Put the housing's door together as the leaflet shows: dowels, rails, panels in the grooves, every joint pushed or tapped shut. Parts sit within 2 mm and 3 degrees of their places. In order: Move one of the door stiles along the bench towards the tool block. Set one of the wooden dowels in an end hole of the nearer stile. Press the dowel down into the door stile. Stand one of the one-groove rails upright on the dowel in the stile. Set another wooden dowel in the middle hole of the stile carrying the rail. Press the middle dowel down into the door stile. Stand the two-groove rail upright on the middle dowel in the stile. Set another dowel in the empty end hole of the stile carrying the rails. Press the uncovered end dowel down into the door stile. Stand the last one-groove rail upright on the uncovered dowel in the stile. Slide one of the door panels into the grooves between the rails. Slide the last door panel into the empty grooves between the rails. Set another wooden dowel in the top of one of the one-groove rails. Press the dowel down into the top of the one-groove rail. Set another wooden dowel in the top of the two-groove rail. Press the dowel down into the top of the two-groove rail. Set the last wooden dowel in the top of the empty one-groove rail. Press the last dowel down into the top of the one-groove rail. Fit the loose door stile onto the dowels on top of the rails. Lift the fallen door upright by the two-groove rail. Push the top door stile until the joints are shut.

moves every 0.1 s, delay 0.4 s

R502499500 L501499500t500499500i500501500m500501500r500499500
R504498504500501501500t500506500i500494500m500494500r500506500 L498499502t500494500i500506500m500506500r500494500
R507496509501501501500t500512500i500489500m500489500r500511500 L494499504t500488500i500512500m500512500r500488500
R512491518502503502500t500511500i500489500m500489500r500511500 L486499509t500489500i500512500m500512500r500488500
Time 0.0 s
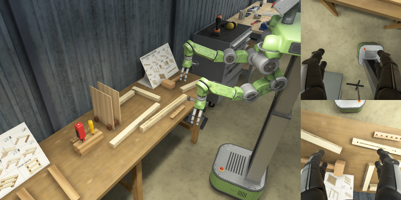C538 R570746651500600500454500411126t518426647i518574647m482574647r482426647e645699642 L577759541500600500546500589126t518574647i518426647m482426647r482574647e652715546

R517486528503505504500t500509499i500490499m500490499r500510499 L478499513t500491500i500511500m500511500r500489500
R523481537504507505500t500506500i500489500m500489500r500511500 L472499516t500494500i500511500m500511500r500489500
R528478545506508506500t500505500i500489500m500489500r500511500 L471499517t500495500i500511500m500511500r500489500
R531476549506509507500t500505500i500488500m500488500r500512500 L476498514t500495500i500511500m500511500r500489500
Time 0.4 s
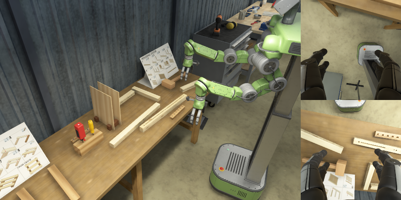C538 R572745654499600501453501412114t518435647i518565647m482565647r482435647e647700643 L575759542500600500546500589114t518565647i518435647m482435647r482565647e651715546

R532475550506509507500t500507500i500489500m500489500r500511500 L484498510t500493500i500511500m500511500r500489500
R532474551507509506500t500508500i500489500m500489500r500511500 L492499505t500492500i500511500m500511500r500489500
R532475551507509506500t500508500i500488500m500488500r500512500 L497499502t500491500i500505500m500505500r500495500
R531476550506509506500t500508500i500488500m500488500r500512500 Lt500491500i500504500m500504500r500496500
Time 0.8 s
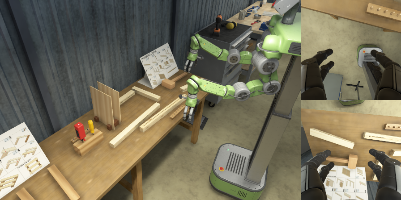C538 R581737670491599508444502417093t518443647i518552647m482552647r482448647e655702647 L563759548501600500546500589092t518556647i518448647m482448647r482552647e640713547

R531475550506509506500t500509500i500488500m500488500r500512500 Lt500491500
R530475550507509506500t500509500i500488500m500488500r500512500 Lt500500499i500507499m500507499r500493499
R530476550507509506500t500511500i500490500m500490500r500507500e513498514 Lt500490498i500521496m500521496r500479496
R530476549506509507500t500512500i500494500m500494500r500506500e513497515 Lt500497500i500504500m500504500r500496500
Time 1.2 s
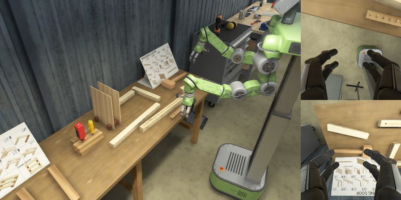C538 R592728689483597517435502424073t518452647i518541647m482541647r482459647e666704652 L560759550501600500546500589073t518548647i518459647m482459647r482541647e635712548

R531476549506510507500t500512500i500496500m500496500r500504500 Lt500498501i500494501m500494501r500506501
R531475549507510507500t500503500i500494499m500494499r500506499
R531475549507509507500t500511497i500482494m500482494r500519494 Lt500501500
R530476549506509507500t500504500i500501500m500501500r500501500
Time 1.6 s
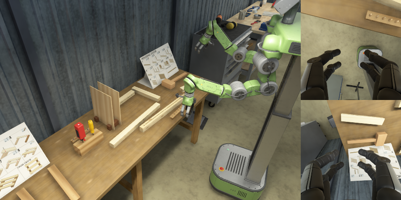C538 R606717713477593530424502435045t518465647i518525647m482525647r482473647e672704658 L560759550500600500546500589051t518538646i518471645m482471645r482529645e635712548

R530476550507509507500t500509498i500493498m500493498r500508498
R530476549507509506500t500499502i500509503m500509503r500491503
R531475548507509507500t500498501
R530475548506509507500t500497501
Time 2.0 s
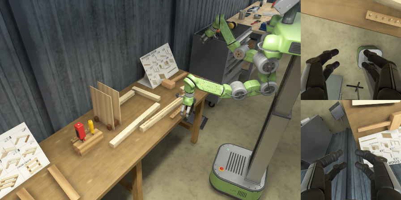C538 R618707734472587541416498446022t518477646i518514644m482514644r482485644e677703666 L560759550500600500546500589061t518539647i518461647m482461647r482539647e635712548

R530475548506510507500
R528477544506509506500
R525480539506507506500
R518485529505505505500e507493513 Le499501500
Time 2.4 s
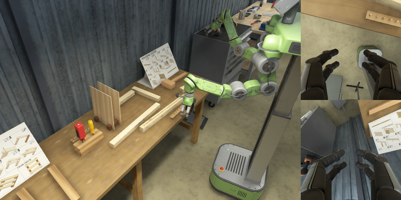C538 R631696755470580552410494457027t518478647i518521647m482521647r482479647e680701676 L560759550500600500546500589062t518539647i518461647m482461647r482539647e635712548

R512490519504504503500 L501500499
R507494509 L501500499
R503497502501501501500
hold
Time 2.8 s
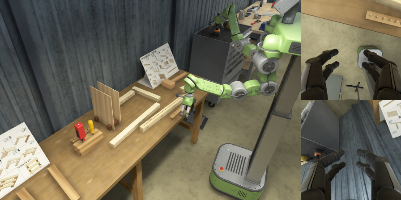C538 R640688772470574560407489466029t518477647i518522647m482522647r482478647e683698686 L560759550500600500546500589062t518539647i518461647m482461647r482539647e635712548

hold
hold
hold
R501498498
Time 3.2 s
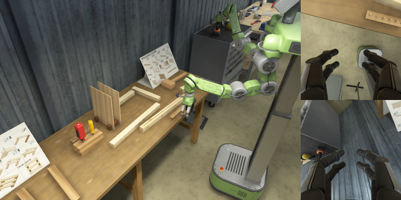C538 R644685778470571564406487469029t518477647i518522647m482522647r482477647e685696689 L560759550500600500546500589062t518539647i518461647m482461647r482539647e635712548

L501499498
hold
R501499498
L501500499
hold
B501502499
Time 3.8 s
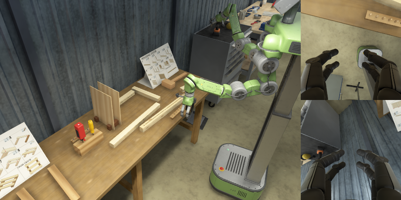C538 R644685777470571564406487469029t518477647i518522647m482522647r482477647e685696688 L560759550500600500546500589062t518539647i518461647m482461647r482539647e635712548

B502508498
B504516496
B505525494
B508533491
B510540489
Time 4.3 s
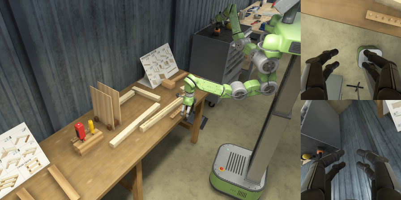C538 R644685777470571564406487469029t518477647i518522647m482522647r482477647e685696688 L560758550500600500546500589062t518539647i518461647m482461647r482539647e635712548

B511547487
B512552486
B514557485
B515561484
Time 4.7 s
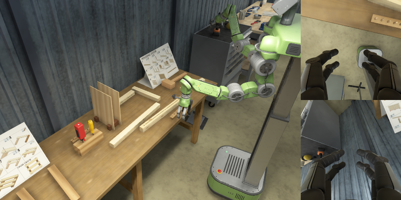C538 R641685770471571564405487471029t518477647i518522647m482522647r482477647e680696681 L552758544500600500548500588062t518539647i518461647m482461647r482539647e628712542

B516564483
B517567482
B517568481
B516568481
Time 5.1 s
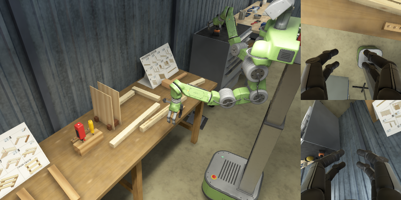C538 R633685755474571566404487475029t518477647i518522647m482522647r482477647e670696666 L535759533500600500552500585062t518539647i518461647m482461647r482539647e612712528

B516567482
B516565483
B515562483
B514557484
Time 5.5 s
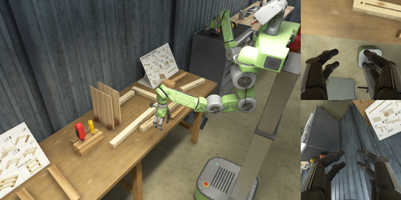C538 R623685737477571567403487480029t518477647i518522647m482522647r482477647e655696646 L513759521500600500556500583062t518539647i518461647m482461647r482539647e590712512

B513553486
B512547488
B510541489
B508534490
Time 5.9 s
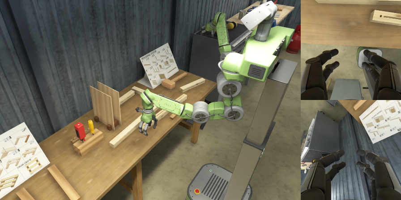C538 R612685720481571568402488485029t518477647i518522647m482522647r482477647e640696628 L491759510500600500561500580062t518539647i518461647m482461647r482539647e568712497

B506526493
B504518495
B502510498
hold
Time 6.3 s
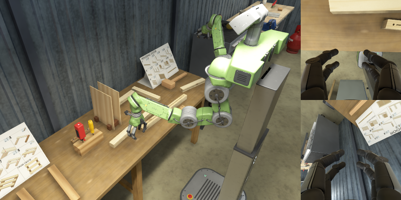C538 R603685708483571569401488489029t518477647i518522647m482522647r482477647e628696614 L475759503500600500563500577062t518539647i518461647m482461647r482539647e551712487

hold
hold
hold
hold
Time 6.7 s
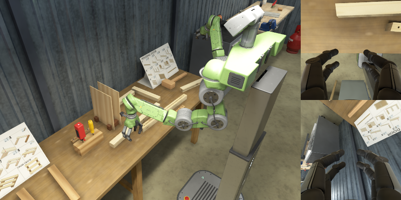C538 R601685704484571569401488490029t518477647i518522647m482522647r482477647e623696609 L470759500500600500564500577062t518539647i518461647m482461647r482539647e544712482

hold
hold
hold
hold
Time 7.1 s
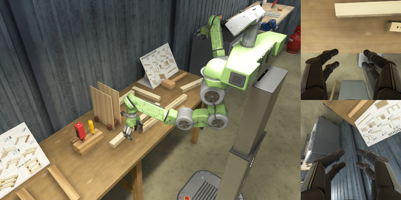C538 R602686705484571569401487490029t518477647i518522647m482522647r482477647e623696609 L471758501500600500564500577062t518539647i518461647m482461647r482539647e544712482

hold
R501501499 L501502499
R500507499e499508500 L500508499e499508500
R500516498e499516500 L500516499e499516500
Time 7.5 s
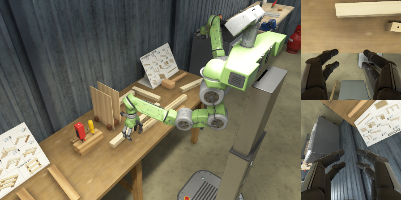C538 R601685704484571569401488490029t518477647i518522647m482522647r482477647e622696609 L471759500500600500564500577062t518539647i518461647m482461647r482539647e544712482

R500523498e500523499 L500523499e499522500
R500525499e500525499 L500526499e500524500
R501524499e500524500 L501524499e500524500
R501522499e499523501 L501522499e499523500
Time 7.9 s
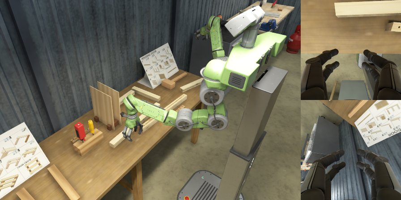C538 R601688705484571569401487490029t518477647i518522647m482522647r482477647e622697609 L471761501500600500564500577062t518539647i518461647m482461647r482539647e544713482

R501521498e499523501 L501522499e499523500
R501519498e499521502 L501519499e499522500
R500512499e499515502 L500512499e498516501
L500504499
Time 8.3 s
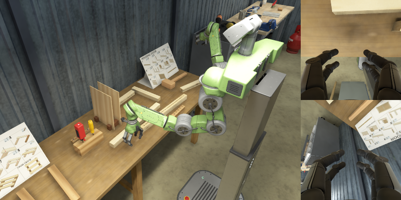C538 R601697705484571569401488490029t518477647i518522647m482522647r482477647e623707608 L471771501500600500564500577062t518539647i518461647m482461647r482539647e544723482

hold
R501499498
hold
hold
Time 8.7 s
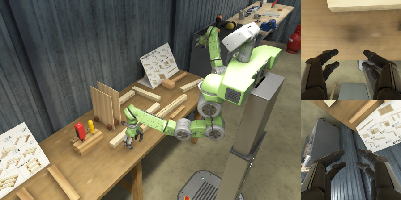C538 R601705705484571569401487490029t518477647i518522647m482522647r482477647e622716609 L471778501500600500564500577062t518539647i518461647m482461647r482539647e544732482

L499501504500504500500
L498501511500510500500
L497501522500519500500
L496502531500527500500
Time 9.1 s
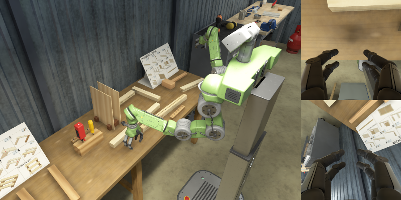C538 R601705704484571569401487490029t518477647i518522647m482522647r482477647e622716609 L471778501500600500564500577062t518539647i518461647m482461647r482539647e544732482

L494503540501535500500
L493504546501539500500
L493503548500541500500
L493503549500542500500
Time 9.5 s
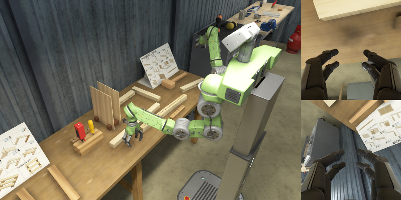C538 R601705704484571569401487490029t518477647i518522647m482522647r482477647e622716609 L470779507500600500578500563062t518539647i518461647m482461647r482539647e542732484

L492503548501542500500
L493503547502541500500
L494502542501537500500
L495502536501532501500
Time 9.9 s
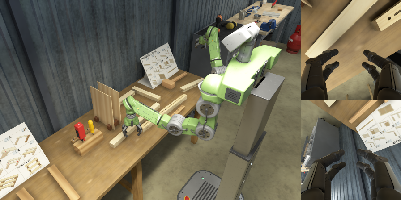C538 R601705705484571569401488490029t518477647i518522647m482522647r482477647e622716609 L467781527501600499599500511062t518539647i518461647m482461647r482539647e535732492

L496501525501523501500
L498501516501514500500
Re499499501 L499500507501507500500e496504506
hold
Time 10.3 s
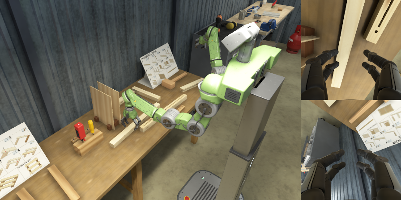C538 R601705705484571569401487490029t518477647i518522647m482522647r482477647e622716609 L464782546501600499590499456062t518539647i518461647m482461647r482539647e528730503

hold
L500498498
L501501498
L500507498
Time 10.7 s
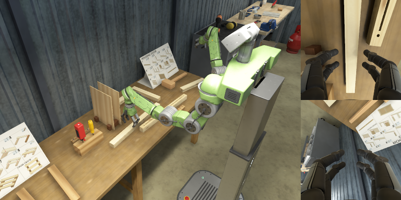C538 R601705705484571569401487490029t518477647i518522647m482522647r482477647e623716609 L463783553500600500580499440062t518539647i518461647m482461647r482539647e525729508

L500515497
L500521497500499501500
L501523498
L501519498
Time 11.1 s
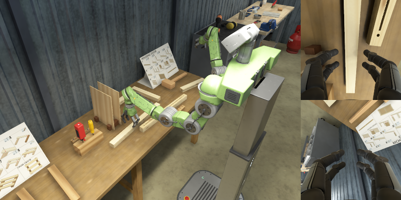C538 R601705705484571569401487490029t518477647i518522647m482522647r482477647e623716609 L463783552500600500580500440062t518539647i518461647m482461647r482539647e525730508

L501513498
L500506499
hold
hold
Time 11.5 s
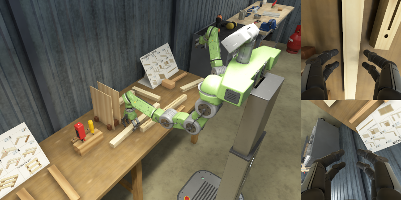C538 R601705705484571569401487490029t518477647i518522647m482522647r482477647e623716609 L463792552500600500580500440062t518539647i518461647m482461647r482539647e526734508

L501500498
Lt500497500i500503500m500503500r500497500
Lt500492500i500508500m500508500r500492500
Lt500488500i500512500m500512500r500488500
Lt500488500i500512500m500512500r500488500
Lt500498500i500502500m500502500r500498500
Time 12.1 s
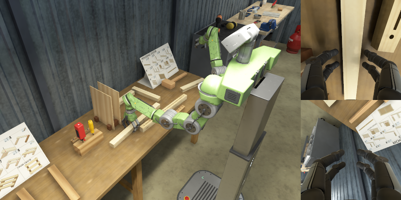C538 R601705705484571569401487490029t518477647i518522647m482522647r482477647e623716609 L462794552500600500580500440062t518539647i518461647m482461647r482539647e526735507

Lt500492498i500512497m500512497r500488497
Lt500483494i500525491m500525491r500475491
Lt500472488i500538482m500538482r500462482
Lt500473488i500538482m500538482r500463482
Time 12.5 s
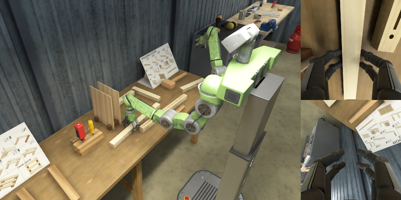C538 R601705705484571569401487490029t518477647i518522647m482522647r482477647e623716609 L463794552500600500580500440040t518528647i518471647m482471647r482529647e526735507

Li500536483m500537483
Lt500474489r500464483
hold
hold
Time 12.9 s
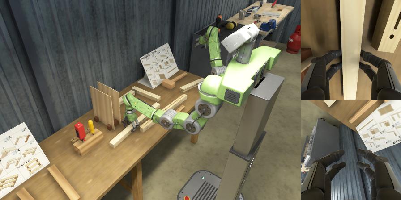C538 R601705705484571569401487490029t518477647i518522647m482522647r482477647e623716609 L463795552500600500580500440034t518525646i518475646m482475646r482525646e526735507

hold
hold
L500497499
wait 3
L501495499
L501491499
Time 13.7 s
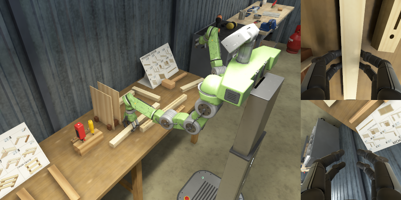C538 R601705705484571569401487490029t518477647i518522647m482522647r482477647e623716609 L462794552500600500580500440033t518524646i518475646m482475646r482524646e526735507

L501484499
L500478499
L499473496
L497472491
L492474481501501499500
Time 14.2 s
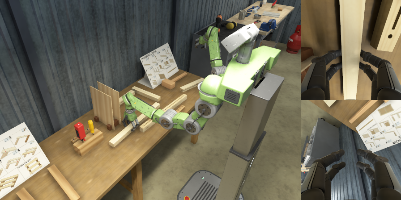C538 R601705705484571569401487490029t518477647i518522647m482522647r482477647e623716609 L462793552500600500580500440033t518524646i518475646m482475646r482524646e526735507

L487479470
L481485458501501499500
L476489449
L473490444501501500500
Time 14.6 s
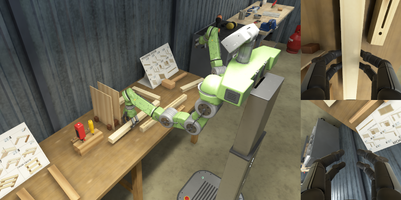C538 R601705705484571569401487490029t518477647i518522647m482522647r482477647e623716609 L462783550499600499580500440033t518524646i518475646m482475646r482524645e526731507

L473491442500502500500
L473490442500502500500
L474491443
L477492449501501500500
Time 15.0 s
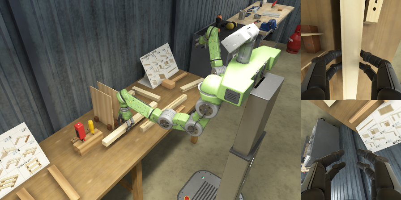C538 R601705705484571569401487490029t518477647i518522647m482522647r482477647e623716609 L454777535500600500579500439033t518524646i518475646m482475646r482524645e522729500

L480493457
L486494470500501500500
L492495481
L497497491
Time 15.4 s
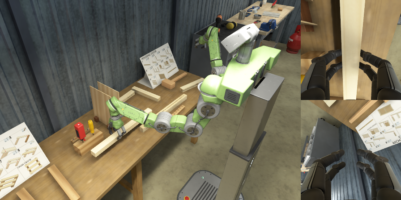C538 R601705704484571569401487490029t518477647i518522647m482522647r482477647e623716609 L444774514499600500578501437033t518524646i518475646m482475646r482524645e516727491

L500497497
hold
hold
L502498500501500499500
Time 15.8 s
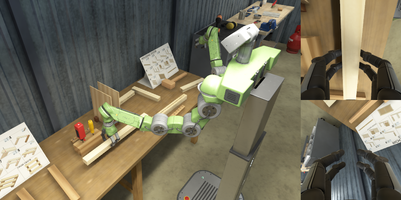C538 R601705704484571569401488490029t518477647i518522647m482522647r482477647e623716609 L436772497500600500577500436033t518524646i518475646m482475646r482524645e511724485

hold
L501500496
L501502490501501500500
L502506478501502500500
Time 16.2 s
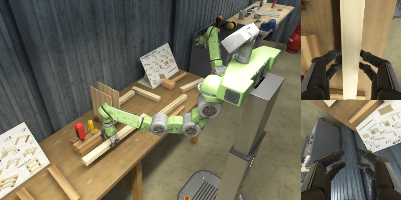C538 R601705704484571569401488490029t518477647i518522647m482522647r482477647e623716609 L435772496499600500577500436033t518524646i518475646m482475646r482524645e511724485

L503511465501503499500
L503517457501503499500
L502521455501503500500
L502524462500503500500
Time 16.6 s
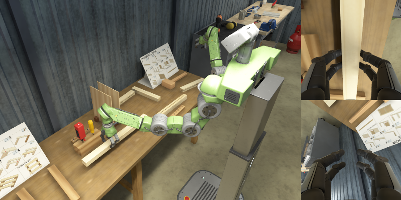C538 R601705704484571569401488490029t518477647i518522647m482522647r482477647e623716609 L435773495500600500577500436033t518524646i518475646m482475646r482524645e511724484

L502524475
L502522487500501500500
L502519495
L502515499
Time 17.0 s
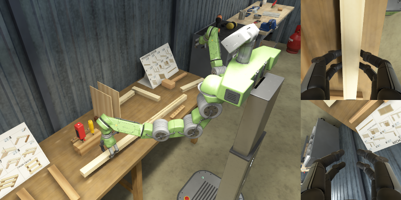C538 R601705704484571569401487490029t518477647i518522647m482522647r482477647e623716609 L436780479500600501574501433033t518524646i518475646m482475646r482524645e512729477

L501511500
L501506500
L501503500
L501501500
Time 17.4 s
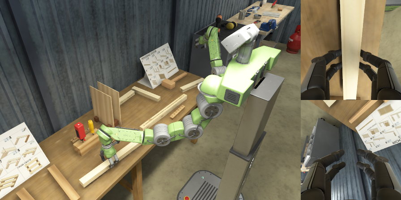C538 R601705704484571569401488490029t518477647i518522647m482522647r482477647e623716609 L436790472500600500573501431033t518524646i518475646m482475646r482524645e513733474

L501499500
hold
hold
hold
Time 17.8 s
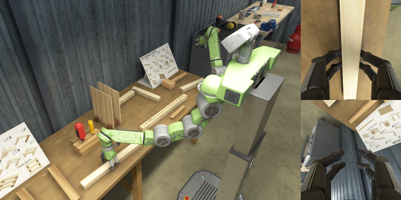C538 R601705704484571569401488490029t518477647i518522647m482522647r482477647e623716609 L436794472500600500573500431033t518524646i518475646m482475646r482524645e514735474

hold
L502498500
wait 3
L501500500t500486496i500520494m500520494r500481494
Lt500499500i500501500m500501500r500499500
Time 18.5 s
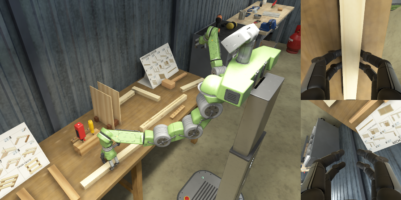C538 R601705704484571569401488490029t518477647i518522647m482522647r482477647e623716609 L436794472500600501573500431033t518524646i518475646m482475646r482524645e514735474

Lt500501500i500499500m500499500r500501500
Lt500501500i500499500m500499500r500501500
Lt500502500i500499500m500499500r500501500
Lt500502500i500499500m500499500r500502500
Lt500509500i500492500m500491500r500510500
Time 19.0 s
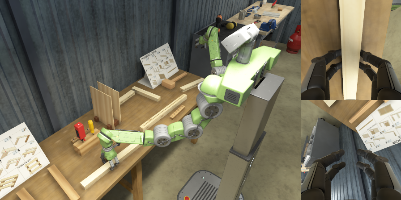C538 R601705704484571569401488490029t518477647i518522647m482522647r482477647e623716609 L436795472500600501573501431035t518525646i518474646m482474646r482525646e514735474

Lt500510500i500490500m500490500r500511500
hold
hold
hold
Lt500501501r500501501
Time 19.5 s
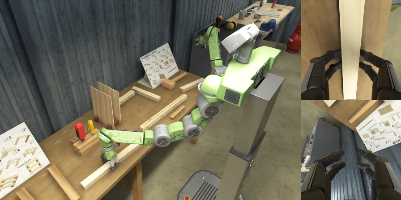C538 R601705704484571569401488490029t518477647i518522647m482522647r482477647e623716609 L436794472500600501573501431043t518529646i518470646m482470647r482529646e514735474

hold
hold
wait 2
L501497499
L501494499
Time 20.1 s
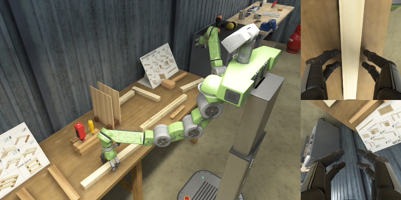C538 R601705704484571569401488490029t518477647i518522647m482522647r482477647e623716609 L436794472500600501573501431060t518538647i518462646m482462646r482538647e514735474

L501489500
L501482500
L501477500
L501475499
L501478499
L501484500
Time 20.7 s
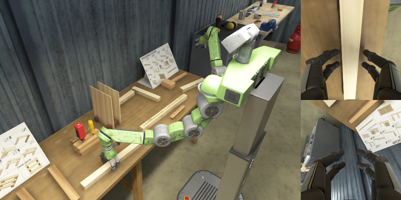C538 R601705704484571569401488490029t518477647i518522647m482522647r482477647e623716609 L436792472500600501573501431060t518538647i518462646m482462646r482538647e514734474

L501491500
L501496499
hold
hold
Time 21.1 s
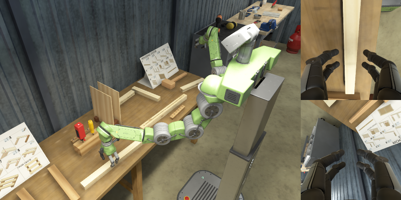C538 R601705704484571569401488490029t518477647i518522647m482522647r482477647e623716609 L436783472500600501573501431060t518538647i518462646m482462646r482538647e513731474

hold
L506499505500501500500t500494500i500506500m500506500r500494500
L512499512500502499500t500488500i500511500m500511500r500489500
L522500522501504498500t500488500i500512500m500512500r500488500
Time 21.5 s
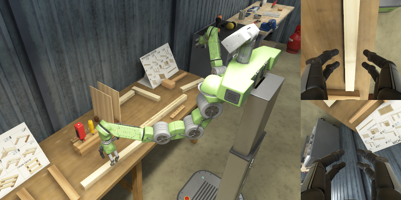C538 R601705704484571569401488490029t518477647i518522647m482522647r482477647e622716609 L436781472500600501573501431060t518538647i518462646m482462646r482538647e513729474

L531499531502505497500t500487500i500512500m500512500r500487500
L540500541502507496500t500488500i500512500m500512500r500487500
L545499546502507496500t500494500i500511500m500511500r500492500
L547500548503508495500t500495500i500505500m500505500r500494500
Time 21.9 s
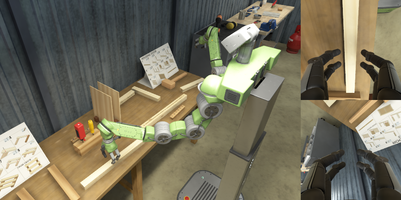C538 R601705704484571569401488490029t518477647i518522647m482522647r482477647e623716609 L439780475501600501571500430045t518530647i518469647m482469647r482532647e515730475

L547500548503508495500t500497499r500497499
L546500548503508494500t500493498i500506498m500506498r500492497
L547500548503508494500t500499500i500502500m500502500r500498500
L547500548503508494500
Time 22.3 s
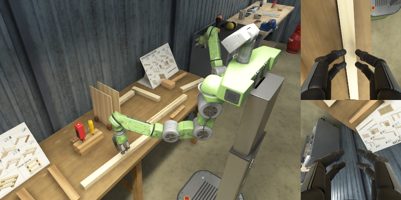C538 R601705704484571569401488490029t518477647i518522647m482522647r482477647e623716609 L456780493505600503564499423020t518518647i518482647m482482647r482519647e526733480

L547501548503508495500r500502501
L547500548503508495500
L547500548503507495500
L546500548503507494500
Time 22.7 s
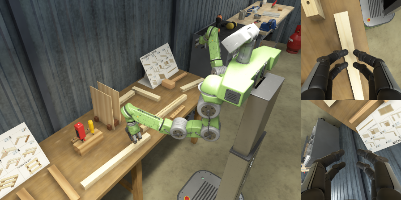C538 R601705705484571569401488490029t518477647i518522647m482522647r482477647e622716609 L475780513512599505555498416012t518513646i518486646m482486646r482514646e539732485

L546501549503508494500
L547501548503508495500
L547500548503508495500
L547499548503508495500e504500517
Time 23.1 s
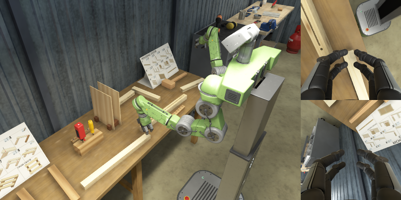C538 R601705705484571569401487490029t518477647i518522647m482522647r482477647e622716609 L495780533519598507545497411014t518515647i518485647m482485647r482515646e548731489

Re499500501 L546499548503508495500e502502520
L547500548503507495500e502499522
L546500548504507495500
L542500543503507495500
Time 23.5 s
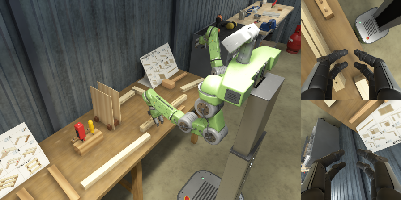C538 R601705705484571569401487490029t518477647i518522647m482522647r482477647e622716609 L512781551525597507536497407014t518515647i518485647m482485647r482515646e552729494

L536499537503506496500
L526499527503504497500
L517499517502503498500
L508499507
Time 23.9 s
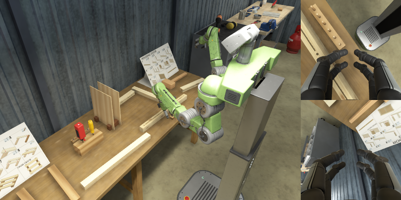C538 R601705705484571569401487490029t518477647i518522647m482522647r482477647e622716609 L534781573533594507524499403014t518515647i518485647m482485647r482515646e554728502

hold
L500500499
hold
L500500499
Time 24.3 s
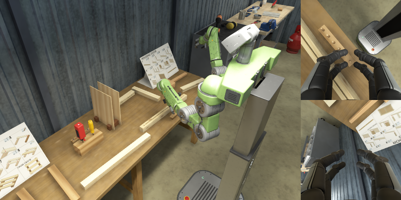C538 R601705705484571569401487490029t518477647i518522647m482522647r482477647e622716609 L544781584536593506518500402014t518515647i518485647m482485647r482515646e554727510

L500503499
L499508498
L499513498
L499516498
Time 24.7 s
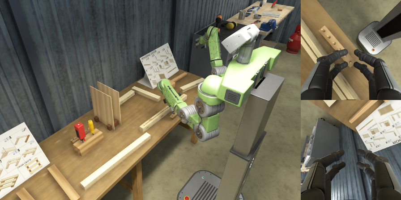C538 R601705705484571569401487490029t518477647i518522647m482522647r482477647e622716609 L544781584537593507518500402014t518515647i518485647m482485647r482515646e554727510

L499516498
L499513498501500500500
L500508499
L500505498
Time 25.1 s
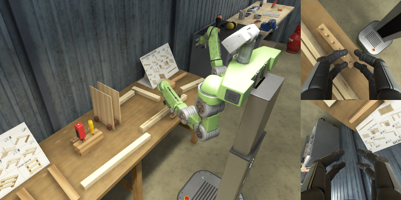C538 R601705705484571569401487490029t518477647i518522647m482522647r482477647e622716609 L543785584537593506518500402014t518515647i518485647m482485647r482515646e554729510

L500502499500500500500
hold
L500502498m500499500
hold
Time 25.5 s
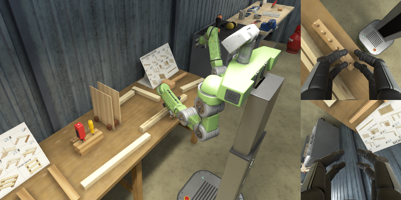C538 R601705705484571569401487490029t518477647i518522647m482522647r482477647e622716609 L543790584537593507518500402014t518515647i518485647m482485647r482515646e554732510

hold
L500500498
L500498498m500499501r500499501
hold
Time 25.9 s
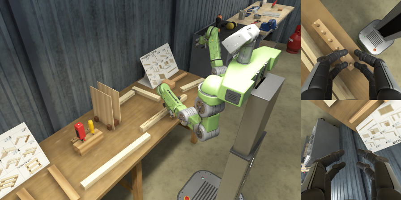C538 R601705705484571569401487490029t518477647i518522647m482522647r482477647e622716609 L543790584537593507518501402014t518515647i518485647m482485646r482516646e554732510

L500498499
hold
hold
hold
Lr500501500
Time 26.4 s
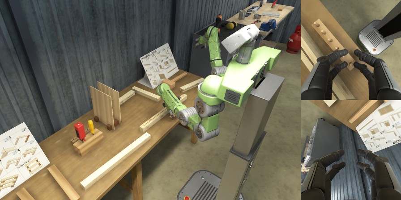C538 R601705705484571569401487490029t518477647i518522647m482522647r482477647e622716609 L543789584537593507518500402014t518515647i518485647m482484647r482515647e554732510

hold
hold
L499500498
hold
hold
L500499498
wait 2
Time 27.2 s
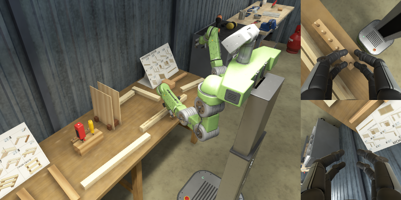C538 R601705705484571569401487490029t518477647i518522647m482522647r482477647e622716609 L543789584537593507518500402014t518515647i518485647m482484647r482516647e554731510

Lt500494500i500505500m500506500r500494500
hold
Lt500494500i500505500m500507500r500494500
Lt500494500i500505500m500507499r500493499
Lt500495500i500505500m500502499r500498499
Li500505500
Lt500498499i500503499m500506498r500494498
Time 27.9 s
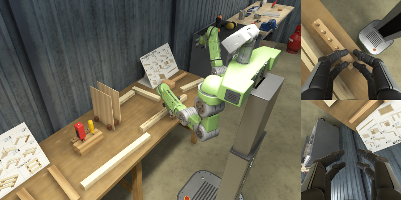C538 R601705705484571569401487490029t518477647i518522647m482522647r482477647e622716609 L542789584537593507518500402007t518511647i518488647m482488647r482512647e554731510

Lt500495497i500508496m500511496r500489496
Lt500496498i500505497m500508497r500492497
Lt500497498i500504498m500508497
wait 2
L500498499
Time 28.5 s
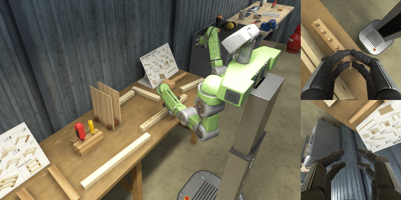C538 R601705705484571569401487490029t518477647i518522647m482522647r482477647e622716609 L542789584537593507518500402000t518505646i518493646m482490647r482510647e554731510

L500495499
L500490499
L499486498
L495482495500497500500i500503498
L488480492500493500500
L475482485500486500500
L463486478500480499500t500498499
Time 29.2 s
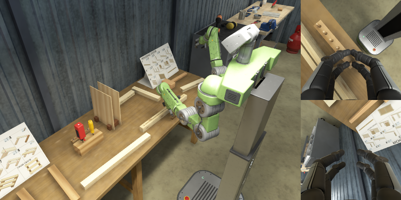C538 R601705705484571569401487490029t518477647i518522647m482522647r482477647e622716609 L542787584537593507518500402000t518505646i518493646m482490647r482510647e554731510

Re499499501 L452490472500474499500e491501480
L446492469500471500500e491502480
L443494467500469501500e491501481
L442494468500468501500
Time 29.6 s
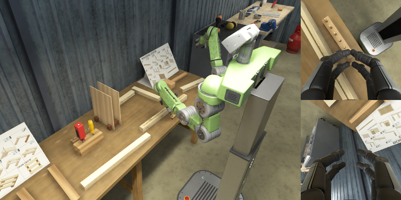C538 R601705705484571569401487490029t518477647i518522647m482522647r482477647e622716609 L535779580535593512532501405000t518505646i518492646m482490647r482510647e553727507

L444494468499468500500
L447494470499470500500
L455497475500475501500
L465500481500481501500
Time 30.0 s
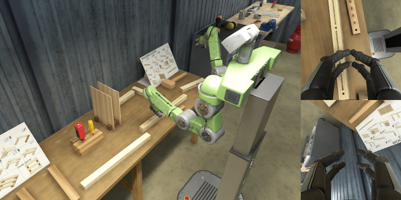C538 R601705705484571569401487490029t518477647i518522647m482522647r482477647e622716609 L512776568528592526568500427000t518505646i518492646m482490647r482510647e550727498

L479503488500489501500
L491505493500495501500
L497504497500498501500
L500502499
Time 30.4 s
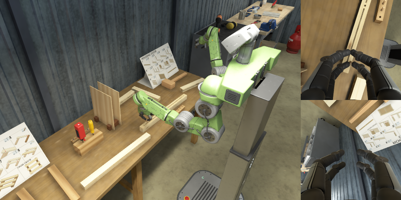C538 R601705705484571569401487490029t518477647i518522647m482522647r482477647e623716609 L491775557516592535591500459000t518505646i518492646m482490647r482510647e545727493

hold
L501501499
hold
hold
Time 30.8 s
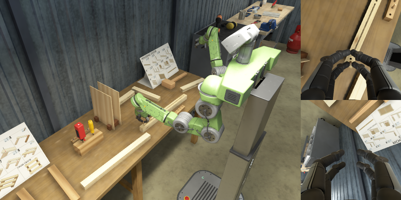C538 R601705705484571569401487490029t518477647i518522647m482522647r482477647e623716609 L486776555513592536594500466000t518505646i518492646m482490647r482510647e544727492

hold
L501501500
L502503502
L502506503
L502507503
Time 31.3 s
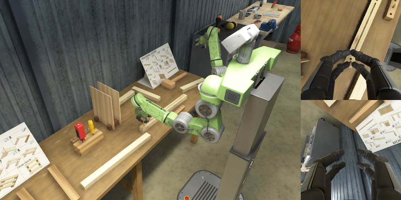C538 R601705705484571569401487490029t518477647i518522647m482522647r482477647e623716609 L487777555512593536594501466000t518505646i518492646m482490647r482510647e544728492

L501507501
L501505499
L500504499
L500502499
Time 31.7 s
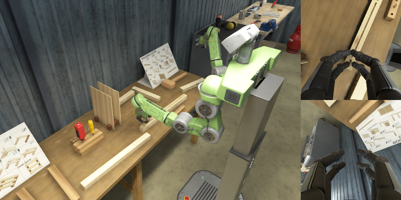C538 R601705705484571569401487490029t518477647i518522647m482522647r482477647e623716609 L487779556512593536594500466000t518505646i518492646m482490647r482510647e544728492

hold
hold
L501501499t500499499i500503499m500506497r500494497
L501502499t500504500i500498500m500501499r500499499
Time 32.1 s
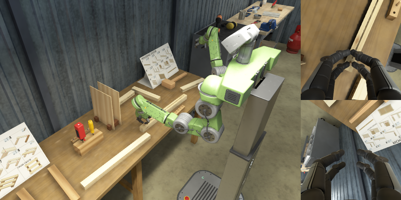C538 R601705705484571569401487490029t518477647i518522647m482522647r482477647e623716609 L487781556512593536594500466000t518505646i518492646m482490647r482510647e545729492

L501502498t500509500i500493500m500495499r500505499
Lt500511501i500491501m500493500r500507500
L501498499m500493500r500507500
L501493499501500499500m500496500
L504489497504500498500t500501500m500499500r500502500
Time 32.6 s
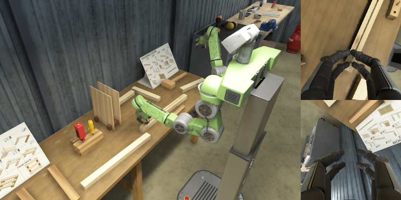C538 R601705705484571569401487490029t518477647i518522647m482522647r482477647e623716609 L487782556512593536594501466000t518506646i518492646m482490647r482510647e545730492

L507487495507500497500
L508489494509500497500
L507493495508500497500
L504496497505500498500
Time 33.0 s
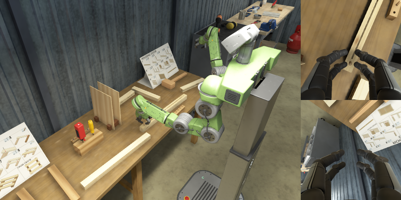C538 R601705705484571569401487490029t518477647i518522647m482522647r482477647e623716609 L487781556512593536594500466017t518517647i518484647m482483647r482516647e545729492

L502499498
hold
hold
L500502499
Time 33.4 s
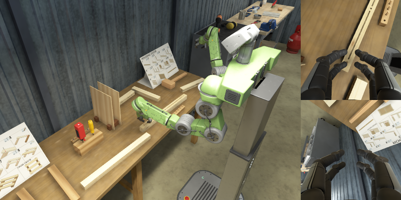C538 R601705705484571569401487490029t518477647i518522647m482522647r482477647e623716609 L490777555516587546594500466018t518517647i518483647m482483647r482517647e547729489

L500504499
L500508499
L500511499
L500513499
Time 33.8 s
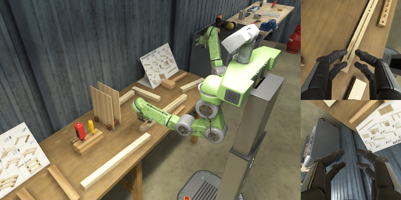C538 R601705705484571569401487490029t518477647i518522647m482522647r482477647e622716609 L491776555517587547594500466018t518517647i518483647m482483647r482517647e548729488

L501516498
L502519497m500497502
L502521497
L502522496m500495504
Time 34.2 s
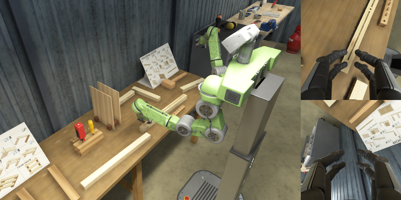C538 R601705705484571569401487490029t518477647i518522647m482522647r482477647e623716609 L490779555517586547594501466018t518517647i518483647m482484646r482517647e548730488

L503522496m500494505
Lm500492506
Lm500490507
Lm500489508
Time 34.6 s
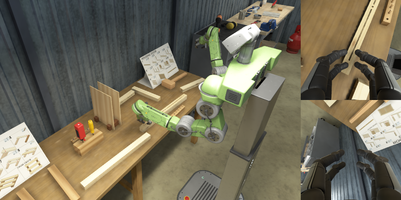C538 R602705705484571569401487490029t518477647i518522647m482522647r482477647e622716609 L490781556515586548594502466018t518517647i518483647m482487643r482517647e547731488

Lm500487508
Lt500503500i500497500m500483508r500503500
L504517495t500508500i500491500m500474508r500508500
L504513496t500513500i500486500m500465507r500513500
L503507496t500516500i500483500m500455504r500517500
L501500497t500514500i500485500m500449502r500515500
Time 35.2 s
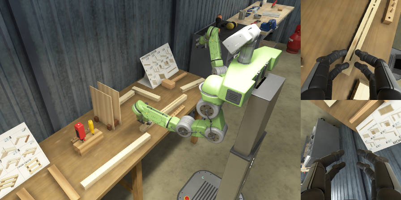C538 R602705705484571569401487490029t518477647i518522647m482522647r482477647e622716609 L489782556514586548594503466018t518517647i518483647m482489643r482517647e547732489

L498491499499500498500e496497502
L496478500498501500500m500500498e494495504
L492480500492503504500m500518500e488492510
L485488500486505507500m500520500e482489518
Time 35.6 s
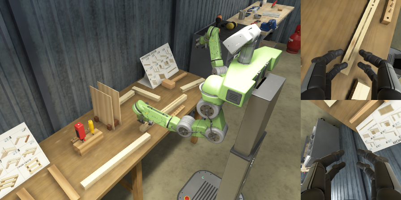C538 R602705704484571569401487490029t518477647i518522647m482522647r482477647e622716609 L491782555515587547594502466043t518530647i518471647m482481645r482529647e548732488

L477499502481507510500
L473508502478508511500
L476509502482507510500m500502500
L483506501487505507500
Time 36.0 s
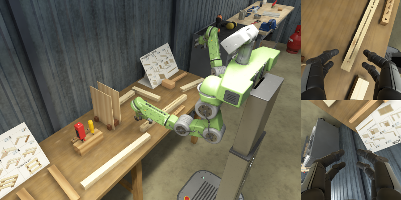C538 R601705705484571569401488490029t518477647i518522647m482522647r482477647e622716609 L488777555515589542594500465061t518538647i518462647m482450647r482538647e545730490

L493503499494502504500
L499500498
L501500498500500501500
hold
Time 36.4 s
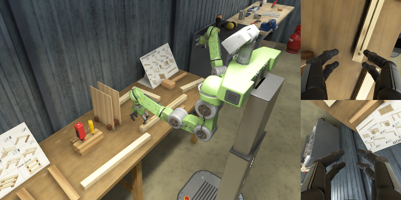C538 R601705705484571569401487490029t518477647i518522647m482522647r482477647e622716609 L478778556505599515589502455061t518538647i518461647m482460647r482539647e537726501

hold
hold
hold
hold
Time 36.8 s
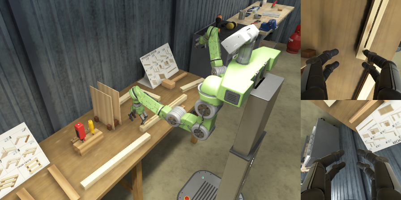C538 R601705705484571569401487490029t518477647i518522647m482522647r482477647e623716609 L476779556502600509588502453061t518538647i518461647m482461647r482539647e536726503

L501500499
hold
hold
hold
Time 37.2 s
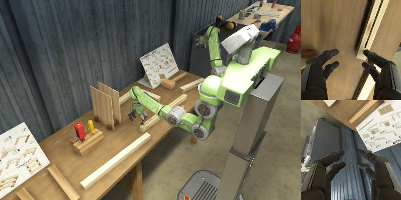C538 R601705705484571569401487490029t518477647i518522647m482522647r482477647e622716609 L476780556502600509588502453061t518538647i518461647m482461647r482539647e535726503

B502498500
B507494500
B515487500
B523480500
B530473501
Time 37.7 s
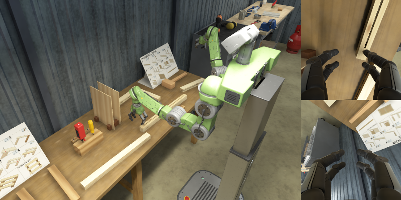C538 R601705705484571569401487490029t518477647i518522647m482522647r482477647e622716609 L476780556502600509588503453061t518538647i518461647m482461647r482539647e535726503

B536467501
B542462500
B546459500
B550456500
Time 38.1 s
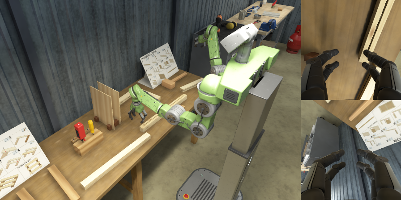C538 R600704710484570569401487490029t518477647i518522647m482522647r482477647e621716616 L475779562502600510588503453061t518538647i518461647m482461647r482539647e534726510

B552454501
B553453501
B552453501
B550455500
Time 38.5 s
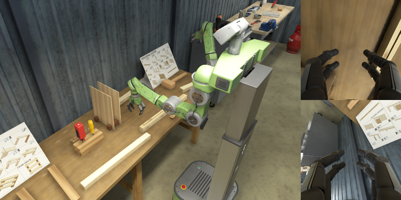C538 R596705734484571569401488490029t518477647i518522647m482522647r482477647e618716639 L471780585502600509588502453061t518538647i518461647m482461647r482539647e531726533

B547458500
B543461500
B539466501
B532471501
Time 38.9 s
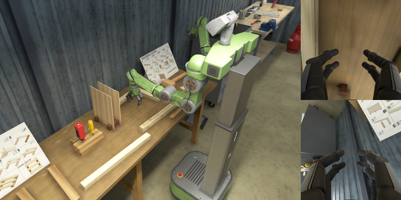C538 R591705764484571569401488489029t518477647i518522647m482522647r482477647e613716668 L467780614502600509588502453061t518538647i518461647m482461647r482539647e527726562

B525478500
B518484500
B511491500
hold
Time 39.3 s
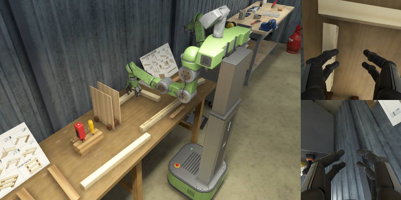C538 R588705788484571569401487489029t518477647i518522647m482522647r482477647e610716692 L463780639502600509588502453061t518538647i518461647m482461647r482539647e523726586

hold
hold
hold
hold
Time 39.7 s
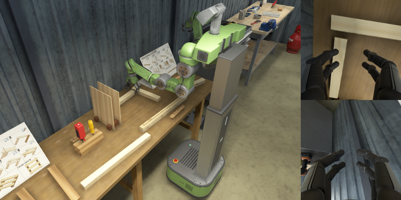C538 R586705800484571569401487489029t518477647i518522647m482522647r482477647e608716703 L461780650502600509588502453061t518538647i518461647m482461647r482539647e522726597

hold
hold
hold
hold
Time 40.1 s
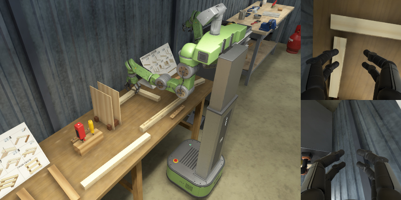C538 R586705798484571569401487489029t518477647i518522647m482522647r482477647e608716703 L462779649502600509588503453061t518538647i518461647m482461647r482539647e522726597

hold
L497500499497501502500
L493500501493503504500
L488499503488505506500
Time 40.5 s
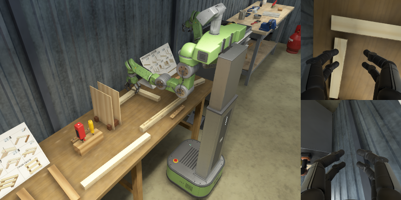C538 R586706799484571569401487489029t518477647i518522647m482522647r482477647e608716703 L461780650502600509588502453061t518538647i518461647m482461647r482539647e521726597

L484500503484506509500
L481499503482507511500
L482499502482507511500
L486499501486506509500
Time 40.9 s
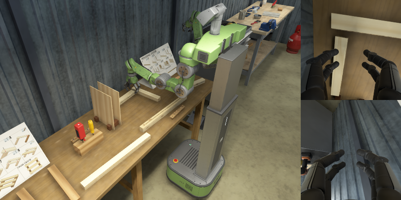C538 R586705799484571569401487489029t518477647i518522647m482522647r482477647e608716703 L460780650499600504587503452061t518538647i518461647m482461647r482539647e521725599

L491500500490504506500
L496499499495502503500
hold
hold
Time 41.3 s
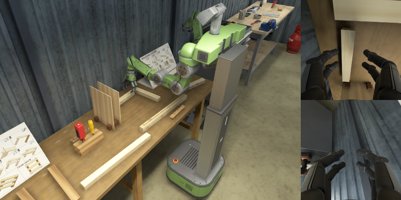C538 R586705799484571569401487489029t518477647i518522647m482522647r482477647e608716703 L452780651486597481582501443061t518538647i518461647m482461647r482539647e517723609

hold
hold
hold
L500506499
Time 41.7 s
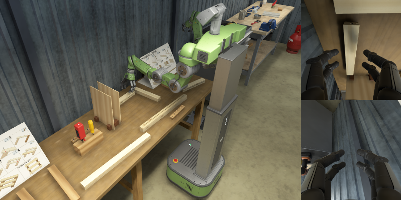C538 R586705799484571569401487489029t518477647i518522647m482522647r482477647e608716703 L450780651480594472580500440061t518538647i518461647m482461647r482539647e516722612

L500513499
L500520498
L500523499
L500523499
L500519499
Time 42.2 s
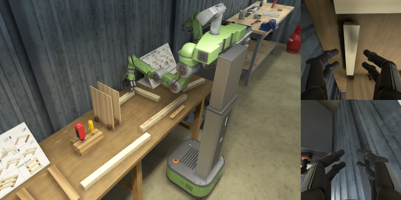C538 R586705799484571569401487489029t518477647i518522647m482522647r482477647e608716703 L450780651480594473580500440061t518538647i518461647m482461647r482539647e516723612

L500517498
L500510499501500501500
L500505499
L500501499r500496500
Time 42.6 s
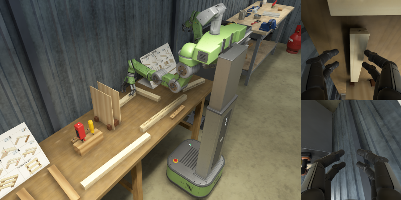C538 R586705799484571569401487489029t518477647i518522647m482522647r482477647e608716703 L449789651480594472580500440064t518541647i518461647m482461647r482539647e516725613

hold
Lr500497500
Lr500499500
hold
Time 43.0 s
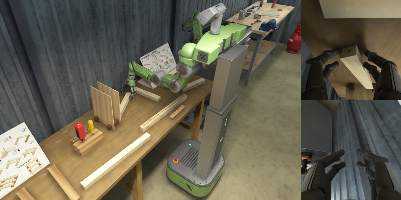C538 R586705799484571569401487489029t518477647i518522647m482522647r482477647e608716703 L449794651479594472580500440062t518539647i518461647m482461647r482542647e516728612

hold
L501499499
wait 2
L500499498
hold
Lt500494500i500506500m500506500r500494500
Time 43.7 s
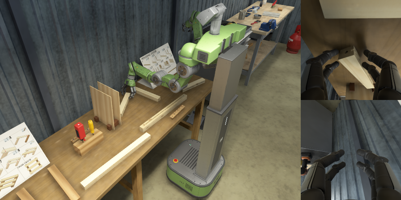C538 R586705799484571569401487489029t518477647i518522647m482522647r482477647e608716703 L449794651479594473580500440062t518539647i518461647m482461647r482538647e516728612

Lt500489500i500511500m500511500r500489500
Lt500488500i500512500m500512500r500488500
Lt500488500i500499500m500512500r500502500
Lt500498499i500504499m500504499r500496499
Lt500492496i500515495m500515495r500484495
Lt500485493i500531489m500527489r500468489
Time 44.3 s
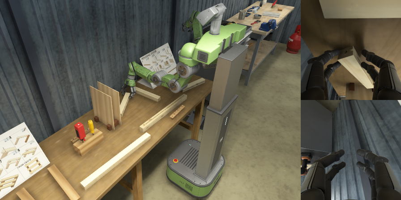C538 R586705799484571569401487489029t518477647i518522647m482522647r482477647e608716703 L449794651479594473580500440048t518531647i518467647m482467647r482533647e516728612

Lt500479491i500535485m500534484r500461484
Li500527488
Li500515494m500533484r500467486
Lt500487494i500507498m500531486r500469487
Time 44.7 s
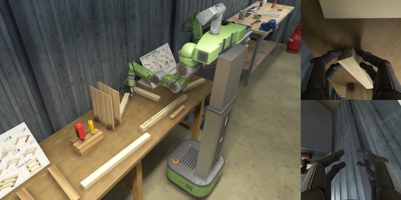C538 R586705799484571569401487489029t518477647i518522647m482522647r482477647e608716703 L449794651479594473580500440030t518521645i518475645m482474646r482531646e516728612

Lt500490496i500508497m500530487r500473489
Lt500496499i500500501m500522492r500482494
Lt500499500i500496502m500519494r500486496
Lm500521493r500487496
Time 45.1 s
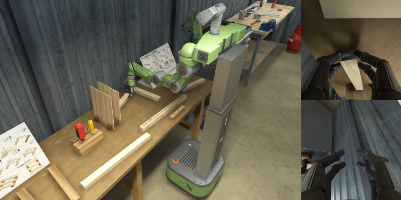C538 R586705799484571569401487489029t518477647i518522647m482522647r482477647e608716703 L449794651479594473580500440007t519516643i518493639m482474645r482525645e516728612

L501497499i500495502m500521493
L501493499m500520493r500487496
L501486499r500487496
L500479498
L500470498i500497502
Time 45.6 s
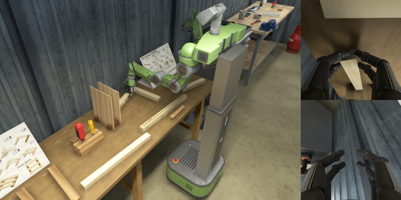C538 R586705799484571569401487489029t518477647i518522647m482522647r482477647e608716703 L449794651479594473580501440009t519517643i518492640m482473646r482525646e516728612

L500464498t500495498i500500501m500523492r500483495
L501457499t500493497i500503500m500526490r500480493
L501451499t500491496i500506498m500529488r500476491
L500444499m500526490r500481493e495476505
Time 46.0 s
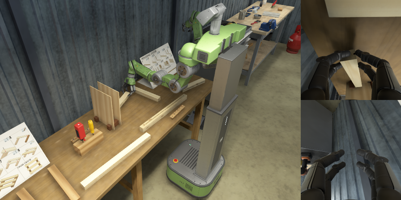C538 R586705799484571569401487489029t518477647i518522647m482522647r482477647e608716703 L449789651479594473580501440010t519518643i518491640m482474646r482526646e516726612

L500439499t499482494i500510496m500527489r500486496
L500439499t499486496i500505499m500517494r500492498
L501443498t499490498i500498503m500510498r500499502
L501455498t498495499i500490506m500505499r500506504e495473505
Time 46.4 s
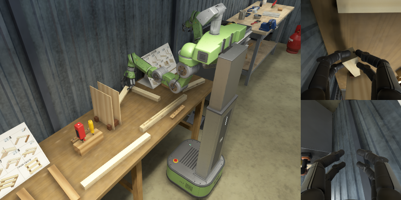C538 R586705799484571569401487489029t518477647i518522647m482522647r482477647e608716703 L450772651479594473580501440010t519518644i518493640m482479644r482517643e516719612

L500469498t498498500i500487506m500501500r500511505e495484505
L500482499t499501500i500488504m500499500r500512504
Lt499501500i500490503m500497501r500510503
Lt500502500i500493502m500496501r500508502
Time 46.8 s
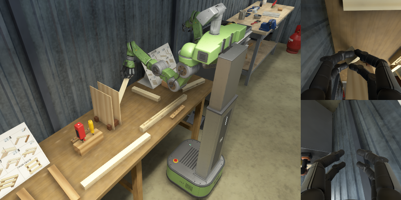C538 R586705799484571569401487489029t518477647i518522647m482522647r482477647e608716703 L449751651479594473580501440000t520516644i518500637m482486643r482503638e515706613

Lt500502501i500494502r500506502
Lt500504502i500495502m500495502r500504502
Lt500504501
B495495503
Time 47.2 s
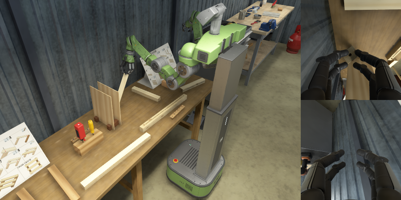C538 R586705799484571569401487489029t518477647i518522647m482522647r482477647e608716703 L449739651479594473580501440015t519517645i518486644m482484644r482515644e514701614

B500500500
hold
hold
hold
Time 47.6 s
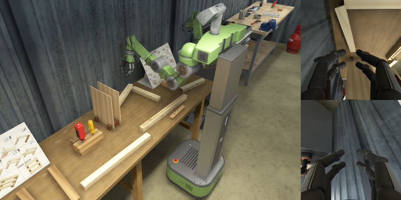C538 R586705799484571569401487489029t518477647i518522647m482522647r482477647e608716703 L450739651479594473580500440025t518521647i518479647m482479646r482521647e514701614

hold
hold
hold
hold
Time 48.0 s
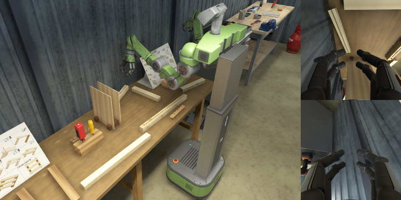C538 R587705799484571569401487489030t518477647i518522647m482522647r482477647e608716703 L450739651479594473580500440027t518522646i518479647m482479647r482521647e514701614

hold
hold
hold
hold
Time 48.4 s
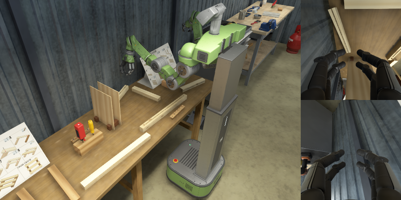C538 R586705799484571569401487489030t518477647i518522647m482522647r482477647e608716703 L450739651479594473580501440027t518522646i518479647m482479647r482521647e514701614

hold
hold
hold
L499502498500504498500t500504500i500496500m500496500r500504500
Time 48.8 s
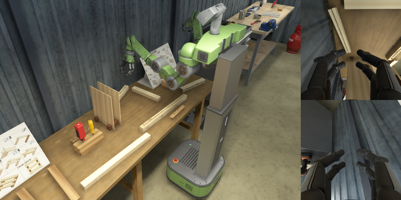C538 R586705799484571569401487489030t518477647i518522647m482522647r482477647e608716703 L449739651479594473580500440027t518522646i518479647m482479647r482521647e514701614

L497506498500510496500t500509500i500490500m500490500r500510500
L494511497500518492500t500514500i500485500m500485500r500515500
L492516496500525489500t500512500i500487500m500487500r500513500
L490519496501532487500
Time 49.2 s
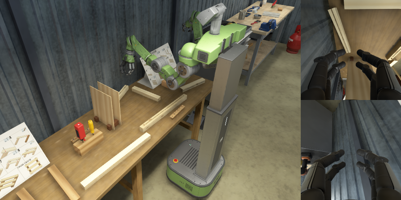C538 R586705799484571569401487489030t518477647i518522647m482522647r482477647e608716703 L450739651479594473580500440027t518522646i518479647m482479647r482521647e514701614

L489521495501537486500
L489522495502540486500
L490522495504540487500
L490521494505540489500
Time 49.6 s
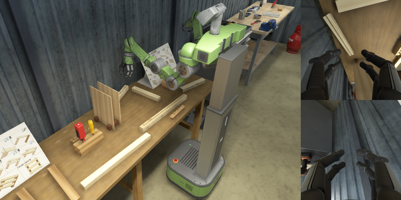C538 R586705799484571569401487489030t518477647i518522647m482522647r482477647e608716703 L447744651483596477563493423053t518535647i518466647m482466647r482534647e512704613

L490520494506540491500
L490520493507540492500
L490519493508540493500
L490518493509540495500
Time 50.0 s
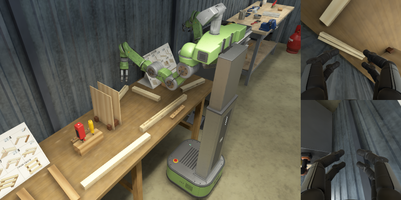C538 R586705799484571569401487489030t518477647i518522647m482522647r482477647e608716703 L443753650493599486511487401059t518538646i518463647m482462647r482538647e506710611

L490518492510540496500
L491517492511540498500
L491516492512539500500
L491516491512538502500
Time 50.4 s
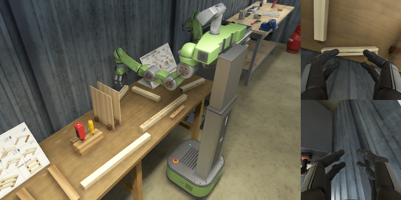C538 R586705799484571569401487489030t518477647i518522647m482522647r482477647e608716703 L439762648501600498454499411059t518538646i518463647m482462647r482538647e501716607

L491514490513538503500
L491513490513538505500
L492513491513537507500
L493511491512533507500
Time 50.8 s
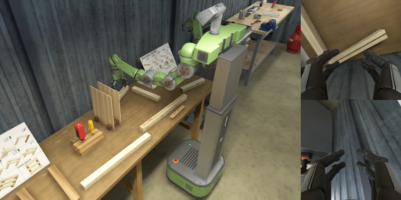C538 R586705799484571569401487489030t518477647i518522647m482522647r482477647e608716703 L435769646507599511413512451059t518538646i518463647m482462647r482538647e497722603

L495508492511527507500
L497505494508518505500
L498503496505511503500
hold
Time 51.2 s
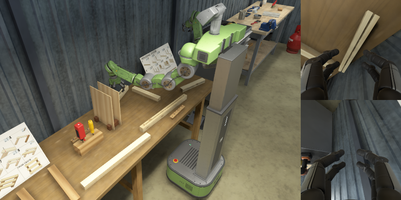C538 R586705799484571569401487489030t518477647i518522647m482522647r482477647e608716703 L431775643511597524401510506059t518538646i518463647m482462647r482538647e494726597

hold
L501499499
hold
L501500499
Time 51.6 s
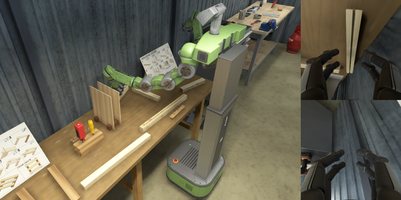C538 R586705799484571569401487489030t518477647i518522647m482522647r482477647e608716703 L429778641512594531406501533059t518538646i518463647m482462647r482538647e493728594

L501505499
L501512499
L501519500500500501500
L501523500
L501523500
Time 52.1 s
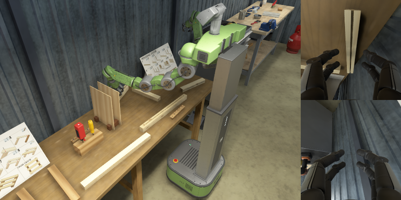C538 R586705799484571569401487489030t518477647i518522647m482522647r482477647e608716703 L428779641512594532407500536059t518538646i518463647m482462647r482538647e493728594

L501519499
L501514499
L501509499
L501503499
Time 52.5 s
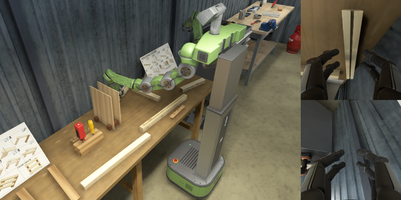C538 R586705799484571569401487489030t518477647i518522647m482522647r482477647e608716703 L429787641512594532407500536059t518538646i518463647m482462647r482538647e493730594

hold
hold
hold
L501500499
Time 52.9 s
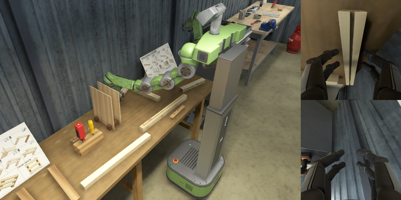C538 R586705799484571569401487489030t518477647i518522647m482522647r482477647e608716703 L428793641512594532407500536059t518538646i518463647m482462647r482538647e494731594

Lt500497500i500503500m500503500r500497500
Lt500492500i500509500m500509500r500491500
Lt500488500i500512500m500512500r500488500
Lt500488500i500512500m500512500r500488500
Lt500488500i500512500m500512500r500488500
Lt500494498i500510497m500510497r500490497
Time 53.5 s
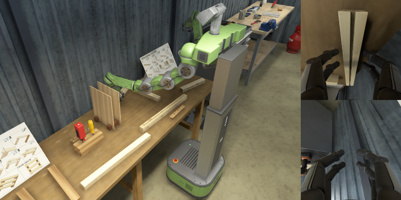C538 R586705799484571569401487489030t518477647i518522647m482522647r482477647e608716703 L429793641512594532407500536058t518537647i518463647m482463647r482537647e494732594

Lt500485494i500523491m500523491r500478491
Lt500476489i500535483m500535483r500466483
L501498499t500474489i500536482m500536482r500463482
Lt500475489i500536482r500464482
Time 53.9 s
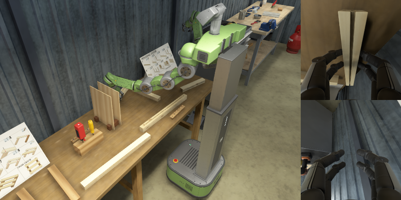C538 R586705799484571569401487489030t518477647i518522647m482522647r482477647e608716703 L428793641512594532407500536032t518524647i518476647m482476647r482524647e494732594

hold
hold
hold
hold
L501498499
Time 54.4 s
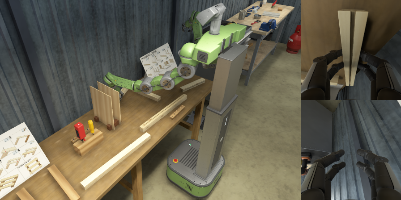C538 R586705799484571569401487489030t518477647i518522647m482522647r482477647e608716703 L429793641512594532407500536028t519522646i518478646m482478646r482522646e494732594

hold
L502498500
hold
L501498499
hold
L501495499
L501490499
L501482499
L501474499
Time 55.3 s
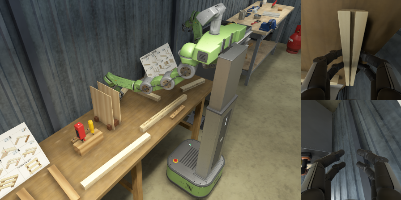C538 R586705799484571569401487489030t518477647i518522647m482522647r482477647e608716703 L429793641512594532407500536028t519522646i518478646m482478646r482522646e494732594

L501467499
L501461499
L501455499
L502450499500501500500
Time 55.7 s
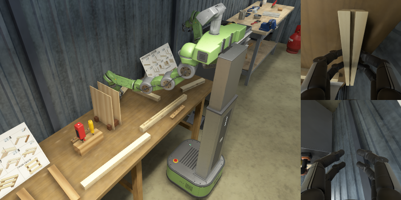C538 R586705799484571569401488489030t518477647i518522647m482522647r482477647e608716703 L429789641511594532407499535028t519522646i518478646m482478646r482522646e494731594

L503450501498502501500
L505455502495504503500
L508467505491507507500
L511480508486510511500
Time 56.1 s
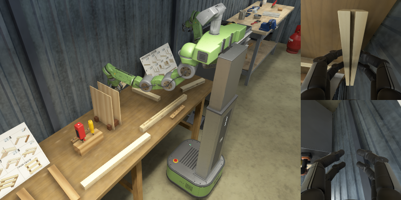C538 R586705799484571569401488489030t518477647i518522647m482522647r482477647e608716703 L429772641511594532406499535028t519522646i518478646m482478646r482522646e493728594

L514491510482512515500
L516495510479513518500e523509526
L517493509478514518500
L518487508479513518500
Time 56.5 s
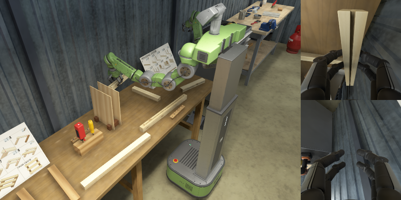C538 R586705799484571569401488489030t518477647i518522647m482522647r482477647e608716703 L431756642505597522410496542028t519522646i518478646m482478646r482522646e493720597

L519482506479512519500
L521476505479512519500
L523470504479512519500
L525464503479511519500
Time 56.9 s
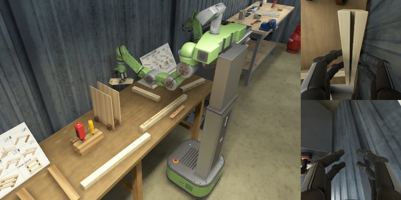C538 R586705799484571569401487489030t518477647i518522647m482522647r482477647e608716703 L436753646482598493421490561028t519522646i518478646m482478646r482522646e503723607

L528458502480509520500
L531455501481508520500
L534452499482507520500
L535451497483505519500
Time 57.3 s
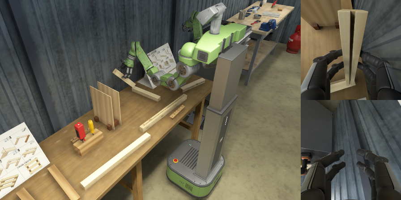C538 R586705799484571569401487489030t518477647i518522647m482522647r482477647e608716703 L443744648456586473435490575028t519522646i518478646m482478646r482522646e515730616

L533454495485503517500
L528461495488502514500
L520472495491501510500
L513483496494501506500
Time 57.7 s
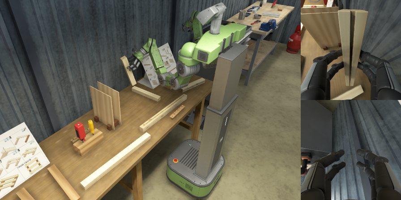C538 R586705799484571569401487489030t518477647i518522647m482522647r482477647e608716703 L456722648428556459448495585028t519522646i518478646m482478646r482522646e528736621

L506491497
hold
hold
L500500499500500501500
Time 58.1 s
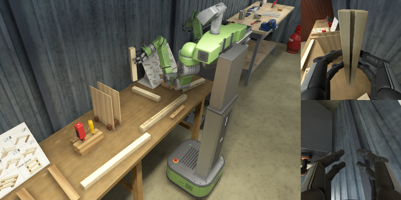C538 R586705799484571569401487489030t518477647i518522647m482522647r482477647e608716703 L467707647418535455451500587028t519522646i518478646m482478646r482522646e537738623

Le503488492
Le502488492
hold
hold
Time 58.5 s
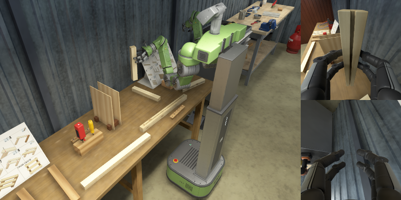C538 R586705799484571569401487489030t518477647i518522647m482522647r482477647e608716703 L468706647418534454452500588028t519522646i518478646m482478646r482522646e538738623

L500500497
hold
L500500497
Le502487492
L500499498
Le502487493
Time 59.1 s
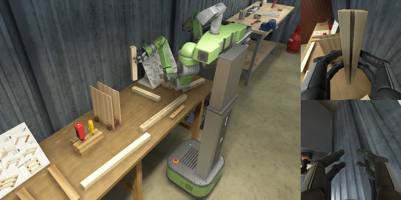C538 R586705799484571569401487489030t518477647i518522647m482522647r482477647e608716703 L468706647417533454452500588028t519522646i518478646m482478646r482522646e538738622

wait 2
B497502502
B489507510
B478513521
B466520532
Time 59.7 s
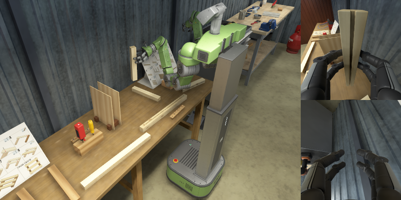C538 R586705799484571569401487489030t518477647i518522647m482522647r482477647e608716703 L467706646417533454452500588028t519522646i518478646m482478646r482522646e538739622

B456526541
B448530548
B445531551
B444531551
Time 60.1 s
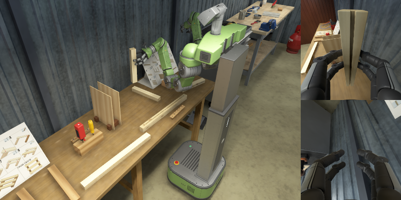C538 R580706793481571568402487485030t518477647i518522647m482522647r482477647e607716698 L467707636419533451448501586028t519522646i518478646m482478646r482522646e539739615

B447530549
B452527545
B460523538
B470517528
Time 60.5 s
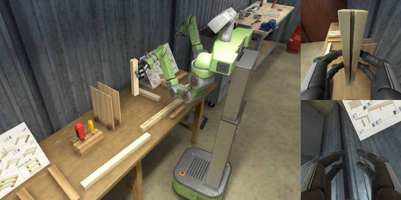C538 R562704762472570565405488472030t518477647i518522647m482522647r482477647e602716676 L473706590427533440437500578028t519522646i518478646m482478646r482522646e546739585

B482511517
hold
hold
hold
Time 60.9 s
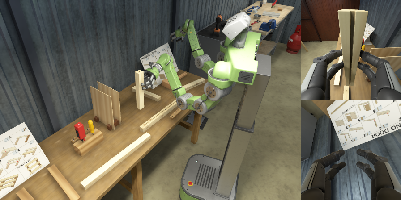C538 R551705736464571561409487461030t518477647i518522647m482522647r482477647e600716654 L483706555435533432428500569028t519522646i518478646m482478646r482522646e556738556

hold
hold
hold
hold
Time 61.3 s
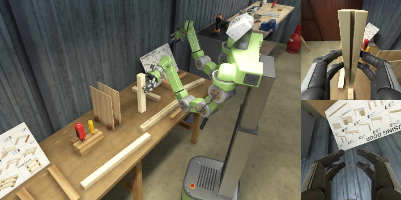C538 R549705732463571560410488459030t518477647i518522647m482522647r482477647e600716648 L484706550436533431427500568028t519522646i518478646m482478646r482522646e559738549

hold
hold
hold
L501506500
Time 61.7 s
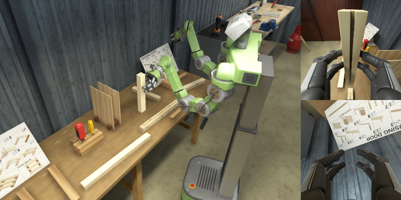C538 R549705732463571560410487459030t518477647i518522647m482522647r482477647e600716648 L485706550436533431427500568028t519522646i518478646m482478646r482522646e559739549

L502515499
L502528499
L501539501
L500547502
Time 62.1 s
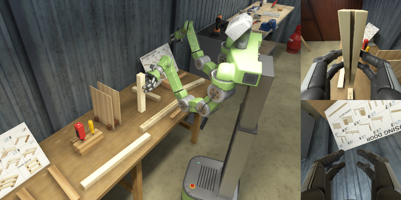C538 R549706733463571560410487459030t518477647i518522647m482522647r482477647e600716648 L484706550436533431427500568028t519522646i518478646m482478646r482522646e559738549

L500548503
L501541501501499500500
L501531500
L501519498
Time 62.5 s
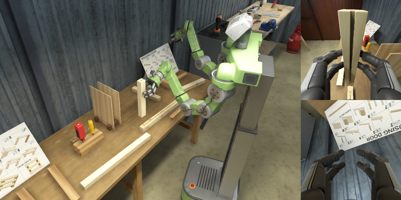C538 R549705732463571560410487459030t518477647i518522647m482522647r482477647e600716648 L485717551436533431427500568028t519522646i518478646m482478646r482522646e563744546

L501511498
hold
L501501499
hold
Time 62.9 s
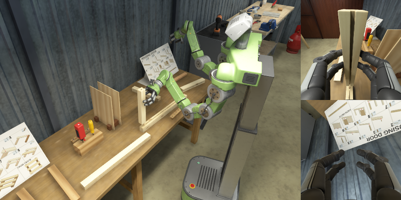C538 R549705732463571560410487459030t518477647i518522647m482522647r482477647e600716648 L484736552436533430426500567028t519522646i518478646m482478646r482522646e567749541

hold
L504500502
L506501505
L508503506
L507505506
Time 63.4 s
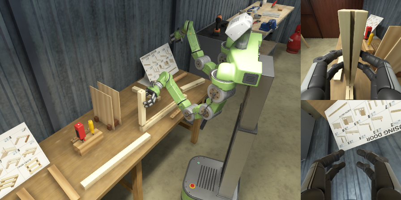C538 R549705732463571560410487459030t518477647i518522647m482522647r482477647e600716648 L485738552437533430426500567028t519522646i518478646m482478646r482522646e567750540

L505507503
L502508501
L501509499
L500509499
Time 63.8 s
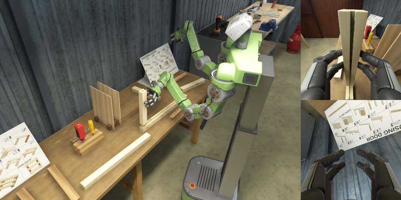C538 R549705732463571560410487459030t518477647i518522647m482522647r482477647e600716648 L487739554436533430426500567028t519522646i518478646m482478646r482522646e568750541

L499512499m500536482r500465484
L498516499
L497518499
L496519500500501499500r500465482
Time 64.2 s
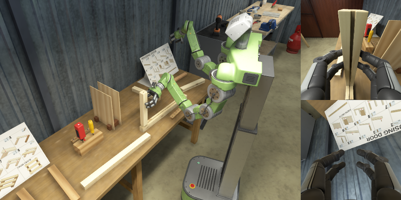C538 R549705732463571560410487459030t518477647i518522647m482522647r482477647e600716648 L488743555437533430426500567028t519522646i518478646m482478646r482522646e569751541

L496517500
hold
L497513499
hold
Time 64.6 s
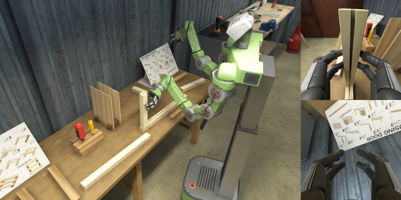C538 R550705732463571560410487459030t518477647i518522647m482522647r482477647e600716648 L487745555436532430426499567028t519522646i518478646m482478646r482521646e569751540

L498512499
L499509499
L499505499
L500502499
L501499499
hold
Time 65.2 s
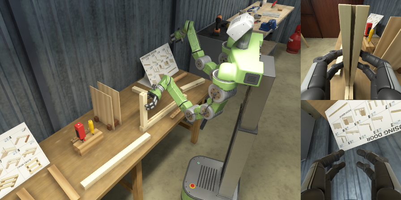C538 R549705732463571560410487459030t518477647i518522647m482522647r482477647e599716648 L487746555436532430426499567028t519522646i518478646m482478646r482521645e569752540

hold
hold
L501499498500500500500
L501499499
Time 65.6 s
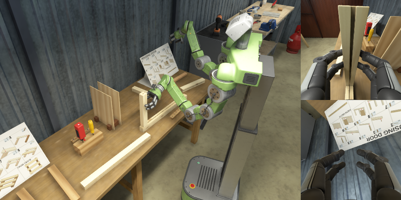C538 R549705732463571560410487459030t518477647i518522647m482522647r482477647e600716648 L487746555436533430426500567028t519522646i518478646m482478646r482521646e569752540

hold
hold
Lt500485494i500523491m500523491r500477491
Lt500497499i500504499m500504499r500496499
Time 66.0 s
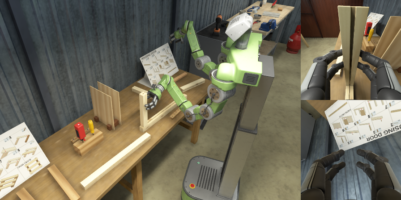C538 R549705732463571560410487459030t518477647i518522647m482522647r482477647e600716648 L487746555436533430426500567028t519522646i518478646m482478646r482521646e570752540

Lt500501500i500499500m500499500r500501500
Lt500501500i500499500m500499500r500501500
Lt500502500i500499500m500499500r500501500
Lt500502500i500498500m500498500r500502500
Lt500508500i500492500m500492500r500508500
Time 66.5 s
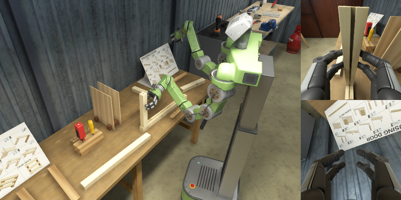C538 R549705732463571560410487459030t518477647i518522647m482522647r482477647e600716648 L487746555436533430426500567030t519523646i518477646m482477646r482523646e570752540

Lt500513500i500486500m500487500r500514500
Li500489500r500512500
hold
hold
hold
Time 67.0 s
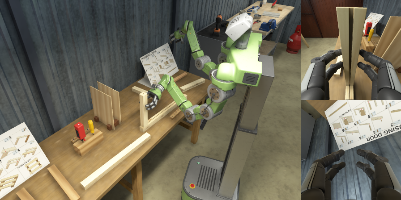C538 R549705732463571560410487459030t518477647i518522647m482522647r482477647e600716648 L487746555436533430426500567042t519529646i518471646m482471646r482528646e570752540

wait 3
L501500498
L502500499
L504498502
L508496507
L513493512
L516491515
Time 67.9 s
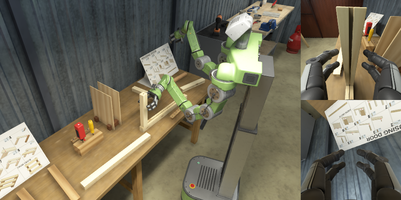C538 R549705732463571560410487459030t518477647i518522647m482522647r482477647e600716648 L487746555436533430426500567059t519538646i518463646m482462646r482538646e570752540

L517491517
L515492515
L511494510
L506496505
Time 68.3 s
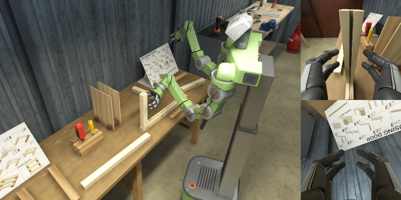C538 R549705732463571560410487459030t518477647i518522647m482522647r482477647e600716648 L490745558436533430426500567059t519538646i518463646m482462646r482538646e570751541

L503498501
hold
hold
hold
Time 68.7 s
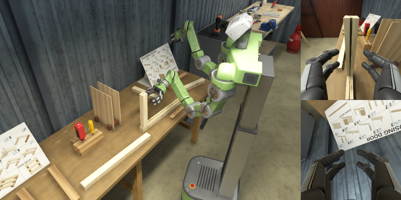C538 R549705732463571560410487459030t518477647i518522647m482522647r482477647e600716648 L496741565436533430426500567059t519538646i518463646m482462646r482538646e572749546

B498497500
B495491500
B491483500
B486474500
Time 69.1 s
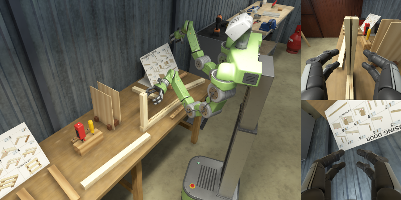C538 R549705732463571560410487459030t518477647i518522647m482522647r482477647e600716648 L497741565436533430426500567059t519538646i518463646m482462646r482538646e572749546

B482467500
B478460500
B475455499
B472450500
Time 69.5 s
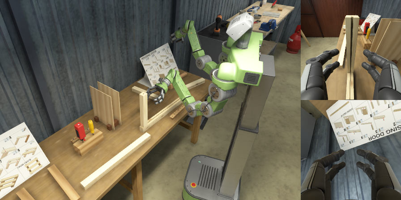C538 R552705735463571560410488459030t518477647i518522647m482522647r482477647e603716651 L500741568437533430426500567059t519538646i518463646m482462646r482538646e575749549

B471446500
B469443500
B468441499
B468441500
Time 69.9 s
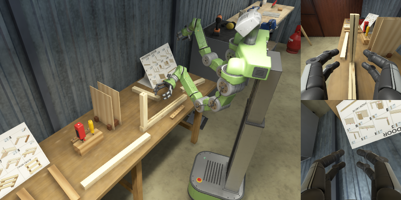C538 R568705748463571560410487459030t518477647i518522647m482522647r482477647e617716663 L516741582436533430426500567059t519538646i518463646m482462646r482538646e589749560

B468441500
B468443500
B470445499
B472448500
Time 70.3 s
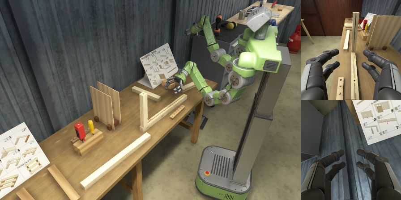C538 R589705766463571560410487459030t518477647i518522647m482522647r482477647e637716680 L537741599436533430426500567059t519538646i518463646m482462646r482538646e609749578

B475453500
B478459500
B481466499
B485473500
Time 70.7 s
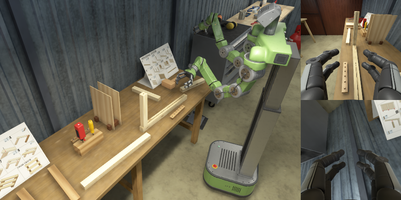C538 R610705784463571560410487459030t518477647i518522647m482522647r482477647e658716697 L558741617436533430426500568059t519538646i518463646m482462646r482538646e630749595

B489481500
B494488500
hold
hold
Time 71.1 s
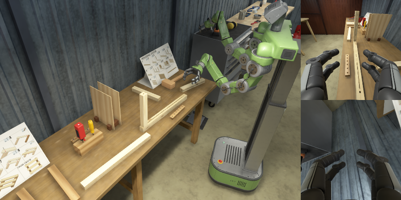C538 R625705796463571560410487459030t518477647i518522647m482522647r482477647e674716710 L572741630436533430426500568059t519538646i518463646m482462646r482538646e645749608

hold
hold
hold
hold
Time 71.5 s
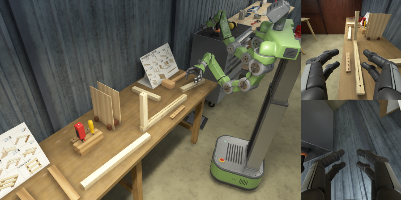C538 R628705799463571560410487459030t518477647i518522647m482522647r482477647e679716715 L576741632436533430426500568059t519538646i518463646m482462646r482538646e650749613

hold
hold
hold
hold
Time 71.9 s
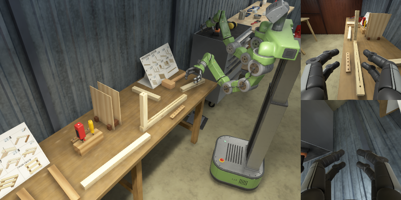C538 R628705799463571560410488459030t518477647i518522647m482522647r482477647e679716715 L575741632436533430426500568059t519538646i518463646m482462646r482538646e650749613

L497503494502499499500t499499500i500501500m500501500r500499500
L493508488505497497500t499494500i500507500m500507500r500494500
L486516478510494495500t500488500i500512500m500512500r500488500
L480523469514492493500t500489500i500512500m500512500r500488500
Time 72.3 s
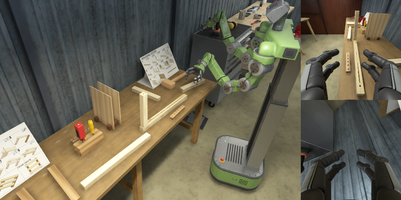C538 R628705799463571560410487459030t518477647i518522647m482522647r482477647e679716715 L576741632436533430426500568059t519538646i518463646m482462646r482538646e650749613

L474529461517490491500t500489500i500512500m500512500r500488500
L469533456520489489500t500489500i500512500m500512500r500489500
L468535453521489488500t500495501i500504500m500504500r500496500
L468536453521488488500t500494498i500511497m500511497r500489497
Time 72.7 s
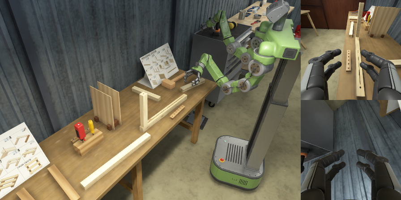C538 R628705799463571560410487459030t518477647i518522647m482522647r482477647e679716715 L573745628441540430423498564048t518532646i518468647m482468646r482533646e648749611

L469536453521488489500t500499500i500502500m500502500r500499500
L469534454521489490500t500497501i500503501m500503501r500497501
L472531458519490491500t500494499i500508498m500508498r500493498
L476526464516491492500t500483493i500524489m500524489r500476490
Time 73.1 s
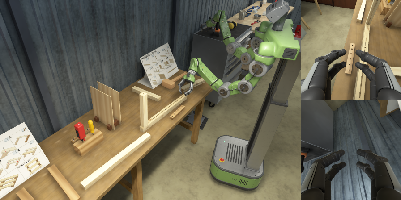C538 R628705799463571560410487459030t518477647i518522647m482522647r482477647e679716715 L559762608462569438413496548022t518519646i518481647m482481646r482520646e639749603

L483519474512494494500t500498499i500503499m500503499r500497499
L490512484508497497500t500505503i500491504m500492504r500507504
L496505492504499499500m500490504
Li500493502r500505502
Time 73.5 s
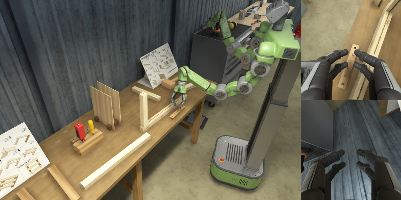C538 R628705799463571560410487459030t518477647i518522647m482522647r482477647e679716715 L547776591483588456405498532009t518513645i518489645m482488645r482513645e627746592

hold
Lr500501500
hold
hold
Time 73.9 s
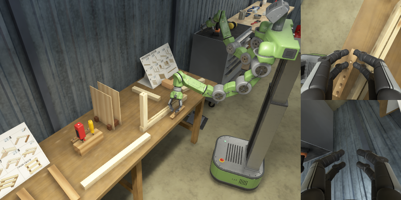C538 R628705799463571560410487459030t518477647i518522647m482522647r482477647e679716715 L543781585490593464404500527013t518514647i518486647m482486646r482514647e621743587

hold
L501499500
hold
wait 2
L500506499
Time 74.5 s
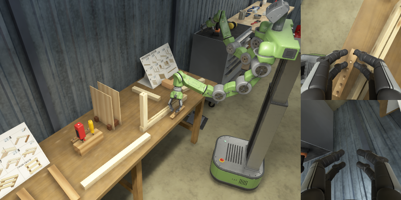C538 R628705799463571560410487459030t518477647i518522647m482522647r482477647e679716715 L543781585490593464404500528014t518515647i518485646m482485646r482515647e621743587

L500513499
L500517500
L500517500500499500500
L501513499
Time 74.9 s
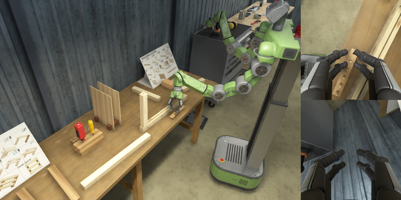C538 R628705799463571560410487459030t518477647i518522647m482522647r482477647e679716715 L543781585489593464404500528014t518515647i518485646m482485646r482515647e621743587

L501509499500500500500
L501504499
hold
hold
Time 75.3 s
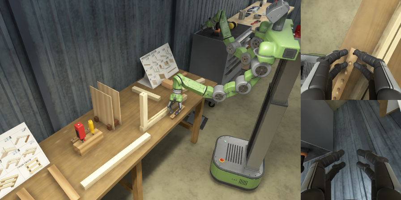C538 R628705799463571560410487459030t518477647i518522647m482522647r482477647e679716715 L543788586490593464404500527014t518515647i518485646m482485646r482515647e622745587

L501500498
L501499498
hold
L501499498
hold
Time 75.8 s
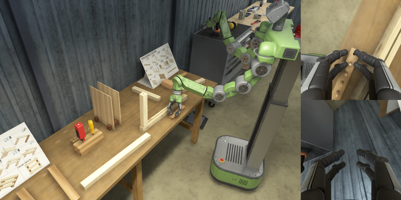C538 R628705799463571560410487459030t518477647i518522647m482522647r482477647e679716715 L543790586490593464404500527014t518515647i518485646m482485646r482515646e622745587

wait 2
Lt500494500i500504500m500504500r500495500
hold
Lt500494500i500504500m500505500r500495500
Lt500494500i500505500m500505500r500495500
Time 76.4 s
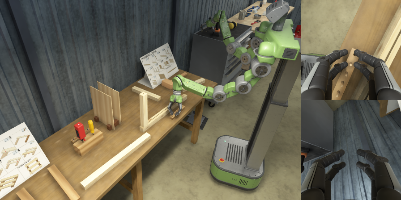C538 R628705799463571560410487459030t518477647i518522647m482522647r482477647e679716715 L543790585490593464404500527014t518515647i518485646m482485646r482515647e622745587

Lt500495500m500505500r500495500
Li500505500m500500499r500499500
Li500505500m500500499r500500499
Lt500497499i500502499m500504499r500495498
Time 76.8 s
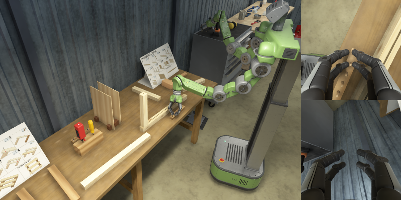C538 R628705799463571560410487459030t518477647i518522647m482522647r482477647e679716715 L543790585490593464404500527005t518509647i518488646m482488646r482511647e622745587

Lt500494497i500506496m500510497r500490496
Lt500495498i500504498m500508498r500492498
Lt500496498i500505498
hold
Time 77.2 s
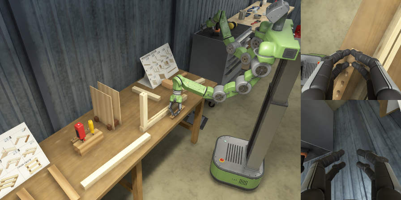C538 R628705799463571560410487459030t518477647i518522647m482522647r482477647e679716715 L543790585490593464404500527000t518505647i518492647m482488647r482511647e622745587

Li500505498r500493497
hold
hold
L501497499
L501495499
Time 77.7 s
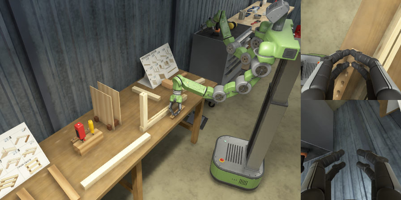C538 R628705799463571560410487459030t518477647i518522647m482522647r482477647e679716715 L543789585490593464404500527000t518504647i518491647m482489647r482509647e622745587

L500490499t500497498i500504498
L500485499
L496481502500501500500
L489478506
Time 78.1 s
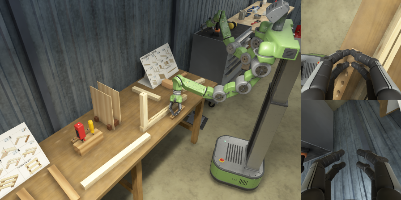C538 R628705799463571560410487459030t518477647i518522647m482522647r482477647e679716715 L543789585490593464404500527000t518504647i518491647m482489647r482509647e622745587

L478478513500502500500
L470480519500504500500
L469485520500504500500
L473491518500503500500
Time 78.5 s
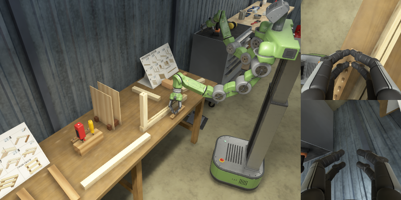C538 R628705799463571560410487459030t518477647i518522647m482522647r482477647e679716715 L542784586490593464404500527000t518504646i518491646m482489647r482509647e621744587

L483498511500502501500
L492502505501502501500t500498498
L498503500
L500502499
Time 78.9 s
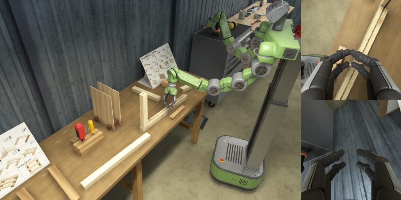C538 R628705799463571560410487459030t518477647i518522647m482522647r482477647e679716715 L531776593489593464405501531000t518504646i518491646m482489647r482509647e610733592

Lt500497499
Li500503499
hold
hold
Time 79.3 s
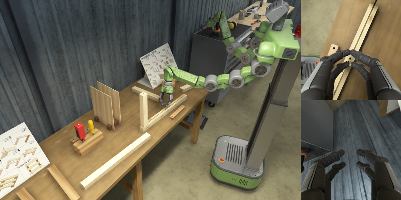C538 R628705799463571560410487459030t518477647i518522647m482522647r482477647e679716715 L526776596488593465406500534000t518505646i518492646m482489647r482509647e606728594

L501501496
L501503494
L501506493
L500507493
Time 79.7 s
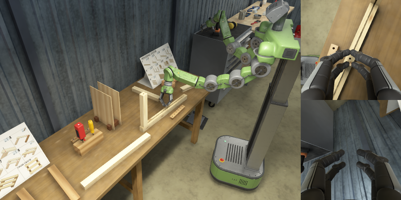C538 R628705799463571560410487459030t518477647i518522647m482522647r482477647e679716715 L526777596488593465406500534000t518505646i518492646m482489647r482509647e606728594

L500507495
L500505498
L501503499
L502502499
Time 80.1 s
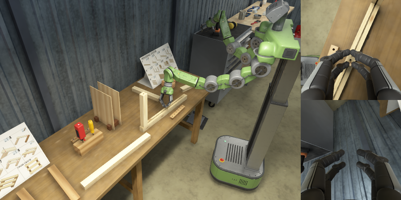C538 R628705799463571560410487459030t518477647i518522647m482522647r482477647e679716715 L526778595488593465406500534000t518505646i518492646m482489647r482509647e607729593

hold
L501500499
hold
hold
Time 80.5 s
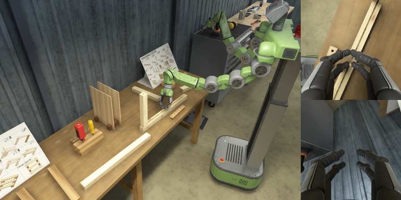C538 R628705799463571560410487459030t518477647i518522647m482522647r482477647e679716715 L525781594488593465406500534000t518505646i518492646m482489647r482509647e607729593

L501500499t500498499m500507497
L501501500t500502499i500499499m500503498r500497498
Lt500509500i500493500m500497499r500504499
Lt500513501i500490501m500494500r500507500
L501498499m500494500r500508500
L500494499499500500500r500505500
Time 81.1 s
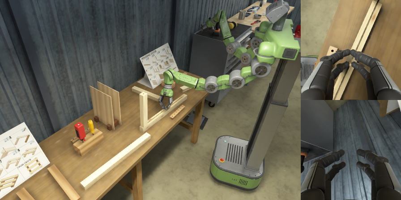C538 R628705799463571560410487459030t518477647i518522647m482522647r482477647e679716715 L525781594488593465406500534000t518505646i518492646m482489647r482509647e607729593

L497489501496500502500t500501500m500498500
L495486504492500503500i500499500
L494488505491500503500i500501500
L494492504492500503500t500499500
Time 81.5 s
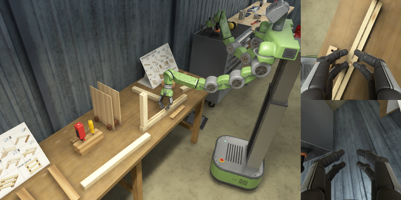C538 R628705799463571560410487459030t518477647i518522647m482522647r482477647e679716715 L525782594488593465406500534017t518517647i518484646m482485647r482515647e607729593

L497496502
hold
L501499498500500501500
hold
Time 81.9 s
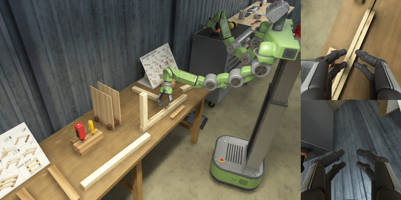C538 R628705799463571560410487459030t518477647i518522647m482522647r482477647e679716715 L523777595485589457406500534020t518518647i518482647m482483647r482517646e605726596

hold
L502502499
L502506499
L502509499
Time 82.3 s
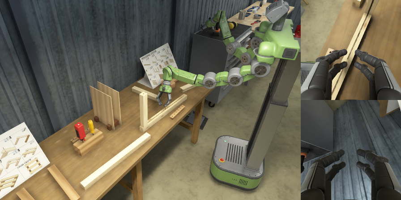C538 R628705799463571560410487459030t518477647i518522647m482522647r482477647e679716715 L522776596483587453406500534018t518517647i518483647m482483647r482517646e605724598

L502511498
L503514497
L503518497
L502521497
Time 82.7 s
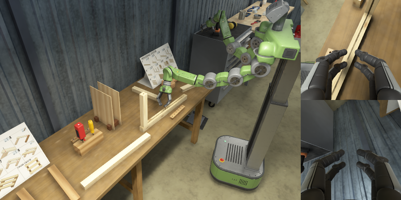C538 R628705799463571560410487459030t518477647i518522647m482522647r482477647e679716715 L522777596483587453406500534018t518517647i518483647m482483647r482517646e605725598

L502523497
L502524497m500497504
L502523498
L501522498m500495506
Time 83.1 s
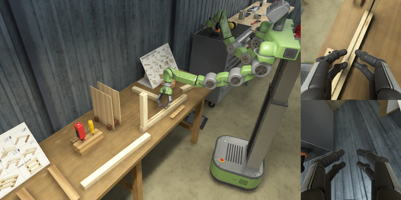C538 R629705799463571560410487459030t518477647i518522647m482522647r482477647e679716715 L522780595483586453406499534018t518517647i518483647m482485645r482517646e605725597

Lm500495507
Lm500494507
Lm500493508
L501521498t500503500i500497500m500488508r500503500
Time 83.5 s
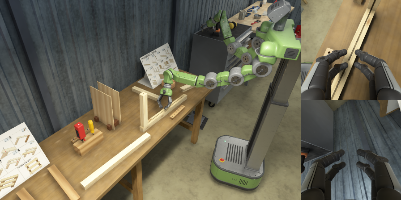C538 R629705799463571560410487459030t518477647i518522647m482522647r482477647e679716715 L523782595483587453406500534018t518517647i518483647m482486643r482517646e605725597

L501520498t500509500i500491500m500481508r500509500
L502518498t500514500i500486500m500472506r500514500
L502513498t500517500i500483500m500462505r500517500
L502507499t500514500i500485500m500457503r500515500
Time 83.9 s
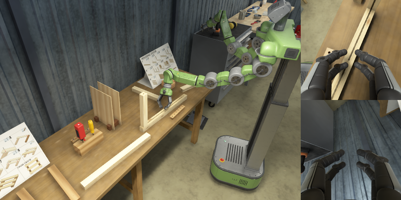C538 R629705799463571560410487459030t518477647i518522647m482522647r482477647e679716715 L523782595483587453406500534018t518517647i518483647m482486643r482517646e604725597

L503499499m500454501
L505489499m500466499
L504474505501501501500m500505498
L510477511503502499500m500518500
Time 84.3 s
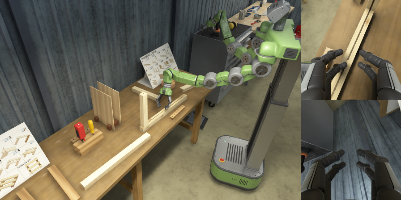C538 R628705799463571560410487459030t518477647i518522647m482522647r482477647e679716715 L522781595483587454406499534044t518531647i518470647m482482645r482530647e604725597

L516483521505504496500m500518500
L521490531507506494500e507503508
L527497540509508492500e510506510
L532502546511509491500e511506511
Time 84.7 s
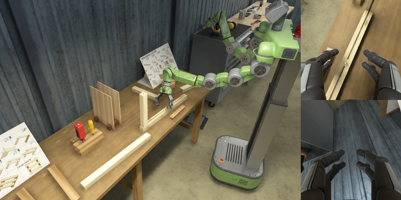C538 R628705799463571560410488459030t518477647i518522647m482522647r482477647e679716715 L522778596483587454406500534062t518539647i518461647m482443647r482539646e606726598

L535503549513510490500e510504511
L536504550513510489500
L536505550513510489500
L536505550513510490500
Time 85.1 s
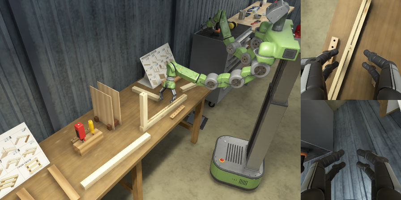C538 R628705799463571560410487459030t518477647i518522647m482522647r482477647e679716715 L531773609486592464409503542062t518539647i518461647m482460647r482539646e609728601

L536505550513510490500
L535504551513509490500
L535505551513509489500
L535505551514510489500
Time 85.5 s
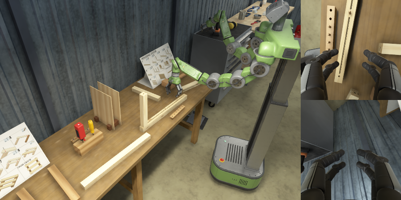C538 R628705799463571560410487459030t518477647i518522647m482522647r482477647e679716715 L545775631495598482417506556062t518539647i518461647m482460647r482539646e614730605

L535504550514510490500
L535504549513510490500
L531504544512509491500
L526503537510507493500
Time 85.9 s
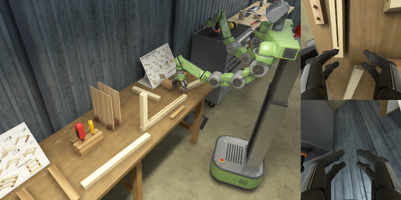C538 R628705799463571560410487459030t518477647i518522647m482522647r482477647e679716715 L560777653507600499427506568062t518539647i518461647m482460647r482539646e618729610

L519502526508505495500
L512501516505503496500
L506500506
hold
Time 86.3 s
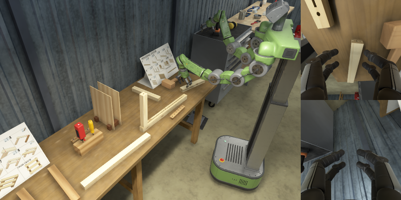C538 R628705799463571560410487459030t518477647i518522647m482522647r482477647e679716715 L573779672520597512437503578062t518539647i518461647m482460647r482539646e620728616

hold
hold
L501499499
L501500499
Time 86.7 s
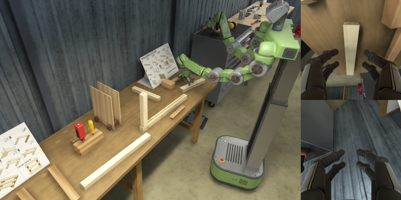C538 R628705799463571560410487459030t518477647i518522647m482522647r482477647e679716715 L580780682528594519442500582062t518539647i518461647m482460647r482539646e620726619

L501505498
L501512498
L501519498
L500523498501500501500
L501522498
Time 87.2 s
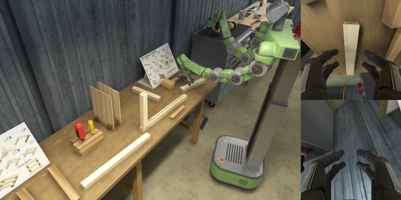C538 R628705799463571560410487459030t518477647i518522647m482522647r482477647e679716715 L580780682528594520442500582062t518539647i518461647m482460647r482539646e620726618

L501519498
L501513498
L501509498
hold
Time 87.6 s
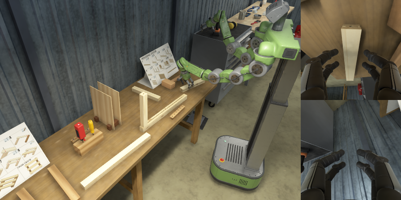C538 R628705799463571560410487459030t518477647i518522647m482522647r482477647e679716715 L580789682528594520442500582062t518539647i518461647m482461647r482539646e621728618

hold
hold
hold
hold
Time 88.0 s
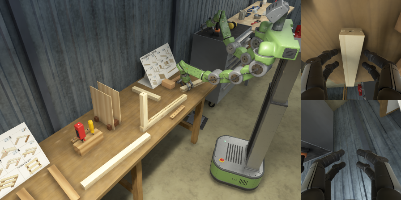C538 R628705799463571560410487459030t518477647i518522647m482522647r482477647e679716715 L580794682528594520442500582062t518539647i518461647m482461647r482539646e621730618

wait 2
Lt500494500i500506500m500506500r500494500
Lt500489500i500511500m500511500r500489500
Lt500488500i500512500m500512500r500488500
Lt500488500i500512500m500512500r500488500
Lt500496499i500506499m500506499r500495499
Lt500488496i500517495m500517495r500484495
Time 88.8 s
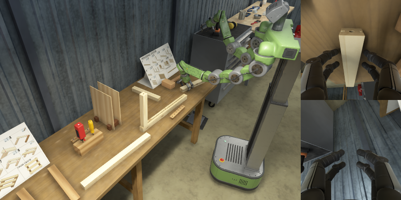C538 R628705799463571560410487459030t518477647i518522647m482522647r482477647e679716715 L580794682528594520442499582057t518536647i518463647m482463647r482537646e621730618

Lt500479491i500531487m500530487r500471488
L501498498t500473488i500537482m500537482r500463483
Lt500474489m500536483
hold
Lr500465484
hold
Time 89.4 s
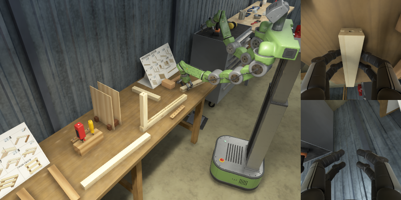C538 R628705799463571560410487459030t518477647i518522647m482522647r482477647e679716715 L580794682528594520442499582034t518524646i518475646m482475646r482525646e621730618

hold
L501495499
L501490499
L501482498
L501476498
L500470498500498499500
L499468497500496499500
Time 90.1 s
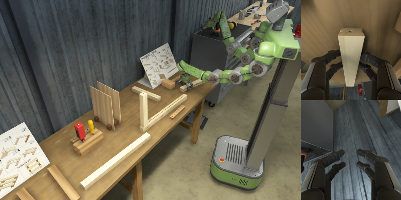C538 R628705799463571560410487459030t518477647i518522647m482522647r482477647e679716715 L580793682527594520442499582033t518524646i518475646m482475646r482525646e621730618

L495472496500491498500
L492478494500486497500
L487485492500479496500e494499493
L484490491500474495500e495502491
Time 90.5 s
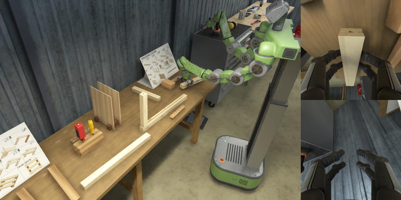C538 R628705799463571560410487459030t518477647i518522647m482522647r482477647e679716715 L580783682527594520441499580033t518524646i518475646m482475646r482525646e621729618

L482492489500471494500e495502489
L482491489501471494500e496502489
L483492488501471494500
L483491488502471493500
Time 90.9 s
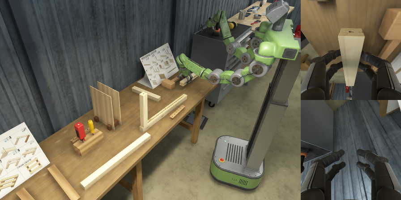C538 R628705799463571560410487459030t518477647i518522647m482522647r482477647e679716715 L575775680525593526423502564033t518524646i518475646m482475646r482525646e620727615

L483492487502471493500
L482491486502471492500
L483491486502472492500
L483490486503472492500
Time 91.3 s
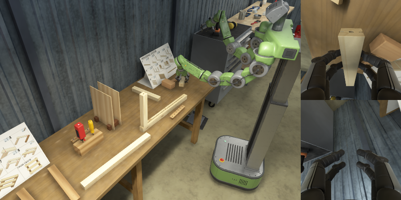C538 R628705799463571560410487459030t518477647i518522647m482522647r482477647e679716715 L567772676519591536404510527033t518524646i518475646m482475646r482525646e618729610

L484491485503472491500
L484490484504472491500
L484490484505472491500
L485489484505473490500
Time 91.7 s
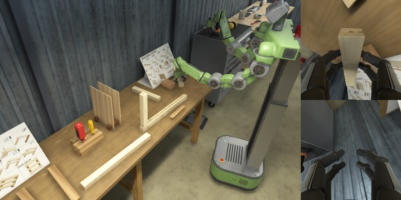C538 R628705799463571560410487459030t518477647i518522647m482522647r482477647e679716715 L559769671512588545403521486033t518524646i518475646m482475646r482525646e617730605

L485488483505473489500
L485488482506473489500
L485488481507473489500
L485488480507472489500
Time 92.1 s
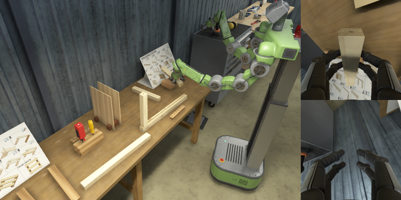C538 R628705799463571560410487459030t518477647i518522647m482522647r482477647e679716715 L552766666504585553420535450033t518524646i518475646m482475646r482525646e617731600

L486486479508472488500
L487487480508474489500
L492491486505484493500
L498496495502494497500
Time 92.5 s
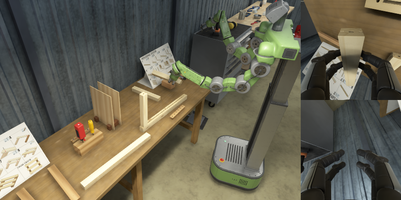C538 R628705799463571560410487459030t518477647i518522647m482522647r482477647e679716715 L545761659495580560452551428033t518524646i518475646m482475646r482525646e617732594

hold
L501499499500500501500
hold
hold
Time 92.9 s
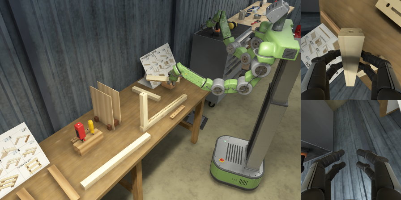C538 R628705799463571560410487459030t518477647i518522647m482522647r482477647e679716715 L540757652487576564483561423033t518524646i518475646m482475646r482525646e618733590

Re499499500 L495493490504489495500e499504496
L490488481508478490500
L488485476511473487500
L488484476512474487500
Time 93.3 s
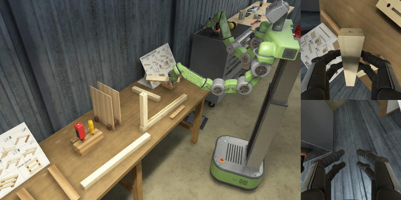C538 R628705799463571560410487459030t518477647i518522647m482522647r482477647e679716715 L540757653487576563483561423033t518524646i518475646m482475646r482525646e619733590

L489485476512475486500
L490485476513475486500
L491484476514475486500
L492484476514476487500
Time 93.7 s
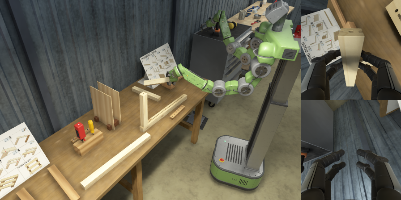C538 R628705799463571560410487459030t518477647i518522647m482522647r482477647e679716715 L536752646478571567515570430033t518524646i518475646m482475646r482525646e619734586

L492483475514476487500
L493483474515477486500
L494483474516478486500
L495483474517478487500
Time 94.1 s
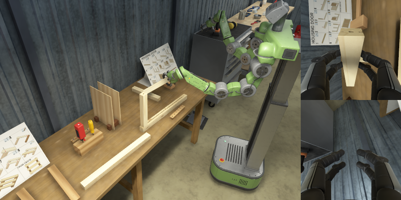C538 R628705799463571560410487459030t518477647i518522647m482522647r482477647e679716715 L531747637469565569548574452033t518524646i518475646m482475646r482525646e621735581

L495482474517478487500
L496482474518479487500
L498482474518480487500
L499483474519481487500
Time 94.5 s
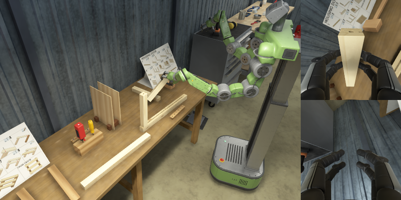C538 R628705799463571560410487459030t518477647i518522647m482522647r482477647e679716715 L527739626457556570575566494033t518524646i518475646m482475646r482525646e624735576

L500481474520482488500
L500481474520482488500
L501483474520483488500
L502485476519484489500
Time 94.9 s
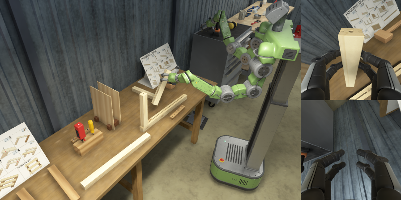C538 R628705799463571560410487459030t518477647i518522647m482522647r482477647e679716715 L525732615446548569582546533033t518524646i518475646m482475646r482525646e628736572

L502493480516487491500
L502500485512491494500
L502510491507495496500
L501515495504497498500
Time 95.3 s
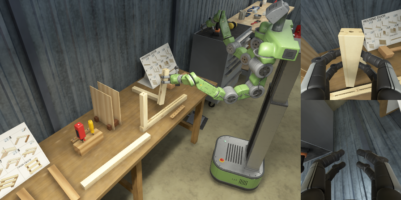C538 R628705799463571560410487459030t518477647i518522647m482522647r482477647e679716715 L525724604436538567576517563033t518524646i518475646m482475646r482525646e632736569

L501514498
L501510499
hold
L502501499
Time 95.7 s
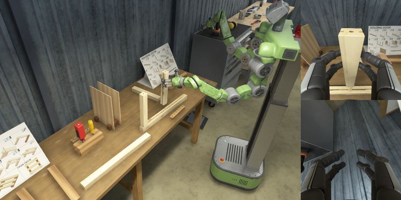C538 R628705799463571560410487459030t518477647i518522647m482522647r482477647e679716715 L525726599432534564569501573033t518524646i518475646m482475646r482525646e636737567

hold
hold
L504500496
L507503493
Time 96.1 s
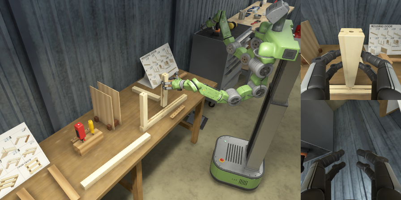C538 R628705799463571560410487459030t518477647i518522647m482522647r482477647e679716715 L525730599431534564568500573033t518524646i518475646m482475646r482525646e638739568

L509506492
L508507493
L505508495
L502509497
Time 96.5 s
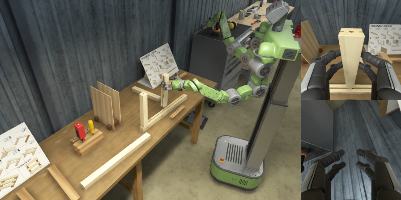C538 R628705799463571560410487459030t518477647i518522647m482522647r482477647e679716715 L526730598431534564568500573033t518524646i518475646m482475646r482525646e639740568

L501511499
L500512499
L500516500499500500500
L499522499
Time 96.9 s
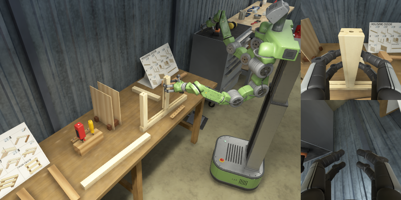C538 R628705799463571560410487459030t518477647i518522647m482522647r482477647e679716715 L528734596431534564568500573033t518524646i518475646m482475646r482525646e642741567

L498525499
L497527499
L497525499
hold
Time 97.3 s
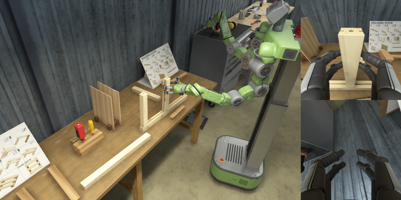C538 R628705799463571560410487459030t518477647i518522647m482522647r482477647e679716715 L528737596431533564568501573033t518524646i518475646m482475646r482525645e643743567

hold
hold
L499515499t500480493i500528489m500528489r500472489
L499512499t500493498i500510497m500510497r500490497
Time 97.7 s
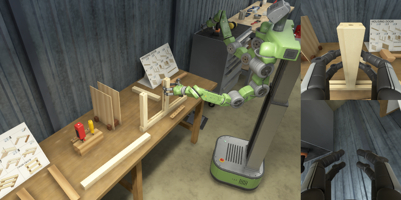C538 R629705799463571560410487459030t518477647i518522647m482522647r482477647e679716715 L528740596430532564568502573033t519524646i518475646m482476645r482525646e643744567

L499508499t500501500i500500501m500500501r500500501
L500504499t500501500i500499500m500499500r500501500
L501497499t500501500i500498500m500498500r500501500
L503493499t500501500i500498500m500498500r500501500
Lt500505500i500495500m500494500r500504500
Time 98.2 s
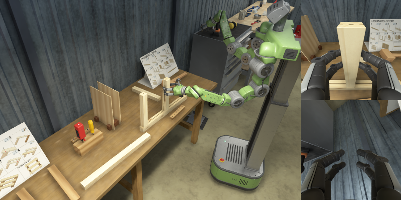C538 R628705799463571560410487459030t518477647i518522647m482522647r482477647e679716715 L528741596431533564568501573035t519525646i518474646m482475646r482526646e643744567

L502497498t499512500i500489500m500489500r500511500
L503498497t499510500r500510500
L505497494m500493500
L510495490
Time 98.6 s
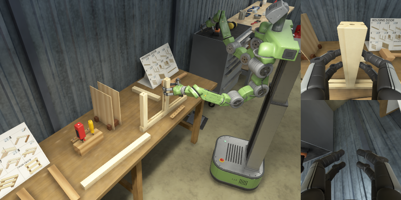C538 R628705799463571560410488459030t518477647i518522647m482522647r482477647e679716715 L527741596431534564568501573039t519528646i518473646m482473646r482528646e643744567

L515493486
L518491484
L518492485
L514493488
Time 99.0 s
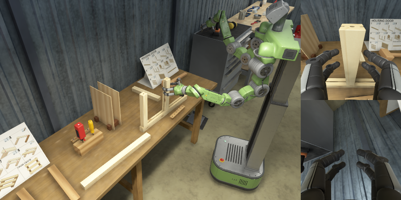C538 R628705799463571560410487459030t518477647i518522647m482522647r482477647e679716715 L529739595431534564568501573060t518538646i518462646m482463646r482538646e644743567

L508496492
L504498496
L501499498
hold
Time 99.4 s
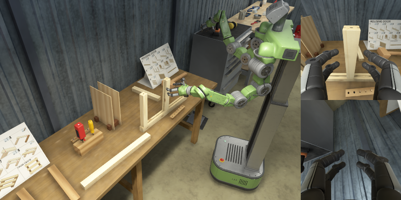C538 R628705799463571560410487459030t518477647i518522647m482522647r482477647e679716715 L536736589431534564568501573061t518539646i518462646m482462646r482539646e648743566

hold
hold
hold
L501500500
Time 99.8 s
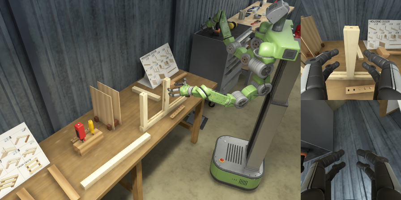C538 R628705799463571560410487459030t518477647i518522647m482522647r482477647e679716715 L537735587431534564568501573061t518539646i518462646m482462646r482539646e649743566

hold
hold
L501500499
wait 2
L501494499t500495500i500505500m500505500r500494500
L501489500499499499500t500489500i500511500m500511500r500489500
L503491502498495495500t500488500i500512500m500512500r500488500
L506499506498491491500t500488500i500512500m500511500r500488500
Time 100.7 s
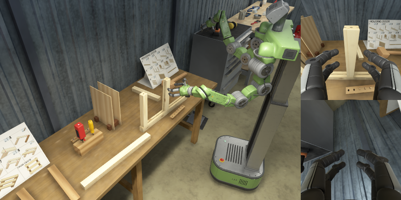C538 R628705799463571560410487459030t518477647i518522647m482522647r482477647e679716715 L537735587431534564568501573061t518539646i518462646m482462646r482539646e649743566

L509516510496484485500t500489500i500511500m500511500r500488500
L512533513494479480500t500489500i500511500m500511500r500489500
L513547515493475476500t500497499i500505499m500505499r500495499
L514555515492473474500t500488496i500517494m500517494r500483494
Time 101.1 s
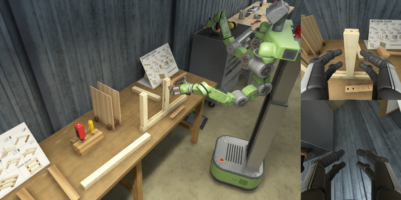C538 R628705799463571560410488459030t518477647i518522647m482522647r482477647e679716715 L538733588430539560565499576040t518528646i518472646m482472646r482528646e649742566

L513559515492472473500t500498500i500503500m500503500r500498500
L512559514492472474500t500494498i500509497m500509497r500491497
L511553513493474476500t500504502i500495503m500495503r500505503
L510546511494478479500t500497499i500505499m500505499r500494499
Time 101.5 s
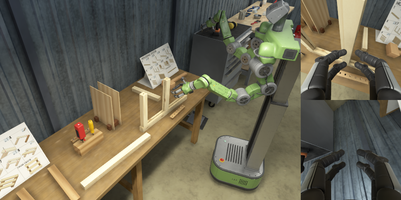C538 R628705799463571560410487459030t518477647i518522647m482522647r482477647e679716715 L542746593430560538541491591019t518517646i518482646m482482646r482518646e655741571

L507532508496484485500t500490496i500513494m500513494r500486494
L505520505497490491500t500502502i500496502m500496502r500504502
L503509501499495495500t500506503r500509503
hold
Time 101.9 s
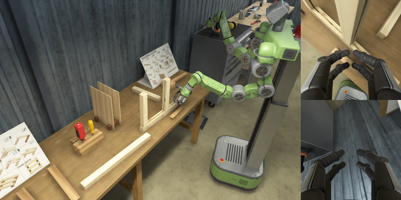C538 R628705799463571560410488459030t518477647i518522647m482522647r482477647e679716715 L548773599452588502496495600008t518513645i518489645m482488644r482511645e651738577

hold
hold
hold
hold
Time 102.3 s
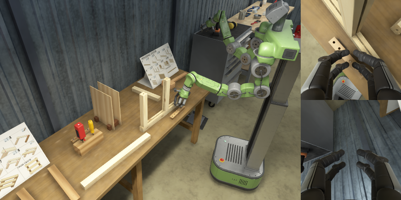C538 R628705799463571560410487459030t518477647i518522647m482522647r482477647e679716715 L550781601464593493483500599011t518514646i518487646m482487646r482513646e645736581

hold
hold
L500500499
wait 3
L501506499500500501500
L501513498
L501517498
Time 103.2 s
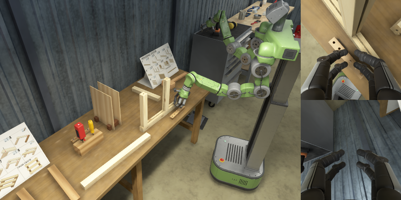C538 R628705799463571560410487459030t518477647i518522647m482522647r482477647e679716715 L549781601464593494483500599014t518515647i518485647m482485647r482515646e645736581

L500517498
L500513498
L501509498
hold
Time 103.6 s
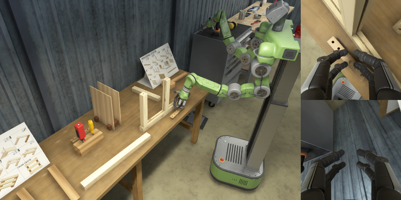C538 R628705799463571560410487459030t518477647i518522647m482522647r482477647e679716715 L549785600463593494483500599014t518515647i518485647m482485647r482515646e645737581

hold
L501499499t500497500i500503500m500503500r500498500
Lt500495500i500505500m500505500r500496500
L501498499t500495500i500505500r500496500
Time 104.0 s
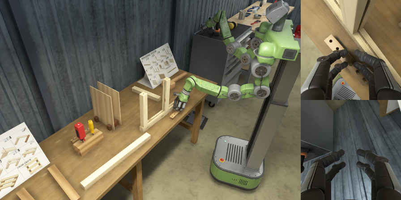C538 R628705799463571560410487459030t518477647i518522647m482522647r482477647e679716715 L549790600463593494483500599014t518515647i518485647m482485647r482515646e646739581

Lt500495500i500505500m500505500r500495500
Lt500495500i500505500m500505500r500495500
Lt500495500i500506500m500502500r500498500
Lt500499500i500503499m500503499r500497499
L500500499t500497497i500506496m500508496r500492496
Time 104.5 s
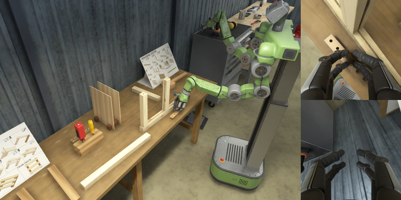C538 R628705799463571560410487459030t518477647i518522647m482522647r482477647e679716715 L549789600463593494483500599006t518511647i518489647m482489647r482512646e646739581

Lt500498498i500505497m500507497r500494497
Li500503498m500505498r500495498
Lm500505498
hold
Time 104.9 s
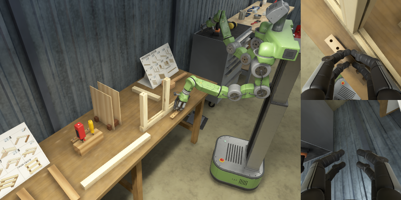C538 R628705799463571560410487459030t518477647i518522647m482522647r482477647e679716715 L549789600463593494483500599000t518507647i518493647m482490647r482511647e646739581

hold
L501498499
L501496499
L500493499
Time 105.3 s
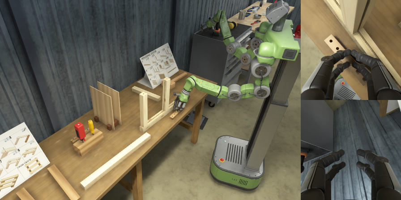C538 R628705799463571560410487459030t518477647i518522647m482522647r482477647e679716715 L549789600463593494483500599000t518507646i518494646m482491647r482511647e646739581

L500489499
L502484502
L504481507500502500500
L508481518500507500500
L512483529500511500500
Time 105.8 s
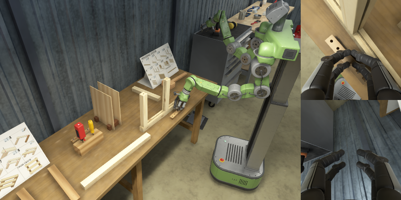C538 R628705799463571560410487459030t518477647i518522647m482522647r482477647e679716715 L549788600463593494483500599000t518507646i518494646m482491647r482511647e646739581

L517486542500515500500
L520489551500519500500
L522492555500520500500
L522492554501520500500
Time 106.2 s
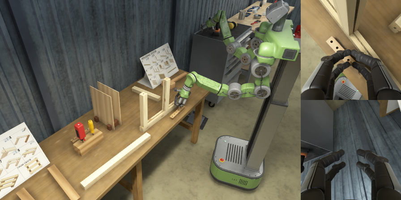C538 R628705799463571560410487459030t518477647i518522647m482522647r482477647e679716715 L551781604463593495487500599000t518507646i518494646m482491647r482511647e646736581

L519494547501518499500
L515498537501514499500
L510502524501509500500
L506504511501505500500
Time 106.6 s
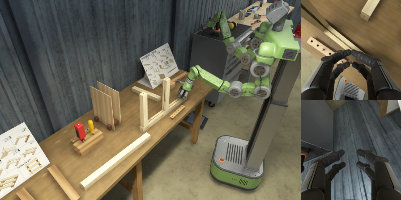C538 R628705799463571560410487459030t518477647i518522647m482522647r482477647e679716715 L558776624462592504512501599000t518507646i518494646m482491647r482511647e648735585

L502503503
L501502500
L500501499
L501501498
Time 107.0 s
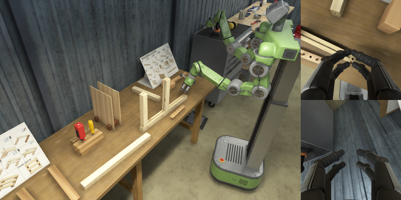C538 R628705799463571560410487459030t518477647i518522647m482522647r482477647e679716715 L565775641464593512532501595000t518507646i518494646m482491647r482511647e649734589

hold
hold
hold
hold
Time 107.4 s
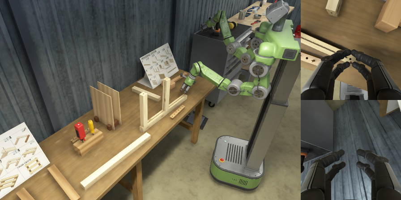C538 R628705799463571560410487459030t518477647i518522647m482522647r482477647e679716715 L565776643464593513534500594000t518507646i518494646m482491647r482511647e649734590

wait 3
L499501499
L497503499
L496505499
L496507499
L497507500
L499505499
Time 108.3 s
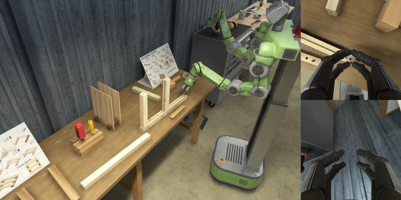C538 R628705799463571560410487459030t518477647i518522647m482522647r482477647e679716715 L565777642464593513534500594000t518507646i518494646m482491647r482511647e649735589

L501503499
L501502499
hold
hold
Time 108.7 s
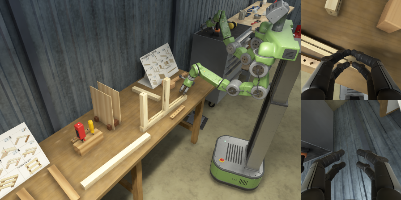C538 R628705799463571560410487459030t518477647i518522647m482522647r482477647e679716715 L563780643465593513534500594000t518507646i518494646m482491647r482511647e648735590

hold
L500501498t500499499i500502499m500504498r500496498
L501502498t500504500i500497500m500499499r500500499
Lt500508501i500491501m500494500r500505500
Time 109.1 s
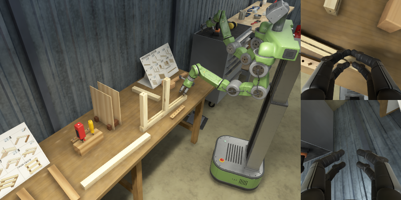C538 R628705799463571560410487459030t518477647i518522647m482522647r482477647e679716715 L563781643465593513534500594000t518507646i518494646m482491647r482511647e648736590

Lt500509501i500490501m500493500r500506500
L500498499m500494501
L500494498500500501500
L500489495501500504500m500498500
L500486492503500507500
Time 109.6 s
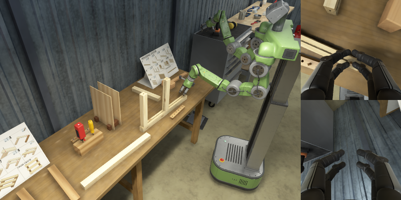C538 R628705799463571560410487459030t518477647i518522647m482522647r482477647e679716715 L564782643464593513534500594004t518511646i518491646m482489646r482512646e648736590

L500489490504500509500
L500493490503500508500
L500497494502500505500
hold
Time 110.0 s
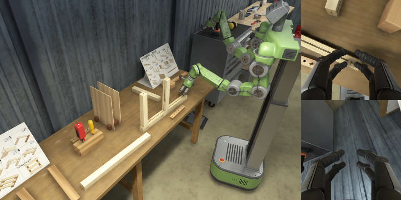C538 R628705799463571560410487459030t518477647i518522647m482522647r482477647e679716715 L563779642462592513534500594017t518517647i518483647m482483647r482517646e649736589

hold
hold
L501502499
L502505499
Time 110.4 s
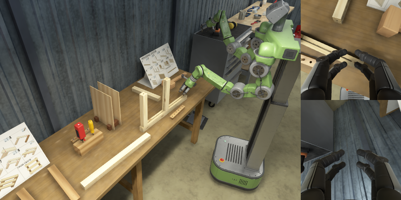C538 R628705799463571560410487459030t518477647i518522647m482522647r482477647e679716715 L563776639453587517534500594018t518517647i518483647m482483647r482517646e654738585

L502509499
L501512499
L501514498
L501518498
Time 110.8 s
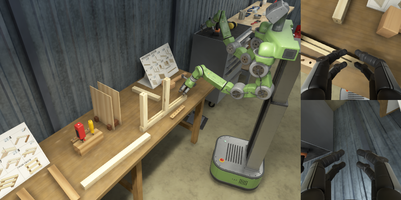C538 R628705799463571560410487459030t518477647i518522647m482522647r482477647e679716715 L563776639453586517534500594018t518517647i518483647m482483647r482517646e654739585

L501521497r500502502
L501523496r500503503
L501524495r500504505
L501524494r500506506
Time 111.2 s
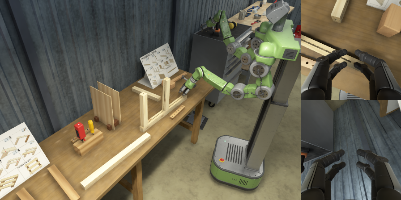C538 R628705799463571560410487459030t518477647i518522647m482522647r482477647e679716715 L563779640452586518534499594018t518517647i518483647m482483647r482516645e655740585

L501523494
Lr500508507
Lr500509508
Lr500510508
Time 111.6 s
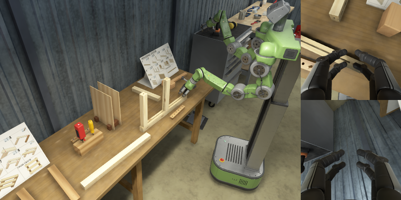C538 R629705799463571560410487459030t518477647i518522647m482522647r482477647e679716715 L563781641452586519534498594018t518517647i518483647m482483647r482513643e655740585

Lr500512508
L500521494r500513508
L500518495r500514508
L500513495r500514508
L500507496r500515508
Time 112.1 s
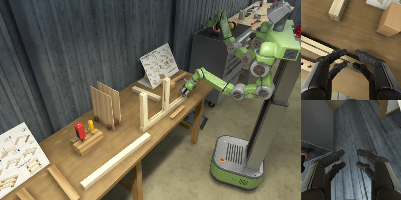C538 R629705799463571560410487459030t518477647i518522647m482522647r482477647e679716715 L563782641452586520534497594018t518517647i518483647m482483647r482513643e654740585

L500498497r500515507
L499489497r500514505
L498479493499499501500r500511502
L496469485500498502500r500494496
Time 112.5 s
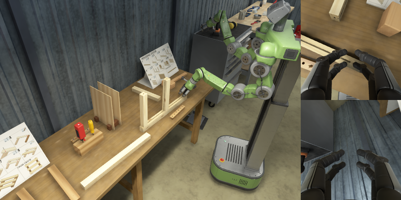C538 R629705799463571560410487459030t518477647i518522647m482522647r482477647e679716715 L563781640453586519534498594018t518517647i518483647m482483647r482514646e654740585

L494467473500496502500r500490495
L490468463500494503500r500491495
L485468455500493503500
Re499499500 L482470449499492503500e495499493
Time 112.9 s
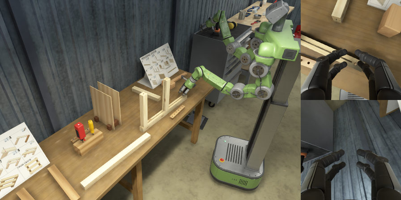C538 R627705799463571560410488459030t518477647i518522647m482522647r482477647e679716715 L562777639453587517534499594018t518517647i518483647m482483647r482528652e654738585

L481469446499491504500
L482469446499491504500
L483467447500491504500
L483469447500491504500
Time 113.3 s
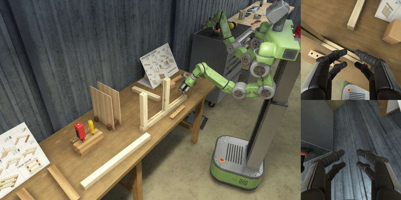C538 R628705799463571560410487459030t518477647i518522647m482522647r482477647e679716715 L558763625449585514527500596018t518517647i518483647m482483647r482517647e654735582

L483469447500492504500
L482469446499492503500
L482469446499491504500
L482470447499491504500
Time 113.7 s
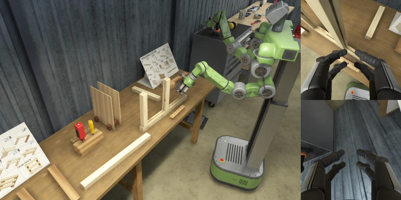C538 R628705799463571560410487459030t518477647i518522647m482522647r482477647e679716715 L550750602443582507514502599018t518517647i518483647m482483647r482517646e652733578

L482469447500491504500
L483468447500491504500
L483469447499491504500
L483469447499491504500
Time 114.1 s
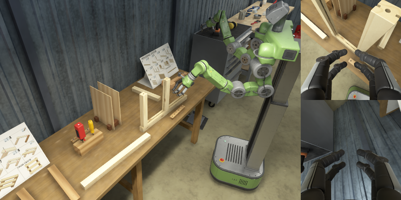C538 R628705799463571560410487459030t518477647i518522647m482522647r482477647e679716715 L542737580439579500503502600018t518517647i518483647m482483647r482517646e646728574

L482469447500491504500
L482469448500491504500
L484473453499492504500
L487476461499494504500
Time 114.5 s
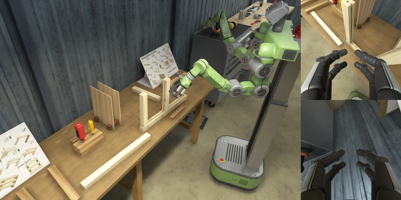C538 R628705799463571560410487459030t518477647i518522647m482522647r482477647e679716715 L534724558435576492490502599018t518517647i518483647m482483647r482517646e637721569

L492483472500496503500
L495489483500497502500
L498494492
L500498498
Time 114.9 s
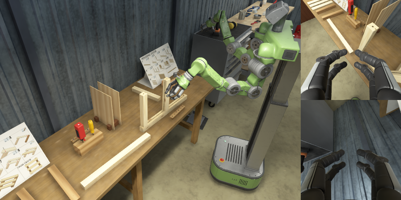C538 R628705799463571560410487459030t518477647i518522647m482522647r482477647e679716715 L526712536433573484478501597018t518517647i518483647m482483647r482517646e628712561

hold
hold
hold
hold
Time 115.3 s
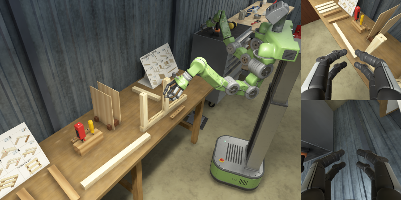C538 R628705798463571560410487459030t518477647i518522647m482522647r482477647e679716715 L523706528432571481473501596018t518517647i518483647m482483647r482517646e624709557

hold
L502500501
hold
L501499500
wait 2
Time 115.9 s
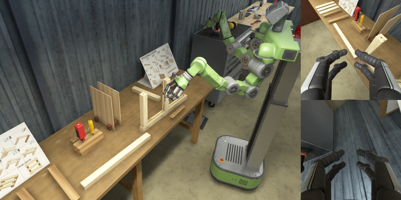C538 R628705799463571560410487459030t518477647i518522647m482522647r482477647e679716715 L523706528432571481473501596018t518517647i518483647m482483647r482517646e624709558

B505506500
B515515500
B526526501
B534535501
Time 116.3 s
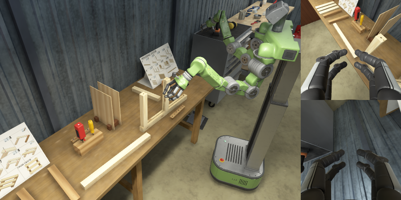C538 R628705799463571560410487459030t518477647i518522647m482522647r482477647e679716715 L523706528432571481473501596018t518517647i518483647m482483647r482517646e625709558

B539542501
B543545501
B542544501
B538540501
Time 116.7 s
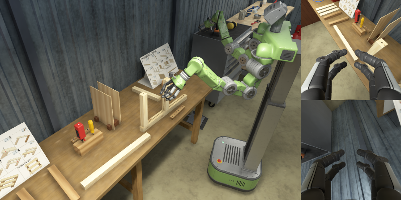C538 R620705795462571560410487459030t518477647i518522647m482522647r482477647e672716711 L516705525432570480473501596018t518517647i518483647m482483647r482517646e617709555

B532534501
B524524501
B514514500
hold
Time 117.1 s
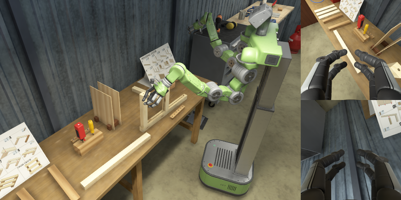C538 R593705783463571560410488459030t518477647i518522647m482522647r482477647e649716701 L490708512433571481473501596018t518517647i518483647m482483647r482517646e595709544

hold
hold
hold
hold
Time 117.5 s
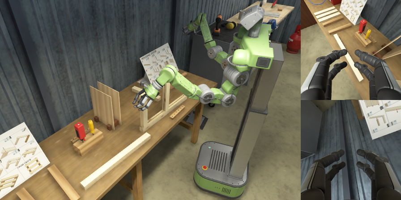C538 R582705777463571560410488458030t518477647i518522647m482522647r482477647e635716694 L479707506433571480473501596018t518517647i518483647m482483647r482517646e582709537

hold
hold
hold
hold
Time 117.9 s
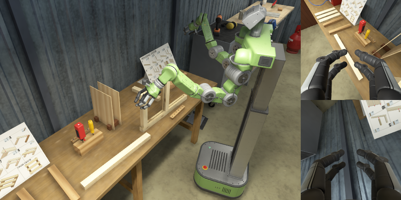C538 R585705778462571560410487459030t518477647i518522647m482522647r482477647e635716694 L481706507432571480473501596018t518517647i518483647m482483647r482517646e582709537

hold
R498503494500499500500t500498500i500502500m500502500r500498500
R492507486499498499500t500493500i500508500m500508500r500492500
R485513475499497498500t500488500i500513500m500513500r500487500
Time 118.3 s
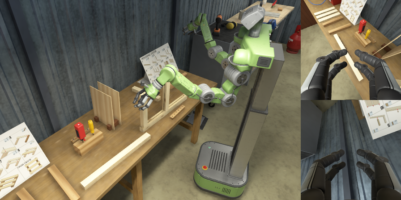C538 R583705778463571560410488458030t518477647i518522647m482522647r482477647e635716694 L480707507432571480473501596018t518517647i518483647m482483647r482517646e581709537

R479518466498496497500t500486500i500514500m500514500r500486500
R474524456497495496500
R471527450497494496500
R470528448497494496500
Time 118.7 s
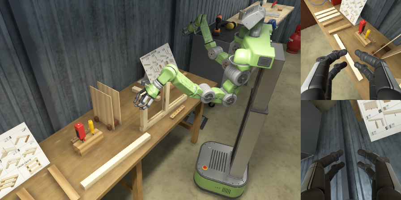C538 R581707774462572559411488457038t518473647i518527647m482527647r482473647e634717693 L480706507432571480473501596018t518517647i518483647m482483647r482517646e581709537

R470529449497494496500
R469529449497494496500
R469529449496493496500
R469529449496493496500
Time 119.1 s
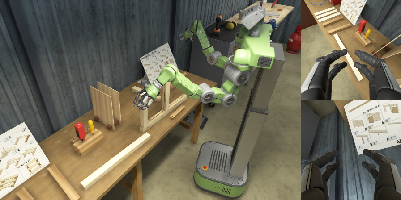C538 R570718756462575554413491451061t518461647i518538647m482538647r482462647e631723683 L480706507432571480473501596018t518517647i518483647m482483647r482517646e581709537

R470529450497494496500
R470529449497494496500
R470528449497493496500e491503480 Le499501500
R470528449496493496500
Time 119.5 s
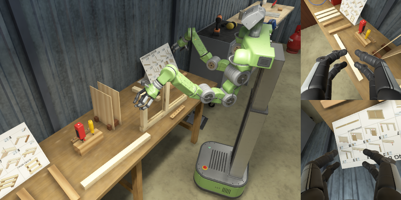C538 R556730734462580547418494443062t518461647i518538647m482538647r482462647e628730672 L480706507432571480473501596018t518517647i518483647m482483647r482517646e581709537

R470528450496493496500
R469529450497493496500
R469528450497494496500
R470528450497494496500
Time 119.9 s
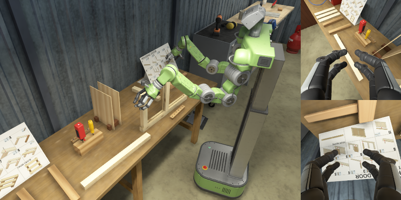C538 R543743712464584540423497436062t518461647i518538647m482538647r482462647e625733663 L480706507432571480473501596018t518517647i518483647m482483647r482517646e581709537

R470529449496493496500
R470528449496493497500
R470528449497493497500
R470528450497494497500
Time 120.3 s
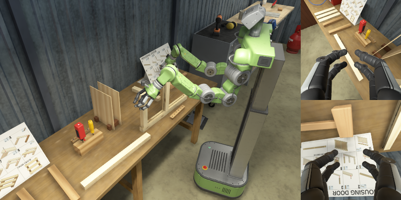C538 R529755691466588534429499430062t518461647i518538647m482538647r482462647e619734655 L480707507432571480473501596018t518517647i518483647m482483647r482517646e581709537

R470528451496494497500
R473525455496494497500
R477521461497494498500
R484514472498496499500
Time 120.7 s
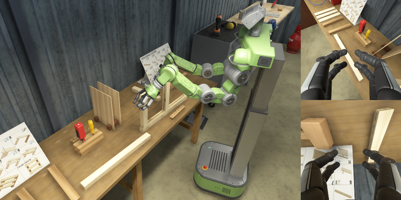C538 R516768669469591527435501424062t518461647i518538647m482538647r482462647e611734648 L480706507432571480473501596018t518517647i518483647m482483647r482517646e581709537

R490508484498498499500
R496503494499499500500
R500500499
hold
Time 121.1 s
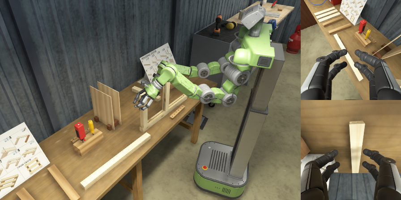C538 R505778651472594521441501419062t518461647i518538647m482538647r482462647e600729642 L480707507432571480473501596018t518517647i518483647m482483647r482517646e581709537

hold
hold
hold
R501499501
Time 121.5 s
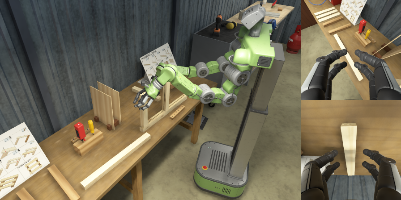C538 R503780648472594520442500418062t518461647i518538647m482538647r482462647e597727640 L480707507432571480473501596018t518517647i518483647m482483647r482517646e581709537

R501499502
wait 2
R502499501
hold
R502503501
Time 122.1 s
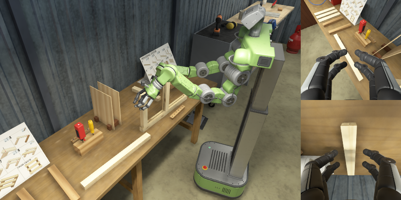C538 R502780648472594520442500418062t518461647i518538647m482538647r482462647e597727640 L480707507432571480473501596018t518517647i518483647m482483647r482517646e581709537

R502508501
R502516502
R502522502
R502524501
R501521501
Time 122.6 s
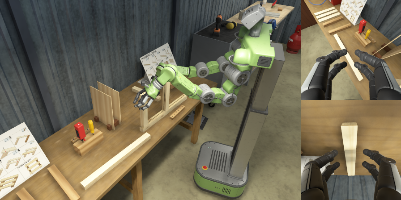C538 R503781648472594520442500418062t518461647i518538647m482538647r482462647e598727640 L480707507432571480473501596018t518517647i518483647m482483647r482517646e581709537

R501516501
R502511500
R502507500
hold
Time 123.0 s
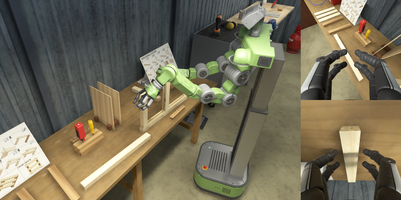C538 R503790648472594520442500418062t518461647i518538647m482538647r482462647e598729640 L480707507432571480473501596018t518517647i518483647m482483647r482517646e581709537

hold
R502499501
hold
Rt500506500i500494500m500494500r500506500
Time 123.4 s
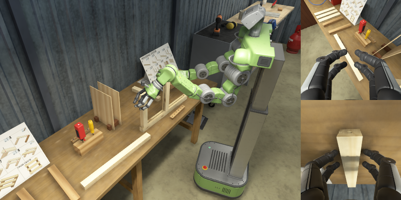C538 R503795648472594520442500418062t518461647i518538647m482538647r482462647e598730640 L480707507432571480473501596018t518517647i518483647m482483647r482517646e581709537

Rt500511500i500489500m500489500r500511500
Rt500512500i500488500m500488500r500512500
Rt500512500i500488500m500488500r500512500
Rt500507498i500490497m500490497r500511497
Rt500516495i500477492m500477492r500523492
Rt500525489i500464483m500464483r500536483
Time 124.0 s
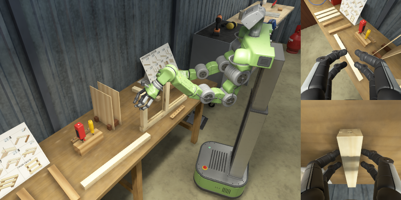C538 R503795649472594520442500418047t518468647i518532647m482532647r482468647e598730640 L480707507432571480473501596018t518517647i518483647m482483647r482517646e581709537

Rt500527489i500463482m500462482r500537482
Ri500463482r500537482
hold
hold
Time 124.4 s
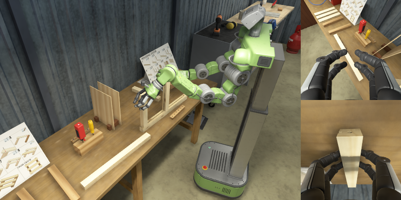C538 R503795649472594520442500418034t518475646i518525646m482525646r482475646e598730640 L480707507432571480473501596018t518517647i518483647m482483647r482517646e581709537

hold
R502494500
R502489500
R501481501
R501474501
R501466500
R502461500
R501459501
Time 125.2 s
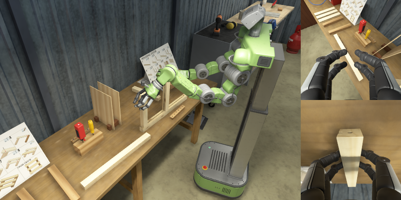C538 R503793648472594520442500418034t518475646i518525646m482525646r482475646e598730640 L480707507432571480473501596018t518517647i518483647m482483647r482517646e581709537

R502462501
R502469500
R501478500
R501489501
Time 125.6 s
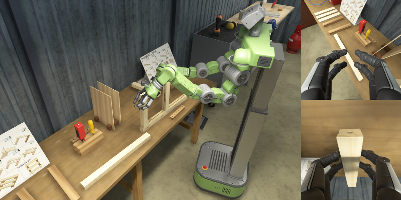C538 R503780648472594520443500418034t518475646i518525646m482525646r482475646e598727640 L480707507432571480473501596018t518517647i518483647m482483647r482517646e581709537

hold
hold
R502498500
R502497500
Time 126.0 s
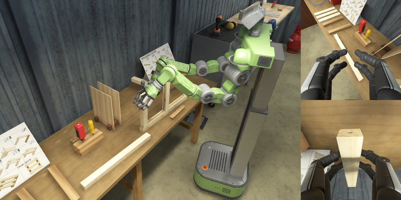C538 R503768648472594520442500418034t518475646i518525646m482525646r482475646e596723640 L480707507432571480473501596018t518517647i518483647m482483647r482517646e581709537

R502494500 L502495501
R501488501e500485500 L502488501e499489500
R501481501e500476500 L502480501e499480500
R502474501e500472500 L502474501e499474500
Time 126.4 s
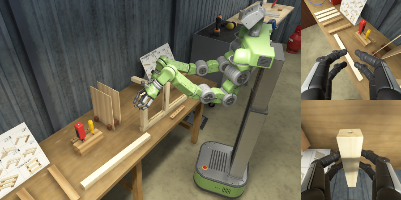C538 R503767648472594520442500418034t518475646i518525646m482525646r482475646e596723640 L480707507432571480473501596018t518517647i518483647m482483647r482517646e581709537

R503471500e499474500 L502471500e498472500
R502468500e498473500 L502468500e497471500
R501471500e498473500 L502471500e497473500
R502475501e499475500 L502475501e498476500
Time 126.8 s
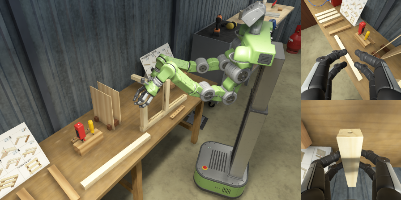C538 R502761649472594520442500418034t518475646i518525646m482525646r482475646e596717640 L480701507432571480473501596018t518517647i518483647m482483647r482517646e581705537

R502476501e499476500 L502477501e499477500
R502476501e499476500 L502477501e499477500
R502475500e499476500 L502476501e498477500
R502477500e499477500 L502477501e498478500
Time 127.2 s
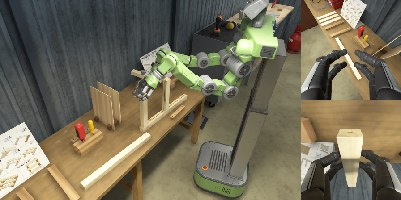C538 R503750648472594520442500418034t518475646i518525646m482525646r482475646e596706640 L480689507432571480473501596018t518517647i518483647m482483647r482517646e581693537

R502483501e499480500 L502483501e500482501
R502491501e499487500 L502491501
Re499495500
hold
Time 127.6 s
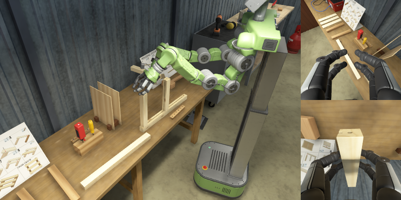C538 R503741648472594520442500418034t518475646i518525646m482525646r482475646e596696640 L480681507432571480473501596018t518517647i518483647m482483647r482517646e581683537

hold
hold
hold
B498497502
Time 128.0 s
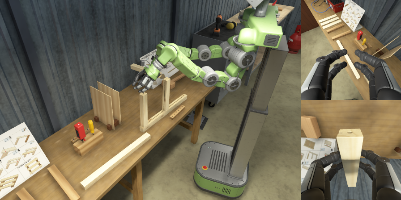C538 R503737648472594520442500418034t518475646i518525646m482525646r482475646e597691640 L480676507432571480473501596018t518517647i518483647m482483647r482517646e582678537

B492491507
B484482513
B477473519
B470465524
B465458528
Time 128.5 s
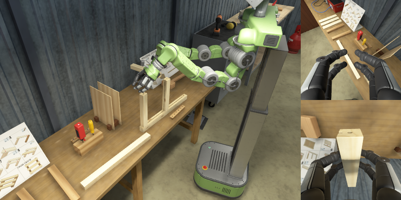C538 R503737648472594520443500418034t518475646i518525646m482525646r482475646e597691640 L480676507432571480473501596018t518517647i518483647m482483647r482517646e582678537

B460453532
B458449535
B456448537
B457447537
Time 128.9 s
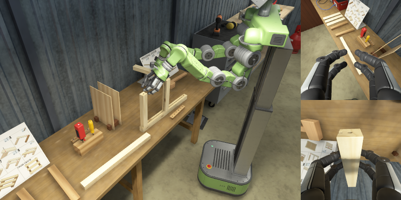C538 R511737646472594518447500415034t518475646i518525646m482525646r482475646e607692643 L496677503434571477468501595018t518517647i518483647m482483647r482517646e597679540

B458449536
B460451534
L501499501 B463456530
B467462526
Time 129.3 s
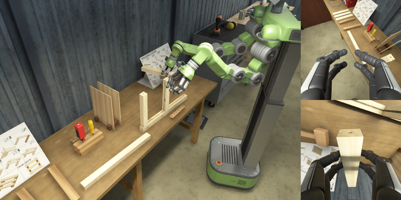C538 R531737645470594515455500410034t518475646i518525646m482525646r482475646e625691651 L530676501436571470459501591018t518517647i518483647m482483647r482517646e626678547

B473469522
B480476517
B487485511
hold
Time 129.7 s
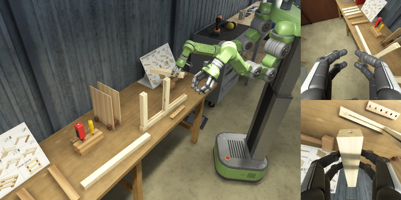C538 R549737645468594512465500406034t518475646i518525646m482525646r482475646e642691660 L563676502439571464450501587018t518517647i518483647m482483647r482517646e653678556

hold
hold
hold
hold
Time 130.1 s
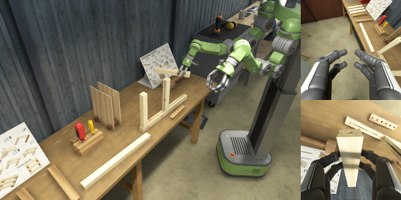C538 R559736646467594510470500405034t518475646i518525646m482525646r482475646e650691665 L580676504441571461445501584018t518517647i518483647m482483647r482517646e667678562

hold
hold
hold
hold
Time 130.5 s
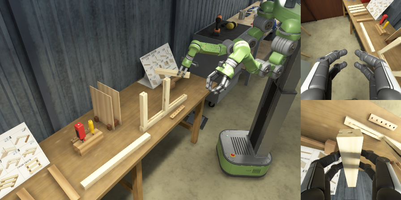C538 R558737644468594511470501405034t518475646i518525646m482525646r482475646e651691665 L579677502442571461445501584018t518517647i518483647m482483647r482517646e667678562

hold
hold
R502499501502497501500
R503498503505494501500
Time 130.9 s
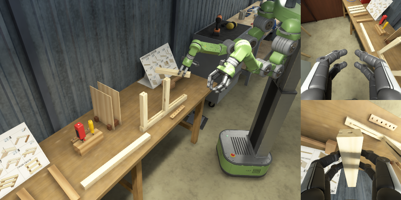C538 R559737645467594510470500405034t518475646i518525646m482525646r482475646e651691665 L580676503441571461445501584018t518517647i518483647m482483647r482517646e668678562

R503499503509488500500
R502500503512483500500
R501500502516479500500
R501500502518476500500
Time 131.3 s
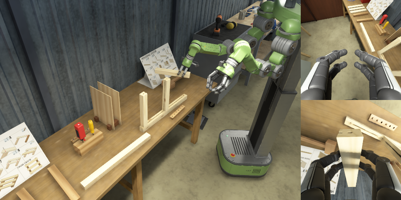C538 R559737645467594511471501404034t518475646i518525646m482525646r482475646e651691665 L579677503441571461445501584018t518517647i518483647m482483647r482517646e667678562

R502499502520475499500
R503499503520475498500
R503497503520476497500
R503496503521476497500
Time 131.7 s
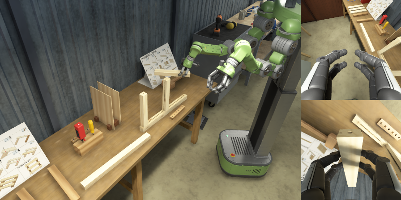C538 R559737646465592519493518402034t518475646i518525646m482525646r482475646e652691663 L580676503441571461445501584018t518517647i518483647m482483647r482517646e667678562

R503497502521476497500
R503496502521477496500
R503494501522478495500
R503493501523478494500
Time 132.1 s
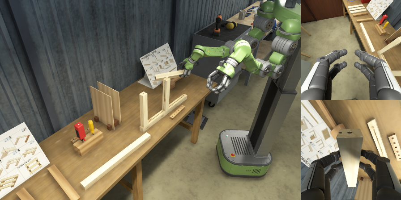C538 R559737647459586531528544415034t518475646i518525646m482525646r482475646e655691661 L580676503441571461445501584018t518517647i518483647m482483647r482517646e667678562

R503493500523478494500
R504493500522479494500
R505492500523480493500
R504490499524481492500
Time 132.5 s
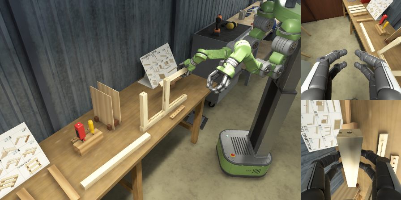C538 R559736648453579540554561442034t518475646i518525646m482525646r482475646e658692658 L580676503441571461445501584018t518517647i518483647m482483647r482517646e667678562

R505491499524482492500
R505490498524482492500
R506490498525483491500
R506489498525484491500
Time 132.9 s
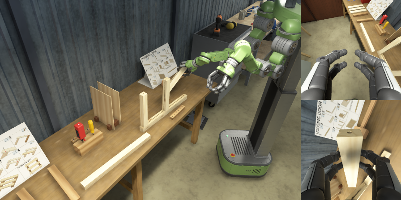C538 R560733647445567550574567490034t518475646i518525646m482525646r482475646e661692656 L580676503441571461445501584018t518517647i518483647m482483647r482517646e667678562

R506489497525485491500e506503495
R506488497525486491500e505507495 Le498500499
R507488497525487490500e505504495
R507490497524488491500e505501496
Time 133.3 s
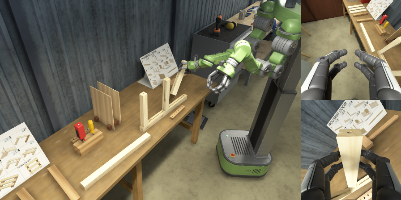C538 R561728647440556557579553532034t518475646i518525646m482525646r482475646e663691654 L580676503441571461445501584018t518517647i518483647m482483647r482517646e667678562

R506497497520491493500e504504497
R506505498515493494500e503510497 Le498500499
R504512500509496496500
R502515501
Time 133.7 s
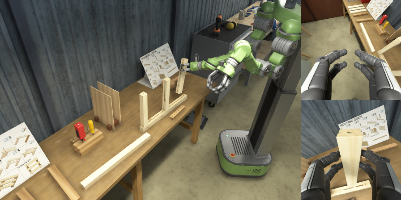C538 R563724645435544561575528560034t518475646i518525646m482525646r482475646e666693653 L580676503441571461445501584018t518517647i518483647m482483647r482517646e667678562

R502513501501500500500
R502509501
R502504501
hold
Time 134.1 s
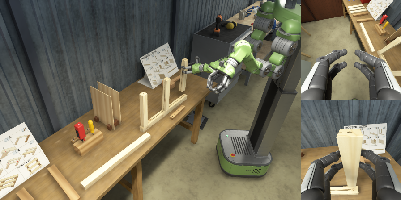C538 R565725644431534564568501573034t518475646i518525646m482525646r482475646e668696652 L580676503441571461445501584018t518517647i518483647m482483647r482517646e667678562

hold
R501498501
hold
R505500498
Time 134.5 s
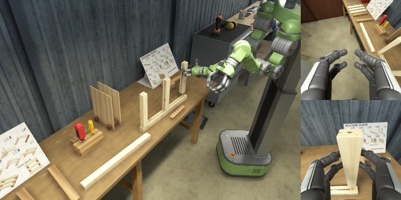C538 R565730644431534564568500573034t518475646i518525646m482525646r482475646e668697652 L580676503441571461445501584018t518517647i518483647m482483647r482517646e667678563

R509501495
R510503494
R509505495
R507508498
R503509500
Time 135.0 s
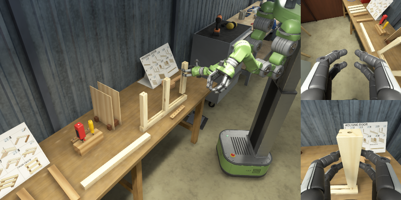C538 R565730643431534564568500573034t518475646i518525646m482525646r482475646e668697651 L580676503441571461445501584018t518517647i518483647m482483647r482517646e667678562

R501510501
R501511502
R502514503500499500500
R503520504
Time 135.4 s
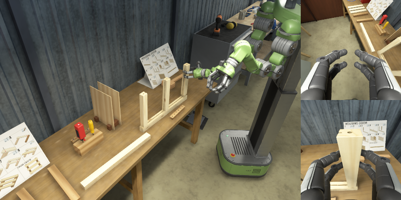C538 R568733641431534564568500573034t518475646i518525646m482525646r482475646e670698650 L580676503441571461445501584018t518517647i518483647m482483647r482517646e667678563

R502523504
R501524504
R501522505
hold
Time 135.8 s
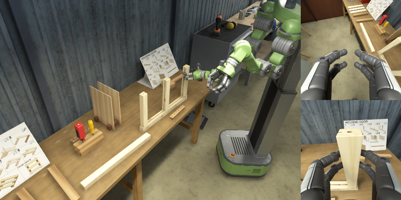C538 R568737641430533563567501574034t519475646i518525646m482525646r482476646e669699650 L580676503441571461445501584018t518517647i518483647m482483647r482517646e667678563

R501517504499500497500
hold
hold
R501515504t499520493i500471489m500471489r500528489
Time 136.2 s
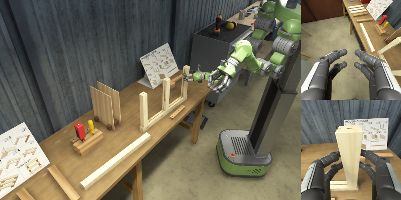C538 R568739641429532563567501574034t519475646i518525646m482525646r482476646e668700650 L581676503441571461445501584018t518517647i518483647m482483647r482517646e667678562

R501512503t500507498i500490497m500489497r500510497
R501508503t500499500i500500501m500500501r500500501
R501504502t500499500i500501500m500501500r500499500
R501496501t500498500i500501500m500502500r500499500
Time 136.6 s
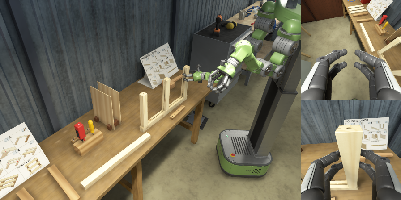C538 R568739641429533563567502574034t519475646i518525646m482525646r482476646e668701650 L581676503441571461445501584018t518517647i518483647m482483647r482517646e667678562

R502492500t500498500i500501500r500499500
Rt500494500i500504500m500504500r500494500
R503496501t500489500i500511499m500512499r500488500
R504498500i500511500m500511500
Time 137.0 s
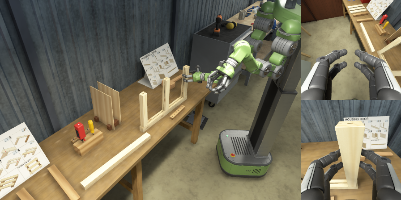C538 R568741641430534563567500574038t519474646i518527647m482527647r482474646e669701650 L579677503441571461445501584018t518517647i518483647m482483647r482517646e667678562

R505498497t499494500i500507500m500507500
R509496493
R514492489
R518485487
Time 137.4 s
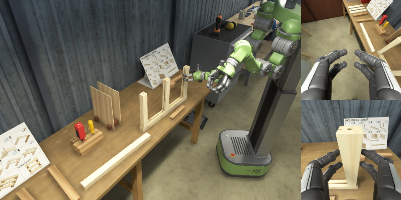C538 R568739641430534563567500574053t519465646i518535646m482535646r482466646e669700650 L580676503441571461445501584018t518517647i518483647m482483647r482517646e667678562

R519479487
R516468489
R511458493
R505447497
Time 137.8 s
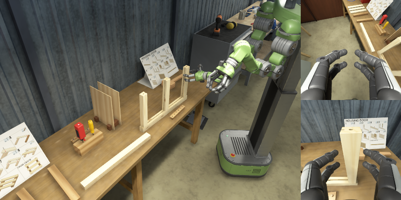C538 R572737637430534563567500574061t518462646i518539646m482539646r482462646e671700649 L579676503441571461445501584018t518517647i518483647m482483647r482517646e667678562

R502442500
R501444501
R502453501
R502467501
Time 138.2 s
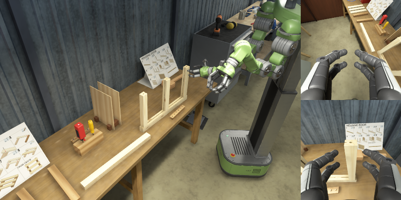C538 R578722632430534563567500574061t518462646i518539646m482539646r482462646e675697648 L580676503441571461445501584018t518517647i518483647m482483647r482517646e667678563

R501478501
R501489501
R501496502
hold
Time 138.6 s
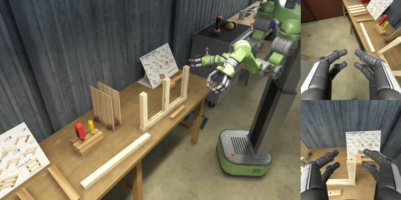C538 R578701632430535563567500574061t518462646i518539646m482539646r482462646e675689648 L580676503441571461445501584018t518517647i518483647m482483647r482517646e667678563

hold
hold
R502499501
R503499501
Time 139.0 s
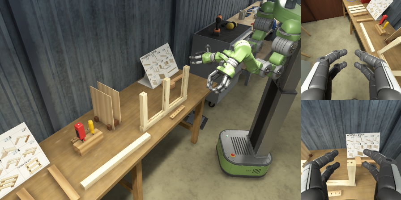C538 R578697632430534563567500574061t518462646i518539646m482539646r482462646e675686648 L580676503441571461445501584018t518517647i518483647m482483647r482517646e667678563

hold
hold
hold
B501501500
B505503500
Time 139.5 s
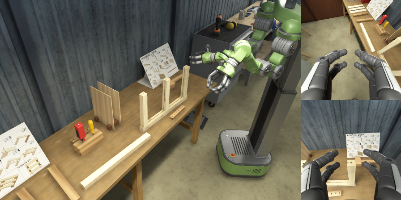C538 R578697632430534563567500574061t518462646i518539646m482539646r482462646e675686648 L580676503441571461445501584018t518517647i518483647m482483647r482517646e667678563

B510507500
B516511500
B521515500
B527519500
B532523501
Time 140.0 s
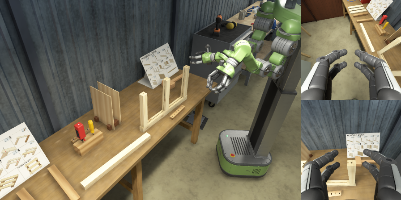C538 R578697632430534563567500574061t518462646i518539646m482539646r482462646e674687647 L579676503441571461445501584018t518517647i518483647m482483647r482517646e667678562

B536526501
B540528501
B544530500
B547533500
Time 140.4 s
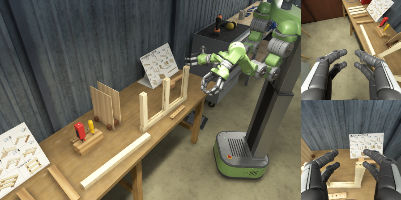C538 R567697625430534563567500574061t518462646i518539646m482539646r482462646e665686642 L569676496441571461445501584018t518517647i518483647m482483647r482517646e658678557

B550536500
B553538501
B555539501
B556540501
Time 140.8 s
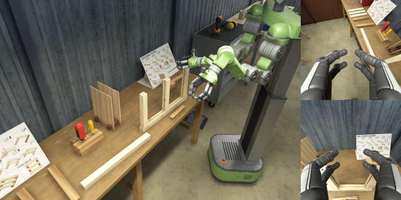C538 R551697615430534563567500574061t518462646i518539646m482539646r482462646e648686631 L554676486441571461445501584018t518517647i518483647m482483647r482517646e641678546

B557540501
B559541501
B558541500
B557541500
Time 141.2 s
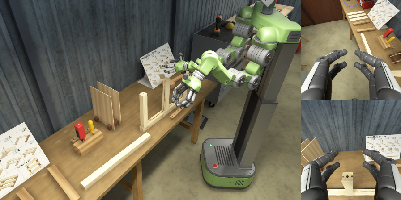C538 R525697599430534563567500574061t518462646i518539646m482539646r482462646e625686617 L528677470442571461445501583018t518517647i518483647m482483647r482517646e618678532

B556539501
B555538501
B552537501
B549535500
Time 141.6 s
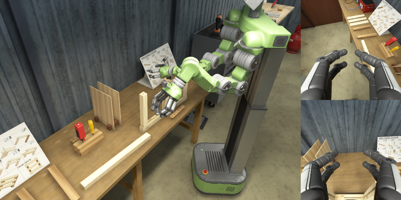C538 R500697583430534563567500574061t518462646i518539646m482539646r482462646e600687601 L503676454442571461445501583018t518517647i518483647m482483647r482517646e593678516

B546532500
B542530500
B538527501
B534524501
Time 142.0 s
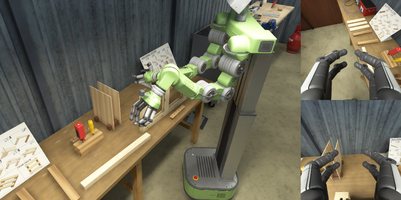C538 R476697568430534563567500575061t518462646i518539646m482539646r482462646e576687586 L479677439442571460445501583018t518517647i518483647m482483647r482517646e570678501

B529520501
B525518500
B519514500
B514510500
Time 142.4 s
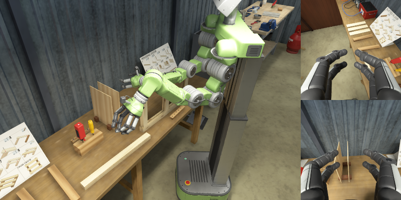C538 R458697556430534562567500575061t518462646i518539646m482539646r482462646e558687574 L462677427442571460444501583018t518517647i518483647m482483647r482517646e551678489

B508505500
hold
hold
hold
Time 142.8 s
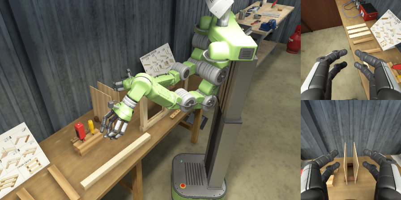C538 R449697550430534562567500575061t518462646i518539646m482539646r482462646e546687567 L452677421442571460444501583018t518517647i518483647m482483647r482517646e540678482

hold
hold
hold
hold
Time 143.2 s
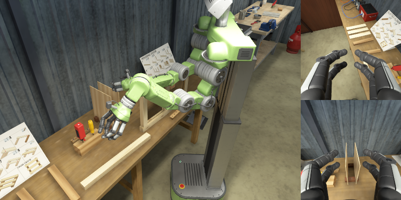C538 R448697550430534562567500575061t518462646i518539646m482539646r482462646e544687566 L451676421442571460444501583018t518517647i518483647m482483647r482517646e538678481

hold
hold
R497502506497500498500t500501500i500499500m500499500r500501500
R488506509495499494500t500507500i500493500m500493500r500507500
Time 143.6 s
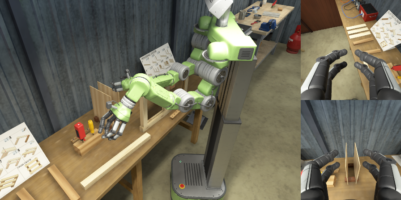C538 R447697549430534562566500575061t518462646i518539646m482539646r482462646e544686566 L450677420442571460444501583018t518517647i518483647m482483647r482517646e538678481

R475513516490499489500t500512500i500488500m500488500r500512500
R464519522486498484500t500511500i500488500m500488500r500512500
R455524528482498481500t500503500i500496500m500496500r500503500
R451526530480497479500t500507499i500489498m500489498r500511498
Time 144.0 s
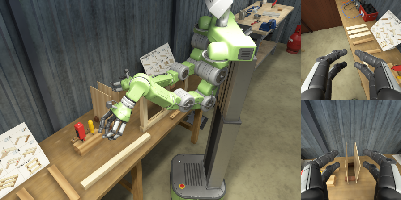C538 R446698550431537561566501575060t518462646i518539646m482539647r482462646e544686566 L451676420442571460444501583018t518517647i518483647m482483647r482517646e538678481

R453525529480497479500t500501500i500498500m500498500r500502500
R460521526482497482500t500502500i500498500m500498500
R472515520486498487500t500510497i500486496m500486496r500513496
R483509513491498492500t500501501i500499501m500499501r500501501
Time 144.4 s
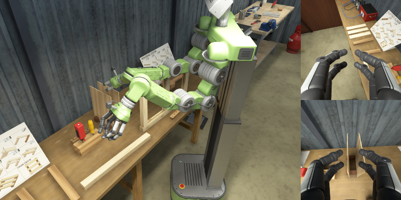C538 R430708559442564550565500576039t518473646i518528647m482528647r482473646e532681570 L450676420442571460444501583018t518517647i518483647m482483647r482517646e538678481

R493503506t500504500i500493499m500493499r500507499
R500500503498499499500t500496502i500506502m500506502r500494502
hold
hold
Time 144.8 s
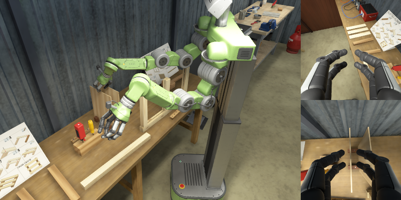C538 R415717568459585532564502577022t518480645i518518645m482518645r482482644e514669577 L450676420442571460444501583018t518517647i518483647m482483647r482517646e538678481

R501505502
R501511502500500501500
R501517502
R501519501
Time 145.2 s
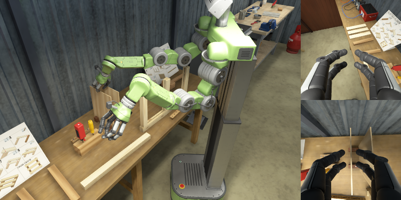C538 R414717568460587530563502578028t518478646i518521646m482522646r482478646e511667579 L451676420442571460444501583018t518517647i518483647m482483647r482517646e538678481

R502519501
R502516501
R503512501
R502507502
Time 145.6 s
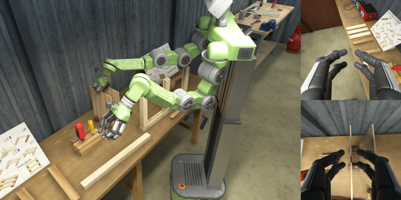C538 R413723569460586530563503578029t518477647i518522646m482523646r482477646e511670579 L450676420442571460444501583018t518517647i518483647m482483647r482517646e538678481

R502504502
hold
hold
hold
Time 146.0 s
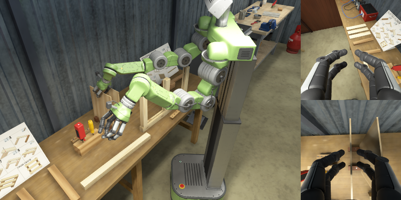C538 R413729568459586530563503578029t518477647i518522646m482523646r482477646e511673579 L451676420442571460444501583018t518517647i518483647m482483647r482517646e538678481

Rt500505500i500495500m500495500r500504500
hold
Rt500505500m500495500r500504500
Rt500505500i500495500m500495500r500504500
Rt500505500i500495500m500495500r500504500
Rt500505500m500495500r500504500
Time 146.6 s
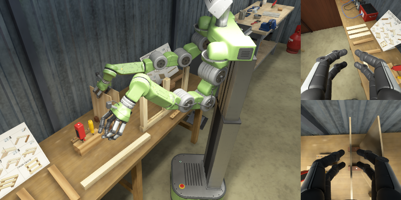C538 R413730569459586530563503578028t518478647i518522646m482522647r482478646e511674579 L450676420442571460444501583018t518517647i518483647m482483647r482517646e538678481

Rt500505500i500495500m500495500r500504500
Rt500505500i500495500m500495500r500504500
Rt500505500i500495500m500495500r500504500
Rt500505500i500495500m500495500r500504500
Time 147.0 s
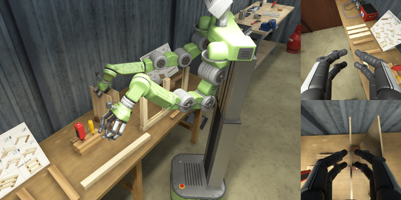C538 R413730569459586530563503578014t518485647i518516647m482516647r482483646e511674579 L450676420442571460444501583018t518517647i518483647m482483647r482517646e538678481

Rt500501500i500495500m500495500r500504500
Ri500500499m500500499r500504501
Rt500500499i500500499r500504500
Rt500503499i500497499m500497499r500501500
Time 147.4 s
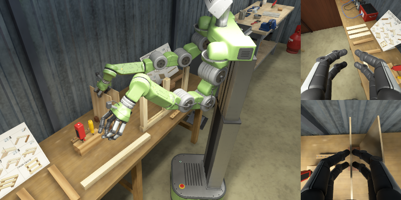C538 R413730569459586530563503578003t518491647i518510647m482510647r482487646e511674579 L450676420442571460444501583018t518517647i518483647m482483647r482517646e538678481

Rt500512495i500482493m500482493r500513493
Rt500521489i500469483m500469483r500526484
Rt500527483i500463474m500463474r500535475
Ri500464475m500464475r500534476
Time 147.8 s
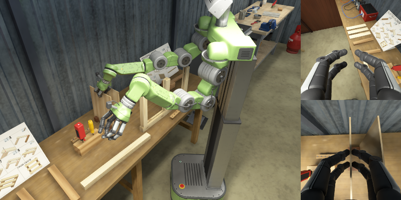C538 R413730569459586530563503578003t518491647i518510647m482510647r482491647e511674579 L451676420442571460444501583018t518517647i518483647m482483647r482517646e538678481

Rr500534477
Rt500526484i500465476m500465476
hold
hold
R503495501
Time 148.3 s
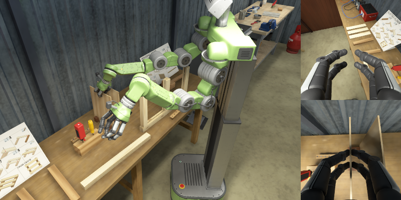C538 R413730569459586530563503578000t518493646i518506646m482506646r482493646e511674579 L450676420442571460444501583018t518517647i518483647m482483647r482517646e538678481

R503490501
R502482501
R502475502
R505467502
R509464501
R516461500
R525460500
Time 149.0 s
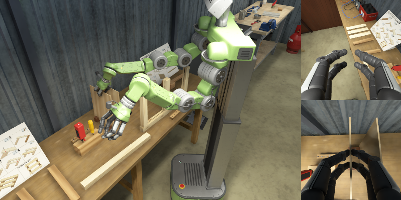C538 R413727569460586530563503578000t518493646i518506646m482506646r482493646e511672579 L450676420442571460444501583018t518517647i518483647m482483647r482517646e538678481

R536458500
R543458498500499500500
R543459493500496499500
R539461486500492497500
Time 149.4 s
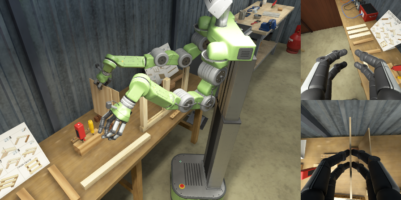C538 R415715568459586530563503578000t518493646i518506646m482506646r482493646e513668579 L450676420442571460444501583018t518517647i518483647m482483647r482517646e538678481

R530465476499485496500
R523469467499478495500
R517472461498473495500
R515473458498471495500
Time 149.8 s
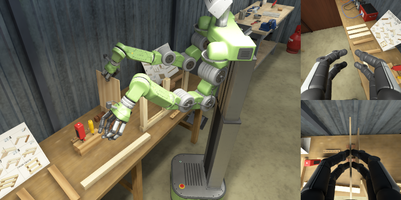C538 R431696566458586528560504580000t518493646i518507646m482506646r482493646e525666580 L451676420442571460444501583018t518517647i518483647m482483647r482517646e538678481

R516473458498470496500
R519473459498470498500
R522472461498469499500
R523471462498469500500
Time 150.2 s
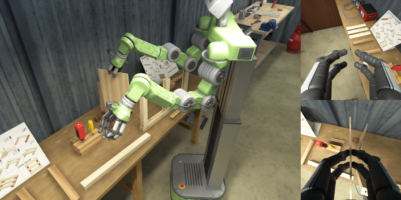C538 R441683553457589514535502594000t518493646i518506646m482506646r482493646e530659578 L450676420442571460444501583018t518517647i518483647m482483647r482517646e538678481

R524469463497469501500
R526470464497470502500
R528468466497469503500
R530468467497469503500
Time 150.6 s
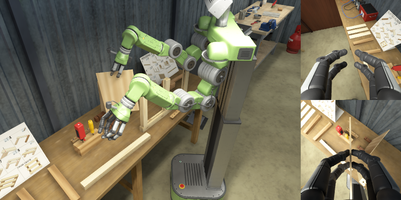C538 R448672534459591494492503600000t518493646i518506646m482506646r482493646e532651575 L450676420442571460444501583018t518517647i518483647m482483647r482517646e538678481

R532467469497469504500
R534467471497469505500
R532470475497472506500
R528474480497477505500
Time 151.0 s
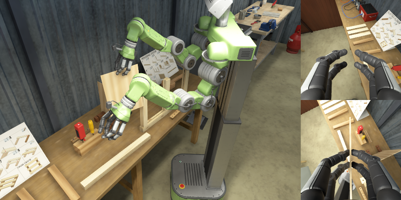C538 R458660518464589473449505586000t518493646i518506646m482506646r482493646e534645573 L450676420442571460444501583018t518517647i518483647m482483647r482517646e538678481

R520481486497483503500
R513487492498489502500
R507494498499495501500
hold
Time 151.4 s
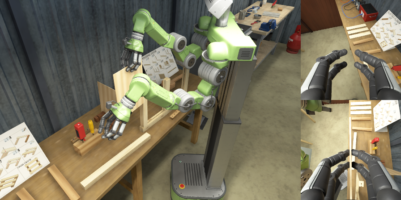C538 R471646504473586457418503556000t518493646i518506646m482506646r482493646e536639570 L451676420442571460444501583018t518517647i518483647m482483647r482517646e538678481

R502499502
hold
B500499499
B496494494
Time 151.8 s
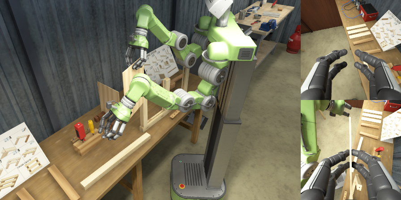C538 R477641499478584450409501541000t518493646i518506646m482506646r482493646e537637569 L451676420442571460444501583018t518517647i518483647m482483647r482517646e538678481

B488485484
B479474473
B471464463
B465457455
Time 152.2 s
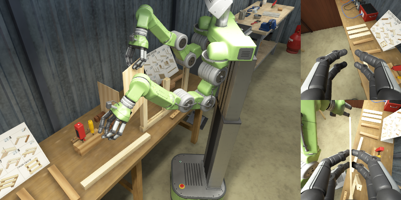C538 R477641500478584450409501541000t518493646i518507646m482506646r482493646e537637569 L450676420442571460444501583018t518517647i518483647m482483647r482517646e538678481

B461452450
B460450448
B461451449
B463456452
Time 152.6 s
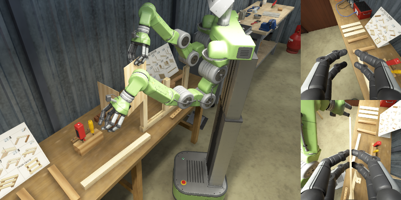C538 R480642516475584452412501547000t518493646i518507646m482506646r482493646e547637583 L448678439439571465450501587018t518517647i518483647m482483647r482517646e541678495

B468462458
B475470467
B484479478
B493490489
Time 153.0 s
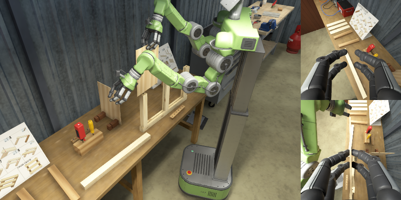C538 R496640557468584456420501560000t518493646i518506646m482506646r482493646e569637610 L453675485434571474464501593018t518517647i518483647m482483647r482517646e550678523

hold
hold
L497503496
hold
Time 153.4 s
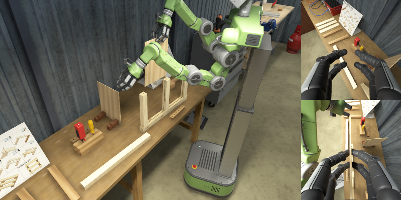C538 R509640579464584459426501568000t518493646i518507646m482506646r482493646e586637625 L458675512432571480473501596018t518517647i518483647m482483647r482517646e558678541

hold
hold
hold
hold
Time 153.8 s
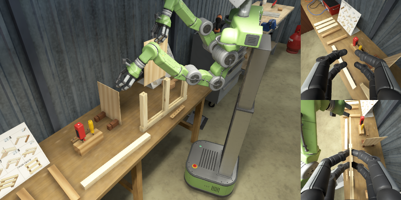C538 R506642579464584460427501568000t518493646i518507646m482506646r482493646e586637626 L456677512432571481474501597018t518517647i518483647m482483647r482517646e558678542

hold
hold
R501500498
R504501498
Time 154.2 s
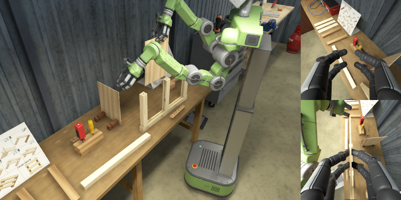C538 R508640580463584460427501568000t518493646i518507646m482506646r482493646e587637626 L458676513432571481474501597018t518517647i518483647m482483647r482517646e559678542

R505505498500499501500e496510497 Le499499500
R504509499 L504497503
R503512499
R501513499m500466477r500534476
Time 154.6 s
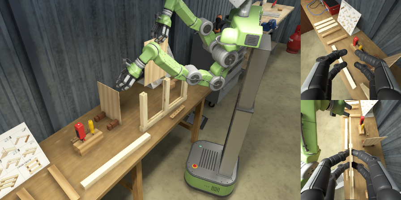C538 R507641579464584460427501568000t518493646i518506646m482506646r482493646e587637626 L456677512432571481474501597018t518517647i518483647m482483647r482517646e559678542

R501512499
R501508500
R502504501
R503501501
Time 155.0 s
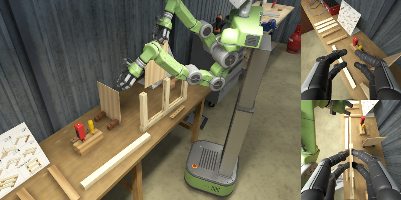C538 R508645578463584460426500567000t518493646i518507646m482506646r482493646e586642625 L457676513432571481474501597018t518517647i518483647m482483647r482517646e559678542

R503500501
hold
hold
R502499501
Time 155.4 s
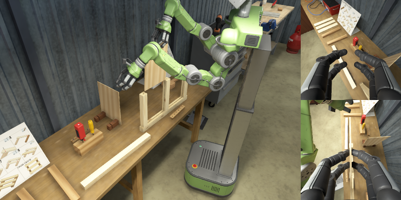C538 R507649577464584460426500567000t518493646i518507646m482506646r482493645e586645625 L457677513432571481474501597018t518517647i518483647m482483647r482517646e559678542

hold
hold
hold
hold
R503499502
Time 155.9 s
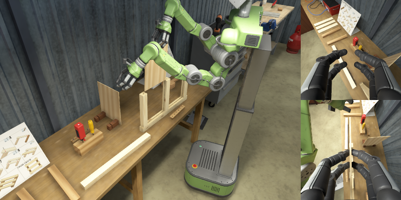C538 R508650577464584460426500567000t518493646i518507646m482506646r482493645e586645625 L457676513432571481474501597018t518517647i518483647m482483647r482517646e559678542

hold
R502499502
hold
hold
hold
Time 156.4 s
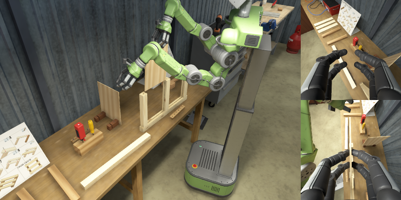C538 R508649577464584460426500567000t518493646i518507646m482506646r482493645e587645625 L457676513432571481474501597018t518517647i518483647m482483647r482517646e559678542

R502499502
R501500503
Re496504499
R502501502
R502502501e495507498 Le498499500
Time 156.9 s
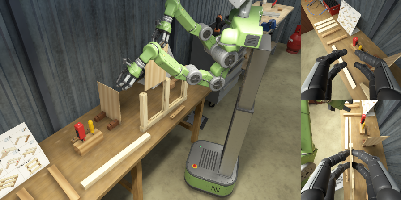C538 R508650577464584460426500567000t518493646i518507646m482506646r482493645e587646625 L457676513432571481474501597018t518517647i518483647m482483647r482517646e559678542

R502502501
R503503500
R503502501
hold
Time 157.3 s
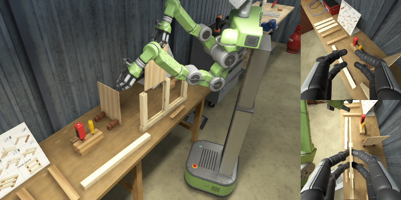C538 R507650578464584460426500567000t518493646i518507646m482506646r482493645e586647625 L457676513432571481474501597018t518517647i518483647m482483647r482517646e559679542

hold
hold
R503500502
R504500503
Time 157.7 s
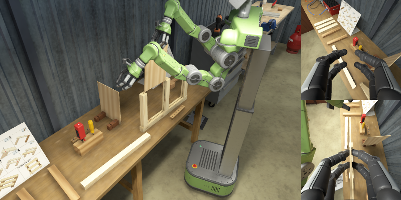C538 R507652578464584460426500567000t518493646i518507646m482506646r482493645e585649625 L457676513432571481474501597018t518517647i518483647m482483647r482517646e559678542

R505500503
R505500503
R504501502
hold
R502502501501499500500
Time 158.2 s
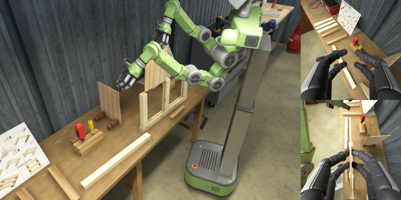C538 R508652578464584460426500567000t518493646i518507646m482506646r482493645e586650625 L457676513432571481474501597018t518517647i518483647m482483647r482517646e559678542

R502503501
R502504501
R502504501
hold
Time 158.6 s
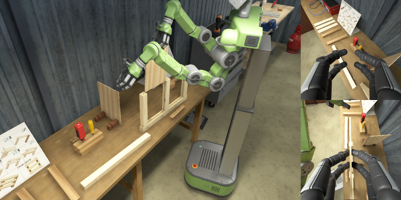C538 R508653579463584459426500567000t518493646i518507646m482506646r482493645e586650626 L457676513432571481474501597018t518517647i518483647m482483647r482517646e559678542

hold
hold
R502501499501500500500
R500506496502500499500
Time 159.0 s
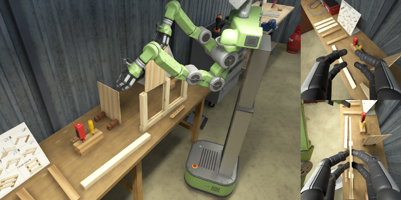C538 R508655579464584460426500567000t518493646i518507646m482506646r482493646e586652626 L457676513432571481474501597018t518517647i518483647m482483647r482517646e559678542

R498515494503500498500
R497524493503501498500
R499537495502501499500
R501549498
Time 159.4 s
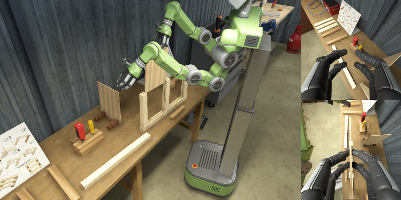C538 R508656578464584460426500567000t518493646i518507646m482506646r482493646e586652625 L457676513432571481474501597018t518517647i518483647m482483647r482517646e559678542

R502557501
R502558502
R502559501
R502559501
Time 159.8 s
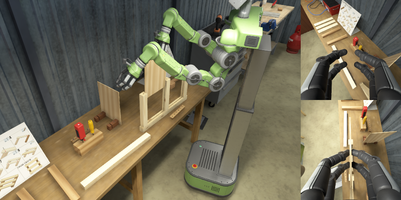C538 R506668576466587464426499567000t518493646i518507646m482506646r482493645e586657623 L457677513432571481474501597018t518517647i518483647m482483647r482517646e559678542

R502559500
R502558501
R502550501
R502540501
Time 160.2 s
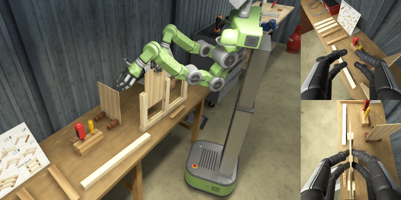C538 R506690576465586463426499567000t518493646i518507646m482506646r482493645e590675625 L457676513432571481474501597018t518517647i518483647m482483647r482517646e559678542

R502527501
R502517501
R502509501
R502506501
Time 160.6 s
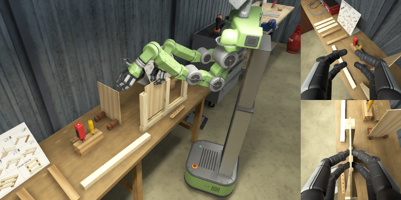C538 R506714576466587464426499567000t518493646i518507646m482506646r482493645e594690627 L457676513432571481474501597018t518517647i518483647m482483647r482517646e559678542

hold
hold
Rt500520489i500472483m500473485r500527483 L499502506500502500500t500503500i500497500m500498500r500503500
Rt500507497i500490496m500490496r500510496 L495507514500505500500t500506500i500494500m500494500r500506500
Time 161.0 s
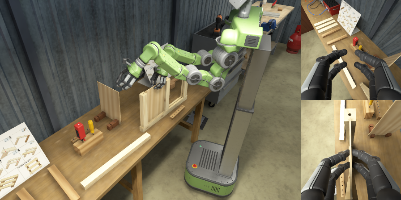C538 R507723576466586463426499567000t518493646i518507646m482506646r482493645e595695627 L457676513432571481474501597018t518517647i518483647m482483647r482517646e559678542

R502499501t500499500i500501500m500501500r500499500 L490515526500510500500
R503499501t500499500i500501500r500499500 L485522536500515501500
R502496501t500499499i500501499m500501499r500499499 L480527546500519501500
R502492501t500498499i500501499m500501499r500499499 L478530550499520500500
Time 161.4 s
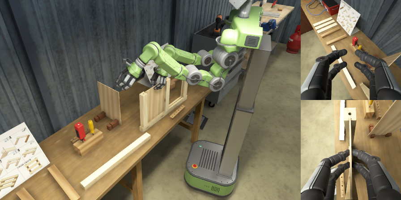C538 R507724576465586463426499567000t518493646i518507646m482506646r482493646e596695628 L456677514432571482476501597020t518518647i518482647m482482647r482518646e559678542

R502482501t500495500i500506500m500506500r500495500 L476532554499521500500
R502474501t500489500i500512500m500512500r500488500 L476532554500522501500
R501465502500501501500t500491500i500510500m500510500r500490501 L476532554501522501500
R499460505i500506500m500506500r500494501 L477532552500522501500
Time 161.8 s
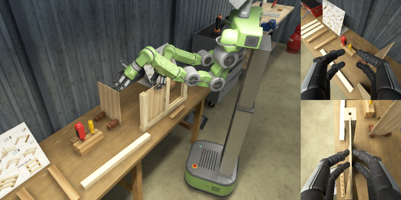C538 R507723576466587464426499567003t518491646i518509646m482509646r482490646e596695628 L449687530429571498498501600029t518523647i518477647m482477647r482523646e558683545

R496460514500503500500 L476532553500522501500
R491466526500506500500 L476531553500521501500
R485477540499510501500 L478528549500519501500
R481485550499512502500 L481524542500517501500
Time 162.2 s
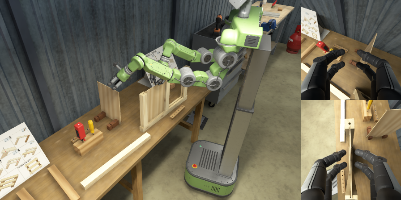C538 R507711576464586464427498568023t518481646i518519646m482519646r482481646e594690627 L438701553432571519528502596029t518523647i518477647m482477647r482523646e553686549

R479491557500513502500 L487517531500513501500
R479493559500514502500 L493509519500508501500
R482494560500515502500 L499503508
R485493561500515502500 L501499502501501500500
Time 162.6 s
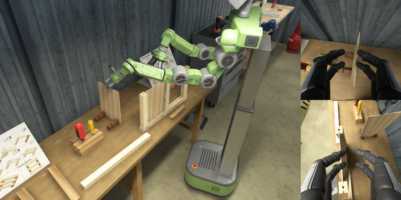C538 R501699589460586467434498575024t518480646i518520646m482519646r482480647e591683630 L428715574440571537555502584029t518523647i518477647m482477647r482523646e543686554

R489493562501514502500
R491494563501514502500 L502499500
R493495564500515502500
R495495565500515502500 L502499501
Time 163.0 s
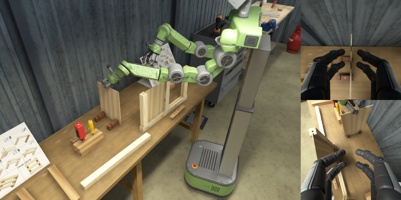C538 R493697611453584474449498586024t518480646i518520646m482519646r482480647e588683638 L424719582444571543563503578029t518523647i518477647m482477647r482523646e537684556

R499494565500515502500
R502494565501514502500
R506494564501514502500
R509494564501515503500
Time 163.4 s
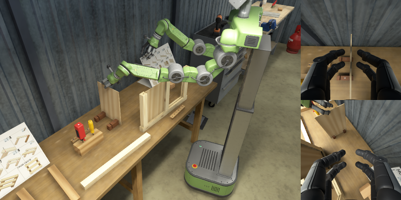C538 R488694641446583486470497595024t518480646i518520646m482519646r482480647e587683647 L425719582444571544563502578029t518523647i518477647m482477647r482523646e537683555

R512494564501515503500
R513494563501515502500
R516493563500515502500
R519494563501515502500
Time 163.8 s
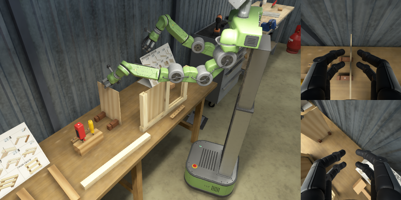C538 R488692668442582498490496599024t518480646i518520646m482519646r482480647e588683657 L425719582444571544563502578029t518523647i518477647m482477647r482523646e537683555

R523495561501514502500
R526494560501514502500
R528493558501515502500
R530494557501515502500
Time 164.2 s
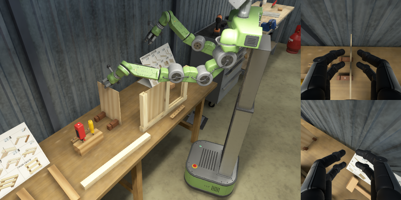C538 R494689695440579511512496599024t518480646i518520646m482519646r482480647e591684666 L425719582444571544563502578029t518523647i518477647m482477647r482523646e537683555

R533494555501515502500
R536494555501515502500
R538494552501515502500
R540495551501514502500
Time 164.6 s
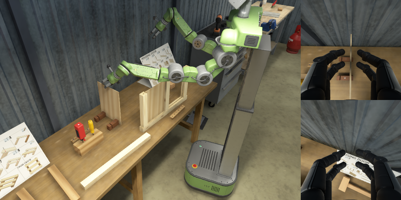C538 R504687720442578524533495594024t518480646i518520646m482519646r482480647e595684674 L425719582444571544563502578029t518523647i518477647m482477647r482523646e537683555

R542494549502514502500
R544494548502515502500
R546494544501515502500
R549494542501515502500
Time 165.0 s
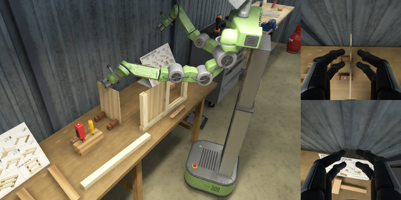C538 R519685743446576537552496585024t518480646i518520646m482519646r482480647e600685681 L425719582444571544563502578029t518523647i518477647m482477647r482523646e537683555

R551494539502515502500
R551494537502514501500
R545495532501512501500
R537495527501511501500
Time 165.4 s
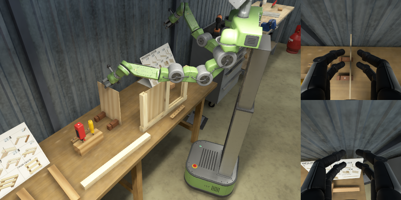C538 R535683761451574547567496575024t518480646i518520646m482519646r482480647e607686688 L425719582444571544563502578029t518523647i518477647m482477647r482523646e537683555

R526497518501508501500
R516498510
R507498504501502500500
R502498500
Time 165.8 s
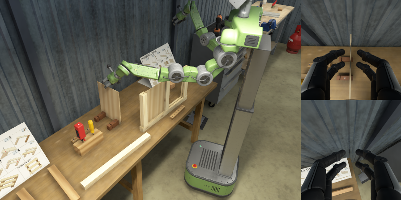C538 R558681779461571558581497559024t518480646i518520646m482519646r482480647e614686693 L425719582444571544563502578029t518523647i518477647m482477647r482523646e537683555

hold
hold
hold
hold
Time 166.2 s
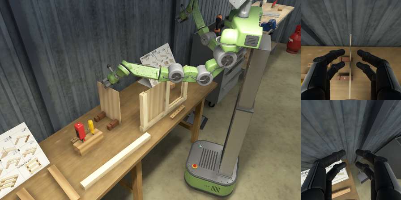C538 R563680783463571561584497554024t518480646i518520646m482519646r482480647e616686695 L425719582444571543563502578029t518523647i518477647m482477647r482523646e537683555

hold
R500500498
R500500497
hold
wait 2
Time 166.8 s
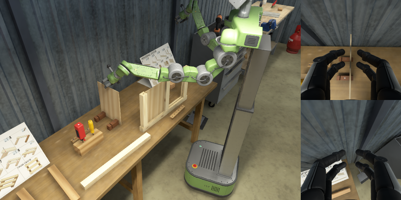C538 R563680783464570561584497553024t518480646i518520646m482519646r482480647e616686694 L425719582444571543563502578029t518523647i518477647m482477647r482523646e537683555

L501508499
L501516499
L501523498
L501523498
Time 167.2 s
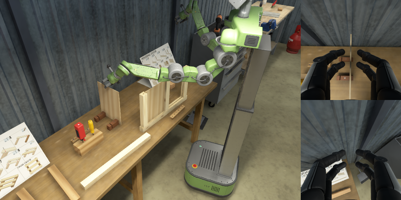C538 R563680782464570561584497553024t518480646i518520646m482519646r482480647e616687694 L425719582444571544563502578029t518523647i518477647m482477647r482523646e537683555

L501520499
L501512499
L501505499
hold
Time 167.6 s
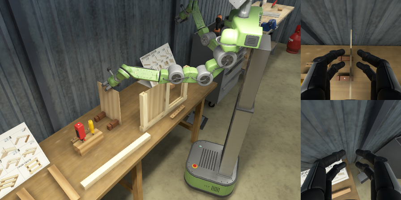C538 R563680782464570561584497553024t518480646i518520646m482519646r482480647e616687694 L425726582444571543563502578029t518523647i518477647m482477647r482523646e537686555

L502499500
hold
Lt500497500i500503500m500503500r500498500
Lt500495500i500505500m500505500r500495500
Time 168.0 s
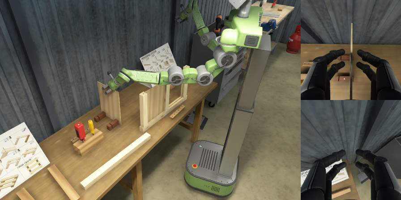C538 R563680782464570561584497553024t518480646i518520646m482519646r482480647e616687694 L424731582444571544563502578029t518523647i518477647m482477647r482523646e537688555

Lt500495500i500505500m500505500
Lt500495500i500505500m500505500r500495500
Lt500495500i500505500m500505500r500495500
Lt500495500i500505500m500505500r500495500
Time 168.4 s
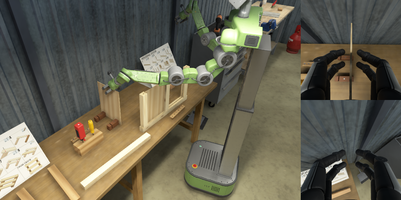C538 R563680782464570561584497553024t518480646i518520646m482519646r482480647e616687694 L424731582444571543563502578027t518521647i518478647m482478647r482522646e537688555

Lt500495500i500505500m500505500r500495500
Lt500495500i500506500m500505500r500495500
Lt500495500i500506500m500505500r500495500
Lt500495500i500506500m500505500r500495500
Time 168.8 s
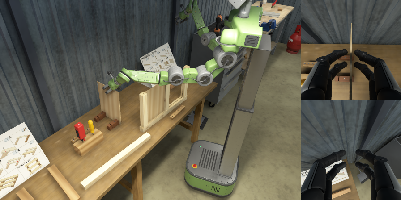C538 R563680782464570561584497553024t518480646i518520646m482519646r482480647e616687694 L424731582444571543563502578014t518515647i518485647m482484647r482516646e537688555

Lt500495500i500506500m500505500r500495500
Lt500500499i500501499m500506500r500495500
Lt500494497i500509496m500508497r500493497
Lt500484491i500523487m500521488r500480489
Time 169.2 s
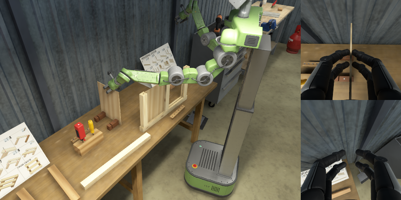C538 R563680782464570561584497553024t518480646i518520646m482519646r482480647e616687694 L424731582444571543563502578002t518509647i518490647m482490647r482510647e537688555

Lt500475486i500534478m500533478r500468479
Lt500473483i500537474m500535474r500465475
Li500536475m500535476r500466476
Lt500474484
hold
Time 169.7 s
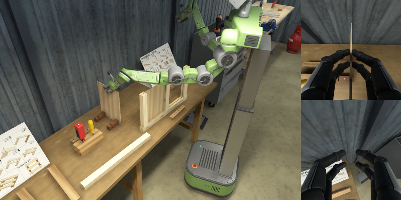C538 R563680782464570561584497553024t518480646i518520646m482519646r482480647e616687694 L424731582444571543563502578000t518507646i518493647m482493647r482507646e537688555

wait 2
L501496499
L501491499
L501483499
L502477500
L502469500
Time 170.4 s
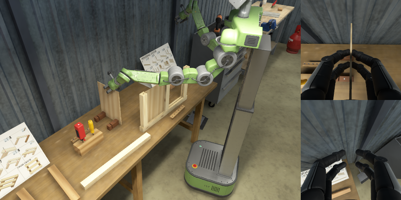C538 R563680782464570561584497553024t518480646i518520646m482519646r482480647e616687694 L424731582444571543563502578000t518506646i518493646m482493646r482507646e537688555

L503465499
L502460497499498500500
L501458493499496499500
L501455486499492497500
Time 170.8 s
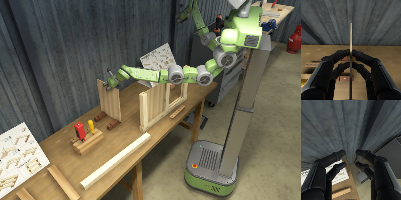C538 R563680782464570561584497553024t518480646i518520646m482519646r482480647e616687694 L424724582444571543563502578000t518506646i518493646m482493646r482507646e537686555

L501456477498488495500
L501458467497482493500
L502461460497477492500
L505461456497474494500
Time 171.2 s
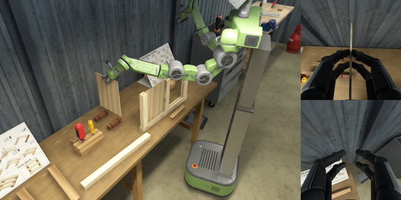C538 R563680782464570561584497553024t518480646i518520646m482519646r482480647e616687694 L424708580443571540560502580000t518506646i518493646m482493646r482507646e537679555

L507461455497473495500
L509461455497472496500
L511460456497472497500
L513459457497472499500
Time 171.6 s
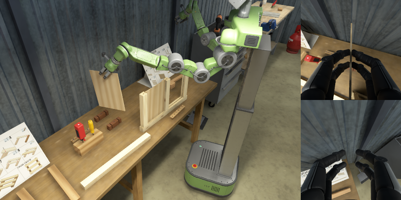C538 R563680782464570561584497553024t518480646i518520646m482519646r482480647e616687694 L424691565442578522536501593000t518506646i518493646m482493646r482507646e535666554

L515458458498472501500
L518458459498472502500
L520458460498472503500
L522458463498473505500
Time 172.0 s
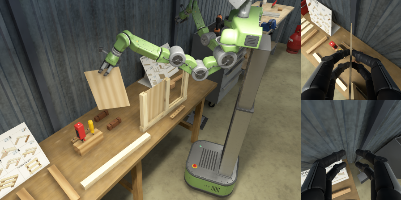C538 R563680782464570561584497553024t518480646i518520646m482519646r482480647e616687694 L427675546442582495497503600000t518506646i518493646m482493646r482507646e536654552

L523460465498473505500
L522464470499476505500
L519469475499480505500
L514479483499486504500
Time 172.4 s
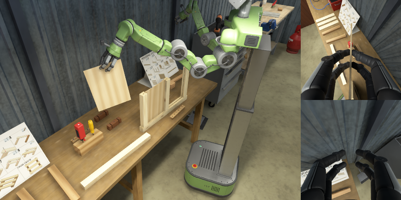C538 R563680782464570561584497553024t518480646i518520646m482519646r482480647e616687694 L434658528446579471457504590000t518506646i518493646m482493646r482507646e538643551

L510486489499491502500
L506493495
hold
hold
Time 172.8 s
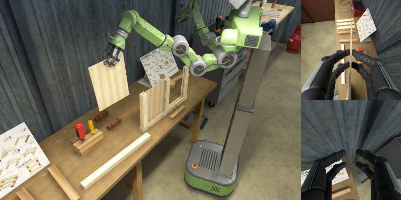C538 R563680782464570561584497553024t518480646i518520646m482519646r482480647e616687694 L443644516452575454431501572000t518506646i518493646m482493646r482507646e539637550

R502499500 B499499500
B494494500
B484486500
L505497501 B472476500
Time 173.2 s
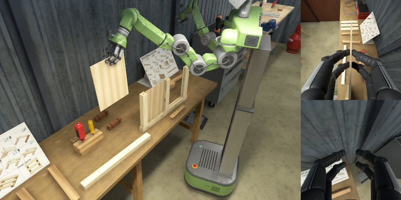C538 R563680782464570561584497553024t518480646i518520646m482519646r482480647e616687694 L444641514454574451427501569000t518506646i518493646m482493646r482507646e539635550

B462467499
B456462499
B454460499
B457462499
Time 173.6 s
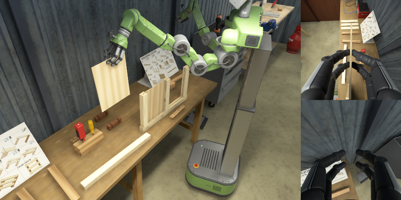C538 R566680783464571561584496553024t518480646i518520646m482519646r482480647e619686695 L447643515455575451427501569000t518506646i518493646m482493646r482507646e542635551

L496503499500500500500 B463467499
L492505497 B472476500
B483486500
B494494500
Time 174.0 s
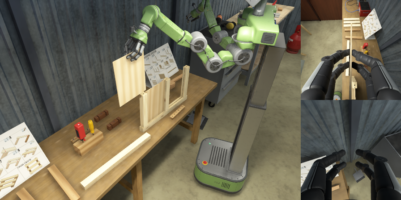C538 R593680793464570561585498553024t518480646i518520646m482519646r482480647e642687703 L474640525454574451428500569000t518506646i518493646m482493646r482507646e564635559

Lt501475485i500536476m500535475 B499495500
B499489500
B496480500
B494471501
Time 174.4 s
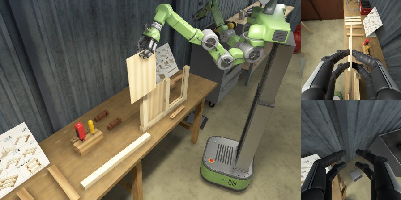C538 R606680798464570561585498553024t518480646i518520646m482519646r482480647e656686709 L486640530453573451428500569000t518506646i518493646m482493646r482507646e579635565

B492463501
L510493507 B491457500
B490452500
B489448501
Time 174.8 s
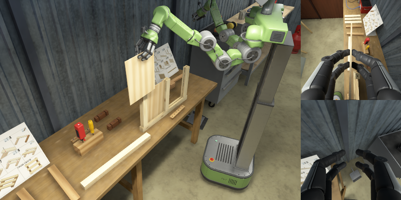C538 R605680800465570562585496553024t518480646i518520646m482519646r482480647e659686712 L485643531454574451428501569000t519506646i518493646m482493646r482507646e582635568

B489444502
B488441501
B488438501
B487436501
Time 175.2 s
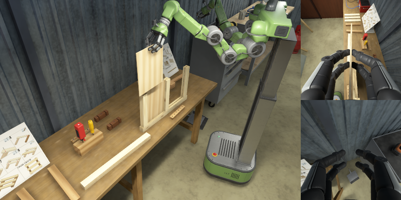C538 R619680818464570561585497553024t518480646i518520646m482519646r482480647e669687727 L499641550454574451428500569000t519506646i518493646m482493646r482507646e592635583

B487435501
B487436501
B487438501
B488441501
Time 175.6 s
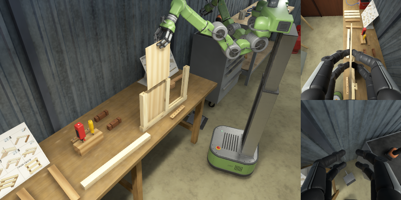C538 R630680838464570561584497554024t518480646i518520646m482519646r482480647e682686748 L512642569454574451427501569000t519506646i518493646m482493646r482507646e605636603

B489444501
B490448501
B490453501
B491459500
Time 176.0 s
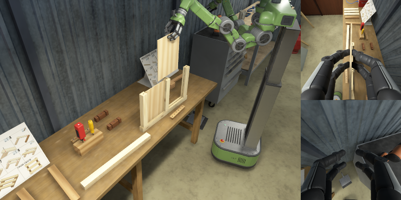C538 R646680862463571561584497554024t518480646i518520646m482519646r482480647e697686771 L528641593454574450427501568000t519506646i518493646m482493646r482507646e621635626

B493465500
B494472500
B496479501
B497487500
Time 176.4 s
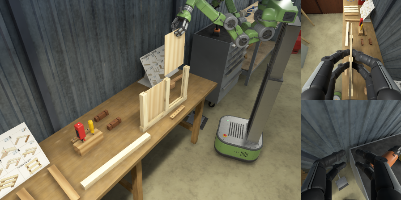C538 R656680880463571561584497554024t518480646i518520646m482519646r482480647e709686790 L540641610454574450427501568000t519506646i518493646m482493646r482507646e633635645

hold
hold
hold
hold
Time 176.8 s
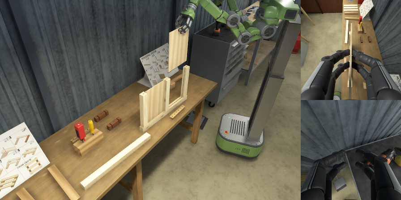C538 R663680889463571561584497554024t518480646i518520646m482519646r482480647e716686800 L546641620454574450427501568000t519506646i518493646m482493646r482507646e640635655

hold
hold
hold
hold
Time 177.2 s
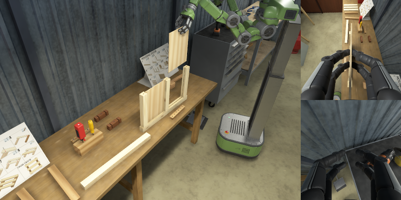C538 R662680889463570561584497554024t518480646i518520646m482519646r482480647e716686801 L546642619454574450427501568000t519506646i518493646m482493646r482507646e641635657

hold
hold
L501501497
L501502497e496505499
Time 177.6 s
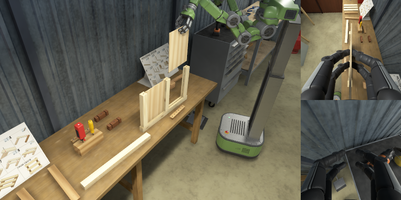C538 R663680889463570561584497554024t518480646i518520646m482519646r482480647e716686801 L546641620454574450427501568000t519506646i518493646m482493646r482507646e641636657

Re498499501 L501505497e494511498
L501509497
L501512497
L501513498500500501500
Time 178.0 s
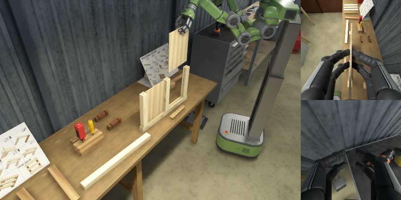C538 R663680889463570561584497554024t518480646i518520646m482519646r482480647e716686801 L546642619454574450427501568000t519506646i518493646m482493646r482507646e641636657

L502512499
L502508499
L502504500
L502502500
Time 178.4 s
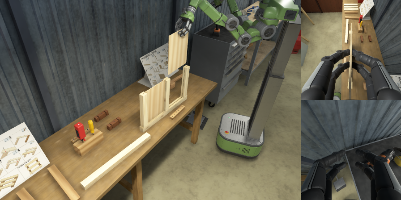C538 R663680889463570561584497554024t518480646i518520646m482519646r482480647e716686801 L545645618454574450427500568000t519506646i518493646m482493646r482507646e639640656

Lt499475486i501535477r501466476e486516499
Le486515499
hold
hold
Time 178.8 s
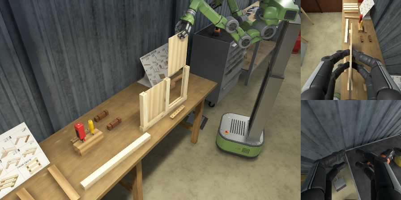C538 R663680889463570561584497554024t518480646i518520646m482519646r482480647e716686801 L545650618454573450427500568000t519506646i518493646m482493646r482507646e640644656

L503500499
L505502499e498505500
L505502499
L503501499
L502500500
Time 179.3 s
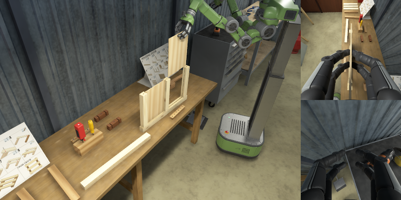C538 R663680889463570561584497554024t518480646i518520646m482519646r482480647e716686801 L545650618454573450427500568000t518506646i518493646m482493646r482507646e640644656

L502503500
L502503500
L502503500
hold
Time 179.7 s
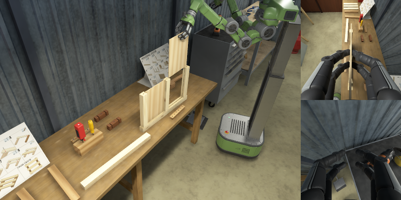C538 R663680889463570561584497554024t518480646i518520646m482519646r482480647e716687802 L546651617454573450427500568000t518506646i518493646m482493646r482507646e640647655

hold
hold
L500500498
L499501497500499500500e494501499
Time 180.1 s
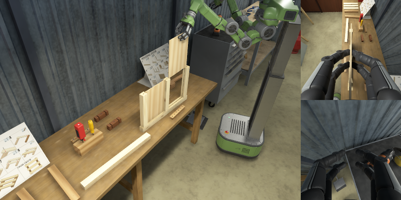C538 R663680889463570561584497554024t518480646i518520646m482519646r482480647e716687802 L546652617454573450427500568000t518506646i518493646m482493646r482507646e640648656

L498501496e492503499
L499500497e493503499
L500501498e495503499
Le496504500
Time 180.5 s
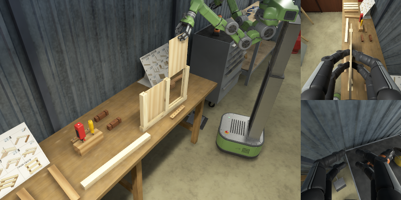C538 R663680889463570561584497554024t518480646i518520646m482519646r482480647e716687802 L546653617454574450427500568000t518506646i518493646m482493646r482507646e640648655

L502501499
L502502499
L502504500
L502504500
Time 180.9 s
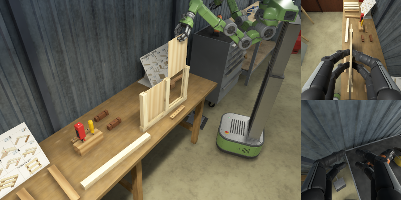C538 R663680889463570561584497554024t518480646i518520646m482519646r482480647e716687802 L545654616454574450426500567000t518506646i518493646m482493646r482507646e638649655

Re499499500 Le496507500
hold
hold
hold
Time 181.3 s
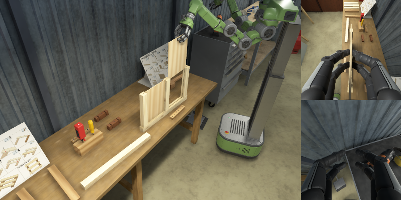C538 R663680889463570561584497554024t518480646i518520646m482519646r482480647e716687802 L545655616454574450426500567000t518506646i518493646m482493646r482507646e638651655

hold
hold
hold
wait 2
L504502502499500501500
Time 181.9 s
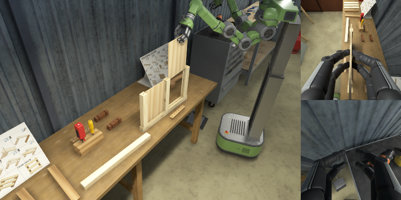C538 R663680889463570561584497554024t518480646i518520646m482519646r482480647e716687802 L545656616454574450426500568000t518506646i518493646m482493646r482507646e637653655

L506506505498500502500
L507513508497500502500
L508521510496500503500
L507536508
L504548504498500501500
L502556501t501475485m500536474
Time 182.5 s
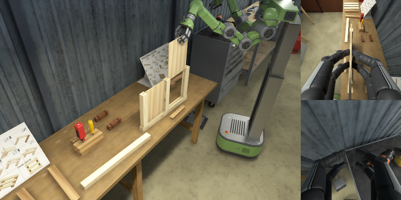C538 R663680889463570561584497554024t518480646i518520646m482519646r482480647e716687802 L546657617454572449426500567000t518506646i518493646m482493646r482507646e638656655

L501559500
L501561499
L501561499
L502560500
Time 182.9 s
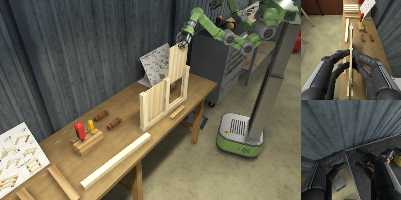C538 R663680889463570561584497554024t518480646i518520646m482519646r482480647e716687802 L548671620451569446426501568000t518506646i518493646m482493646r482507646e642671658

L502558500
L502551500
L502542500
L501529500
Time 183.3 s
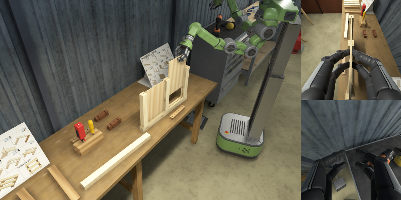C538 R663680889463570561584497554024t518480646i518520646m482519646r482480647e716687802 L547697620451569446426501568000t518506646i518493646m482493646r482507646e647687659

L501518500
L502510500
L502506500
hold
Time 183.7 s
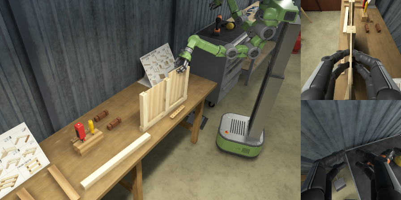C538 R663680889463570561584497554024t518480646i518520646m482519646r482480647e716687802 L548718620452569446426501568000t518506646i518493646m482493646r482507646e652698659

hold
L501499500
hold
hold
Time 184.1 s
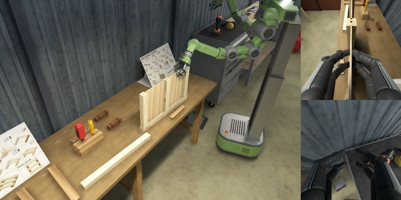C538 R663680889463570561584497554024t518480646i518520646m482519646r482480647e716687802 L548724620451569446426501568000t518506646i518493646m482493646r482507646e653701659

hold
hold
hold
hold
hold
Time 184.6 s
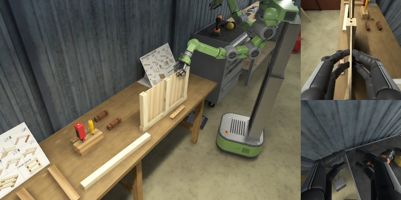C538 R663680889463570561584497554024t518480646i518520646m482519646r482480647e716687802 L548724620452569446426501568000t518506646i518493646m482493646r482507646e653701659

L502500500t500482490i500526485m500527483r500475485
Lt500494498i500508497m500509497r500492497
Lt500501500i500499500m500499500r500501500
Lt500501500i500499500m500499500r500501500
L502498499t500502499i500499499m500499499r500501499
L501494499t500502499i500498499m500498499r500501499
L501486499t500506500i500494500m500494500r500506500
L503478499t500511500i500490500m500489500r500513500
L508474497t500509500r500510500
L515474494m500494500r500505501
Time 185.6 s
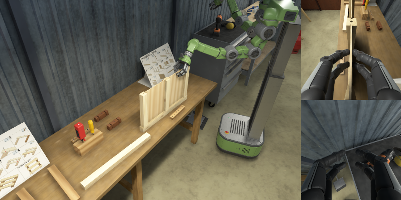C538 R663680889463570561584497554024t518480646i518520646m482519646r482480647e716687802 L548724620452569446426501568003t518509647i518490647m482491646r482510646e653701659

L527480489r500501501
L537486485
L542493483
L540497484
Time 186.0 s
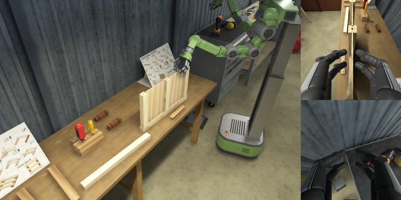C538 R663680889463570561584497554024t518480646i518520646m482519646r482480647e716687802 L550715620451569446426501568022t518519646i518482647m482481646r482520646e653698659

L530500488
L519500492
L509500496
L503501498
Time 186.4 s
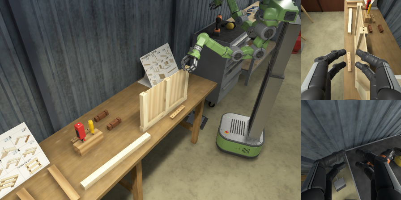C538 R663680889463570561584497554024t518480646i518520646m482519646r482480647e716687802 L564710614451569446427501568024t518520646i518480647m482480646r482520647e662701657

L501500499
hold
hold
hold
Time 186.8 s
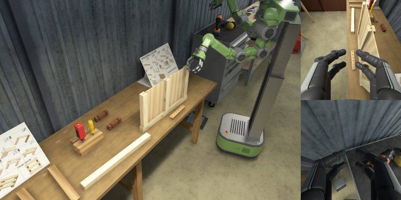C538 R663680889463570561584497554024t518480646i518520646m482519646r482480647e716687802 L571710611451569446426501568024t518520646i518480647m482480646r482520647e668704656

B500502500
B500506500
B501513500
B502521500
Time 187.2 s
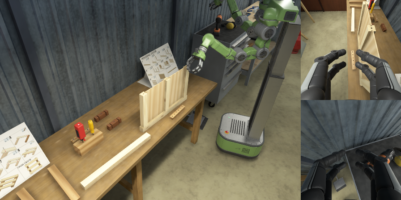C538 R663680889463570561584497554024t518480646i518520646m482519646r482480647e716687802 L571710611452569446426501568024t518520646i518480647m482480646r482520647e668704656

B503529500
B503535501
B503541501
B503547501
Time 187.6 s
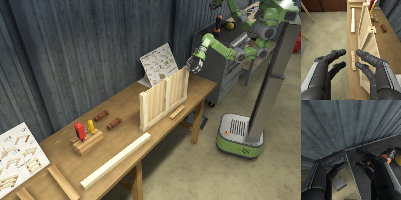C538 R662681887463571560584497554024t518480646i518520646m482519646r482480647e715687799 L570710609451568446426501568024t518520646i518480647m482480646r482520647e667704654

B504552500
B504556500
B505560500
B505564501
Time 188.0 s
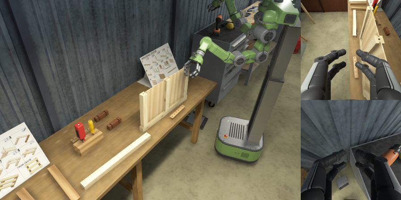C538 R654680872463570561584497554024t518480646i518520646m482519646r482480647e709687787 L563710594452569446426501567024t518520646i518480647m482480646r482520647e661704641

B505566501
B505567501
B505568501
B505568501
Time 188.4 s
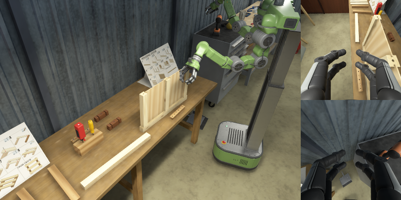C538 R644680851463571561584497554024t518480646i518520646m482519646r482480647e699687766 L553710572452569446426501567024t518520646i518480647m482480646r482520647e651704620

B505567501
B505566500
B505562500
B505559501
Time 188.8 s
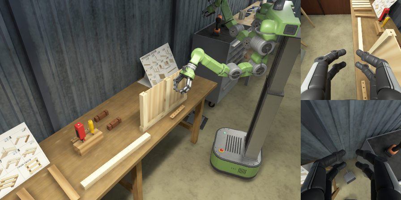C538 R631680824463570561584497555024t518480646i518520646m482519646r482480647e686687740 L541710545452569446426501567024t518520646i518480647m482480646r482520647e639704594

B504556501
B504551500
B503546500
B503540501
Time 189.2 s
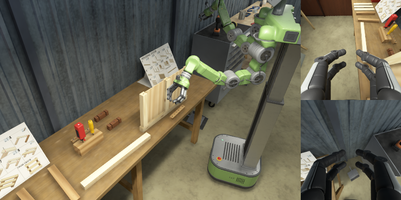C538 R621680802463570561584497555024t518480646i518520646m482519646r482480647e674687715 L530711523452569446426501567024t518520646i518480647m482480646r482520647e628704569

B502534501
B502527500
B502520500
B502513500
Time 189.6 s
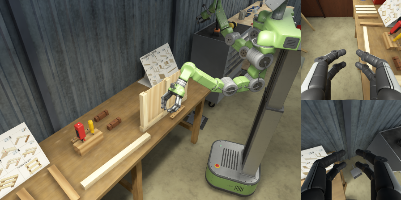C538 R611680782463570561584497555024t518480646i518520646m482519646r482480647e665687695 L521711503452569446426501567024t518520646i518480647m482480646r482520647e618704549

hold
hold
hold
hold
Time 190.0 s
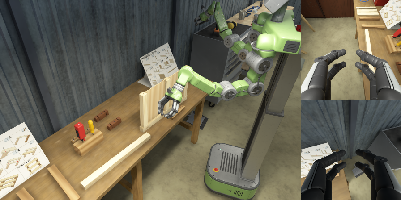C538 R605680770463570561584497555024t518480646i518520646m482519646r482480647e660687684 L516711491452569446426501567024t518520646i518480647m482480646r482520647e613704538

hold
hold
hold
hold
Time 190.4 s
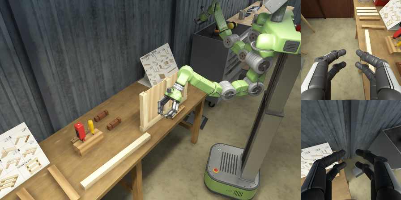C538 R605680770463571560584497555024t518480646i518520646m482519646r482480647e659687683 L516710492452569445426501567024t518520646i518480647m482480646r482520647e613704537

hold
hold
L504501507500503499500t500498500i500502500m500501500r500497500
L506504514500506498500t500496500i500504500m500504500r500495500
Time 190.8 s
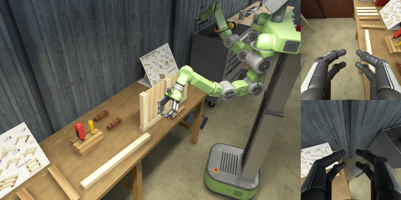C538 R605680770463570560584497555024t518480646i518520646m482519646r482480647e659687683 L516710491452569446426501567024t518520646i518480647m482480646r482520647e613704537

L509508526500511497500t500496500i500504500r500496500
L512512538501516495500t500497499i500505498m500504499r500495498
L516515549501520493500t500491496i500514494m500513495r500486494
L518517556501523492500t500499499i500503499m500502499r500497499
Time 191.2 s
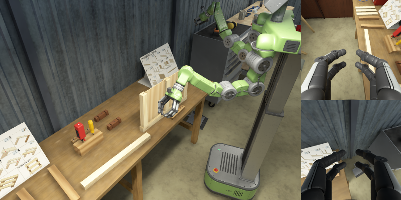C538 R605680770463570560584497555024t518480646i518520646m482519646r482480647e659687683 L516711493451569447428502569022t518519646i518481647m482480646r482519647e613704537

L519518559501525492500t500496499i500507498m500507498r500493498
L518519559502525492500t500504502i500493503m500494503r500508503
L518519559502525492500t500503502i500494503
L517519560502525491500
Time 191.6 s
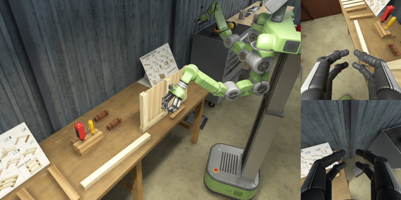C538 R605680770463570560584497555024t518480646i518520646m482519646r482480647e659687683 L521716511445573460446506584005t518512644i518491643m482489644r482509644e621708541

L517519560502525491500m500498501r500503501
L517519559502525492500
L518520559502525492500e505503506
L518519560502525492500e500503506
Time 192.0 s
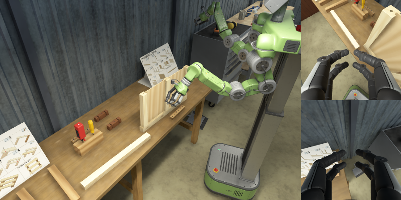C538 R605680770463570560584497555024t518480646i518520646m482519646r482480647e659687683 L529724536443580481480509598012t518514646i518486646m482486646r482514646e631711545

L517519560501525491500e496502508
L516519559501525491500
L516522556502524492500
L515526551502522493500
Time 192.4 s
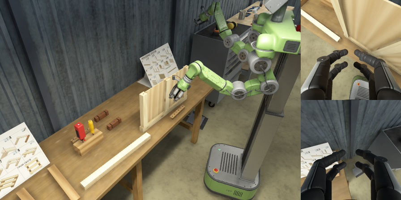C538 R605680770463570560584497555024t518480646i518520646m482519646r482480647e659687683 L536733562450586501516508598014t518515646i518485647m482485647r482515646e636711547

L511534540502517495500
L508543527502512496500
L505553514
L502560504501502499500
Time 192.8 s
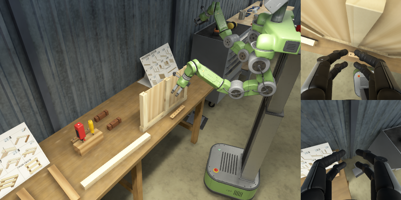C538 R605680770463570560584497555024t518480646i518520646m482519646r482480647e659687683 L543741587463591517549504587014t518515646i518485647m482485647r482515646e634712551

L501558499
L501550498
L500536499
L500523499500500501500
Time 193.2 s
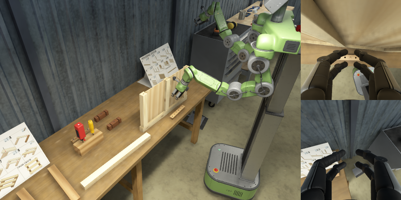C538 R605680770463570560584497555024t518480646i518520646m482519646r482480647e659687683 L546757597470593523561500579014t518515646i518485647m482485647r482515646e633716553

L500510498
hold
L501500499
hold
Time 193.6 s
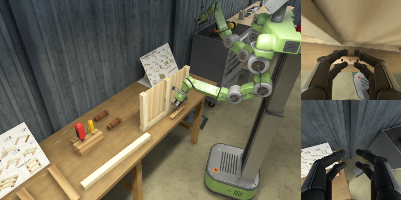C538 R605680770463570560584497555024t518480646i518520646m482519646r482480647e659687683 L546779598471593523561500579014t518515646i518485647m482485647r482515646e635722552

hold
hold
L499499498
hold
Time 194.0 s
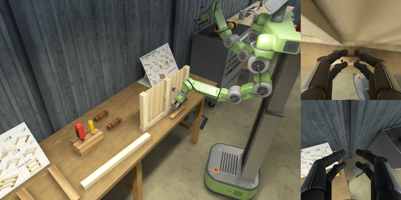C538 R605680770463570560584497555024t518480646i518520646m482519646r482480647e659687683 L546781598470593523561500579014t518515646i518485647m482485647r482515646e635723552

hold
hold
L500506498
L500513497
L500518497
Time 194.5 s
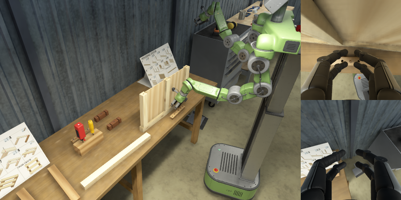C538 R605680770463570560584497555024t518480646i518520646m482519646r482480647e659687683 L545781597470593523561500579014t518515646i518485647m482485647r482515646e635723552

L500518498
L500513498
L500508498
L501503499
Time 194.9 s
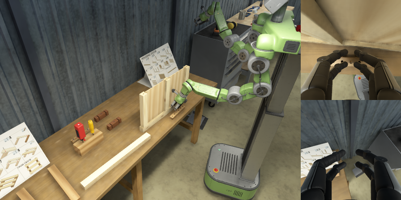C538 R605680770463570560584497555024t518480646i518520646m482519646r482480647e659687683 L545785597470593523561500579014t518515646i518485647m482485647r482515646e635724552

L501501499
hold
hold
L502500499
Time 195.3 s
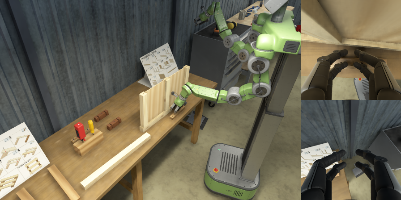C538 R605680770463570560584497555024t518480646i518520646m482519646r482480647e659687683 L545790597470593523561500579014t518515646i518485647m482485646r482515646e635725552

L502499500
L502499500
L502499500
hold
hold
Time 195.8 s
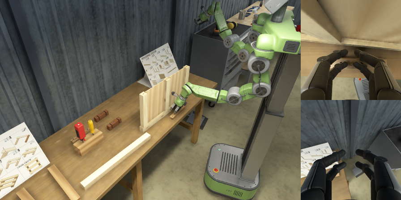C538 R605680770463570560584497555024t518480646i518520646m482519646r482480647e659687683 L545790597470593523561500579014t518515646i518485647m482485647r482515646e635725552

hold
Lt500495500i500505500m500505500r500496500
hold
Lt500495500i500506500m500505500r500495500
Lt500495500i500506500m500505500r500495500
Lt500496500i500506500m500505500r500495500
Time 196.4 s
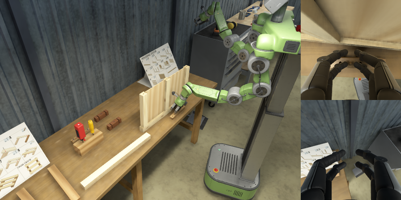C538 R605680770463570560584497555024t518480646i518520646m482519646r482480647e659687683 L546790597470593523561500579014t518515646i518485647m482485647r482515646e635725552

Lt500495500i500505500m500501500r500500499
Lt500499499i500503498m500505498r500496498
Lt500496497i500508495m500510495r500491496
Lt500498498i500505497m500506497r500494498
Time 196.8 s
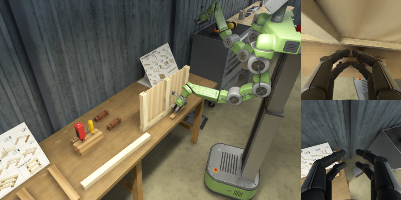C538 R605680770463570560584497555024t518480646i518520646m482519646r482480647e659687683 L546790597470593523561500579002t518509646i518491647m482489647r482511647e635725552

Lt500498499i500504498
hold
hold
L501497499
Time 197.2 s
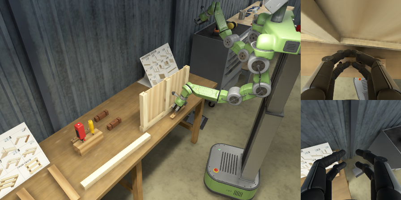C538 R605680770463570560584497555024t518480646i518520646m482519646r482480647e659687683 L546789597470593523561500579000t518507647i518494647m482490647r482511647e635725552

L501495499
L500491499
L500487499
L501480497
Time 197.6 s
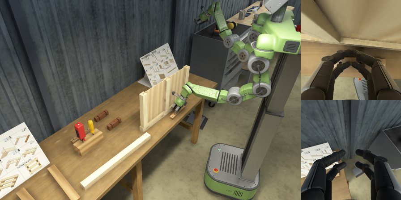C538 R605680770463570560584497555024t518480646i518520646m482519646r482480647e659687683 L546790597470593523561500579000t518507646i518494646m482491647r482511646e635725552

L501474494
L500464489500499500500
L501457484500498500500
L501450479500497500500e501489496
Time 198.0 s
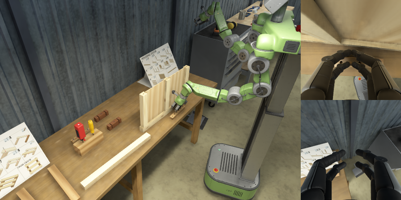C538 R605680770463570560584497555024t518480646i518520646m482519646r482480647e659687683 L546786597470593523561500579000t518507646i518494646m482491647r482511646e635724552

L501447476500497499500e498488497
L500445473500497499500
L498444472500496499500
L493448473500496499500
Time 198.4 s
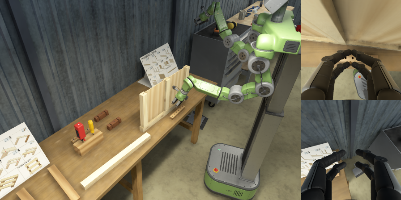C538 R605680770463570560584497555024t518480646i518520646m482519646r482480647e659687683 L546772593470593523560500580000t518507646i518494646m482491647r482511646e637721551

L485451474500496500500e478483500
L474458476500496500500t500498499i500503499e467484501
L463463477500495500500e457481501
L454467478500495500500
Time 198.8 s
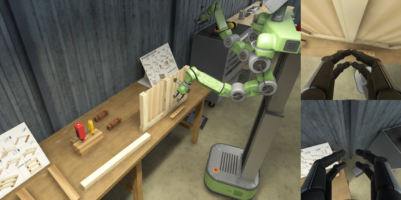C538 R605680770463571560584497555024t518480646i518520646m482519646r482480647e659687683 L546750583469593522556500583000t518507646i518494646m482491647r482511646e636715549

L450470478499494500500
L449471478499494500500
L448471478500494501500
L448471479500495501500
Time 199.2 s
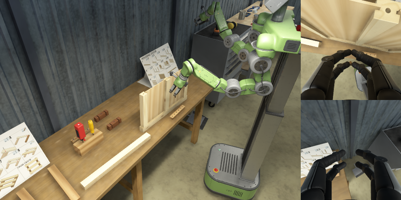C538 R605680770463570560584497555024t518480646i518520646m482519646r482480647e659687683 L535732573468593520551499586000t518507646i518494646m482491647r482511646e624707549

L449471479500495501500
L451472480500494502500
L454475481500494502500
L463481485500496502500
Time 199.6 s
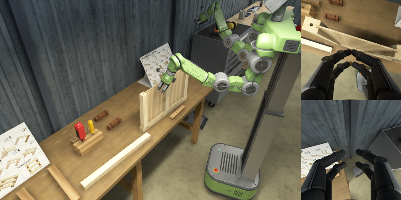C538 R605680770463570560584497555024t518480646i518520646m482519646r482480647e659687683 L514720565467593517544499590000t518507646i518494646m482491647r482511646e604694548

L473488489500497502500
L485497494
L494502497
L499504499
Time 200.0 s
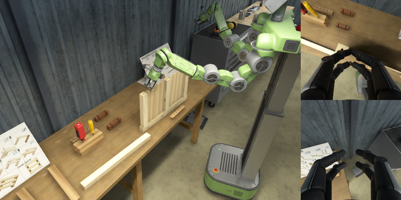C538 R605680770463570560584497555024t518480646i518520646m482519646r482480647e659687683 L493708556466593514537499593000t518507646i518494646m482491647r482511646e586678546

L500503500
hold
hold
hold
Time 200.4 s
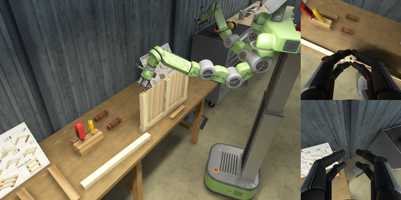C538 R605680770463570560584497555024t518480646i518520646m482519646r482480647e659687683 L484706553465593514535499594000t518507646i518494646m482491647r482511646e580672544

hold
hold
hold
L503499500
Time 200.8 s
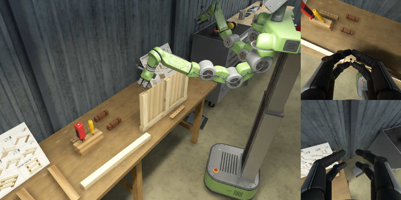C538 R605680770463570560584497555024t518480646i518520646m482519646r482480647e659687683 L484707553465593513535500594000t518507646i518494646m482491647r482511646e580673544

hold
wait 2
L500502500
L499505502
L498507502e496504502
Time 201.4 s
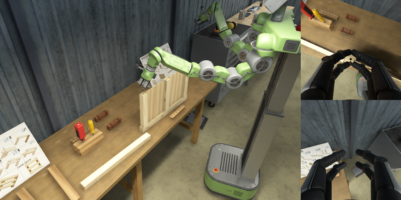C538 R605680770463570560584497555024t518480646i518520646m482519646r482480647e659687683 L484707554465593513535500594000t518507646i518494646m482491647r482511646e580673545

L499508501
L500507500
L501504500
L502502500
hold
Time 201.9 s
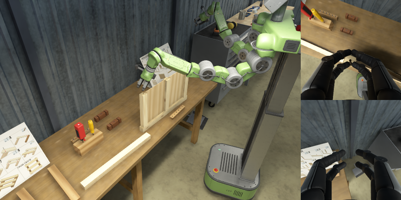C538 R605680770463570560584497555024t518480646i518520646m482519646r482480647e659687683 L483709554465593513535500594000t518507646i518494646m482491647r482511646e580674545

hold
hold
L501501499t500499499i500502498m500505498r500495498
Lt500503500i500497499m500500499r500500499
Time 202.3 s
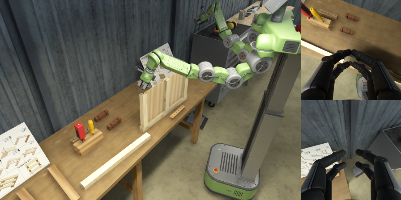C538 R605680770463570560584497555024t518480646i518520646m482519646r482480647e659687683 L483711554465593513535500594000t518507646i518494646m482491647r482511646e580676545

L502501499t500508501i500491501m500494500r500505500
Lt500509501i500489501m500494500r500507501
L502497500i500492501m500494500r500506501
L502493500
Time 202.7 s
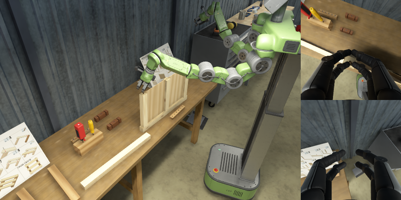C538 R605680770463570560584497555024t518480646i518520646m482519646r482480647e659687683 L483711555465593513535500594000t518507646i518494646m482491647r482511646e580676545

L503489503501499504500
L505487506503499507500
L506489507503500508500
L505492506503500508500
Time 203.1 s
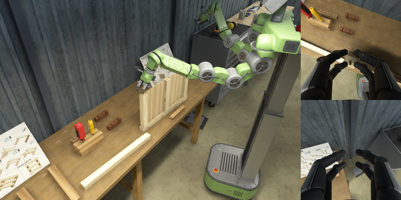C538 R605680770463570560584497555024t518480646i518520646m482519646r482480647e659687683 L483711554465593513535500594017t518517647i518484647m482484647r482516647e580676545

L503496503
hold
hold
L501500499500500500500
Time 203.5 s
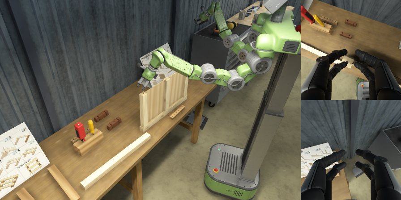C538 R605680770463570560584497555024t518480646i518520646m482519646r482480647e659687683 L484706557456588516534500594018t518517647i518483647m482483647r482517647e583679545

hold
L502500499
L502501499
L501504499
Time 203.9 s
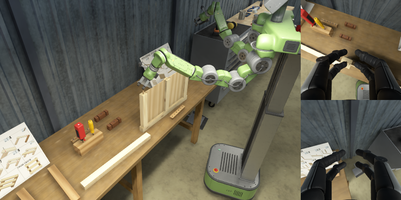C538 R605680770463570560584497555024t518480646i518520646m482519646r482480647e659687683 L484706558454587517534500594018t518517647i518483647m482483647r482517647e585681546

L500508499
L500511498
L500512498
L499515498m500499501
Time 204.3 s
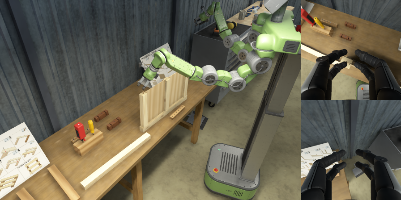C538 R605680770463570560584497555024t518480646i518520646m482519646r482480647e659687683 L485706558454587517534500594018t518517647i518483647m482483647r482517647e585682546

L499518498
L499521498
L498524499m500496504
L498527499m500494505
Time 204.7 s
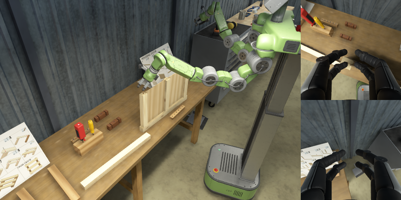C538 R605680770463570560584497555024t518480646i518520646m482519646r482480647e659687683 L484709557453587517534500594018t518517647i518483647m482485645r482517647e585683545

L499527500m500492506
L499527500m500490507
L499527501m500489508
Lm500487508
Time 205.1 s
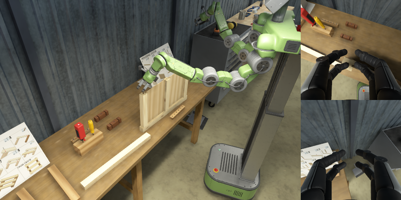C538 R606680770463570560584497555024t518480646i518520646m482519646r482480647e659687683 L483711557452586516534501594018t518517647i518483647m482488643r482517647e585685545

L499526501m500485509
Lm500484509
R496500497t500502500i500498500m500498500r500503500 Lm500482510
R494500492t500504500i500496500m500496500r500505500 L499525500m500481510
R492502484499500499500 L499525500m500480509
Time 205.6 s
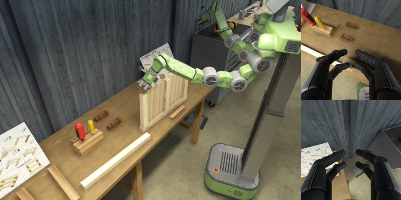C538 R606680770462570560584497555024t518480646i518520646m482519646r482480647e659687683 L483712556452586516534502594018t518517647i518483647m482489643r482517647e585685545

R488504470i500496499m500496499r500505499 L499523500m500480508
R484505458498499498500t500509497i500486495m500486495r500515494 L499520500m500479508
R481507447497499497500t500501500i500498500m500498500r500503499 L499517500
R480508440496499497500t500506498i500491497m500492497r500508497 L500513499m500479507
R479509436496499497500t500496502i500506503m500507503r500492503 L500509499
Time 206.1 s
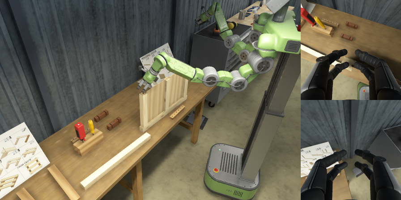C538 R605681768463571560584498555018t518483646i518517646m482517646r482484647e658688681 L484711557452586516534502594018t518517647i518483647m482488645r482517647e585685545

R480509436496499498500 L500505499m500480505
R480510435496500498500 L501499499m500480504
R481509435496500497500 L502491498m500492501
R483508436496499497500 L505477495500500502500m500511496
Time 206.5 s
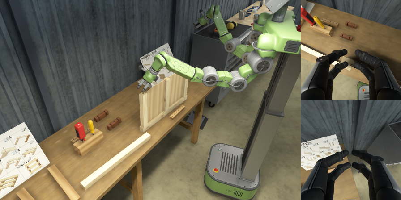C538 R600683751464573558583497556007t518488645i518510644m482510644r482492644e657691670 L484711557452587516534501594018t518517647i518483647m482485647r482517647e585684546

R486509437495499498500i500501500 L509474490499499502500m500515495e500496497
R486509438495499498500 L513472479497497503500m500512496
R485510438496499498500 L515475467495495505500m500506498
R483511437496499498500 L516478455494494506500
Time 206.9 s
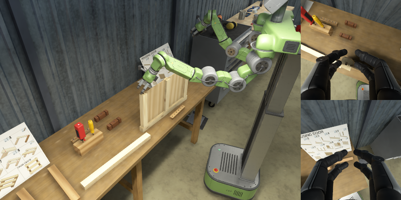C538 R590688721466577554583497556014t518485647i518514647m482515647r482485646e657694657 L484710557454587517534500594018t518517647i518483647m482467652r482517647e585683545

R482510437496499497500 L518481447493493507500
R482509437495499497500 L520481443492492507500
R483510438495499498500 L521482443492492507500
R483510438496499498500 L522481443492492507500
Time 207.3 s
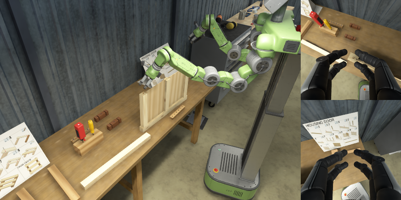C538 R584691698467581550582498557015t518484647i518515647m482515647r482485646e656695647 L487700550450586513531504595018t518517647i518483647m482481647r482517647e588683543

R484510439496499498500 L521481445492493507500
R484509439496499498500 L519482450493493507500
R484509439496499498500 L516485458494494506500
R483510439496499498500 L512490470495496504500
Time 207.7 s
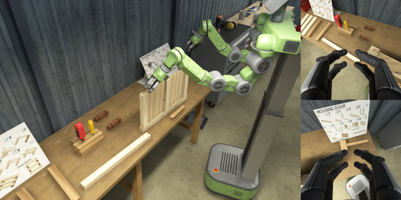C538 R575696668470585544581498558015t518484647i518515647m482515647r482485646e652694638 L495691525440580497518518597018t518517647i518483647m482483647r482517647e595687536

R483510440495499499500 L508493481497497502500
R484511442495499499500 L504496492
R485513445496499499500e484491477 Le497504499
R488522454497499499500
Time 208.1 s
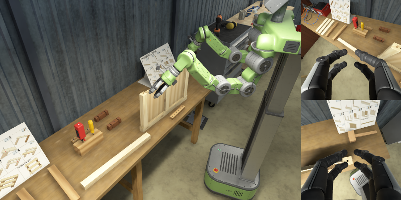C538 R568700642473587540581498559015t518484647i518515647m482515647r482485646e647690629 L502684503433572483507528596018t518517647i518483647m482483647r482517647e600690529

R492532465497499499500e493509486
R496546479
R498555491498499501500
R500563499
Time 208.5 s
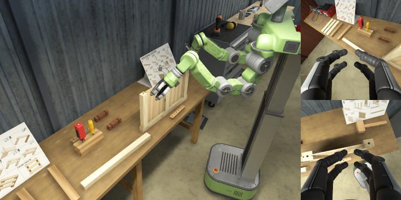C538 R560705617475590536580498560015t518484647i518515647m482515647r482485646e639686619 L504682498432571480504531595018t518517647i518483647m482483647r482517647e601690528

R501565501 L502499501
R502565502
R502565501
R502566501
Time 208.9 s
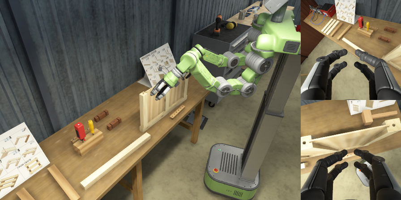C538 R557723606476591533580499561015t518484647i518515647m482515647r482485646e638694615 L504682498432571480504531595018t518517647i518483647m482483647r482517647e600690528

R501564501
R501557501
R502549501
R501535501
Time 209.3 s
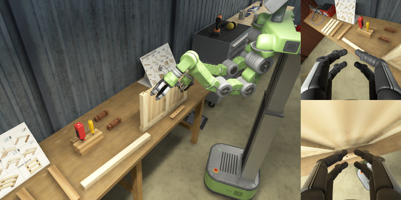C538 R557750606476591533579499561015t518484647i518515647m482515647r482485646e641710616 L504682498432571480504531595018t518517647i518483647m482483647r482517647e600690528

R501521501
R501510501
hold
hold
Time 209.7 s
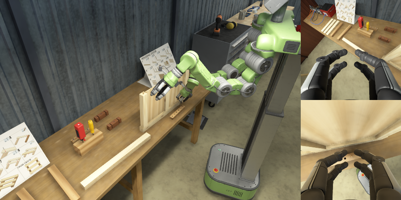C538 R557775606476591533579499561015t518484647i518515647m482515647r482485646e643719617 L504683498432571480504531595018t518517647i518483647m482483647r482517647e600690528

hold
hold
hold
R501499501 L502498502
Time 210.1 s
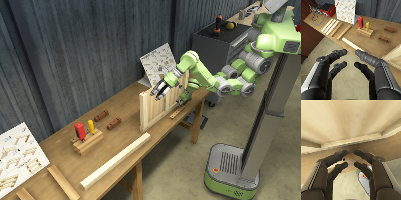C538 R557781606475591533579500561015t518484647i518515647m482515647r482485646e643721617 L504682498432571480504531595018t518517647i518483647m482483647r482517647e600690528

L502498503
hold
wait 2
R501502503
R500507506
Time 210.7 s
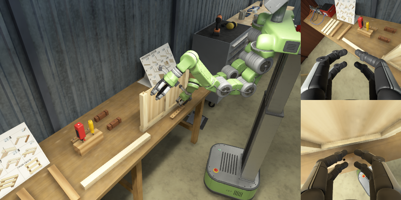C538 R557781606475591532579500561015t518484647i518515647m482515647r482485646e643721617 L504682498432571480504531595018t518517647i518483647m482483647r482517647e600690528

R498512508
R497514509
R498514507
R501512504
R501508502 L502499500
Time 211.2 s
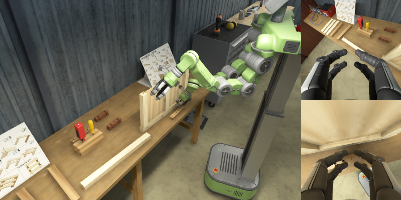C538 R557783608475591532579500561015t518484647i518515647m482515647r482485646e643721618 L504682498432571480504531595018t518517647i518483647m482483647r482517647e600690528

R501504501
hold
hold
hold
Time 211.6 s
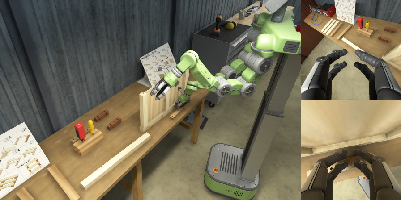C538 R556789610476591532579500561015t518484647i518515647m482515647r482485646e642722619 L504682498432571480504531595018t518517647i518483647m482483647r482517647e600690528

R502499500
R502497500
hold
R501497500
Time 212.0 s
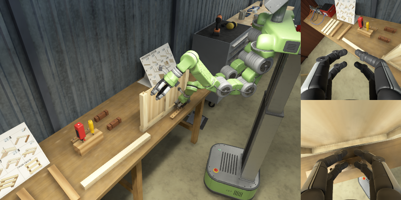C538 R556789610475591532579500561015t518484647i518515647m482515647r482485646e642722619 L504682498432571480504531595018t518517647i518483647m482483647r482517647e600690528

hold
hold
R501499500
hold
Rt500503500i500497500m500497500r500502500
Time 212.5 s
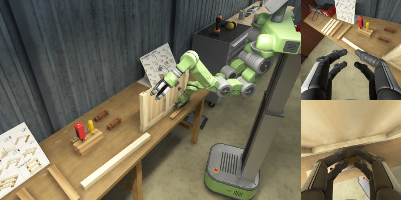C538 R556789610475591532579500561015t518484647i518515647m482516647r482485646e643722619 L504682498432571480504531595018t518517647i518483647m482483647r482517647e600690528

Rt500505500i500495500m500495500r500505500
Rt500505500i500495500m500495500
Rt500505500i500495500m500495500r500505500
Rt500505500i500495500m500495500r500505500
Rt500505500i500495500m500497500r500502500
Rt500501500i500498499m500497499r500502499
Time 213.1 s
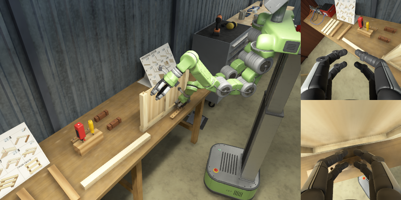C538 R556789610475591532579500561010t518487647i518513647m482514647r482486646e642722618 L504682498432571480504531595018t518517647i518483647m482483647r482517647e600690528

Rt500503498i500494497m500492496r500507497
Rt500505497i500491495m500489495r500511495
Rm500489495
Rt500501499i500497499m500495498r500505498
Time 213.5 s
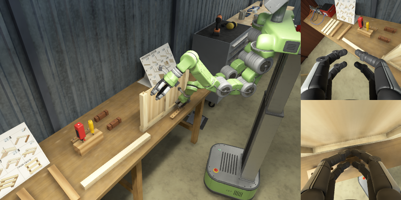C538 R556789610475591532579500561000t518493647i518508647m482510648r482490647e642722618 L504682498432571480504531595018t518517647i518483647m482483647r482517647e600690528

Rr500505498
hold
hold
R501497501
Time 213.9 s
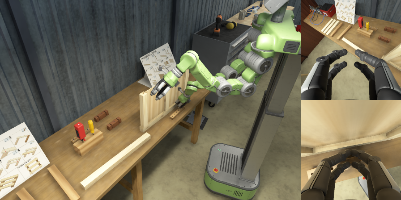C538 R556789610475591532579500561000t518493646i518506646m482509647r482490647e642722618 L504682498432571480504531595018t518517647i518483647m482483647r482517647e600690528

R502495501
R502491500
R504487498
R507482496
R509477494
R510468493
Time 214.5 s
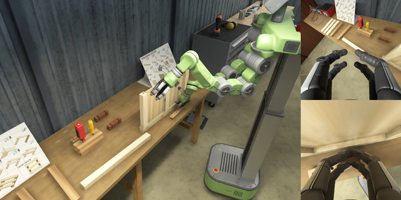C538 R556788610475591532579500561000t518493646i518506646m482509647r482491646e643722619 L504682498432571480504531595018t518517647i518483647m482483647r482517647e600690528

R510459493
R507449495
R504441497
R502436499
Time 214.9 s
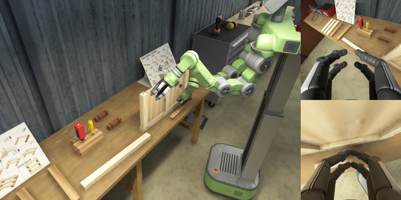C538 R558780608475591532579500561000t518493646i518506646m482507646r482493645e645722618 L504682498432571480504531595018t518517647i518483647m482483647r482517647e600690528

R501434500
R499433501
R497435500
R488440499500499499500
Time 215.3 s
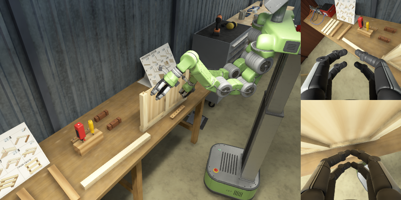C538 R560758605475591532579501561000t518493646i518506646m482507646r482493645e646717618 L504682498432571480504531595018t518517647i518483647m482483647r482517647e600690528

R478447496500497499500
R465455494500495499500
R456462492499493499500
R450467491499492499500
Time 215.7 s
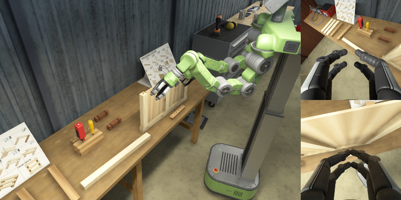C538 R560734605475591532579500561000t518493646i518506646m482507646r482493645e641704616 L504682498432571480504531595018t518517647i518483647m482483647r482517647e600690528

R451471491498493500500
R459477492498494501500
R470484495498495501500
R483493498499496501500
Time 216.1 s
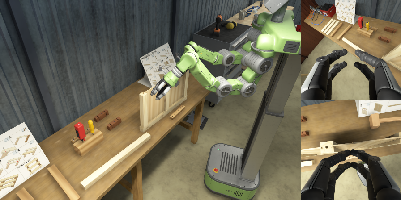C538 R543713602475592530574499567000t518493646i518506646m482507646r482493645e628686612 L504682498432571480504531595018t518517647i518483647m482483647r482517647e600690528

R493500499
R499504499
R501503500
hold
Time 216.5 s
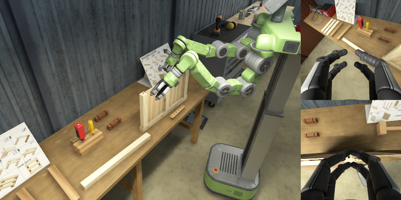C538 R528706599474593527569498572000t518493646i518506646m482507646r482493645e614669609 L504683498432571480504531595018t518517647i518483647m482483647r482517647e601690528

hold
hold
hold
hold
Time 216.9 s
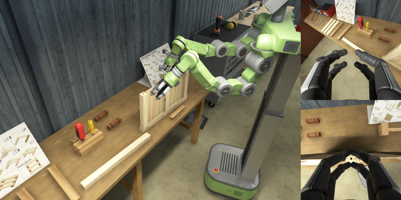C538 R525706598473593526568499573000t518493646i518506646m482507646r482493645e612668609 L504682498432571480504531595018t518517647i518483647m482483647r482517647e601690528

hold
R504499501
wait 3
B500500501
B500499510
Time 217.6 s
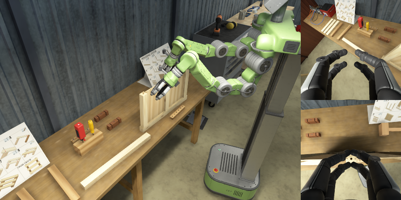C538 R525706598473593526568500574000t518493646i518506646m482507646r482493645e613669609 L504682498432571480504531595018t518517647i518483647m482483647r482517647e601690528

B500498527
B500497545
R503498500 L503499499500500501500 B500496558
B500495564
L502499500 B500495564
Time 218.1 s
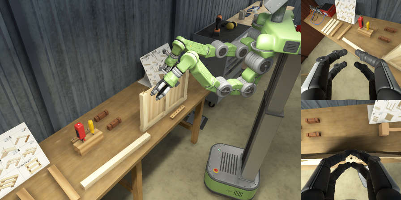C538 R525706597473593525567500574000t518493646i518506646m482507646r482493645e613669608 L505682497433571479503531595018t518517647i518483647m482483647r482517647e601690527

B500496557
B500497544
B500498526
R501500503
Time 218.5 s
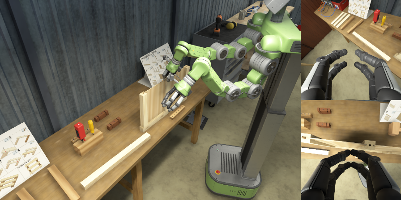C538 R526706573469593521555499584000t518493646i518506646m482507646r482493645e610669598 L521683471436570469488531594018t518517647i518483647m482483647r482517647e612691516

hold
hold
hold
hold
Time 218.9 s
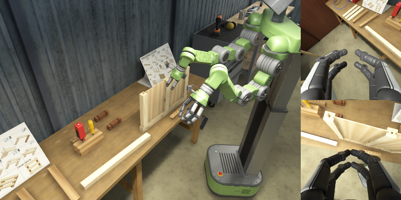C538 R529706553467593517543499590000t518493646i518506646m482507646r482493645e609669589 L538682451441570461476531592018t518517647i518483647m482483647r482517647e621691508

R505504505
R507511511500501500500t500500499i500500499m500500499r500500499
R511523519500503500500t500496500i500505500m500505500r500496500
R514532526500504501500t500493501i500508501m500508501r500492501
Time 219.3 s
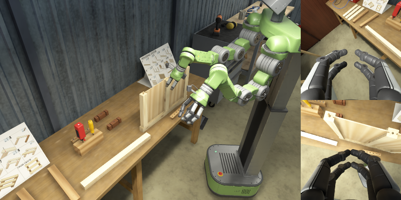C538 R529706554467593517543500590000t518493646i518506646m482507646r482493645e609669589 L537682451441570461476531592018t518517647i518483647m482483647r482517647e621691508

R518543532500505501500t500493501i500508501m500508501
R520547536501506501500m500505501
R521550537501506500500
R521551537501506500500
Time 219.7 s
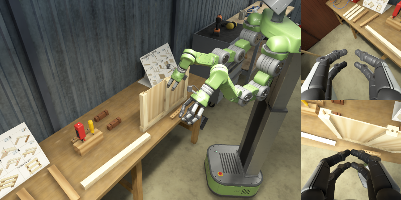C538 R530710556467593517544500590000t518492646i518507646m482507645r482493645e611676591 L538683451441570461476531592018t518517647i518483647m482483647r482517647e621691508

R521551537501506500500
R521552537501506500500
R521551537501506500500
R521550537501506500500
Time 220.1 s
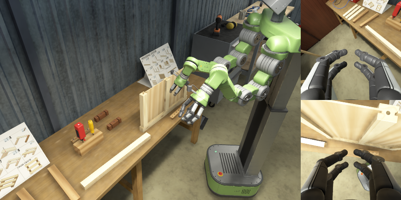C538 R538728569466592519551500586014t518485647i518515646m482515646r482485646e620697601 L537682451441571461476531592018t518517647i518483647m482483647r482517647e621691508

R521550536500506501500
R521550537501506501500
R519545533501505501500
R516538528500504500500
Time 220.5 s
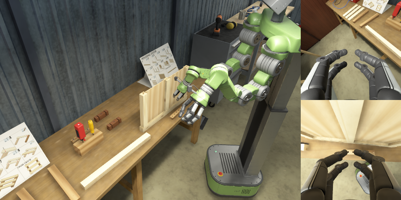C538 R547752586468592523559500581014t518485647i518515647m482515646r482485646e631714611 L538682451441571461476531592018t518517647i518483647m482483647r482517647e621691508

R512527520500503500500
R507516513
R504508506
hold
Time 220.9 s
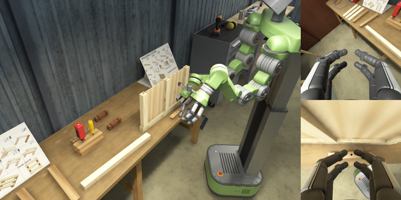C538 R555772601469591526565500576015t518485647i518515647m482515646r482485646e642725621 L538682451441570461476531592018t518517647i518483647m482483647r482517647e621691508

hold
hold
hold
hold
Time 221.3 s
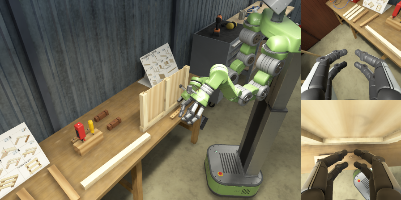C538 R558781607470591527567500574015t518485647i518515647m482515646r482485646e646729624 L538682451441570461476531592018t518517647i518483647m482483647r482517647e621691508

R500499501500501500500
hold
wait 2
R499503502
R496507504
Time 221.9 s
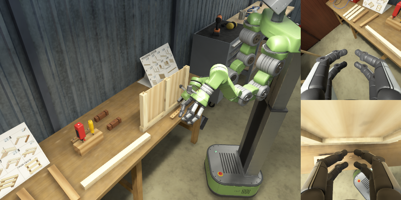C538 R558781607470591528568500574015t518485647i518515647m482515646r482485646e646729624 L538682451441570461476531592018t518517647i518483647m482483647r482517647e621691508

R494512506
R493514507500499501500
R496514506
R498511504
R500508502
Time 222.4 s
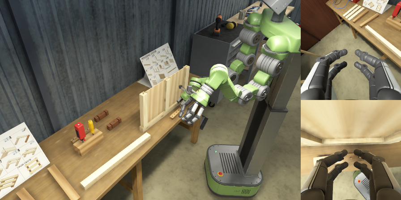C538 R558782607470591528568500573015t518485647i518515647m482515646r482485646e645729624 L538682451441570461476531592018t518517647i518483647m482483647r482517647e621691508

R501504501
R502502501
hold
hold
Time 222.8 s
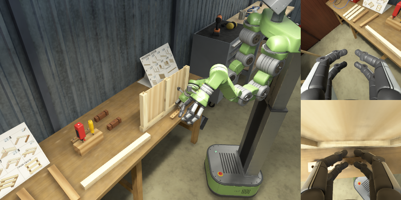C538 R555788609470591528567500574015t518485647i518515647m482515646r482485646e644730624 L537682451441570461476531592018t518517647i518483647m482483647r482517647e621691508

hold
Rm500501500
R502499501
hold
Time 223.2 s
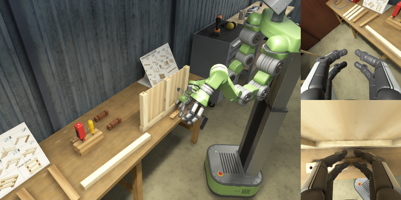C538 R555789609469591528567500574015t518485647i518515647m482515646r482485646e644730624 L538682451441570461476531592018t518517647i518483647m482483647r482517647e621691508

R502499501r500499501
hold
hold
hold
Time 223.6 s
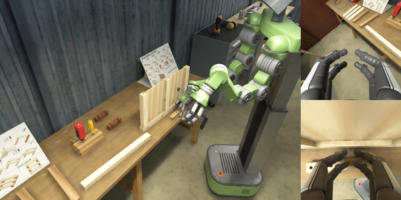C538 R555789609470591528567500574015t518485647i518515647m482515646r482485646e645730624 L538682451441570461476531592018t518517647i518483647m482483647r482517647e621691508

Rt500505500i500495500m500496500r500506500
hold
Rt500505500i500495500m500496500r500506499
Rt500505500i500495500m500496500r500506499
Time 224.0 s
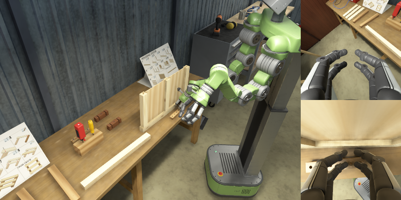C538 R555789609469591528567500574015t518485647i518515647m482515646r482484647e645730624 L538682451441570461476531592018t518517647i518483647m482483647r482517647e621691508

Rt500505500i500495500m500496500r500506500
Rt500505500i500495500m500501500r500501500
Rt500501499i500497498m500496498r500503498
Rt500504497i500493496m500491496r500508495
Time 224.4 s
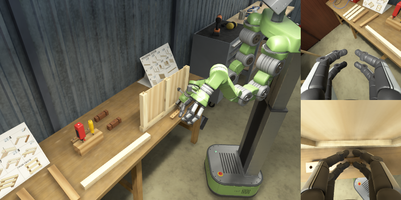C538 R555789609469591528567500574007t518489647i518511647m482512646r482489647e645730624 L538682451441570461476531592018t518517647i518483647m482483647r482517647e621691508

Rt500502498i500496497m500494498r500506497
Rr500505498
Ri500497499
hold
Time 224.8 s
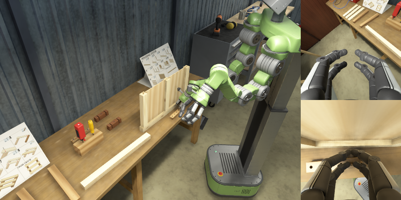C538 R555789609470591528567500574000t518494647i518507647m482512647r482491647e645730624 L538682451441570461476531592018t518517647i518483647m482483647r482517647e621691508

hold
R501497500
R501495500
R502491500
R503487499
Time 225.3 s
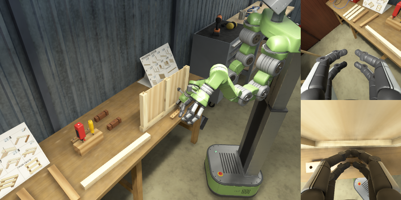C538 R555789609470591528567500574000t518494646i518507646m482511647r482491646e645730624 L538682451441570461476531592018t518517647i518483647m482483647r482517647e621691508

R506481496
R509477494
R510468493
R509460493
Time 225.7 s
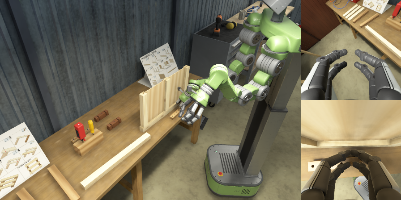C538 R556787609469591528567500574000t518494646i518507646m482511647r482491646e645730624 L538682451441570461476531592018t518517647i518483647m482483647r482517647e621691508

R507450495
R504442498
R502435500
R501434501
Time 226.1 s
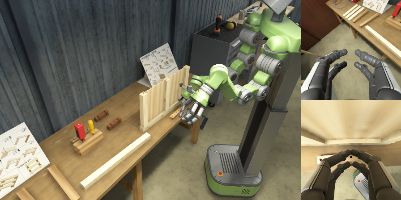C538 R559776606469591527567501574000t518494646i518507646m482511647r482491646e647729624 L538682451441570461476531592018t518517647i518483647m482483647r482517647e621691508

R499434501
R496435500
R488440499
R478447497500501499500
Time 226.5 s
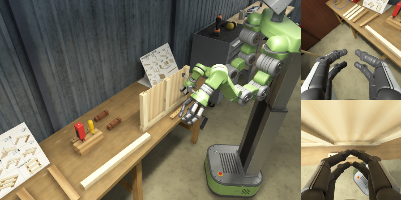C538 R560751605469591527567501574000t518494646i518507646m482511647r482491646e645721622 L538682451441570461476531592018t518517647i518483647m482483647r482517647e621691508

R465455494499500499500
R455462492499500499500
R450467492499500499500
R450470492
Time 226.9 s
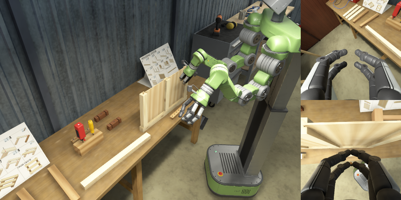C538 R557726604469591527567500574000t518494646i518507646m482511647r482491646e638707619 L538682451441570461476531592018t518517647i518483647m482483647r482517647e621691508

R458477493498499500500
R470485495
R483494498
R493500499
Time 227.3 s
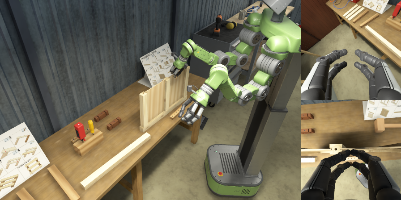C538 R537711601472592527568499573000t518494646i518507646m482511647r482491646e620690613 L537683451441570461476531592018t518517647i518483647m482483647r482517647e621691508

R499503500
R501502501
hold
R501501501
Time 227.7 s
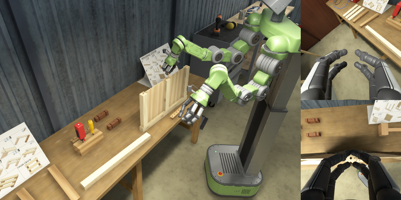C538 R526706598473593525567499574000t518494646i518507646m482511647r482491646e608679610 L537682451441570461476531592018t518517647i518483647m482483647r482517647e622691508

hold
hold
hold
hold
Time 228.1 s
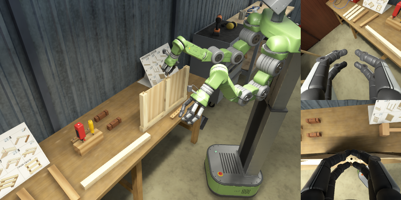C538 R525706598472593525567500574000t518494646i518507646m482511647r482491646e608680610 L538682451441570461476531592018t518517647i518483647m482483647r482517647e621691508

hold
R503499502
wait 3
R502499499503500500500
R501499498507500500500
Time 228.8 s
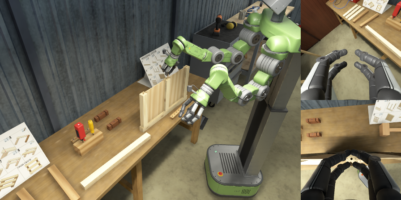C538 R525706598472593525567500574000t518494646i518507646m482511647r482491646e608680610 L538682451441570461476531592018t518517647i518483647m482483647r482517647e621691508

R501499497508500500500
R502499498508500500500 L501499501
R502498499
hold
hold
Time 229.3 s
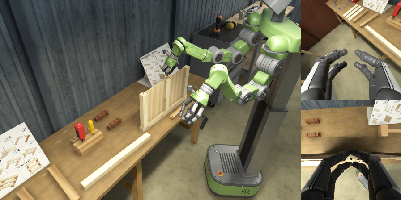C538 R525706598472591529567497574000t518494646i518507646m482511647r482491646e608679608 L538682451441570461476531592018t518517647i518483647m482483647r482517647e621691508

R502500502
hold
hold
R501501503
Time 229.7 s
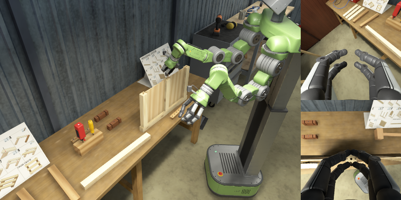C538 R525706597472589536567491574000t518494646i518507646m482511647r482491646e608678606 L537683451441570461476531592018t518517647i518483647m482483647r482517647e621691508

R499502505
R498505507
R498506507
R500507506
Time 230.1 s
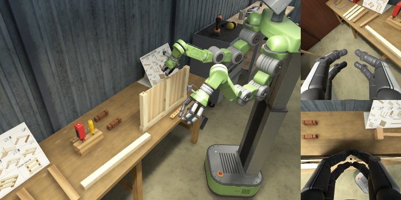C538 R525706597472589536567491574000t518494646i518507646m482511647r482491646e608678606 L537682451441570461476531592018t518517647i518483647m482483647r482517647e621691508

R501506503
R501504501
hold
R502500501
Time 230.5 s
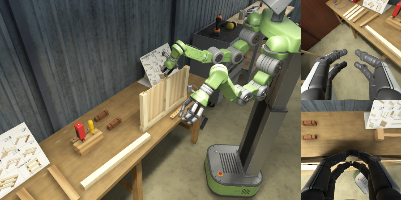C538 R524709599472589536567491574000t518494646i518507646m482511647r482491646e607680607 L537682451441570461476531592018t518517647i518483647m482483647r482517647e621691508

hold
hold
hold
R502500502
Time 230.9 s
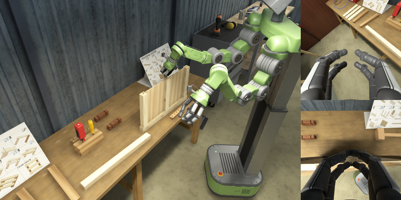C538 R524711599472589536567491574000t518494646i518507646m482511647r482491646e607681607 L537682451441570461476531592018t518517647i518483647m482483647r482517647e621691508

R502501502t500498500i500501499m500498499r500501499
Rt500493501i500506501m500502500r500496500
R501499501t500490501i500510501m500505500r500493500
R500493500500500502500m500506500r500493500
R499487498500500504500
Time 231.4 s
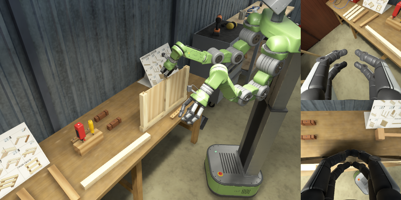C538 R524711600472589536567491574000t518494646i518507646m482511647r482491646e608681608 L537682451441570461476531592018t518517647i518483647m482483647r482517647e621691508

R498485495499500507500m500502500
R498488493498500508500r500499500
R499493496
R501498500499500502500
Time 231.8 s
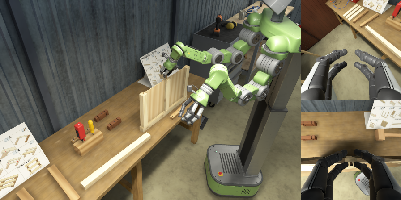C538 R523709599471589536567493574016t518484647i518515647m482516646r482484646e608681607 L537682451441570461476531592018t518517647i518483647m482483647r482517647e621691508

hold
R501500502
hold
R501502501
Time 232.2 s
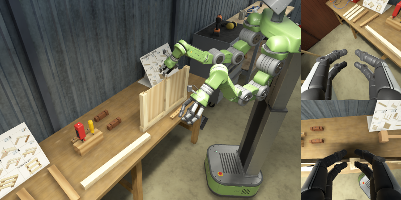C538 R522705597464587534568499574018t518483647i518517647m482517646r482483646e609682606 L538682451441570461476531592018t518517647i518483647m482483647r482517647e621691508

R501505501
R501509502
R501511503
R501514503
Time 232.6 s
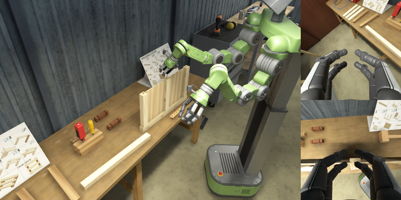C538 R522706597463587534568500574018t518483647i518517647m482517646r482483646e609683607 L537682451441570461476531592018t518517647i518483647m482483647r482517647e621691508

R501517502
R500520502m500502502
R499523502m500504504
R499524502
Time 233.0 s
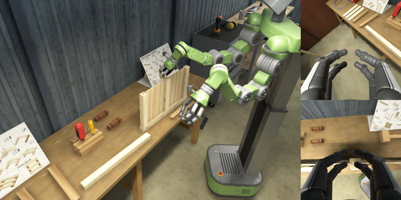C538 R522709597463586534568500574018t518483647i518517647m482516645r482483646e609684607 L538682451441570461476531592018t518517647i518483647m482483647r482517647e621691508

R499523501m500506506
R499522501m500508506
R498521501m500509507
Rm500510508
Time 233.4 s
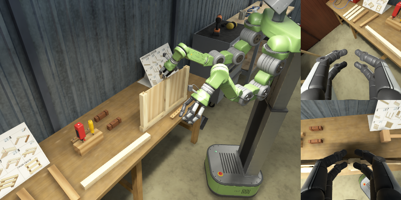C538 R522711598463586534568500574018t518483647i518517647m482513643r482483646e609686607 L538682451441570461476531592018t518517647i518483647m482483647r482517647e621691508

Rm500511508
Rt500501500i500499500m500508506r500502500
R499520501t500503499i500496499m500504503r500503499
R499519501t500507498i500491497m500498501r500508498
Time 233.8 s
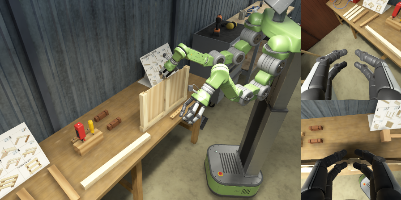C538 R522712598463586534568501574018t518483647i518517647m482513643r482483646e609687607 L539682451441570461476531592018t518517647i518483647m482483647r482517647e621691508

R499516501t500509497i500487495m500493499r500512496
R500512500t500498501i500502501m500503505r500499501
R500507500m500504506
R500503499m500506507
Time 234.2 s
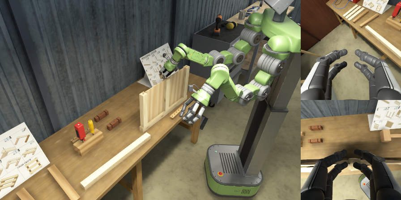C538 R522712598463586534568500574016t518484647i518516647m482513643r482484646e609687607 L539682451441570461476531592018t518517647i518483647m482483647r482517647e621691508

R501499499m500506506
R502495500m500506504
R502489500m500504503
R504484498m500502501
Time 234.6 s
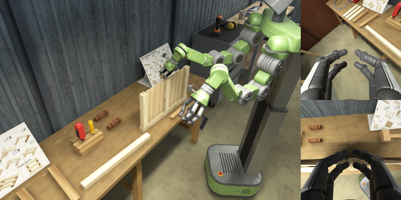C538 R522711598463587534567500574012t518485647i518513646m482513644r482487646e609686607 L538682451441570461476531592018t518517647i518483647m482483647r482517647e621691508

R508487491500498500500m500498498
R512496483500495500500
R516510474499492499500m500497498
R519523467499490498500m500499499
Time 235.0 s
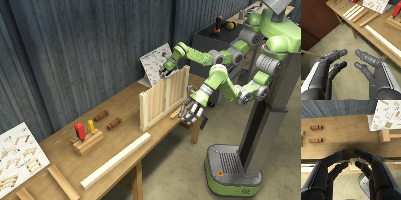C538 R521708597464587534568499574015t518484647i518515647m482519649r482485646e609685607 L537683451441571461476531592018t518517647i518483647m482483647r482517647e621691508

R522532462499489498500
R524536461499488498500
R528537462498488498500
R531536463498488498500
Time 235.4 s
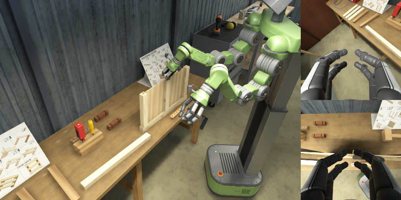C538 R526709588462587530561499579015t518484647i518515647m482516647r482485646e611685604 L538682451441570461476531592018t518517647i518483647m482483647r482517647e621691508

R534536464498487498500
R535535466498488497500
R532532471499489497500
R527527476499491498500
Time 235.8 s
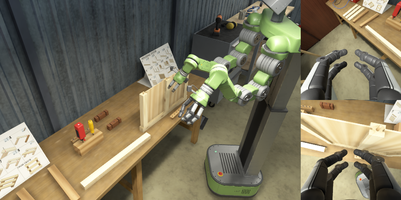C538 R536724571460589522547499588015t518484647i518515647m482515647r482485646e619695600 L537682451441571461476531592018t518517647i518483647m482483647r482517647e621691508

R520519482498493499500
R513512489499496499500
R507505496
R503501500500499500500
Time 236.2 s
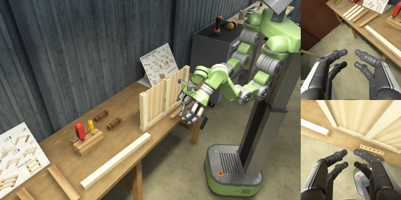C538 R549738557460591514531499595015t518484647i518515647m482515647r482485646e628705598 L538682451441570461476531592018t518517647i518483647m482483647r482517647e621691508

hold
hold
hold
hold
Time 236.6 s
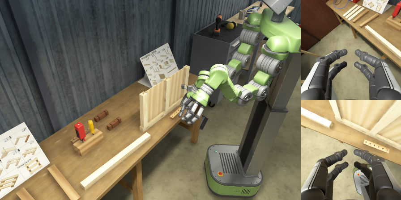C538 R554743552460591512527499596015t518484647i518515647m482515647r482485646e632708597 L537682451441570461476531592018t518517647i518483647m482483647r482517647e621691508

R500499501
hold
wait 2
B499498495
B496492483
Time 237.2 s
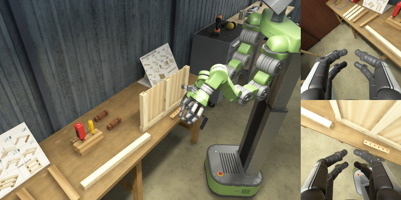C538 R553743552460591511526500597015t518484647i518515647m482515647r482485646e632708597 L537682451441570461476531592018t518517647i518483647m482483647r482517647e621691508

B491483465
R502499505499500500500 B487475449
R503498507 B485470437
B484469434
B485471439
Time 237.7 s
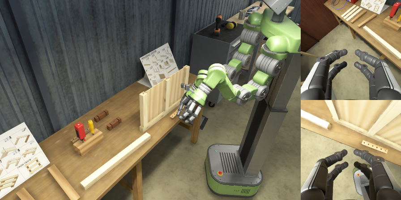C538 R553743558461591513529499596015t518484647i518515647m482515647r482485646e633708600 L534683456440571463479531593018t518517647i518483647m482483647r482517647e621691510

B487476450
B491483465
B496493483
hold
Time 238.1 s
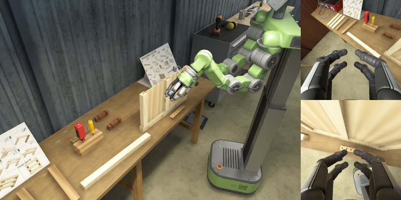C538 R557743591463591518544500590015t518484647i518515647m482515647r482485646e643709620 L523682495435570472493531595018t518517647i518483647m482483647r482517647e616691534

hold
hold
hold
hold
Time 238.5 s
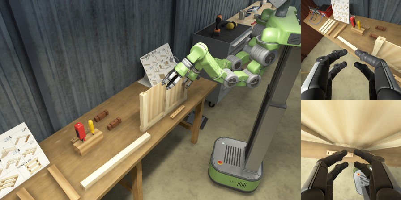C538 R564743612465591521553501585015t518484647i518515647m482515647r482485646e651708632 L519681520432570479504531595018t518517647i518483647m482483647r482517647e615691549

hold
hold
hold
hold
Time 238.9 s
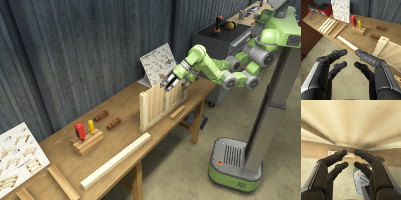C538 R562744611465591522553500585015t518484647i518515647m482515647r482485646e651708631 L517683518432571480504531595018t518517647i518483647m482483647r482517647e615691549

hold
R501506501
R502513502
R502526503
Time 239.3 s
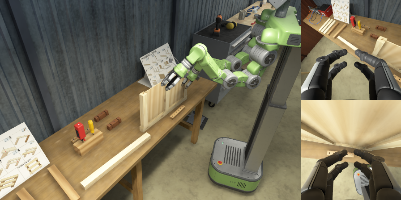C538 R563743611465591522553500585015t518484647i518515647m482515647r482485646e651708632 L518682519432570480504531595018t518517647i518483647m482483647r482517647e615691549

R501538502
R501550501
R500556501500501500500
R500553501
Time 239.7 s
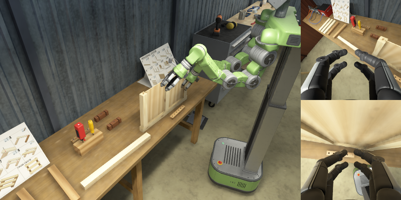C538 R563747611465591522553500585015t518484647i518515647m482515647r482485646e651709632 L518682519432570480504531595018t518517647i518483647m482483647r482517647e615691549

R500545501
R501532501
R502519501
R502508501
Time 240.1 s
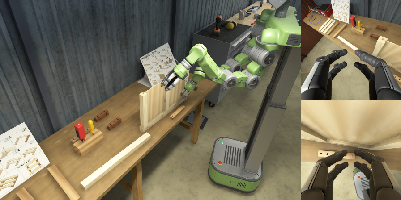C538 R562769612466591523554499584015t518484647i518515647m482515647r482485646e652716633 L518682519432570480504531595018t518517647i518483647m482483647r482517647e615691549

hold
R501500501499500500500
hold
hold
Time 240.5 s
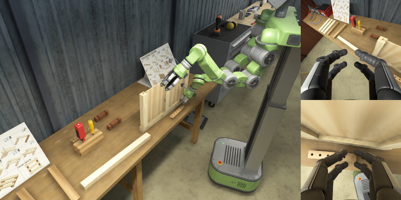C538 R562781612466591523554499584015t518484647i518515647m482515647r482485646e652718633 L518682519432570480504531595018t518517647i518483647m482483647r482517647e615691549

R500502502
R498506504
R496510507
R495512508
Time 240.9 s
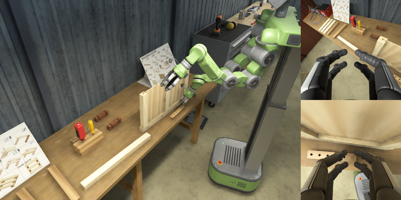C538 R562781612466591522554500584015t518484647i518515647m482515647r482485646e653719633 L518682519432570480504531595018t518517647i518483647m482483647r482517647e615691549

R497513506
R499511503
R500507501
R501504501
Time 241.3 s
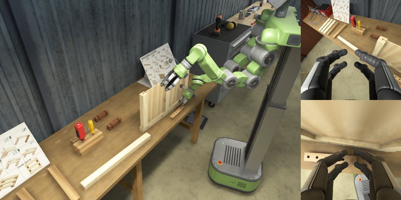C538 R560785614466591522554500584015t518484647i518515647m482515647r482485646e651718633 L518682519432570480504531595018t518517647i518483647m482483647r482517647e615691549

hold
hold
hold
R502499500
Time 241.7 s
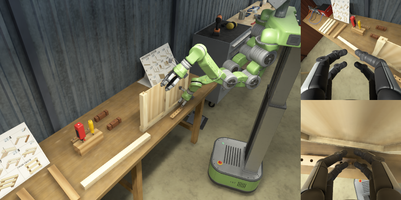C538 R559789615466591522554500584015t518484647i518515647m482515647r482485646e650718633 L518682519432570480504531595018t518517647i518483647m482483647r482517647e615691549

R502498500
hold
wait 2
Rt500506500i500495500m500495500r500505500
hold
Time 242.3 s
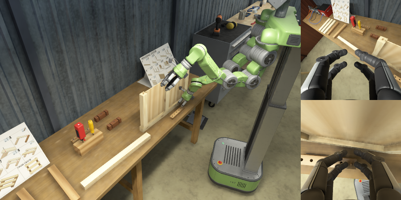C538 R559789615466591522554500584015t518484647i518515647m482515647r482485646e650718633 L518682519432570480504531595018t518517647i518483647m482483647r482517647e615691549

Rt500506500i500494500m500495500r500505500
Rt500506500i500494500m500495500r500505500
Rt500506500i500494500m500499500r500501500
Rt500502499i500497499m500497499r500503499
Rt500504497i500494496m500492496r500508496
Rt500502498i500496497m500494497r500506497
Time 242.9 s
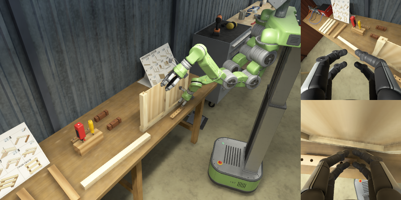C538 R559789615466591522554500584004t518490647i518510647m482511647r482489647e650718633 L518682519432570480504531595018t518517647i518483647m482483647r482517647e615691549

hold
Rm500495498r500505498
hold
hold
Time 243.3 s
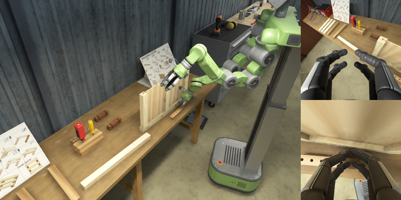C538 R560789615466591522554500584000t518494646i518506646m482510647r482490647e650718633 L518682519432570480504531595018t518517647i518483647m482483647r482517647e615691549

R502497501
R502495501
R502491500
R504487499
R506482496
R509478494
R511470492
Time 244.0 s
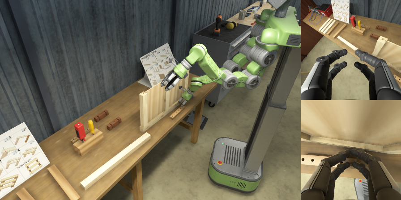C538 R560788615466591522554500584000t518494646i518507646m482510646r482490646e650718634 L518682519432570480504531595018t518517647i518483647m482483647r482517647e615691549

R510461492
R507451495
R504443498
R502437499
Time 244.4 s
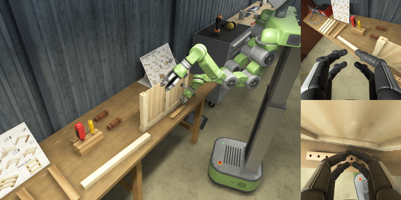C538 R562780613466591522554500584000t518494646i518507646m482510646r482490646e652719634 L518682519432570480504531595018t518517647i518483647m482483647r482517647e615691549

R501435500
R501435501
R501435504501499500500
R502439511500498500500
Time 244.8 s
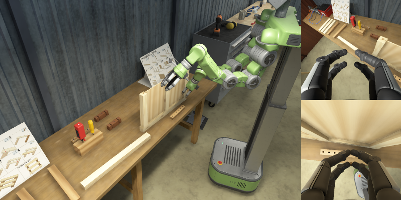C538 R564759611465591521554501584000t518494646i518507646m482510646r482490646e654716633 L518682519432570480504531595018t518517647i518483647m482483647r482517647e615691549

R502444521500496499500
R502452534500494498500
R503458544500492498500
R503465550500491498500
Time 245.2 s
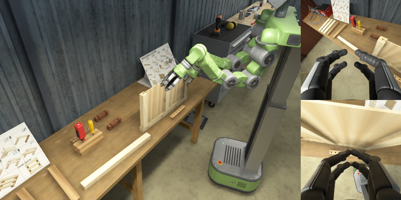C538 R564736611465591521553500585000t518494646i518507646m482510646r482490646e651706631 L518682519432570480504531595018t518517647i518483647m482483647r482517647e615691549

R503469550499491499500
R503477542499492499500
R503485531500494499500
R502494518501497499500
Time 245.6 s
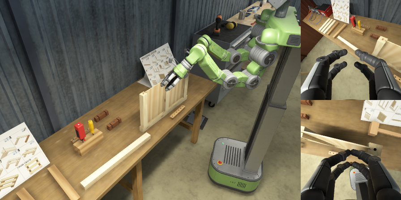C538 R565714626465592517544500590000t518494646i518507646m482510646r482490646e649696637 L518682519432570480504531595018t518517647i518483647m482483647r482517647e615691549

R502500508
R502502503500499500500
R502502501
R501501501500500500500
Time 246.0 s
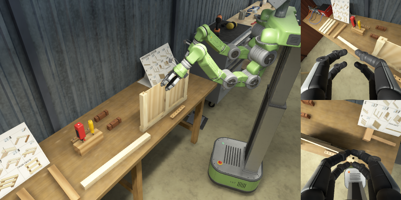C538 R565706641464593512535501594000t518494646i518507646m482510646r482490646e650692646 L518682519432570480504531595018t518517647i518483647m482483647r482517647e615691549

hold
R502499501
hold
hold
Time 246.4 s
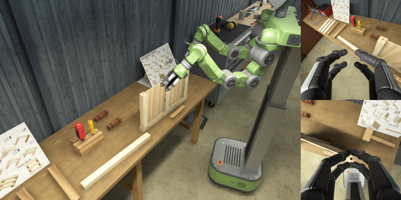C538 R566707642465593512533500594000t518494646i518507646m482510646r482490646e650692647 L518683519432570480504531595018t518517647i518483647m482483647r482517647e615691549

R500501501
R498503502
R496506503
R496507503
R498507503
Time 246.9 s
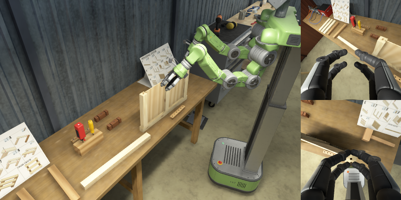C538 R566707642465593512534500594000t518494646i518507646m482510646r482490646e650692647 L518682519432570480504531595018t518517647i518483647m482483647r482517647e615691549

R501506502
R502504501
R502502500
hold
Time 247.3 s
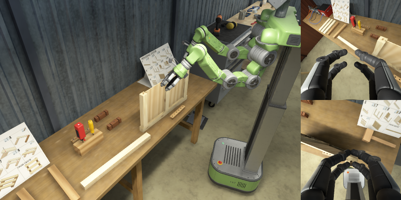C538 R563709643465593513534500594000t518494646i518507646m482510646r482490646e649693648 L518682519432570480504531595018t518517647i518483647m482483647r482517647e615691549

R502500501
hold
hold
hold
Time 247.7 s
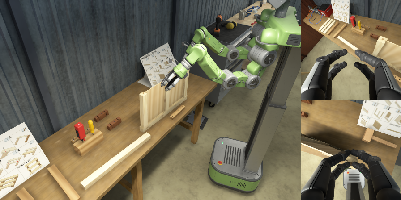C538 R563711643465593512534500594000t518494646i518507646m482510646r482490646e649695648 L518682519432570480504531595018t518517647i518483647m482483647r482517647e615691549

hold
R501500500t500501499i500498499m500496498r500504498
R501501500t500496500i500503500m500500499r500499499
Rt500491500i500508500m500505500r500495500
R502498501t500490501i500510501m500506501r500493501
R502491498501501503500m500506501r500494501
R502485495502501506500
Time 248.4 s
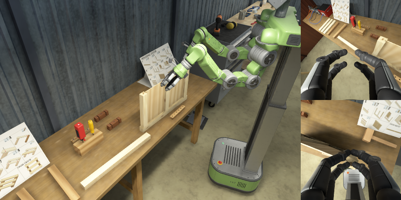C538 R563711643465593512534500594000t518493646i518507646m482510646r482490646e649695648 L518682519432570480504531595018t518517647i518483647m482483647r482517647e615691549

R502486491503500509500m500501500
R502489490504500510500
R502494493503500507500
hold
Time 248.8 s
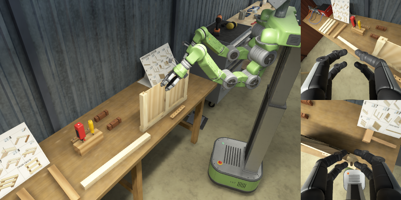C538 R563709643462592514535500594017t518483647i518516647m482516647r482484647e650695647 L518683519432570480504531595018t518517647i518483647m482483647r482517647e615691549

hold
hold
hold
hold
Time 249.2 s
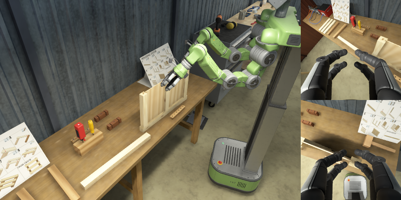C538 R563706639453586517534500594018t518483647i518517647m482517647r482483647e652698645 L518682519432570480504531595018t518517647i518483647m482483647r482517647e615691549

hold
R503500501
hold
hold
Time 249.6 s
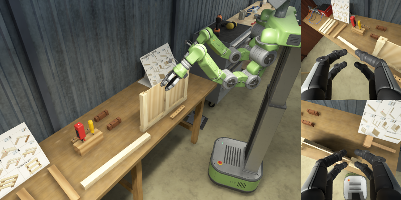C538 R563706639453586517534500594018t518483647i518517647m482517647r482483647e652698645 L518683519432570480504531595018t518517647i518483647m482483647r482517647e615691549

hold
R501502501
R500505501
R500508501
R500510501
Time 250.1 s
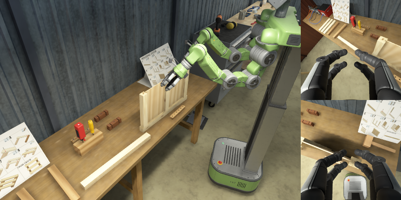C538 R563706639453586517534500594018t518483647i518517647m482517647r482483647e653698645 L518682519432570480504531595018t518517647i518483647m482483647r482517647e615691549

R501513501
R500516501
R499520501m500502502
R498522501
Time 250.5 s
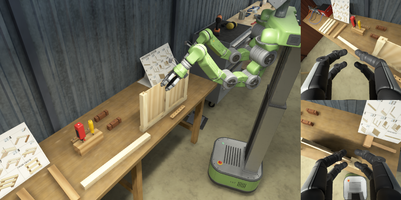C538 R563708640453586518534500594018t518483647i518517647m482516646r482483647e653699645 L518682519432570480504531595018t518517647i518483647m482483647r482517647e615691549

R498522500m500504504
R498522500m500506505
Rm500507506
R498520499m500508507
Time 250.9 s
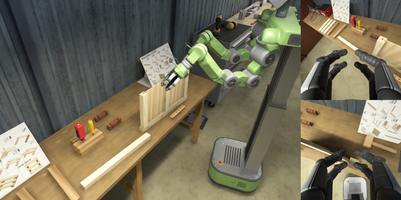C538 R563711640452586518534499594018t518483647i518517647m482514644r482483647e653701645 L519682519432570480504531595018t518517647i518483647m482483647r482517647e615691549

Rm500509508
Rm500511508
Rm500512508
R498519499m500513508
R499518499m500514509
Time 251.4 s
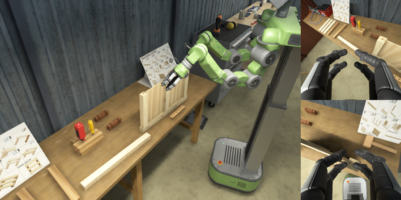C538 R562712641452586518534499594018t518483647i518517647m482513643r482483647e653702645 L519682519432570480504531595018t518517647i518483647m482483647r482517647e615691549

R499515499m500514509
R500512500m500515508
R500509500m500515507
R501506501m500515506
R501500501m500514505
R502493502m500513503
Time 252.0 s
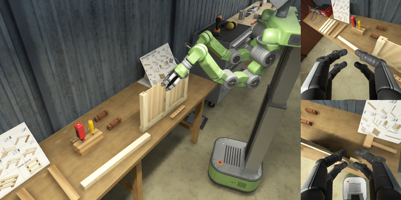C538 R563711640452586518534499594018t518483647i518517647m482514646r482483647e653701645 L519682519432570480504531595018t518517647i518483647m482483647r482517647e615691549

R504485506499501501500
R507477511499502502500m500496497
R513477522500505502500m500490496
R517481534500507503500m500490496
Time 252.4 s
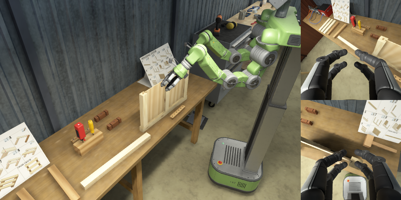C538 R563710639453587518534499594018t518483647i518517647m482518650r482483647e653700645 L518683519432570480504531595018t518517647i518483647m482483647r482517647e615691549

R520486548500508503500m500494497
R522490557500510503500
R523492561500511504500
R524493562500511504500
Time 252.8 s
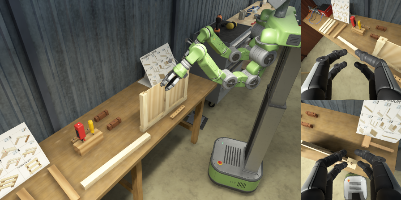C538 R565703644453586519537500593018t518483647i518517647m482523650r482483647e653697646 L518682519432570480504531595018t518517647i518483647m482483647r482517647e615691549

R524492562500511503500
R525492561501511503500
R525492561501512504500
R524492561500512504500
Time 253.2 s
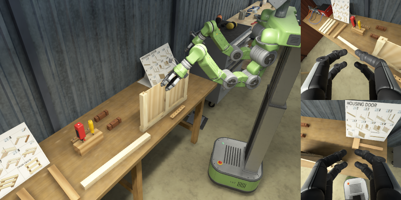C538 R573698666451583525549503587018t518483647i518517647m482517647r482483647e660699655 L518682519432570480504531595018t518517647i518483647m482483647r482517647e615690549

R524492562500511504500
R524493562501511504500
R524493561501511503500
R524492561500511503500
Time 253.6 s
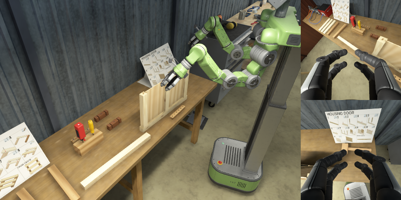C538 R583695692451581532562507578018t518483647i518517647m482517647r482483647e665701664 L518682519432570480504531595018t518517647i518483647m482483647r482517647e615691549

R524492561500511504500
R524492561500511504500
R525492561501512504500
R525492561501512504500
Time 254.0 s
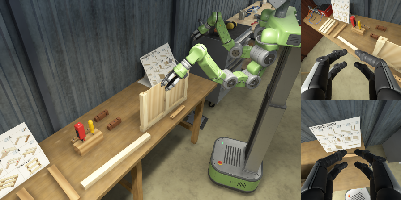C538 R592692718452578540573510568018t518483647i518517647m482517647r482483647e668702673 L518682519432570480504531595018t518517647i518483647m482483647r482517647e615691549

R524492560501511505500
R524492560500511505500
R524492561500511504500
R523492560501511504500
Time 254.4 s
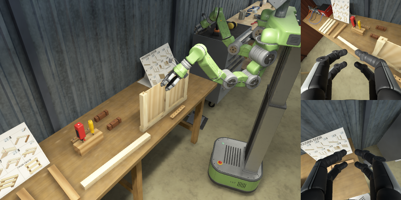C538 R602688744455576547582515555018t518483647i518517647m482517647r482483647e669700684 L518682519432570480504531595018t518517647i518483647m482483647r482517647e615691549

R521493554501510504500
R518493545501508503500
R513494532501506502500
R508496519501504502500
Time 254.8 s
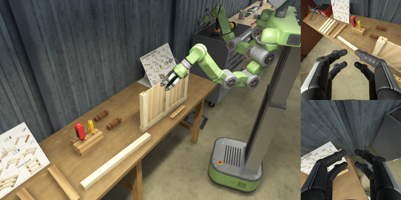C538 R612685769458573553589520541018t518483647i518517647m482517647r482483647e670698697 L518682519432570480504531595018t518517647i518483647m482483647r482517647e615691549

R504498508
hold
hold
hold
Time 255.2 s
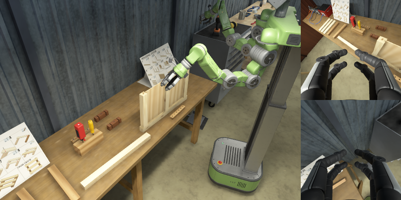C538 R620683789462572558592524531018t518483647i518517647m482517647r482483647e672693707 L518682519432570480504531595018t518517647i518483647m482483647r482517647e615691549

hold
hold
R501500499
R500500498
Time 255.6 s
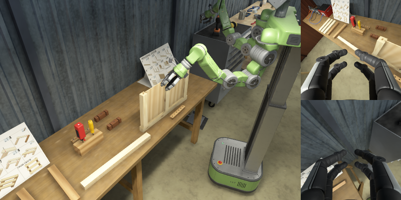C538 R620682791462571559592525529018t518483647i518517647m482517647r482483647e672693708 L518682519432570480504531595018t518517647i518483647m482483647r482517647e615691549

hold
hold
hold
B501502500
B505508500
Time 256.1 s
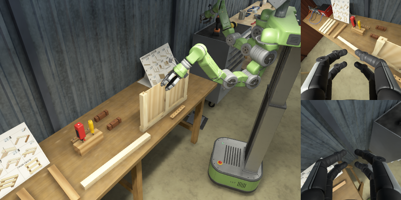C538 R620682791462571560592525529018t518483647i518517647m482517647r482483647e672693708 L518682519432570480504531595018t518517647i518483647m482483647r482517647e615691549

B510517500
B515527499
B520536499
B525544500
B529550500
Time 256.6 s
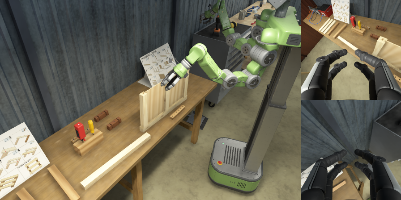C538 R620683791462571559592525529018t518483647i518517647m482517647r482483647e671693707 L518682519432570479504531595018t518517647i518483647m482483647r482517647e614691548

L500500498 B531555499
R503499500500501500500 B533558499
B534560499
B535561499
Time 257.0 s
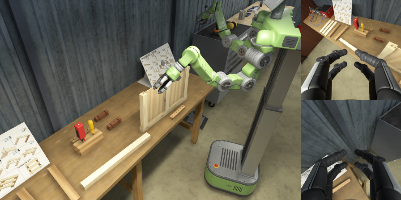C538 R607683780462571559592525529018t518483647i518517647m482517647r482483647e658693697 L505682509432570480504531595018t518517647i518483647m482483647r482517647e601691538

B534560499
B533557500
B531554500
B528548500
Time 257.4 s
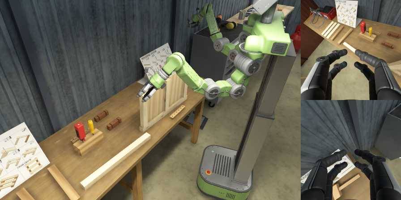C538 R589682765463571560593525529018t518483647i518517647m482517647r482483647e637693679 L486682494432570480504531595018t518517647i518483647m482483647r482517647e580691520

B523541499
B519533499
B514525500
B509516500
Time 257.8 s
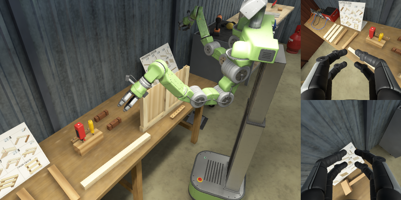C538 R564682744463571560593525528018t518483647i518517647m482517647r482483647e616693662 L461683473432571480504531595018t518517647i518483647m482483647r482517647e558691503

hold
hold
hold
hold
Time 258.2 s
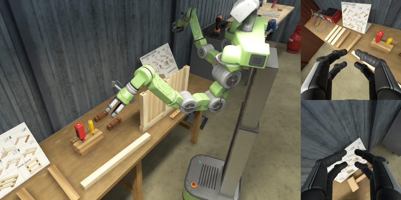C538 R552682734463571560593524528018t518483647i518517647m482517647r482483647e603693651 L448683463432571480504531595018t518517647i518483647m482483647r482517647e545691492

hold
hold
hold
R500499498
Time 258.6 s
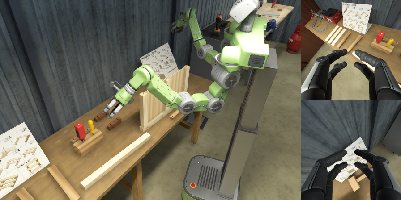C538 R551682733463571560593525528018t518483647i518517647m482517647r482483647e602693650 L447682462432570480504531595018t518517647i518483647m482483647r482517647e544691491

hold
hold
hold
L500505501498503498500t500505500i500494500m500495500r500505500
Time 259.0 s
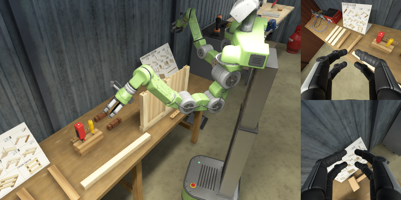C538 R550682733463571560593525528018t518483647i518517647m482517647r482483647e601693650 L446682462432571480504531595018t518517647i518483647m482483647r482517647e543691491

L497514503496506496500t500511500i500489500m500489500r500511500
L493527506493512492500t500516500i500484500m500485500r500516500
L491538509489518489500t500516500i500483500m500483500r500517500
L490549512486524486500
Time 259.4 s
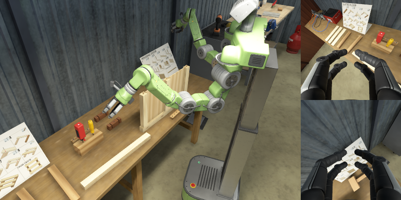C538 R551682733463571560593525528018t518483647i518517647m482517647r482483647e601693650 L447682462432570480504531595018t518517647i518483647m482483647r482517647e543691491

L491556514485528483500
L493560517485531482500
L496561518486533483500
L500562519487534484500
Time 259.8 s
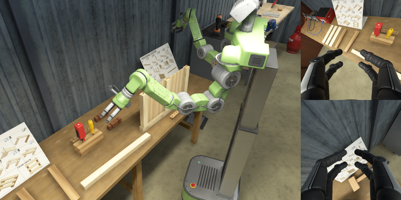C538 R551682733463571560593525528018t518483647i518517647m482517647r482483647e601693650 L444693465437576483523539589048t518533647i518469647m482469647r482532647e542693492

L503559519488534484500
L506559519489535485500
L509558521491536485500
L513557521492537485500
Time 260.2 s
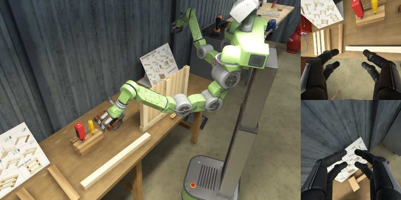C538 R551682733463571560593525528018t518483647i518517647m482517647r482483647e601693650 L441718472452587490567544559059t518538647i518462647m482462647r482538647e539697494

L516556521493537486500
L519555521495537486500
L522553520497537486500
L522545518498533488500
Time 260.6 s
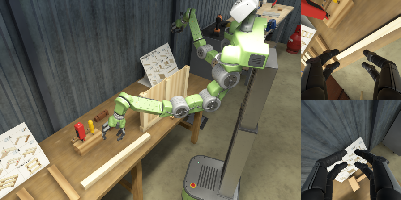C538 R551682733463571560593525528018t518483647i518517647m482517647r482483647e601693650 L443741479467594495593534517060t518538647i518462647m482462647r482538647e537702496

L520536514499527490500
L514524510500519494500
L509514506500512496500
L505506502
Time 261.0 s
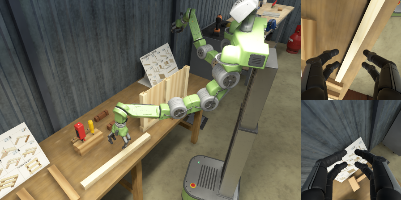C538 R551682733463571560593525528018t518483647i518517647m482517647r482483647e601693650 L451767490489599500590510457060t518538647i518462647m482462647r482538647e535707499

hold
hold
hold
hold
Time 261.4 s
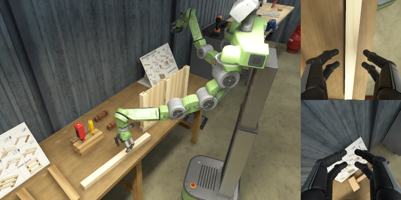C538 R551682733463571560593525528018t518483647i518517647m482517647r482483647e601693650 L457779494500600500574501432060t518538647i518462647m482462647r482538647e534709501

hold
L501499499
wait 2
L501500499
hold
L501501499
L500507499
L500515500500501500500
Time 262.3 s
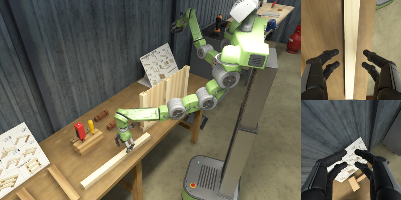C538 R551682733463571560593525528018t518483647i518517647m482517647r482483647e601693650 L457779494500600500573500432060t518538647i518462647m482462647r482538647e534709501

L500521500
L501523500
L501519499
L501513499
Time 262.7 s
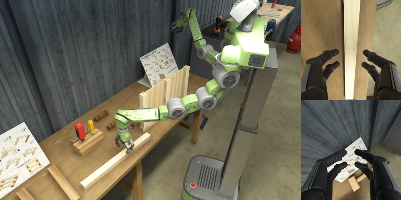C538 R551682733463571560593525528018t518483647i518517647m482517647r482483647e601693650 L457782494500600500573500432060t518538647i518462647m482462647r482538647e534709501

L501506499
hold
hold
hold
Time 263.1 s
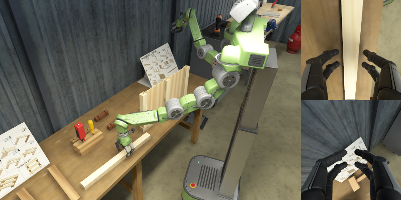C538 R550682733463571560593525528018t518483647i518517647m482517647r482483647e601693650 L457791494500600500573500431060t518538647i518462647m482462647r482538647e532710501

Lt500494500i500506500m500506500r500494500
Lt500489500i500511500m500511500r500489500
Lt500488500i500512500m500512500r500488500
Lt500489500i500512500m500512500r500488500
Lt500493498i500511497m500511497r500489497
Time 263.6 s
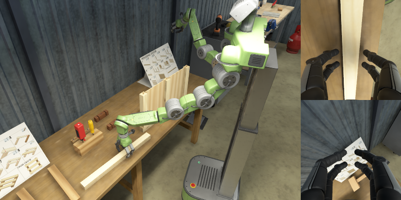C538 R551682733463571560593525528018t518483647i518517647m482517647r482483647e601693650 L457792494500600500573500431059t518538647i518462647m482462647r482538647e532710501

Lt500484494i500523492m500523492r500477492
Lt500475489i500535484m500535484r500465484
Lt500474489i500536483m500535483r500465483
Li500536483m500536483r500464483
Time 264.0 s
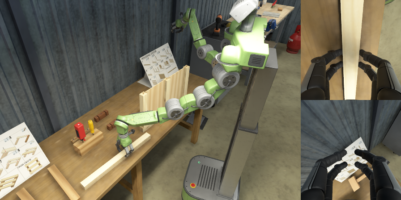C538 R551682733463571560593525528018t518483647i518517647m482517647r482483647e601693650 L457792494500600500573500431037t518526647i518473647m482473647r482526647e532710501

Li500537483
Lr500464483
Lt500474489m500536483
hold
hold
hold
L502497500
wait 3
L501494500
L501489500
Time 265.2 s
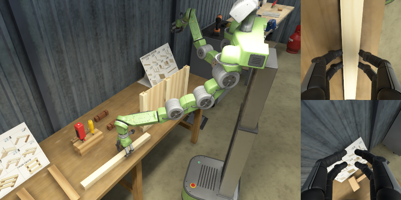C538 R550682733463571560593525528018t518483647i518517647m482517647r482483647e601693650 L457792494500600500573500431034t518524646i518475646m482475646r482524646e532710501

L501482500
L501475500
L501469500500499501500
L500467499500497501500
L498469499502492502500
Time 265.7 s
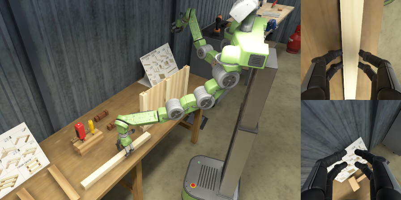C538 R550682733463571560593525528018t518483647i518517647m482517647r482483647e601693650 L457791494500600500573500431034t518524646i518475646m482475646r482524646e532710501

L497473500504487502500
L495479499506482503500
L493482499508477505500
L493482499510474505500
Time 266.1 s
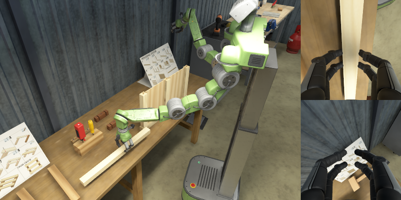C538 R551682733463571560593525528018t518483647i518517647m482517647r482483647e601693650 L457779494499600501574501433033t519524646i518475646m482475646r482524646e534709501

L493481499511473504500
L493480498511473504500
L493480497512472504500
L493478498513472503500
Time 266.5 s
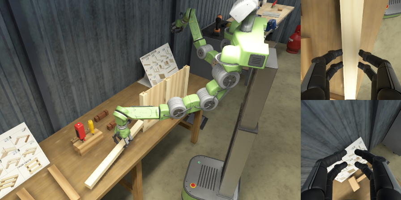C538 R550682733463571560593525528018t518483647i518517647m482517647r482483647e601693650 L454770494494599509588510454033t519524646i518475646m482475646r482524646e535706499

L493477497514473502500
L493476497514473501500
L495475496515473501500
L495473497516474501500
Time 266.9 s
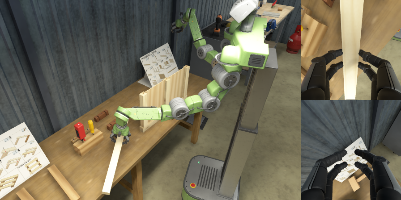C538 R551682733463571560593525528018t518483647i518517647m482517647r482483647e601693650 L450763494482596521598519494033t519524646i518475646m482475646r482524646e537705496

L496473496517475500500
L497472496517476499500
L498472495518477498500
L498470495518478498500
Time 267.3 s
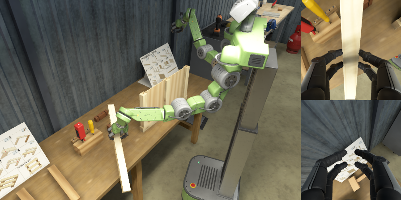C538 R550682733463571560593525528018t518483647i518517647m482517647r482483647e601693650 L446753493470590532591517537033t519524646i518475646m482475646r482524646e540703493

L499469495519478498500
L500468495520479498500
L501468495520480497500
L502467495521481496500
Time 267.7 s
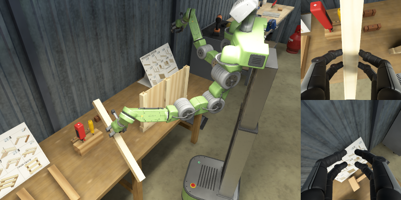C538 R551682733463571560593525528018t518483647i518517647m482517647r482483647e601693650 L444742492458581541572503569033t518524646i518475646m482475646r482524646e544701490

L503467494522481496500
L504469494520483496500
L504473495517487496500
L503480497513491497500
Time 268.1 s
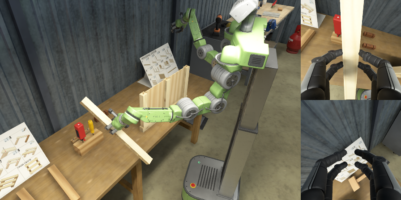C538 R550682733463571560593525528018t518483647i518517647m482517647r482483647e601693650 L443729490447570548548478585033t518524646i518475646m482475646r482524646e547699488

L503486498509494499500
L502492499
L502496500502499500500
hold
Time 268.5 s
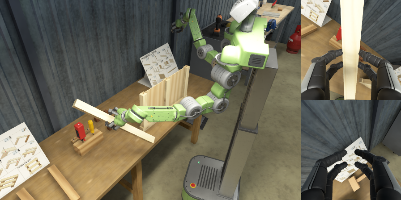C538 R551682733463571560593525528018t518483647i518517647m482517647r482483647e601693650 L444716488438559552525451584033t518524646i518475646m482475646r482524646e551696487

L502499500500500499500
hold
hold
hold
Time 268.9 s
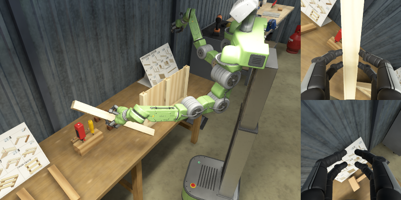C538 R550682733463571560593525528018t518483647i518517647m482517647r482483647e601693650 L444713488436555553519444581033t518524646i518475646m482475646r482524646e552696487

hold
L502499499
Le496518498
L502499500
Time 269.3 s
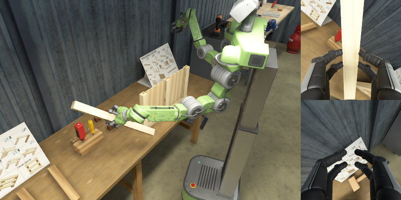C538 R550682733463571560593525528018t518483647i518517647m482517647r482483647e601693650 L444713488436555553519444581033t518524646i518475646m482475646r482524646e552695487

hold
hold
hold
B499498500
B495492500
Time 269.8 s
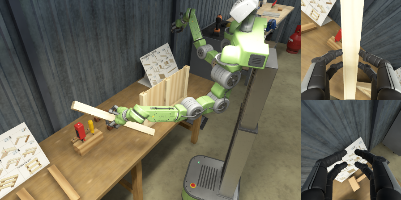C538 R550682733463571560593525528018t518483647i518517647m482517647r482483647e601693650 L444713488436555553519444581033t518524646i518475646m482475646r482524646e552697486

B490483500
B485473499
B480464498
B475456498
B471450499
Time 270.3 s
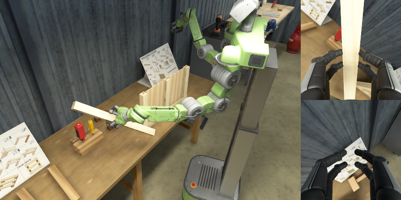C538 R551682733463571560593524528018t518483647i518517647m482517647r482483647e602693651 L444714488436555553519444581033t518524646i518475646m482475646r482524646e553697487

B469445499
B467442498
B466440498
B465439498
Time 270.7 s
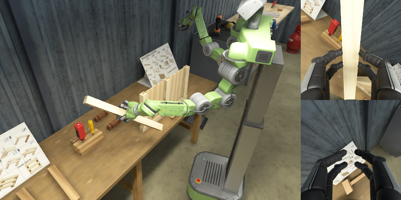C538 R567682746463571560593525528018t518483647i518517647m482517647r482483647e616693661 L459713502436555554519444581033t518524646i518475646m482475646r482524646e566697498

B466440498
B467442498
B469446498
B472451498
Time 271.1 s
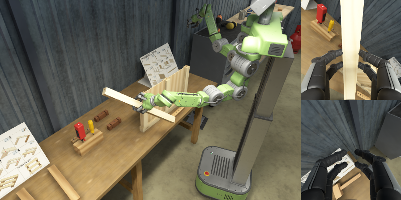C538 R590682764464571560593525527018t518483647i518517647m482517647r482483647e637693678 L481713520437555554520444581033t518524646i518475646m482475646r482524646e587697516

B476458498
B480465499
B485473499
B490482500
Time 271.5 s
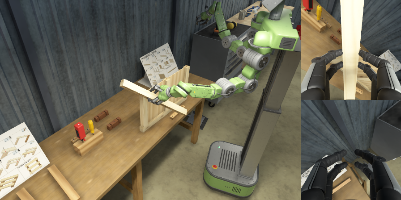C538 R613683783464571560593525527018t518483647i518517647m482517647r482483647e660693696 L503713539437555554520444581033t518524646i518475646m482475646r482524646e608697534

B495492500
hold
hold
hold
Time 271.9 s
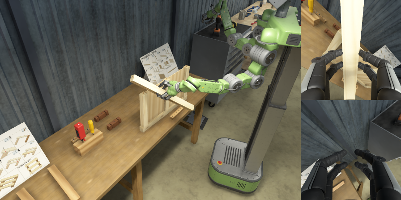C538 R626683793464571561593525526018t518483647i518517647m482517647r482483647e674693707 L515713550437555554521444581033t518524646i518475646m482475646r482524646e621697545

hold
hold
hold
hold
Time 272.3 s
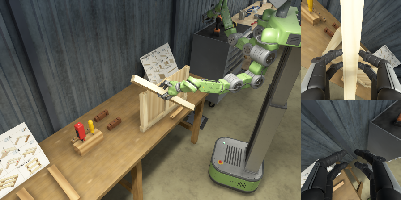C538 R626682793464571561593525526018t518483647i518517647m482517647r482483647e676693709 L515713550437555554520444580033t518524646i518475646m482475646r482524646e623697546

hold
hold
hold
L508497500503499499500
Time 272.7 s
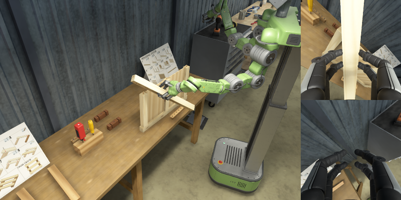C538 R627682793464571561593525526018t518483647i518517647m482517647r482483647e676693709 L516713550437555554521444580033t518524646i518475646m482475646r482524646e624697546

L517495502506499499500
L528493505512498499500
L535491508517496498500
L534489515522495497500
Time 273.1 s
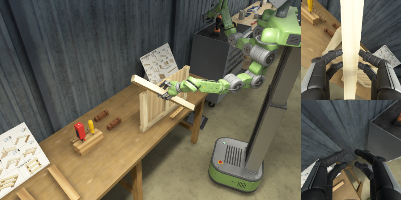C538 R626682793464571561593525526018t518483647i518517647m482517647r482483647e676693709 L515713550437555555520444580033t518524646i518475646m482475646r482524646e624697546

L526487524526495497500
L510487534529494496500
L495487541530494496500
L485488545530494496500
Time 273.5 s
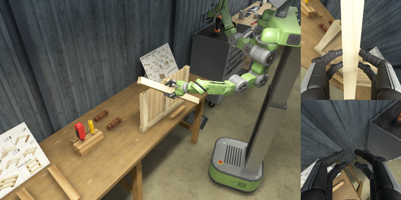C538 R627682793464571561593525526018t518483647i518517647m482517647r482483647e676693709 L527711552435546561515430569033t518524646i518475646m482475646r482524646e632700548

L482489545530494496500
L484494539526494497500
L488500531521495498500
L493506520514497499500
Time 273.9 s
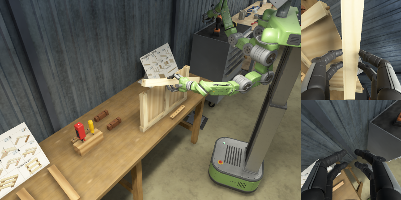C538 R627682793464571561593525526018t518483647i518517647m482517647r482483647e676693709 L529705567431523569506407537033t518524646i518475646m482475646r482524646e641703554

L496511511508499499500
L499512504
L500510500
L501506499
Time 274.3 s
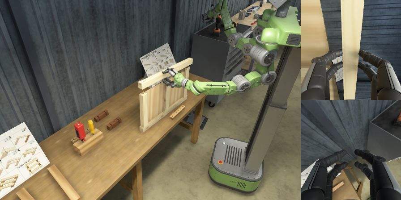C538 R626683793464571561593525526018t518483647i518517647m482517647r482483647e676693709 L522703583427503568501400505033t518524646i518475646m482475646r482524646e643707559

L501502499t500475490i500537482
hold
hold
L502499499501499500500
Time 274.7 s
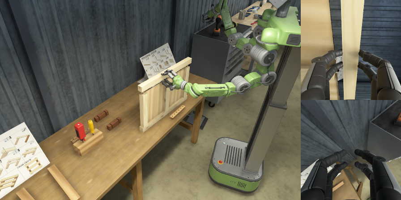C538 R627682793464571561593525526018t518483647i518517647m482517647r482483647e676693709 L521708585426500567500400501033t518524646i518475646m482475646r482524646e643709560

hold
L501499500501500500500
hold
hold
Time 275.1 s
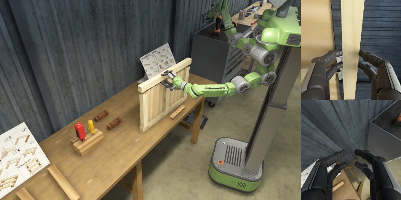C538 R627682793464571561593525526018t518483647i518517647m482517647r482483647e676693709 L521709585426500567500400501033t518524646i518475646m482475646r482524646e643710560

hold
L501500499
L501501499
L501502500
L501503500
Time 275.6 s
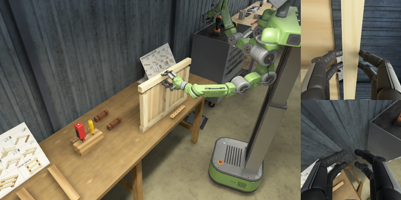C538 R627683793464571561593525526018t518483647i518517647m482517647r482483647e676693709 L521709585426500567500400500033t518524646i518475646m482475646r482524646e643710560

L501505499
L501506499
L501506499
L501505499
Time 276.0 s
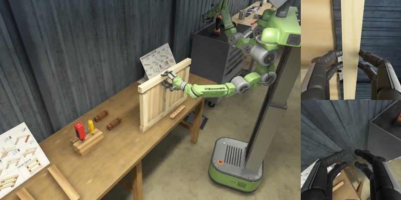C538 R627682793464571561593525526018t518483647i518517647m482517647r482483647e676693709 L521710585426500567500400500033t518524646i518475646m482475646r482524646e643710560

L501505500
L501505500
hold
hold
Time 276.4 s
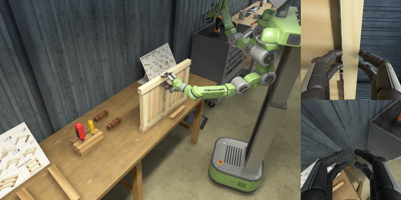C538 R627682793464571561593525526018t518483647i518517647m482517647r482483647e676693709 L521712585426500567501400500033t518524646i518475646m482475646r482524646e643711560

Lt500480493i500529488m500528489r500472489
L501502499t500493498i500510497m500510497r500490497
L502501499t500501500i500499500m500499500r500500501
L502499499500500500500t500501500r500501500
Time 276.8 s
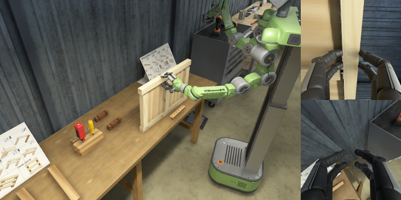C538 R627682793464571561593525526018t518483647i518517647m482517647r482483647e676693709 L521713585426499567501400500033t518524646i518475646m482475646r482525646e642711560

Lt500501500i500498500m500498500r500501500
L501499499t500501500i500498500m500498500r500501500
Lt500505500i500495500m500495500r500505500
Lt500509500i500492500m500492500r500509500
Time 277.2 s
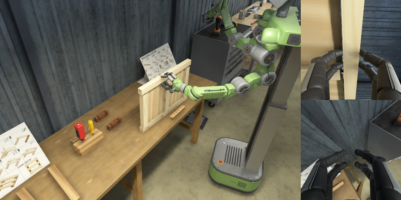C538 R627683793464571561593525526018t518483647i518517647m482517647r482483647e676693709 L521713585426499567501400500037t518527646i518474646m482474646r482527647e642711560

L502499496t500507500r500508500
L504499492
L506498485
L507497479i500499501
L506491474
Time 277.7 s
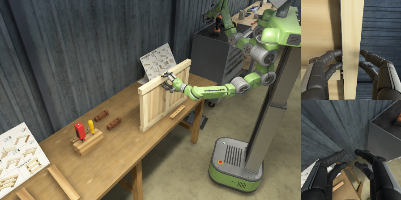C538 R627682793464571561593525526018t518483647i518517647m482517647r482483647e676693709 L521713585426499567501400500047t518532646i518469646m482469646r482531647e643711560

L503484472
L498476472
L491471474
L483470481
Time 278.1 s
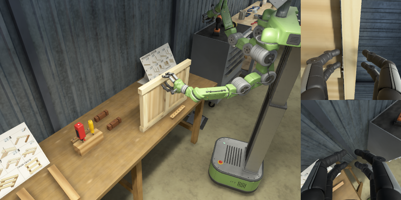C538 R627683793464571561593525526018t518483647i518517647m482517647r482483647e676693709 L523712579426499567501400500055t518535646i518464646m482465646r482536647e643711559

L474474489
L466484501498500500500
L460494511495502499500
L462504520488504497500
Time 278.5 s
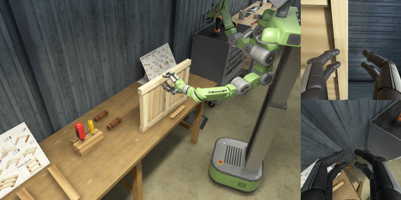C538 R627682793464571561593525526018t518483647i518517647m482517647r482483647e676693709 L522703568426499567501400500056t518535646i518464647m482465646r482536647e640708555

L468511524480507495500
L478519523471509492500i500498500m500497501
L486519518466510490500
L491516511466509490500
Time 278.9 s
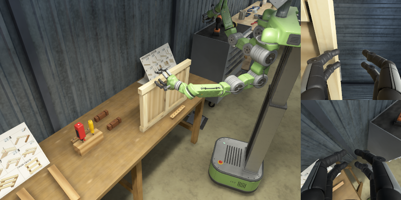C538 R627682793464571561593525526018t518483647i518517647m482517647r482483647e676693709 L508697568427502569500400503056t518536646i518464647m482465646r482536647e626702551

L495513505470507491500
L497508500477504493500
L499505499485502496500
L500501499493501498500
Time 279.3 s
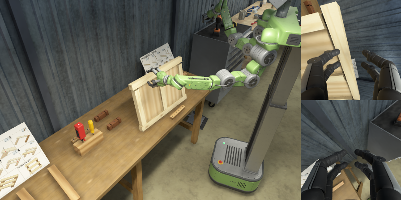C538 R626682793464571561593525526018t518483647i518517647m482517647r482483647e676693709 L497704577438535570493408539055t518536646i518464647m482464647r482536647e611690552

hold
hold
hold
hold
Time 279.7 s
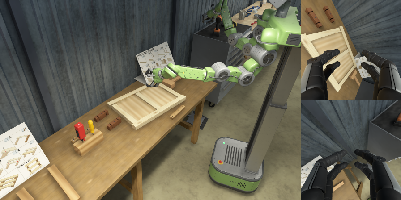C538 R627682793464571561593525526018t518483647i518517647m482517647r482483647e676693709 L495709578448562558489428568056t518536646i518464647m482464647r482536647e604681555

R502494500e499495500 L502494500e498495500
R502487500e499488500 L502487500e498488500
R502483499e499483500 L501483499e498483500
R501486499e499486500 L502486499e498485500
R501492499
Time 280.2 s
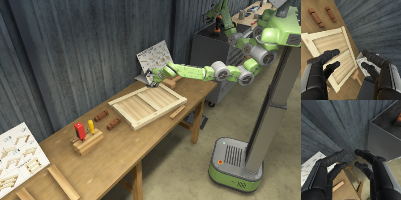C538 R627682793464571561593525526018t518483647i518517647m482517647r482483647e676693709 L495709578449564557489429569056t518536646i518464647m482464647r482536647e603680555

L501498500
hold
hold
hold
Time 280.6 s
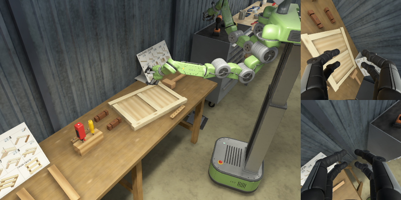C538 R627677793464571561593525526018t518483647i518517647m482517647r482483647e676688709 L495704578449564557489429569056t518536646i518464647m482464647r482536647e603675555

B501500500
B507499501
B517498503
B526497505
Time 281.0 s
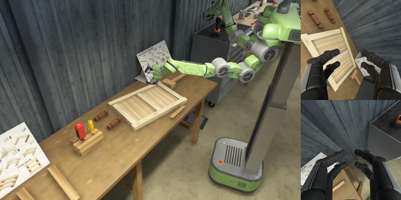C538 R627677793464571561593525526018t518483647i518517647m482517647r482483647e676687709 L495704578449564557489429569056t518536646i518464647m482464647r482536647e603674555

B526497505
B518498504
hold
hold
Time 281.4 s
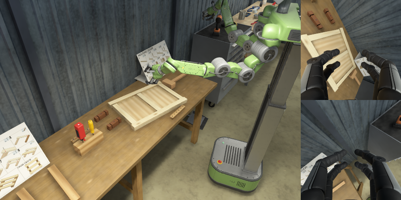C538 R625676793463570561593525527018t518483647i518517647m482517647r482483647e673687710 L494703578448563557489429569056t518536646i518464647m482464647r482536647e601674556

L513491493
hold
hold
hold
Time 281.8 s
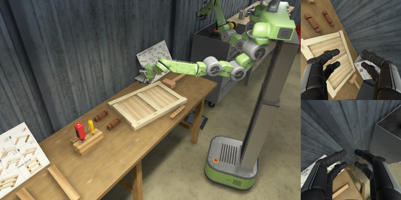C538 R611678799464572560593524528018t518483647i518517647m482517647r482483647e665687713 L483706582448565556487429570056t518536646i518464647m482464647r482536647e594674559

hold
hold
hold
hold
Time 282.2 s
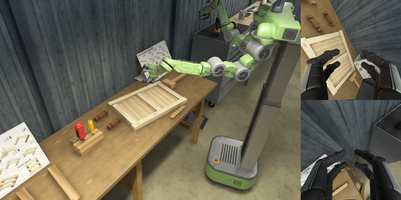C538 R617675796463570560593525528018t518483647i518517647m482517647r482483647e666687713 L489702579447563557489429569056t518536646i518464647m482464647r482536647e595674558

R505497497 L505497495496500499500t500497500i500503500m500503500r500497500e496499501
L502499493491500497500t500495500i500505500m500505500r500495500
L499499488484500495500i500505500m500505500r500495500
L498496482478499493500t500495500i500505500m500505500r500495500
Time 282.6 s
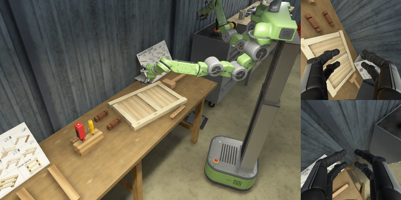C538 R613677797463571560593524528018t518483647i518517647m482517647r482483647e665687713 L485704580448564556488429569056t518536646i518464647m482464647r482536647e595674559

L500491474471497491500t500495500i500505500m500505500r500495500
L503484468467495491500t500495500i500505500m500506500r500495500
L506480467468495492500t500495500i500506500m500506500r500494500
L507483469472494493500t500495500i500506500m500506500r500494500
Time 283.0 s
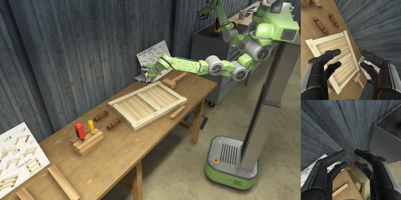C538 R615676797463571560593525528018t518483647i518517647m482517647r482483647e665688713 L487703577450572548485438577048t518531646i518468647m482467647r482533647e593672559

L505490477480495495500t500495500i500506500m500506500r500495500
L503499486488497497500t500495500i500506500m500506500r500494500
L502505493494498498500t500495500i500506500m500506500r500494500
L501505497t500495500i500506500m500506500r500494500
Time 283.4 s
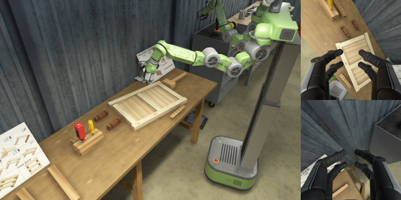C538 R614677797463571560593525528018t518483647i518517647m482517647r482483647e665688713 L487699564459591510476478595036t518526646i518473647m482473647r482527647e588660564

L501503499499500500500t500495500i500506500m500506500r500494500
Lt500495500i500506500m500506500r500494500
Lt500495500i500506500m500506500r500494500
Lt500495500i500506500m500506500r500494500
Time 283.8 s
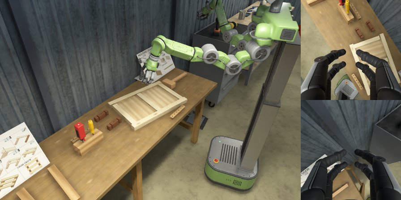C538 R614677797463571560593525528018t518483647i518517647m482517647r482483647e665688713 L488698556464593490470499595023t518519646i518480647m482480647r482520647e586657567

Lt500495501i500506500m500506500r500494500
Lt500495500i500506499m500506499r500494499
R500500497500499500500t500506500i500495500m500495500r500506500 Lt500495500i500505500m500505500r500494500
R498500490500497499500 Lt500496498i500506498m500506498r500495498
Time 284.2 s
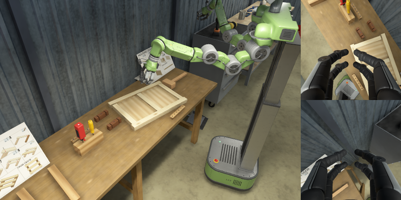C538 R614677797463571560593525528018t518483647i518517647m482517647r482483647e665688713 L488699556464593489470500595010t518513646i518487647m482487647r482513647e586658567

R495501479500494498500t500506500i500494500m500495500r500506500 L502500499t500489495i500517492m500517492r500483492
R491503465500490497500t500506500i500494500m500495500r500506500 Lt500492496i500512494m500512494r500488494
R486505453501487496500t500506500i500494500m500495500r500506500 Lt500496499i500506498m500506498r500494498
R483505444501484495500t500506500i500494500m500495500r500506500 Lt500497499i500505498m500505498r500495498
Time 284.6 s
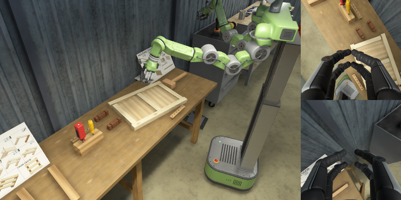C538 R614677797463571560593525528017t518484647i518516647m482516647r482484647e665688713 L488699556464593489470500595000t518507647i518493647m482493647r482507647e586658567

R481506438500482495500i500495500m500495500
R480506436500482494500t500504498i500495498m500496498r500505498
R480507437500482494500t500506497i500491496m500492497r500508496 Lt500497498r500495497
R479507437500481494500t500504498i500494497m500495498r500506498 Li500505497m500505497
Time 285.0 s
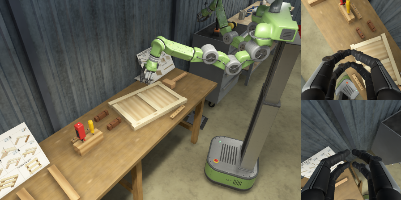C538 R610678784458572556589521540001t518492647i518509647m482510647r482491647e665691707 L488699556464593489470500595000t518506647i518495647m482494647r482506647e586658567

R480507438499481494500t500505498i500493497m500494498r500507498
R480507437499481494500 Li500504498r500495498
R480507437500481494500t500504498r500506497
R480506437500481495500i500494497m500495498r500505497e495500480 Lr500496498
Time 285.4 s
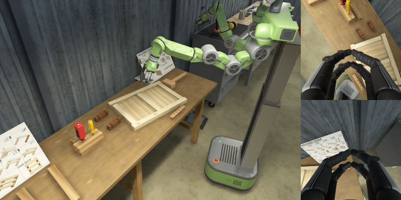C538 R601681757452575545578513561000t518495647i518507647m482507647r482495647e665694694 L488699556464593489470500595000t518507647i518494647m482494647r482506647e586658567

R480506437500481495500e492500481 Lm500504498
R480506437500481494500e491499481
R480507437500482494500e492495481 Le499499500
R480507438499482494500 Lt500498498
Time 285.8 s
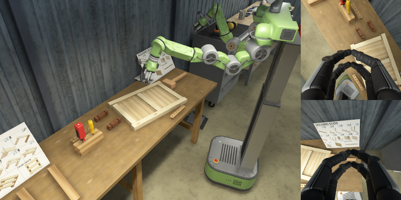C538 R593683734448579534562508578000t518495647i518507647m482507647r482495647e665694683 L488699556464593489470500595000t518507646i518494646m482494646r482506646e586658567

R480507438499481495500t500503498 Li500504498
R480506438500481495500
R480506439500482495500i500495498 Lt500497499
R480506439500482495500
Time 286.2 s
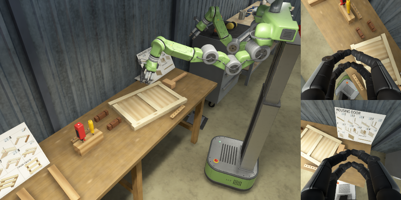C538 R583687704448583519537502593000t518495647i518507647m482507647r482495647e662694675 L488699556464593489470500595000t518507646i518494646m482494646r482507646e586658567

R480506438500481495500
R480505438500481495500
R480506441499482495500r500505498 Lm500504498
R482508446499484496500m500496498 Lr500497498
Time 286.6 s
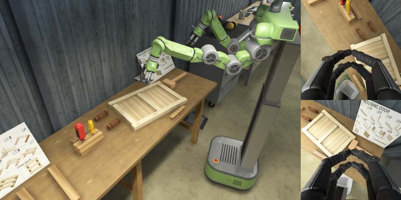C538 R574690678452587506512499599000t518494646i518507647m482507647r482495647e658690667 L488699556464593489470500595000t518508646i518495646m482494646r482506646e586658567

R486510456500487497500r500504498
R490511468500490498500i500496498
R494511481499494499500t500503499m500496498 Lt500498499
R499509492t500503498
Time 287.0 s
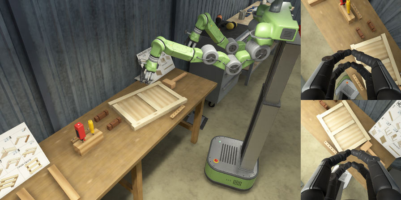C538 R565693651459591495485499599000t518494646i518507647m482507647r482495647e649686659 L488699556464593489470500595000t518507646i518495646m482494646r482506646e586658567

R501506499
R502502502t500502498
hold
hold
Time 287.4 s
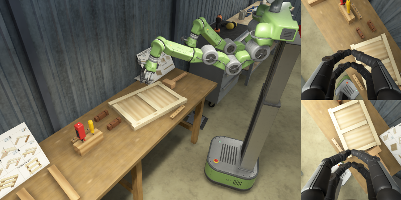C538 R560697637465593490471499596000t518494646i518507647m482507647r482495647e644685654 L488699556464593489470500595000t518507646i518495646m482494646r482507646e586658567

hold
hold
Li500503499
R502499502
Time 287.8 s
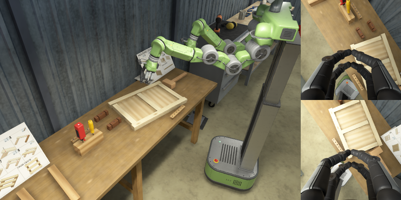C538 R560700636464593489470500595000t518494646i518507646m482507646r482495647e644686654 L488699556464593489470500595000t518508646i518495646m482494646r482507646e586658567

Rm500497498 Lm500503499
hold
R502499501500499500500
hold
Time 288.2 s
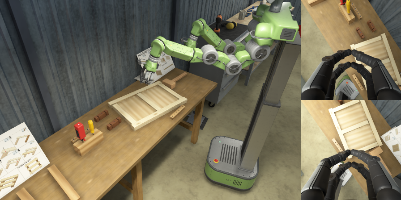C538 R559700636464593489470500595000t518494646i518506646m482507646r482495647e644686654 L488699556464593489470500595000t518508646i518494646m482494646r482507646e586658567

Rr500503498
B502502506
B506505517
B511509531
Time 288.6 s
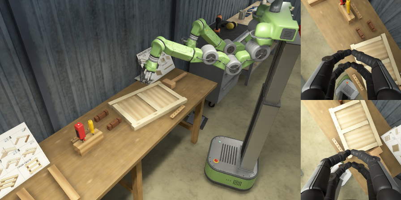C538 R560699636465593489469500595000t518494646i518506646m482508646r482495646e644686654 L488699556464593489470500595000t518507646i518494646m482494646r482507646e586658567

B515513543
B518517554
Lt500497499 B520520564
B523523572
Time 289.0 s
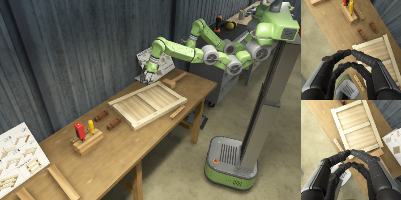C538 R558699632465593487467500594000t518494646i518506646m482508646r482495646e642686652 L489698549464592488467500594000t518507646i518494646m482494646r482507646e586658564

B524524576
Li500504498 B525525579
B524524578
B524524576
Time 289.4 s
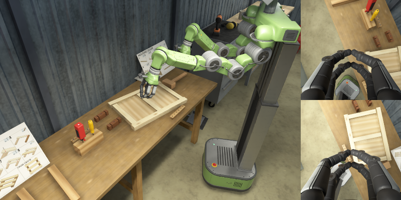C538 R545700604468593482451500587000t518494646i518506646m482508646r482495646e627686640 L490699512467593482452500588000t518507646i518494646m482494646r482507646e585658545

B522522570
B521520564
Ri500497499 B518516554
Lt500498499 B514513543
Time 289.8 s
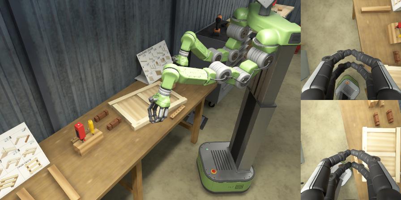C538 R537700563473593475433500574000t518494646i518506646m482508646r482495646e609686618 L505699461472593475433500575000t518507646i518494646m482494646r482507646e590658515

B510509531
Li500503499 B505505518
hold
hold
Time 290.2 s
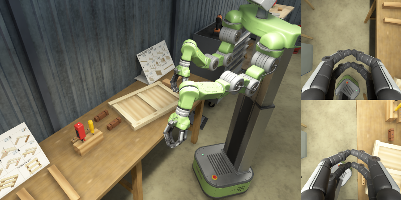C538 R537700531477593471421500561000t518494646i518507646m482508646r482495646e598686596 L524699424477593471421499562000t518507646i518494646m482494646r482507646e598658492

hold
hold
hold
hold
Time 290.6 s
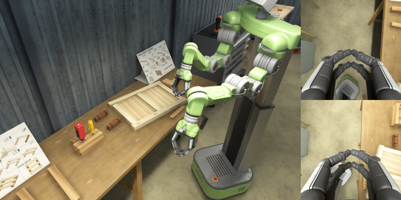C538 R539699524479593470418500557000t518494646i518507646m482508646r482495646e595686589 L530699416478593470419500558000t518507646i518494646m482494646r482507646e602658485

hold
hold
hold
hold
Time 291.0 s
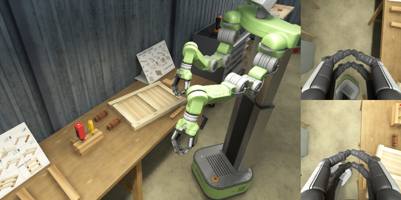C538 R539699524479593469418500558000t518494646i518507646m482508646r482495646e595686589 L530699417478593469419500558000t518507646i518494646m482494646r482507646e602658485

hold
R501502501 L501502501i500504498
R501508500e498508499 L501508501e498508499
R501515501e498515499 L502515501r500496499e499515499
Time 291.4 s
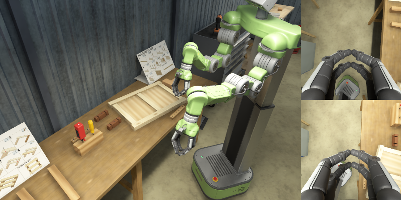C538 R539699524479593469418500558000t518494646i518507646m482508646r482495646e595686589 L530699416478593470419500558000t518507646i518494646m482494646r482507646e602658485

R501521502e499521499 L501520502e499520499
R501524502e499524500 L501523502e499523499
R501525502e499524499 L501524502e499524499
R501523502e499523499 L501523502e499523499
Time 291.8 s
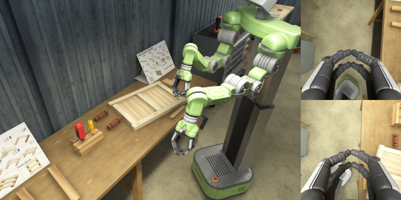C538 R539702524479593469418500558000t518494646i518507646m482508646r482495646e595688589 L530701417478593469419500558000t518507646i518495646m482494646r482507646e602659485

R501521502e498522499 L501521502e499521499
R501521501e498522499 L502521502m500504498e499521499
R501521501e498521499 L502520502e499521499
R501520502e499521499 L501520501e498521499
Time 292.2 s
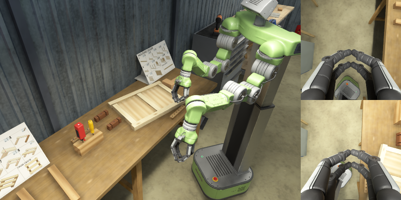C538 R539711524479593469418500558000t518494646i518507646m482508646r482495646e596697589 L530711417478593470419500558000t518507646i518495646m482494646r482507646e602669485

R501520502e498521499 L501519502e498521499
R501521502e498522499 L501520502i500503499e498521499
R501522501e498522499 L501521502e499521499
R501520501e498521499 L501520502e498521499
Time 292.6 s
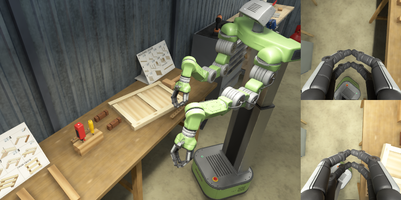C538 R539722524479593469418500558000t518494646i518507646m482508646r482495646e596707589 L530721417478593470419500558000t518507646i518495646m482494646r482507646e602678485

R501520501e498521499 L501520502e499521499
R501520502e499520499 L501519502e499520499
R501516502e498517499 L501516501e498517499
R501510502e497513498 L501510501e498514498
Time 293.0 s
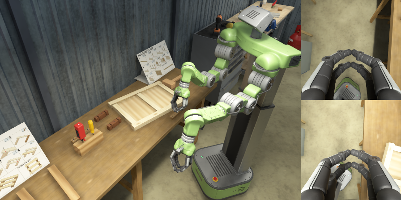C538 R539731524479593469418500558000t518494646i518507646m482508646r482495646e596716589 L530730417478593469419500558000t518507646i518494646m482494646r482507646e602688485

Le498508499
L502499502
hold
hold
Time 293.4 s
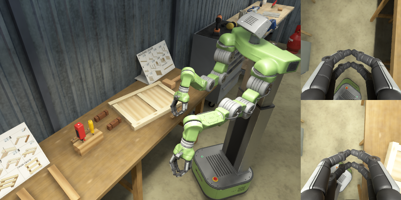C538 R539738524479593469418500558000t518494646i518507646m482508646r482495646e596724589 L530738417478593469419500558000t518507646i518494646m482494646r482507646e602696485

hold
R495502505500502499500t500501499i500498499m500497499 L507496500498500501500m500503499
R489505509500505499500t500492501i500508501m500507501r500493501e496497503 L514491497496500503500t500497499e509519501
R480509515500509498500t500476502i500524502m500523502r500476502e494495505 L527484493494499505500e518528502
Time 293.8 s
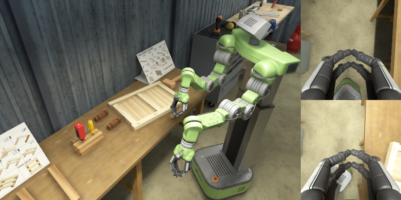C538 R539739524479593469418500558000t518494646i518507646m482508646r482495646e595726589 L530738417478593469419500558000t518507646i518494646m482494646r482507646e602698485

R473512521501513497500t500471501i500533501m500531501r500467501e495496504 L538477490491499507500m500503498r500497498e526529504
R464514528501517496500t500475500r500472500 L547470487489499510500
R458517532501520495500t500487499i500514499r500484499 L552468485487499510500
R456518536501521495500t500496499i500505499r500494499 L550470485488499510500r500497499
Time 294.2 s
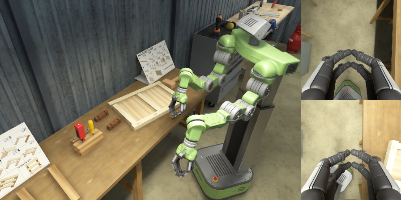C538 R536741526479593471421501561005t518489646i518510647m482510646r482492646e594726590 L534736415475591466419500558000t518507646i518494646m482494646r482507646e604701485

R457519539501521495500i500501499r500499499 L543474487489499508500
R459519542501522495500 L531481491492499506500
R461518543501522495500m500499500 L520487495495500503500
R464517545501521496500 L510494498498500501500
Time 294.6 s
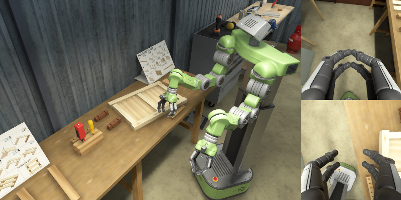C538 R520747538479595478439505579063t518460647i518539647m482538647r482461647e588724593 L553724409464580451418498557000t518507646i518494646m482494645r482507645e617713488

R466517547501521496500t500501500i500499500r500501500
R469517550500521496500 L501499501t500498499
R471516551500522496500
R474516553501522496500
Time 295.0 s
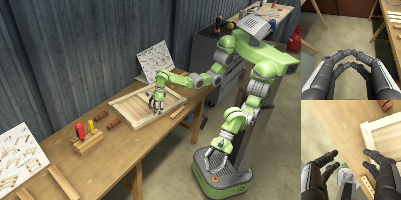C538 R503755555481597486467508594062t518461646i518539647m482539647r482461646e578724597 L564717405458571444418497557000t518507646i518494646m482494645r482507646e626719490

R477515554501521496500
R479515556500521496500 Lm500504499
R482514557500521496500
R485514558501521496500
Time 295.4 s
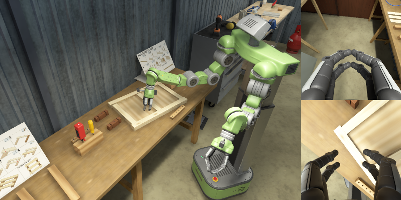C538 R490763576484598491498508600061t518462646i518539647m482539647r482462646e570725605 L564717405458571444418497557000t518507646i518494646m482494645r482507646e627718490

R488513559501522496500
R492513559500522496500
R495513559500521496500
R498512559501521496500
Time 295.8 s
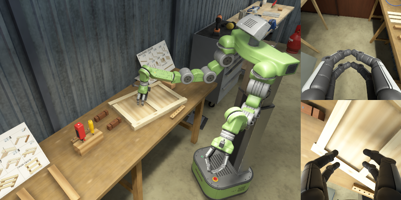C538 R481769599489599496529507595061t518462646i518538647m482539647r482462646e563724614 L564717405458571444418497557000t518507646i518494646m482494646r482507646e627718490

R500511557501521497500
R502510550501518497500
R503508541500514497500
R502505528500510498500
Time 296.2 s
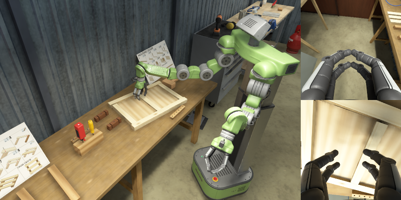C538 R478775624495600499558504582061t518462646i518538647m482539647r482462646e558722624 L564717405458571444418497557000t518507646i518494646m482494646r482507646e627718490

R502502517500506499500
R502500508
hold
R501499499501500501500
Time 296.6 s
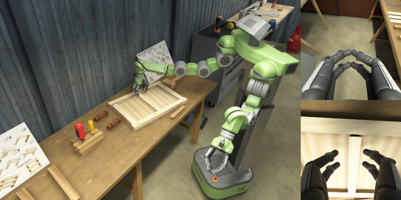C538 R478779644500600500576500565061t518462646i518538647m482539647r482462646e555721634 L564717405458571444418497557000t518507646i518494646m482494646r482507646e627718490

R501499499
hold
R502500500
R502505500
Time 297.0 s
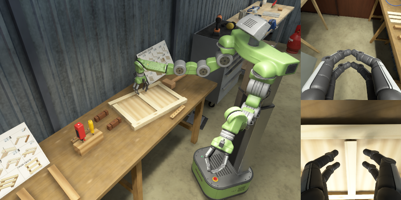C538 R478780647500600500578500562061t518462646i518538647m482539647r482462646e555720637 L564717405458571444418497557000t518507646i518494646m482494646r482507646e627718490

R502511500
R502517500
R502520499
R502519499
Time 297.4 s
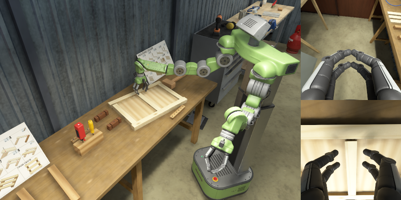C538 R478780646500600500578500562061t518462646i518538647m482539647r482462646e555720636 L564717405458571444418497557000t518507646i518494646m482494646r482507646e627718490

R501515500
R501510501
R502506501 Lr500496499
hold
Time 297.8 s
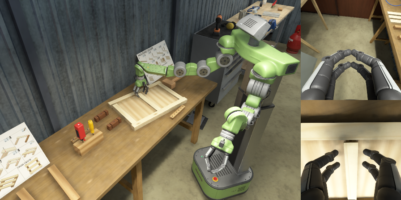C538 R478788646500600500578500562061t518462646i518538647m482539647r482462646e555723636 L564717405458571444418497557000t518507646i518494646m482494646r482507646e627718490

R502500500 Lt500497499
Li500504498
hold
hold
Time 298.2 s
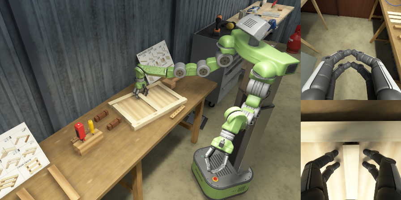C538 R478792646500600500578500562061t518462646i518538647m482539647r482462646e555725636 L564717405458571444418497557000t518507646i518494646m482494646r482507646e627718490

hold
R502499499
hold
R502499499
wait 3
Rt500505500i500494500m500494500r500506500
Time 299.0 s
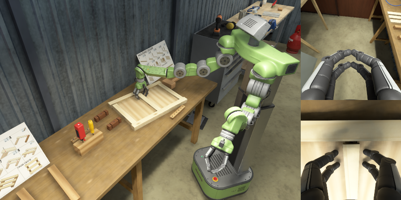C538 R478792646500600500578500562061t518462646i518538647m482539647r482462646e555725636 L564717405458571444418497557000t518507646i518494646m482494646r482507646e627718490

Rt500511500i500489500m500489500r500511500
Rt500512500i500488500m500488500r500512500 Lt500498498
Rt500512500i500488500m500488500r500512500 Lt500498498
Rt500506499i500490498m500489497r500510498 Lt500498499i500503499
Rt500513495i500478492m500477492r500520493
Rt500522490i500465484m500465484r500532485
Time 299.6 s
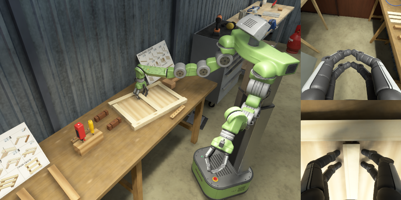C538 R478792646500600500578500562047t518469646i518532647m482532647r482469646e555725636 L564717405458571444418497557000t518507646i518494646m482494646r482507646e627718490

Rt500524489i500463482m500463482r500535483
Rt500524490i500464483
hold
Lr500497498
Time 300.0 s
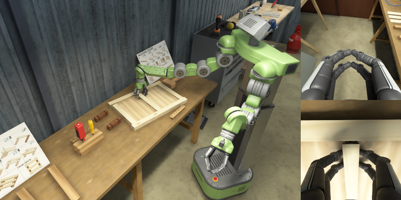C538 R478792646500600500578500562035t518475646i518526646m482526646r482475646e555725636 L564717405458571444418497557000t518507646i518494646m482494646r482507646e627718490

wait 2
R502495499501500501500
R502492498502500502500
R501486497503500503500
R501479495505500504500 Li500504498
R502472494507500506500
R505466493508500507500
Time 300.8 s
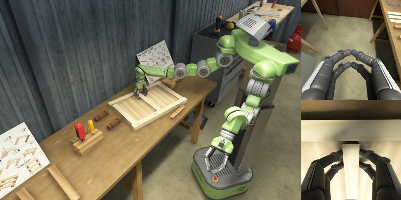C538 R478792646499600501578500562034t518476645i518526646m482525646r482476645e556726636 L564717405458571444418497557000t518507646i518494646m482494646r482507646e627718490

R506463493509501508500
R506463494510501508500
R505463497511500509500
R504462501512500509500
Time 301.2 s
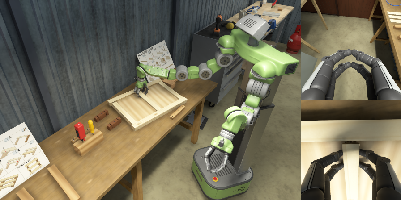C538 R478786644493599509578500562034t518476645i518526646m482526646r482476645e559729633 L564716405458571444418497557000t518507646i518495646m482494646r482507646e627718490

R505462505512500510500
R506463506511500510500 Li500503499
R508466504511500509500
R509470500510500507500
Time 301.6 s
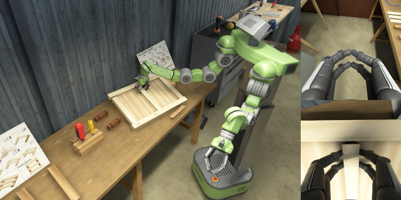C538 R480772642482596523578500562034t518476645i518526646m482525646r482476646e566733628 L564717405458571444418497557000t518507646i518495646m482494646r482507646e627718490

R509476496508500506500
R508481495506500505500
R506488496504500503500
hold
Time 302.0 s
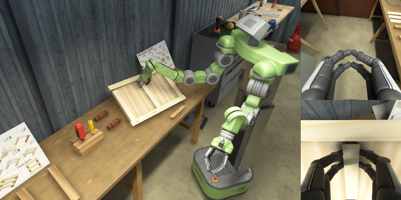C538 R482760644470588537578500562034t518476645i518526646m482525646r482476646e571735625 L564717405458571444418497557000t518507646i518494646m482494646r482507646e627718490

hold
hold
hold
hold
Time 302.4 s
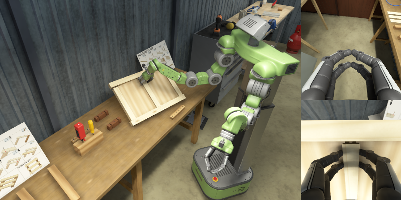C538 R484754643465583544579500562034t518476645i518526646m482525646r482476646e575737622 L564717405458571444418497557000t518507646i518494646m482494646r482507646e627718490

R505491496502500502500
R509485491505500504500
R514479485508500506500
R518475480510500508500
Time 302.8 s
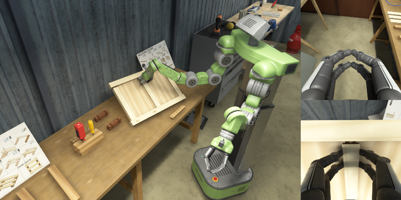C538 R484754643465583544579500562034t518476645i518526646m482525646r482476646e575737622 L564717405458571444418497557000t518507646i518494646m482494646r482507646e627718490

R522473475512500510500 Lt500497499
R524473472513500511500
R526475470514500511500
R527477468515500511500
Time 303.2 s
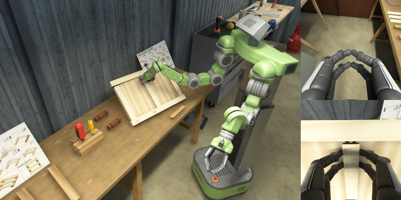C538 R487749639460576551579500562034t518476645i518526646m482525646r482476646e578738619 L564717405458571444418497557000t518507646i518494646m482494646r482507646e627718490

R528480467515500511500 Lr500496499
R529483466515500511500
R529486466514500511500
R529489467514500511500
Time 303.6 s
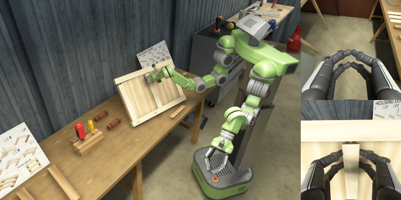C538 R496738627449557564578500562034t518476645i518525646m482525646r482476646e588743612 L564717405458571444418497557000t518507646i518494646m482494646r482507646e627718490

R527493469513500510500
R525495471512500510500
R523498474511500509500
R520499478510500507500
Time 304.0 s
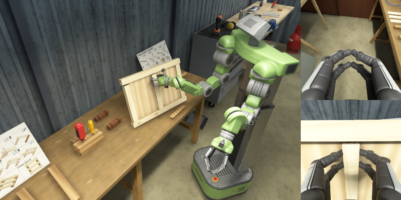C538 R506732615442536573578500562034t518476645i518526646m482525646r482476646e599748606 L564717405458571444418497557000t518507646i518494646m482494646r482507646e627718490

R516500482508500506500 Lt500498499
R513500486506500505500
R510500491504500503500
R507499494503500502500
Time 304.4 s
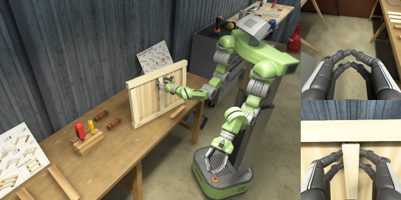C538 R516730602438513577578501562034t518476645i518525646m482525646r482476646e606752603 L564717405458571444418497557000t518507646i518494646m482494646r482507646e627718490

hold
hold
hold
R502498501
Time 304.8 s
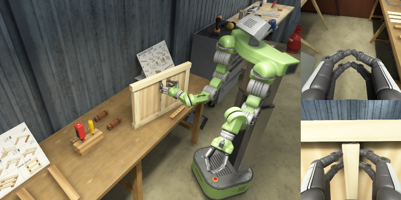C538 R522731595438501578578500562034t518476645i518525646m482525646r482476645e609754602 L564717405458571444418497557000t518507646i518494646m482494646r482507646e627718490

hold
R501499501
R500500502
R500501502499500499500
hold
R500501501
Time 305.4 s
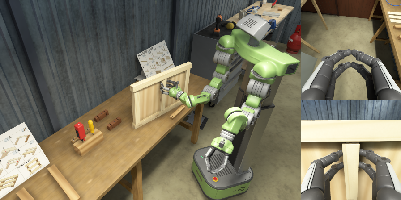C538 R522731594438500578578500562034t518476645i518525646m482525646r482476645e609754602 L564717405458571444418497557000t518507646i518494646m482494646r482507646e627718490

Lm500503498r500497498
hold
hold
R500498501 Lm500503499r500497499
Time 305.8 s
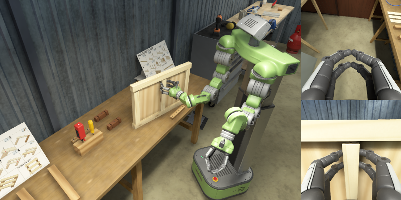C538 R522731595438500578578500562034t518476645i518525646m482525646r482476645e609754602 L564717405458571444418497557000t518507646i518494646m482494646r482507646e627718490

hold
hold
hold
R501498501
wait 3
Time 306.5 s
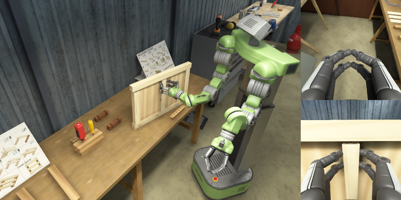C538 R522731595438501578578500562034t518476645i518526646m482525646r482476645e609754602 L564717405458571444418497557000t518507646i518494646m482494646r482507646e627718490

Lm500504499
Rm500464484 Lr500496499
hold
Li500504498
Lt500497499
R501499501t500515495i500477492m500477492r500522492
Rt500503499i500496499m500496499r500504499
Rt500499500i500501500m500501500r500499500
Rt500499500i500501500m500501500r500499500
Rt500498500i500501500m500501500r500499500 Lt500498499
R501500502t500498500i500502500m500502500r500498500
Rt500492500i500507500m500508500r500492500
Rt500492500i500509500m500508500r500490500
Rt500494500i500507500r500493500
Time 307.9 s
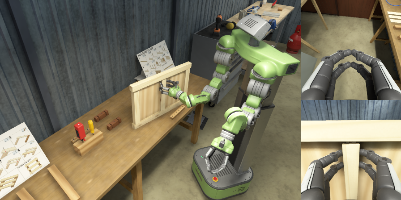C538 R522730595438501578578500562038t518474646i518528646m482528646r482473646e609754601 L564717405458571444418497557000t518507646i518494646m482494646r482507646e627718490

Rt500497501r500497501
hold
hold
Ri500500501
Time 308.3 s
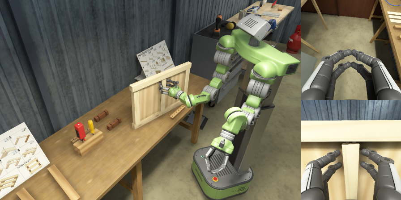C538 R522730595438501578578500562052t518466646i518534646m482534646r482466646e609754602 L564717405458571444418497557000t518507646i518494646m482494646r482507646e627718490

hold
R501500501
R502502500 Li500503499
R504503498
R508502493
R512499488
R516495483
R517490481
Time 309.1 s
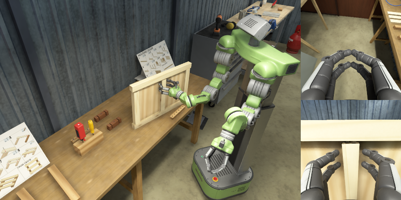C538 R522731594438501578578500562056t518464647i518536647m482536646r482464647e609754602 L564717405458571444418497557000t518507646i518494646m482494646r482507646e627718490

R514483484
R509479490
R505480496 Lr500497498
R502485500
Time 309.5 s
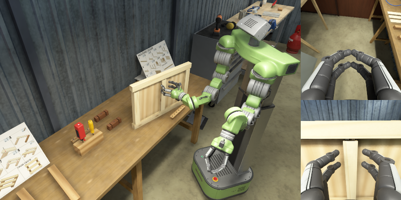C538 R526731589438501578578500562056t518464647i518536647m482536646r482464647e610753599 L564717405458571444418497557000t518507646i518494646m482494646r482507646e627718490

R501492502
hold
Lm500503498
hold
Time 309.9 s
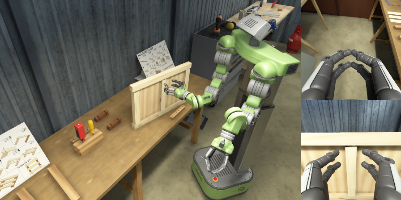C538 R531723584438501578578500562056t518464647i518536647m482536646r482464647e610750595 L564717405458571444418497557000t518507646i518494646m482494646r482507646e627718490

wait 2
R500500502
R500500503
Li500504499
hold
Li500504498
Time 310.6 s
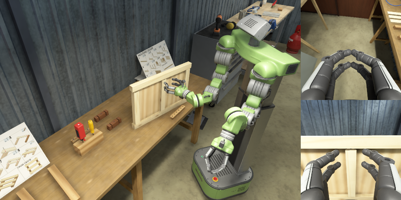C538 R531721584438501578578500562056t518464647i518536647m482536646r482464647e609749595 L564717405458571444418497557000t518507646i518494646m482494646r482507645e627718490

Li500504498
R501497501 L501496501
R501492501e499492499 L501491502e500493500
R501485501e499484499 L501485502e500486500
R501479502e499479499 L501479502e500480500
R501475502e499477498 L501474502e499477499
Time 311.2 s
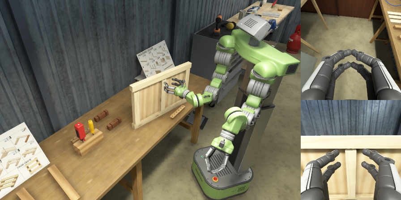C538 R530722584438501578578500562056t518464647i518536647m482536646r482464647e609749595 L564717405458571444418497557000t518507646i518495646m482494646r482507645e627718490

R501473502e498476498 L501472501e499475498
R501474501e499476498 L500473501e499476499
R500477501e499477499 L501476501e500478500
R500478501e499477499 L501477502e500479500
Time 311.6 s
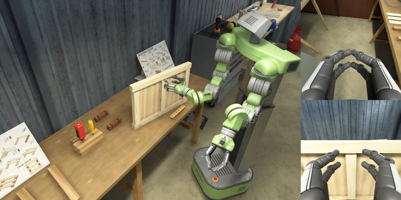C538 R530717584438501578578500562056t518464647i518536647m482536646r482464647e609744595 L564712405458571444418497557000t518507646i518495646m482494646r482507645e627713490

R501478502e499478499 L501477502e500479500
R502478502e499479499 L500477502e500479500
R501478502e499479499 L501477502e500479500
R501479502e499478499 L501478501i500503499e500480500
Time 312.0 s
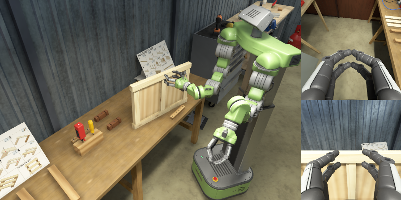C538 R530705584438501578578500562056t518464647i518536647m482536646r482464647e609734595 L564700405458571444418497557000t518507646i518495646m482494646r482507645e626703489

R501480502e499478500 L501479501e500480500
R501478501e499478499 L501478501r500496499e500479500
R501479501e499479499 L501478502e500479500
R501479502e499479499 L501478502e500480500
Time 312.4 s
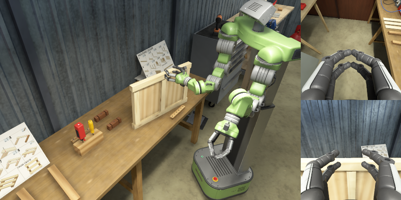C538 R530696584438501578578500562056t518464647i518536647m482536646r482464647e609725595 L564691405458571444418497557000t518507646i518495646m482494646r482507645e626694489

R501482502e500480500 L501481502e500482500
R501485502e500481500 L501485502e500484501
R501491501e500488500 L501491502e500490501
hold
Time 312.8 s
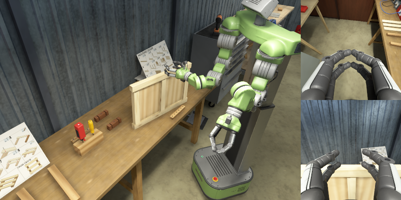C538 R530688584438501578578500562056t518464647i518536647m482536646r482464647e609716595 L564684404458571444418497557000t518507646i518494646m482494646r482507646e627685489

hold
hold
R501499502
hold
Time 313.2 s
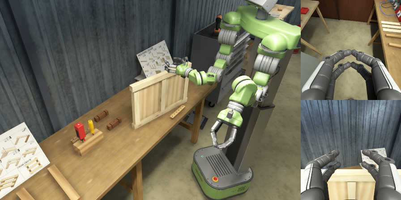C538 R530681584438501578578500562056t518464647i518536647m482536646r482464647e609709595 L564677405458571444418497557000t518507646i518494646m482494646r482507646e627678490

B500501498
R501499502 L501498502 B499502493
B499504485
B498507476
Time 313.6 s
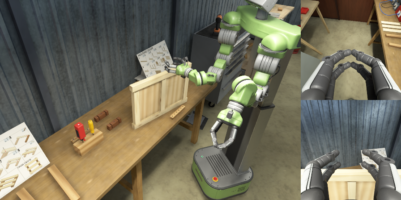C538 R530681584438501578578500562056t518464647i518536647m482536646r482464647e609709595 L564677405458571444418497557000t518507646i518494646m482494646r482507646e627678490

B498510468
B498513460
B498515453
B497517446
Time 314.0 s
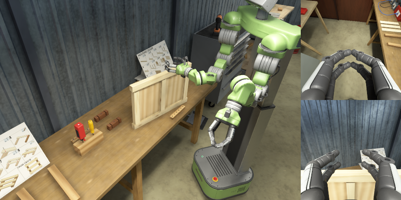C538 R531681586439501579579500561056t518464647i518536647m482536646r482464647e610709595 L561677406457571445419497559000t518507646i518494646m482494646r482507646e625678490

B496518440
B496520433
B496522428
Lr500497499 B496523424
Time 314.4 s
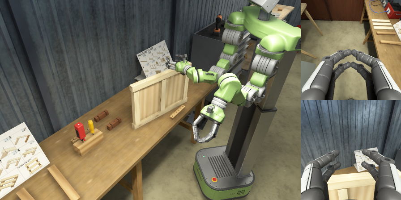C538 R534681596449501586586500551056t518464647i518536647m482536646r482464647e614709597 L544676414451571450426497567000t518507646i518494646m482494646r482507646e617678490

B496524420
B496525418
B496527416
B496527414
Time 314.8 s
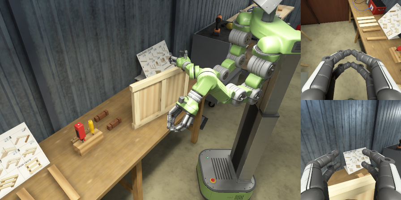C538 R542681613466501594594500534056t518464647i518536647m482536646r482464647e620709598 L518676432443571460440497580000t518507646i518494646m482494646r482507646e604678493

B496526414
B496526414
B496526415
B496525417
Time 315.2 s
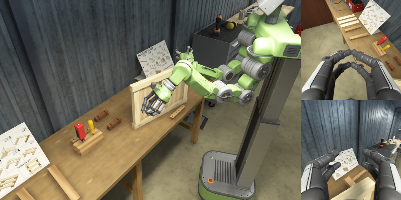C538 R556681631489501599599500511056t518464647i518536647m482536646r482464647e629709598 L489677461435571475461497592000t518507646i518494646m482494646r482507646e588678500

B496524420
B496524424
B496522429
B496521433
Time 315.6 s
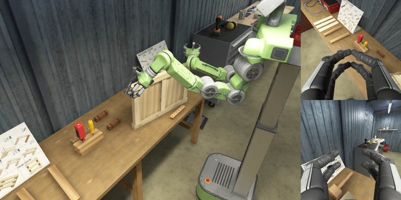C538 R573681644511501599599500489056t518464647i518536647m482536646r482464647e638709596 L470677493431571489482497598000t518507646i518494646m482494646r482507646e573678511

B496519439
B497517445
B498514452
B498512459
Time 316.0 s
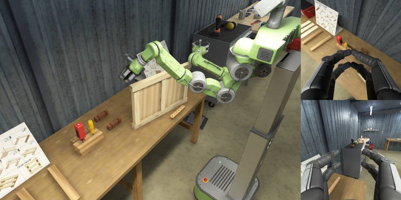C538 R595681654536501593593500464056t518464647i518536647m482536646r482464647e645709592 L458677534430571507507497600000t518507646i518494646m482494646r482507646e563678524

Li500504498 B498510467
Lt500497499 B498508476
B499505484
B499502492
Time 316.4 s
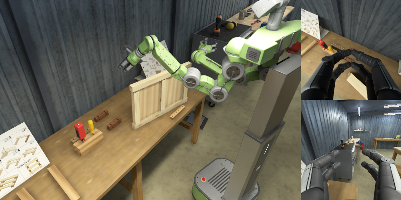C538 R611681658551501586586500449056t518464647i518536647m482536646r482464647e649709588 L455677562433571519524497597000t518507646i518494646m482494646r482507646e557678534

Lm500504499
hold
hold
Lt500498499
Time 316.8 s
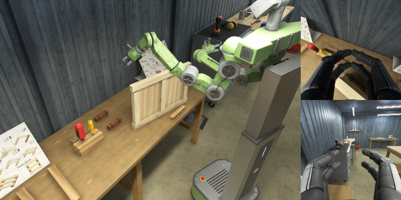C538 R618681659557501582582500443056t518464647i518536647m482536646r482464647e651709586 L455677575434571524531497595000t518507646i518494646m482494646r482507646e555678539

hold
hold
hold
hold
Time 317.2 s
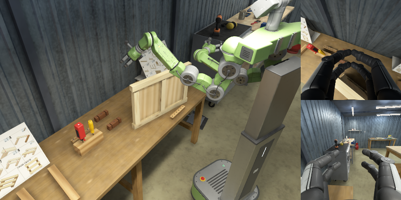C538 R619681659557501582582500443056t518464647i518536647m482536646r482464647e651709586 L456676576434571524531497595000t518507646i518494646m482494646r482507646e555678540

hold
R498503502496498500500t500504500i500496500m500496500r500504500 L506503498499500498500i500503499
R491507503491496501500t500505500i500495500m500495500r500505500 L511509495497501494500
R481513505484492501500t500505500i500495500r500505500 L520517490495502489500
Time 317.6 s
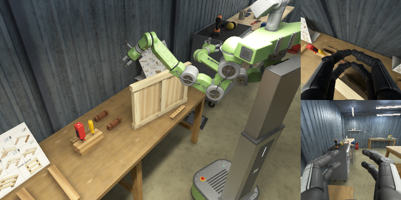C538 R618681659557501582582500443056t518464647i518536647m482536646r482464647e651709586 L456677575434571524531497595000t518507646i518494646m482494646r482507646e555678540

R472519506477489501500t500505500i500494500m500495500r500505500 L527523486494503485500e502499497
R464522504471484501500t500505500i500494500m500495500r500506500 L530531484492503483500e501506497
R458522501468481502500t500505500i500494500r500506500 L530534484492503483500e500508498
R454520495467478502500t500505500i500494500m500495500r500506500 L525531487493503485500
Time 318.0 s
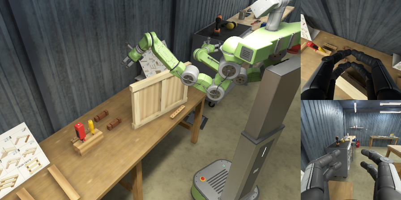C538 R615684660554508584584495446049t518468647i518533647m482533646r482468647e650709586 L459680574439576523532498595000t518507646i518494646m482494646r482507646e556678539

R453517488467475502500t500505500i500494500m500495500r500506500 L518524491495502489500
R453511480469473503500t500505500i500494500r500506500 L510516495
R453505473470471504500t500505500i500494500m500496500r500506500 L505510498
R455497467472470504500t500505500i500494500m500496500r500506500
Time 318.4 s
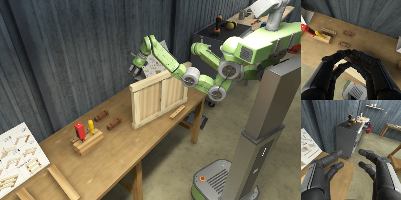C538 R599694661535544583594479472037t518474647i518526647m482528646r482474647e644702588 L471693568458589516536500593000t518507646i518494646m482494646r482507646e557680538

R458493463474470505500t500505500i500494500m500496500r500506500
R464491463478472505500t500505500i500494500m500496500r500506500
R471492467482475505500t500505500i500494499m500496500r500506499 Li500504498
R480497475487482504500t500505500i500494499m500496500r500506499
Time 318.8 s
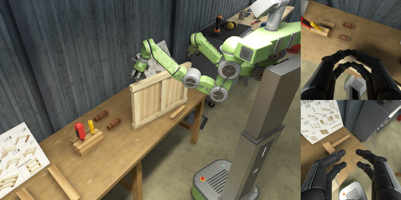C538 R577700652505577563596479518023t518480647i518519647m482523646r482481647e637693591 L474700566465593514537500593000t518507646i518494646m482494646r482507646e559682537

R489502484491489503500t500505500i500494500m500496500r500506500
R496506492495494502500t500505500i500495500m500496500
R500506497t500505500i500495500m500496500r500505500
Rt500505500i500496500m500496500r500504500
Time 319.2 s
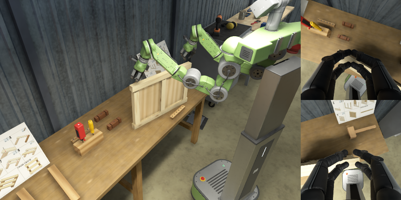C538 R562697637481591536583495556010t518487647i518512647m482518646r482488647e633685594 L474700566465593514537500593000t518507646i518494646m482494646r482507646e559682537

Ri500497500m500496500
Rm500496500r500502500
Rm500495500
R502500500m500495500
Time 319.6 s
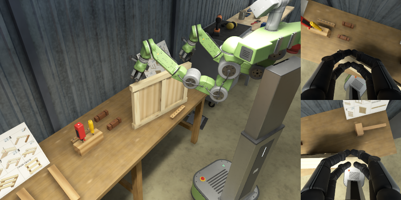C538 R559700634477593529578500562000t518492647i518507647m482513646r482494647e633686594 L474700566465593514537500593000t518507646i518494646m482494646r482507646e559682537

Rm500495500
Rt501504498i500494497m500497498r500504498
Rt501506498i500492497m500495497r500507497 L503499500
R502499499t500506498i500492497 Li500503499
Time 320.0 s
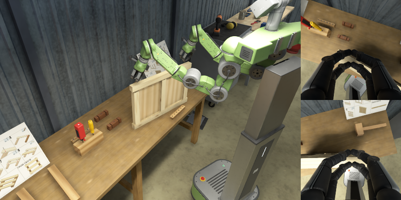C538 R559700634477593529578500562000t518494647i518507648m482509647r482495647e633686594 L474700566465593514537500593000t518507646i518494646m482494646r482507646e559682537

L502499500
hold
Rt500505498i500493497r500505498
Rt500504498m500496498
hold
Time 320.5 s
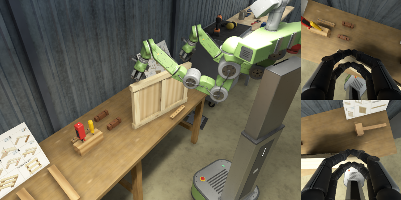C538 R559700634477593529578500562000t518494647i518506647m482508646r482496647e633686595 L474700566465593514537500593000t518507646i518494646m482494646r482507646e559682537

Ri500494497
Ri500493497m500495498
R502501499i500494497 L502500499
R502504499 L501503499
R501508499t500503497 L501507499
R500510499 L500509499
R500510500t500503498 L500510499
R500509500i500495498 L499509500
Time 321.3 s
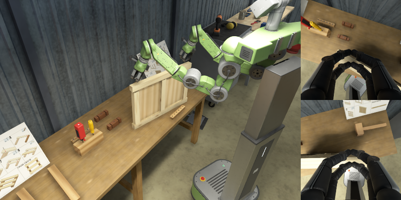C538 R559700634477593529578500562000t518494647i518506647m482509646r482496647e633687594 L474700566465593514537500593000t518507646i518494646m482494646r482507646e559682537

R499509501 L499512500
R498511501m500496498r500504498 L498515501
R497515502 L497519502m500503499
R496518503 L496521503r500496499
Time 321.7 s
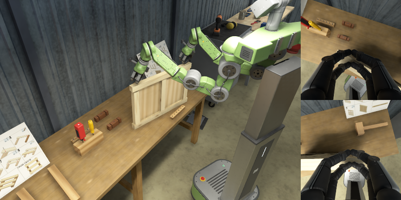C538 R559704634477593529578500562000t518493646i518506647m482509646r482496646e633689594 L473703566465592514537500593000t518507646i518494646m482494646r482507646e559684537

R496521504t500503498 L495524503
R495524504 L494527503t500497499
R495526504i500496498m500496500r500503500 L494529503i500504498
R494527504 L494530504
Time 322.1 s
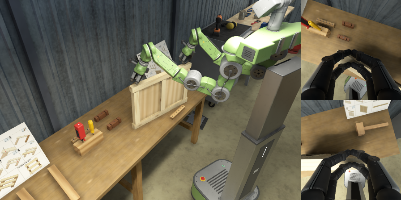C538 R558705634476592529578501562000t518493646i518506647m482509645r482496645e633690595 L473704566464592514537500593000t518507646i518494646m482494645r482507645e559685537

R494527505
L493529504
Rm500497501
hold
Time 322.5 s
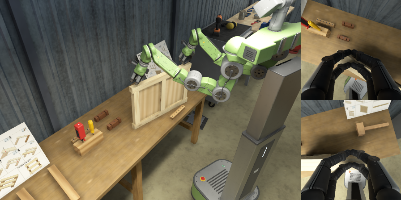C538 R558705634475592529578502562000t518493646i518506647m482509644r482496644e632691595 L473705566463592514537500593000t518507646i518494646m482494644r482507644e558686537

Lt500498499
R494526504t500503499 L494529503
R494528504 L493530503
R494529504r500503501 L493532503
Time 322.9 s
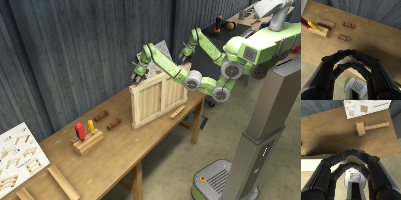C538 R558706634475592529578502562000t518493646i518506646m482508644r482496644e632691595 L473706566463592514537500593000t518507646i518494646m482494644r482507644e558686537

R493531504 L493533503
R493532504 L492534504m500504501
Ri500497498 L492535504
R493533504r500502501 Li500503499
Rt500502498
Rm500498501
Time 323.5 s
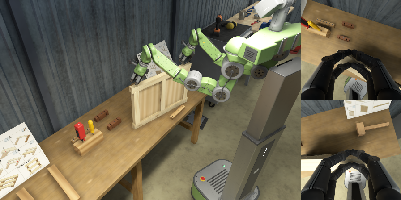C538 R558706634475592529578502562000t518493646i518506646m482509643r482496644e631691595 L473706566463592514537500593000t518507646i518494646m482494643r482507643e558686537

Rt500502499m500498502
hold
R493531503 L493534503
R494529503 L494532503
R495525502 L495528503
R497521502 L496523503
R498516502 L498518502r500496501
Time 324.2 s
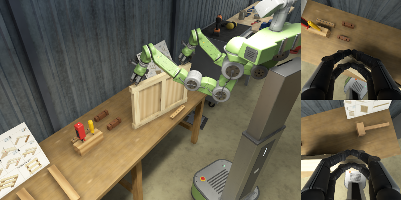C538 R558706634475592529578502562000t518493646i518506646m482509642r482496643e631691595 L473706566463592514537500593000t518507646i518494646m482494643r482507643e557686537

R500511501 L499513501
R501508500 L500509501
R502505500 L501506501
R502503500 L502504500
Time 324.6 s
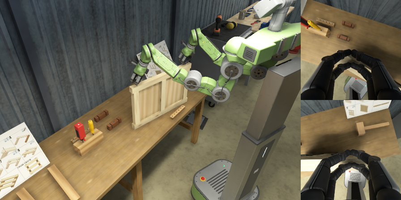C538 R558706634476593529578501562000t518493646i518506646m482508643r482496643e632691595 L473706566464592514537500593000t518507646i518494646m482494644r482507644e558685537

R503501500m500499500 L503502500
R503498499 L503499500i500504498m500503499r500497499
R504495499 L504496500
R504490499 L504490499m500503499r500497499
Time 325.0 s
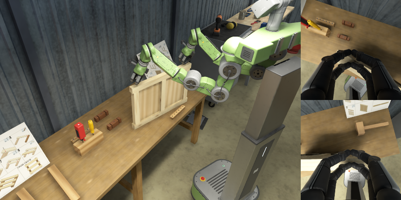C538 R558705634477593529578501562000t518493646i518506646m482508645r482495645e633690595 L473705566465593513537500593000t518507646i518494646m482494645r482506645e559685537

R504484499 L504483499
R503483499 L503482498
R502486499 L502485499
R502492499 L501492499
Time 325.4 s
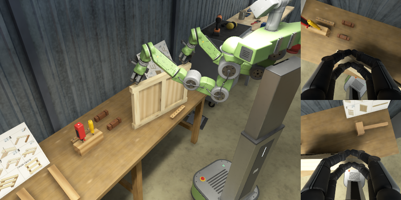C538 R559705634477593529578500562000t518493646i518506646m482509645r482495645e633690594 L473705566465593513537500593000t518507646i518494646m482494646r482507645e560684537

L501497500
R501499500
hold
Rr500503499
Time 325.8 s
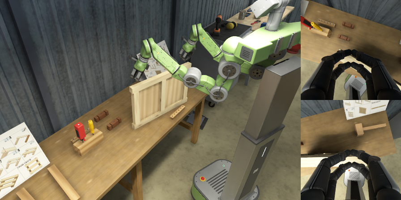C538 R559698634477593529578500562000t518493646i518506646m482509645r482495645e633685594 L474698566465593514537500593000t518507646i518494646m482494646r482507646e559680537

Rm500497499
hold
R503501499 Le498503501
hold
L502500500
hold
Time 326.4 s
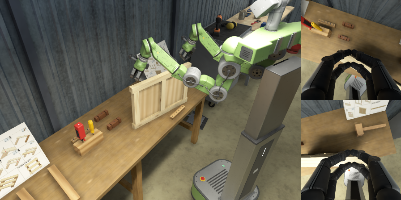C538 R559697634477593529578500562000t518493646i518506646m482509645r482495646e633684594 L474698566465593514537500593000t518507646i518494646m482494646r482507646e559679537

Li500503499
R502498500i500497499 Lt500498499
R502491500t500496500i500503500m500502500r500497500 L502496499t500504500i500497500m500497500r500503500
R502483499t500487500i500514501m500511501r500486501 L502491499t500513501i500487501m500487501r500513501
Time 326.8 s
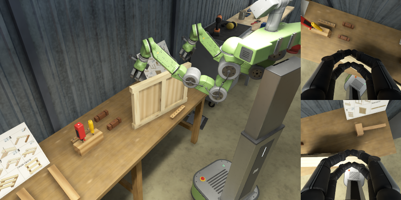C538 R559698634477593529578500562000t518493646i518506646m482509645r482495646e633685594 L474698566465593514537500593000t518507646i518494646m482494646r482507646e558680537

R502474499t500482500i500519501m500516501r500481501 L502484499t500517501i500481501m500481501r500518501
R502470499r500483501 L502478500
R502471500r500491500 L502473500t500506500i500491500m500491500r500508500
R502479500t500499500i500503500m500502500 L502474500m500497500
R502489500t500501501 L502479499
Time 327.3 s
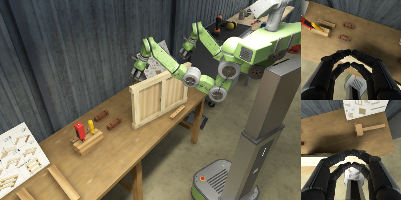C538 R559694634477593529578500562005t518488646i518510646m482511645r482492646e632682595 L474696566465593514537500593005t518512646i518491646m482490646r482510646e558679537

Ri500499500e507488497 L502486499t500499500i500501500m500501500r500499500
L502493499i500501500
Re506493497 L502497500
Rm500499500e504494498 Lt500499500i500501500m500501500r500499500
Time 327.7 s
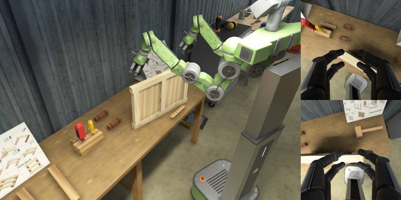C538 R559683634477593529578500562034t518475646i518525647m482524646r482476646e631673595 L474686566465593514537500593033t518524647i518476647m482475647r482524647e557672537

Rt500501500i500499500r500501500 Le497501501
hold
hold
hold
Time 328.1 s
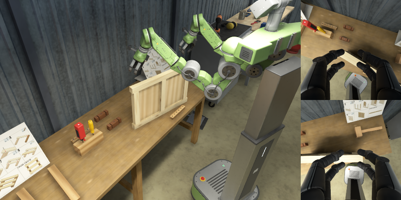C538 R559683634477593529578500562032t518476647i518524647m482524646r482476646e632671595 L474683566465593514537500593031t518524647i518476647m482476647r482524646e556669538

hold
L502499499 B502497498
B507491491
B514482482
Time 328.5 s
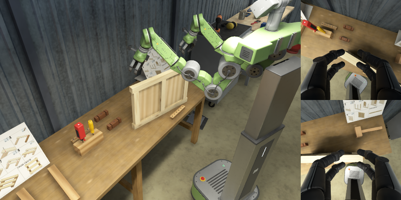C538 R559683634477593529578500562031t518477647i518523647m482523646r482477646e633670594 L474683566465593514537500593030t518523647i518477647m482477647r482523646e556669538

B520472472
B526463464
B531456457
B535451452
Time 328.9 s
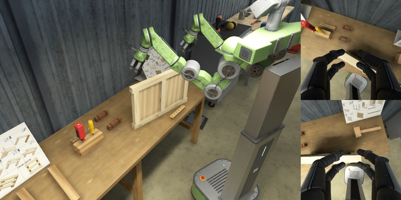C538 R561682637478593530579500561031t518477647i518523647m482523646r482477646e634670596 L475683570465593515538500592030t518523647i518477647m482477647r482523646e557669540

B538446448
B539444445
B539444444
B538444445
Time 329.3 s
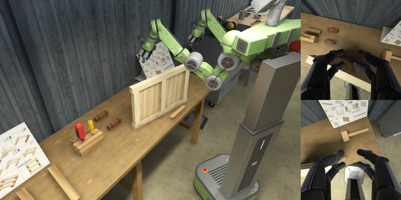C538 R582683666481593532586500552031t518477647i518523647m482523646r482477646e648670615 L489683609467593518548500587030t518523647i518477647m482477647r482523646e565669566

B536447448
B533452453
B530459459
B525466466
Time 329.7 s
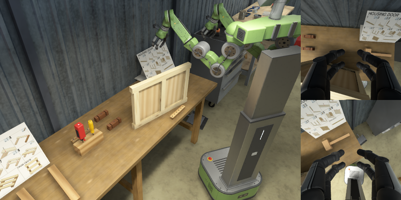C538 R616683702486593534593500537031t518477647i518523647m482523646r482477646e672670640 L515683661470593523562500579030t518523647i518477647m482477647r482523646e583669605

B519474474
B512483483
B506492492
B504498496
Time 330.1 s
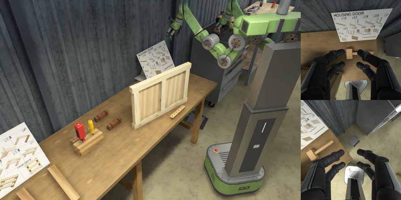C538 R650683728490593536597501525031t518477647i518523647m482523646r482477646e697670659 L544683700473593526571501570030t518523647i518477647m482477647r482523646e604669637

B508499494
B516497488
B524495482
B531493477
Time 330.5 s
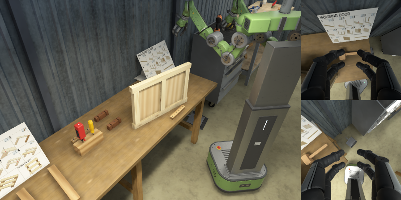C538 R661683735492593536598501521031t518477647i518523647m482523646r482477646e708670666 L554683712474593528574501567030t518523647i518477647m482477647r482523646e614669649

B536491472
B541489468
B545488465
B549488463
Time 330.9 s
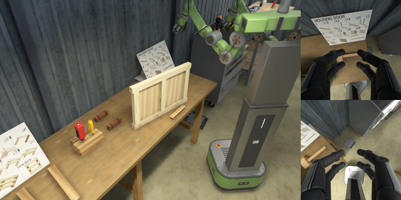C538 R665682742494593537599500517031t518477647i518523647m482523646r482477646e711670672 L557683723476593529577500564030t518523647i518477647m482477647r482523646e616669658

B551488461
B553487459
B553486458
B553486458
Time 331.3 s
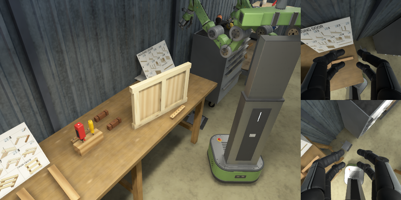C538 R683683764497593537600500507031t518477647i518523647m482523646r482477646e720670688 L574683756479593531583500556030t518523647i518477647m482477647r482523646e625669683

B552487459
B550487461
B547488463
B543490467
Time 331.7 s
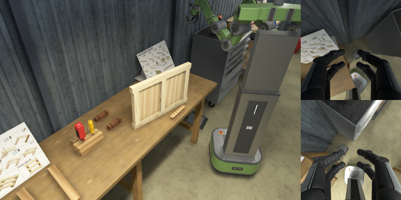C538 R706683788502593537600500495031t518477647i518523647m482523646r482477646e734670707 L597683792483593533589500546030t518523647i518477647m482477647r482523646e639669713

B538491471
B532492475
B526494479
B520496484
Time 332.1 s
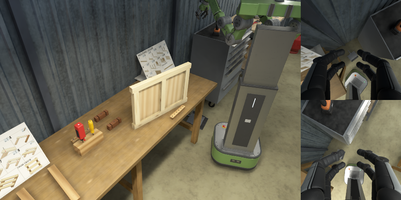C538 R731683807506593536599500484031t518477647i518523647m482523646r482477646e750670724 L623683824486593535593500536030t518523647i518477647m482477647r482523646e656669741

B513497490
hold
hold
hold
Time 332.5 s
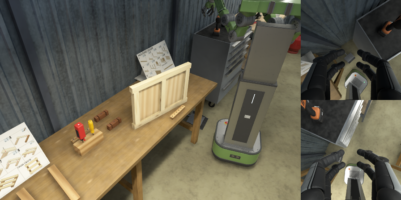C538 R747683818508593536597500477031t518477647i518523647m482523646r482477646e761670734 L641683842489593536596501529030t518523647i518477647m482477647r482523646e669669758

R500499497 L500499497 B500500500
R502503500e501503503 L502502500e500503503
R504508501e500507502 L504507502e500507503
R503512501e500511502 L503511501e500511502
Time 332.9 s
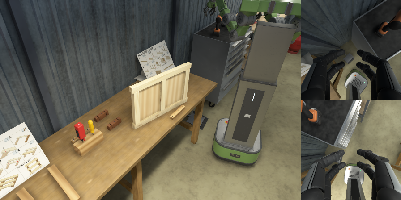C538 R750683819509593536597500476031t518477647i518523647m482523646r482477646e764670736 L644683844489593536596500528030t518523647i518477647m482477647r482523646e672669762

R501514499e499515501 L501513499e500515501
R500517497e499518501 L500516497e499518501
R499520496e500521501 L499520496e500521501
R500523497e500524501 L500524496e500524500
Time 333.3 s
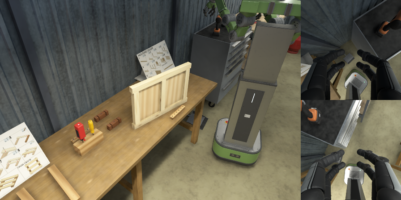C538 R750685819509593536597500476031t518477647i518523647m482523646r482477646e764671737 L644685845489593536596500528030t518523647i518477647m482477647r482523646e672671762

R501525498e500526502 L501526498e500526501
R502526499e500526502 L502525499e500526502
R502525499e500525501 L502524500e500524502
R501523499e500523501 L501522499e500523501
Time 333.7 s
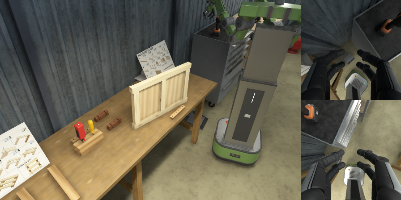C538 R750693819509593536597500476031t518477647i518523647m482523646r482477646e764679736 L644693844489593536596500528030t518523647i518477647m482477647r482523646e672678762

R500521498e499521501 L500520498e500522501
R500519497e499520502 L500518497e499521502
R500520497e500521502 L500520497e500521502
R501521498e500522502 L501521498e500522501
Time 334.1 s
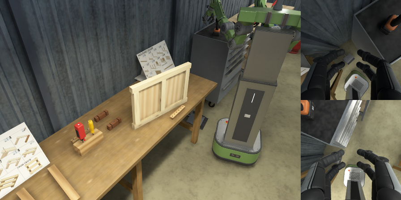C538 R750704819509593536597500476031t518477647i518523647m482523646r482477646e764690736 L644704845489593536596500528030t518523647i518477647m482477647r482523646e672689762

R501521499e500521502 L501521499e500521502
R501520499e500520502 L501519499e500520502
R501519499e500519502 L501518499e500520502
R501519498e500520501 L501519498e500520501
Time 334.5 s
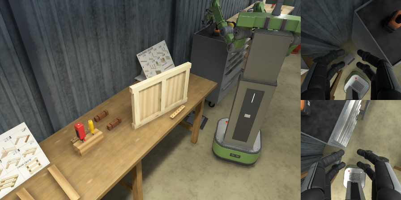C538 R750713819509593536597500476031t518477647i518523647m482523646r482477646e764699736 L644713844489593536596500528030t518523647i518477647m482477647r482523646e672698762

R501519498e500520501 L501519498e500520501
R501519498e500520501 L501519498e500520501
R501519498e500520502 L501519498e500520502
R500519498e500520502 L501519498e500520502
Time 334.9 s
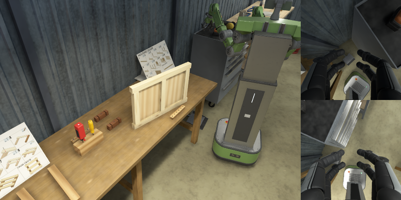C538 R750722819509593536597500476031t518477647i518523647m482523646r482477646e764707736 L644722845489593536596500528030t518523647i518477647m482477647r482523646e672707762

R500519499e500520502 L500519499e500520502
R500519499e500519501 L500518499e500519502
R501517498e500518501 L500517498e500518502
R501517498e500518501 L501516498e500518501
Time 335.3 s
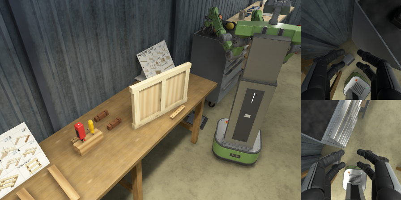C538 R750729819509593536597500476031t518477647i518523647m482523646r482477646e764716736 L644729844489593536596500528030t518523647i518477647m482477647r482523646e672715762

R501517498e500518501 L501517498e500518501
R501518498e500518501 L501517499e500518501
R501516499e500517502 L501516499e500517502
R501516499e500517502 L501515498e500517502
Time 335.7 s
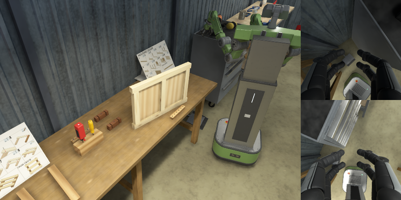C538 R750738819509593536597500476031t518477647i518523647m482523646r482477646e764724736 L644738844489593536596500528030t518523647i518477647m482477647r482523646e672723762

R501517499e500518501 L501517498e500518501
R500517498e500518501 L500517498e500518501
R500517498e500517501 L500517499e500518501
R500515498e500516501 L501515499e500516502
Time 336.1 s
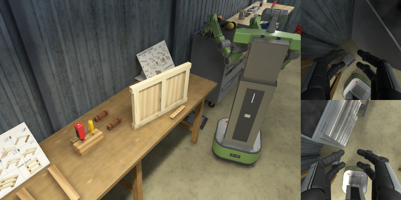C538 R750745819509593536597500476031t518477647i518523647m482523646r482477646e764731736 L644746845489593536596500528030t518523647i518477647m482477647r482523646e672731762

R501514499e500515502 L501514499e500515502
R501514499e500515502 L501513498e500515501
R501514498e500515501 L500513498e500515501
R501514498e500515501 L500514498e500515501
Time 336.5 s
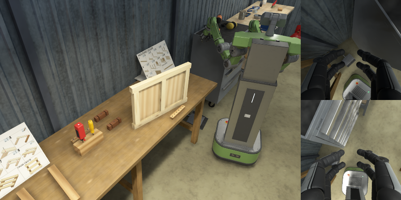C538 R750753819509593536597500476031t518477647i518523647m482523646r482477646e764739736 L644753845489593536596500528030t518523647i518477647m482477647r482523646e672738762

R500514498e500514501 L501514499e500515502
R500514499e500515501 L501514499e500515502
R501513499e500514502 L501513499e499515502
R501511499e499513502 L501510498e499513502
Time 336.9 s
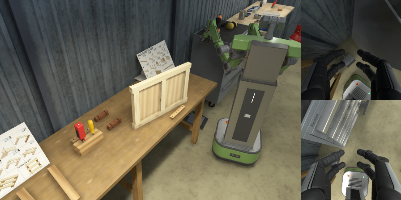C538 R750759819509593536597500476031t518477647i518523647m482523646r482477646e764745736 L644759844489593536596500528030t518523647i518477647m482477647r482523646e672744762

R501507498e499509502 L501506498e499510502
L500502499e500504502
Re499501502 L500500499e499501502
Le500500501
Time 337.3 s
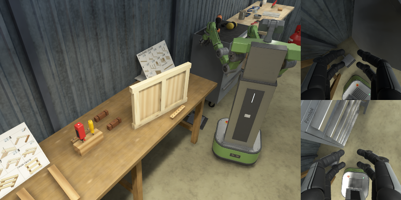C538 R750765819509593536597500476031t518477647i518523647m482523646r482477646e764751737 L644765844489593536596500528030t518523647i518477647m482477647r482523646e672751762

hold
hold
L495503498498500502500
R500500499 L488507497497500505500
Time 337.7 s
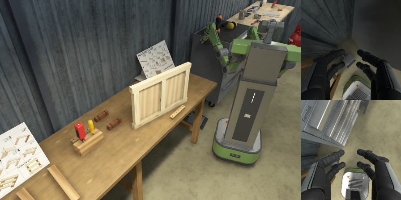C538 R750766819509593536597500476031t518477647i518523647m482523646r482477646e764753737 L644767844489593536596500528030t518523647i518477647m482477647r482523646e672753763

L476514494494501508500
L467519492490502511500
L457524489486502515500
L452526486484503517500
L449526482482504517500
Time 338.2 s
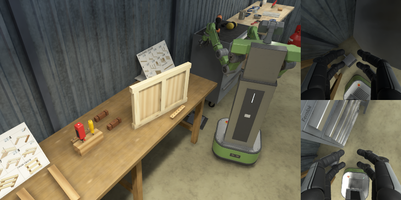C538 R750766819509593536597500476031t518477647i518523647m482523646r482477646e764754737 L641768844486593534596504528030t518523647i518477647m482477647r482523646e672754763

L449523478480505517500
L449521474477505518500
L450517472475506517500
L452514469471507516500
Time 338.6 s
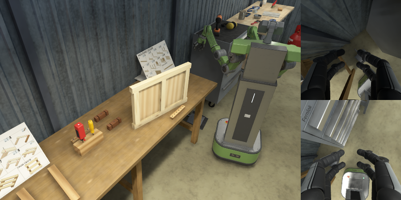C538 R750766819509593536597500476031t518477647i518523647m482523646r482477646e764754737 L624778840469594517594527522030t518523647i518477647m482477647r482523646e668758767

L453510467469507515500
L455507466466508514500
L458502465464508513500
L462497466462507511500
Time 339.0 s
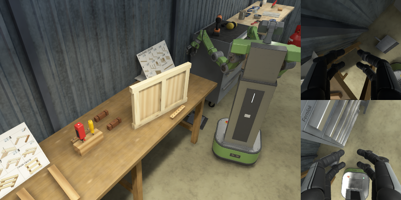C538 R750766819509593536597500476031t518477647i518523647m482523646r482477646e764754737 L602787830449585491586552501030t518523647i518477647m482477647r482523646e663765771

Re500499501 L467494468461506509500e491513502
L471491472460505507500
L475489475460504505500
L479485480460503504500
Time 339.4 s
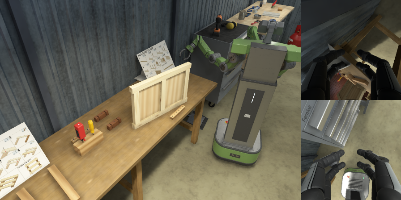C538 R750766819509593536597500476031t518477647i518523647m482523646r482477646e764754737 L582790815432562462573559465030t518523647i518477647m482477647r482523646e659770773

L482485482460502503500
L486484487460501502500
L489484491459500501500
L491485496459498500500
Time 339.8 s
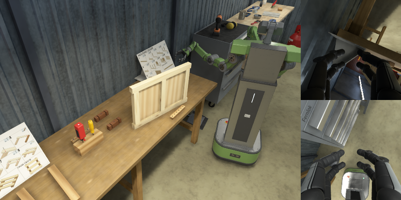C538 R750766819509593536597500476031t518477647i518523647m482523646r482477646e764753737 L569786803424527441565536433030t518523647i518477647m482477647r482523646e656774773

L493485500460497500500
L493485500465496500500
L492487498471497500500
L491487495481498501500
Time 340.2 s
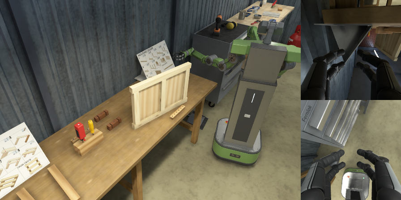C538 R750766819509593536597500476031t518477647i518523647m482523646r482477646e764754737 L562778798423489438563493423030t518523647i518477647m482477647r482523646e652775772

L490489492489499501500
L491490493
L493494494499500500500
L497497496
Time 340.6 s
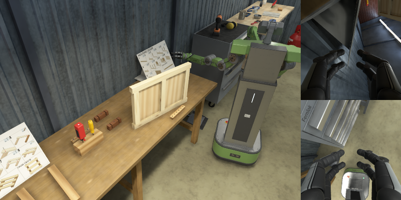C538 R750766819509593536597500476031t518477647i518523647m482523646r482477646e764754737 L559772798425459447567457439030t518523647i518477647m482477647r482523646e649774771

hold
hold
hold
hold
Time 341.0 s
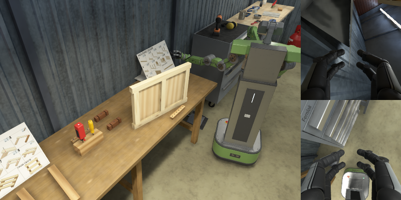C538 R750766819509593536597500476031t518477647i518523647m482523646r482477646e764754737 L555768796426454451568451445030t518523647i518477647m482477647r482523646e646773769

hold
L501498499
hold
L502498499
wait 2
L498496496t500497500i500503500m500503500r500498500
L494494494t500495500i500505500m500505500r500495500e497501498
L489492491t500495500i500505500m500505500
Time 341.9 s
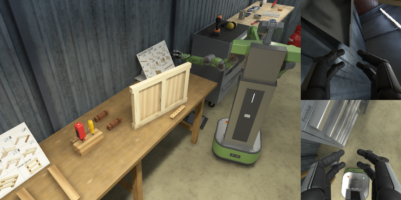C538 R750766819509593536597500476031t518477647i518523647m482523646r482477646e764754737 L554768796426454451568451445030t518523647i518477647m482477647r482523646e646773769

L485490488t500496500i500504500m500505500r500495500
L483488487t500494498i500508498m500508498r500493498
L483489488t500499500i500502500m500502500r500498500
L487491490
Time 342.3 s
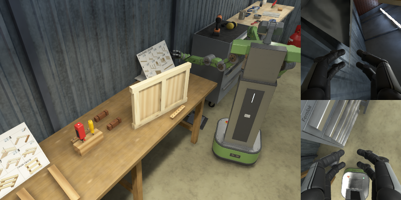C538 R750766819509593536597500476031t518477647i518523647m482523646r482477646e764754737 L553767796426454451568451445025t518520647i518479647m482479647r482521646e646773769

L492493493i500498501
hold
L500498497i500499500
L501499498
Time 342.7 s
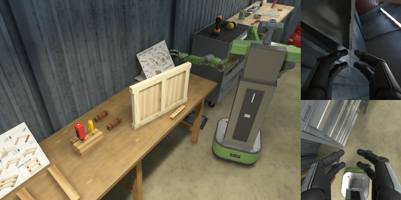C538 R750766819509593536597500476031t518477647i518523647m482523646r482477646e764754737 L546763791426454451568451445013t518514646i518486646m482486646r482515646e642771767

hold
Lt500497500i500503500m500503500r500498500
Lt500495500i500505500m500505500r500496500
Lt500495500i500505500r500496500
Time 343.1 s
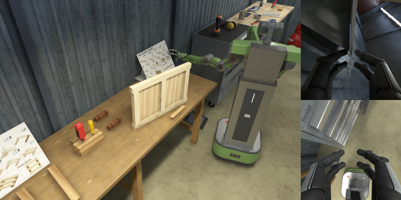C538 R750766819509593536597500476031t518477647i518523647m482523646r482477646e764754737 L544762790426454451568451445016t518516647i518484647m482484647r482516646e641770766

Lt500495500i500505500m500505500r500496500
Lt500495500i500505500m500505500r500495500
Lt500495500i500505500m500505500
Lt500495500i500505500m500503500r500495500
Lt500500499i500501499m500500499r500495500
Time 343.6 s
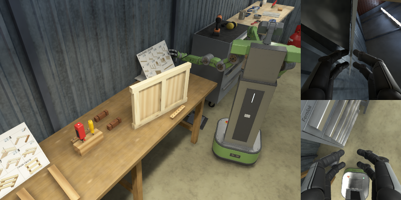C538 R750766819509593536597500476031t518477647i518523647m482523646r482477646e764754737 L544762790426454451568451445007t518511647i518488647m482488647r482513646e641770766

Lt500496498i500506498m500506498r500496499
Lt500489494i500516492m500516492r500488493
Lt500483492i500525487m500525487r500480488
Lt500481490i500526485m500527485r500477486
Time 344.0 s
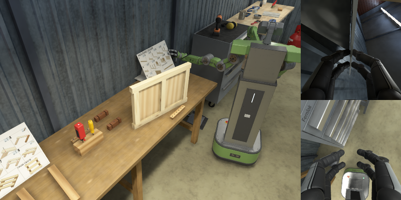C538 R750766819509593536597500476031t518477647i518523647m482523646r482477646e764754737 L544762790426454451568451445000t518508647i518491648m482491647r482508647e641770766

Lm500526486
Lm500525486
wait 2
L502499497
L503499495e503506496
L504499492e505511493
L505499489e507514491
L506499486e508514489
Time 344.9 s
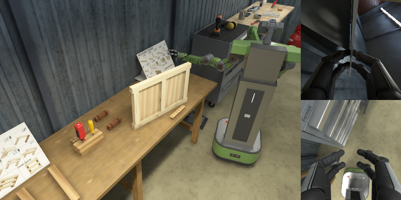C538 R750766819509593536597500476031t518477647i518523647m482523646r482477646e764754737 L544762790426454451568451445000t518506646i518493646m482493646r482506646e641770766

R501499498 L506499486e508514489
L507499486e508513489
L507499486e508512490
L507499486
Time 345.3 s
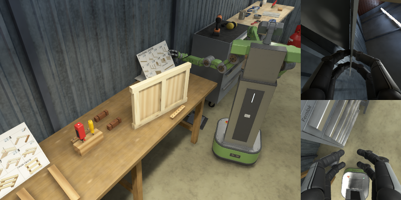C538 R750766819509593536597500476031t518477647i518523647m482523646r482477646e764754737 L545762787426454451567451445000t518506646i518493646m482493646r482506646e643774763

L506499486
L506499486
L507499486
L507499487
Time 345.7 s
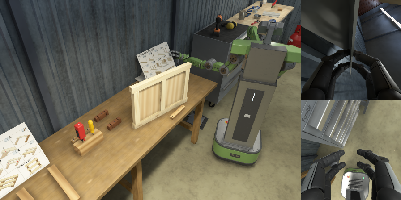C538 R750766819509593536597500476031t518477647i518523647m482523646r482477646e764754737 L548762782426454451567451444000t518506646i518493646m482494646r482507646e647780758

L506498488i500526485m500523488r500476487
L504499490
L503499493
hold
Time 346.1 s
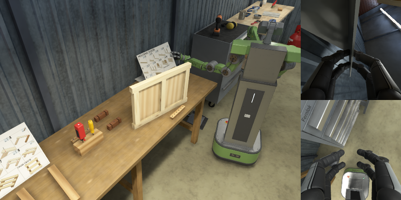C538 R750766819509593536597500476031t518477647i518523647m482523646r482477646e764754737 L550762777426453451567451444000t518506646i518493646m482494646r482507646e651783753

hold
hold
Lt500491496i500514494m500512495r500487495
Lt500499500i500501500m500501500r500499500
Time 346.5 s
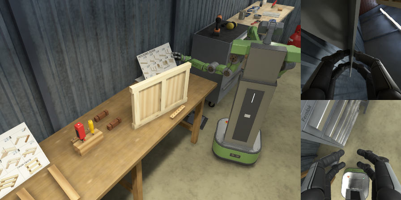C538 R750766819509593536597500476031t518477647i518523647m482523646r482477646e764754737 L552762774426453451567451444000t518506646i518493647m482494646r482507646e653784750

Lt500501500i500499500m500499500r500501500
Lt500501499i500499499m500499499r500501499
Lt500502499i500499499m500499499r500502499
Lt500502500i500498500m500498500r500502500
L501499498t500509500i500491499m500491500r500509500
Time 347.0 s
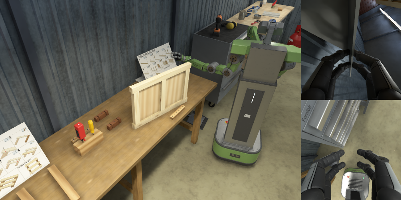C538 R750766819509593536597500476031t518477647i518523647m482523646r482477646e764754737 L552762774426453451567451445000t518508647i518491647m482493646r482509647e653784750

Lt500514501i500486500m500485501r500514501
Lt500517500i500484500m500483501r500517501
Lr500511501
Lm500493500r500506500
hold
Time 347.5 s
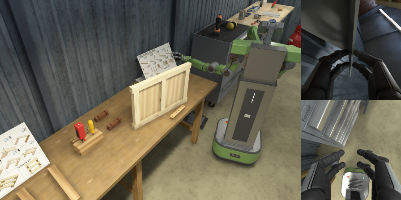C538 R750766819509593536597500476031t518477647i518523647m482523646r482477646e764754737 L552762774426454451568451445012t518514647i518486646m482487646r482514646e653784750

hold
hold
hold
hold
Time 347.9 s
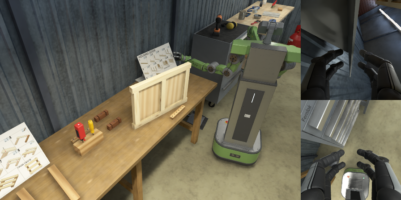C538 R750766819509593536597500476031t518477647i518523647m482523646r482477646e764754737 L552762774426454451568451445040t518528647i518473647m482473647r482528647e653784750

L501499499
hold
L504501501
L509504504
L515508508
L521511511
L529512513
L537513512
L544512509
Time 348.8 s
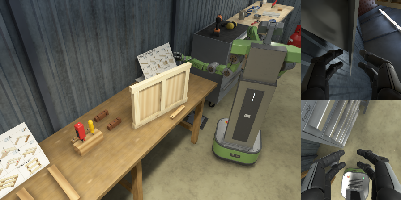C538 R750766819509593536597500476031t518477647i518523647m482523646r482477646e764754737 L553763775426454451567451445040t518528647i518472647m482472647r482528647e654785751

L547510506
L541507503
L529504502
L516501500
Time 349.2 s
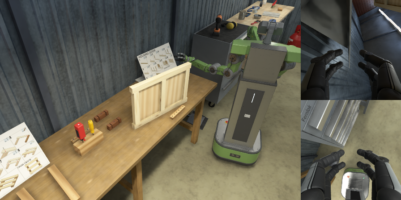C538 R750766819509593536597500476031t518477647i518523647m482523646r482477646e764754737 L565768780426454451567451445040t518528647i518472647m482472647r482528647e660789751

L507500499
hold
hold
L501499499
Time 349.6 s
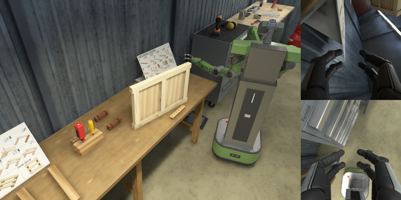C538 R750766819509593536597500476031t518477647i518523647m482523646r482477646e764754737 L581772782426454451567451444040t518528647i518472647m482472647r482528647e668793748

hold
hold
hold
hold
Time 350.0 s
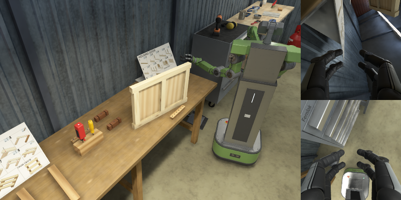C538 R750766819509593536597500476031t518477647i518523647m482523646r482477646e764754737 L583772782426454451567451445040t518528647i518472647m482472647r482528647e669794748

hold
hold
hold
hold
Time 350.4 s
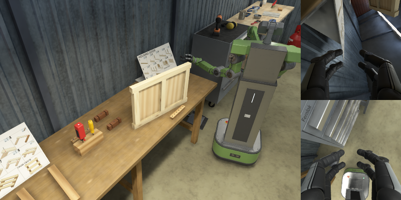C538 R750766819509593536597500476031t518477647i518523647m482523646r482477646e764754737 L583772783426454451568451445040t518528647i518472647m482472647r482528647e669794748

hold
hold
hold
hold
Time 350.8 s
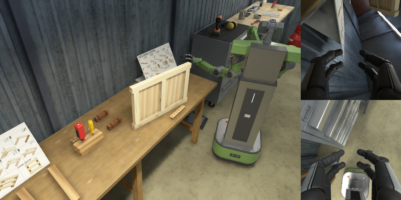C538 R750766819509593536597500476031t518477647i518523647m482523646r482477646e764754737 L583772783426454451568451445040t518528647i518472647m482472647r482528647e669794748

done
